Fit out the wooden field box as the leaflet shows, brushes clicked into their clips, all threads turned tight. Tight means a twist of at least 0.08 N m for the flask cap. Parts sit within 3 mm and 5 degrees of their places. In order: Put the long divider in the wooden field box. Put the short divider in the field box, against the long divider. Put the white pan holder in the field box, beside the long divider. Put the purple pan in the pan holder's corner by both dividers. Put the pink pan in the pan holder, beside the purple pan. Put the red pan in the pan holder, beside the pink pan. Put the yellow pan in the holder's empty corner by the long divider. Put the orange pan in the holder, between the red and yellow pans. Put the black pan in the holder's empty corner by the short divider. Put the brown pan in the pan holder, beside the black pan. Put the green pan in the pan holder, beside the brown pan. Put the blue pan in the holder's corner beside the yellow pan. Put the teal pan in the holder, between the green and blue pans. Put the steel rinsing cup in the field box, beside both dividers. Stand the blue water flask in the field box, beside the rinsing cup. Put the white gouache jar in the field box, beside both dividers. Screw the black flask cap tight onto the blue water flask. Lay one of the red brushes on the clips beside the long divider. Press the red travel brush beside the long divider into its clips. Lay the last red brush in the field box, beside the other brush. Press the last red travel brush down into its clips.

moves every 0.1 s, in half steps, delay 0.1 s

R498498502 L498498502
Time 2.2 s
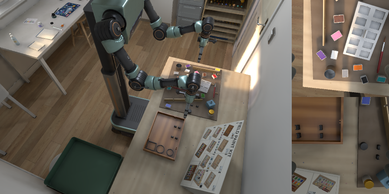C555 R554741398500600500528500596126t500425646i512574647m488574647e480704420 L589732504500600500472500404126t500575645i512426647m488426647e517699527

R512496493493500484500
R538494476483500459500
R550482469476498440500
R552466469472496436500
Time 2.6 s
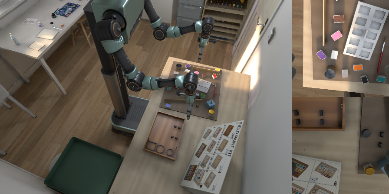C555 R559740395518598492528502596126t500425646i512574647m488574647e476705420 L589732504500600500472500404126t500575645i512426647m488426647e517699527

R548446475472496434500
R543430483472494432500
R533414492474492434500
R522402499474492436500
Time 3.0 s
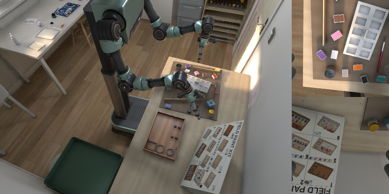C555 R569730390556580478527507596126t500425646i512574647m488574647e463709422 L589732504500600500472500404126t500575645i512426647m488426647e517699527

R512394507476492440500
R501394514478492444500
R493394520479490447500
R486398525481490451500
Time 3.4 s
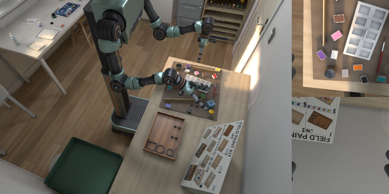C555 R573706391587540471525513596126t500425646i512574647m488574647e451711423 L589732504500600500472500404126t500575645i512426647m488426647e517699527

R478398529483490453500
R472398532483490455500
R466400534485490457500
R464406536485490459500
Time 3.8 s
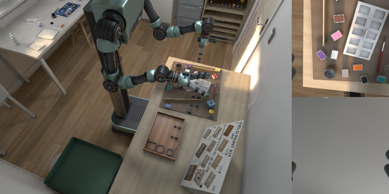C555 R570686396596510475524517596126t500425646i512574647m488574647e441711424 L589732504500600500472500404126t500575645i512426647m488426647e517699527

R457408537487490459500
R453410539486490461500
R462432532490492471500
R481466517495496486500
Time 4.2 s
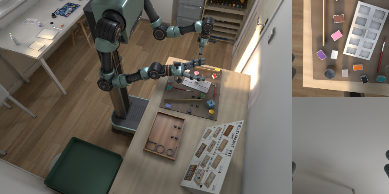C555 R560665405596477483522520596126t500425646i512574647m488574647e433710425 L589732504500600500472500404126t500575645i512426647m488426647e517699527

hold
hold
L502498502500504500500t500499500i500501500m500501500
L520498503500526498500t500491500i500509500m500509500
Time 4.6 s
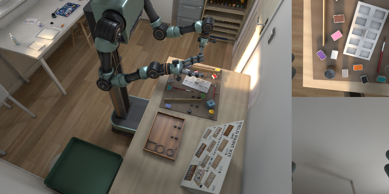C555 R559662406595474484522520596126t500425646i512574647m488574647e431710425 L589732504500600500472500404126t500575645i512426647m488426647e517699527

L540498507502550498500t500488500i500512500m500512500
L550498509504562498500t500489500i500511500m500511500
L552498507502564498500t500492500i500511500m500511500
L550498507502566498500t500494500i500511500m500511500
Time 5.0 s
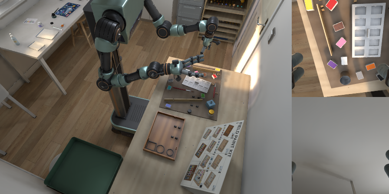C555 R559662406595474484522520596126t500425646i512574647m488574647e431710425 L598732506501600502440502420106t500562646i512439647m488439647e523696528

L550498509502566496500t500494500i500511500m500511500
L550498509500566496500t500494500i500511500m500511500
L550498509500564496500t500493500i500511500m500511500
L550496509500564496500t500492500i500511500m500511500
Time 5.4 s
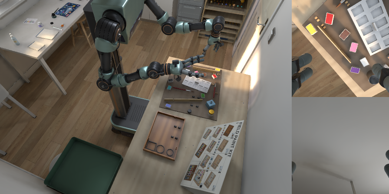C555 R559663406595474484522520596126t500425646i512574647m488574647e431710425 L609732507503600502410504456085t500555646i512453647m488453647e531691530

L552498509500566496500t500492500i500511500m500511500
L552498509500566496500t500491500i500512500m500512500
L550498507500564496500t500491500i500512500m500512500
L550496509498566496500t500491500i500512500m500512500
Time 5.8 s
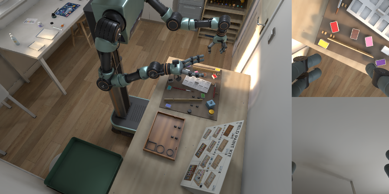C555 R559663406595474484522520596126t500425646i512574647m488574647e431710425 L618732508506600500400506495064t500546646i512464647m488464647e539684532

L550496509498566496500t500489500i500513500m500513500
L548496509498562496500t500488500i500512500m500512500
L542498507498554496500t500487499i500506499m500506499
L532498506498542496500t500487499i500504499m500504499
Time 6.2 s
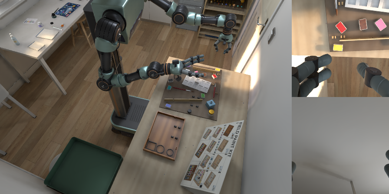C555 R559663406595474484522520596126t500425646i512574647m488574647e431710425 L629732510507600496409508540037t500533646i512479647m488479647e548673533

L512498503500520498500t500496499
R496498500 L500496502t500493498i500508498m500508498
Lt500497500i500501500m500501500
Lt500497501
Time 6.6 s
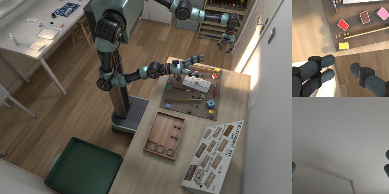C555 R559663406595474484522520596126t500425646i512574647m488574647e431710425 L634732511508600495418509557018t500521644i512486646m488486646e552665534

Lt500497501 B500500498
Lt500493498i500505499m500505499 B499499491
Lt500483492i500513495m500513495 B499499482
Lt500500501i500498501m500498501 B498498471
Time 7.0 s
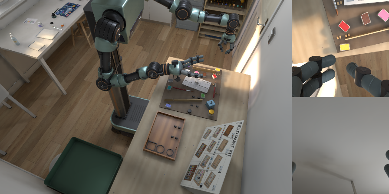C555 R558663404595474482523520595126t500425646i512574647m488574647e430710425 L634732508508600495419509558011t500515644i512487646m488487646e552665533

Li500494502m500494502 B497497462
B496496453
B496496445
B496496436
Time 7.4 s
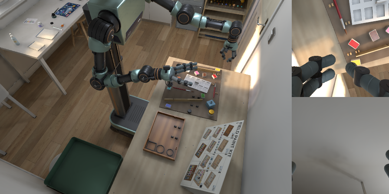C555 R544663391592474472534520592126t500425646i512574647m488574647e421710427 L632732485507600494426509567015t500517646i512484646m488484646e554665521

Lt500501500 B495495430
B494495425
B494495421
B494495418
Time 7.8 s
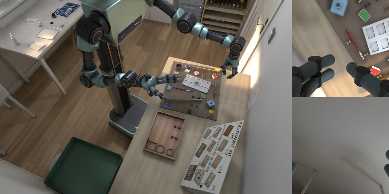C555 R522663375586474456549520585126t500425646i512574647m488574647e405709432 L624732452506600493439509579016t500518646i512484646m488484646e553665499

B494494418
B494494415
B494494416
B494494417
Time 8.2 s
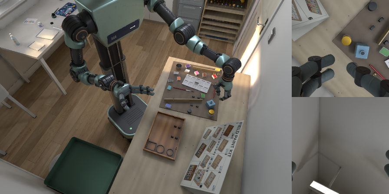C555 R481663358571474434570520568126t500425646i512574647m488574647e387709443 L601732404504600492462509592017t500518646i512484646m488484646e547665472

B494494421
B494495426
B495496432
B496496437
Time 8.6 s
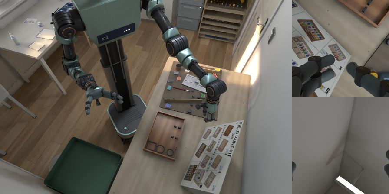C555 R445663352554474420584520551126t500425646i512574647m488574647e372709457 L573732371502600491484509598017t500518646i512484646m488484646e535665448

B496496445
B496496452
B497497462
B498498471
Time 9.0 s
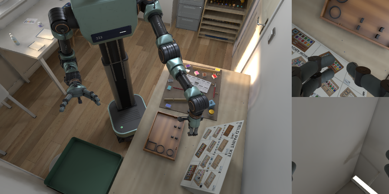C555 R421663353541474413591520537126t500425646i512574647m488574647e364709469 L549732352500600491499509600017t500518646i512484646m488484646e523665434

B499499481
B500500491
hold
hold
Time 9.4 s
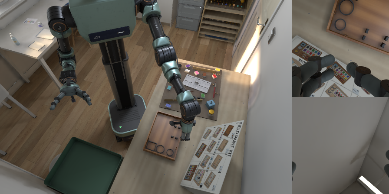C555 R413663355537474411592520533126t500425646i512574647m488574647e362709474 L542732347500600491504509599017t500518646i512484646m488484646e518665429

hold
hold
hold
L502504526
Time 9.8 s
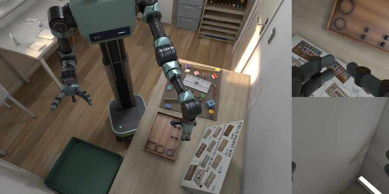C555 R414663354537474411592520533126t500425646i512574647m488574647e362710473 L542732347500600491504509599017t500518646i512484646m488484646e518665429

L509512547
L514518559
L516518563
L517526579
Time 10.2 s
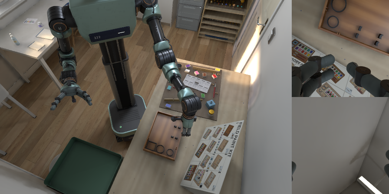C555 R414663355537474411592520533126t500425646i512574647m488574647e362710473 L544734356500600490504510599017t500518646i512484646m488484646e519677436

L520530593
L522532600
L523532602
L523534602
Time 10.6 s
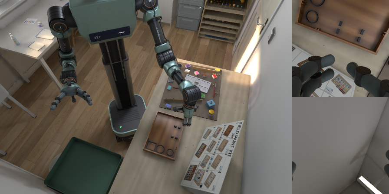C555 R414663355537474411592520533126t500425646i512574647m488574647e362709473 L548741375500600490504510599017t500518646i512484646m488484646e521692452

L524532598500498500500
L522532598
L522532598
L524532600
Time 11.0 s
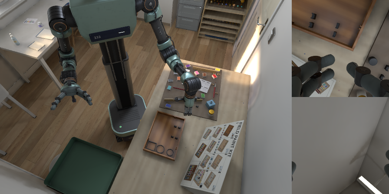C555 R414662355537474411592520533126t500425646i512574647m488574647e362710473 L553748395500600490503510599017t500518646i512484646m488484646e527701472

L522532598
L522532598
L522532600
L522530598
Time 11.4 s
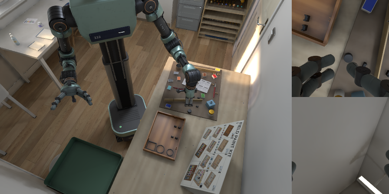C555 R414662355537474411592520533126t500425646i512574647m488574647e362710473 L558755416500600490503510599017t500518646i512484646m488484646e535702495

L522532600
L524532600
L519528585
L509514547
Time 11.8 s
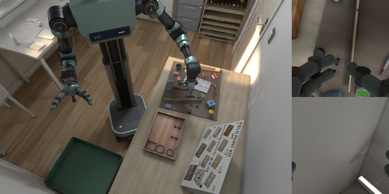C555 R414662355537474411592520533126t500425646i512574647m488574647e362710473 L563762436500600490503510599017t500518646i512484646m488484646e544694516

hold
hold
hold
hold
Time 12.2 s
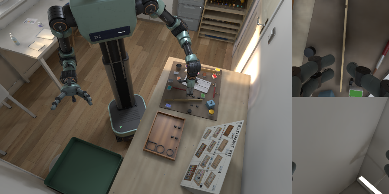C555 R414663354537474411592520533126t500425646i512574647m488574647e362710473 L564763439500600490503510599017t500518646i512484646m488484646e547690521

hold
L498496504
hold
hold
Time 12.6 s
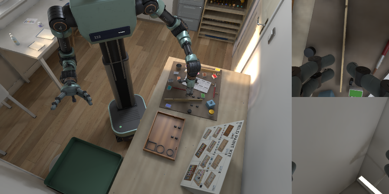C555 R414662355537474411592520533126t500425646i512574647m488574647e362710473 L564763439500600490503510599017t500518646i512484646m488484646e547690521

hold
L496532500
L492564499
L490570501
L492552501500500500500
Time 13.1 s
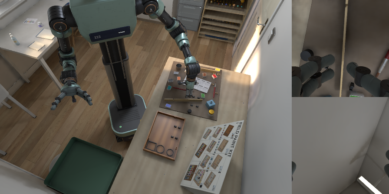C555 R414663355537474411592520533126t500425646i512574647m488574647e362710473 L563770439500600490503510599017t500518646i512484646m488484646e542694519

L496528502
hold
hold
hold
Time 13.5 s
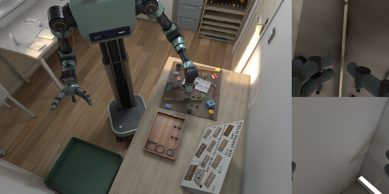C555 R414663354537474411592520533126t500425646i512574647m488574647e362710473 L562777439500600491503509600017t500518646i512484646m488484646e538698517

L500510502
L500522502
L498528500
L498524500
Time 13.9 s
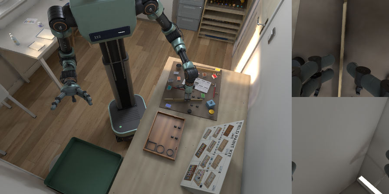C555 R414662355537474411592520533126t500425646i512574647m488574647e362710473 L562780439500600491503509600017t500518646i512484646m488484646e537699516

L498516502
L498508502
hold
hold
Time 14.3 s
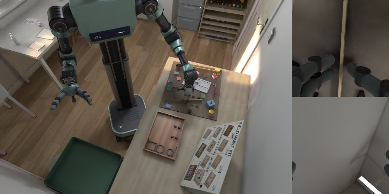C555 R414663355537474411592520533126t500425646i512574647m488574647e362710473 L562784439500600491503509600017t500518646i512484646m488484646e535700515

Lt500495500i500504500m500504500
Lt500494500i500505500m500505500
Lt500494500i500505500m500505500
Lt500494500i500505500m500505500
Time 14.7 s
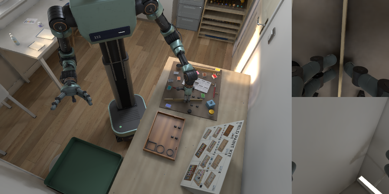C555 R414663355537474411592520533126t500425646i512574647m488574647e362710473 L562784439500600491503509600009t500513646i512487647m488487647e535700515

Lt500494500i500505500m500505500
Lt500494500i500505500m500505500
Lt500498499i500501500m500501500
Lt500488493i500509495m500509495
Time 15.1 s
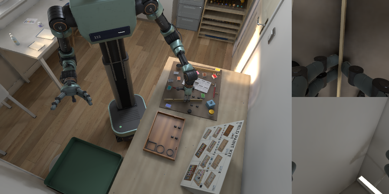C555 R414662355537474411592520533126t500425646i512574647m488574647e362710473 L562784439500600490503510600001t500509647i512491647m488491647e535700515

Lt500477486i500518491m500518491
Lt500470480i500523487m500523487
hold
L498498502t500472482m500523488
Li500523488
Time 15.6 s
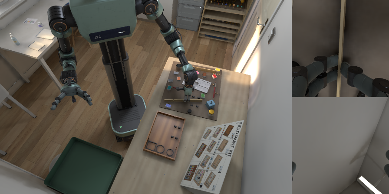C555 R414662355537474411592520533126t500425646i512574647m488574647e362710473 L562784439500600491503509600000t500507645i512492646m488492646e535700515

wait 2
L500472502
L500446502
L498432502
L494432496500496500500
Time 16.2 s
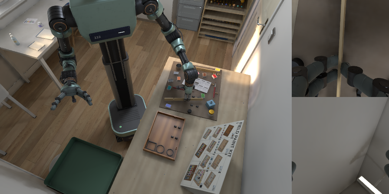C555 R414663354537474411592520533126t500425646i512574647m488574647e362710473 L562779439500600491503509600000t500507645i512492646m488492646e537698517

L485436477500486500500
L475446454500474500500
L462464429498460500500
L453484415500452500500
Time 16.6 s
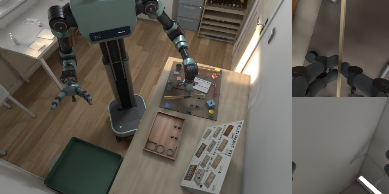C555 R414662355537474411592520533126t500425646i512574647m488574647e362710473 L560766434501600490494510599000t500507645i512492646m488492646e540697516

L448494406500448500500
L448496406500448500500
L450496407500448500500
L452494409500448500500
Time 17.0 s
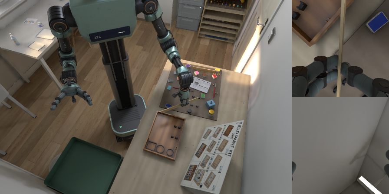C555 R414663354537474411592520533126t500425646i512574647m488574647e362710473 L550764416504600491459510591000t500507645i512492646m488492646e526707497

L452494409500448500500
L450496409498446500500
L452496411498448500500
L452496409500448500500
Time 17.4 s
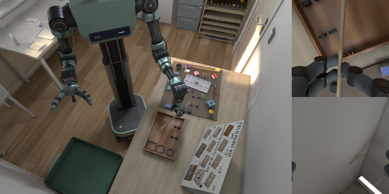C555 R414663354537474411592520533126t500425646i512574647m488574647e362710473 L541764396507600494428509569000t500507645i512492646m488492646e513707476

L452494407500448500500
L455496415500452500500
L471496448498470500500
hold
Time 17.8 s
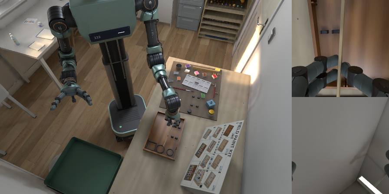C555 R414663354537474411592520533126t500425646i512574647m488574647e362710473 L531763377508600497408509539000t500507645i512492646m488492646e505699456

L500498504498498500500
hold
L502504504
L500530502
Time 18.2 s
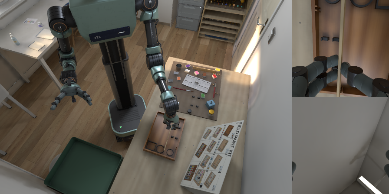C555 R414662355537474411592520533126t500425646i512574647m488574647e362710473 L529763375509600496406509533000t500507645i512492646m488492646e504698454

L498558500
L498562500
L500550502498500498500
L502524504
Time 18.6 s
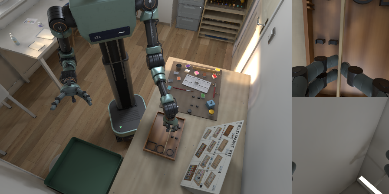C555 R414663354537474411592520533126t500425646i512574647m488574647e362710473 L529773374509600497406509534000t500507645i512492646m488492646e505697452

L500508504
hold
hold
L500500502
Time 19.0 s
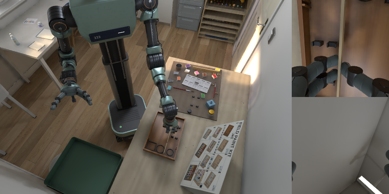C555 R414662355537474411592520533126t500425646i512574647m488574647e362710473 L529777375509599496406510533000t500507645i512492646m488492646e505696451

L500504500500500502500
L500506502
L500506502
L500506504
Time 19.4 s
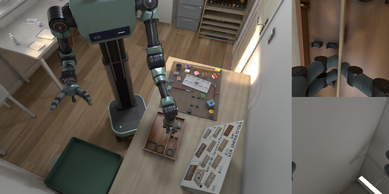C555 R414663354537474411592520533126t500425646i512574647m488574647e362710473 L529778374509600496406509533000t500507645i512492646m488492646e506696451

L500504502t500473483i500523487m500523487
hold
hold
hold
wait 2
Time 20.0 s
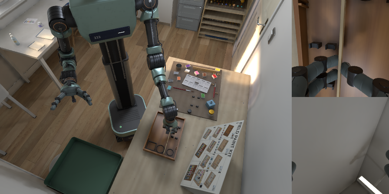C555 R414663354537474411592520533126t500425646i512574647m488574647e362710473 L529779374509600496406509533000t500507645i512492646m488492646e506695450

L500498504
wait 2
L500504504
L500512504
L502518504
L502518504
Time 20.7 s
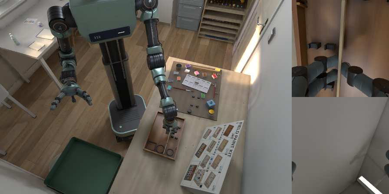C555 R414663354537474411592520533126t500425646i512574647m488574647e362710473 L529780374509600496406510533000t500507645i512492646m488492646e506695450

L502512504
L502506504
hold
hold
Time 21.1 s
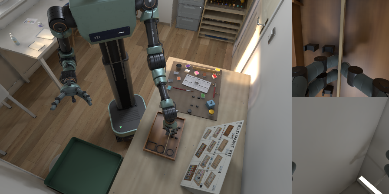C555 R414663354537474411592520533126t500425646i512574647m488574647e362710473 L529783374509600496406509533000t500507645i512492646m488492646e507694448

Lt500479488i500518491m500518491
Lt500493497i500506498m500506498
Lt500501500i500499500m500499500
Lt500502500i500498500m500498500
Lt500503500i500497500m500497500
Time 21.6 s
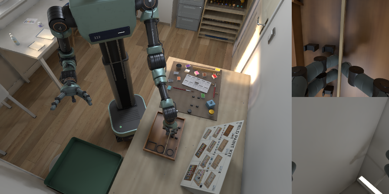C555 R414663354537474411592520533126t500425646i512574647m488574647e362710473 L529783374509600496406509533001t500509645i512491647m488491646e507694448

Lt500503500i500496500m500497500
hold
Lt500503500i500498500
Lt500503500m500499500
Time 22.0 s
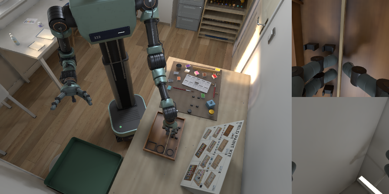C555 R414663355537474411592520533126t500425646i512574647m488574647e362710473 L530784375509600496406509533008t500512645i512487646m488488646e507694448

Lm500499500
Lm500499500
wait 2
L498470502
L500442504500498500500
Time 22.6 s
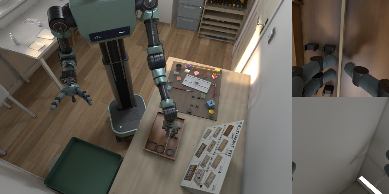C555 R414663354537474411592520533126t500425646i512574647m488574647e362710473 L529783375509600496406509533011t500515645i512487646m488486646e507694448

L509426509500494500500
L523430516500486500500t500503500i500497500m500497500
L550446529500468500500
L575466543502452500500
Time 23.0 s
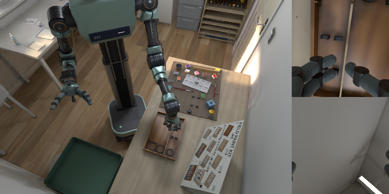C555 R414662355537474411592520533126t500425646i512574647m488574647e362710473 L533769376509600496404510526014t500516645i512485646m488485646e506698454

L593478550502442500500
L597484552500440500500
L599484554500438500500
L589486550500444500500
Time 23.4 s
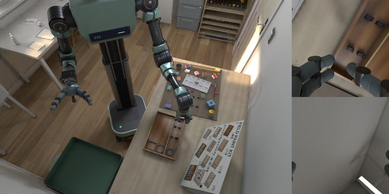C555 R414663354537474411592520533126t500425646i512574647m488574647e362710473 L552765387510600501402510485017t500518646i512484647m488484646e517699460

L556488532500464500500
hold
hold
hold
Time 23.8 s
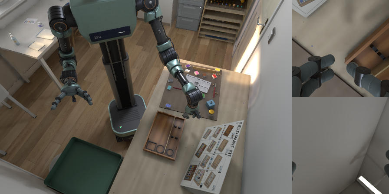C555 R414662355537474411592520533126t500425646i512574647m488574647e362710473 L562763392509600503407509464017t500518646i512484647m488484646e525698464

hold
hold
hold
hold
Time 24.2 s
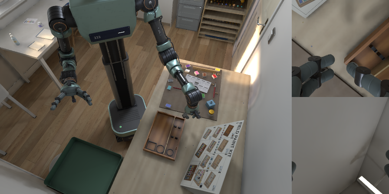C555 R414663354537474411592520533126t500425646i512574647m488574647e362710473 L561763392509600503407509464017t500518646i512484647m488484646e525698463

hold
hold
B501500502
B502500509
B504500519
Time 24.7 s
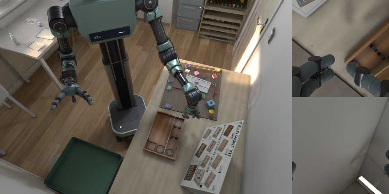C555 R414662354538474411592520533126t500425646i512574647m488574647e362710473 L562763392509600503407510464017t500518646i512484647m488484646e525698463

B506499530
B508499540
L500500500 B509499549
B511500558
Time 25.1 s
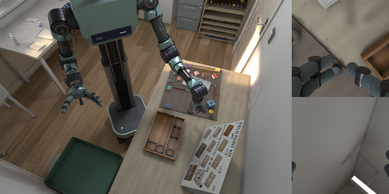C555 R429663350546474415589520542126t500425646i512574647m488574647e365710465 L572763402509600504411510456017t500518646i512484647m488484646e528698468

B513499564
B515499571
B515499576
B515500579
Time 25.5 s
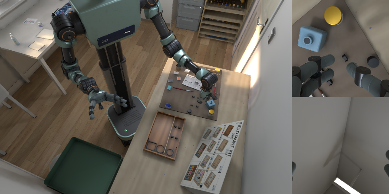C555 R459662347561474425579520558126t500425646i512574647m488574647e373710448 L589763425508600505421510439017t500518646i512484647m488484646e533698481

B516500581
B517499583
B517499585
B516499582
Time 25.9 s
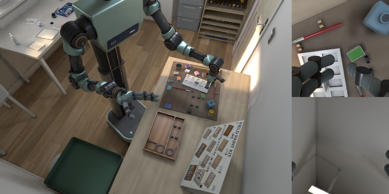C555 R496662351577474442563520575126t500425646i512574647m488574647e389710429 L604763458506600507438509422017t500518646i512484647m488484646e537698498

B516500580
B515499574
B513499568
B512499563
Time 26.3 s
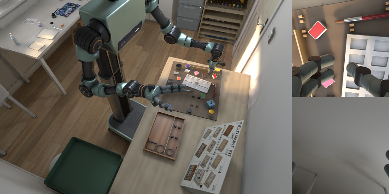C555 R530663362588474461545520587126t500425646i512574647m488574647e408710414 L611763490504600508457509410017t500518646i512484647m488484646e536698516

B511500556
B509499546
B507499536
B505499526
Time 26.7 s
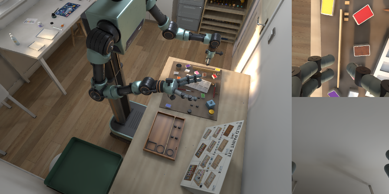C555 R551663374593474475531520593126t500425646i512574647m488574647e423710407 L611764514503600509471509405017t500518646i512484647m488484646e533698528

B504500517
hold
hold
hold
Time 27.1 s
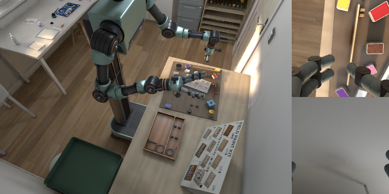C555 R556663378594474479527520594126t500425646i512574647m488574647e429710405 L611763520503600509475509404017t500518646i512484647m488484646e531698532

hold
hold
hold
L499532484500504500500
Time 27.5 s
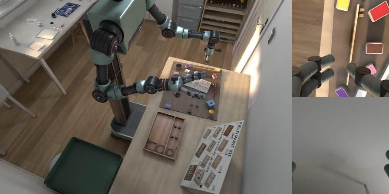C555 R555662378594474479527520594126t500425646i512574647m488574647e429710405 L611763520503600509475510404017t500518646i512484647m488484646e531698531

L500562470500506500500
L498570472500506500500
L501554484500504500500
L498532494
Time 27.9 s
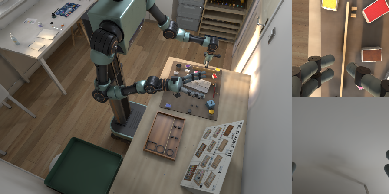C555 R556663378594474478527520594126t500425646i512574647m488574647e429710404 L611775515503600509471509405017t500518646i512484647m488484646e534697526

hold
hold
hold
hold
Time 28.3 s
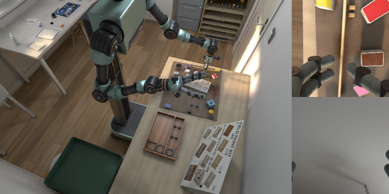C555 R556662378594474479527520594126t500425646i512574647m488574647e429710405 L611778514503600509471509405017t500518646i512484647m488484646e535695525

hold
L498508500
L498520500
L498526500
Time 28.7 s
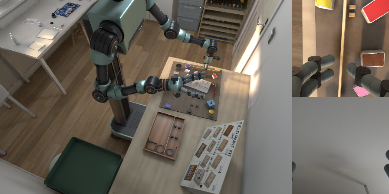C555 R556663378594474479527520594126t500425646i512574647m488574647e429710404 L611779514503600509471509405017t500518646i512484647m488484646e535695525

L498524500
L498516502
L498508500
hold
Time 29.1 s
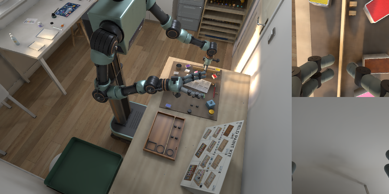C555 R556663378594474479527520594126t500425646i512574647m488574647e429710404 L611784514503600509471509405017t500518646i512484647m488484646e538693523

hold
hold
Lt500495500i500505500m500505500
hold
Lt500495500i500505500m500505500
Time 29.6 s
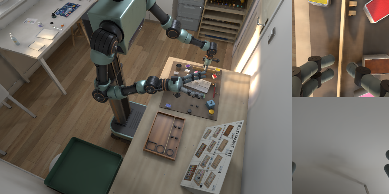C555 R556663378594474479527520594126t500425646i512574647m488574647e429710405 L611784514503600509471509405015t500517646i512485647m488484647e538693523

Lt500495500i500505500m500505500
Lt500495500i500505500m500505500
Lt500495500i500505500m500505500
Lt500499500i500503500m500505500
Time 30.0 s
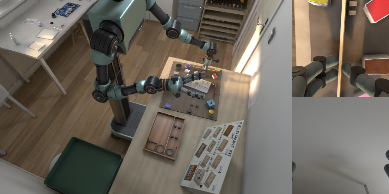C555 R556663378594474479527520594126t500425646i512574647m488574647e429710405 L611784514503600509471509405002t500510646i512491647m488491647e538693523

Lt500489494i500508496m500508496
Lt500478487i500517491m500516491
Lt500470480i500523487m500522487
hold
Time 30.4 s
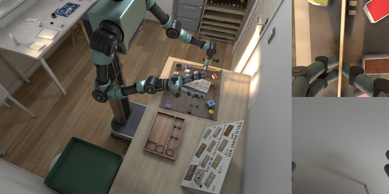C555 R556663378594474479527520594126t500425646i512574647m488574647e429710404 L611784514503600509471509405000t500509645i512492647m488493647e538693523

Lt500472482m500522488
hold
hold
L498470502
L498440500500502500500
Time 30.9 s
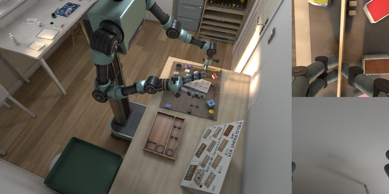C555 R556662378594474479527520594126t500425646i512574647m488574647e429710404 L611784514503600509471509405000t500507644i512493646m488493646e538693523

L496424498500506500500
L494426494502516500500
L495440482502538500500
L494456470500558500500
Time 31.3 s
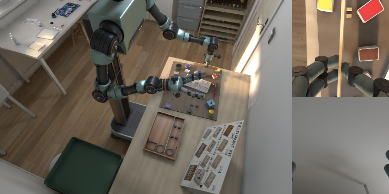C555 R555662378594474479527520594126t500425646i512574647m488574647e429710404 L611771514503600509466510406000t500507644i512493646m488493646e533697526

L492474463500568500500
L492484461500572500500
L492492461500572500500
L494494464500570500500
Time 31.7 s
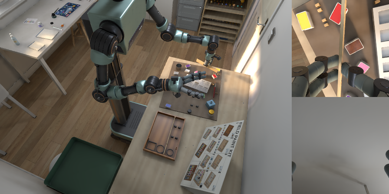C555 R556663378594474479527520594126t500425646i512574647m488574647e429710404 L610765506507599507428510432000t500507644i512493646m488493646e529700524

L494496464500570500500
L494496464500572500500
L492496461500572500500
L492496463500572500500
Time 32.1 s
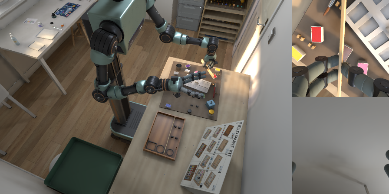C555 R556662378594474479527520594126t500425646i512574647m488574647e429710404 L609764499509600503405510469000t500507644i512493646m488493646e528700520

L494496464500572500500
L494496464500570500500
L494494464500570500500
L494494464500572500500
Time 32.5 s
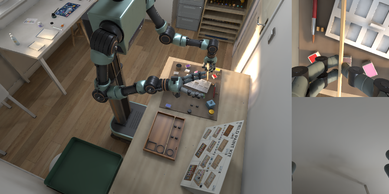C555 R556663378594474479527520594126t500425646i512574647m488574647e429710404 L608764491509600498404510526000t500507644i512493646m488493646e527700517

L494496464500572500500
L492496463500572500500
L492494463500570500500
L494496466500566500500
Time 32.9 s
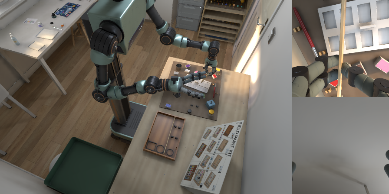C555 R556663378594474479527520594126t500425646i512574647m488574647e429710405 L607763482507600494429509570000t500507644i512493646m488493646e528698513

L495498480500544500500
Lt500473483i500523487m500523487
hold
L498496502
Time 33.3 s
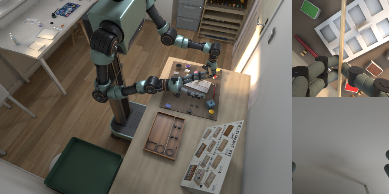C555 R556663378594474478527520594126t500425646i512574647m488574647e429710405 L607763478504600492455509589000t500507644i512493646m488493646e530697510

hold
B499498494
B496495484
L498498500 B493492472
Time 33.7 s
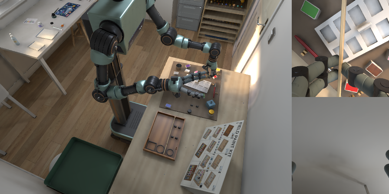C555 R555662377594474478528520594126t500425646i512574647m488574647e428710404 L607763477504600492455509589000t500508644i512493646m488493646e530697510

B489488461
B487485450
B484482442
B482481433
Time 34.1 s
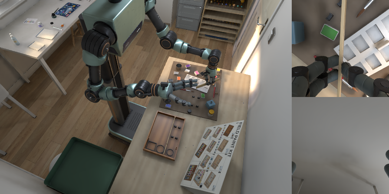C555 R542663367592474470535520591126t500425646i512574647m488574647e415710404 L602763461503600491463509592000t500508644i512493646m488493646e527697498

B480479428
B479478423
B479477421
B478477417
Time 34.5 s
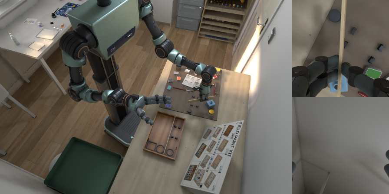C555 R503663343583474450555520581126t500425646i512574647m488574647e390709408 L582763422502600491485509598000t500507644i512493646m488493646e519697477

B477476417
B478477422
B480478425
B481480430
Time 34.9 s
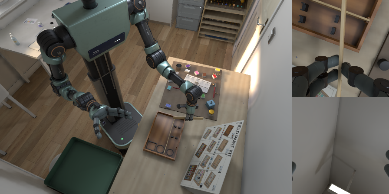C555 R457663328569474432572520566126t500425646i512574647m488574647e363709418 L553763386500600491508509599000t500507644i512493646m488493646e505697455

B483482436
B485484445
B489487456
B492490467
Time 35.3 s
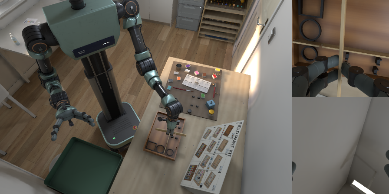C555 R419663325555474421584520551126t500425646i512574647m488574647e344709431 L524763364498600491527509596000t500507644i512493646m488493646e490697440

B495494478
B497497489
hold
hold
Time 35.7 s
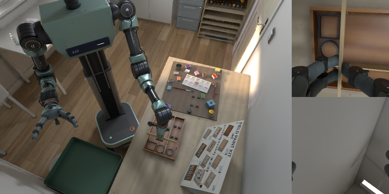C555 R404663326549474417587520545126t500425646i512574647m488574647e337710436 L512763357497600491534509594000t500507644i512493646m488493646e484697435

hold
hold
hold
hold
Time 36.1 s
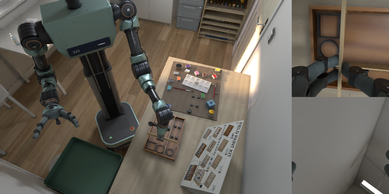C555 R405663326549474417587520545126t500425646i512574647m488574647e337710436 L513763357497600491533509594000t500507644i512493646m488493646e484697436

hold
hold
L504530498498500502500
L508558495
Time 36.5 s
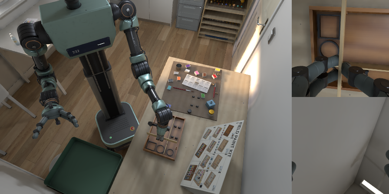C555 R405663326549474417587520545126t500425646i512574647m488574647e337710436 L513763357497600491533509594000t500507644i512493646m488493646e484697436

L508564497
L504546496498500500500t500474484
L502526502
L500508504
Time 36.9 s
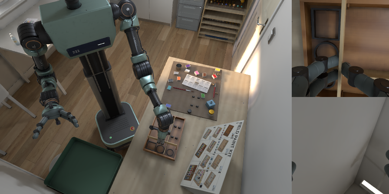C555 R405663326549474417587520545126t500425646i512574647m488574647e337710436 L514775356496599490533510594000t500508644i512493646m488493646e486693432

hold
hold
L500504502
L500512500500502498500
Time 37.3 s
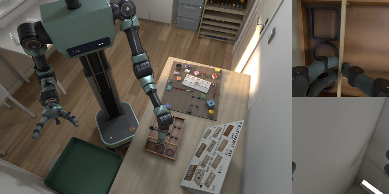C555 R405662326549474417587520545126t500425646i512574647m488574647e337710436 L514776356496599490533511594000t500508644i512493646m488493646e486693432

L500512500
L500508502
L500506504
L500506504
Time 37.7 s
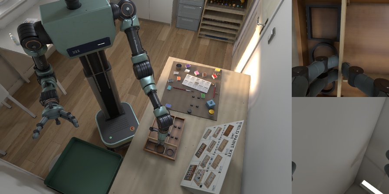C555 R405663326549474417587520545126t500425646i512574647m488574647e337710436 L514779356497599490534510593000t500508644i512493646m488493646e487692430

hold
hold
hold
hold
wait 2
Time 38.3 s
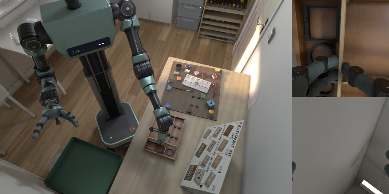C555 R405663326549474417587520545126t500425646i512574647m488574647e337710436 L514780356497599490534510593000t500508644i512493646m488493646e487692430

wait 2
L500498504
L500500504502498500500i500524486
L502500504
L502500504502500502500
L502500502
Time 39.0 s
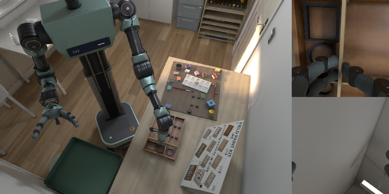C555 R405663326549474417587520545126t500425646i512574647m488574647e337710436 L514780356497600491534510594000t500508644i512493646m488493646e487691429

L500500500500500500500
L498500500
L496500502
L498500506
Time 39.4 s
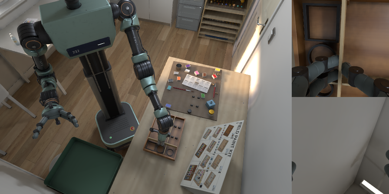C555 R405663326549474417587520545126t500425646i512574647m488574647e337710436 L514781356496600491534509594000t500508644i512493646m488493646e488689428

L499500508
L502500504
hold
hold
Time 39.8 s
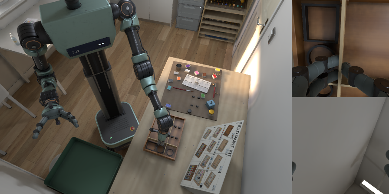C555 R405663326549474417587520545126t500425646i512574647m488574647e337710436 L514781356496600491534510594000t500508644i512493646m488493646e488690428

L500498502
hold
hold
L500506502
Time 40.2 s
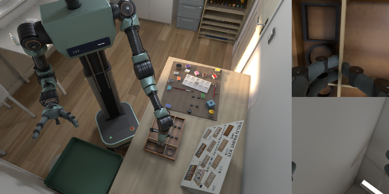C555 R405663326549474417587520545126t500425646i512574647m488574647e337710436 L514781356496600491534509594000t500508644i512493646m488493646e488689428

L500512502500500498500
L500512504
L500506504
hold
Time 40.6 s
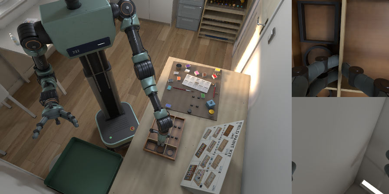C555 R405663326549474417587520545126t500425646i512574647m488574647e337710436 L514784356497600491534509594000t500508644i512493646m488493646e489687425

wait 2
Lt500486493i500513494m500512494
Lt500500499i500501500m500501500
Lt500501500i500499500m500499500
Lt500502500i500497500m500497500
Lt500503500i500497500m500497500
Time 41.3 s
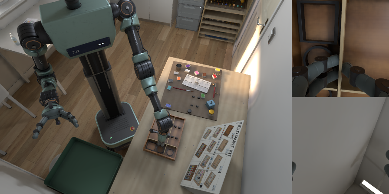C555 R405663326549474417587520545126t500425646i512574647m488574647e337710436 L515784356497600491534509594000t500509645i512492646m488492646e489686425

Li500497500m500497500
hold
Lt500502500i500498500m500498500
Li500498500m500498500
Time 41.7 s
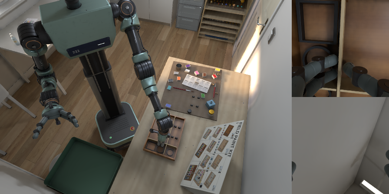C555 R405663326549474417587520545126t500425646i512574647m488574647e337710436 L515784356497600492534509594009t500513645i512488646m488488646e489686425

Lt500502500
hold
Li500499500m500499500
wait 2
L498478502t500500501
L498458502
L500448506
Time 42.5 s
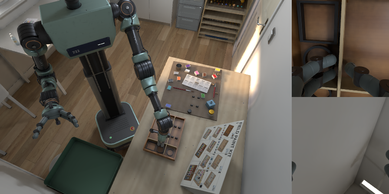C555 R405663326549474417587520545126t500425646i512574647m488574647e337710436 L515783356497600491534509594012t500515645i512486647m488486646e489688426

L505440512
L514436527t500504500i500496500m500496500
L533450554502502500500
L549472581
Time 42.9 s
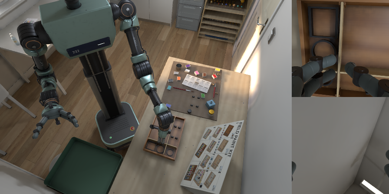C555 R405662326549474417587520545126t500425646i512574647m488574647e337710436 L515773357497600491534509594012t500515646i512486647m488486646e486696435

L556488596500504500500
L560494602
L560496600500504500500
L558496598
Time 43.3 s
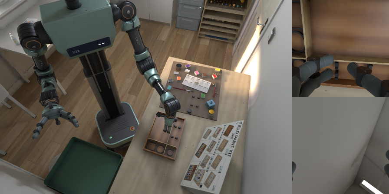C555 R405663326549474417587520545126t500425646i512574647m488574647e337710436 L527767376497600492536509593020t500519646i512482647m488482647e491703452

L560496598502504500500
L558496598
L558496598500504500500
L558496600
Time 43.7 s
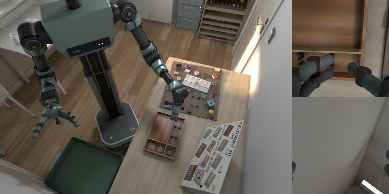C555 R405663326549474417587520545126t500425646i512574647m488574647e337710436 L539767397497600492538508592020t500519646i512482647m488482647e501704470

L560494600500502500500
L560494600502502500500
L558494598502504500500
L556494596500504500500
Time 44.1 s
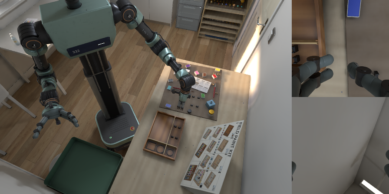C555 R405662326549474417587520545126t500425646i512574647m488574647e337710436 L552766417497600493540508591020t500519646i512482647m488482647e513697489

L558494600500504500500
L556496598
L556496598500502500500
L558494600500504500500
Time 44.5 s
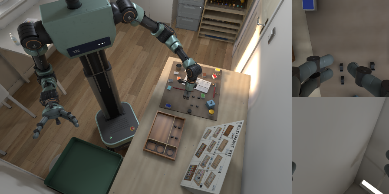C555 R405662326549474417587520545126t500425646i512574647m488574647e337710436 L563765437497600493542508590020t500519646i512482647m488482647e522684504

L558494598
L558494598500504498500
L556494598502504498500
L556494600
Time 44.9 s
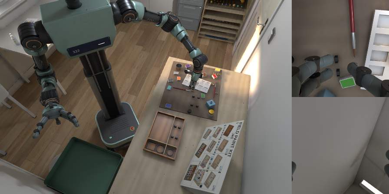C555 R405662326549474417587520545126t500425646i512574647m488574647e337710436 L576765457497600493544508589020t500519646i512482647m488482647e529670513

L556494598500502500500
L552494592500504500500
L532494558
L509496521
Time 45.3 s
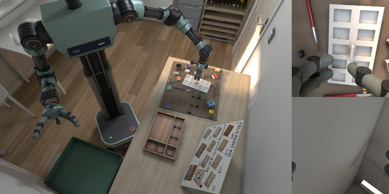C555 R405662326549474417587520545126t500425646i512574647m488574647e337710436 L588764478496600493547507588020t500519646i512482647m488482647e532663515

hold
hold
hold
L498498502
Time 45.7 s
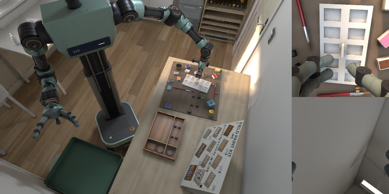C555 R405662326549474417587520545126t500425646i512574647m488574647e337710436 L590764480496600494547507588020t500519646i512482647m488482647e532663515

L496498500
L496498500
hold
hold
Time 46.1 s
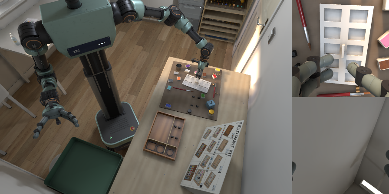C555 R405662326549474417587520545126t500425646i512574647m488574647e337710436 L589764480496600494547507588020t500519646i512482647m488482647e532663515

L500530502
L500562502500500498500
L494570500
L496552500
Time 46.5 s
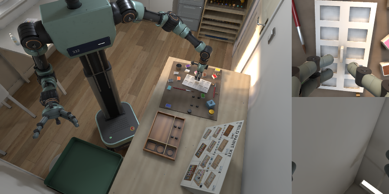C555 R405662326549474417587520545126t500425646i512574647m488574647e337710436 L590772480497600494547507588020t500519646i512482647m488482647e529671512

L496528500
L496508500
hold
hold
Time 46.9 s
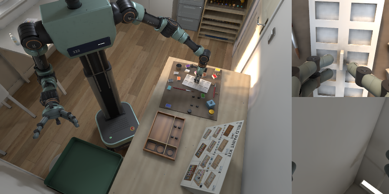C555 R405662326549474417587520545126t500425646i512574647m488574647e337710436 L590778480497600494547507588020t500519646i512482647m488482647e527678506

L500506502
L500516500
L498522500
L496522500
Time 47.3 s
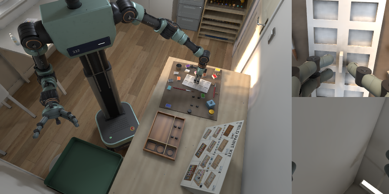C555 R405662326549474417587520545126t500425646i512574647m488574647e337710436 L590780480497600494547507588020t500519646i512482647m488482647e527679504

L496516500500500500500
L498508502
hold
L498498502
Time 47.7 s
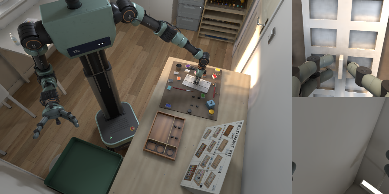C555 R405662326549474417587520545126t500425646i512574647m488574647e337710436 L590784480497600494547507588020t500519646i512482647m488482647e526682500

hold
Lt500494500i500505500m500505500
hold
Lt500494500i500505500m500505500
Lt500494500i500505500m500505500
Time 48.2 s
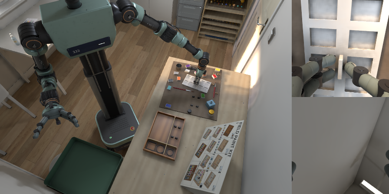C555 R405662326549474417587520545126t500425646i512574647m488574647e337710436 L590784480497600494547507588012t500515646i512485647m488485647e526682499

Lt500494500i500505500m500505500
Lt500496500i500505500m500505500
Lt500498499i500501499m500501499
Lt500487494i500509496m500509496
Lt500476486i500517491m500517491
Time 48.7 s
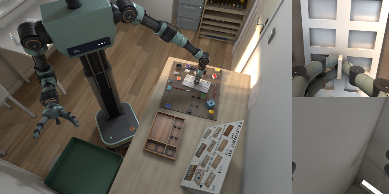C555 R405662326549474417587520545126t500425646i512574647m488574647e337710436 L590784480497600494547507588003t500510646i512490647m488490647e526682499

Lt500470480i500524487m500524487
Lt500472481
hold
hold
Lt500473482
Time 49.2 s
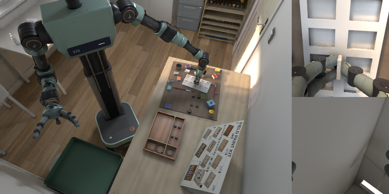C555 R405662326549474417587520545126t500425646i512574647m488574647e337710436 L590784480497600494547507588000t500507645i512490646m488490646e526682499

hold
hold
L498494502
hold
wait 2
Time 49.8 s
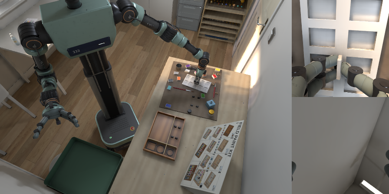C555 R405662326549474417587520545126t500425646i512574647m488574647e337710436 L590784480497600494547507588000t500507645i512490646m488490646e526682500

L500470502
L498442500
L496426500
L490426495500504500500
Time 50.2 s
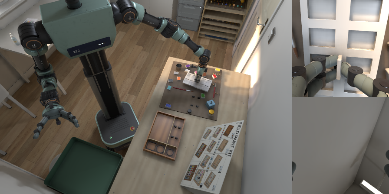C555 R406662326549474417587520545126t500425646i512574647m488574647e337710436 L590776480497600494547506588000t500507645i512490646m488490646e527678506

L477432476500512500500
L461446453500520502500
L442468430498528502500
L435486420498534502500
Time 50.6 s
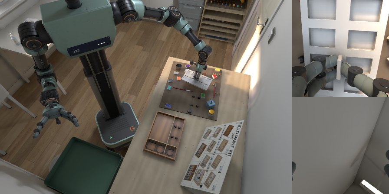C555 R405662326549474417587520545126t500425646i512574647m488574647e337710436 L585764474496600495556506583000t500507645i512490646m488490646e531664515

L431494417500536500500
L431496415500538500500
L433496418500536500500
L433496416498536500500
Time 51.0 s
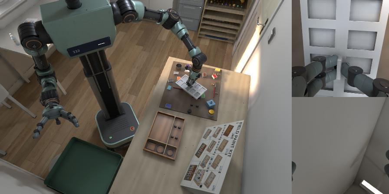C555 R405662326549474417587520545126t500425646i512574647m488574647e337710436 L571764456495600496575507565000t500507645i512490646m488490646e529668514

L429494413498536500500
L431496417500536500500
L431496415500536500500
L433496416500536500500
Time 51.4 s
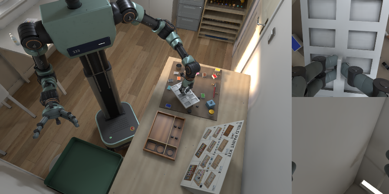C555 R405662326549474417587520545126t500425646i512574647m488574647e338710436 L557764438494600497590507543000t500507645i512490646m488490646e523682508

L431496415500536500500
L431496415500536500500
L429496415500536500500
L431496417500536500500
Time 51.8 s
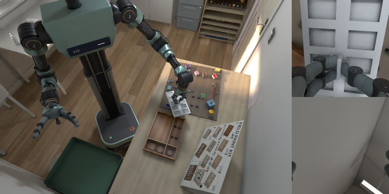C555 R405662326549474417587520545126t500425646i512574647m488574647e338710436 L545764423493600499597507522000t500507645i512490646m488490646e512697494

L431496417500536500500
L431496415498538500500
L431496415498538500500
L431496415500536500500t500474483i500524487m500524487
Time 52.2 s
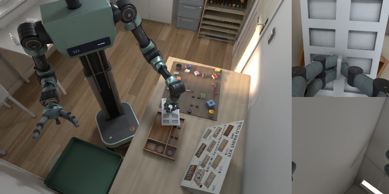C555 R405663326549474417587520545126t500425646i512574647m488574647e338710436 L531763405493600500600507495000t500507645i512490646m488490646e499705476

L431496415500536500500
L437496422500534500500
L459496453500522500500
L483496483
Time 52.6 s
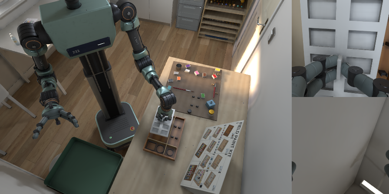C555 R405663326549474417587520545126t500425646i512574647m488574647e337710436 L516763385493600503594507467000t500507645i512490646m488490646e487707458

hold
hold
hold
hold
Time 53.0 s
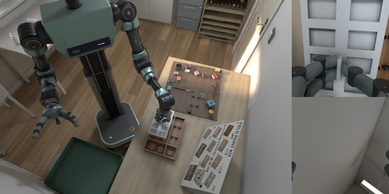C555 R405662326549474417587520545126t500425646i512574647m488574647e337710436 L515763385493600503594507466000t500507645i512490646m488490646e485706455

L502500502
hold
hold
hold
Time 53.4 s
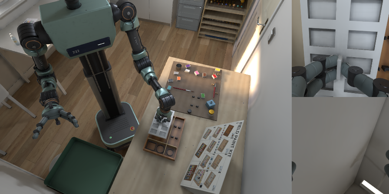C555 R405663326549474417587520545126t500425646i512574647m488574647e337710436 L516763385493600503594507466000t500507645i512490646m488490646e485706455

L502528500500500502500
L504554498500500504500
L502560498
L502544498
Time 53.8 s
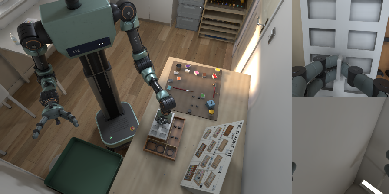C555 R405663326549474417587520545126t500425646i512574647m488574647e337710436 L516771385491600503594509466000t500507645i512490646m488490646e486706455

L498522502
L498506504
hold
hold
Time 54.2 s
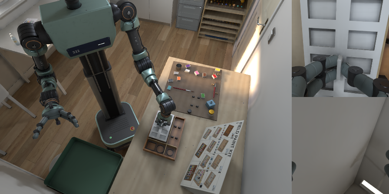C555 R405663326549474417587520545126t500425646i512574647m488574647e337710436 L516776384491600503594509466000t500507645i512490646m488490646e486705454

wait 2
L500496500
hold
L498496500
hold
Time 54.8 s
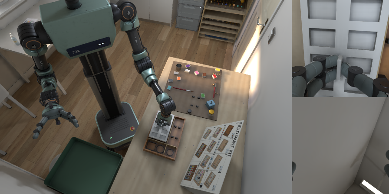C555 R405663326549474417587520545126t500425646i512574647m488574647e337710436 L516775384491600502594509466000t500507645i512490646m488490646e486705454

hold
L500498502
L500504502
L500512502
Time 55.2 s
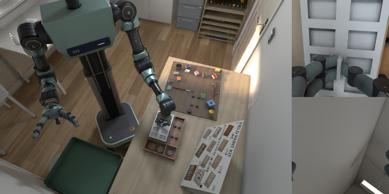C555 R405663326549474417587520545126t500425646i512574647m488574647e337710436 L516775384491600502594509466000t500507645i512490646m488490646e486705453

L500520504
L498524504
L498526502
L498526502
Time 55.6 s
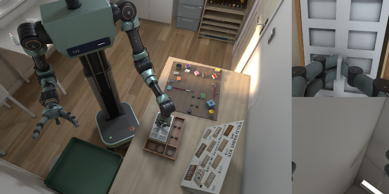C555 R405663326549474417587520545126t500425646i512574647m488574647e337710436 L516779384491600503594509466000t500507645i512490646m488490646e486705453

L500518502500500500500
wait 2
L500498502
hold
Lt500474484i500525487
Lt500486493i500513494m500513494
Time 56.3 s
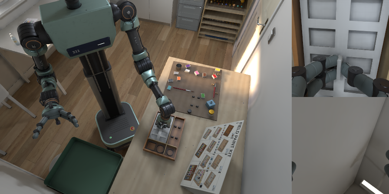C555 R405663326549474417587520545126t500425646i512574647m488574647e337710436 L516784384491600503594509466000t500507645i512490646m488490646e486704451

Lt500500499i500501500m500501500
Lt500501500i500499500m500499500
Lt500502500i500497500m500497500
L500500502t500502500i500496500m500496500
Lt500506500i500495500m500495500
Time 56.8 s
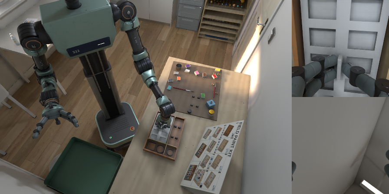C555 R405663326549474417587520545126t500425646i512574647m488574647e337710436 L516784384491600503594509466005t500510645i512488646m488488646e486704451

Lt500506500i500497500m500497500
hold
hold
hold
hold
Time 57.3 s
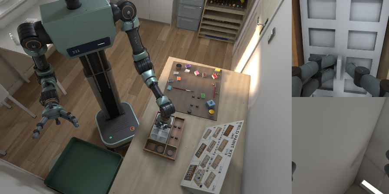C555 R405663326549474417587520545126t500425646i512574647m488574647e337710436 L516784384491600503594509466015t500516645i512485646m488485646e487704451

hold
L498478502
L498458502
L500446502
L500448502
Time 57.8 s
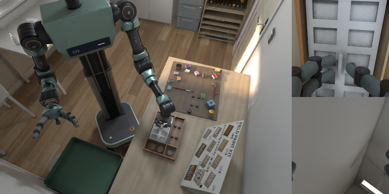C555 R405663326549474417587520545126t500425646i512574647m488574647e337710436 L516778384491600503594509466015t500516645i512485646m488485646e486705453

L500450502
L498454502
L498470502
hold
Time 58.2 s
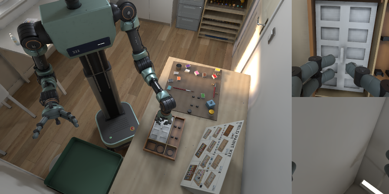C555 R405663326549474417587520545126t500425646i512574647m488574647e337710436 L516769384491600503594509466015t500516645i512485646m488485646e486706454

hold
hold
Lt500503501i500497501m500497501
Lt500517505i500483505m500483505
Lt500537506i500467505m500467505
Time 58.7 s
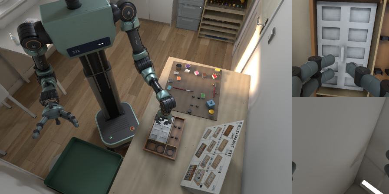C555 R405663326549474417587520545126t500425646i512574647m488574647e337710436 L516768384491600503594509466019t500518646i512483647m488483647e486706454

Lt500546501i500452500m500452500
Lt500539495i500461496m500461496
Lt500524494i500473494m500473494
Lt500513496i500487496
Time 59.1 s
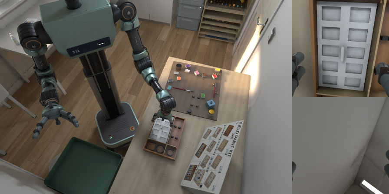C555 R405663326549474417587520545126t500425646i512574647m488574647e337710436 L516768384491600503594509466115t500567648i512435649m488435649e486706454

Lm500494498
hold
L500496496500488500500t500489500i500508500m500508500
L501496486500464498500t500487500i500513500m500513500
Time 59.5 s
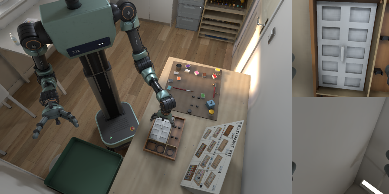C555 R405663326549474417587520545126t500425646i512574647m488574647e337710436 L516768384491600503594509467126t500575646i512427646m488427646e486706454

L502496476500446496500t500489500i500512500m500512500
L500498474500438496500t500492500i500511500m500511500
L500498474500436496500t500494500i500511500m500512500
L502496472500438494500t500494500i500512500m500512500
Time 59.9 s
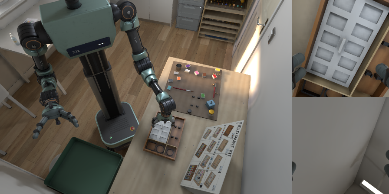C555 R405663326549474417587520545126t500425646i512574647m488574647e337710436 L516768379493600500600507505100t500560646i512443647m488443647e486705451

L500496472500438496500t500494499i500511500m500512499
L500496474500438496500t500493500i500512495m500512494
L502496474502436496500t500492500i500512490m500512489
L502496472502436496500t500491499i500513485m500512486
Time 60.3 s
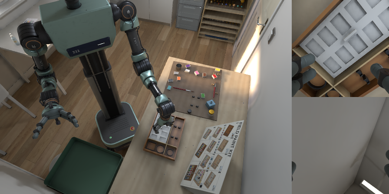C555 R405663326549474417587520545126t500425646i512574647m488574647e337710436 L517768374496600498591504542080t500553646i512456646m488457645e485703447

L500496472502438496500t500491496i500511489m500511490
L500496474502438496500t500491492i500510494m500510495
L499496480502450498500t500491488i500509498m500509498
L501496490502474498500t500488487i500506499m500506499
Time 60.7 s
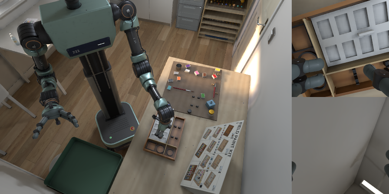C555 R405663326549474417587520545126t500425646i512574647m488574647e337710436 L517767367500600500558500581050t500540640i512473631m488473631e485699440

L500498498500492500500t500490492
Lt500492496i500502500
Lt500495499
Lt500495500 B500501502
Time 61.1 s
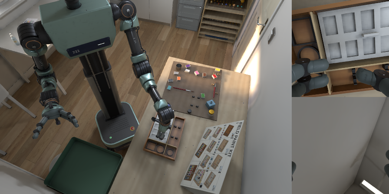C555 R405663326549474417587520545126t500425646i512574647m488574647e337710436 L517767366500600500552500585034t500529630i512477631m488477631e485698438

B500503508
B500506519
Lt500499500 B499509530
B498512540
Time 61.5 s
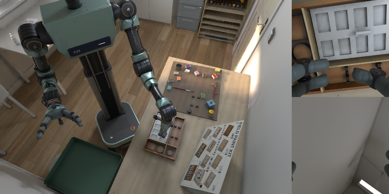C555 R411663326552474419585520548126t500425646i512574647m488574647e339710435 L522767370500600500549500587029t500524629i512478631m488478631e487698441

B498515549
B498518558
B498520565
B497521572
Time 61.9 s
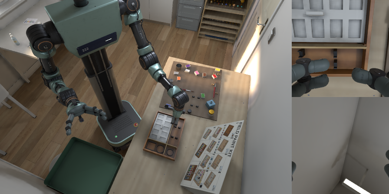C555 R439663333564474427577520560126t500425646i512574647m488574647e350710430 L541767393500600500536500593028t500523629i512478631m488478631e495698455

B496523577
B496524581
B496525583
B496525584
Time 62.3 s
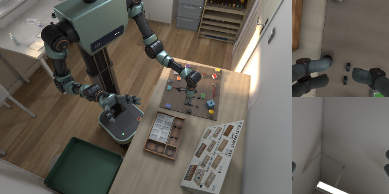C555 R477663349578474443562520576126t500425646i512574647m488574647e368710424 L564767431500600500514500599028t500523629i512478631m488478631e505698481

B496526584
B497525581
B497523575
B497521572
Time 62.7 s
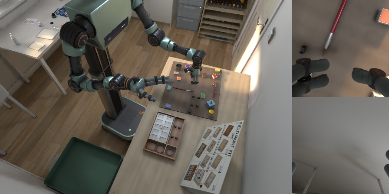C555 R513662376589474464542520588126t500425646i512574647m488574647e389710423 L578767476500600500490500599028t500523629i512478631m488478631e508698510

L496496500 B497519565
B497517557
B498515550
B499512540
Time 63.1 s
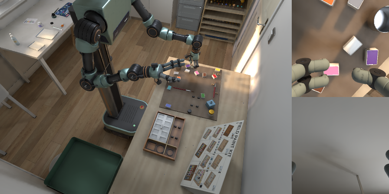C555 R535662402595474481525520595126t500425646i512574647m488574647e406710426 L580767512500600500472500596028t500523629i512478631m488478631e506698535

B499509530
B499506520
hold
hold
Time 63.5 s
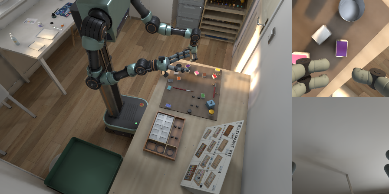C555 R543662415596474488517520596126t500425646i512574647m488574647e414710428 L580767528500600499464500593028t500523629i512478631m488478631e503698546

hold
hold
hold
hold
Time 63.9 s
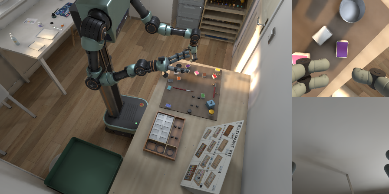C555 R543663413596474488517520596126t500425646i512574647m488574647e414710428 L579767527500600500464500593028t500523629i512478631m488478631e503698546

L494540504
L490580501
L488590499500498500500
L494566500
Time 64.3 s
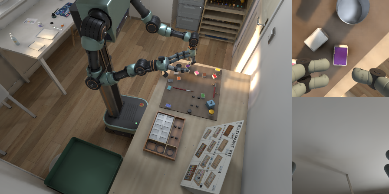C555 R543663414596474488517520596126t500425646i512574647m488574647e414710428 L578778527499600500464500593028t500523629i512478631m488478631e504698546

L496540502
L498512502
hold
hold
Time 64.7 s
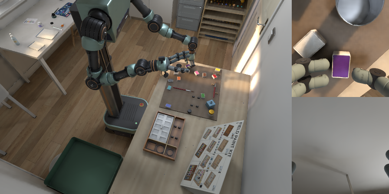C555 R543663414596474488517520596126t500425646i512574647m488574647e414710428 L578785527500600500464500593028t500523629i512478631m488478631e507695545

hold
L498508500
L498516500
L498514500500502500500
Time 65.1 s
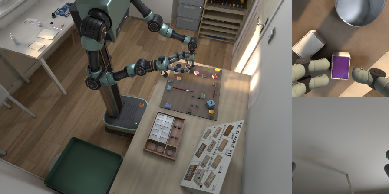C555 R543663414596474488517520596126t500425646i512574647m488574647e414710428 L578787527500600500464500593028t500523629i512478631m488478631e507695545

L500506500
L498502502
hold
hold
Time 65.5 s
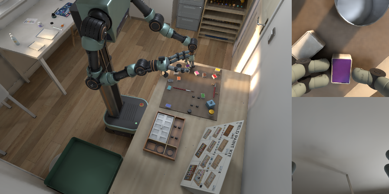C555 R543663414596474488517520596126t500425646i512574647m488574647e414710428 L578789527500600500464500593028t500523629i512478631m488478631e510693544

Lt500495500i500505500m500505500
hold
Li500505500m500505500
Lt500502500i500501500m500501500
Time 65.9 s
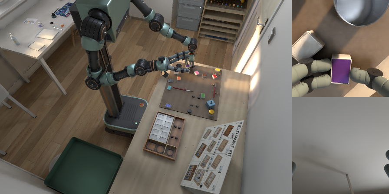C555 R543663414596474488517520596126t500425646i512574647m488574647e414710428 L578788527500600500464500593022t500520630i512481631m488481631e510693544

Lt500500499i500502499m500501499
Lt500498498i500503498m500502499
Li500502498
Lt500496499i500503499m500502499
Lt500497499
Lm500503499
hold
L498484500
L498458500
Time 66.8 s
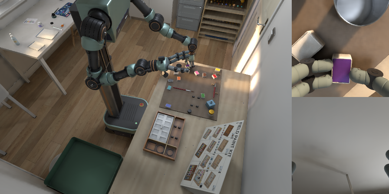C555 R543663414596474488517520596126t500425646i512574647m488574647e414710428 L578788527500600500464500593020t500520629i512483630m488482630e510693544

L498436500t500496499i500503499
L496426500498498498500m500503499
L501426490494492498500t500495498i500504499
L510434477486484495500t500494497i500505498m500504498
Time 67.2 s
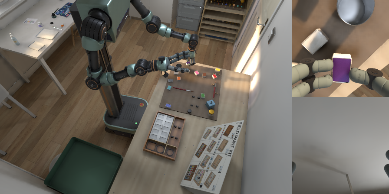C555 R543663414596474488517520596126t500425646i512574647m488574647e414710428 L578777527500600499464501593020t500520630i512483631m488483630e503698546

L518444465481476491500
L519460459479472489500
L512476467483478491500
L505488482
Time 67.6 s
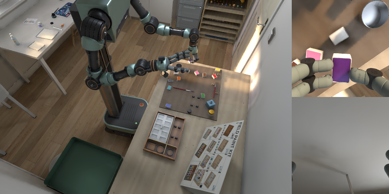C555 R543663414596474488517520596126t500425646i512574647m488574647e414710428 L581766520507599488451514586020t500520630i512483631m488483630e500700546

hold
hold
hold
B500499498
B500497491
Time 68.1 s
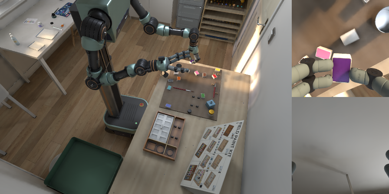C555 R543663414596474488517520596126t500425646i512574647m488574647e414710428 L582765518510598485447518583020t500520630i512483631m488483630e500700546

B500495480
B500492468
B500489458
B500487449
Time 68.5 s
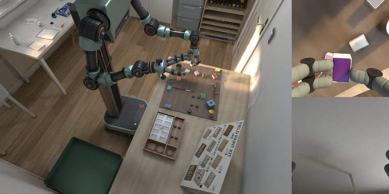C555 R538662407595474483522520595126t500425646i512574647m488574647e410710427 L583765509509598484452518586020t500520630i512483631m488483630e501700541

B500485440
B500483434
B500481427
B500481424
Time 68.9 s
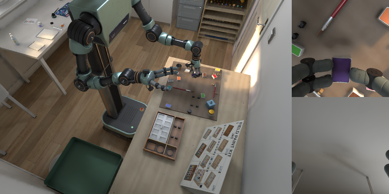C555 R519663383591474467538520590126t500425646i512574647m488574647e395710425 L580765476506598483467518593020t500520630i512483631m488483630e505700521

B499480419
B499479416
B499479418
B500479418
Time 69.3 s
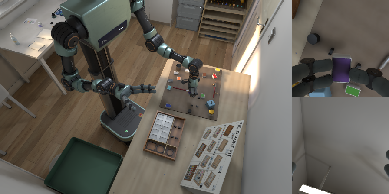C555 R491663360583474450555520581126t500425646i512574647m488574647e376709426 L569765439502598482486518597020t500520630i512483631m488483630e504700495

B500480422
B500481424
B500482429
B500484437
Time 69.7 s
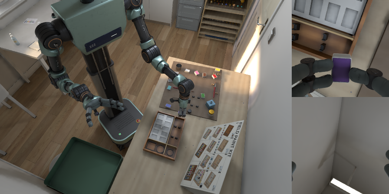C555 R453663341569474432573520566126t500425646i512574647m488574647e357709432 L547765399498598482509518598020t500520630i512483631m488483630e498700469

B500485445
B500488453
B500491463
B500493472
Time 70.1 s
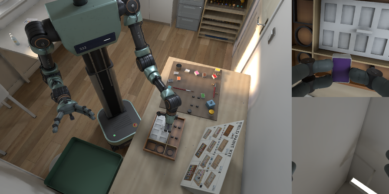C555 R419663332554474420584520551126t500425646i512574647m488574647e344709439 L523765371495598483528518594020t500520630i512483631m488483630e490700452

B500496484
hold
hold
hold
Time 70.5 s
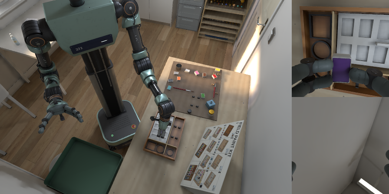C555 R409663331550474417587520546126t500425646i512574647m488574647e341709442 L515765364494598483533518593020t500520630i512483631m488483630e486700447

hold
hold
hold
L498528500
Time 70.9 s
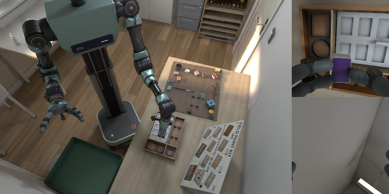C555 R410663332550474417587520546126t500425646i512574647m488574647e341710441 L516765365494598483533518593020t500520630i512483631m488483630e487700447

L500556498498502500500
L500568498
L502562498m500504499
L500552498
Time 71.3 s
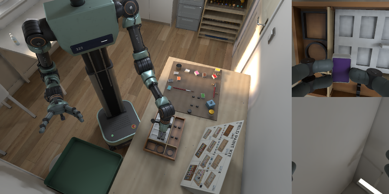C555 R409663331550474417587520546126t500425646i512574647m488574647e341710441 L516772364494598483534519592020t500520630i512483631m488483630e488699445

L498538500
L498520502
hold
hold
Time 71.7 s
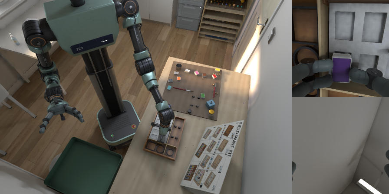C555 R409663331550474417587520546126t500425646i512574647m488574647e341710442 L516783363494598483534519592020t500520630i512483631m488483631e489696441

hold
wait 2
L500500502
L500504502498500502500
L500506502
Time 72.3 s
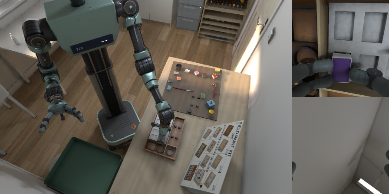C555 R409663331550474417587520546126t500425646i512574647m488574647e341710442 L516784363494598482534519592020t500520630i512483631m488483631e489696441

L500506502
L500504502
L500504502
hold
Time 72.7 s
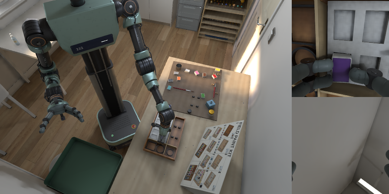C555 R409663331550474417587520546126t500425646i512574647m488574647e341710441 L516785363493598481533520592020t500520630i512483631m488483631e490695441

hold
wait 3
L498498504
hold
hold
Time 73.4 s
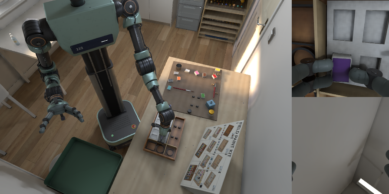C555 R409663331550474417587520546126t500425646i512574647m488574647e341710442 L516786363493598482534520592020t500520629i512483631m488483631e490695440

hold
Lt500497498i500503499m500502499
Lt500499500i500501500m500501500
Lt500502500i500498500m500498500
Lt500503500i500497500m500497500
hold
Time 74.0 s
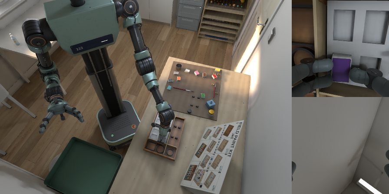C555 R409663331550474417587520546126t500425646i512574647m488574647e341710442 L516786364493598482534520592020t500520629i512483631m488483631e490695441

Li500498500m500498500
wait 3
Lt500499500
hold
hold
L500472502
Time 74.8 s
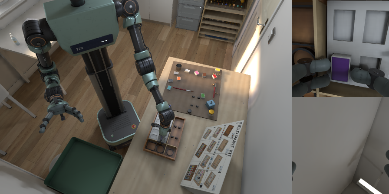C555 R409663331550474417587520546126t500425646i512574647m488574647e341710442 L516786364493598482534520592025t500522629i512480631m488480631e490695441

L500444504
L501428508500502500500
L507430514500508500500t500502500i500498499m500499499
L526442536504524498500
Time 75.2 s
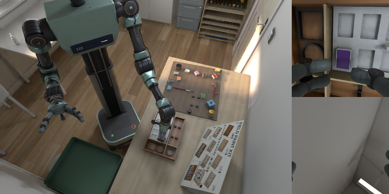C555 R409663331550474417587520546126t500425646i512574647m488574647e341710442 L516775364493598481535520592025t500522629i512479631m488479631e488699445

L542462561506540496500i500499500m500499500
L557480578506552496500
L561492586508556497500
L564496590508560495500
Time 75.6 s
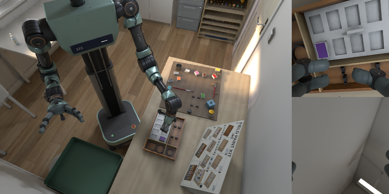C555 R409663331550474417587520546126t500425646i512574647m488574647e341710441 L525768377491599488561515578028t500523629i512478631m488479631e493702453

L562498588507560492500
L560496588505558492500
L559496586505558492500
L560496588505560490500
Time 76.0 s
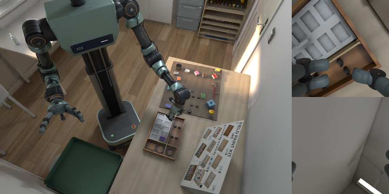C555 R410663332550474417587520546126t500425646i512574647m488574647e341710441 L538768395492600496588509546028t500523629i512478631m488478631e501703465

L560498588503560490500
L560498590503560490500
L559498584503556492500
L537496552500534494500
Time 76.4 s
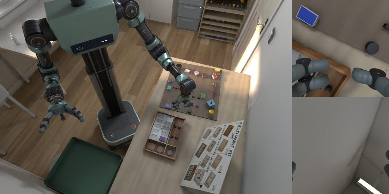C555 R410663332550474417587520546126t500425646i512574647m488574647e341710441 L552767414498600500600502505028t500523629i512478631m488478631e509702479

L511498519500512498500
L498498502
L496498500500500500500
hold
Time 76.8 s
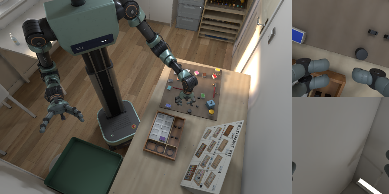C555 R410662332550474417587520546126t500425646i512574647m488574647e341710441 L555767418500600500600500495028t500523629i512478631m488478631e512700485

hold
B500501501
B499507509
B496518524
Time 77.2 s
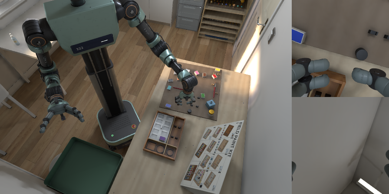C555 R410662332550474417587520546126t500425646i512574647m488574647e341710441 L555767419500600500600500495028t500523629i512478631m488478631e512700485

L502500502 B493531541
B490541555
B488549566
B487552569
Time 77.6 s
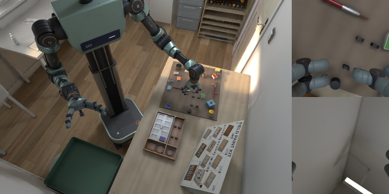C555 R432663338558474423581520555126t500425646i512574647m488574647e354710442 L568767440500600501600500505028t500523629i512478631m488478631e520700503

B487552570
B488547564
B490539554
B493530542
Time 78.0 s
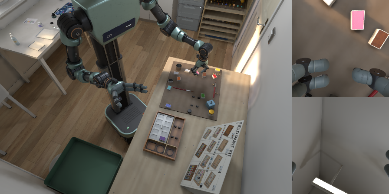C555 R483662365573474437568521571126t500425646i512574647m488574647e379710446 L592768493499600500596501527028t500523629i512478631m488478631e529700539

B496516523
hold
hold
hold
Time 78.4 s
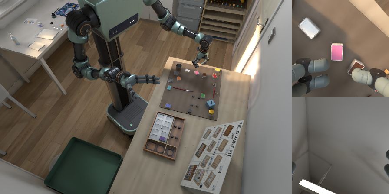C555 R494662374577474442563520575126t500425646i512574647m488574647e388710449 L595768508499600499595501533028t500523629i512478631m488478631e530700553

hold
hold
hold
hold
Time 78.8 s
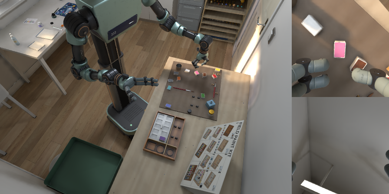C555 R493663372577474442563520575126t500425646i512574647m488574647e388710448 L595767507500600500595500532028t500523629i512478631m488478631e530700553

hold
hold
hold
L494540500
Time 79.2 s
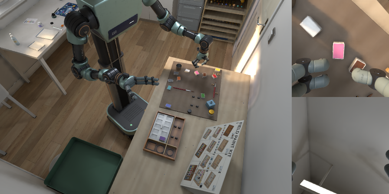C555 R493662373577474442563520575126t500425646i512574647m488574647e388710449 L595767507500600500595500532028t500523629i512478631m488478631e531700553

L492580501
L492586503500498500500
L494568502
L496538500
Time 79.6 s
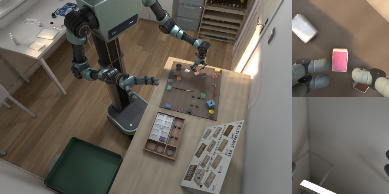C555 R493662373577474442563520575126t500425646i512574647m488574647e388710449 L594780507499600500594501533028t500523629i512478631m488478631e529702548

hold
L498498500
hold
hold
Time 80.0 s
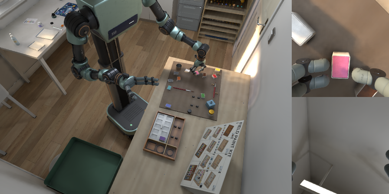C555 R493663372577474442563520575126t500425646i512574647m488574647e388710449 L594785507500600500594500533028t500523629i512478631m488478631e529702546

L498506500
L498514500
L498514500
L498508500
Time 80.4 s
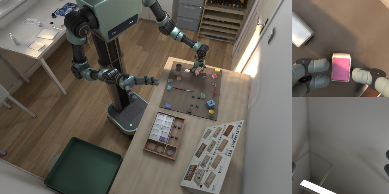C555 R493663372577474442563520575126t500425646i512574647m488574647e388710449 L594787507500600500594500533028t500523629i512478631m488478631e529702545

L500502500
hold
hold
Lt500495500i500504500m500504500
Lt500494500i500505500m500505500
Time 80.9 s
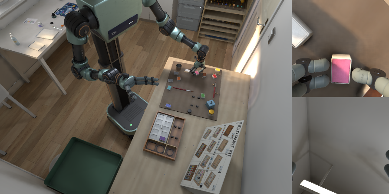C555 R493662372577474442563520575126t500425646i512574647m488574647e388710449 L594788507500600500594500533028t500523629i512478631m488479631e529702544

Li500505500m500505500
Lt500501500i500501500m500501500
Lt500500499i500502499m500502499
Lt500498498i500502498m500502498
hold
Lt500497499i500503499m500503499
Li500502500m500502500
hold
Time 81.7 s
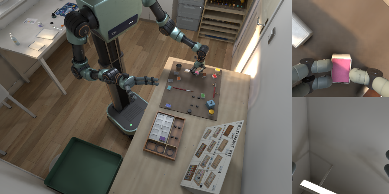C555 R493662372577474442563520575126t500425646i512574647m488574647e388710449 L594788507500600500594500533020t500520629i512483630m488483630e529702544

Lt500497499
L498496502
L498472502
L498442500
L498424498t500496498i500504499m500504499
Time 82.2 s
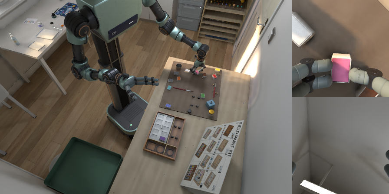C555 R493663372577474442563520575126t500425646i512574647m488574647e388710449 L594785507500600500594500533020t500519629i512482631m488482631e529702545

L493424491500492500500t500495498
L486436465500472500500i500505498m500505498
L480452437500452500500t500494498
L475470416500440500500t500494497
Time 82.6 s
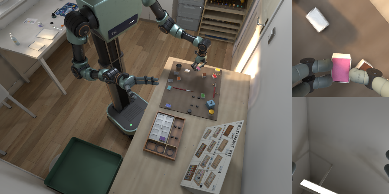C555 R493662373577474442563520575126t500425646i512574647m488574647e388710449 L592771502500600500589500546020t500520630i512483631m488483631e528702550

L472484408500432500500
L470492404500428500500
L470492406500428500500
L470492408500428500500
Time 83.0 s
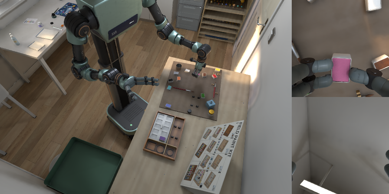C555 R493663372577474442563520575126t500425646i512574647m488574647e388710449 L587768483500600500557500582020t500519630i512483631m488483631e525705535

L470492410500428500500
L470492406498426500500
L470492406498428500500
L470492406500428500500
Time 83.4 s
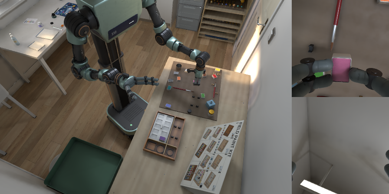C555 R493663372577474442563520575126t500425646i512574647m488574647e388710449 L581766463500600500508500600020t500519630i512483631m488483631e522703518

L472492412500432500500
L481494447500458500500
L493496484498484500500
hold
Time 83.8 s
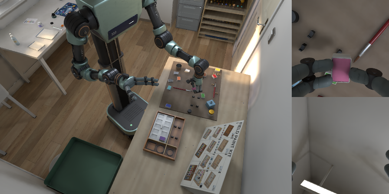C555 R493663372577474442563520575126t500425646i512574647m488574647e388710449 L576766448500600501470499596020t500519630i512483631m488483631e521699505

hold
hold
hold
B500500497
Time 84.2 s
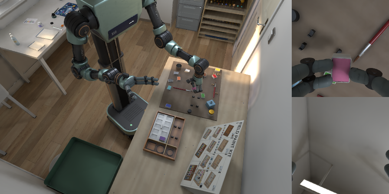C555 R493662373577474442563520575126t500425646i512574647m488574647e388710449 L576765449500600500470500595020t500519630i512483631m488483631e520699505

B501501488
B502501475
B502502462
L498498500 B503502450
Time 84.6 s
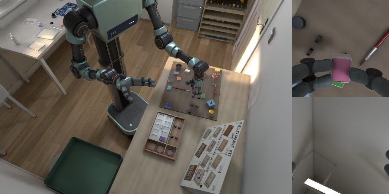C555 R487662370574474438567520572126t500425646i512574647m488574647e387710450 L574765442500600499475500597020t500519630i512483631m488483631e521699502

B504502440
B504502433
B504503425
B505503423
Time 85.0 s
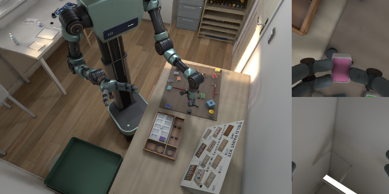C555 R463663363562474426578520559126t500425646i512574647m488574647e379710459 L562766418500600500492500600020t500519630i512483631m488483631e520699488

B505503421
B505503423
B504503428
B504503433
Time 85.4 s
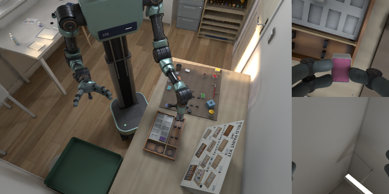C555 R432663360544474414590520540126t500425646i512574647m488574647e372709473 L541765392500600500515500599020t500519630i512483631m488483631e516699469

B504502440
B504502451
B503501462
B501501475
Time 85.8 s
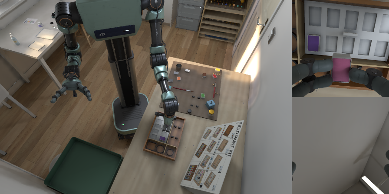C555 R410663362529474408595520524126t500425646i512574647m488574647e369709484 L522765376500600500531500595020t500519630i512483631m488483631e510699455

B500500489
hold
hold
hold
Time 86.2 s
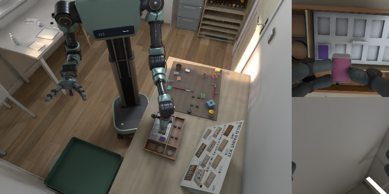C555 R406662363526474407596520521126t500425646i512574647m488574647e368709487 L518765373500600500534500594020t500519630i512483631m488483631e508699452

hold
hold
hold
hold
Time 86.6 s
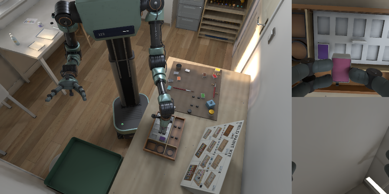C555 R406663363526474407596520521126t500425646i512574647m488574647e369710487 L518766373500600500534500594020t500519630i512483631m488483631e508699452

hold
L502528502
L502556498498500500500
L502568498
L500560498498502502500
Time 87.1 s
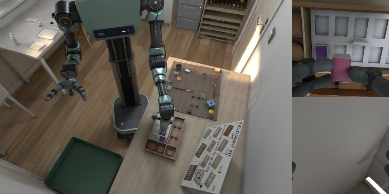C555 R406662363526474407596520521126t500425646i512574647m488574647e369710487 L519771373500600500534501594020t500519630i512483631m488483631e509698451

L500550502
L500540502498500500500
L500522504
hold
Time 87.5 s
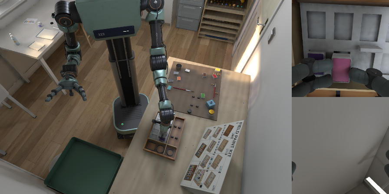C555 R406663363526474407596520521126t500425646i512574647m488574647e369710487 L519783372499600499534501594020t500519630i512483631m488483631e510695447

hold
hold
L500502502
L502504500
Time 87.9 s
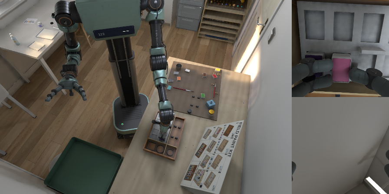C555 R406663363526474407596520521126t500425646i512574647m488574647e369710487 L519784373499600498534502594020t500519630i512483631m488483631e510695447

L502506500
L502504502
L500504502
L500502502
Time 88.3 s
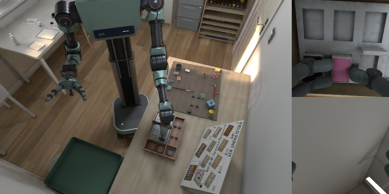C555 R406663363526474407596520521126t500425646i512574647m488574647e369710487 L519785372499600499534502594020t500519630i512483631m488483631e510694445

L500500502
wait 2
L500498504
hold
Lt500495497i500503499m500504498
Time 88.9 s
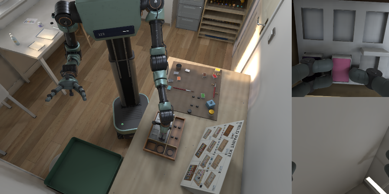C555 R406663363526474407596520521126t500425646i512574647m488574647e369710487 L519786372499600498534502594020t500519630i512483631m488483631e510693445

Lt500498499i500501499m500501499
Lt500501500i500499500m500499500
Lt500503500i500498500m500498500
Li500497500m500497500
Li500497500m500497500
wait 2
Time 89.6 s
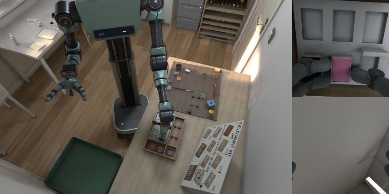C555 R406663363526474407596520521126t500425646i512574647m488574647e369710487 L519786372499600499534502594025t500522630i512480631m488480631e510693445

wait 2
L500470502
L500440502
L504424506498502500500
L511426517t500501500i500499500m500499500
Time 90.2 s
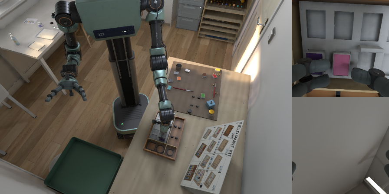C555 R406663363526474407596520521126t500425646i512574647m488574647e369710487 L519781372499600498534502594026t500522630i512479631m488479631e509696448

L533444540500508500500
L554462562502512500500
L569484577502516500500
L577496585500518500500
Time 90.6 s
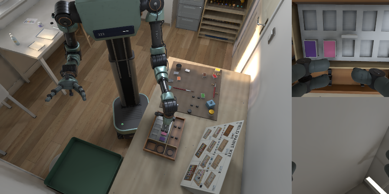C555 R406663363526474407596520521126t500425646i512574647m488574647e369710487 L525769379499600498539502592027t500523630i512478631m488478631e512703459

L577500587500518500500
L577500585502516500500
L575500583502516500500
L575500585500518500500
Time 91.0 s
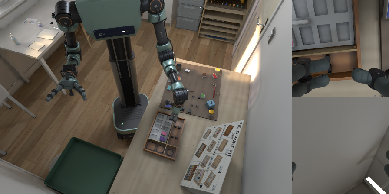C555 R406662363526474407596520521126t500425646i512574647m488574647e368710487 L541768397499600498550502586028t500523630i512478631m488478631e525707476

L575498585500518500500
L575498587500518500500
L575500587500518500500
L575500585500516500500
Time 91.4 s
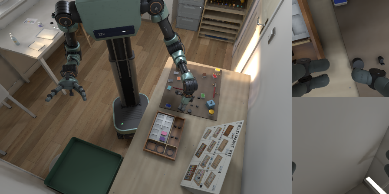C555 R406663363526474407596520521126t500425646i512574647m488574647e368710487 L557768414499600499561502579028t500523630i512478631m488478631e541704493

L573498583500516500500
L575498585502518500500
L575498587502518500500
L573500585500516498500
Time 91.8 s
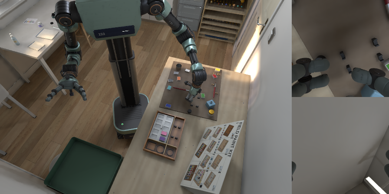C555 R406662363526474407596520521126t500425646i512574647m488574647e368710487 L570768430499600499569502572028t500523630i512478631m488478631e557691509

L573500585500516498500
L573498585500518500500
L575496585500518500500
L573498585500516500500
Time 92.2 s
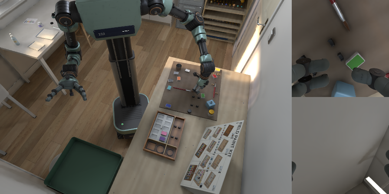C555 R406662363526474407596520521126t500425646i512574647m488574647e369710487 L588769450499600499579501561028t500523630i512478631m488478631e570673518

L573498587500516500500
L573498587500518500500
L573498585500518500500
L575498585500518498500
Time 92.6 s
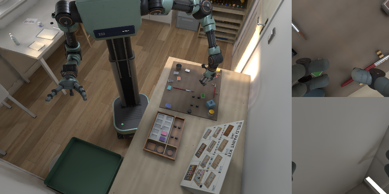C555 R406662363526474407596520521126t500425646i512574647m488574647e369710487 L604769468499600499586501551028t500523630i512478631m488478631e578655519

L575498585500518498500
L571498585500518500500
L571498585500518500500
L567498580500516498500
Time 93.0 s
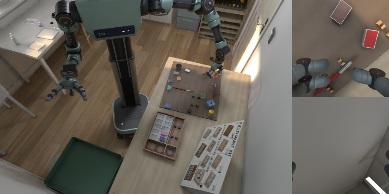C555 R406662363526474407596520521126t500425646i512574647m488574647e369710487 L620769485499600500592501540028t500523630i512478631m488478631e579651519

L541498551500510498500
L513498519
hold
L496496500
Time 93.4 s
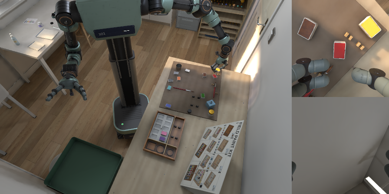C555 R406662364526474407596520521126t500425646i512574647m488574647e368710487 L630769496500600499595501533028t500523630i512478631m488478631e577655521

hold
hold
hold
hold
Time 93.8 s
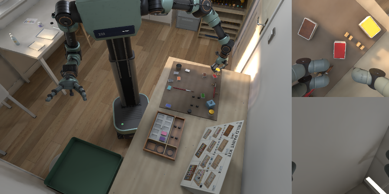C555 R406662363526474407596520521126t500425646i512574647m488574647e369710487 L629769496500600500595500532028t500523630i512478631m488478631e577655521

L496498500
L494496500
hold
hold
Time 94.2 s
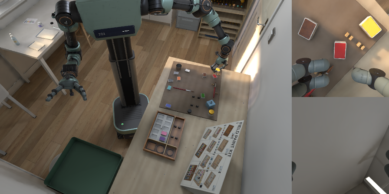C555 R406662363526474407596520521126t500425646i512574647m488574647e369710487 L629769496500600500595500533028t500523630i512478631m488478631e578655521

hold
L498528504
L498556506
L494574504500500500500
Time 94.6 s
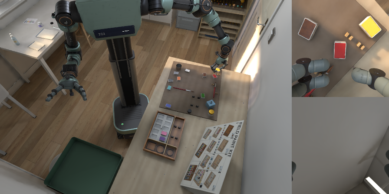C555 R406662363526474407596520521126t500425646i512574647m488574647e369710487 L629770496500600500595500532028t500523630i512478631m488478631e577657521

L496566502
L494550500
L496524500
hold
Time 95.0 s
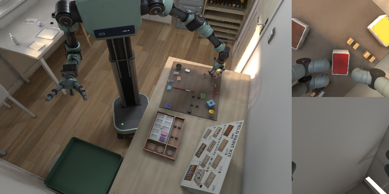C555 R406662363526474407596520521126t500425646i512574647m488574647e369710487 L628784496500600500595500532028t500523630i512478631m488478631e569676515

L498498504
hold
hold
L500506502
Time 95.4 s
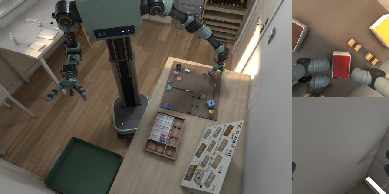C555 R406662363526474407596520521126t500425646i512574647m488574647e369710487 L628785497500600500595500532028t500523630i512478631m488478631e569677514

L500514500
L498514500
L496508500
hold
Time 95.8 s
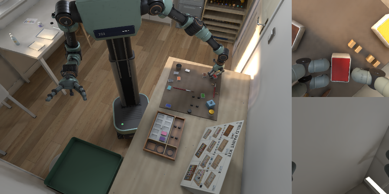C555 R406662363526474407596520521126t500425646i512574647m488574647e369710487 L629787497500600500595500532028t500523630i512478631m488478631e568680510

L498498502500500500500
hold
Lt500494500i500505500m500505500
hold
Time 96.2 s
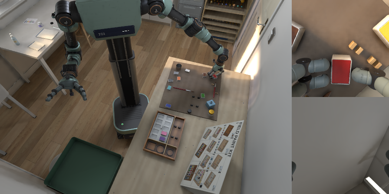C555 R406662363526474407596520521126t500425646i512574647m488574647e369710487 L628788497500600500595500532028t500523630i512478631m488478631e567680509

Li500505500m500505500
Lt500501499i500501499m500501499
Lt500499498i500502498m500502498
Lt500497497i500503498m500503498
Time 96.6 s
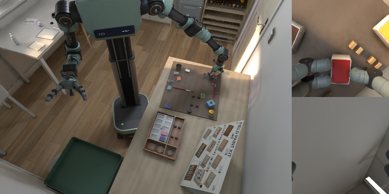C555 R406662363526474407596520521126t500425646i512574647m488574647e369710487 L628788497500600500595500532022t500521630i512481631m488481631e567680510

Lt500497498i500502499m500502499
Lt500497499i500502499m500502499
Li500503499
hold
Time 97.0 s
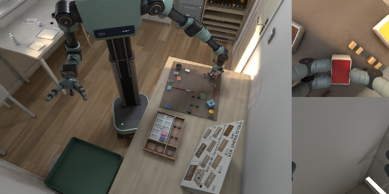C555 R406662363526474407596520521126t500425646i512574647m488574647e369710487 L628788497500600500595500532021t500520629i512482630m488482630e567680510

Lm500503499
L500482502
L502456502
L500434502
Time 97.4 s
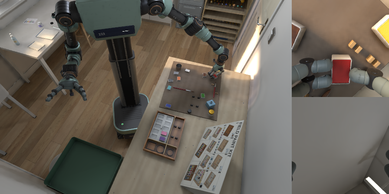C555 R406663363526474407596520521126t500425646i512574647m488574647e369710487 L629786497500600500595500532021t500520629i512482630m488482630e568679511

L494426500t500495498i500503499m500503499
L485430487500498500500
L468438468500494500500t500494498i500504499m500504499
L447458448500488502500t500494497
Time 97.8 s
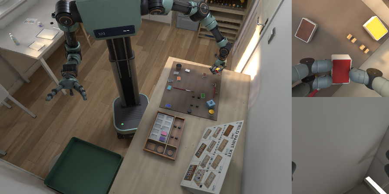C555 R406662364526474407596520521126t500425646i512574647m488574647e369710487 L627772495501600500594499533020t500520630i512482630m488482630e575662522

L430478433500484502500
L425492425500482502500
L423496423500482500500
L423496421498482500500
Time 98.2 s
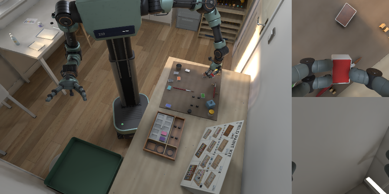C555 R406663363526474407596520521126t500425646i512574647m488574647e369710487 L613769480500600501590500544020t500520630i512483631m488483631e581647517

L425494425498482502500
L423496425500482502500
L423496423500482500500
L425496421498482500500
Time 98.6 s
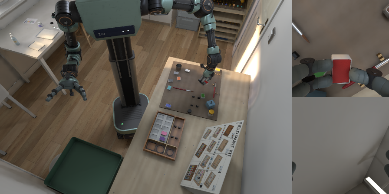C555 R406662363526474407596520521126t500425646i512574647m488574647e369710487 L598768464499600501584500555020t500520630i512483631m488483631e579654518

L425496421498482500500
L425496423500482500500
L425496423500482500500
L421496421500482500500
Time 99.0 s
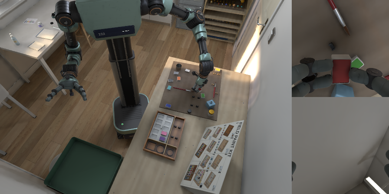C555 R406662363526474407596520521126t500425646i512574647m488574647e369710487 L582768447499600500576500565020t500520630i512483631m488483631e570673519

L423496423500482500500
L425496423500482500500
L423496423500482500500
L423496423500482498500
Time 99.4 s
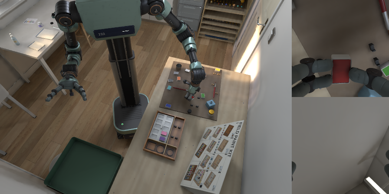C555 R406662363526474407596520521126t500425646i512574647m488574647e369710487 L569767432499600500568501574020t500520630i512483631m488483631e556692509

L425496425500482498500
L425496423500482500500
L425496423500482500500
L423496423498482500500
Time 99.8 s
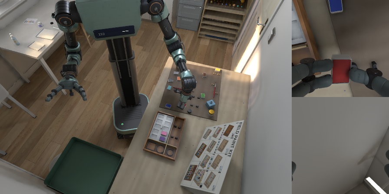C555 R406663363526474407596520521126t500425646i512574647m488574647e369710487 L551767414500600500556500583020t500520630i512483631m488483631e539705494

L423496423498482500500
L425496423500482500500
L427494423500482500500
L425496423500482500500
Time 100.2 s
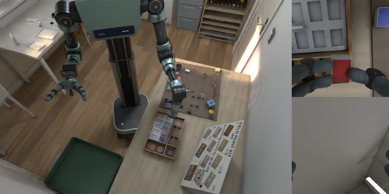C555 R406663363526474407596520521126t500425646i512574647m488574647e369710487 L537767399500600500546500589020t500520630i512483631m488483631e522708477

L425496423498484500500
L438496438498486500500
L468496468
hold
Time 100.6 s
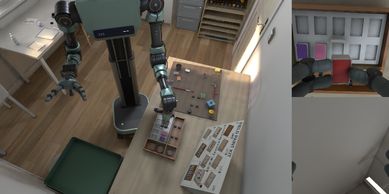C555 R406663363526474407596520521126t500425646i512574647m488574647e369710487 L522766384500600500535500594020t500520630i512483631m488483631e510705462

L502498504
hold
hold
hold
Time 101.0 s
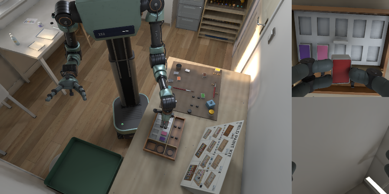C555 R406662363526474407596520521126t500425646i512574647m488574647e369710487 L521766383500600500534500594020t500520630i512483631m488483631e509704461

L502498502
L504498502
hold
hold
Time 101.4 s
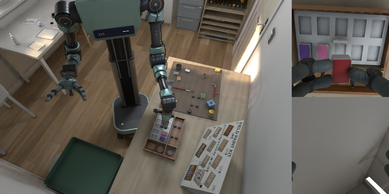C555 R406663363526474407596520521126t500425646i512574647m488574647e369710487 L522766382500600500534500594020t500520630i512483631m488483631e509704461

hold
L500528502502500500500
L502556500504500500500
L502564500504502500500
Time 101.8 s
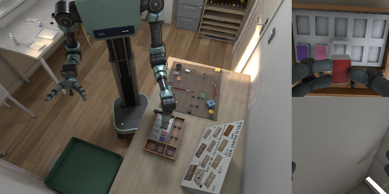C555 R406662363526474407596520521126t500425646i512574647m488574647e369710487 L522768383500600500534500594020t500520630i512483631m488483631e510704461

L502560500
L502550502
L502536502500500500500
L500520504
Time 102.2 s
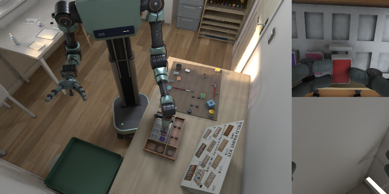C555 R406663363526474407596520521126t500425646i512574647m488574647e369710487 L522781382499600503535498594020t500520630i512483631m488483631e510702457

hold
hold
hold
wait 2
L500500500t500493496
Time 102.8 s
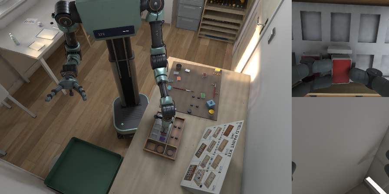C555 R406663363526474407596520521126t500425646i512574647m488574647e369710487 L522784383499600503535498594020t500520630i512483631m488483631e511701456

L500504500
L500506500498500500500
L500506502
L500504502
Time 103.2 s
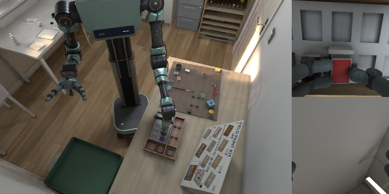C555 R406663363526474407596520521126t500425646i512574647m488574647e369710487 L522785382500600502535498594020t500519630i512482631m488482631e511701455

L502504502
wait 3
Lt500495497i500503499m500503499
Lt500498499i500501500m500501500
Lt500501500i500499500m500499500
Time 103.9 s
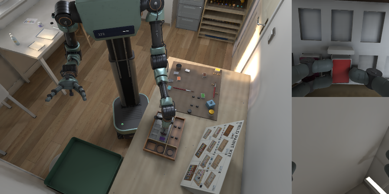C555 R406663363526474407596520521126t500425646i512574647m488574647e369710487 L522786382500600502535498594020t500520630i512482631m488482631e511701455

Lt500502500i500498500m500498500
Lt500503500i500497500m500497500
hold
hold
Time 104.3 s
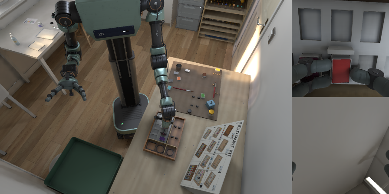C555 R406663363526474407596520521126t500425646i512574647m488574647e369710487 L522786382500600502535498594024t500522630i512480631m488481630e511701455

Lm500498500
hold
Li500499500
hold
Lm500499501
Li500499500
L498494502
L498470502
L500442502
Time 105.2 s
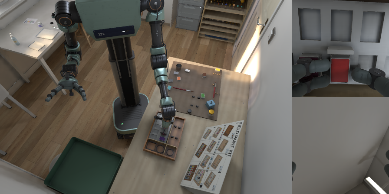C555 R406663363526474407596520521126t500425646i512574647m488574647e369710487 L522786382499600502535498594027t500523630i512479631m488479631e511701455

L506428506t500499500
L513426515t500500499i500499500
L534444538
L556462560
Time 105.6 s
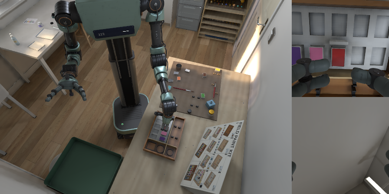C555 R406663363526474407596520521126t500425646i512574647m488574647e369710487 L523775383500600502535499594027t500523630i512479631m488479631e511704460

L573482577500502500500
L581494583
L581498585500502500500
L581498583
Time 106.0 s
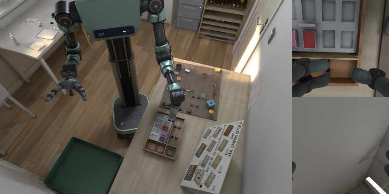C555 R406663363526474407596520521126t500425646i512574647m488574647e368710487 L537768397500600501536499593027t500523629i512478631m488479631e521708475

L579498583500502500500
L577498583
L581498585500502500500
L581498583
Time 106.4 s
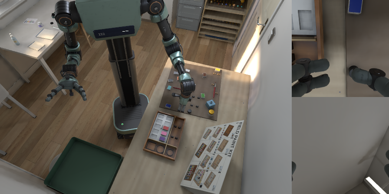C555 R406663363526474407596520521126t500425646i512574647m488574647e368710487 L553768414500600501537499593027t500523629i512478631m488479631e538705492

L579498583500502500500
L579498585
L579498583500502500500
L579498583500502500500
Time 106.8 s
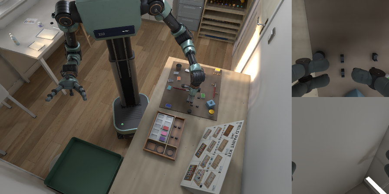C555 R406662363526474407596520521126t500425646i512574647m488574647e368710487 L568768429500600501538499592027t500523629i512478631m488479631e555693508

L577498583
L577498583500502500500
L577498583
L577498585500502500500
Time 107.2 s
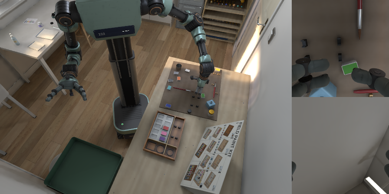C555 R406662363526474407596520521126t500425646i512574647m488574647e368710487 L587768449500600501540499592027t500523629i512478631m488479631e570674517

L577496585
L575496581500502500500
L577496583
L579496583498502500500
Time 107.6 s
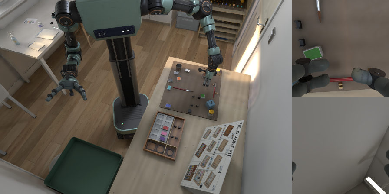C555 R406662363526474407596520521126t500425646i512574647m488574647e369710487 L603768466500600501541499591027t500523629i512478631m488479631e578655518

L579496583
L575496583
L575498583500502500500
L569498579
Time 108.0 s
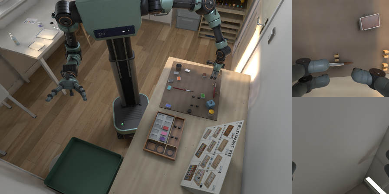C555 R406662363526474407596520521126t500425646i512574647m488574647e369710487 L620767483499600500542500591027t500523629i512478631m488479631e580649518

L541498551
L513498519
hold
hold
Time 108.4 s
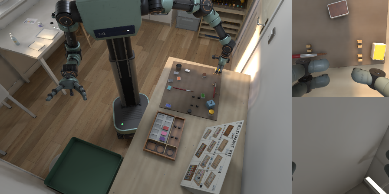C555 R406662364526474407596520521126t500425646i512574647m488574647e368710487 L630768494499600500543501590027t500523629i512478631m488479631e578655520

hold
hold
L496496502
hold
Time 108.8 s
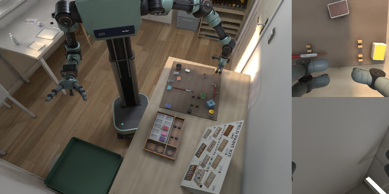C555 R406663363526474407596520521126t500425646i512574647m488574647e369710487 L630768494499600500543500590027t500523629i512478631m488479631e578655520

hold
hold
B496502500
B486509500
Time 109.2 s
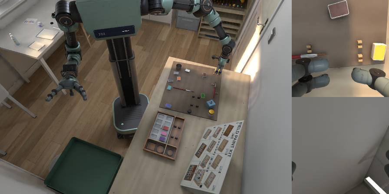C555 R406662363526474407596520521126t500425646i512574647m488574647e369710487 L630767494499600500543500590027t500523629i512478631m488479631e578654520

B472517500
B463523500
B460524500
L501500510 B467520500
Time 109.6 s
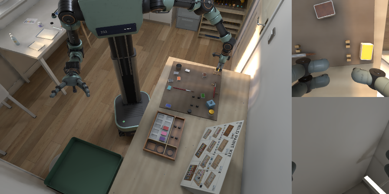C555 R410663372526474407596520521126t500425646i512574647m488574647e373709498 L633767503500600501543500590027t500523629i512478631m488479631e582654530

B481511500
hold
hold
hold
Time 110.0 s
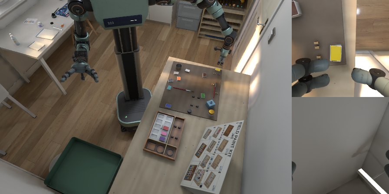C555 R416661387526473407596521521126t500425646i512574647m488574647e377710508 L639768517499600499542501591027t500523629i512478631m488479631e587654541

hold
hold
hold
hold
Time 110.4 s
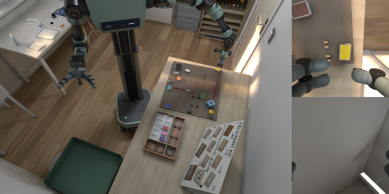C555 R414663382526474407596520521126t500425646i512574647m488574647e376710507 L637767512500600500543500590027t500523629i512478631m488479631e586654540

hold
hold
hold
L500522500
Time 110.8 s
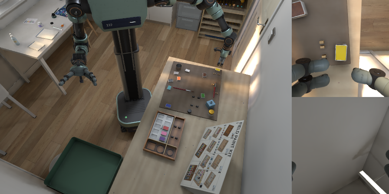C555 R414662384526474407596520521126t500425646i512574647m488574647e377710507 L638767514499600500543500590027t500523629i512478631m488479631e586654540

L504550504500498500500
L500568506
L500566504
L498562500500500498500
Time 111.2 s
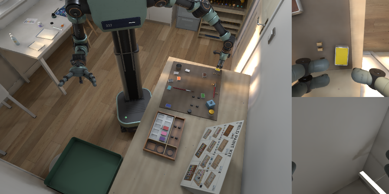C555 R414662384526474407596520521126t500425646i512574647m488574647e377710507 L638776514499600500542500591027t500523629i512478631m488479631e581668538

L496540496
hold
L500498502
hold
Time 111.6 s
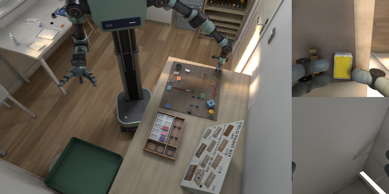C555 R414663383526474407596520521126t500425646i512574647m488574647e377710507 L638785513499600500542500591027t500523629i512478631m488479631e577679530

hold
hold
hold
hold
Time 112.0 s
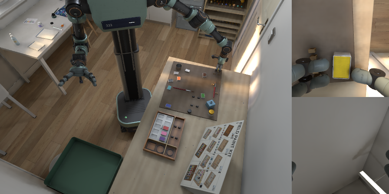C555 R414662384526474407596520521126t500425646i512574647m488574647e377710507 L638785514500600500542500591027t500523629i512478631m488479631e577679530

L500496502
hold
hold
hold
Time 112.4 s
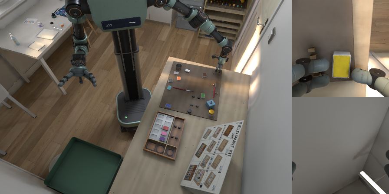C555 R414662383526474407596520521126t500425646i512574647m488574647e377710507 L638785514500600500542500591027t500523629i512478631m488479631e577679530

L500506502
L498516502
L496516500
L498508500
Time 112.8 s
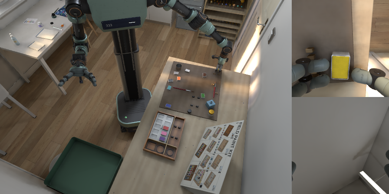C555 R414662383526474407596520521126t500425646i512574647m488574647e377710507 L639787514500600500542500591027t500523629i512478631m488479631e576680526

hold
hold
hold
Lt500495501i500505500m500506500
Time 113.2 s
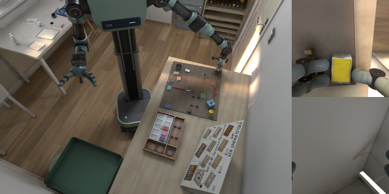C555 R414662383526474407596520521126t500425646i512574647m488574647e377710507 L639788514500600500542500591027t500523629i512478631m488479631e576681522

L496498502
Lt500496500i500505500m500506499
Lt500501499i500501500m500501499
Lt500499498i500501499m500502498
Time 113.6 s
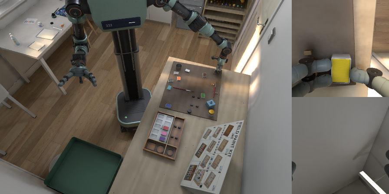C555 R414662383526474407596520521126t500425646i512574647m488574647e377710507 L638788514500600500542500591021t500520630i512481631m488482632e576681523

Lt500497498i500502498m500503498
Li500502499
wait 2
L502480502
L502462502m500503500
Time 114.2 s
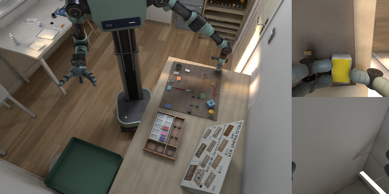C555 R414662383526474407596520521126t500425646i512574647m488574647e377710507 L638788514500600500542500591020t500520629i512482630m488483630e576681523

L500450502
L494442502498498500500t500496498i500503499m500504499
L492432497498494500500t500495498m500505498
L477432478498482500500i500504499
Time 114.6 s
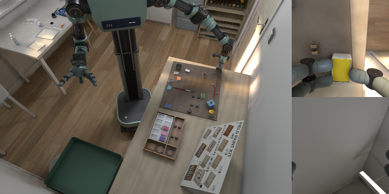C555 R414662383526474407596520521126t500425646i512574647m488574647e377710507 L639779514500600500541500591020t500520629i512483630m488483631e579672536

L457442455498466502500t500494498
L436466440500452502500m500506498
L426486431500444502500t500494497
L425496427498438502500
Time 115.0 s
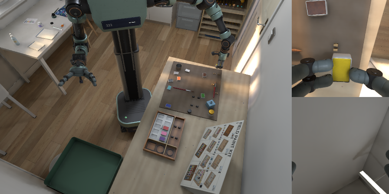C555 R414662384526474407596520521126t500425646i512574647m488574647e377710507 L631768506500600500520500598020t500520630i512483631m488483631e587652539

L425496427496436502500
L427494427496436500500
L427494427498438500500
L423496425498436500500
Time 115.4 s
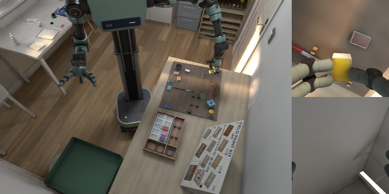C555 R414662383526474407596520521126t500425646i512574647m488574647e377710507 L616768491500600498477502597020t500520630i512483631m488483632e588650537

L423496425498434500500
L421496423498434500500
L423496423498434498500
L423496421498434498500
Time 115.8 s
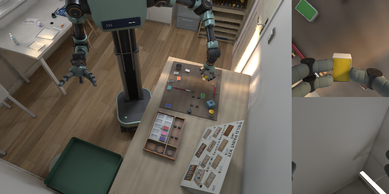C555 R414662383526474407596520521126t500425646i512574647m488574647e377710507 L600768475501600498436503577020t500520630i512483631m488483632e583664540

L423494421498434498500
L421494421498434498500
L421496421500434498500
L421496423500434498500
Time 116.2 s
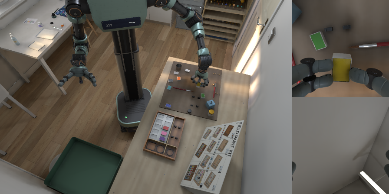C555 R414662383526474407596520521126t500425646i512574647m488574647e377710507 L585767458504600498408505539020t500520630i512483631m488483632e570686534

L421496423500434498500
L423496423500436498500
L423496423500436498500
L423496423500436498500
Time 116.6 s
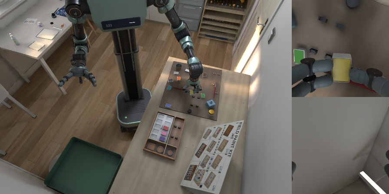C555 R414663383526474407596520521126t500425646i512574647m488574647e377710507 L569767441505600501400506493019t500520630i512483631m488483632e552702519

L421496421500434498500
L423496423500436496500
L425496425500436496500
L425494425500436498500
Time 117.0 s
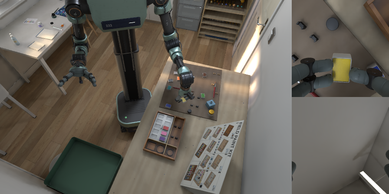C555 R414663383526474407596520521126t500425646i512574647m488574647e377710507 L553766424506600504415507448019t500520630i512483631m488483632e533708500

L425494423500434500500
L425496421502434500500
L427496423502436498500
L443496444500452498500
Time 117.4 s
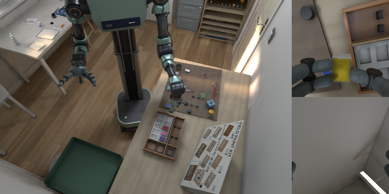C555 R414663383526474407596520521126t500425646i512574647m488574647e377710507 L537766408504600508448509415019t500520630i512483631m488483632e521704482

L472496474
hold
hold
hold
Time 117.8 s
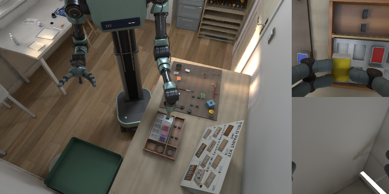C555 R414663383526474407596520521126t500425646i512574647m488574647e377710507 L529765400504600509467510406019t500520630i512483631m488483632e516700473

hold
hold
L502500500
L502500502
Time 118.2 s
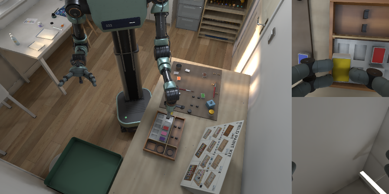C555 R414663383526474407596520521126t500425646i512574647m488574647e377710507 L529766400503600509467510406019t500520630i512483631m488483632e516700474

hold
hold
hold
L498528504502500500500
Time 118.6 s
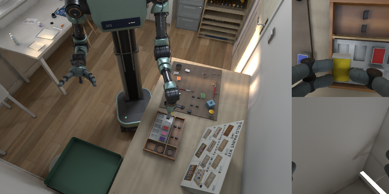C555 R414663383526474407596520521126t500425646i512574647m488574647e377710507 L530766400503600509467510406019t500520630i512483631m488483632e517700474

L496556504
L496566504502500500500
L498560502
L500550502500502500500
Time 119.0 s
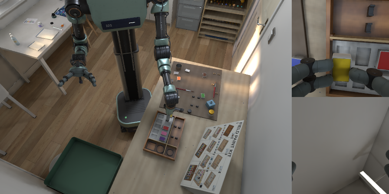C555 R414663383526474407596520521126t500425646i512574647m488574647e377710507 L529775401503599511467511406019t500520630i512483631m488483632e517698471

L500538504
L500518504
L500506504
hold
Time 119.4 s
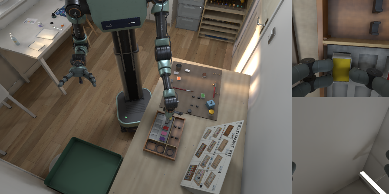C555 R414663383526474407596520521126t500425646i512574647m488574647e377710507 L529784401503599511466512407019t500520630i512483631m488483632e517696468

hold
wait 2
L500502502
L500504502500500498500
L500506502
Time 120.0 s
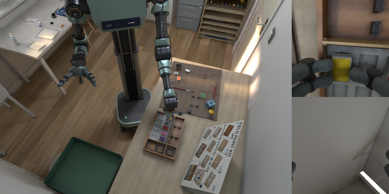C555 R414663383526474407596520521126t500425646i512574647m488574647e377710507 L529784401503599511466511407019t500520630i512483631m488483632e517696468

L498504502
L500504502
L500504502
hold
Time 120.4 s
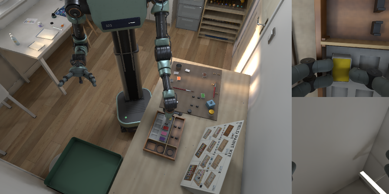C555 R414663383526474407596520521126t500425646i512574647m488574647e377710507 L529786401504599511466512407019t500520630i512483631m488483632e517695466

Lt500495498m500507496
hold
hold
Lt500498499i500502499m500504498
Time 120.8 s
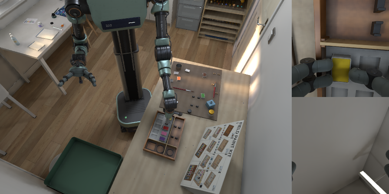C555 R414662383526474407596520521126t500425646i512574647m488574647e377710507 L529786401504599511466511407020t500519629i512483631m488483632e517695466

Lt500500499i500500501m500500501
Lt500502500i500498500m500498500
Lt500503500i500497500m500497500
Lm500497500
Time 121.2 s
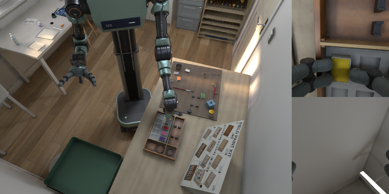C555 R414663383526474407596520521126t500425646i512574647m488574647e377710507 L529786401504599511466512407020t500520629i512482632m488482632e517695466

Li500498500
Lm500497500
hold
Li500499500
Lm500498501
hold
Li500499500
hold
L500484502
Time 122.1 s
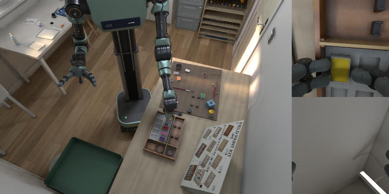C555 R414663383526474407596520521126t500425646i512574647m488574647e377710507 L529786401504599511466512407026t500523629i512479631m488479631e517694466

L500456502
L500434504m500499500
L501424512500502500500m500500499
L510434533500512502500i500499500m500500499
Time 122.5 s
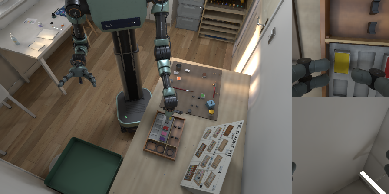C555 R414663383526474407596520521126t500425646i512574647m488574647e377710507 L529779401504599511466512407027t500523629i512479631m488478632e516698470

L520452565498528502500t500501500
L528474594498540502500
L529488608498544502500
L533496610498546502500
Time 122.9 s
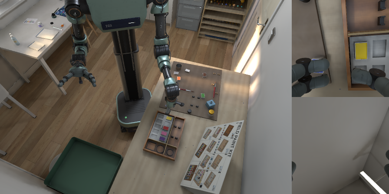C555 R414663383526474407596520521126t500425646i512574647m488574647e377710507 L532768412505600508450510414028t500523629i512478631m488478631e517706486

L533500612498548502500
L533502612498548502500
L531500612498548504500
L533500612500548504500
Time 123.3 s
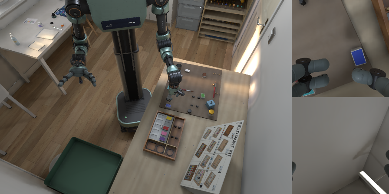C555 R414662383526474407596520521126t500425646i512574647m488574647e377710507 L538768432506600505427508432028t500523629i512478631m488478631e523712511

L533500612500546504500
L533500612498546504500
L533500610498546504500
L533500610500546504500
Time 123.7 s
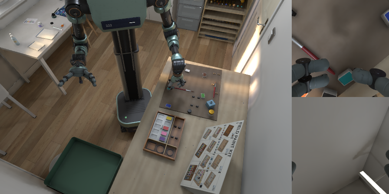C555 R414662383526474407596520521126t500425646i512574647m488574647e377710507 L545768455505600502408505460028t500523629i512478631m488478631e538706537

L531498610500546504500
L531498610500548504500
L531498612502548504500
L523498586502536504500
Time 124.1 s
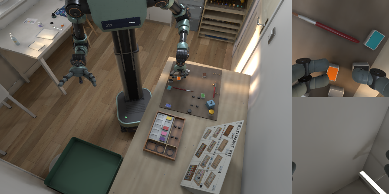C555 R414662383526474407596520521126t500425646i512574647m488574647e377710507 L552768481502600500400502498028t500523629i512478631m488478631e561683556

L511498543
L501498510500504502500
hold
hold
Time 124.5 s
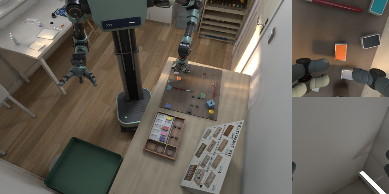C555 R414662383526474407596520521126t500425646i512574647m488574647e377710507 L555768493500600500401500515028t500523629i512478631m488478631e573666557

hold
L500500500
L500506500
L502536502
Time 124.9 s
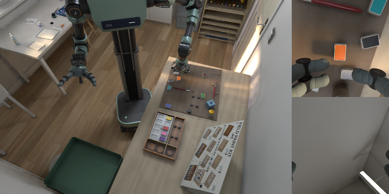C555 R414662383526474407596520521126t500425646i512574647m488574647e377710507 L555768492500600500401500515028t500523629i512478631m488478631e573666557

L502568504
L498580504
L496568502
L496540502
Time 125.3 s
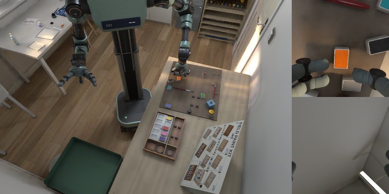C555 R414662383526474407596520521126t500425646i512574647m488574647e377710507 L556778493499600500401499514028t500523629i512478631m488478631e560680560

hold
hold
hold
L502508502
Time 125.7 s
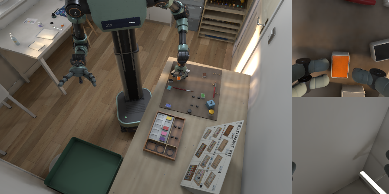C555 R414662383526474407596520521126t500425646i512574647m488574647e377710507 L555785493500600500401500515028t500523629i512478631m488478631e554685560

L502516502
L500516502
L498510502
hold
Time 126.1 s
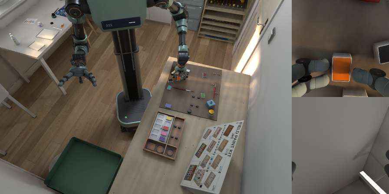C555 R414662383526474407596520521126t500425646i512574647m488574647e377710507 L555788493500600500401500515028t500523629i512478631m488478631e552687560

hold
L500498500
Lt500495500i500506499m500506499
hold
hold
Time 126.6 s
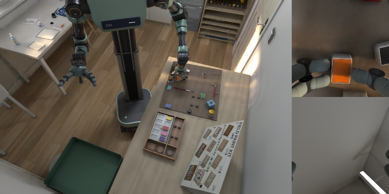C555 R414662383526474407596520521126t500425646i512574647m488574647e377710507 L555788493500600500401500515023t500521629i512480631m488481631e552687560

Lt500502500i500501500m500501500
Lt500500499i500501499m500501499
Lt500498499i500502499m500502499
hold
Lt500497499i500503499m500503499
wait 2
L500472500t500496499
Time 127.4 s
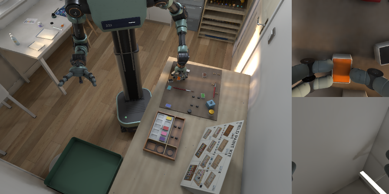C555 R414662383526474407596520521126t500425646i512574647m488574647e377710507 L555788493500600500401500515020t500520629i512483630m488483630e552687560

L500442500i500503499m500503499
L498426498500498498500t500495498i500504499m500504499
L495426492500496500500
L486438463500486500500
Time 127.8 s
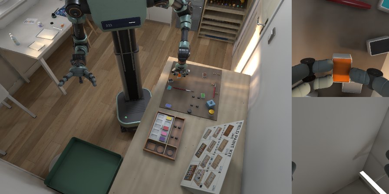C555 R414662383526474407596520521126t500425646i512574647m488574647e377710507 L556779493500600500401500514020t500520630i512483630m488483630e560679561

L478452434500474500500
L472472408500464500500t500494497i500505498m500505498
L469486396500458500500
L465494392500458500500
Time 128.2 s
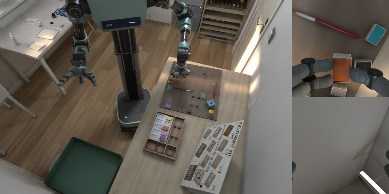C555 R414662383526474407596520521126t500425646i512574647m488574647e377710507 L551769478500600500400500493020t500520630i512483631m488483631e560684555

L465496392500458500500
L465496390500458500500
L467496394500458500500
L467496392500456500500
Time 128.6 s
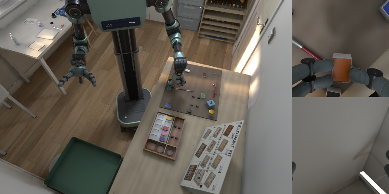C555 R414662383526474407596520521126t500425646i512574647m488574647e377710507 L544768454500600500407500463020t500520630i512483631m488483631e541705537

L467496394500458498500
L467494396498458498500
L467494396498458500500
L467494392498458500500
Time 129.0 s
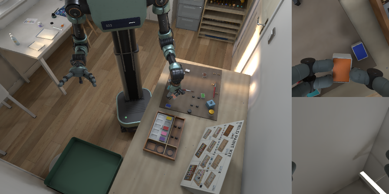C555 R414663383526474407596520521126t500425646i512574647m488574647e377710507 L537767432500600501423500436020t500520630i512483631m488483631e526711513

L469496394498458500500
L467494392498456500500
L467494394500458500500
L467494394500458500500
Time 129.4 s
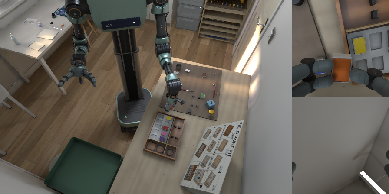C555 R414663383526474407596520521126t500425646i512574647m488574647e377710507 L531767411500600500443500418020t500520630i512483631m488483631e518708490

L470494400498460500500
L482496441498476498500
L493498480
hold
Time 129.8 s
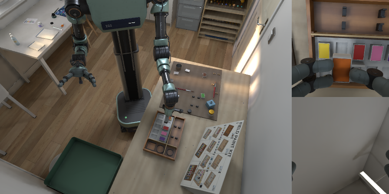C555 R414663383526474407596520521126t500425646i512574647m488574647e377710507 L526766392500600500466501406020t500520630i512483631m488483631e516698470

hold
hold
hold
L500528500
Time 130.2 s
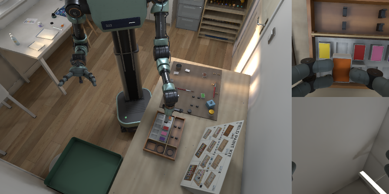C555 R414662383526474407596520521126t500425646i512574647m488574647e377710507 L526766392501600500466500406020t500520630i512483631m488483631e515698470

L500554500
L502564502
L502558500
L502548502
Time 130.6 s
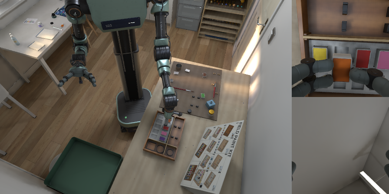C555 R414663383526474407596520521126t500425646i512574647m488574647e377710507 L526777392500600500466501406020t500520630i512483631m488483631e516696468

L500536502
L500520502
hold
hold
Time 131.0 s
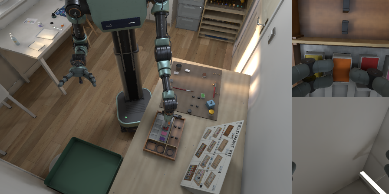C555 R414663383526474407596520521126t500425646i512574647m488574647e377710507 L526784392500600500466500406020t500520630i512483631m488483631e517693464

hold
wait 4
L500496504
hold
hold
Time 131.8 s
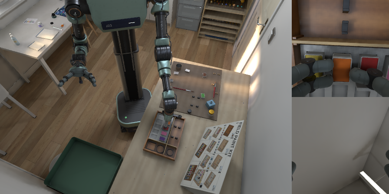C555 R414663383526474407596520521126t500425646i512574647m488574647e377710507 L526784392501600500466500406020t500520630i512483631m488483631e517693464

hold
L500502502
L500506502500498502500
L500506502
L500504502
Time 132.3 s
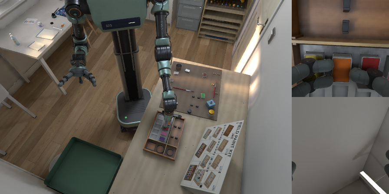C555 R414663383526474407596520521126t500425646i512574647m488574647e377710507 L526785392500600500466500406020t500520630i512483631m488483631e517692463

L500504504
L500502504
hold
hold
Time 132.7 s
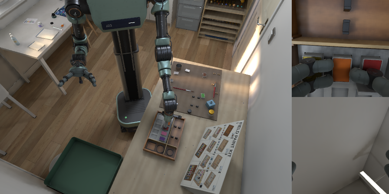C555 R414663383526474407596520521126t500425646i512574647m488574647e377710507 L526786392500600500467500406020t500520630i512483631m488483631e518691462

L500500502t500495497i500503499m500503499
Lt500498499i500501500m500501500
Lt500501500i500499500m500499500
Lt500503500i500498500m500498500
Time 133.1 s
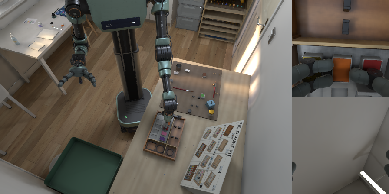C555 R414663383526474407596520521126t500425646i512574647m488574647e377710507 L526786392500600500467500406020t500520630i512483631m488483631e518691462

Li500497500m500497500
Lt500503500
Lm500498500
Lt500502501i500498500m500498500
Lt500502501
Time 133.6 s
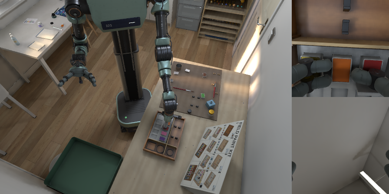C555 R414663383526474407596520521126t500425646i512574647m488574647e377710507 L526786392500600500467500406025t500523629i512481630m488481630e518691462

Lt500502501
Li500498501m500498501
Lt500502501
hold
L500494504
L500470502t500502502
L502442502t500501501m500500501
L501426510500504500500t500498500m500500499
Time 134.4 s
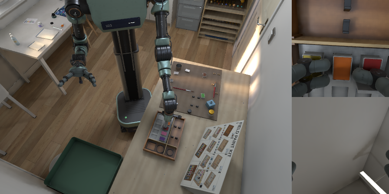C555 R414663383526474407596520521126t500425646i512574647m488574647e377710507 L526784392500600500467500406029t500525630i512479631m488479631e517693464

L501426522500514500500t500498499i500499500m500499500
L505444546500534500500
L509464571500556500500m500499500
L512484589500568500500
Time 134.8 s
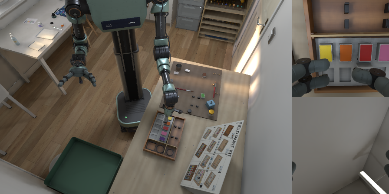C555 R414662383526474407596520521126t500425646i512574647m488574647e377710507 L526770396500600500456500410028t500523630i512478631m488478631e516700474

L514494593500572500500
L512500593500572500500
L512500591500572500500
L512500593502572500500
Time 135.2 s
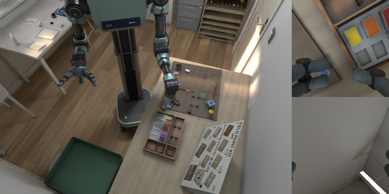C555 R414662383526474407596520521126t500425646i512574647m488574647e377710507 L529768414500600499418499443028t500523630i512478631m488478631e516709493

L512500591502572500500
L512500593500574500500
L512500593500574500500
L510498591500572500500
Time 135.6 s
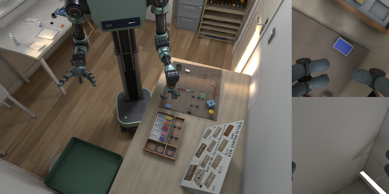C555 R414663383526474407596520521126t500425646i512574647m488574647e377710507 L531768433500600500400500492028t500523630i512478631m488478631e519712512

L512498593500572500500
L512500593500572500500
L512500591500572500500
L512500593500574500500
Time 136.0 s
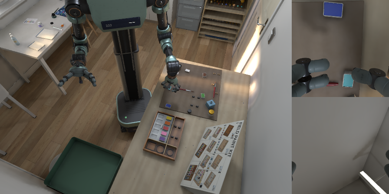C555 R414662383526474407596520521126t500425646i512574647m488574647e377710507 L533768452500600499409500542028t500523630i512478631m488478631e525710532

L512498593502572500500
L512498593502572500500
L512500593500574500500
L510500593500572500500
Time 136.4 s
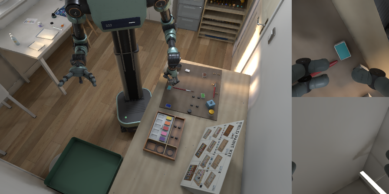C555 R414662383526474407596520521126t500425646i512574647m488574647e377710507 L536768471500600500442500582028t500523630i512478631m488478631e534702550

L509498585500566500500
L506498555500544500500
hold
hold
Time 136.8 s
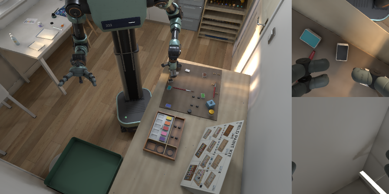C555 R414662384526474407596520521126t500425646i512574647m488574647e377710507 L538768488500600500484500599028t500523630i512478631m488478631e545688564

L498500498
L498506500
L500538504
L500572504
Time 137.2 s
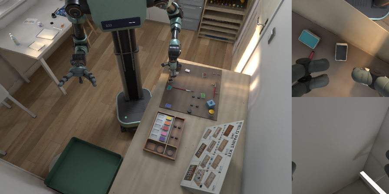C555 R414663383526474407596520521126t500425646i512574647m488574647e377710507 L538769488500600500485500599028t500523630i512478631m488478631e545689564

L500580504
L498568502
L500538500
L500512500
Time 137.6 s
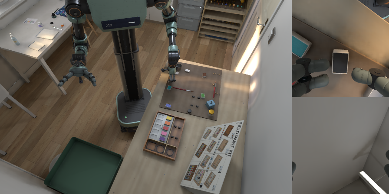C555 R414662383526474407596520521126t500425646i512574647m488574647e377710507 L538782488500600500484500599028t500523630i512478631m488478631e535695561

hold
hold
L500508502
L500516502500502500500
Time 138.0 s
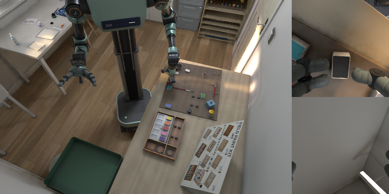C555 R414662383526474407596520521126t500425646i512574647m488574647e377710507 L538785488500600500484500599028t500523630i512478631m488478631e534696561

L500516500
L500508500
hold
hold
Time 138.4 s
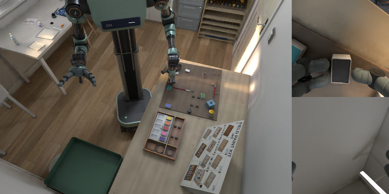C555 R414662383526474407596520521126t500425646i512574647m488574647e377710507 L538788488500600500485500599028t500523630i512478631m488478631e532697560

Lt500496500i500505500m500504500
Lt500495500m500505500
Li500505500m500505500
Lt500501500i500501500m500505500
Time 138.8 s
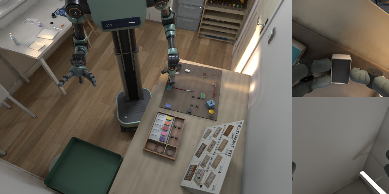C555 R414662383526474407596520521126t500425646i512574647m488574647e377710507 L538788488500600500485500599022t500520630i512481631m488481631e532697560

Lt500500499i500502499m500501499
Lt500498498i500503498m500502498
Lt500497498
Lt500496499i500503499m500502499
hold
Lt500496499m500502500
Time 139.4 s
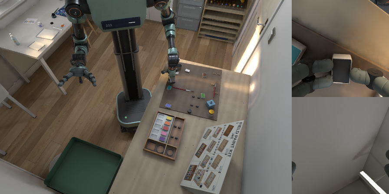C555 R414662383526474407596520521126t500425646i512574647m488574647e377710507 L538788488500600500485500599020t500520629i512483630m488483630e533697560

Lt500496498i500504499m500503499
L500496500t500495498m500504499
L500474500
L500448500
L500432500t500494497i500505498
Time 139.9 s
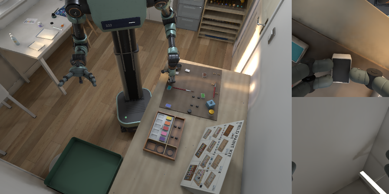C555 R414663383526474407596520521126t500425646i512574647m488574647e377710507 L538785488500600500485500599020t500520630i512483631m488483631e534696560

L498430494
L498436474498504500500
L495446448496508500500
L493464419496510500500
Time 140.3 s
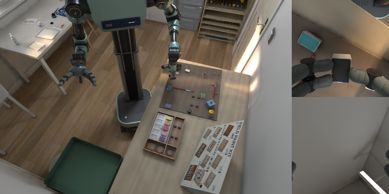C555 R414662384526474407596520521126t500425646i512574647m488574647e377710507 L538771484500600499487501599020t500520629i512483631m488483631e541692562

L492484403496512500500
L491494395496514500500
L493494395494514500500
L493494397494514500500
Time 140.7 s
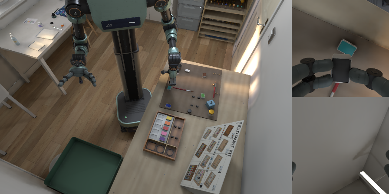C555 R414663383526474407596520521126t500425646i512574647m488574647e377710507 L536768464500600496496504600020t500520629i512483631m488483631e534703548

L493494397494514500500
L493494397494514500500
L493494397494514500500
L493494397494514500500
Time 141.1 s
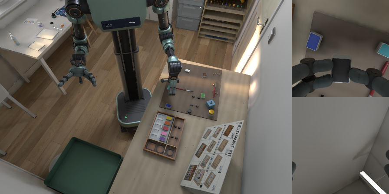C555 R414662383526474407596520521126t500425646i512574647m488574647e377710507 L535767442499600492506508599020t500520629i512483631m488483631e526710528

L491494397494514500500
L493494395494514500500
L493494397494514500500
L492494399494514502500
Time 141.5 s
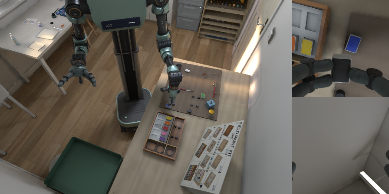C555 R414663383526474407596520521126t500425646i512574647m488574647e377710507 L533766420498599489517511598020t500520629i512483631m488483631e522711507

L492492399494514502500
L492492399492512501500
L493492395492512501500
L493494395494514502500
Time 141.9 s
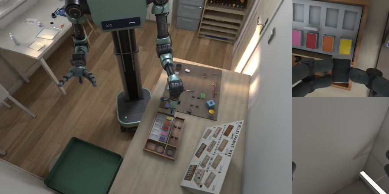C555 R414663383526474407596520521126t500425646i512574647m488574647e377710507 L532766398496599485526515595020t500520629i512483631m488483631e521706487

L492494403494514502500
L496494440496508500500
hold
hold
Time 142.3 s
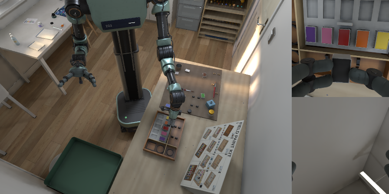C555 R414663383526474407596520521126t500425646i512574647m488574647e377710507 L531765381494598483533518593020t500520629i512483631m488483631e521697469

hold
L500498504
hold
B501496500
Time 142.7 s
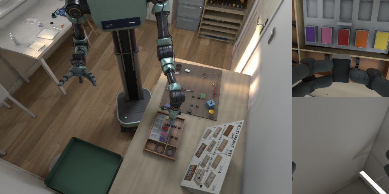C555 R414662384526474407596520521126t500425646i512574647m488574647e377710508 L531765381494598483533518593020t500520629i512483631m488483631e521697469

B503485500
B507468500
B511455500
B513447500
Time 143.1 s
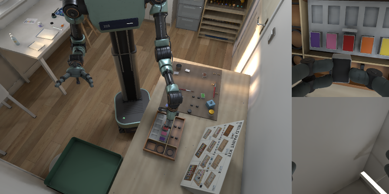C555 R409662381526474407595521521126t500425646i512574647m488574647e371710505 L525765379493598483532519593020t500520629i512483631m488483631e515697467

B513447500
B510457500
B507471500
hold
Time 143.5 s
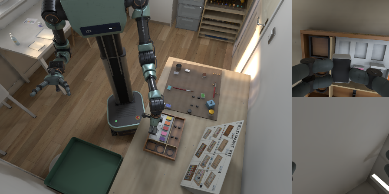C555 R383664370526474407596519521126t500425646i512574647m488574647e351710497 L501765369495598483533517593020t500520629i512483631m488483631e495697459

hold
hold
hold
hold
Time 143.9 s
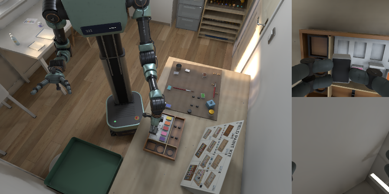C555 R387662373526474407595521521126t500425646i512574647m488574647e349710496 L504765370494598483532518593020t500520629i512483631m488483631e493697458

hold
hold
hold
hold
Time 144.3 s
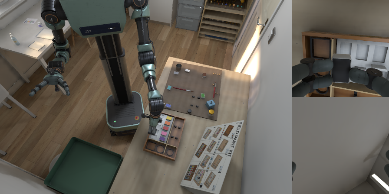C555 R385663371526474407596520521126t500425646i512574647m488574647e348710496 L502765369494598483533518593020t500520629i512483631m488483631e493697458

hold
hold
L498528500498500500500
L496556496
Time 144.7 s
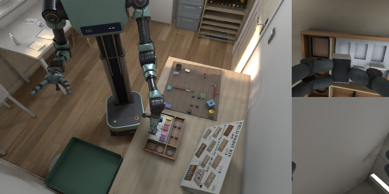C555 R386662372526474407596520521126t500425646i512574647m488574647e348710496 L503765370494598483533518593020t500520629i512483631m488483631e493697458

L496568498498502502500
L498562496496502502500
L502552500
L500538502
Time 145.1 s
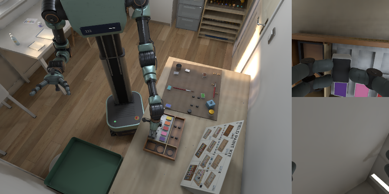C555 R386663371526474407596520521126t500425646i512574647m488574647e348710496 L502779368493598481533520592020t500520629i512483631m488483631e493693454

L500520502
hold
hold
L500498504
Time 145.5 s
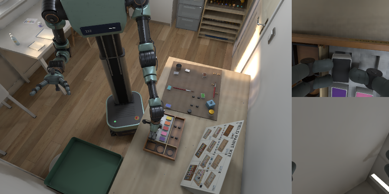C555 R386663371526474407596520521126t500425646i512574647m488574647e348710496 L502783368493598481533520592020t500520629i512483631m488483631e494690450

L500498504
hold
L500500504
L500504504
L500506502498500502500
L500504500
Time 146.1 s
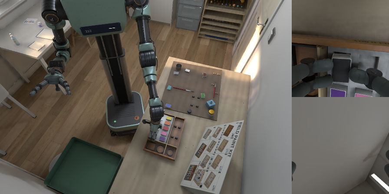C555 R386663371526474407596520521126t500425646i512574647m488574647e348710496 L502784369493598481533520592020t500520629i512483631m488483631e494690449

L500504502500500500500
L500502502
L500500504
hold
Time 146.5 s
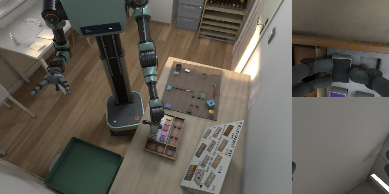C555 R386663371526474407596520521126t500425646i512574647m488574647e348710496 L502786368493598480533521592020t500520629i512483631m488483631e494687447

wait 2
Lt500496498i500504498
Lt500499499i500501499m500501499
Lt500501500i500499500m500499500
Lt500502500i500498500m500498500
Lt500503500i500497500m500497500
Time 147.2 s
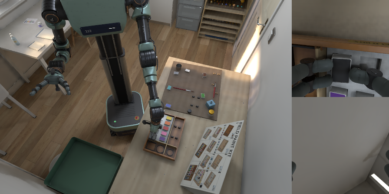C555 R386663371526474407596520521126t500425646i512574647m488574647e348710496 L502786368493598480533521592020t500520629i512482631m488482631e494687447

Lt500502500
Li500498500m500498500
hold
hold
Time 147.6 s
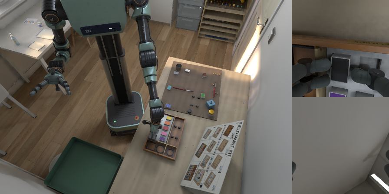C555 R386663371526474407596520521126t500425646i512574647m488574647e348710496 L502786368493598481533521592025t500522629i512480631m488479631e494687447

hold
hold
hold
L498496504
hold
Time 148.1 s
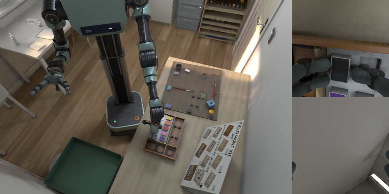C555 R386663371526474407596520521126t500425646i512574647m488574647e348710496 L502786368493598480533521592026t500522629i512479631m488479631e495687447

hold
hold
L500476502
L500456502
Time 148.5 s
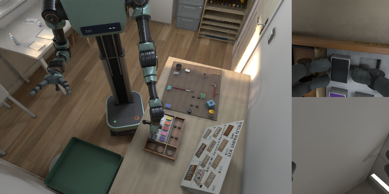C555 R386663371526474407596520521126t500425646i512574647m488574647e348710496 L502786368493598481533521592026t500522629i512479631m488479631e494688447

L500444506
L504438506500498500500
L515438513502490500500t500501501i500499500m500499500
L538448527506474498500
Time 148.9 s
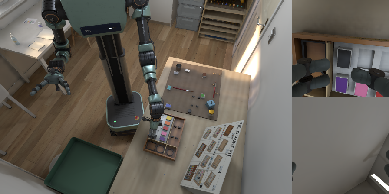C555 R386662372526474407596520521126t500425646i512574647m488574647e348710496 L502774369493598480532521592026t500522629i512479631m488479631e493695455

L561466542508460499500t500501500
L577482551510450499500
L584492558512444499500
L583496555512444501500
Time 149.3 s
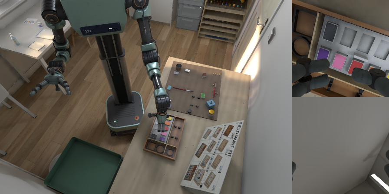C555 R385663371526474407596520521126t500425646i512574647m488574647e348710496 L513768376499599484508516598028t500523630i512478631m488478631e498699463

L583498555512444503500
L585496556512444503500
L585496556512444505500
L586496558512442505500
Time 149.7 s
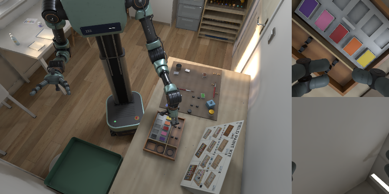C555 R386663371526474407596520521126t500425646i512574647m488574647e348710496 L533767389502600494463506593028t500523630i512478631m488478631e508699468

L571496549510454505500
L536496526506476502500
hold
L496498500
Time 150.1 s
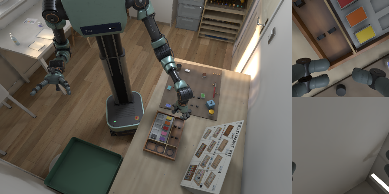C555 R386662372526474407596520521126t500425646i512574647m488574647e348710496 L545767397500600500439500580028t500523630i512478631m488478631e517697471

hold
B501500502
B502500509
B504501521
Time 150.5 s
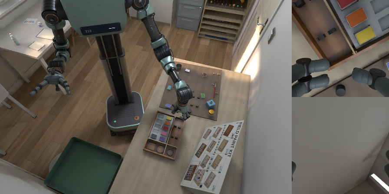C555 R386663371527474407596520522126t500425646i512574647m488574647e348710495 L545767397500600500439500579028t500523630i512478631m488478631e517697470

B507502533
B510504545
B512504555
B513505563
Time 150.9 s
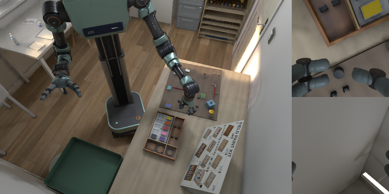C555 R402662365536474410593520532126t500425646i512574647m488574647e351710486 L558767408500600500431500573028t500523630i512478631m488478631e522697476

B515505571
B516506577
B516506579
B516507581
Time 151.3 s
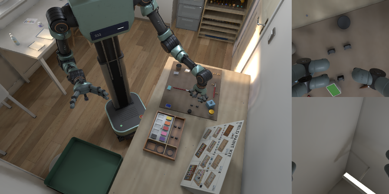C555 R432663359552474418586520548126t500425646i512574647m488574647e361710467 L578767428500600500419500559028t500523630i512478631m488478631e530697491

B517507582
B517506579
B515506574
B514505569
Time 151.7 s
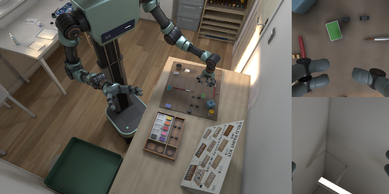C555 R477663360571474435570520568126t500425646i512574647m488574647e378710448 L599767465500600500407500536028t500523630i512478631m488478631e536697511

B513505563
B511504553
B509503542
B507502532
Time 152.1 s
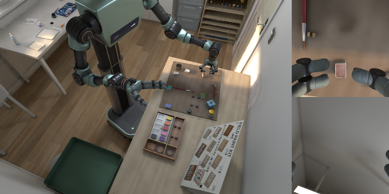C555 R505663367581474448557520579126t500425646i512574647m488574647e393710436 L607767492500600500402500520028t500523630i512478631m488478631e538697527

B504501520
B502501509
hold
hold
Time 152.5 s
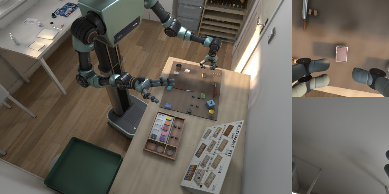C555 R513663370584474452553520582126t500425646i512574647m488574647e399710432 L609767499500600500401500515028t500523630i512478631m488478631e537697533

hold
hold
hold
L498540506
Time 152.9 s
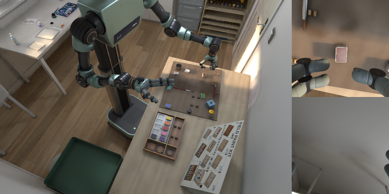C555 R513662370584474452553520582126t500425646i512574647m488574647e399710432 L609767499500600500401500515028t500523630i512478631m488478631e538697532

L495580510
L493590510
L498568506
L496540504
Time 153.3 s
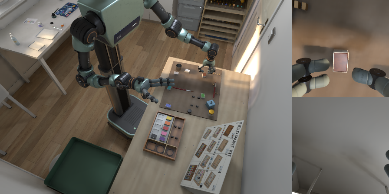C555 R513662370584474452553520582126t500425646i512574647m488574647e399710432 L608782501499600500401499515028t500523630i512478631m488478631e539696529

hold
hold
L498496502
hold
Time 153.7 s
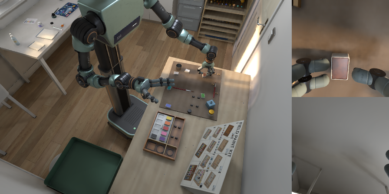C555 R513663370584474452553520582126t500425646i512574647m488574647e399710432 L608785501500600500401500515028t500523630i512478631m488478631e540694527

hold
hold
hold
L498498500
L500498500
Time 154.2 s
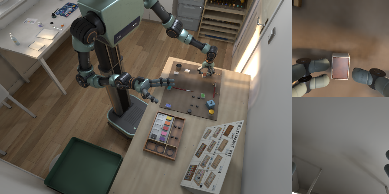C555 R513663370584474452553520582126t500425646i512574647m488574647e399710432 L608785501500600500401500515028t500523630i512478631m488478631e540694526

hold
hold
hold
L498508504
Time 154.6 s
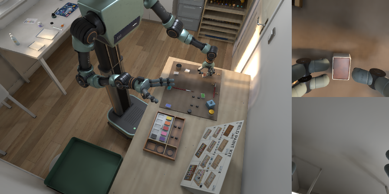C555 R513663370584474452553520582126t500425646i512574647m488574647e399710432 L609785501500600500401500515028t500523630i512478631m488478631e541694526

L496516506
L496514504
L498506502500500498500
hold
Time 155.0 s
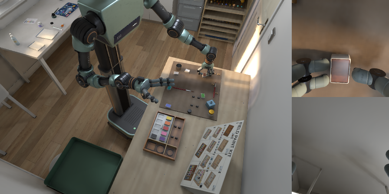C555 R513663370584474452553520582126t500425646i512574647m488574647e399710432 L609788501500600500401500515028t500523630i512478631m488478631e542693525

L498500502
hold
Lt500494500i500506500m500505500
hold
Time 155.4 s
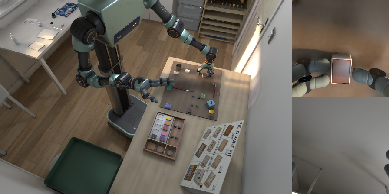C555 R513662370584474452553520582126t500425646i512574647m488574647e399710432 L609789502500600500401500515028t500523630i512478631m488478631e542693525

Li500506500m500505500
Lt500501499i500501499m500501499
Lt500498498i500502498m500502498
Lt500496497i500504497m500503498
Lt500495497
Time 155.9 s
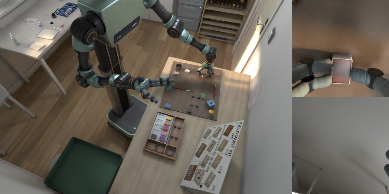C555 R513663370584474452553520582126t500425646i512574647m488574647e399710432 L609789501500600500401500515022t500521630i512482631m488481631e542693525

Lt500495498i500504498m500504499
Lt500497499i500503499m500503499
hold
Lt500496499i500504499
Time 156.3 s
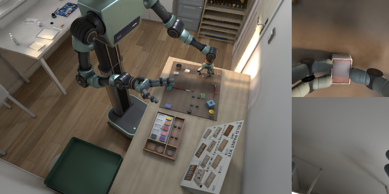C555 R513662370584474452553520582126t500425646i512574647m488574647e399710432 L609788501500600500401500515021t500520629i512482630m488482630e542693525

hold
L498494502
L498472502t500495498i500505498m500504498
L498448500
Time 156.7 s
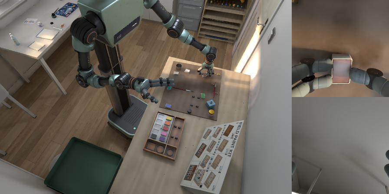C555 R513663370584474452553520582126t500425646i512574647m488574647e399710432 L609788501500600500401500515020t500520629i512483631m488482630e542693525

L496432500
L492430495498504500500
L479434481498516500500
L466440462500532498500
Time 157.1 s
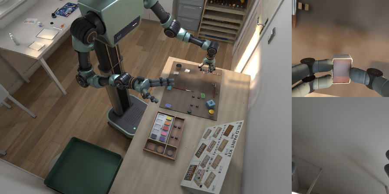C555 R513662370584474452553520582126t500425646i512574647m488574647e399710432 L608775501501600500401501517020t500520630i512483630m488483630e537697531

L452458441500548498500
L441478426500560498500
L433488422498566498500
L435488422498564496500
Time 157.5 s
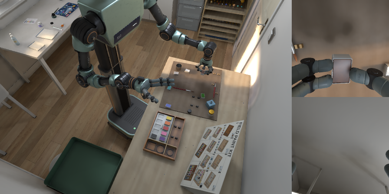C555 R513663370584474452553520582126t500425646i512574647m488574647e399710432 L598767488502600499414503551020t500520630i512483630m488483630e529702530

L435488422496566498500t500494497m500503500
L439490426498562498500
L461494453498540498500
L485496483
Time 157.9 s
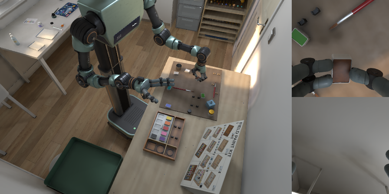C555 R513662370584474452553520582126t500425646i512574647m488574647e399710432 L586766474503600496441505581020t500520630i512483630m488483631e519706521

L498498500
hold
hold
hold
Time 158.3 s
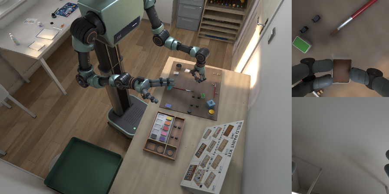C555 R513663370584474452553520582126t500425646i512574647m488574647e399710432 L585766471503600496447506584020t500520630i512483630m488483631e518706520

B500500498
B499500491
B498500480
B497500469
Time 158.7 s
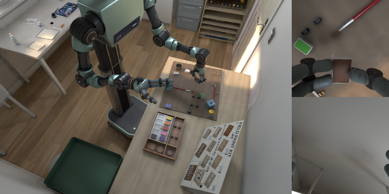C555 R512663369583474451554520582126t500425646i512574647m488574647e399710433 L584766470503600495447506585020t500520630i512483630m488483631e518706519

B496500459
B495501450
B495501443
B494501434
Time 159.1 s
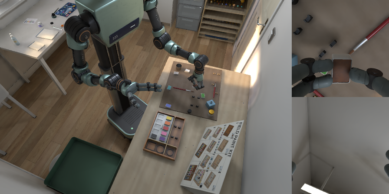C555 R493663362576474441564520574126t500425646i512574647m488574647e391710439 L578765452503600495459506591020t500520630i512483630m488483631e519706511

B494501427
B493501423
B493501421
B493501418
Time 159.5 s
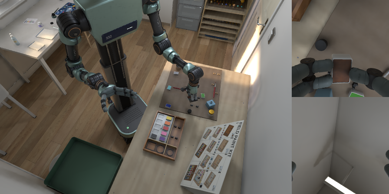C555 R461663356562474426579520558126t500425646i512574647m488574647e378710452 L564766426502600495479505598020t500520630i512483630m488483631e518706497

B493501416
Lt500493496i500504499m500504498 B492501418
B492501420
B493501421
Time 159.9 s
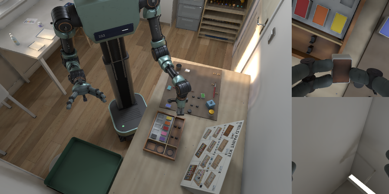C555 R425663357543474413590520538126t500425646i512574647m488574647e367709470 L541766401500600495503505600020t500520630i512483631m488483631e514706481

B494501426
B494501435
B495500441
B496500449
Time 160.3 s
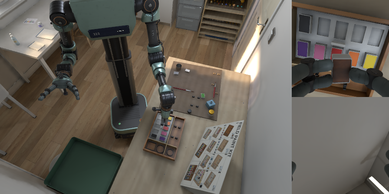C555 R395663366524474406596520519126t500425646i512574647m488574647e361709489 L518765384499600495523505597020t500520630i512483631m488483631e507706467

B496500458
B497501468
B498500479
B499500489
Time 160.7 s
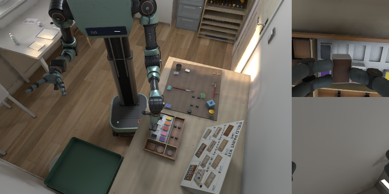C555 R379663373513474404598520508126t500425646i512574647m488574647e360710500 L503765377499600495534505594020t500520630i512483631m488483631e502706460

hold
hold
L508528503506498496500
L514556505510498493500
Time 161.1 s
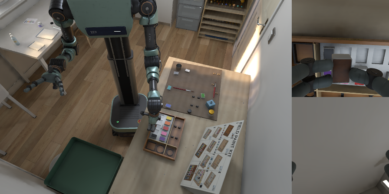C555 R378663373512474404598520506126t500425646i512574647m488574647e360710502 L502766377499600495535506593020t500520630i512483631m488483631e501706459

L514566505512498493500
L512560503510498495500
L508552503
L504540502502500498500
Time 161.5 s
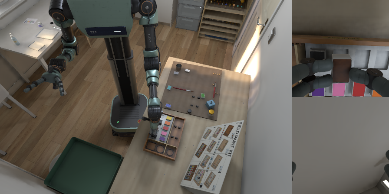C555 R378663373512474404598520506126t500425646i512574647m488574647e360710502 L505780377503600504534495594020t500520630i512483631m488483631e500703453

L502522504
hold
hold
hold
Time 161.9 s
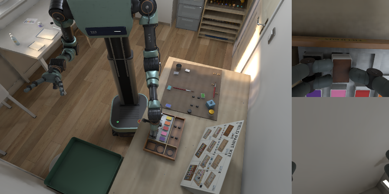C555 R378663374512474404598520506126t500425646i512574647m488574647e360710502 L505784377504600504534495594020t500520630i512483631m488483631e500702451

L500502502
L500508502
L500510500
L500506500
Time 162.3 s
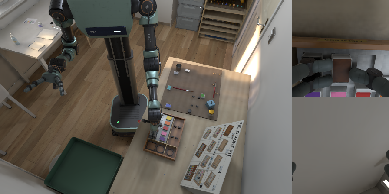C555 R378663373512474404598520506126t500425646i512574647m488574647e360710502 L505785377504600504534495594020t500520630i512483631m488483631e500702451

L500504502
hold
hold
Lt500497498i500502500m500502500
Lt500501500i500501500m500501500
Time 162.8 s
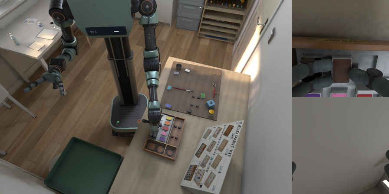C555 R378662374512474404598520506126t500425646i512574647m488574647e360710502 L505786377504600504534495594020t500520630i512483631m488483631e500702450

Lt500502500i500498500m500498500
Lt500503500i500497500m500497500
hold
Lt500501500
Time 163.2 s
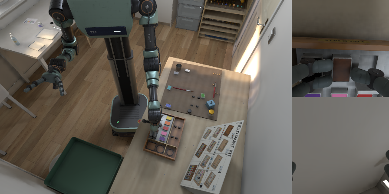C555 R378663373512474404598520506126t500425646i512574647m488574647e360710502 L505786377504600504534495594023t500522630i512482630m488482630e500702450

Li500497501m500498500
Lm500498500
Li500497501
hold
Li500497501
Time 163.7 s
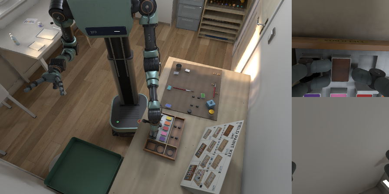C555 R378663374512474404598520506126t500425646i512574647m488574647e360710502 L505786377504600504534495594026t500523630i512480630m488480630e500702450

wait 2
L500470502m500499501
L502442502
L506428506500496500500t500499500
L513428513500492500500t500501500m500499500
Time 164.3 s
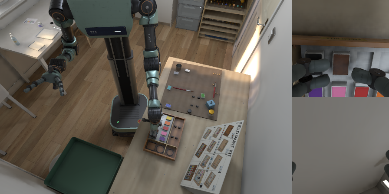C555 R378663373512474404598520506126t500425646i512574647m488574647e360710502 L505780377504600504534495594027t500523630i512478631m488479631e500703453

L538442533500478500500t500501500
L563464550500464500500
L580484563500454500500t500500499
L588494570500450502500
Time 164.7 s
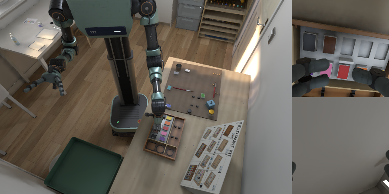C555 R377663373512474404598520506126t500425646i512574647m488574647e360710502 L510769381503600504523496597028t500524630i512478631m488478631e506706460

L590500572500450502500
L590500570498450502500
L586498570498448500500t500500501
L588498570500448500500
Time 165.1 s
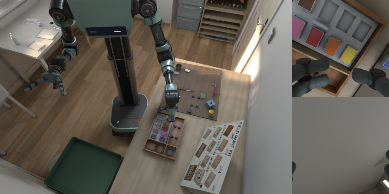C555 R378662374512474404598520506126t500425646i512574647m488574647e360710502 L531768397501600504484497599028t500523629i512478631m488478631e524705474

L586498570500450500500
L588500570498450500500
L586498570498448500500
L586498570498448500500
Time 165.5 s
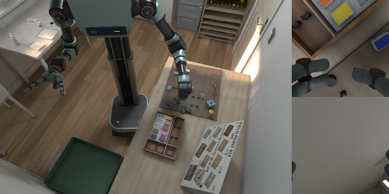C555 R378662373512474404598520507126t500425646i512574647m488574647e360710502 L549768412500600503449497586028t500523630i512478631m488478631e544696488

L588498572498448500500
L586498570498450500500
L586498570498450500500
L588498570498448498500
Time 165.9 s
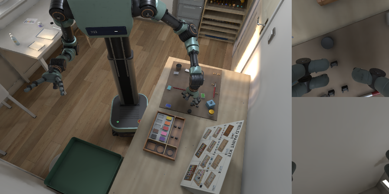C555 R378662374512474404598520506126t500425646i512574647m488574647e360710502 L567768426499600501421498561028t500523630i512478631m488478631e560680498

L584498570498450498500
L584498570500450500500
L588498572500448500500
L578496563498454498500
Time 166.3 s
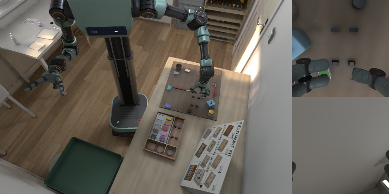C555 R378662373512474404598520506126t500425646i512574647m488574647e360710502 L586769441499600500404499528028t500523630i512478631m488478631e570661501

L551496543498470498500
hold
hold
hold
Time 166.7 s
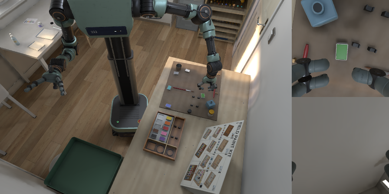C555 R378662374512474404598520506126t500425646i512574647m488574647e360710502 L597768449500600499400500505028t500523630i512478631m488478631e573653500

hold
hold
L494498502
hold
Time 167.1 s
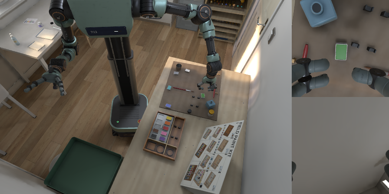C555 R378663373512474404598520506126t500425646i512574647m488574647e360710502 L597768449500600499400500506028t500523630i512478631m488478631e573653500

hold
L498498502
hold
L498502502
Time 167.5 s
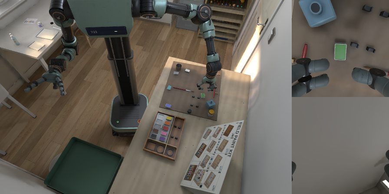C555 R378662374512474404598520506126t500425646i512574647m488574647e360710502 L596768449500600499400500506028t500523630i512478631m488478631e573653500

L500528502
L500560502
L496574502
L496568500
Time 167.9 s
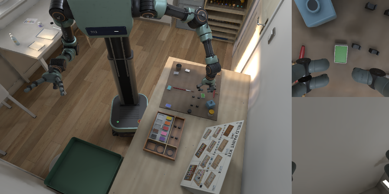C555 R378663373512474404598520506126t500425646i512574647m488574647e360710502 L597775449500600499400500506028t500523630i512478631m488478631e568665503

L496548500502500498500
hold
hold
hold
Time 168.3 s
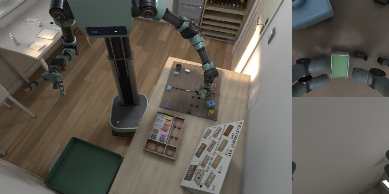C555 R378662373512474404598520506126t500425646i512574647m488574647e360710502 L596785449500600500400500506028t500523630i512478631m488478631e561678501

hold
hold
hold
L500498500
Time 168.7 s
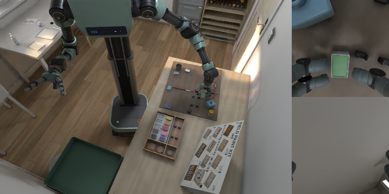C555 R378662374512474404598520506126t500425646i512574647m488574647e360710502 L596785449500600500400500506028t500523630i512478631m488478631e561678501

hold
hold
hold
L500506502
L500514504
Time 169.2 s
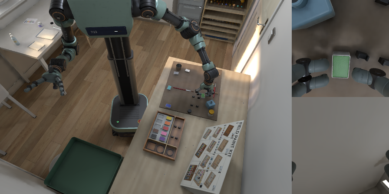C555 R378662374512474404598520506126t500425646i512574647m488574647e360710502 L597785449500600500400500506028t500523630i512478631m488478631e561678501

L498514502
L498508502
hold
L498500502
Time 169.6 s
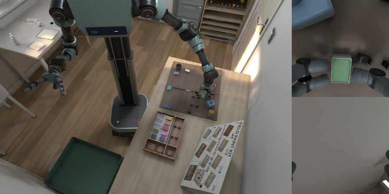C555 R378662373512474404598520506126t500425646i512574647m488574647e360710502 L597788449500600500400500506028t500523630i512478631m488478631e559681499

Lt500496500i500505500m500505500
Lt500495500
Lt500495500i500506500m500506500
Lt500501499i500501499m500501499
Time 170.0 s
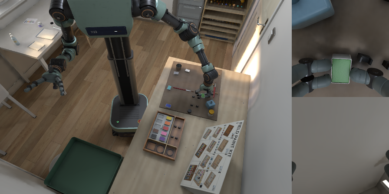C555 R378662374512474404598520506126t500425646i512574647m488574647e360710502 L597788449500600500400500506022t500520630i512481631m488481631e558681499

Lt500500498i500502498m500502498
Lt500498498i500503498m500503498
Li500502499m500502499
Lt500497499
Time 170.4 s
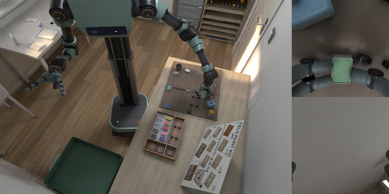C555 R378662374512474404598520506126t500425646i512574647m488574647e360710502 L597788449500600500400500506021t500521629i512482630m488482630e559681499

Li500502499
Lt500497499m500502499
hold
L500494502
L500470502
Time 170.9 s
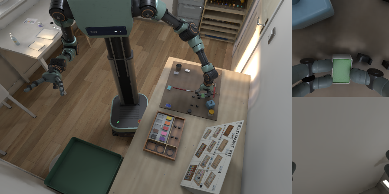C555 R378662374512474404598520506126t500425646i512574647m488574647e360710502 L597788449500600500400500506021t500520629i512483630m488483630e559681499

L500446502
L498432502t500496498i500503499m500503499
L492430497498498502500t500495498i500504499m500504499
L473432484498490502500
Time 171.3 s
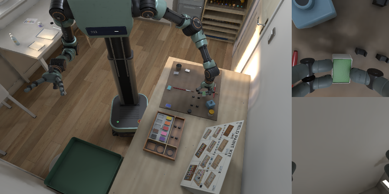C555 R378662373512474404598520506126t500425646i512574647m488574647e360710502 L597780449501600500400501506021t500520629i512483630m488483630e564672503

L450444469500480500500t500494498i500504499
L429466455502472500500m500504499
L415482446500466502500
L412494442500464502500t500494497
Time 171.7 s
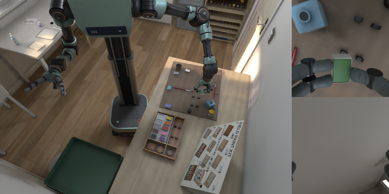C555 R378662374512474404598520506126t500425646i512574647m488574647e360710502 L588769443501600500400501494020t500520630i512483630m488483630e571658501

L412496442500464500500
L410494440500462500500
L412494440498462500500
L410496440498464500500
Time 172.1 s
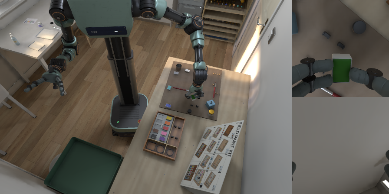C555 R378662374512474404598520506126t500425646i512574647m488574647e360710502 L570768431500600500405500468020t500520630i512483631m488483631e564673501

L412496440500464500500
L410494440500462500500
L410494440500462500500
L411496444500464500500
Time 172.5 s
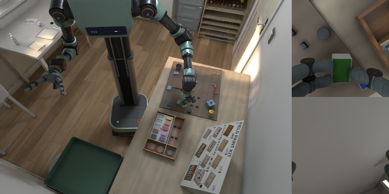C555 R378662373512474404598520506126t500425646i512574647m488574647e360710502 L552767417500600500418500443020t500520630i512483631m488483631e550691495

L412496442500464500500
L410496442500464500500
L414496442500466500500
L414496442500464500500
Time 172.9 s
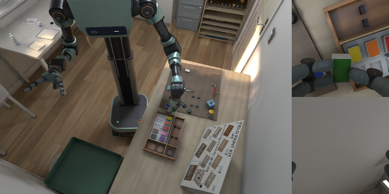C555 R378662373512474404598520506126t500425646i512574647m488574647e360710502 L533767405500600500435500424020t500520630i512483631m488483631e531704484

L412494440500464500500
L410494442500464500500
L417494445498466500500
L448496467498478500500
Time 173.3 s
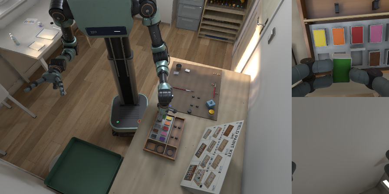C555 R378663373512474404598520506126t500425646i512574647m488574647e360710502 L515766392500600500457500410020t500520630i512483631m488483631e512708472

L481498489
hold
hold
L502498504500500500500
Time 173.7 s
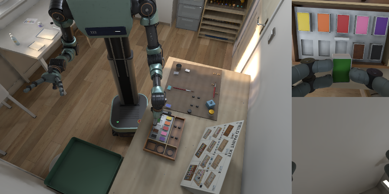C555 R377663373512474404598520506126t500425646i512574647m488574647e360710502 L508766387500600500466500406020t500520630i512483631m488483631e506708467

L500498502
L500514500498500502500
L500542500492500503500
L502562502490500503500
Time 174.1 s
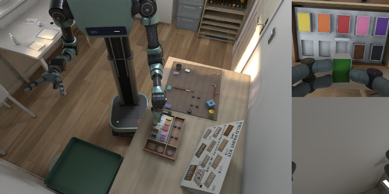C555 R378663373512474404598520506126t500425646i512574647m488574647e360710502 L508767387500600499466499406020t500520630i512483631m488483631e506708467

L504564502490500503500
L502556502492500501500
L500546502494500502500
L498530502
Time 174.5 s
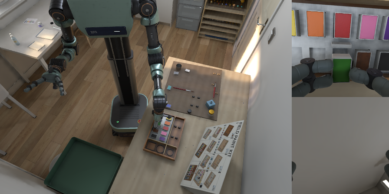C555 R378662374512474404598520506126t500425646i512574647m488574647e360710502 L509780387498600493466493406020t500520630i512483631m488483631e506709470

L500512500
hold
hold
hold
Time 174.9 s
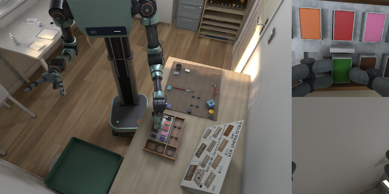C555 R378663373512474404598520506126t500425646i512574647m488574647e360710502 L509784387497600492466491406020t500520630i512483631m488483631e506709470

hold
L500502504
L500506504498500500500
L500506502
L500506502
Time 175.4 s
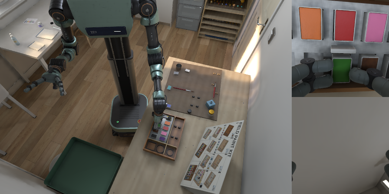C555 R378663373512474404598520506126t500425646i512574647m488574647e360710502 L509785387497600491466491406020t500520630i512483631m488483631e506709470

L500506502
L500504502t500494496i500504499
hold
L502498500
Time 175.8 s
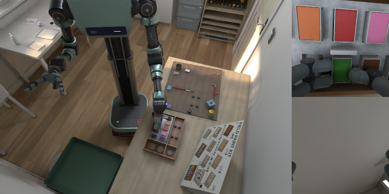C555 R378663373512474404598520506126t500425646i512574647m488574647e360710502 L509786387497600491466491406020t500520630i512483631m488483631e506709470

hold
hold
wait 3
L502500502
hold
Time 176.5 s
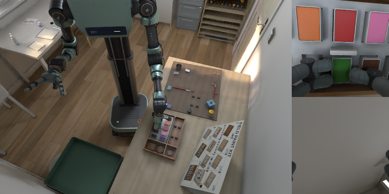C555 R378663373512474404598520506126t500425646i512574647m488574647e360710502 L509786387497600491466490406020t500520630i512483631m488483631e506709470

hold
Lt500495497i500503499m500503499
Lt500498499i500501500m500501500
Lt500501500i500499500m500499500
Lt500502500i500498500m500498500
Lt500503500i500497500m500497500
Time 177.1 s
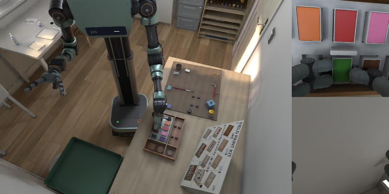C555 R378663374512474404598520506126t500425646i512574647m488574647e360710502 L509786387497600491466490406020t500520630i512483631m488483631e506709470

hold
Lt500501500i500498500m500498500
hold
Lt500499500
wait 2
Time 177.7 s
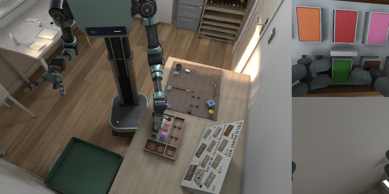C555 R378663373512474404598520506126t500425646i512574647m488574647e360710502 L509787387497600491466490406026t500523630i512479631m488479631e506709470

L500470502
L500440502
L502426506
L507428514t500501500i500499500m500499500
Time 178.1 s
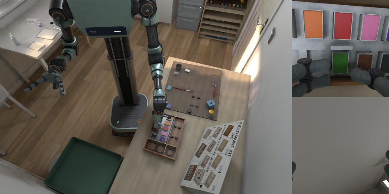C555 R378663373512474404598520506126t500425646i512574647m488574647e360710502 L509779387497600491466490406026t500522630i512479631m488479631e507709471

L521442541502502500500
L536460568504504498500
L546480591506504498500
L550492597508504499500
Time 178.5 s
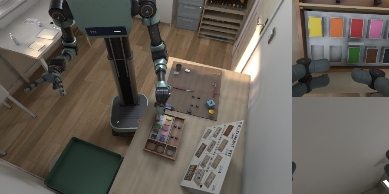C555 R378663373512474404598520506126t500425646i512574647m488574647e360710502 L514768397498600492464492407027t500523630i512479631m488479631e513710479

L552498602508504499500
L550500597506504498500
L552500600506506496500
L546498593506506496500
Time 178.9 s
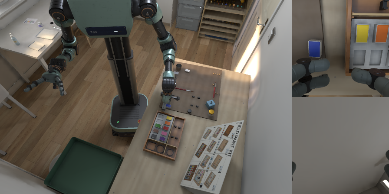C555 R378662374512474404598520506126t500425646i512574647m488574647e360710502 L525768418499600497462497408027t500523630i512478631m488478631e528705497

L528498560
L510498525504500500500
hold
hold
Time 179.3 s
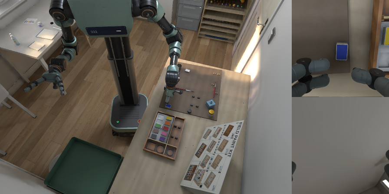C555 R378662374512474404598520506126t500425646i512574647m488574647e360710502 L530768428500600500460500408027t500523630i512478631m488478631e539698506

hold
hold
L500540502
L500578502498500500500
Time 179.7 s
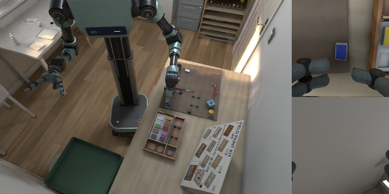C555 R378663373512474404598520506126t500425646i512574647m488574647e360710502 L530768428500600501460501408027t500523630i512478631m488478631e539698506

L498586502
L498564500
L498536500
hold
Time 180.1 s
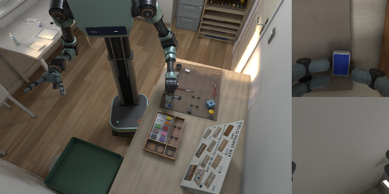C555 R378663373512474404598520506126t500425646i512574647m488574647e360710502 L530785428500600500460500408027t500523630i512478631m488478631e530703504

hold
hold
L500508502
L500516502
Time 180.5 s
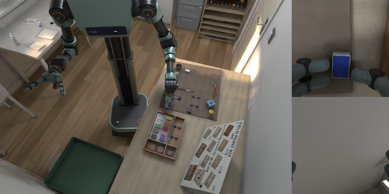C555 R378662374512474404598520506126t500425646i512574647m488574647e360710502 L530785428500600500460500408027t500523630i512478631m488478631e529704504

L500514502
L500508502
hold
hold
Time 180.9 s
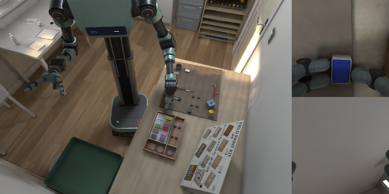C555 R378663373512474404598520506126t500425646i512574647m488574647e360710502 L530788428500600500460500408027t500523630i512478631m488478631e528704503

hold
Lt500494500i500506500m500505500
hold
Li500506500m500505500
Lt500501499i500502499m500501499
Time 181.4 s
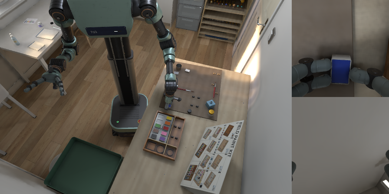C555 R378662373512474404598520506126t500425646i512574647m488574647e360710502 L530788428500600500460500408021t500520630i512481632m488481631e528704503

Lt500499498i500503498m500502498
Lt500497497m500503498
Li500503498
Lt500497499
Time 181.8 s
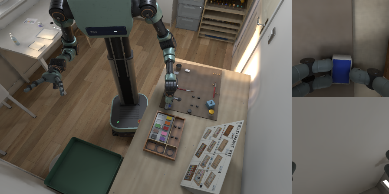C555 R378663373512474404598520506126t500425646i512574647m488574647e360710502 L530788428500600500460500408020t500520629i512483631m488482630e528704503

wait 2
L500474502
L500448502
L498434500t500496498i500503499
L496432498
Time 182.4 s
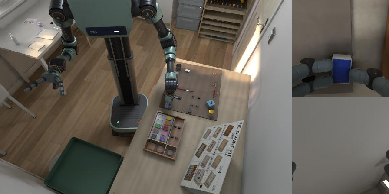C555 R378663373512474404598520506126t500425646i512574647m488574647e360710502 L530783428500600500460500408020t500520629i512483630m488483630e530703505

L487436483502498500500t500495498i500504499m500503499
L476440464504496498500
L462456439508494497500
L451474423510494497500
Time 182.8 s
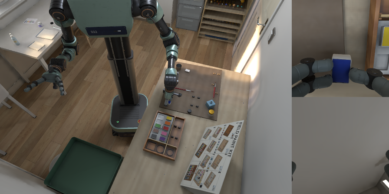C555 R378662374512474404598520506126t500425646i512574647m488574647e360710502 L527770424501600501461501408020t500520629i512483631m488483630e533702502

L443486416510494497500
L445488420508494497500
L465490452t500494498i500505498m500504499
L489494485502498498500
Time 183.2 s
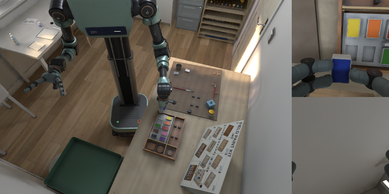C555 R378663373512474404598520506126t500425646i512574647m488574647e360710502 L517766408503600508466509407020t500520629i512483631m488483630e515710483

hold
hold
hold
hold
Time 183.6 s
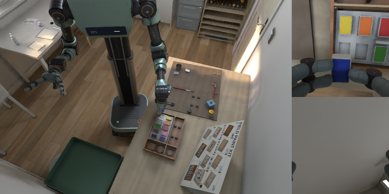C555 R378662374512474404598520506126t500425646i512574647m488574647e360710502 L515766406503599509466510406020t500519630i512483631m488483631e513710480

L498500500
L500500500
L500500502
hold
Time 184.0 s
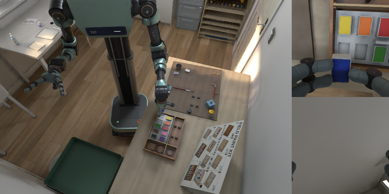C555 R378663373512474404598520506126t500425646i512574647m488574647e360710502 L515766405503600509466510406020t500519630i512483631m488483631e513710480

hold
hold
L500526500
L502554500500500502500
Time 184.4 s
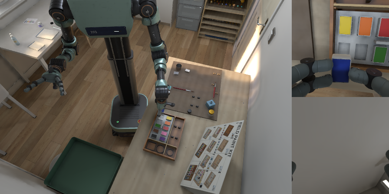C555 R378662374512474404598520506126t500425646i512574647m488574647e360710502 L515766405503600509466510406020t500519630i512483631m488483631e513710480

L502564502
L502558502
L500548502
L500536502
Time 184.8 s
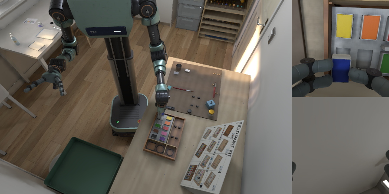C555 R378663373512474404598520506126t500425646i512574647m488574647e360710502 L516777405502600510466510406019t500519630i512483631m488483631e511710479

L500518500
L500506502500500502500
hold
L500498502
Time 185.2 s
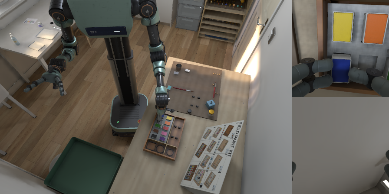C555 R378662373512474404598520506126t500425646i512574647m488574647e360710502 L516784405502600509466510406019t500519630i512483631m488483631e510710478

hold
L500502502
L498506502500498498500
L498506502
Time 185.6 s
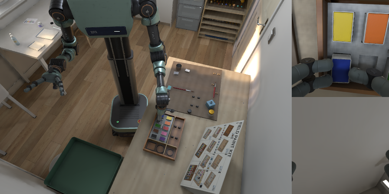C555 R378663373512474404598520506126t500425646i512574647m488574647e360710502 L516784405502600510466510406019t500519630i512483631m488483631e510710478

L500504502
L502504502t500494496
L500504502
L500502500
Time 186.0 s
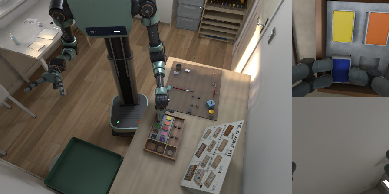C555 R378663373512474404598520506126t500425646i512574647m488574647e360710502 L516786405502599510467510406020t500519630i512483631m488482631e510710477

hold
L500500502
hold
hold
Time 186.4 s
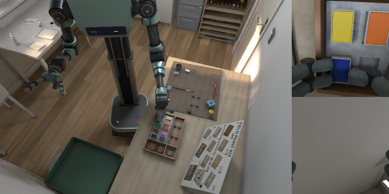C555 R378662374512474404598520506126t500425646i512574647m488574647e360710502 L516786405502600510467510406020t500519629i512482631m488482631e510710477

hold
hold
L500498504
hold
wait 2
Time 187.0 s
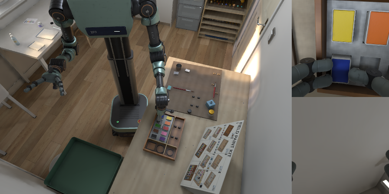C555 R378663373512474404598520506126t500425646i512574647m488574647e360710502 L516786406502600510467510406020t500519629i512482631m488482631e510710477

Lt500497499i500503499m500503499
Lt500500499i500501500m500501500
Lt500502500i500498500m500498500
Lt500503500i500497500m500497500
hold
Li500497500m500498500
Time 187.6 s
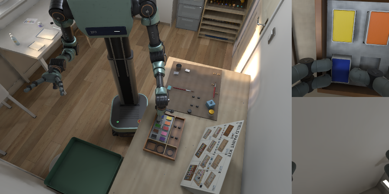C555 R378663373512474404598520506126t500425646i512574647m488574647e360710502 L516786406502600510467510406023t500521629i512481631m488480631e510710477

hold
Li500498500
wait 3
L500472502
L500446502
L502432504500502500500
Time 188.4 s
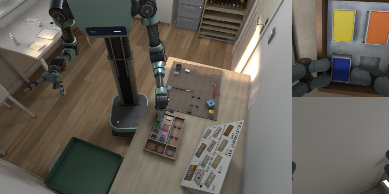C555 R378663373512474404598520506126t500425646i512574647m488574647e360710502 L516784406502599510467510406026t500522629i512479631m488479631e510710478

L501434512500508502500t500501500i500499500m500499500
L508444537498526502500m500499499
L518458563498544502500
L523476582498558502500
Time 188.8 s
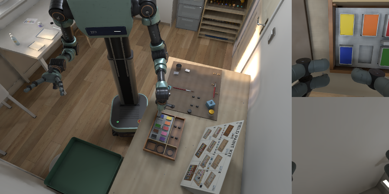C555 R378663373512474404598520506126t500425646i512574647m488574647e360710502 L516771408503600509460509409027t500523629i512478631m488479631e514710483

L524490588498564502500
L526498590496566502500
L526500588496564502500i500500499
L524500588498564504500
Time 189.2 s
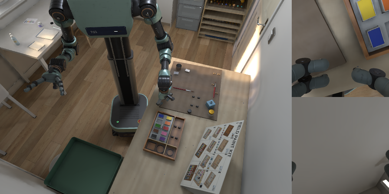C555 R378662374512474404598520506126t500425646i512574647m488574647e360710502 L521768426505600505424507435028t500523629i512478631m488478630e525706502

L524500590500564504500
L526500590500564504500
L526500592500564504500
L526498588500564504500
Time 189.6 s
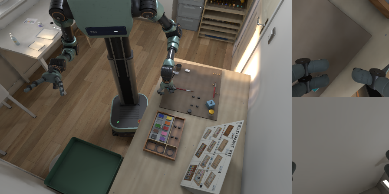C555 R378662373512474404598520506126t500425646i512574647m488574647e360710502 L527768444504600501403504477028t500523629i512478630m488478630e541691519

L526498590500566504500
L524500588500564504500
L523500584500560504500
L513498551500538504500
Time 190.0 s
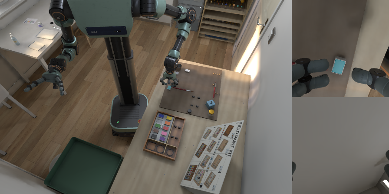C555 R378662374512474404598520506126t500425646i512574647m488574647e360710502 L532768463502600500403502524028t500523629i512478630m488478630e560667524

L503498520
hold
hold
L502526500500500498500
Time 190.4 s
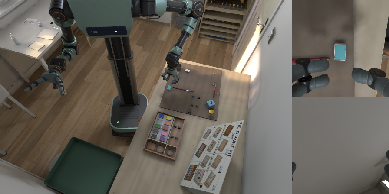C555 R378663374512474404598520506126t500425646i512574647m488574647e360710502 L534768469500600499408500540028t500523629i512478630m488478630e566657520

L502554500
L498568502
L498564504500500500500
L498556502
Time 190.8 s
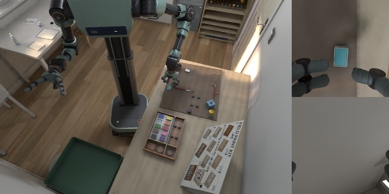C555 R378662374512474404598520506126t500425646i512574647m488574647e360710502 L534777469500600500408500540028t500523629i512478630m488478630e554671530

L498532500
hold
hold
hold
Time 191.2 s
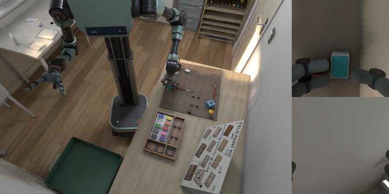C555 R378662374512474404598520506126t500425646i512574647m488574647e360710502 L534785469500600500408500540028t500523629i512478630m488478630e545679532

hold
hold
L500498500
hold
L500498500
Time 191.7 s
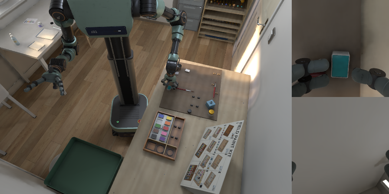C555 R378662374512474404598520506126t500425646i512574647m488574647e360710502 L534785470500600500408500540028t500523629i512478630m488478630e546679532

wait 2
L500508502
L500516502
L498516500
L498510500
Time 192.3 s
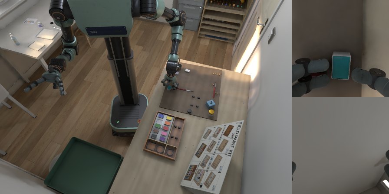C555 R378662374512474404598520506126t500425646i512574647m488574647e360710502 L534787470500600500408500540028t500523629i512478630m488478630e544680532

hold
hold
hold
Lt500495500i500505500m500505500
hold
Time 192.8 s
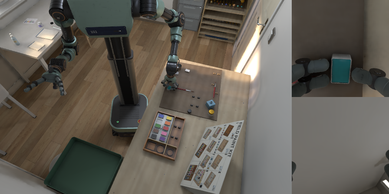C555 R378662374512474404598520506126t500425646i512574647m488574647e360710502 L534788469500600500408500540028t500523629i512478630m488478630e543682532

Li500505500m500505500
Lt500502500i500505500m500500501
Lt500500499i500501499m500501499
Lt500498498i500501499m500502498
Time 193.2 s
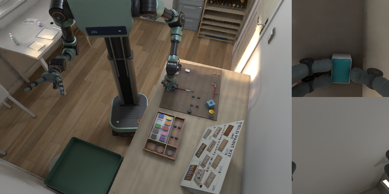C555 R378662374512474404598520506126t500425646i512574647m488574647e360710502 L534788469500600500408500540022t500521630i512483631m488482631e543681532

hold
Lt500497499i500501499m500503499
Lm500502500
Lt500497499i500502500
Lt500496499m500503500
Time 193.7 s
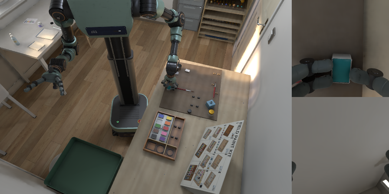C555 R378662374512474404598520506126t500425646i512574647m488574647e360710502 L534788469500600500408500540020t500520629i512483630m488483630e543681532

L500484500i500503499
L500458500t500495498m500504499
L500438500
L500432498500502500500t500494498i500504499m500505498
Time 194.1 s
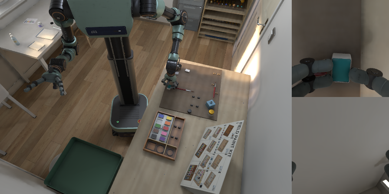C555 R378662374512474404598520506126t500425646i512574647m488574647e360710502 L534783469500600500408500540020t500520629i512483630m488483631e547678532

L493432484500512500500
L485440457502526500500
L476456430502542500500
L472478410500552500500
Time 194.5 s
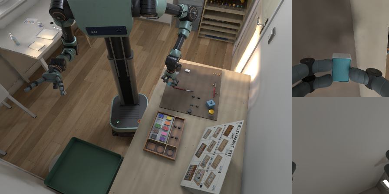C555 R378662374512474404598520506126t500425646i512574647m488574647e360710502 L533770464500600500414500551020t500519630i512483631m488483631e559667525

L467490398500560500500
L464494399500560500500
L465496395500564500500
L467496398500562500500
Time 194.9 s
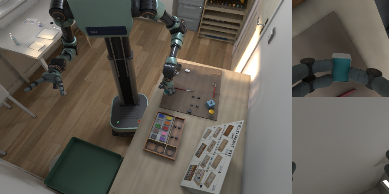C555 R378662374512474404598520506126t500425646i512574647m488574647e360710502 L526768443500600500442500582020t500519630i512483631m488483631e545688519

L467494396500564500500
L467494398498562500500
L467494398498562500500
L469494398498562498500
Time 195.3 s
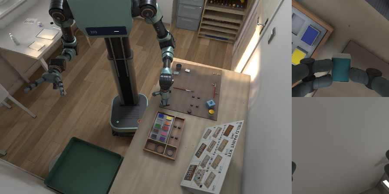C555 R378663373512474404598520506126t500425646i512574647m488574647e360710502 L519767421500600500484500599020t500519630i512483631m488483631e527705502

L469494398500564498500
L468496400500562500500
L475494422498548500500
L486496461498524500500
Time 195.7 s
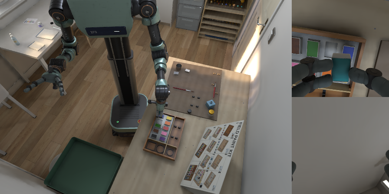C555 R378663373512474404598520506126t500425646i512574647m488574647e360710502 L513767401500600501523499597020t500519630i512483631m488483631e513710480

hold
hold
L502498506498500500500
L502514502
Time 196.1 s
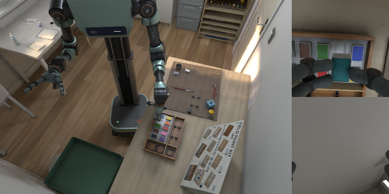C555 R378662374512474404598520506126t500425646i512574647m488574647e360710502 L512766396500600500533500594020t500519630i512483631m488483631e510710476

L502540500
L502560500500502500500
L502562502
L502552502
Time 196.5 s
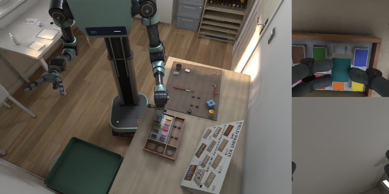C555 R378663373512474404598520506126t500425646i512574647m488574647e360710502 L512776396500600500534500594020t500519630i512483631m488483631e509710476

L500542502498500500500
L500530502
hold
hold
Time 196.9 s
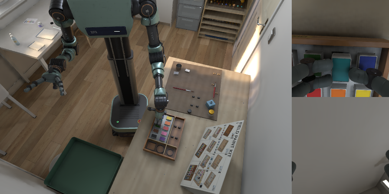C555 R378662374512474404598520506126t500425646i512574647m488574647e360710502 L512784396500600500534500594020t500519630i512483631m488483631e508710475

hold
L500502502
L500506502
L500506502
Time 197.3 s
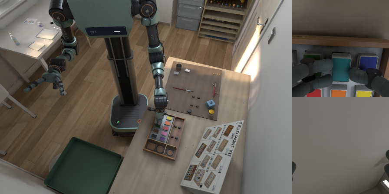C555 R378663373512474404598520506126t500425646i512574647m488574647e360710502 L512784396500600499534500594020t500519630i512483631m488483631e508710474

L500504502
L500506502
L500506502
hold
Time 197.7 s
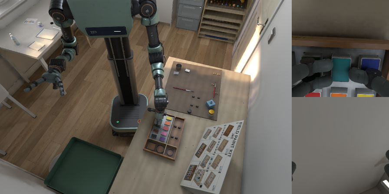C555 R378663373512474404598520506126t500425646i512574647m488574647e360710502 L512786396500600499534500594020t500519630i512483631m488483631e508710474

hold
Lt500496497m500504498
Lt500499499i500501499m500501499
Lt500501500i500499500m500499500
Lt500502500i500498500m500498500
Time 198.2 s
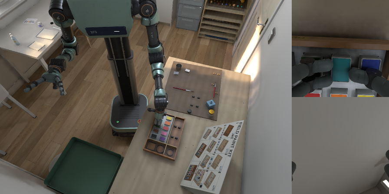C555 R378663373512474404598520506126t500425646i512574647m488574647e360710502 L512786396500600499534500594020t500519630i512483631m488483631e508710474

Lt500503500i500497500m500497500
Li500497500m500497500
Lt500503501
hold
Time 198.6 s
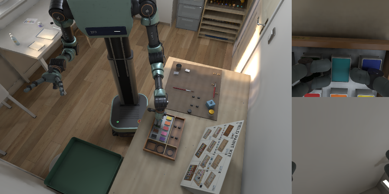C555 R378663373512474404598520506126t500425646i512574647m488574647e360710502 L512786396500600499534500594025t500521629i512480631m488480631e508710474

hold
Lt500502501
hold
Lt500502501
Lt500502501
L502494502
L502470502
L500444502500500500500
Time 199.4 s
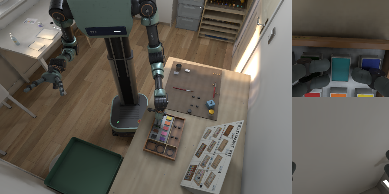C555 R378663373512474404598520506126t500425646i512574647m488574647e360710502 L512786396500600500534500594027t500523630i512479631m488479631e508710474

L500430502t500499500
L498424500t500503499i500496500m500496500
L493418491500496500500t500509500i500489500m500489500
L489416485500492500500t500509500
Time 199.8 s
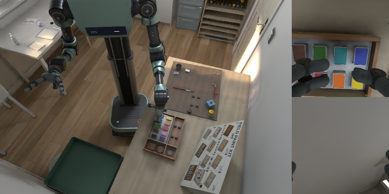C555 R378662374512474404598520506126t500425646i512574647m488574647e360710502 L512771396500600500534500594031t500525630i512477631m488477631e510710476

L491442487t500506500
hold
hold
hold
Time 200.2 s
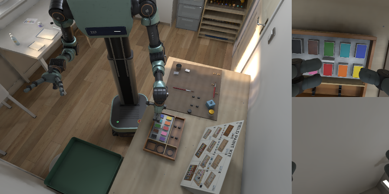C555 R378663373512474404598520506126t500425646i512574647m488574647e360710502 L511761394500600500531500595048t500533630i512468631m488468631e510709473

hold
B500500504
B499499512
B498498523
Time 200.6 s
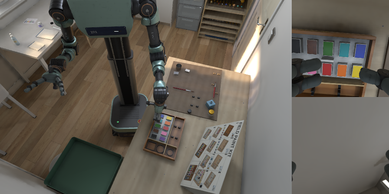C555 R379663373512474404598520507126t500425646i512574647m488574647e360710502 L512761394500600500530500595048t500533630i512468631m488468631e510709474

B497498533
B497498542
B496497549
B496496557
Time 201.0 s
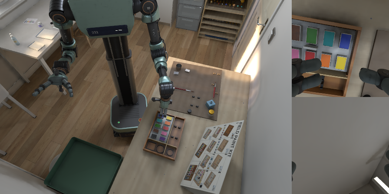C555 R391663369522474406596520517126t500425646i512574647m488574647e360710496 L522761404500600500521500598048t500533630i512468631m488468631e512709481

B495496565
B495496570
B495496575
B495495579
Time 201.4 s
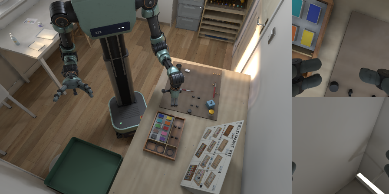C555 R413663365537474411592520533126t500425646i512574647m488574647e362710484 L536761421500600500504500600048t500533630i512468631m488468631e513709497

B494495584
B494494584
B494494586
B494495583
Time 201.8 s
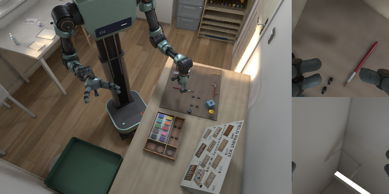C555 R449662367559474424580520556126t500425646i512574647m488574647e367710469 L553762453500600500478500597048t500533630i512468631m488468631e511709518

B494495584
B494495580
B495495575
B495496570
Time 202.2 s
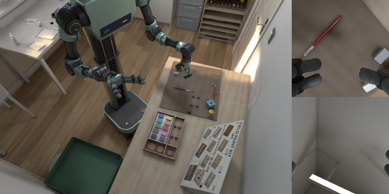C555 R480662376576474440565520573126t500425646i512574647m488574647e376710456 L560762485500600500455500589048t500533630i512468631m488468631e504709538

B496496565
B496497558
B496497552
B497497542
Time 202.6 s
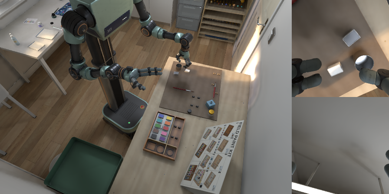C555 R502663388585474455550520584126t500425646i512574647m488574647e385710447 L560761510500600500439500580048t500533630i512468631m488468631e495709552

B498498532
B498499523
B499499515
hold
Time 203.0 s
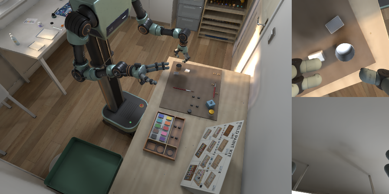C555 R511663396589474463543520588126t500425646i512574647m488574647e390710444 L559761521500600500433500574048t500533630i512468631m488468631e489709559

hold
hold
hold
hold
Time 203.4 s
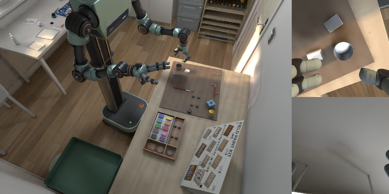C555 R512663396589474463542520588126t500425646i512574647m488574647e391710443 L559762522500600500432500574048t500533630i512468631m488468631e489709560

L494540506
L491580507
L491592507
L496568504
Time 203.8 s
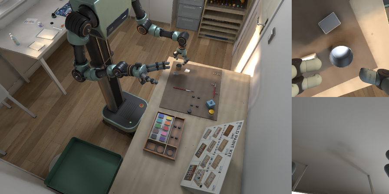C555 R511663396589474463542520588126t500425646i512574647m488574647e391710443 L558772523500600500432500574048t500533630i512468631m488468631e488710559

L496538502
L496512500
hold
L498498502
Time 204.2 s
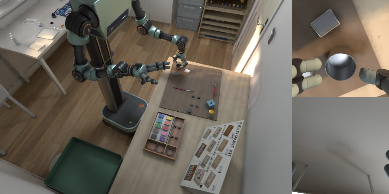C555 R512663396589474463542520588126t500425646i512574647m488574647e391710443 L558780523500600500432500574048t500533630i512468631m488468631e487710558

hold
L500508502
L500516502
L500514500
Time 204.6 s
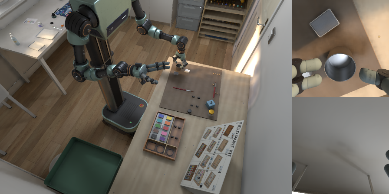C555 R511662396589474463542520588126t500425646i512574647m488574647e391710443 L558780523500600500432500574048t500533630i512468631m488468631e487710558

L498508500
hold
L498500502
Lt500497500i500504500m500504500
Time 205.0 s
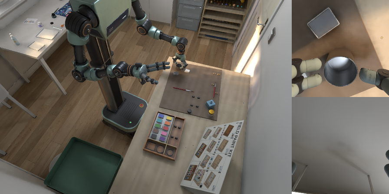C555 R511663396589474463542520588126t500425646i512574647m488574647e391710443 L558783523500600500432500574048t500533630i512468631m488468631e487710558

Lt500496500i500505500m500505500
Li500505500
Lt500494500i500505500m500505500
Li500505500m500505500
Lt500500499i500501499m500501499
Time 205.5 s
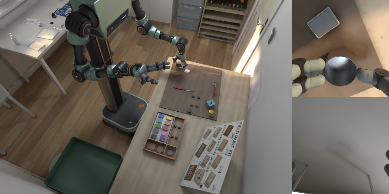C555 R511663396589474463542520588126t500425646i512574647m488574647e391710443 L558783523500600500432500574040t500530630i512473631m488472631e487710558

Lt500498498i500502498m500502498
Lt500497498i500503498
Lt500496498m500503499
hold
hold
Lt500496499i500503499
hold
Lt500495499i500504499m500505499
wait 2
L498474502
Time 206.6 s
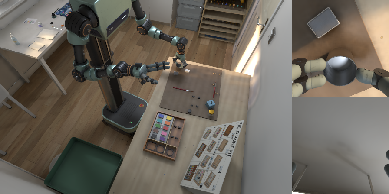C555 R511663396589474463542520588126t500425646i512574647m488574647e391710443 L558783523500600500432500574038t500528629i512474630m488474631e487710558

L498450502
L500436502
L500434498
L511436487500498500500
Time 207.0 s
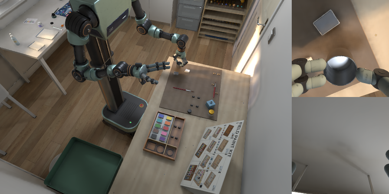C555 R512663396589474463542520588126t500425646i512574647m488574647e391710443 L558775523501600500432500574037t500529630i512474630m488474631e487710560

L526438472500496500500
L545458455500494502500
L562474440500492502500
L569486432500490500500
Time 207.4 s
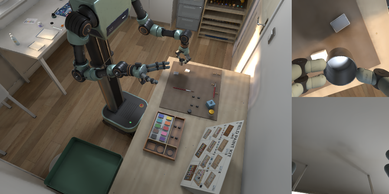C555 R511662396589474463542520588126t500425646i512574647m488574647e391710443 L563763518500600500430500572037t500529630i512474630m488474631e493708555

L564488434500492498500
L539492460500496498500
hold
L498496502
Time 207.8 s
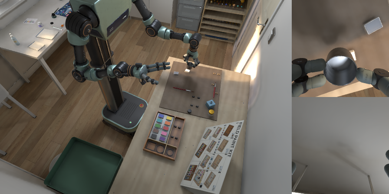C555 R512663395589474463542520588126t500425646i512574647m488574647e391710443 L576761505500600500427500568037t500529630i512474630m488474631e505702542

hold
hold
hold
L500500500
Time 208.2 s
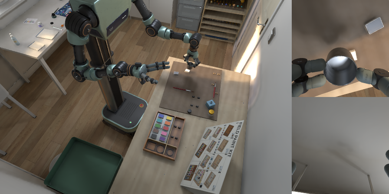C555 R511662396589474463542520588126t500425646i512574647m488574647e391710443 L576761506501600500427500568037t500529630i512474630m488474631e505702542

hold
hold
hold
B501500498
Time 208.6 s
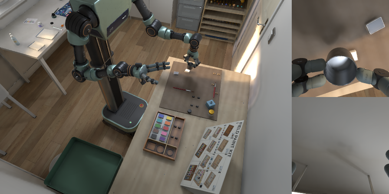C555 R512663396589474463542520588126t500425646i512574647m488574647e391710443 L576761505501600500427500568037t500529630i512474630m488474631e505702542

B502498491
B505496480
B507494469
B510492460
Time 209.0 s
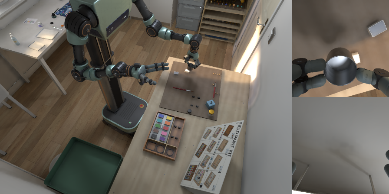C555 R509662393588474461545520587126t500425646i512574647m488574647e389710443 L576761501501600500429500570037t500529630i512474630m488474631e506702539

Lt500494497i500504499 B512490451
B514488442
B515487434
B516486429
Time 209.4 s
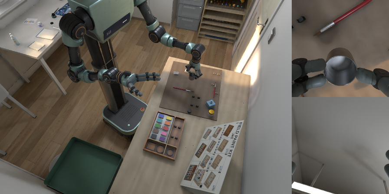C555 R494663376582474449556520580126t500425646i512574647m488574647e382710442 L575761473500600500439500579037t500528630i512474631m488474631e511702521

B517485423
B519483418
B519483417
B520483415
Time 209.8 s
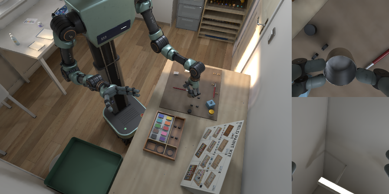C555 R466662355569474433572520566126t500425646i512574647m488574647e371709444 L566761433500600500457500590037t500528630i512474631m488474631e514702493

B519483417
B519483419
B517484422
B516486427
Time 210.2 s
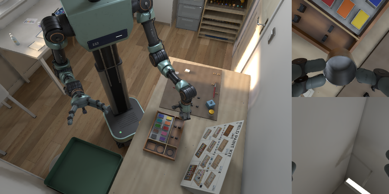C555 R430663339551474418586520547126t500425646i512574647m488574647e359709448 L546761390500600500480500598037t500528630i512474631m488474631e509702461

B515487434
B514488442
B512490449
B510492457
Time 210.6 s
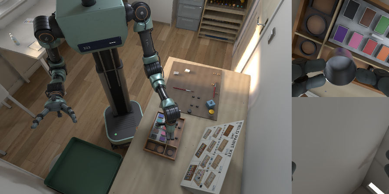C555 R401663334536474410593520531126t500425646i512574647m488574647e350709454 L525761363501600500498500600037t500528630i512474631m488474631e500702438

B507494468
B505496479
B503498489
hold
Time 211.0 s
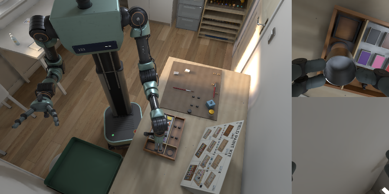C555 R382663332525474407596520520126t500425646i512574647m488574647e347709458 L508761347501600500510500599037t500528630i512474631m488474631e494702426

hold
hold
hold
hold
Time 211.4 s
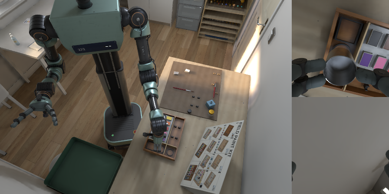C555 R381662333524474406596520519126t500425646i512574647m488574647e347710458 L508761347500600500511500599037t500528630i512474631m488474631e494702426

L508526503
L518554505502500502500
L522566505
L520560503
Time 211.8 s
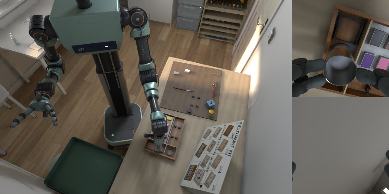C555 R381663333524474406596520519126t500425646i512574647m488574647e347710458 L509767347500600500511500599037t500528630i512474631m488474631e495701425

L512552503
L504540504500500500500
L498520502
hold
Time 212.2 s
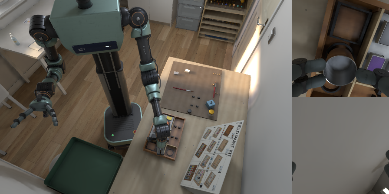C555 R381663333524474406596520519126t500425646i512574647m488574647e347710458 L512778347499600501510499599037t500528630i512474631m488474631e497700422

hold
hold
hold
hold
hold
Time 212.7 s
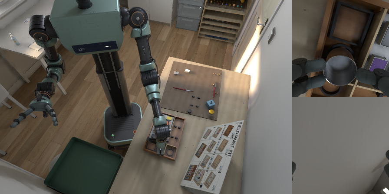C555 R381663333524474406596520519126t500425646i512574647m488574647e347710458 L512779347499600501511499599037t500528630i512474631m488474631e496699422

L500496504
hold
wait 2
L500502500
L500506500500500502500
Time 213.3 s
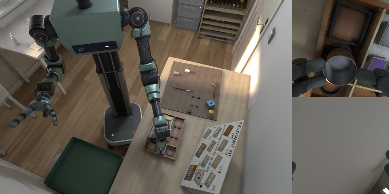C555 R381663333524474406596520519126t500425646i512574647m488574647e347710458 L512779348499600501511499599037t500528630i512474631m488474631e496700422

L500508502
L500506502
L500506502t500495498m500506497
L500504502
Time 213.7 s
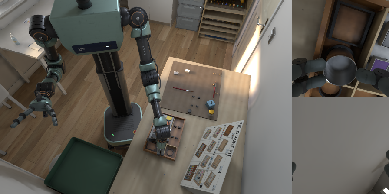C555 R381663333524474406596520519126t500425646i512574647m488574647e347710458 L512781347498600501511499599037t500528630i512474631m488474631e497699421

L500502502
hold
L500498502
hold
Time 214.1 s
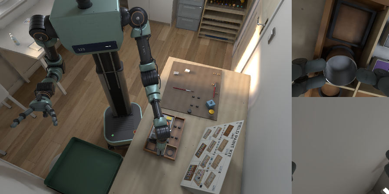C555 R381663333524474406596520519126t500425646i512574647m488574647e347710458 L512782347498600501511499599037t500528630i512474631m488474631e497699421

Lt500496499i500503499m500504498
Lt500499500i500501500m500501500
Lt500501500i500499500m500499500
Lt500502500i500498500m500498500
Lt500504500i500496500m500496500
Li500496500m500496500
hold
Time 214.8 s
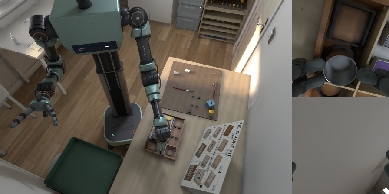C555 R381663333524474406596520519126t500425646i512574647m488574647e347710458 L512782347498600501511499599041t500530630i512472631m488472631e497699421

hold
hold
hold
L500468502
L500440502
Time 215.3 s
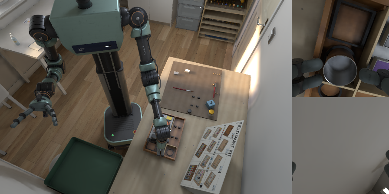C555 R381663333524474406596520519126t500425646i512574647m488574647e347710458 L512782347498600501511499599046t500533630i512469631m488469631e497699421

L500426504
L500432504
L500458502
L500482502
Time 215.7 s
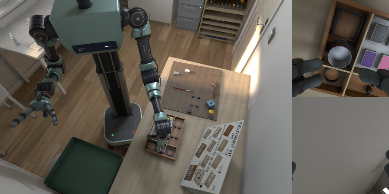C555 R381662333524474407596520519126t500425646i512574647m488574647e347710458 L512768347499600501511500599046t500533630i512469631m488469631e497701425

hold
hold
Li500499500
Lt500504505i500494505m500495505
Lt500514513i500481514m500481514
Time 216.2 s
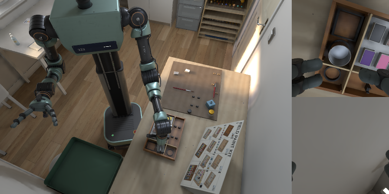C555 R381663333524474406596520519126t500425646i512574647m488574647e347710458 L512767347498600501511499599046t500533630i512469631m488469631e497701425

Lt500528515i500467515m500467515
Lt500534510i500466509m500465509
hold
Lt500515500i500490500m500490500
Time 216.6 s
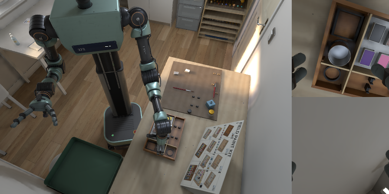C555 R381663333524474406596520519126t500425646i512574647m488574647e347710458 L512767348498600501511499599107t500560646i512436647m488436647e497701425

Lt500506499
Li500499500
L504494502500502500500t500496500i500504500m500504500
L529470512498508498500t500488500i500512500m500512500
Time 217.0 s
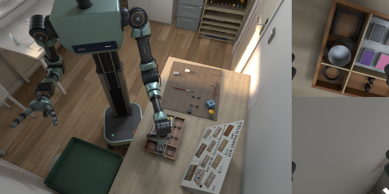C555 R381663333524474406596520519126t500425646i512574647m488574647e347710458 L512767347498600501511499599126t500575646i512426647m488426647e497701425

L551446521498514496500i500511500
L541456521498512498500t500491499i500510499m500510499
L515484511t500494499i500510499m500510499
Lt500494500i500511500m500511500
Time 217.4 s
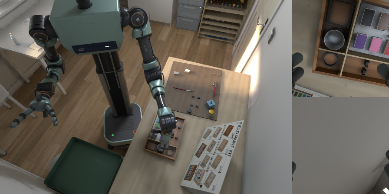C555 R381663333524474406596520519126t500425646i512574647m488574647e347710458 L519760350500600500517500599108t500563646i512438647m488438647e502702428

Lt500494500i500512500m500512500
Lt500493500i500512500m500512500
Lt500492500i500512500m500512500
Lt500492500i500505500m500505500 B500501503
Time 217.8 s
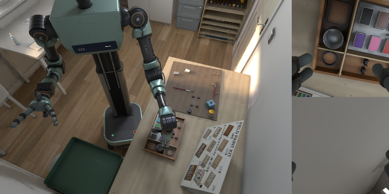C555 R381663332524474406596520519126t500425646i512574647m488574647e347710458 L519760350500600500518500598084t500555646i512453647m488453647e503701428

Lt500492500i500505500m500505500 B501506512
Lt500491500i500504500m500504500 B502513526
Lt500491500m500504500 B503521540
Lt500499500i500504500m500504500 B503527554
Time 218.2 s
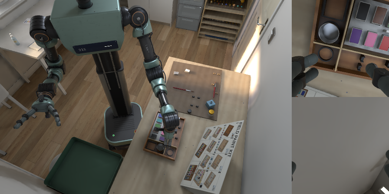C555 R387663331527474407595520522126t500425646i512574647m488574647e350710455 L525759354501600500515500599067t500545646i512461647m488461647e506701431

Lt500499500i500501500m500501500 B504532564
Lt500498500i500501500m500501500 B504535571
Lt500493499i500503499m500503499 B504537574
Lt500499500i500501500m500501500 B504538576
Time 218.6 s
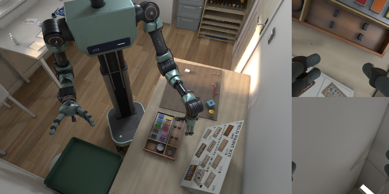C555 R427663328543474414590520539126t500425646i512574647m488574647e367710443 L558760374500600500497500600060t500541646i512463647m488463647e525701447

Lt500499500i500499500m500499500 B504537575
Lt500501500 B503534570
B503530561
B503526551
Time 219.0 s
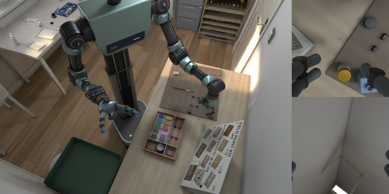C555 R473662334561474425580520557126t500425646i512574647m488574647e389710434 L591760407500600500476500597057t500538646i512464646m488464646e543702471

B503518537
B502510522
B501504509
hold
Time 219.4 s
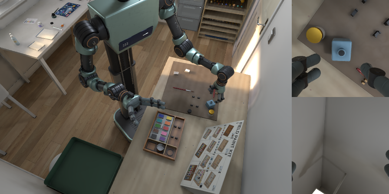C555 R498662342569474432572521566126t500425646i512574647m488574647e403710430 L607760428499600500464500593058t500538645i512463646m488463646e551702486

hold
hold
hold
hold
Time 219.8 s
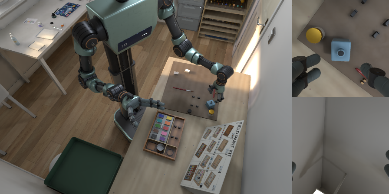C555 R497663341569474432572520566126t500425646i512574647m488574647e403710430 L605759427500600500464500593058t500538645i512463646m488463646e551701486

hold
hold
hold
L496528502
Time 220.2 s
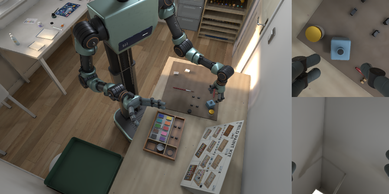C555 R497662341569474433572520566126t500425646i512574647m488574647e403710430 L606760428500600500464500593058t500538645i512463646m488463646e552701486

L498556502
L498562502
L500544502
L498524502
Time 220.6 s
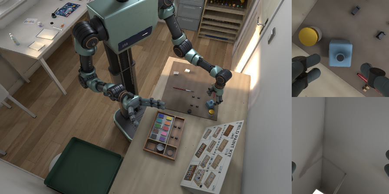C555 R497663341569474433572520566126t500425646i512574647m488574647e403710430 L606769428500600500464500593058t500538645i512463646m488463646e551701485

L498508502
hold
hold
L498514502
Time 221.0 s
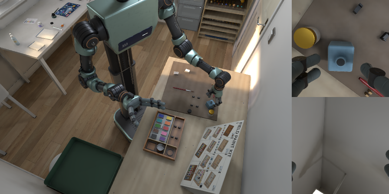C555 R497663341569474433572520566126t500425646i512574647m488574647e403710430 L606772428500600500464500593058t500538645i512463646m488463646e551701484

L498528502
L498534502
L500532502
L498524502
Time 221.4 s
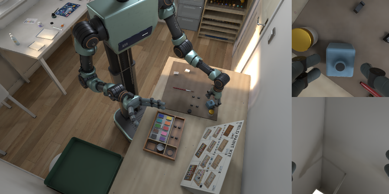C555 R497663341569474433572520566126t500425646i512574647m488574647e403710430 L606777428500600500464500593058t500538645i512463646m488463646e551701483

L498510500
hold
hold
Lt500496500i500504500m500504500
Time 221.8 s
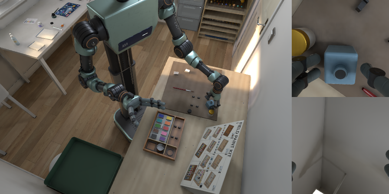C555 R497662341569474433572520566126t500425646i512574647m488574647e403710430 L606780428500600500464500593058t500538645i512463646m488463646e551700482

Lt500495500i500505500m500505500
Lt500495500i500505500m500505500
Lt500495500i500505500m500505500
Lt500495500i500505500m500505500
Lt500495500i500505500m500505500
Lt500499500i500501500m500501500
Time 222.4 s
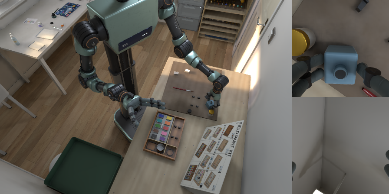C555 R497663341569474433572520566126t500425646i512574647m488574647e403710430 L606780428500600500464500593044t500531646i512470647m488470647e551700482

Lt500492498i500505499m500505499
Lt500484495i500512497m500511497
Lt500477492i500517495m500517495
Lt500479493
Lt500479493i500517495m500517495
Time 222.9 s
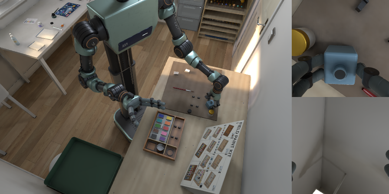C555 R497663341569474433572520566126t500425646i512574647m488574647e403710430 L606781428500600500464500593040t500529645i512471646m488471646e551700482

Lm500517496
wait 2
L500474502
L500450502
L498436502
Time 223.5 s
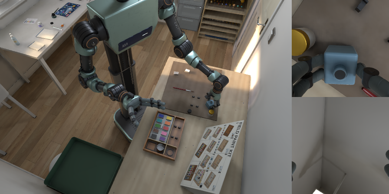C555 R497663341569474433572520566126t500425646i512574647m488574647e403710430 L606779428500600500464500593040t500529645i512471646m488471646e551701482

L494438502
L482436499
L466438494500504500500
L441452488500508500500
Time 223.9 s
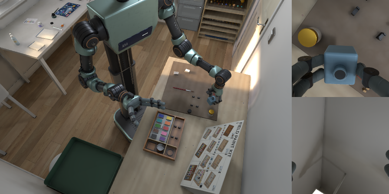C555 R497662341569474433572520566126t500425646i512574647m488574647e403710430 L605766428500600500464500593040t500529645i512471646m488471646e550702486

L427468485500508500500
L445484490
hold
hold
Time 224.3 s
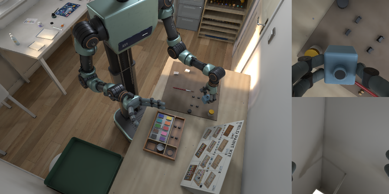C555 R497663341569474433572520566126t500425646i512574647m488574647e403710430 L594759425500600500469500595040t500529645i512471646m488471646e541706486

L502500502500502502500
hold
L500498502500500500500
L498496502
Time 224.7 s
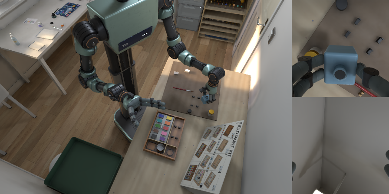C555 R497663341569474433572520566126t500425646i512574647m488574647e403710430 L593759425500600500469500595040t500529645i512471646m488471646e541706486

B499498493
B498494482
B496489469
B494485456
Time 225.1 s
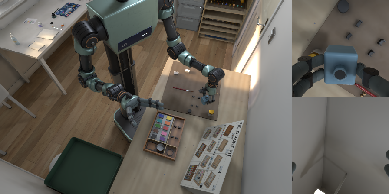C555 R495662341568474432573520565126t500425646i512574647m488574647e401710431 L592759423500600500470500596040t500529645i512471646m488471646e540706484

B492481444
B491479436
B490476429
B489475422
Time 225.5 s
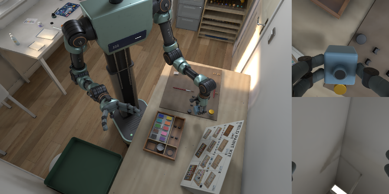C555 R464663334557474422582520553126t500425646i512574647m488574647e386710438 L573759401500600500486500599040t500529645i512471646m488471646e532706470

B489474421
B488474420
B489475424
B490477428
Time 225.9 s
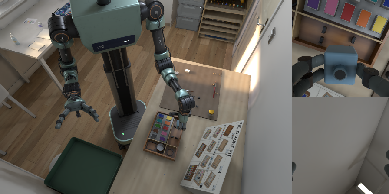C555 R419663334537474411592520533126t500425646i512574647m488574647e367709453 L540759374500600500509500600040t500529645i512471646m488471646e516706450

B491479433
B492481442
B493485453
B495489466
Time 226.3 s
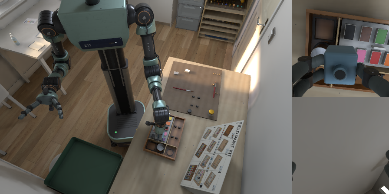C555 R381663343520474405597520515126t500425646i512574647m488574647e353709469 L508759359500600500528500596040t500529645i512471646m488471646e499706438

B497493479
hold
hold
hold
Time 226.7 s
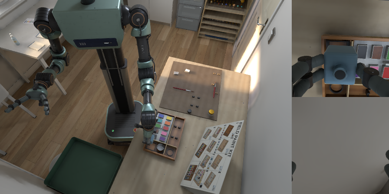C555 R368663348513474404598520508126t500425646i512574647m488574647e349710476 L495759355500600500534500594040t500529645i512471646m488471646e493706434

hold
hold
hold
L500526498
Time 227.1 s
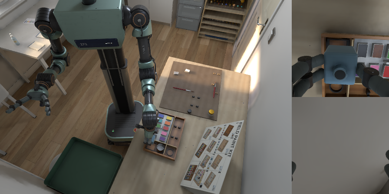C555 R369663347513474404598520508126t500425646i512574647m488574647e350710475 L496759355500600500534500594040t500529645i512471646m488471646e493706434

L505556492498500500500
L507568490
L507564492
L504550496498500498500
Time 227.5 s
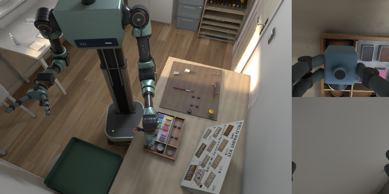C555 R369663347513474404598520508126t500425646i512574647m488574647e350710475 L497769353500600500534500594040t500529645i512471646m488471646e493705433

L500538500
L498520502498500500500
L500506504
hold
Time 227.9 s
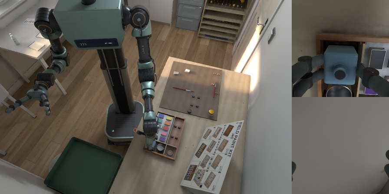C555 R369663347513474404598520508126t500425646i512574647m488574647e350710475 L497777352501600499534500594040t500529645i512471646m488471646e492705431

hold
hold
hold
L500502500
L500506500
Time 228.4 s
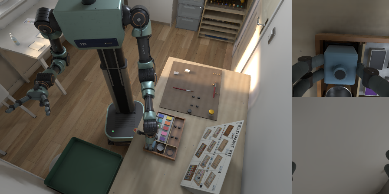C555 R369663347513474404598520508126t500425646i512574647m488574647e350710475 L497778352500600499534501594040t500529645i512471646m488471646e492705432

L500506500
L500506502
L500506502
L500504502
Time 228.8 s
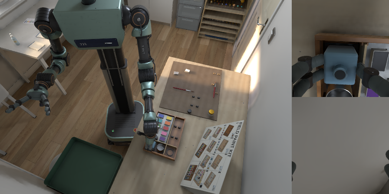C555 R369663347513474404598520508126t500425646i512574647m488574647e350710475 L497779352500600499534501594040t500529645i512471646m488471646e492704431

L500502502
hold
hold
hold
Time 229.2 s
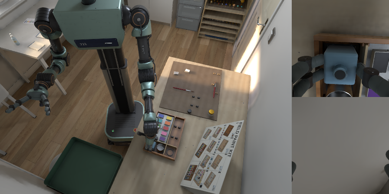C555 R369663347513474404598520508126t500425646i512574647m488574647e350710475 L497780352500600499534501594040t500529645i512471646m488471646e492704431

Lt500489497i500509498m500509498
Lt500499500i500501500m500501500
Lt500501500i500499500m500499500
Lt500502500i500497500m500497500
Lt500503500i500497500m500497500
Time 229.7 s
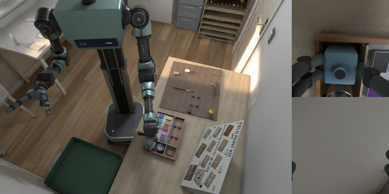C555 R369663347513474404598520508126t500425646i512574647m488574647e350710475 L497780352500600499534501594044t500530645i512470646m488470647e492704431

Lt500503500
Lt500504500
Lm500499500
Lt500504500
hold
Lt500505501
hold
Lt500505501
Lt500505501
hold
L502484504t500506501
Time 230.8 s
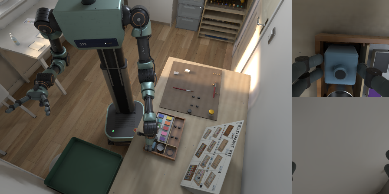C555 R369663347513474404598520508126t500425646i512574647m488574647e350710475 L497780352500600499534501594048t500532645i512467646m488467646e492704430

L502456504
L508434507t500503500
L519426511t500499500i500499500m500499500
L542442525500498500500t500499500i500501500m500501500
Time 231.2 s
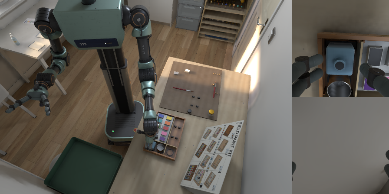C555 R369663347513474404598520508126t500425646i512574647m488574647e350710475 L497774352500600499534501594053t500537645i512467646m488467646e493705433

L572466541t500494499i500505499m500505499
L593486550t500497500i500502500m500502500
L601494555t500494500i500504500m500504500
L599494554500498500500t500487498i500509499m500510499
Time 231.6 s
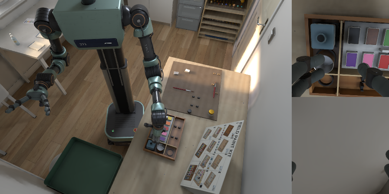C555 R369663347513474404598520508126t500425646i512574647m488574647e350710475 L511765360501600499533501594046t500533645i512470646m488470646e505706440

L597494554t500500501i500499500m500499500
L599494554502498500500t500504501i500496501
L597494554t500506501
L599496554500498500500
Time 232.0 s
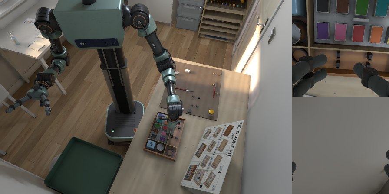C555 R369662347513474404598520508126t500425646i512574647m488574647e350710475 L532764371500600499532501595041t500530645i512471646m488472646e523701451

L601496557
L597494554500498500500
L595492554
L597494556
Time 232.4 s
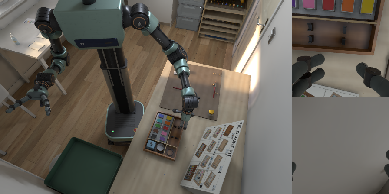C555 R369662347513474404598520508126t500425646i512574647m488574647e350710475 L550763381500600499531501595046t500532646i512469647m488469646e540691460

L599494556500498500500
L599494554
L599494554
L595494554
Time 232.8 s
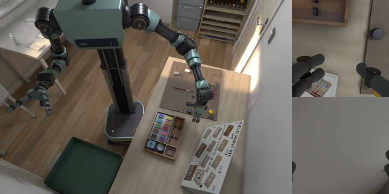C555 R369662347513474404598520508126t500425646i512574647m488574647e350710475 L573762393500600499530501595046t500532645i512469647m488469646e551678466

L597492556500498500500
L595492556
L599494556
L575494543
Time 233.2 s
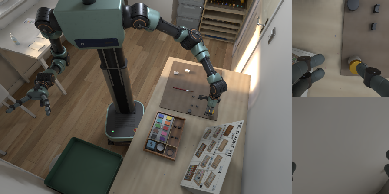C555 R369662347513474404598520508126t500425646i512574647m488574647e350710475 L594761404499600499529501596046t500532645i512469647m488469646e557670467

L537496522
L506498506502498498500
L496498502
hold
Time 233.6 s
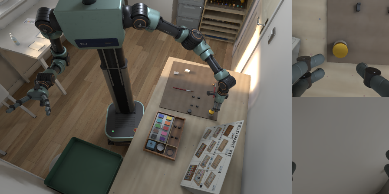C555 R370662347513474404598520508126t500425646i512574647m488574647e350710475 L604761410500600500529500596046t500532645i512469647m488469646e557669465

hold
L498530502
L498560502
L494568502
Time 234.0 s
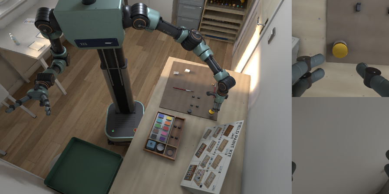C555 R369662347513474404598520508126t500425646i512574647m488574647e350710475 L604761410500600500528500596046t500532645i512469647m488469646e556671464

L496552500
L496528500
hold
L500496504
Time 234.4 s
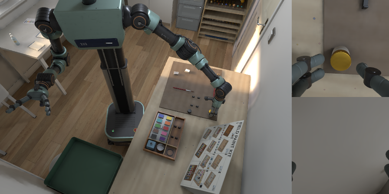C555 R369663347513474404598520508126t500425646i512574647m488574647e350710475 L603775410499600500528500596046t500532645i512469647m488469646e550679456

hold
hold
hold
hold
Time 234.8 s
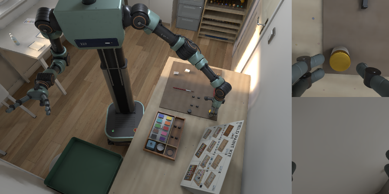C555 R369662347513474404598520508126t500425646i512574647m488574647e350710475 L604775410500600500528500596046t500532645i512469647m488469646e550679456

L496496500
hold
hold
hold
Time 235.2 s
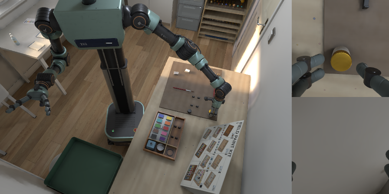C555 R369663347513474404598520508126t500425646i512574647m488574647e350710475 L603775410500600500528500596046t500532645i512469647m488469646e550679456

hold
L500508502
L500518502
L498522502
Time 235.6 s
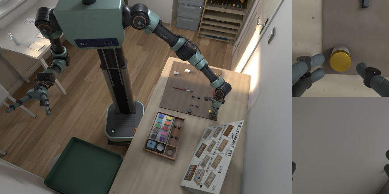C555 R369662347513474404598520508126t500425646i512574647m488574647e350710475 L604776410500600500528500596046t500532645i512469647m488469646e550680455

L498520502
L498514502
L496508504
L498502504
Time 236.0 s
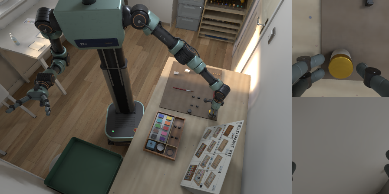C555 R369663347513474404598520508126t500425646i512574647m488574647e350710475 L604780410500600500528500596046t500532645i512469647m488469646e547681449

hold
hold
Lt500496500i500505500m500503501
Lt500495500m500504501
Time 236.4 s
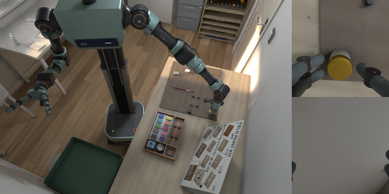C555 R369662347513474404598520508126t500425646i512574647m488574647e350710475 L604781410500600500528500596046t500532645i512469647m488469646e547681448

Lt500495500i500506500m500505500
Lt500495500i500506500m500506500
Lt500495500i500506500m500506500
Lt500495500i500506500m500505500
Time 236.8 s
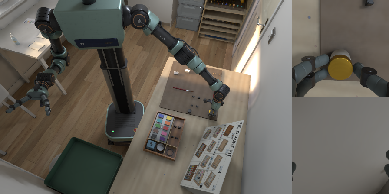C555 R369662347513474404598520508126t500425646i512574647m488574647e350710475 L604781410500600500528500596033t500525646i512476647m488475647e547681448

Lt500499500i500501500m500506500
Lt500499499i500502499m500501499
Lt500493498i500505498m500504498
Lt500488496i500509497m500507497
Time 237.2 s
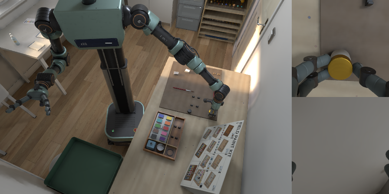C555 R369662347513474404598520508126t500425646i512574647m488574647e350710475 L604781410500600500528500596030t500525646i512478647m488478647e547681448

Lt500489497i500508498m500507498
hold
hold
L500468502
L500440502
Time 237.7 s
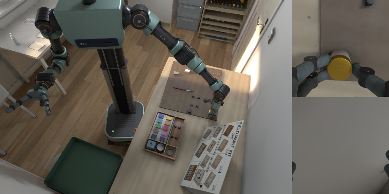C555 R369662347513474404598520508126t500425646i512574647m488574647e350710475 L604781410500600500528500596028t500523645i512479647m488478646e547681448

L496424502
L488426495t500489496i500509497m500508498
L467436478t500487496i500510497m500509498
L447450456i500511497m500510498
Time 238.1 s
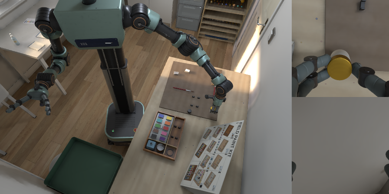C555 R370662348513474404598520508126t500425646i512574647m488574647e350710475 L603767410500600500528500596027t500523645i512479647m488478646e554675462

L428470439500502500500m500510497
L420486429
L413496424498502502500
L413496426
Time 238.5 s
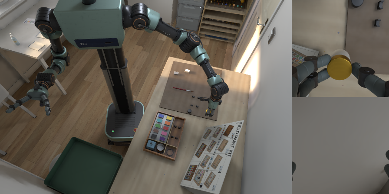C555 R369663347513474404598520508126t500425646i512574647m488574647e350710475 L590761398501600500529499596027t500523645i512479647m488479647e554674463

L414496428500502500500
L416496428500502500500
L415496426
L415496426500502500500
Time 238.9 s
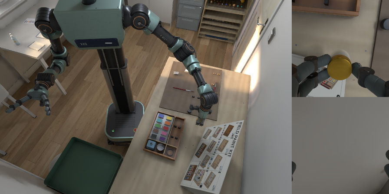C555 R369662347513474404598520508126t500425646i512574647m488574647e350710475 L573761382500600500530500595027t500523645i512479647m488479647e546685455

L416496428
L414496428
L414494428498502500500
L414494428
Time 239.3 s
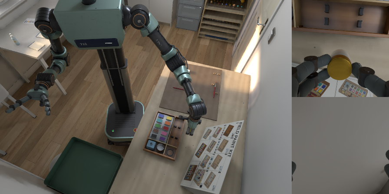C555 R369663347513474404598520508126t500425646i512574647m488574647e350710475 L557761368500600500531500595027t500523645i512479647m488479647e533693442

L416496428500502500500
L416496428
L414496428
L420496433498502500500
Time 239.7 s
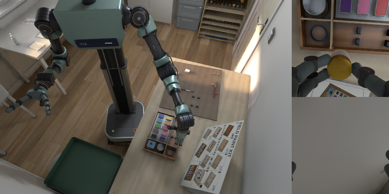C555 R369662347513474404598520508126t500425646i512574647m488574647e350710475 L538760351500600500532500595027t500523645i512479647m488479647e519695428

L451496459
hold
L500498504
L504498506500500500500
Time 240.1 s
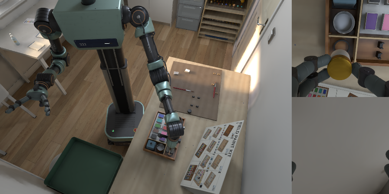C555 R369663347513474404598520508126t500425646i512574647m488574647e350710475 L526760341500600500533500594027t500523645i512479647m488479647e510693419

L502498504
hold
L498502500
L498524502
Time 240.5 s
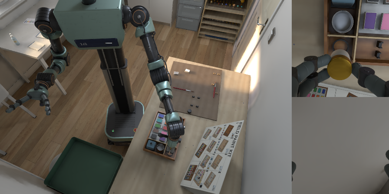C555 R369662347513474404598520508126t500425646i512574647m488574647e350710475 L527760341500600500533500594027t500523645i512479647m488479647e510693419

L500550506
L499562508
L500556506
L498546504498500500500
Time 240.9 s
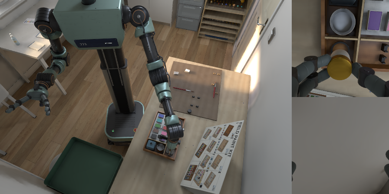C555 R369662347513474404598520508126t500425646i512574647m488574647e350710475 L527769342500600500533500594027t500523645i512479647m488479647e509692417

L498536502
L500520502
L500504502
hold
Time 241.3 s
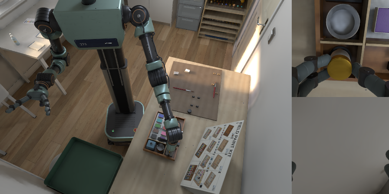C555 R369663347513474404598520508126t500425646i512574647m488574647e350710475 L527777342500600500533500594027t500523645i512479647m488479647e508690414

hold
hold
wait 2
L502498504
hold
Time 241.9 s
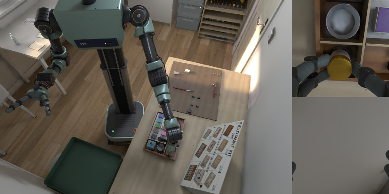C555 R369663347513474404598520508126t500425646i512574647m488574647e350710475 L527777342500600499533501594027t500523645i512479647m488479647e508690414

hold
hold
L498502502
L498506500500500502500
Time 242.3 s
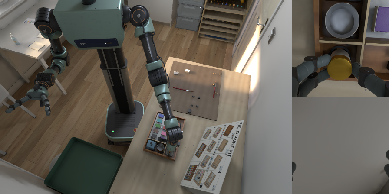C555 R369662347513474404598520508126t500425646i512574647m488574647e350710475 L527777342500600499533501594027t500523645i512479647m488479647e508690415

L498506500
L500506502
L500506502
L498504502
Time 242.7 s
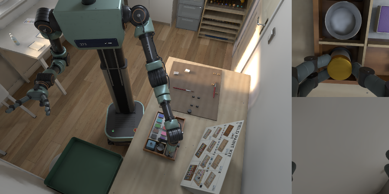C555 R369663347513474404598520508126t500425646i512574647m488574647e350710475 L527780342499600500533501594027t500523645i512479647m488479647e508689412

L498502504
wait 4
L500498504
hold
hold
Lt500493498i500505498m500505498
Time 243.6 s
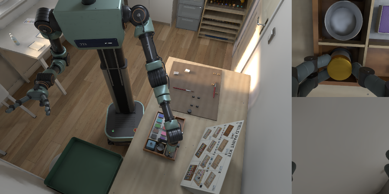C555 R369663347513474404598520508126t500425646i512574647m488574647e350710475 L527780342499600499533501594027t500523645i512479647m488478647e507688412

Lt500501500i500501500m500501500
Lt500502500i500499500m500499500
Lt500503500i500497500m500497500
Lt500503500i500496500m500496500
Lt500504500i500494500m500494500
Lm500496500
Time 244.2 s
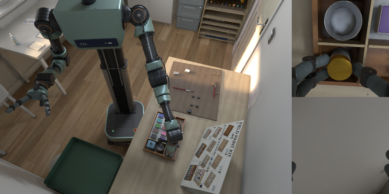C555 R369663347513474404598520508126t500425646i512574647m488574647e350710475 L527780342499600500533501594034t500526645i512476647m488476647e507688412

Lt500503500
hold
Lt500503501
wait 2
L500470504t500503500
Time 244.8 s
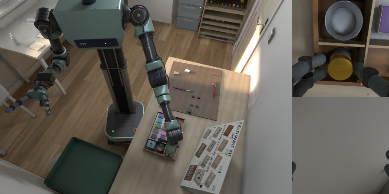C555 R369663347513474404598520508126t500425646i512574647m488574647e350710475 L527780342499600499533501594040t500528645i512471647m488472647e507688412

L502442506500498500500t500504500
L507428516500490500500t500501500
L516430533500480500500t500495500i500504500m500503500
L530456560500460500500t500496499i500503499m500503499
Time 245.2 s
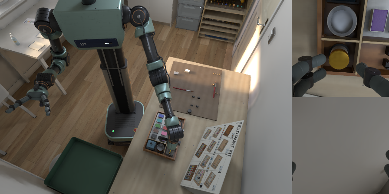C555 R369663347513474404598520508126t500425646i512574647m488574647e350710475 L527773342499600500532501595043t500531646i512471647m488472647e510693418

L545480583500440500500t500497500i500503500m500503500
L552498598500430500500t500496499i500503499m500503499
L554500598500430500500t500492498i500506499m500506499
L554502600502430502500t500498500i500502500m500501500
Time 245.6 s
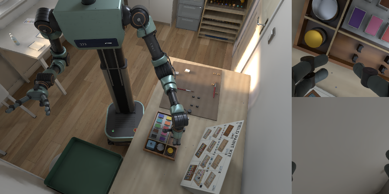C555 R369663347513474404598520508126t500425646i512574647m488574647e350710475 L536766358500600499493501600035t500527645i512475646m488475646e520699437

L552502598502428502500t500502501i500499501m500498501
L550500595500430500500m500497501
L552500598500428500500
L554500600500428500500i500499500
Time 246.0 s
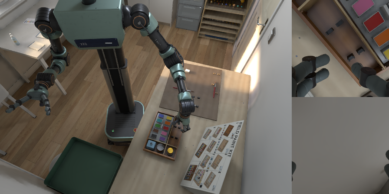C555 R369662347513474404598520508126t500425646i512574647m488574647e350710475 L547766378500600499446501584032t500525645i512476647m488476647e534695456

L554502600502428500500
L552502598500430502500
L552500598500430502500
L552498600500428500500
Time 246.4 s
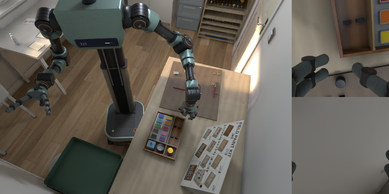C555 R369662347513474404598520508126t500425646i512574647m488574647e350710475 L558767399500600500412500547033t500526645i512475647m488475647e549681473

L548500591502432500500
L528500558500458500500
L511498523500482500500
hold
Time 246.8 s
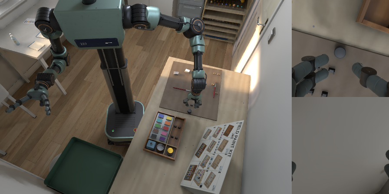C555 R369662347513474404598520508126t500425646i512574647m488574647e350710475 L568767416500600500400500505033t500526645i512475647m488475647e560659478

hold
hold
L500498504
L500516504
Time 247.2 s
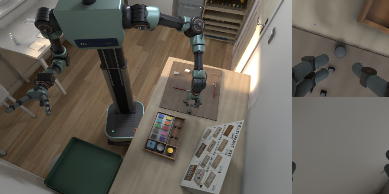C555 R369663347513474404598520508126t500425646i512574647m488574647e350710475 L567767416500600500400500503033t500526645i512475647m488475647e560659478

L498548504
L494566502
L494562502
L496540502
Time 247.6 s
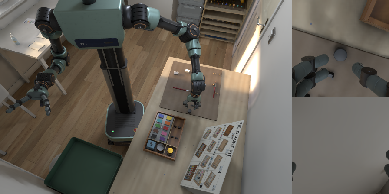C555 R369662347513474404598520508126t500425646i512574647m488574647e350710475 L567776416500600500400500503033t500526645i512475647m488475647e554672480

L498518502
hold
hold
hold
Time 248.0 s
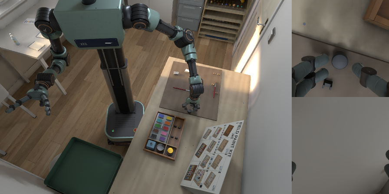C555 R369662347513474404598520508126t500425646i512574647m488574647e350710475 L567781416500600500400500503033t500526645i512475647m488475647e549679480

hold
hold
L498496500
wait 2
L498498502
hold
L498500502
L498506502
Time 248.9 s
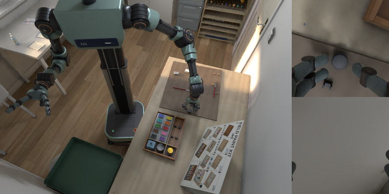C555 R369662347513474404598520508126t500425646i512574647m488574647e350710475 L567781416500600500400500503033t500526645i512475647m488475647e549679480

L498516502
L498522502
L498520500
L498514500500502500500
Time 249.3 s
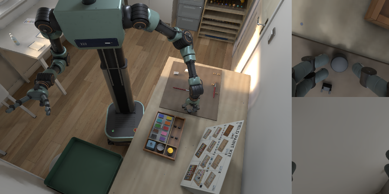C555 R369662347513474404598520508126t500425646i512574647m488574647e350710475 L567784416500600500400500503033t500526645i512475647m488475647e547682479

L498508502
hold
hold
Lt500496500i500505500m500504500
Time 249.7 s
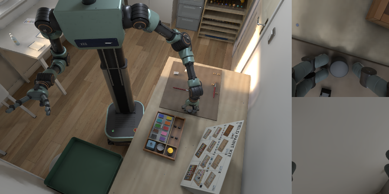C555 R369662347513474404598520508126t500425646i512574647m488574647e350710475 L567787416500600500400500504033t500526645i512475647m488475647e545684479

Lt500495500m500505500
Lt500495500i500505500m500505500
Lt500495500i500505500m500505500
Lt500495500i500505500m500505500
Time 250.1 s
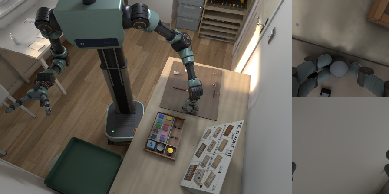C555 R369662347513474404598520508126t500425646i512574647m488574647e350710475 L567787416500600500400500504025t500521645i512480647m488479647e545684479

Lt500501500i500502500m500502500
Lt500496499i500503499m500503499
Lt500491497i500506498m500506498
Lt500488495i500508497m500508497
Lt500489496
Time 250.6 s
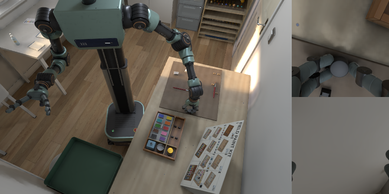C555 R369662347513474404598520508126t500425646i512574647m488574647e350710475 L567787416500600500400500504020t500519645i512482647m488482647e545684479

Lt500489496i500509497m500509497
hold
hold
L500470502
L500442500
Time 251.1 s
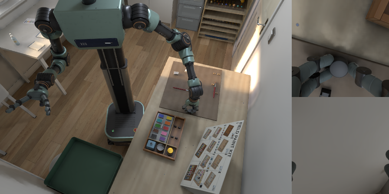C555 R369662347513474404598520508126t500425646i512574647m488574647e350710475 L567786416500600500400500504019t500518645i512482647m488482647e545684479

L498426498500498500500
L490424495500496500500
L469434480500486500500
L449446459500476500500
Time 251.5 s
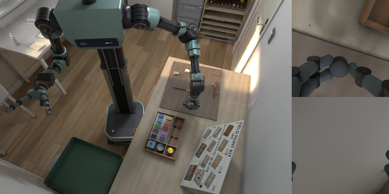C555 R369662347513474404598520508126t500425646i512574647m488574647e350710475 L566772415500600500400500502019t500518645i512482647m488482647e555670480

L434462442500468500500
L426476435500462500500
L422484433500460502500
L422484435500460500500
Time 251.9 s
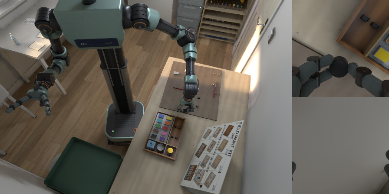C555 R369663347513474404598520508126t500425646i512574647m488574647e350710475 L552765403500600500403500478019t500518645i512482647m488482647e553675477

L420484433500462500500
L420484433500462500500
L422484435500462500500
L422484433500460500500
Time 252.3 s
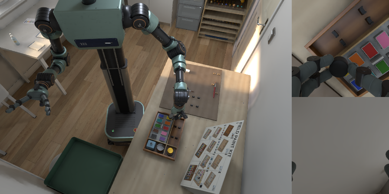C555 R369662347513474404598520508126t500425646i512574647m488574647e350710475 L536762388500600500413500451019t500518645i512482647m488482647e538692469

L424484435500460500500
L422484435500460500500
L422484435500462500500
L420484433498462500500
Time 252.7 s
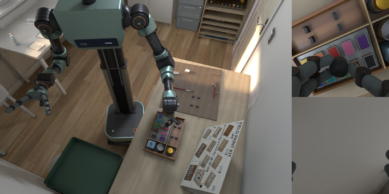C555 R369662347513474404598520508126t500425646i512574647m488574647e350710475 L520759374499600500430500428019t500518645i512482647m488482647e521704455

L424484435498462498500
L426486435500462498500
L424484435500460500500
L428486439500464500500
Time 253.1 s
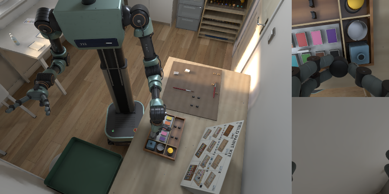C555 R369663347513474404598520508126t500425646i512574647m488574647e350710475 L504757360500600500453500412019t500518645i512482647m488482647e502707440

L454490463498478500500
L483494487498492500500
hold
hold
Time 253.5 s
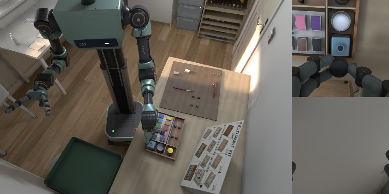C555 R369663347513474404598520508126t500425646i512574647m488574647e350710475 L496755352500600500466500406019t500518645i512482647m488482647e493705432

hold
hold
L502500502
L502500502
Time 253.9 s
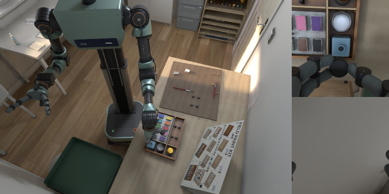C555 R369663347513474404598520508126t500425646i512574647m488574647e350710475 L496755353500600500465500406019t500518645i512482647m488482647e493705432

L502500502
hold
hold
hold
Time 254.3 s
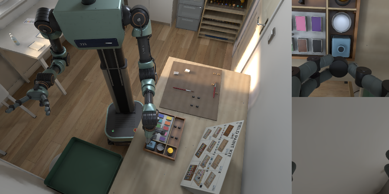C555 R369662347513474404598520508126t500425646i512574647m488574647e350710475 L497755353500600500465500406019t500518645i512482647m488482647e493705432

L500526500
L502552498
L502562498
L502556496500500500500
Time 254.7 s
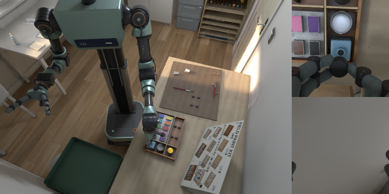C555 R369663347513474404598520508126t500425646i512574647m488574647e350710475 L497763352500600500465500406019t500518645i512482647m488482647e493705432

L500546498
L500536502
L500518504
hold
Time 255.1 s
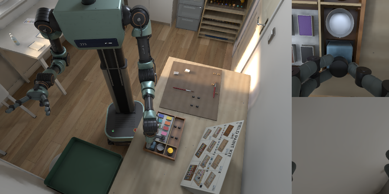C555 R369663347513474404598520508126t500425646i512574647m488574647e350710475 L497772352500600500465500406019t500518645i512482647m488482647e493704431

L500498502
hold
L500500502
L502502502
L502506502
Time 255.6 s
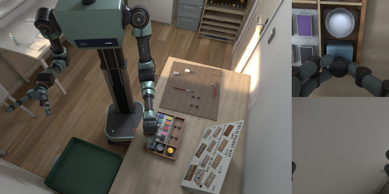C555 R369663347513474404598520508126t500425646i512574647m488574647e350710475 L497772352500600500465500406019t500518645i512482647m488482647e493704431

L502506502
L500506502
L500506502
L500504502
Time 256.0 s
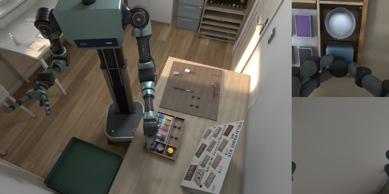C555 R369663347513474404598520508126t500425646i512574647m488574647e350710475 L497774352500600500465500406019t500518645i512482647m488482646e493704431

hold
hold
L500502502500544500500
L500502502500590500500
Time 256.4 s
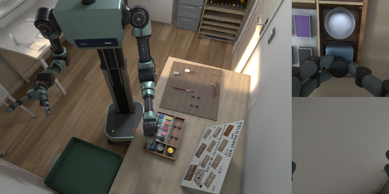C555 R369663347513474404598520508126t500425646i512574647m488574647e350710475 L497774352500600500463500407019t500518645i512483647m488482646e493704430

L500502504500612500500
L500502504500616500500
L500502504500614500500
L500502504500614500500
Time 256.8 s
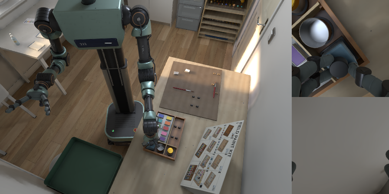C555 R369663347513474404598520508126t500425646i512574647m488574647e350710475 L497774352500600500413500451019t500518645i512483647m488482646e492704430

L500502504500614500500
L500502504500616500500
L500502504500616500500
L502502504500612500500
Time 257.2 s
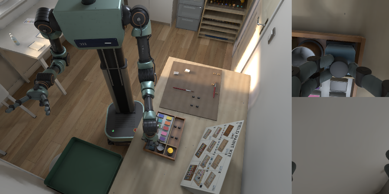C555 R369662347513474404598520508126t500425646i512574647m488574647e350710475 L497774352500600500408500539019t500518645i512483647m488482646e492704431

L502502504500614500500
L502502502500614500500
L502502502502614500500
L502502502502614500500
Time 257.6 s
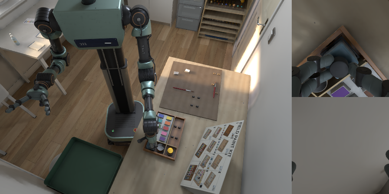C555 R369662347513474404598520508126t500425646i512574647m488574647e350710475 L497774352500600500465500594019t500518645i512483647m488482646e492704431

L502502502500614500500
L502502502500614502500
L502502502500614502500
L502502500500616500500
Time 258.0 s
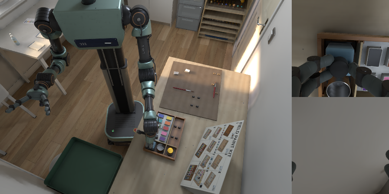C555 R369663347513474404598520508126t500425646i512574647m488574647e350710475 L497774352500600500533500594019t500518645i512483646m488482646e493704431

L500502500500612500500
L500502500500616500500
L500502500500614500500
L500502500500614500500
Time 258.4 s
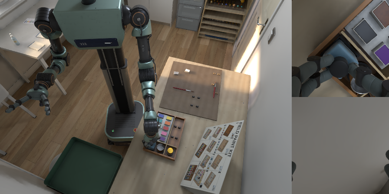C555 R369662347513474404598520508126t500425646i512574647m488574647e350710475 L498774352500600500595500531019t500519645i512483646m488482646e493704431

L500502500500614500500
L500502500500616500500
L498502502500616500500
L498502502498614500500
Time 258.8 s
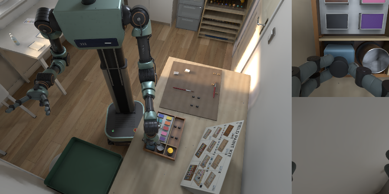C555 R369662347513474404598520508126t500425646i512574647m488574647e350710475 L498775352500600500588500453019t500518645i512483647m488482646e493704430

L498502502500616500500
L498502502500608500500
L498502502500568500500
L500502502500528500500
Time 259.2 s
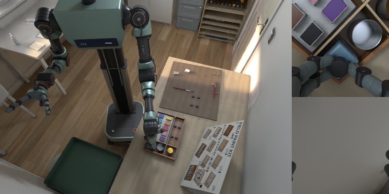C555 R369662347513474404598520508126t500425646i512574647m488574647e350710475 L497775352500600500531500405019t500518645i512483647m488482646e493704430

L500502502500506500500
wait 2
Lt500492498i500507498m500507498
Lt500497499i500502499m500502499
Lt500501500i500499500m500499500
Lt500502500i500498500m500498500
Lt500503500i500497500m500497500
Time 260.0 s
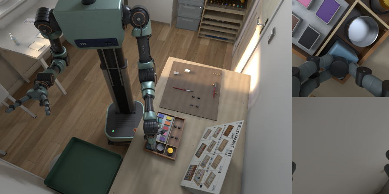C555 R369663347513474404598520508126t500425646i512574647m488574647e350710475 L497775352500600500526500403020t500519645i512482647m488481646e493704430

Lt500503500i500497500m500497500
L500498502
Li500498500
Lt500501500m500499500
Lt500501500
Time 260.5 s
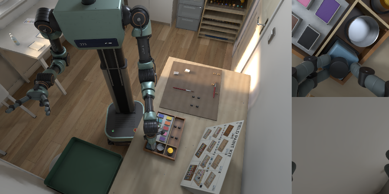C555 R369663347513474404598520508126t500425646i512574647m488574647e350710475 L497775352500600500525500403028t500523645i512478647m488478646e493704430

Li500499500
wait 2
L500498502500454500500
L502496502500406500500
L502496504500386500500
L502496504500384500500
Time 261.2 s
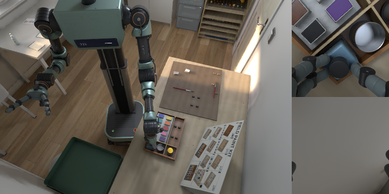C555 R369663347513474404598520508126t500425646i512574647m488574647e350710475 L497775352500600500555500416030t500524645i512477647m488477646e493704430

L500498504500382500500
L500498504500384500500
L500498504500382500500
L500498504500382500500
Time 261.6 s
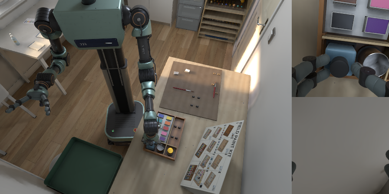C555 R369663347513474404598520508126t500425646i512574647m488574647e350710475 L498775352500600500599500484030t500524645i512477647m488477646e493704431

L500498502500384500500
L500498502500382500500
L500498502500384500500
L498498504500382500500
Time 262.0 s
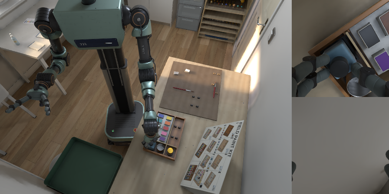C555 R369663347513474404598520508126t500425646i512574647m488574647e350710475 L498775352500600500578500562030t500524645i512477647m488477646e493704431

L498498504500384500500
L498498502500382500500
L500498502500384500500
L500498500500384500500
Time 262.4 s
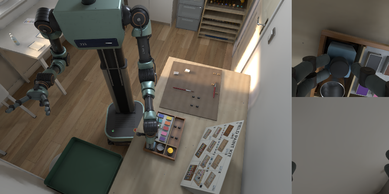C555 R369663347513474404598520508126t500425646i512574647m488574647e350710475 L497775352500600500505500600030t500524645i512477647m488477646e493704431

L500498502500382500500
L498498500500382500500
L498498502500384500500
L500498500500384500500
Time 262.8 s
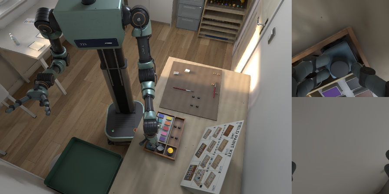C555 R369663347513474404598520508126t500425646i512574647m488574647e350710475 L497775352500600500429500571030t500524645i512477647m488477646e493704431

L500498502500384500500
L500498500500384500500
L500498500500384500500
L500498500500384500500
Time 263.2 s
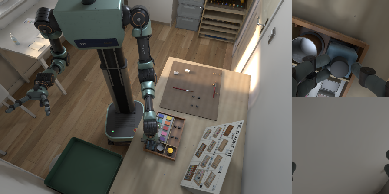C555 R369663347513474404598520508126t500425646i512574647m488574647e350710475 L497775352500600500400500505030t500524645i512477647m488477646e493704431

L502498502500386500500
L502498502500384500500
L502498502500384500500
L502498502500392500500
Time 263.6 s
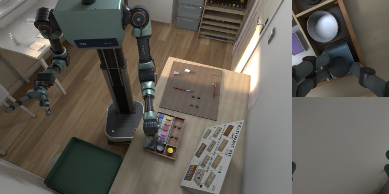C555 R369663347513474404598520508126t500425646i512574647m488574647e350710475 L497775352500600500437500422030t500524645i512477647m488477646e493704430

L502498502500428500500
hold
hold
hold
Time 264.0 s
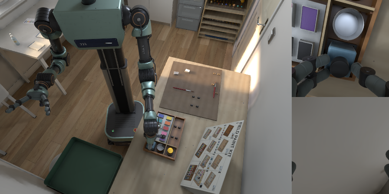C555 R369663347513474404598520508126t500425646i512574647m488574647e350710475 L497775352500600500485500401030t500524645i512477647m488477646e493704431

Lt500495500i500505500m500505500
hold
Lt500495500i500505500m500505500
Lt500498500i500505500m500505500
Li500501500m500501500
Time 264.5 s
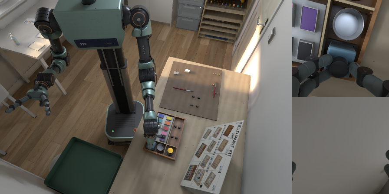C555 R369663347513474404598520508126t500425646i512574647m488574647e350710475 L497775352500600500484500401022t500520646i512481647m488481647e493704431

Lt500495498i500503499m500503499
Lt500490496i500506497m500506497
Lt500488496i500508497m500508497
Lm500508497
hold
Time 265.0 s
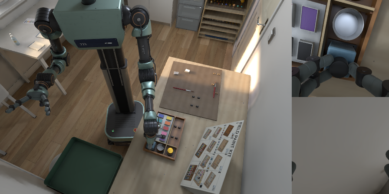C555 R369663347513474404598520508126t500425646i512574647m488574647e350710475 L497775352500600500484500401020t500519645i512482646m488482646e493704431

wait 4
L500496502
hold
hold
hold
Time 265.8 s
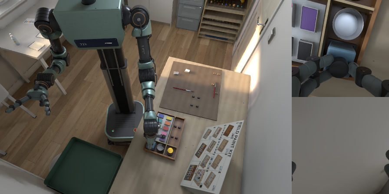C555 R369663347513474404598520508126t500425646i512574647m488574647e350710475 L497775352500600500484500401019t500519645i512482646m488482646e493704431

L498500502500542500500
L498500502500586500500
L498500502500606500500
L500500502500610500500
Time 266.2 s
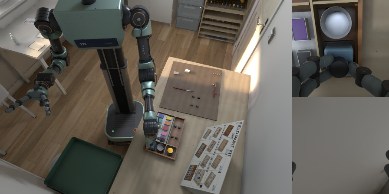C555 R369663347513474404598520508126t500425646i512574647m488574647e350710475 L497775352500600500447500415019t500518645i512482646m488482646e493704430

L500500504500608500500
L500500504498610500500
L500500504498610500500
L500498504500608500500
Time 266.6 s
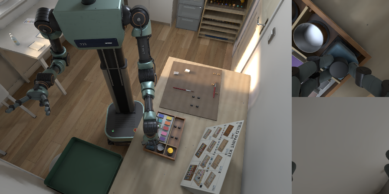C555 R369663347513474404598520508126t500425646i512574647m488574647e350710475 L497775352500600500406500467019t500518645i512482646m488482646e492704431

L500498502500608500500
L500500502500606500500
L500500502500610500500
L502500504500608500500
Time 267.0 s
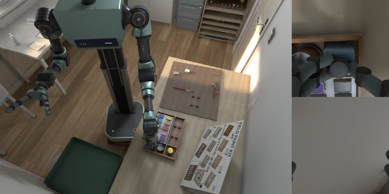C555 R369663347513474404598520508126t500425646i512574647m488574647e350710475 L497775352500600500414500551019t500518645i512482646m488482646e492704431

L502500502500610500500
L502500502500610500500
L502498502500610500500
L502500502500610502500
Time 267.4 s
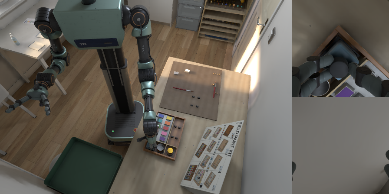C555 R369662347513474404598520508126t500425646i512574647m488574647e350710475 L497775353500600500475500597019t500518645i512482646m488482646e492704431

L502500502500608502500
L500498500498610500500
L500500500498610500500
L500500500500610500500
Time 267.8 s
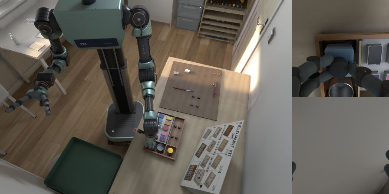C555 R369662347513474404598520508126t500425646i512574647m488574647e350710475 L497775352500600500551500586019t500518645i512482646m488482646e493704431

L502498500500608500500
L500500500500608500500
L500500500500610500500
L500498500498610500500
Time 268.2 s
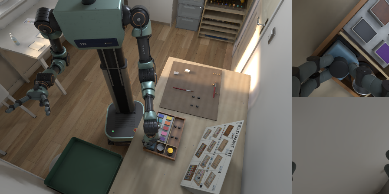C555 R369663347513474404598520508126t500425646i512574647m488574647e350710475 L497775352500600500594500535019t500518645i512482646m488482646e493704431

L500498500498608500500
L500500502500610500500
L500500502500608500500
L498500500500608500500
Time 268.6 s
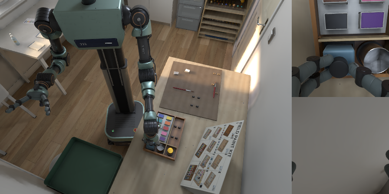C555 R369663347513474404598520508126t500425646i512574647m488574647e350710475 L498775352500600500587500450019t500518645i512482646m488482646e493704431

L498498502500610500500
L500498502500602500500
L500500502500566500500
hold
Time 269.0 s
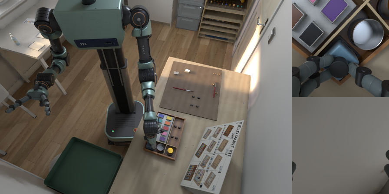C555 R369663347513474404598520508126t500425646i512574647m488574647e350710475 L497776352500600500531500405019t500518645i512482646m488482646e493704430

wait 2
Lt500495498i500504499m500504499
L500498502t500501500i500501500m500501500
Lt500502500i500499500m500499500
Lt500502500i500497500m500497500
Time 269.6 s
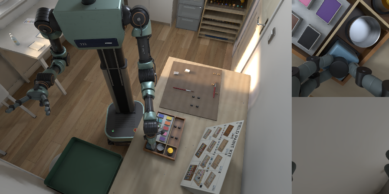C555 R369663347513474404598520508126t500425646i512574647m488574647e350710475 L497776352500600500526500404021t500520645i512482647m488481646e493704430

Lt500503500i500496500m500496500
hold
Lt500502500
Li500499500
Lt500501500i500499500
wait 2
L500498502500460500500
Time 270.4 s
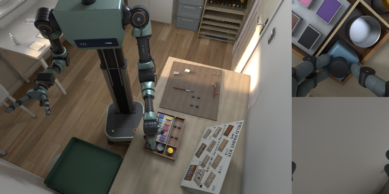C555 R369662347513474404598520508126t500425646i512574647m488574647e350710475 L497776352500600500527500404030t500524646i512477647m488477647e493704430

L502496502500418500500
L502496502500396500500
L502496502500396500500
L500498504500394500500
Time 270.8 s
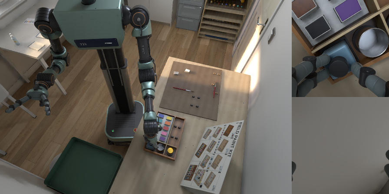C555 R369663347513474404598520508126t500425646i512574647m488574647e350710475 L497775352500600500567500426030t500524646i512477647m488477647e493704430

L500498504500396500500
L500498504500396500500
L500498504500396500500
L500498504500396500500
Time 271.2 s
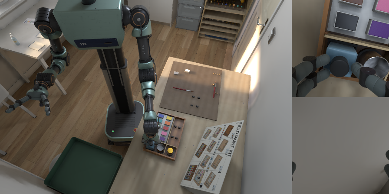C555 R369663347513474404598520508126t500425646i512574647m488574647e350710475 L497775352500600500600500492030t500524646i512477647m488477647e493704431

L500498504500398500500
L500498502500398500500
L500498502500402500500
L500498502500436500500
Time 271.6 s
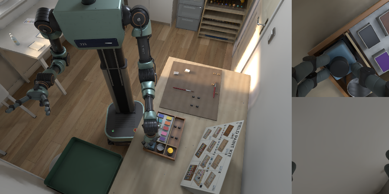C555 R369663347513474404598520508126t500425646i512574647m488574647e350710475 L497775352500600500579500561030t500524646i512477647m488477647e493704431

L500498502500476500500
hold
L500498502
L500498502500500500500t500496500i500505500m500504500
Lt500495500m500505500
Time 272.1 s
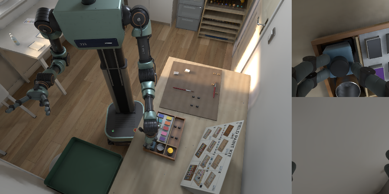C555 R369663347513474404598520508126t500425646i512574647m488574647e350710475 L497775352500600500559500581030t500524646i512477647m488477647e493704431

Lt500495500i500505500m500505500
Lt500495500i500505500m500505500
Lt500499500i500501500m500501500
Lt500494497i500505498m500504498
Lt500488495i500509496m500508497
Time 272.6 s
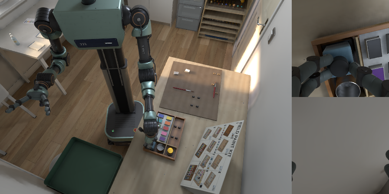C555 R369663347513474404598520508126t500425646i512574647m488574647e350710475 L497775352500600500559500581022t500520646i512481647m488482647e493704431

Lt500485494i500511496m500510496
hold
Lm500510496
Li500511496m500510497
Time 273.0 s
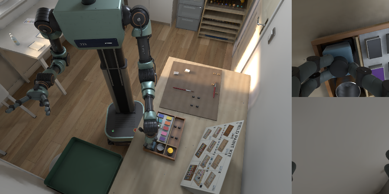C555 R369663347513474404598520508126t500425646i512574647m488574647e350710475 L497775352500600500559500581019t500519645i512482646m488482646e493704431

hold
hold
L500498502500532500500
L500500502500562500500
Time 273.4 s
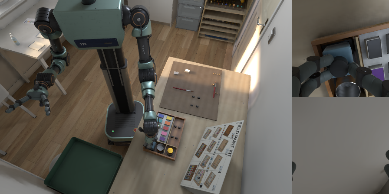C555 R369663347513474404598520508126t500425646i512574647m488574647e350710475 L497775352500600500559500581019t500519645i512482646m488483646e493704431

L500500502498576500500
L500500502498578500500
L500500502500580500500
L500500500500580500500
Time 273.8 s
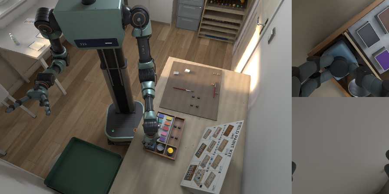C555 R369662347513474404598520508126t500425646i512574647m488574647e350710475 L497775352500600500590500543019t500519645i512482646m488483646e493704431

L500500500500578500500
L500500502500578500500
L500500502500580500500
L500500500500576500500
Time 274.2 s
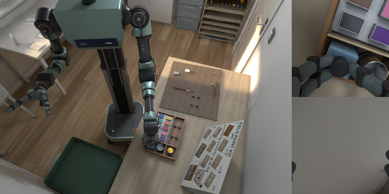C555 R369663347513474404598520508126t500425646i512574647m488574647e350710475 L498776352500600500599500489019t500519645i512482646m488483646e493704431

L500500502500548500500
hold
L500500504500504500500
Li500512496m500506498
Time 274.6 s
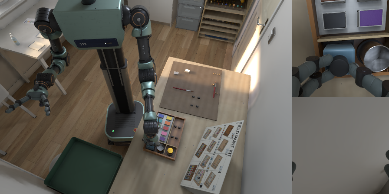C555 R369663347513474404598520508126t500425646i512574647m488574647e350710475 L497776352500600500589500455018t500519645i512482646m488485646e493704430

Lt500490496i500509497m500505498
Lt500497499i500503499m500502499
Lt500501500i500499500m500499500
Lt500502500i500498500m500498500
Lt500503500i500497500m500496500
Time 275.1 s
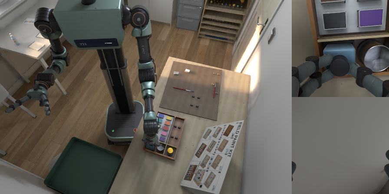C555 R369663347513474404598520508126t500425646i512574647m488574647e350710475 L497776352500600500589500454020t500520645i512481646m488485646e493704430

Lt500504500i500496500m500495500
L502498502i500497500
Lt500503500
Lt500501500i500498500
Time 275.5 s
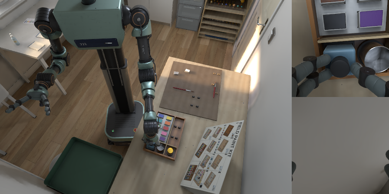C555 R369663347513474404598520508126t500425646i512574647m488574647e350710475 L497776352500600500589500454027t500523645i512478646m488480646e493704430

Li500499500m500498500
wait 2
L500468502m500498501
L500440502
L500426502
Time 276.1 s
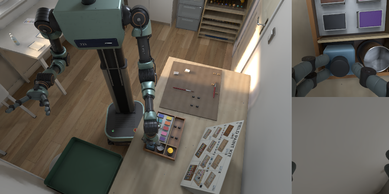C555 R369663347513474404598520508126t500425646i512574647m488574647e350710475 L498774352500600500589500454031t500525645i512476646m488477646e493704431

L500432502
L500456502
hold
hold
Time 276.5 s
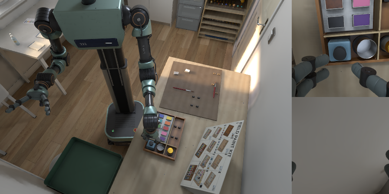C555 R369662347513474404598520508126t500425646i512574647m488574647e350710475 L498761352500600500589500454032t500525645i512476646m488476647e494705432

L500498500
hold
hold
Lt500503501i500497501m500497501
Lt500515504i500485503m500485503
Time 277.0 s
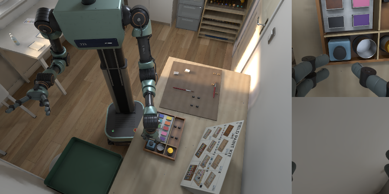C555 R369663347513474404598520508126t500425646i512574647m488574647e350710475 L498761352500600500589500454032t500525645i512476646m488476647e494704431

Lt500531505i500468504m500472503
Lt500541500i500463501m500460500
Lt500532497i500466497m500464497
Lt500519496i500479496
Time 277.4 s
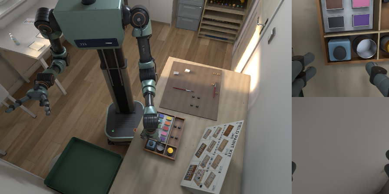C555 R369663347513474404598520508126t500425646i512574647m488574647e350710475 L498761352500600500589500454089t500554650i512447651m488449651e494704431

Lt500511497
Lt500506498
Lt500502499
L500498502500498500500t500491500i500507500m500508500
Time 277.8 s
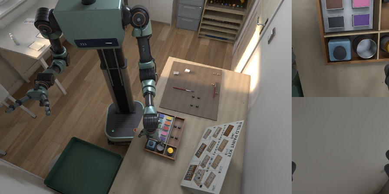C555 R369663347513474404598520508126t500425646i512574647m488574647e350710475 L498761352500600500589500454126t500576646i512427647m488427647e494704431

L500498502500492500500t500488500i500511500m500512500
L500498502500492500500t500489499i500510499m500510499
Lt500492499i500509499m500509499
Lt500493499i500510499m500510499
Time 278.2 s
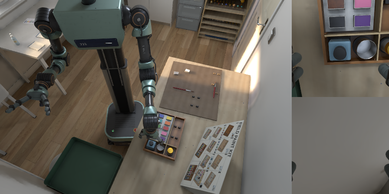C555 R369663347513474404598520508126t500425646i512574647m488574647e350710475 L498761352500600500591500458109t500564646i512437647m488438647e494704431

Lt500494500i500511500m500511500
Lt500494500i500512500m500512500
Lt500493500i500512496m500512496 B498504504
Lt500492500i500512492m500512492 B493515515
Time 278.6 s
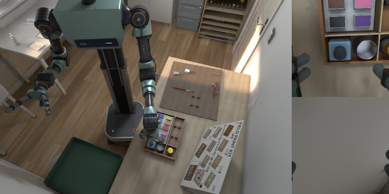C555 R369663347513474404598520508126t500425646i512574647m488574647e350710475 L498761352500600500591500458091t500557645i512448647m488448647e494704431

Lt500492500i500513485m500513485 B486530529
Lt500492497i500512488m500512488 B480541540
Lt500491493i500511492m500511492 B478545543
Lt500491490i500510498m500510498 B480539538
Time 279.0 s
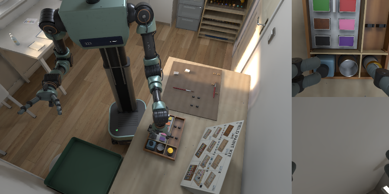C555 R387663348520474405597520515126t500425646i512574647m488574647e361710475 L515761362501600501593500464061t500546645i512468633m488468633e508705442

Lt500487487i500512499m500512499 B487527526
Lt500489491i500505500m500505500
Lt500492495i500505500m500505500
Lt500494498i500503500
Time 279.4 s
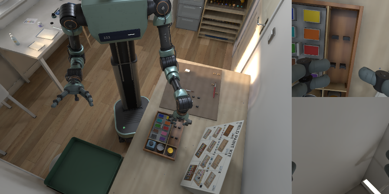C555 R415661355527474407595521522126t500425646i512574647m488574647e373710476 L541761378499600499596501472034t500531631i512480631m488480631e522704455

Lt500495500
Lt500492500
hold
Lt500497500
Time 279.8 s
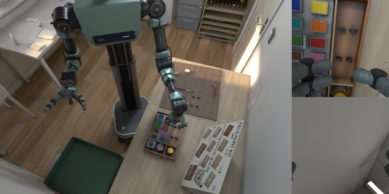C555 R409663351527474407596520522126t500425646i512574647m488574647e372710476 L535761375500600501596500472024t500524630i512482631m488482631e521704454

Lt500499499i500502499m500502499
Lt500501500i500501500m500501500
Lt500497499i500503499m500503499
L498498502t500498500i500499500m500499500
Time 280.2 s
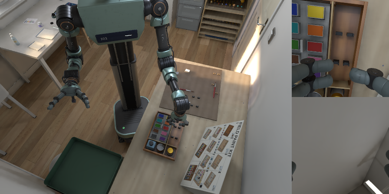C555 R411662352527474407595520522126t500425646i512574647m488574647e373710476 L537761376500600500596500472020t500520629i512483630m488483630e522704454

L522500526
L553504556i500498501
L573508577
L575508579
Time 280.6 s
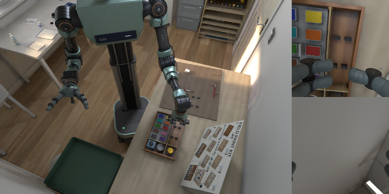C555 R410663352527474407595520522126t500425646i512574647m488574647e372710476 L539761379500600500596500472019t500519629i512483630m488483630e525706459

L573508577
L571508575
L569508575
L573508577
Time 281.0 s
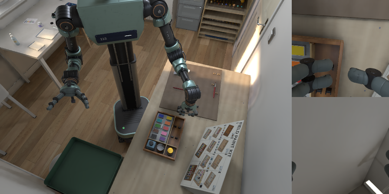C555 R411662352527474407595520522126t500425646i512574647m488574647e372710476 L557763397500600500596500472019t500518629i512482631m488482630e540705474

L571506575
L573506577
L571506577
L571508577
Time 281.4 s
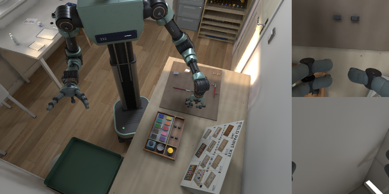C555 R411662352527474407595520522126t500425646i512574647m488574647e372710476 L570765410500600500596500472019t500518629i512482631m488482630e555697489

L571508577
L571508575
L573506577
L571506577
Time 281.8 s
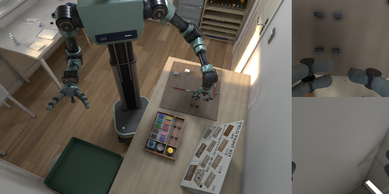C555 R411662352527474407595520522126t500425646i512574647m488574647e372710476 L587767428500600500596500472019t500518629i512482631m488482630e568684501

L569506577
L569506577
L569506575
L569506575
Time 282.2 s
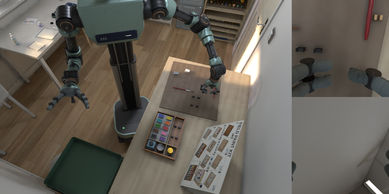C555 R411662352527474407595520522126t500425646i512574647m488574647e372710476 L603769444500600500596500472019t500518629i512482631m488482630e576670507

L571506575
L569506575
L549504555
L520500527
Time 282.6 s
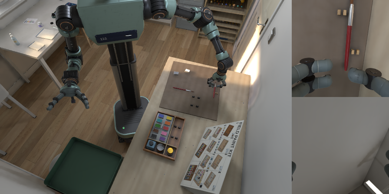C555 R411662352527474407595520522126t500425646i512574647m488574647e372710476 L618771459499600500596500472019t500518629i512482631m488482630e579664508

hold
hold
hold
hold
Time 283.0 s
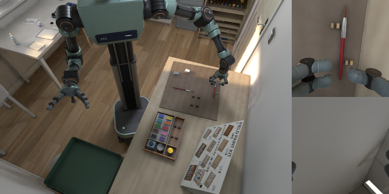C555 R411662352527474407595520522126t500425646i512574647m488574647e372710476 L621771462500600500596500472019t500518629i512482631m488482630e579663509

hold
hold
L496498500
hold
hold
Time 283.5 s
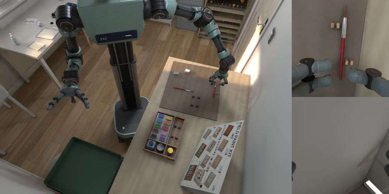C555 R411662352527474407595520522126t500425646i512574647m488574647e372710476 L621771462500600500596500472019t500518629i512482631m488482630e579663509

hold
L504534502
L506570500
L500578498500502500500
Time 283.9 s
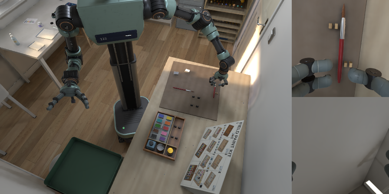C555 R411662352527474407595520522126t500425646i512574647m488574647e372710476 L621776462500600500596500472019t500518629i512482631m488482630e577667508

L498558498
L496534500
hold
hold
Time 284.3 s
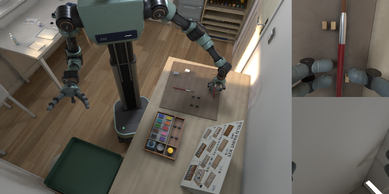C555 R411663352527474407595520522126t500425646i512574647m488574647e372710476 L621787462500600500596500471019t500518629i512482631m488482630e570682500

hold
hold
hold
L500512500
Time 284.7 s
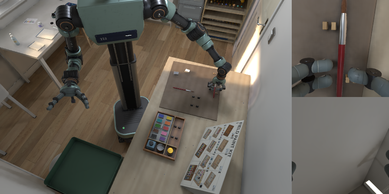C555 R411662352527474407595520522126t500425646i512574647m488574647e372710476 L621787462500600500596500471019t500518629i512482631m488482630e570682500

L500526502
L496522502
L496510502
L498502502
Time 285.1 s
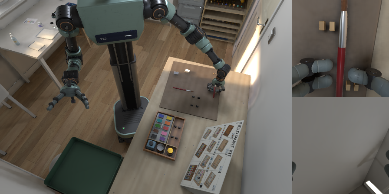C555 R411663352527474407595520522126t500425646i512574647m488574647e372710476 L622791462500600500596500471019t500518629i512482631m488482630e568685497

hold
hold
Lt500496500i500504500m500504500
Lt500495500i500505500m500505500
Li500505500m500505500
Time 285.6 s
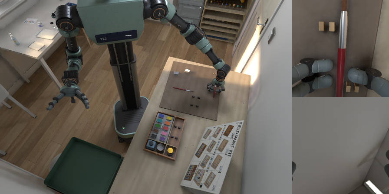C555 R411662352527474407595520522126t500425646i512574647m488574647e372710476 L622792462500600500596500471017t500518629i512483631m488483630e568685496

Lt500497500i500505500m500505500
Lt500497500i500505500m500505500
Lt500497500i500505500m500505500
Lt500501500i500501500m500500499
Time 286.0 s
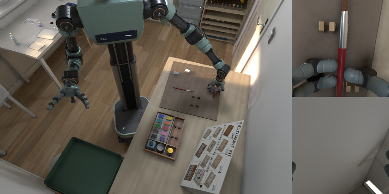C555 R411662352527474407595520522126t500425646i512574647m488574647e372710476 L621792462500600500596500471007t500513629i512489631m488489631e568685496

Lt500499499i500501499m500501499
Lt500497497i500502498m500502498
hold
Lt500496498i500503498m500503499
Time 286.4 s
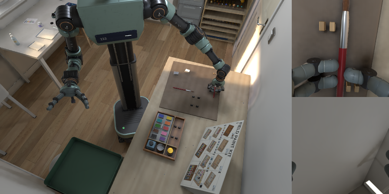C555 R411662352527474407595520522126t500425646i512574647m488574647e372710476 L621791462500600500596500471006t500513629i512490631m488490630e568685496

Lt500497499i500503499
hold
L498496502
L500486502m500503499
L500474502
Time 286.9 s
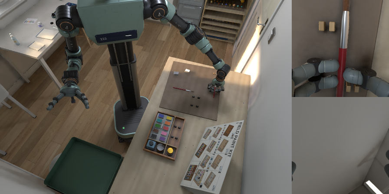C555 R411662352527474407595520522126t500425646i512574647m488574647e372710476 L621791462500600500596500471005t500512629i512490631m488490630e568685496

L498468502
L498468502
L498468502
L498468502
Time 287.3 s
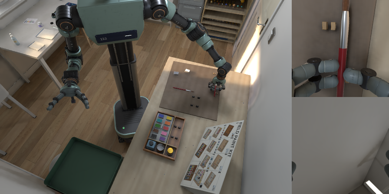C555 R411662352527474407595520522126t500425646i512574647m488574647e372710476 L622786462500600500596500471005t500512629i512490631m488490630e570681501

L498468500
L496468500
L494460496498494500500
L487454491498486500500
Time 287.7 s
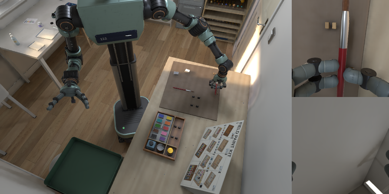C555 R411662352527474407595520522126t500425646i512574647m488574647e372710476 L621780462500600500596500471005t500512629i512490631m488490630e573675505

L468456474498468498500
L449466457498452496500
L436476444498438496500
L432486437498430494500
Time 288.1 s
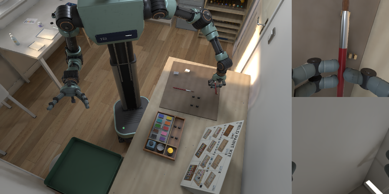C555 R411662352527474407595520522126t500425646i512574647m488574647e372710476 L616772456502600499600498491005t500512629i512490631m488490630e578666509

L428492435498428494500
L430492435498428494500
L430492435498426494500
L428494435501426492500
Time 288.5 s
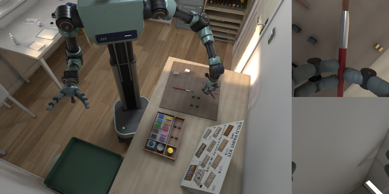C555 R411663352527474407595520522126t500425646i512574647m488574647e372710476 L602770443507600501592494540005t500512629i512490631m488490630e574672508

L428494435503428492500
L430492435502428494500
L430492435504428494500
L430492435504428494500
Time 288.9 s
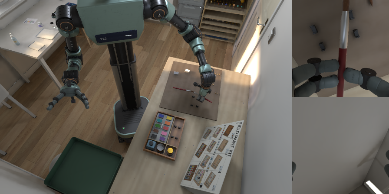C555 R411662352527474407595520522126t500425646i512574647m488574647e373710476 L588769429510599506559489580005t500512629i512490631m488490630e563689500

L430494435504428496500
L430494435506428496500
L432494435506428496500
L432492435506428496500
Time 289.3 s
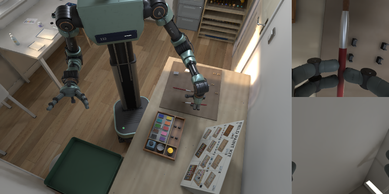C555 R411662352527474407595520522126t500425646i512574647m488574647e373710476 L573768416508599515511484598005t500512629i512490631m488490630e549701484

L432492435506428498500
L434492438506430498500i500504498
L434494438506428500500
L434494440506430500500
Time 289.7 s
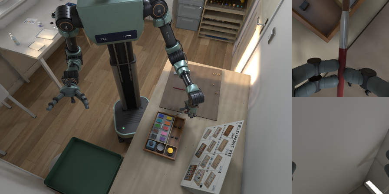C555 R411663352527474407595520522126t500425646i512574647m488574647e373710476 L559767402500598522461480590005t500512629i512490631m488490630e538704466

L434492440506430502500
L434492438506430504500
L434492438506428504500
L438494442504432504500
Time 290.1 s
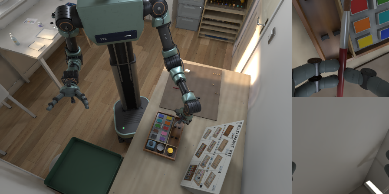C555 R411663352527474407595520522126t500425646i512574647m488574647e372710476 L545766388486596523423475558005t500512629i512491630m488490630e531701451

L460496465502456502500
hold
hold
hold
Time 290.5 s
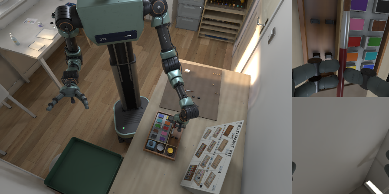C555 R411663352527474407595520522126t500425646i512574647m488574647e372710476 L536765380478596520409473530005t500512629i512491630m488490630e528698445

hold
L500498500
L502498502 B500501499
L506498506500498500500 B500501496
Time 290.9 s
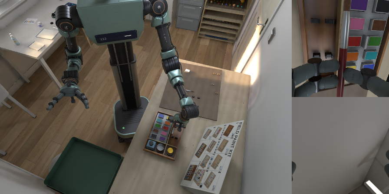C555 R411662352527474407595520522126t500425646i512574647m488574647e372710476 L536765380478596519409473530005t500512629i512491630m488490630e529698445

L513498513500496500500 B500501492
L519498519500494500500 B499500488
L525498524500494500500 B499501484
L526498526500492500500 B499501481
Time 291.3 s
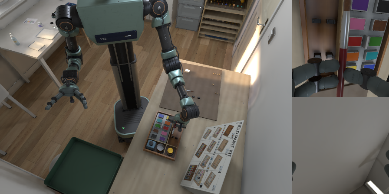C555 R408663353525474407596520520126t500425646i512574647m488574647e372710478 L537765380478596519408473530005t500512629i512491630m488490630e530699446

L528496526500492500500 B499502479
L530498526500492500500 B499501478
L530498526500492500500 B500502479
L526500526500492500500 B500501480
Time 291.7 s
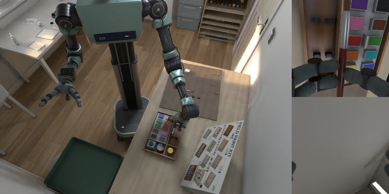C555 R400663356520474405597520514126t500425646i512574647m488574647e372710483 L537765380478596519409473530005t500512629i512491630m488490630e532700446

L525498522500492500500 B499501482
L519498519500494500500 B499501485
L513496515 B500501489
L509498511500498500500 B500501493
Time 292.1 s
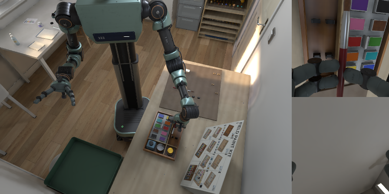C555 R394663359515474405597520509126t500425646i512574647m488574647e372710487 L536765380478596519409473530005t500512629i512491630m488490630e535701447

hold
hold
hold
hold
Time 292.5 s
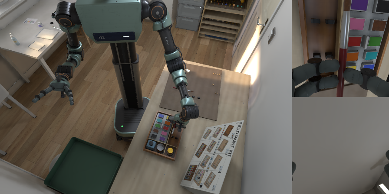C555 R392663360513474404598520508126t500425646i512574647m488574647e372710488 L537765380478596520409473530005t500512629i512491630m488490630e536701447

L500526502504500498500
L502554500508500497500
L500566498508500497500
L500558496506500496500
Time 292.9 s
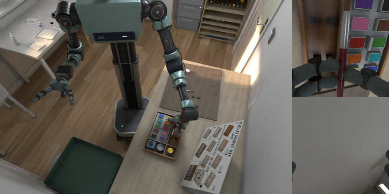C555 R392662360513474404598520508126t500425646i512574647m488574647e372710488 L537769380478595521408473529005t500512629i512491630m488490630e534700444

L500548500504500498500
L500536502
L500518504
L500504504
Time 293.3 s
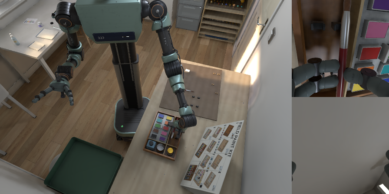C555 R392663360513474404598520508126t500425646i512574647m488574647e372710488 L537782380480594526408472528005t500512629i512491630m488490630e531697436

hold
L500498502
hold
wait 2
L500498500
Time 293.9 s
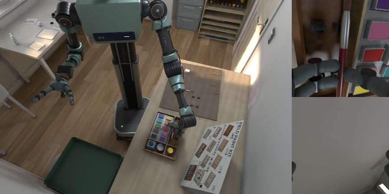C555 R392663360513474404598520508126t500425646i512574647m488574647e372710488 L537783380480595526408473528005t500512629i512491630m488490630e530697436

hold
hold
hold
L500502504t500497499m500504498
L500506504
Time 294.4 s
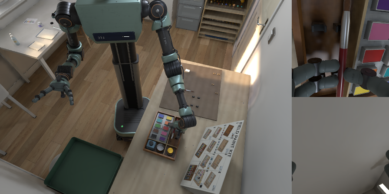C555 R392663360513474404598520508126t500425646i512574647m488574647e372710488 L537783380480595526408473528005t500512629i512491630m488490630e530696436

L500508504500498500500
L500506502
L500506502
L500504502
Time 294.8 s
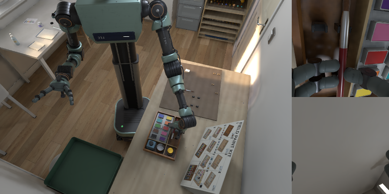C555 R392663360513474404598520508126t500425646i512574647m488574647e372710488 L537785380480594526408473527005t500513629i512491630m488491630e530696435

hold
Lt500497499i500502499m500502499
Lt500499500i500501500m500501500
Lt500501500i500499500m500499500
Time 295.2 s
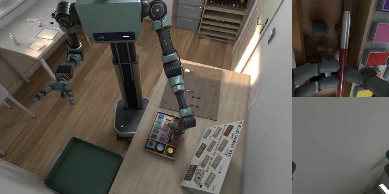C555 R392663360513474404598520508126t500425646i512574647m488574647e372710488 L537785380480595525408473527005t500513630i512491630m488491630e530695434

Lt500502500i500497500m500498500
Lm500497500
Lt500502499
L500500502m500499500
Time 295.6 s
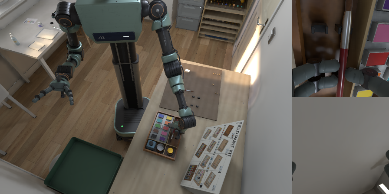C555 R392663360513474404598520508126t500425646i512574647m488574647e372710488 L537785380480595525408473527007t500514630i512491630m488489631e530696434

Li500497501
hold
Li500496501
Lt500500501
Li500496502
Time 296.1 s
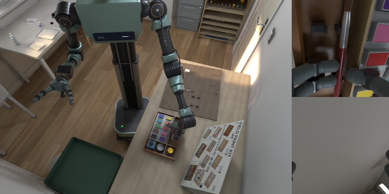C555 R392663360513474404598520508126t500425646i512574647m488574647e372710488 L537785380480595525408473527009t500515629i512490629m488488631e530696434

Li500495502
L502498502500502500500
L500484502500504498500t500501501
L500472500498510498500t500505501i500491502m500495500
L496474496494522496500t500513500i500485500m500487500
L494484494492532493500t500518502i500480502m500479502
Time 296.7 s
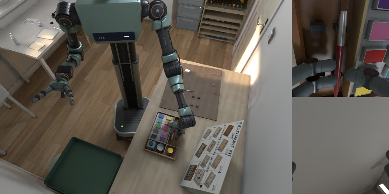C555 R392663360513474404598520508126t500425646i512574647m488574647e372710488 L537784380481595526408474529012t500516630i512486631m488488631e530697436

L491490491492536493500t500518509i500477513m500475514
L493490490490538493500t500518515i500482515m500479515
L495492492490538493500
L494494494490538493500i500496504m500495504
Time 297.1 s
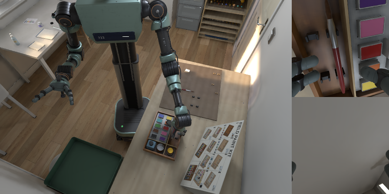C555 R392662360513474404598520508126t500425646i512574647m488574647e372710488 L536780377492597523418481554062t500539639i512459643m488460643e527699438

L495494492490538495500
L495494492488538495500
L495492492488538497500t500501499
L495492492488538497500t500501500
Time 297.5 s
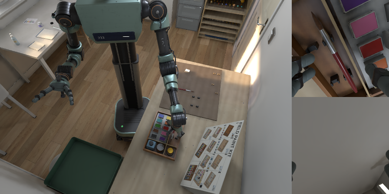C555 R392662360513474404598520508126t500425646i512574647m488574647e372710488 L535780375502599517435488575073t500545646i512455647m488455647e524702442

L495492492488538497500
L494494494488536497500
L494494494488536499500
L497494492488538501500
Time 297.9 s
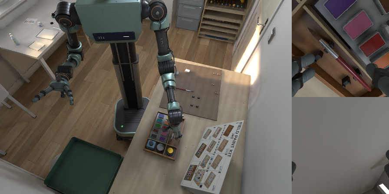C555 R392663360513474404598520508126t500425646i512574647m488574647e372710488 L534778373507600507458496591074t500546646i512455647m488455647e522705447

L497494492488538501500
L497494492488536501500
L497494492488538503500
L497492492490538503500
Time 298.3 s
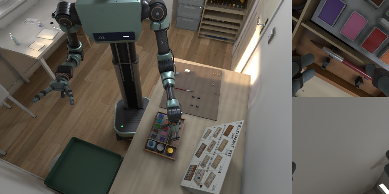C555 R392663360513474404598520508126t500425646i512574647m488574647e372710488 L533777371507600497484504599074t500546646i512455647m488455647e522706451

L498494494490536505500
L497492492490536505500
L499494492490538505500
L497496492490538505500
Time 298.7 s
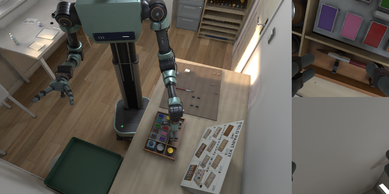C555 R392663360513474404598520508126t500425646i512574647m488574647e372710488 L533777369502599489508511599074t500546646i512455647m488455647e524707454

L498502494492528505500
L498508496496520504500
L500508498498510502500
hold
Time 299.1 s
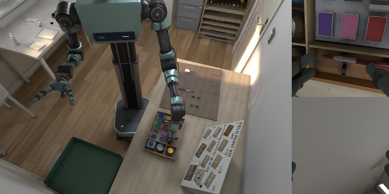C555 R392662360513474404598520508126t500425646i512574647m488574647e372710488 L532777367495598483532518593074t500546646i512455647m488455647e527707455

hold
hold
L498504502
L498510502500502502500
L498514502
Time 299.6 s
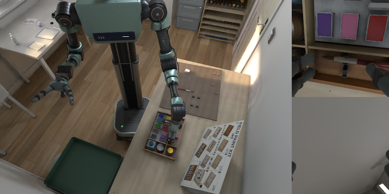C555 R392662360513474404598520508126t500425646i512574647m488574647e372710488 L532778366494598483533518593074t500546646i512455647m488455647e527706454

L502516502
L502522502
L502528502
L502534502
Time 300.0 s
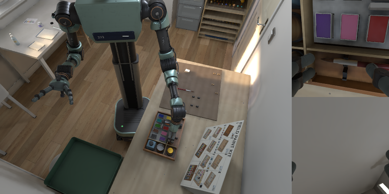C555 R392662360513474404598520508126t500425646i512574647m488574647e372709488 L532779366494598483533518593074t500546645i512455647m488455647e526706453

L502538502
L502538504
Lt500499502
hold
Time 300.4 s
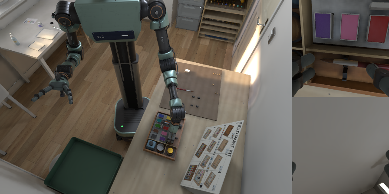C555 R391662361513474404598520508126t500425646i512574647m488574647e372709488 L532780366495599485533515593074t500546644i512455647m488455647e526705451

hold
L502516504t500500503
L503498508
L509490523
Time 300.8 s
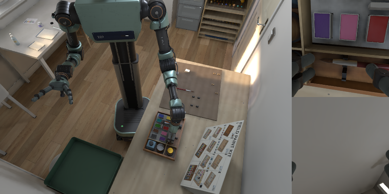C555 R391662361513474404598520508126t500425646i512574647m488574647e372710488 L532780366495599486534514593073t500545645i512455647m488455647e525705451

L515486543
L520486563
L521492572t500500499
L520504559
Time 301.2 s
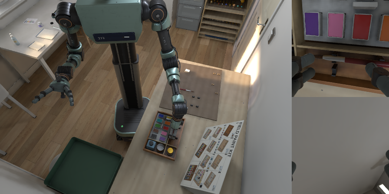C555 R393663359513474404598520508126t500425646i512574647m488574647e372710488 L535778373494598483533518593074t500546647i512455647m488455647e530708461

L514512537
L505512514t500500499
L502510504
hold
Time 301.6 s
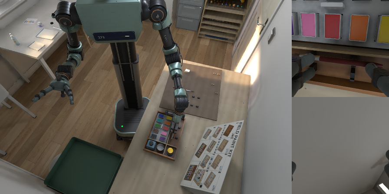C555 R392662360513474404598520508126t500425646i512574647m488574647e372710488 L538779382493598483534519592074t500545646i512455647m488455647e534707470

L500506502t500501500
L500506502498500500500
hold
hold
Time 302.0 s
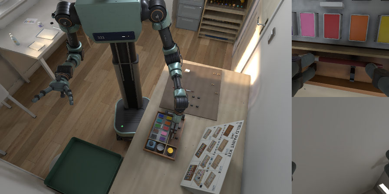C555 R392662360513474404598520508126t500425646i512574647m488574647e372710488 L538779382494598483534518593073t500545645i512455647m488455647e534708469

L500478502t500502501
L502450504
L503430512
L502434532502502500500t500496497i500504496m500504496
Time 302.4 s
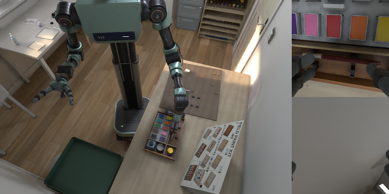C555 R392663359513474404598520508126t500425646i512574647m488574647e372710488 L538774382494598483533518592075t500547646i512455647m488455647e536707471

L504454564506506498500t500491492i500512486m500512486
L506480593508510497500t500488486i500512485m500512485
L507494607508512497500t500488487i500510489m500510489
L509498609508512497500t500492491i500510495m500510495
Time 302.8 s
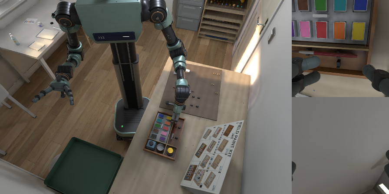C555 R392662360513474404598520508126t500425646i512574647m488574647e372710488 L539765394495599486537515592054t500538638i512467635m488467635e544704481

L509500609508510497500t500495496i500510498m500510498
L509500609510510497500t500497499i500511500m500511500
L507498609510512497500t500496500i500505500m500505500
L509498609508512497500t500494501i500504500m500505500
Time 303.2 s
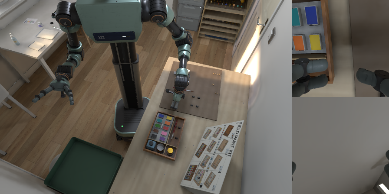C555 R392662360513474404598520508126t500425646i512574647m488574647e372710488 L541765417497600493545508589034t500529629i512478630m488478631e555694499

L509500611508510495500t500494501
L507500603508510495500t500496500i500502500m500502500
L504498566t500496500
L500498524t500500499m500501500
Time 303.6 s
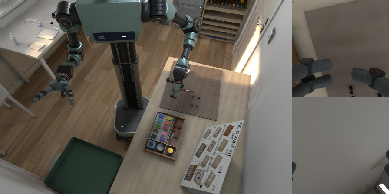C555 R392662360513474404598520508126t500425646i512574647m488574647e372710488 L542765439500600499552501585023t500523630i512482631m488482631e567677510

L498498502502500500500t500498499i500503499m500502499
Lt500499500i500501500m500501500
Lt500497499i500502499m500502499
Lt500498500i500499500m500499500 B500500501
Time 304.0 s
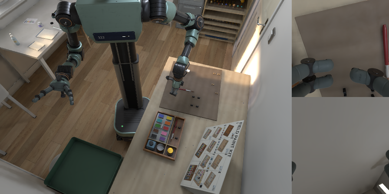C555 R392662360513474404598520508126t500425646i512574647m488574647e372710488 L542765442500600500553500585020t500521629i512484630m488484630e568675510

B500500510
B500500527
L500500502 B501500545
B501500558
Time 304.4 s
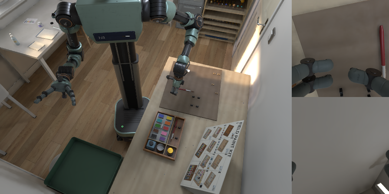C555 R397663358517474405597520511126t500425646i512574647m488574647e372710485 L544765445500600500550500587018t500519629i512483630m488483630e568675514

B501500564
B501499561
B501499549
B500500533
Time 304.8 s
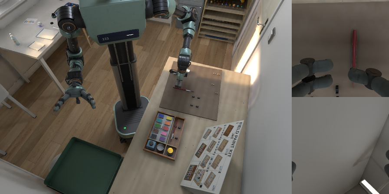C555 R421662351533474409594520528126t500425646i512574647m488574647e375710472 L551765462500600500534500594019t500519629i512483630m488483630e562675534

hold
hold
hold
hold
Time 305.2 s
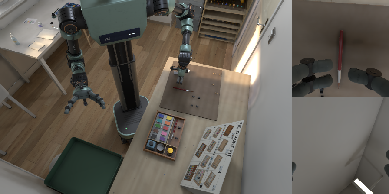C555 R429662350538474411592520533126t500425646i512574647m488574647e377710468 L553765468500600500529500596019t500519629i512483630m488483630e560675541

hold
hold
L500504502
L500532502
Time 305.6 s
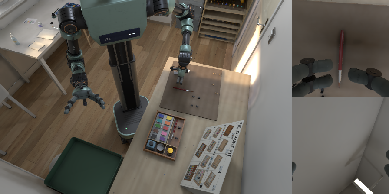C555 R429662349538474411592520533126t500425646i512574647m488574647e377710468 L553765468500600500529500596019t500519629i512483630m488483630e560675540

L500562502
L496578504
L496576504
L496566502
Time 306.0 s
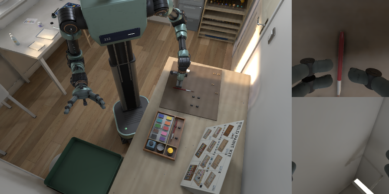C555 R429662350538474411592520533126t500425646i512574647m488574647e377710468 L553778468500600500529500596019t500519629i512483630m488483630e548685541

L498552500
L500528502
hold
hold
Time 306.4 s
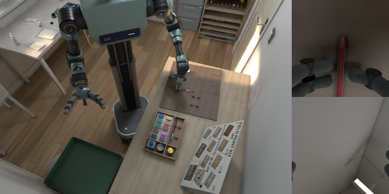C555 R429662349538474411592520533126t500425646i512574647m488574647e377710468 L553787468500600500529500596019t500519629i512483630m488483630e539693538

hold
L500512500
L500526500
L500522500
L500512500
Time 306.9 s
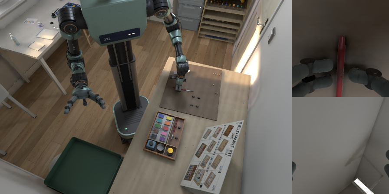C555 R429662350538474411592520533126t500425646i512574647m488574647e377710468 L553790469500600500529500596019t500519629i512483630m488483630e537694537

hold
hold
Lt500496500i500504500m500504500
Lt500495500
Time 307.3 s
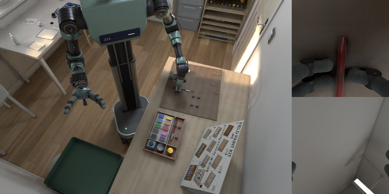C555 R429662349538474411592520533126t500425646i512574647m488574647e377710468 L553792468500600500529500596019t500519629i512483630m488483630e537695536

Li500504500m500505500
Lt500497500i500504500m500505500
Lt500497500i500504500m500505500
Lt500497500i500504500m500505500
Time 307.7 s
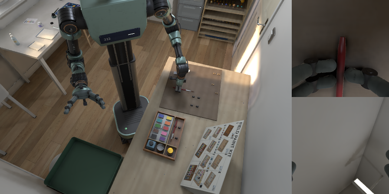C555 R429662350538474411592520533126t500425646i512574647m488574647e377710468 L553792468500600500529500596010t500514629i512487630m488487630e537695536

Lt500501500i500505500m500499500
Lt500500499i500500499m500501500
Lt500498498i500501499m500502499
Lt500496498m500503499
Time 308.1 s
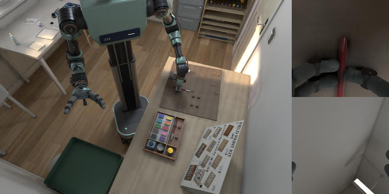C555 R429662349538474411592520533126t500425646i512574647m488574647e377710468 L553791468500600500529500596007t500514629i512490631m488489631e537695536

Li500502499m500503498
hold
Lt500497499i500503499
Lm500503499
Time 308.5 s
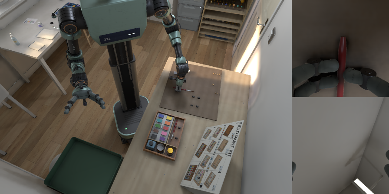C555 R429662350538474411592520533126t500425646i512574647m488574647e377710468 L553792468500600500529500596005t500512629i512490630m488490630e537695536

hold
hold
L500488500
L500478500
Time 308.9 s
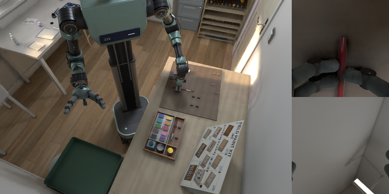C555 R429662350538474411592520533126t500425646i512574647m488574647e377710468 L553791468500600500529500596005t500512629i512490630m488491631e537695536

L498472502
L498472502
L500472502
L500472500
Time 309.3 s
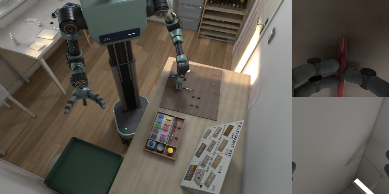C555 R429662350538474411592520533126t500425646i512574647m488574647e377710468 L553786468500600500529500596005t500512629i512490630m488491631e540692538

L498470500
L498470500
L498466500500502500500
L499462492500506500500
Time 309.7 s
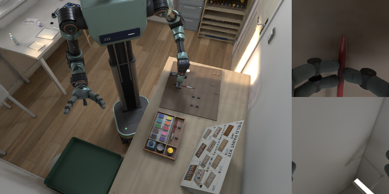C555 R429662350538474411592520533126t500425646i512574647m488574647e377710468 L553781468500600500529500596005t500512629i512490630m488491631e544689540

L498458474500514500500
L495458452500526502500
L493470425502542502500
L490482403502552502500
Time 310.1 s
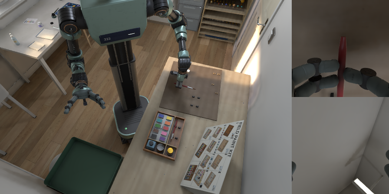C555 R429662350538474411592520533126t500425646i512574647m488574647e377710468 L552772461499600500542500591005t500512629i512490630m488491631e548688538

L487490393502556502500
L487490393500558500500
L489490395500560500500
L489490395502560500500
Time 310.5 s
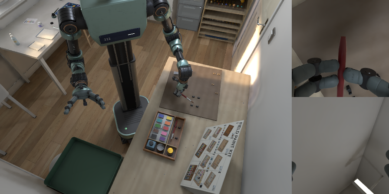C555 R429663349538474411592520533126t500425646i512574647m488574647e377710468 L550770439499600501575500567005t500512629i512490630m488491631e537704519

L489490393502560500500
L489492395502560500500
L491492397502560500500
L489490395500560500500
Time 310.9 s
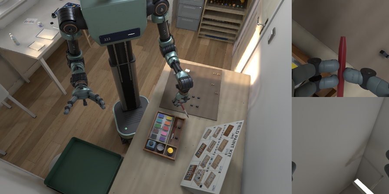C555 R429663349538474411592520533126t500425646i512574647m488574647e377710468 L548768417499600504596500529005t500512629i512490630m488491631e527711494

L489490397500558500500
L489490393500560500500
L491490397502558498500
L490490403500554498500
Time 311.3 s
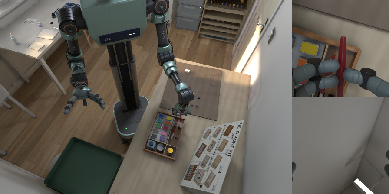C555 R429663349538474411592520533126t500425646i512574647m488574647e377710468 L546767395500600505599500487005t500512629i512490630m488491631e523708470

L492492437500536500500
L497496480
hold
L500498506498500500500
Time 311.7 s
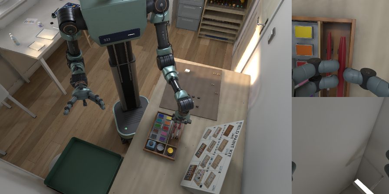C555 R429663349538474411592520533126t500425646i512574647m488574647e377710468 L545766383502600506594500466005t500512629i512490630m488491631e521702456

L500498504
L500504502
L500528500
L500552500
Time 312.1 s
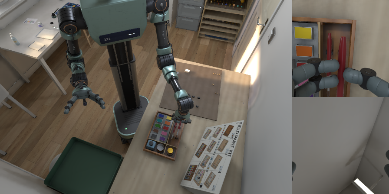C555 R429662349538474411592520533126t500425646i512574647m488574647e376710468 L545767384502600505594500466005t500512629i512490630m488491631e521702457

L500562502
L500556502
L500548502
L500538502
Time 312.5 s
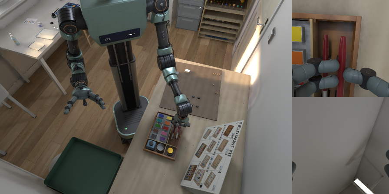C555 R429663349538474411592520533126t500425646i512574647m488574647e376710468 L545779383502600506594500466005t500512629i512490630m488491631e522701455

L500522502
hold
hold
hold
hold
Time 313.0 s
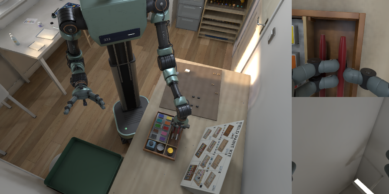C555 R429663349538474411592520533126t500425646i512574647m488574647e376710468 L545784383502600505594500466005t500512629i512490630m488491631e523700453

hold
L500502500
L500506500500502500500
L500508500
L498508502
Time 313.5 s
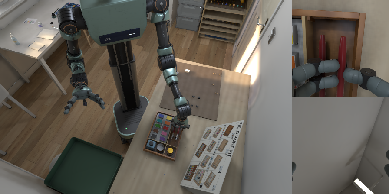C555 R429663349538474411592520533126t500425646i512574647m488574647e376710468 L545784383502600506594500466005t500512629i512490630m488491631e523700452

L498506502
L500504502
hold
Lt500498500
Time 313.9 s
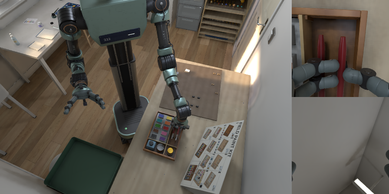C555 R429662349538474411592520533126t500425646i512574647m488574647e376710468 L545786383502600506594500465004t500512629i512490630m488491631e523699451

Lt500499500i500501500m500501500
Lt500501500i500499500m500499500
Lt500503500i500498500m500498500
hold
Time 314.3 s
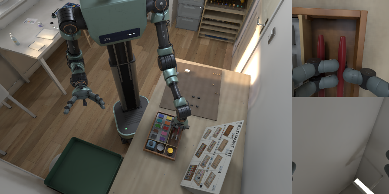C555 R429663349538474411592520533126t500425646i512574647m488574647e376710468 L545786383502600505594500466005t500512629i512490631m488490631e523699451

Lm500498500
Li500499500m500498500
hold
Lt500502502m500498501
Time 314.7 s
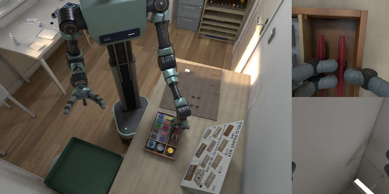C555 R429663349538474411592520533126t500425646i512574647m488574647e376710468 L545786383502600505594500466008t500513628i512488631m488489630e523699451

Lt500503502m500498501
hold
L500498502m500498501
L500486502500496500500t500503502m500498501
L500474500500492500500t500507502i500496500m500494501
L498474494500480502500t500513501i500487500m500487500
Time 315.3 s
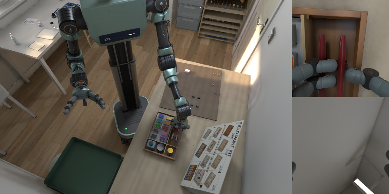C555 R429663349538474411592520533126t500425646i512574647m488574647e376710468 L545784383502600505594500467012t500516630i512488631m488487631e523699452

L495482488500468504500t500517502i500479503m500480502
L495488486500462506500t500517508i500474514m500476513
L495492486498462506500t500519515i500479515m500480515
L495494486498462504500
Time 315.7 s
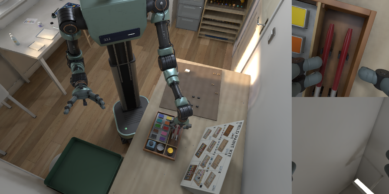C555 R429663349538474411592520533126t500425646i512574647m488574647e376710468 L544781380498600505599503489055t500535636i512463640m488463640e523698450

L495492486498464504500i500495504m500496504
L493492488498464504500i500494502m500499501
L493494488498462504500i500494501
L493494486498462504500t500500499
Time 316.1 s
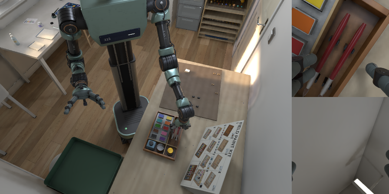C555 R429663349538474411592520533126t500425646i512574647m488574647e376710468 L543780377494600503599506516073t500546646i512457647m488455647e525696448

L495492486498464504500i500498500
L497492488498464504500i500501500
L497492488496462504500
L495492488496462504500
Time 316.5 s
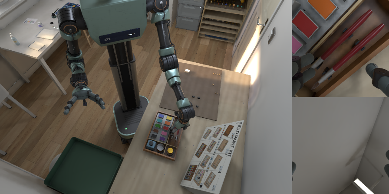C555 R429663349538474411592520533126t500425646i512574647m488574647e376710468 L542779374491600499591509541075t500546645i512454647m488455647e525695446

L495494488496462504500
L493494488496462504500
L493492488496464502500
L493492488496464502500
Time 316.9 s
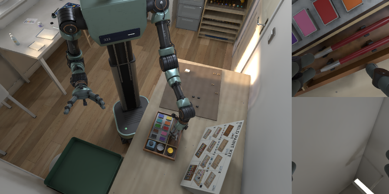C555 R429663349538474411592520533126t500425646i512574647m488574647e376710468 L541778370489599493576512564074t500546645i512454647m488455647e525695447

L495492486496462502500
L495492488496464502500
L493492488494464502500
L493494488494462502500
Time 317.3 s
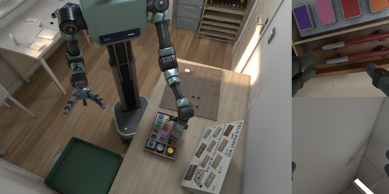C555 R429663349538474411592520533126t500425646i512574647m488574647e376710468 L540777367491599489559515580074t500546645i512454647m488455647e524696447

L495494488496464502500
L497502492496472500500
L496508494496482500500
L498508500
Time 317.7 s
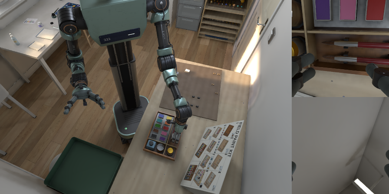C555 R429663349538474411592520533126t500425646i512574647m488574647e376710468 L539777364494598483536518592074t500546645i512454647m488455647e522697448

hold
L500498502500500500500
hold
hold
L500504504
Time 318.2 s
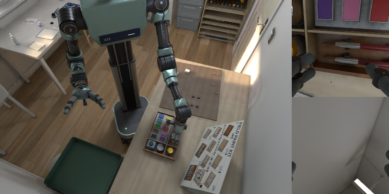C555 R429663349538474411592520533126t500425646i512574647m488574647e376710468 L539778364494598482533519592074t500546645i512454647m488455647e522697448

L500512504
L500514502
L500516502
L500522502
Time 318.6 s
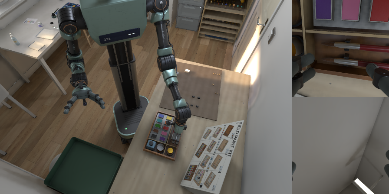C555 R429662350538474411592520533126t500425646i512574647m488574647e376709468 L539779364494598483534518592075t500547645i512454647m488455647e522696447

L500528504
L500534504t500499501
L500538504
L502538506
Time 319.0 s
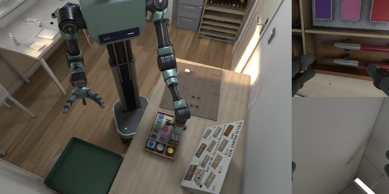C555 R428662350538474411592520533126t500425646i512574647m488574647e377709468 L539780364495599484533516593075t500547644i512454647m488455647e523693444

Lt500498503
hold
hold
L500518506
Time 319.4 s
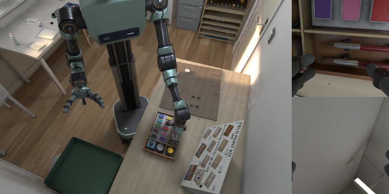C555 R428662350538474411592520533126t500425646i512574647m488574647e377709468 L539780364496599486533515593075t500547645i512454647m488455647e523692442

L501502508
L507492522
L515486543
L520486565t500501500
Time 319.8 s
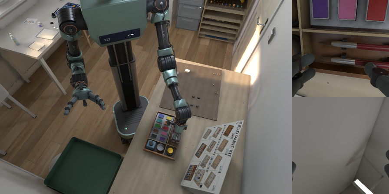C555 R429663349538474411592520533126t500425646i512574647m488574647e377710467 L539779365495599485534516593072t500544647i512454647m488455647e522696447

L521492574t500501499
L518504559
L514512537t500501499
L507514514
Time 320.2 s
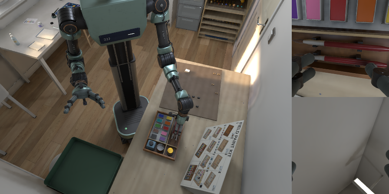C555 R429662350538474411592520533126t500425646i512574647m488574647e376710468 L544778379494598482534519592074t500546646i512455647m488455647e523705462

L504510502
hold
hold
hold
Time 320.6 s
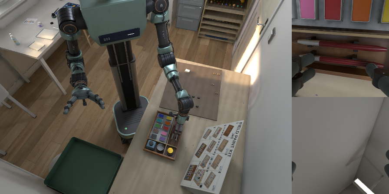C555 R429662349538474411592520533126t500425646i512574647m488574647e377710468 L544779379494598483533518592074t500546645i512455647m488455647e524705463

hold
L500482502
L502458504
L507440510500500500500
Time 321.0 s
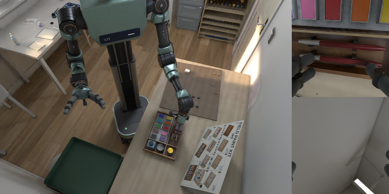C555 R429663349538474411592520533126t500425646i512574647m488574647e377710468 L544778380494598483533518593074t500546646i512455647m488455647e523705464

L515438523504500498500t500505500i500496500m500495500
L527444542508500497500t500513500i500487500m500487500
L542454561512500495500t500519500i500480500m500479500
L552460569514500495500t500522500i500478499m500481500
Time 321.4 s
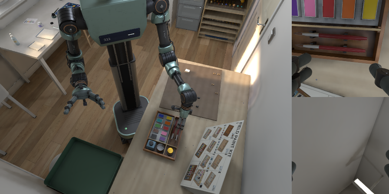C555 R429662349538474411592520533126t500425646i512574647m488574647e376710468 L548765386496599487534514593091t500555646i512446648m488447647e525707468

L552464569514500495500t500514500i500483499m500487500
L552464569516500495500t500507500i500491499m500490499
L546466565514500497500t500505500
L529476542510500497500t500503500m500497500
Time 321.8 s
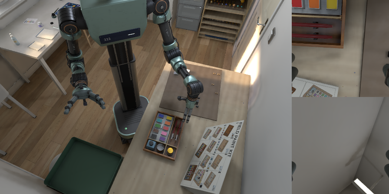C555 R429662349538474411592520533126t500425646i512574647m488574647e376710468 L558759398499600496534504594126t500572646i512426647m488429647e534707476

L511492517
L500498504
hold
hold
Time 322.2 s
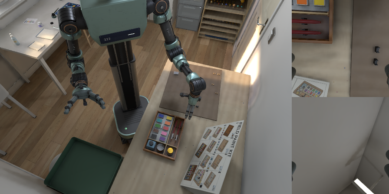C555 R429662349538474411592520533126t500425646i512574647m488574647e376710468 L562756404500600500534500594126t500575646i512426646m488426647e538706479

hold
hold
hold
hold
hold
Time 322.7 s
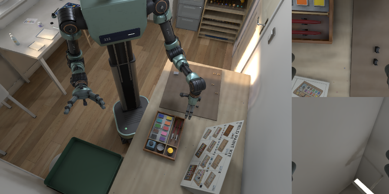C555 R429662349538474411592520533126t500425646i512574647m488574647e377710468 L562756404500600500534500594126t500575646i512426646m488426647e537706479

hold
hold
hold
hold
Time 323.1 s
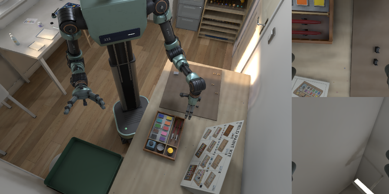C555 R429663349538474411592520533126t500425646i512574647m488574647e377710468 L562756404500600500534500594126t500575646i512426646m488426647e537706479

hold
hold
hold
hold
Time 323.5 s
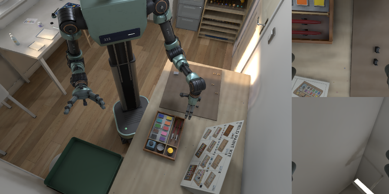C555 R429662349538474411592520533126t500425646i512574647m488574647e377710468 L562756404500600500534500594126t500575646i512426646m488426647e537706479

done
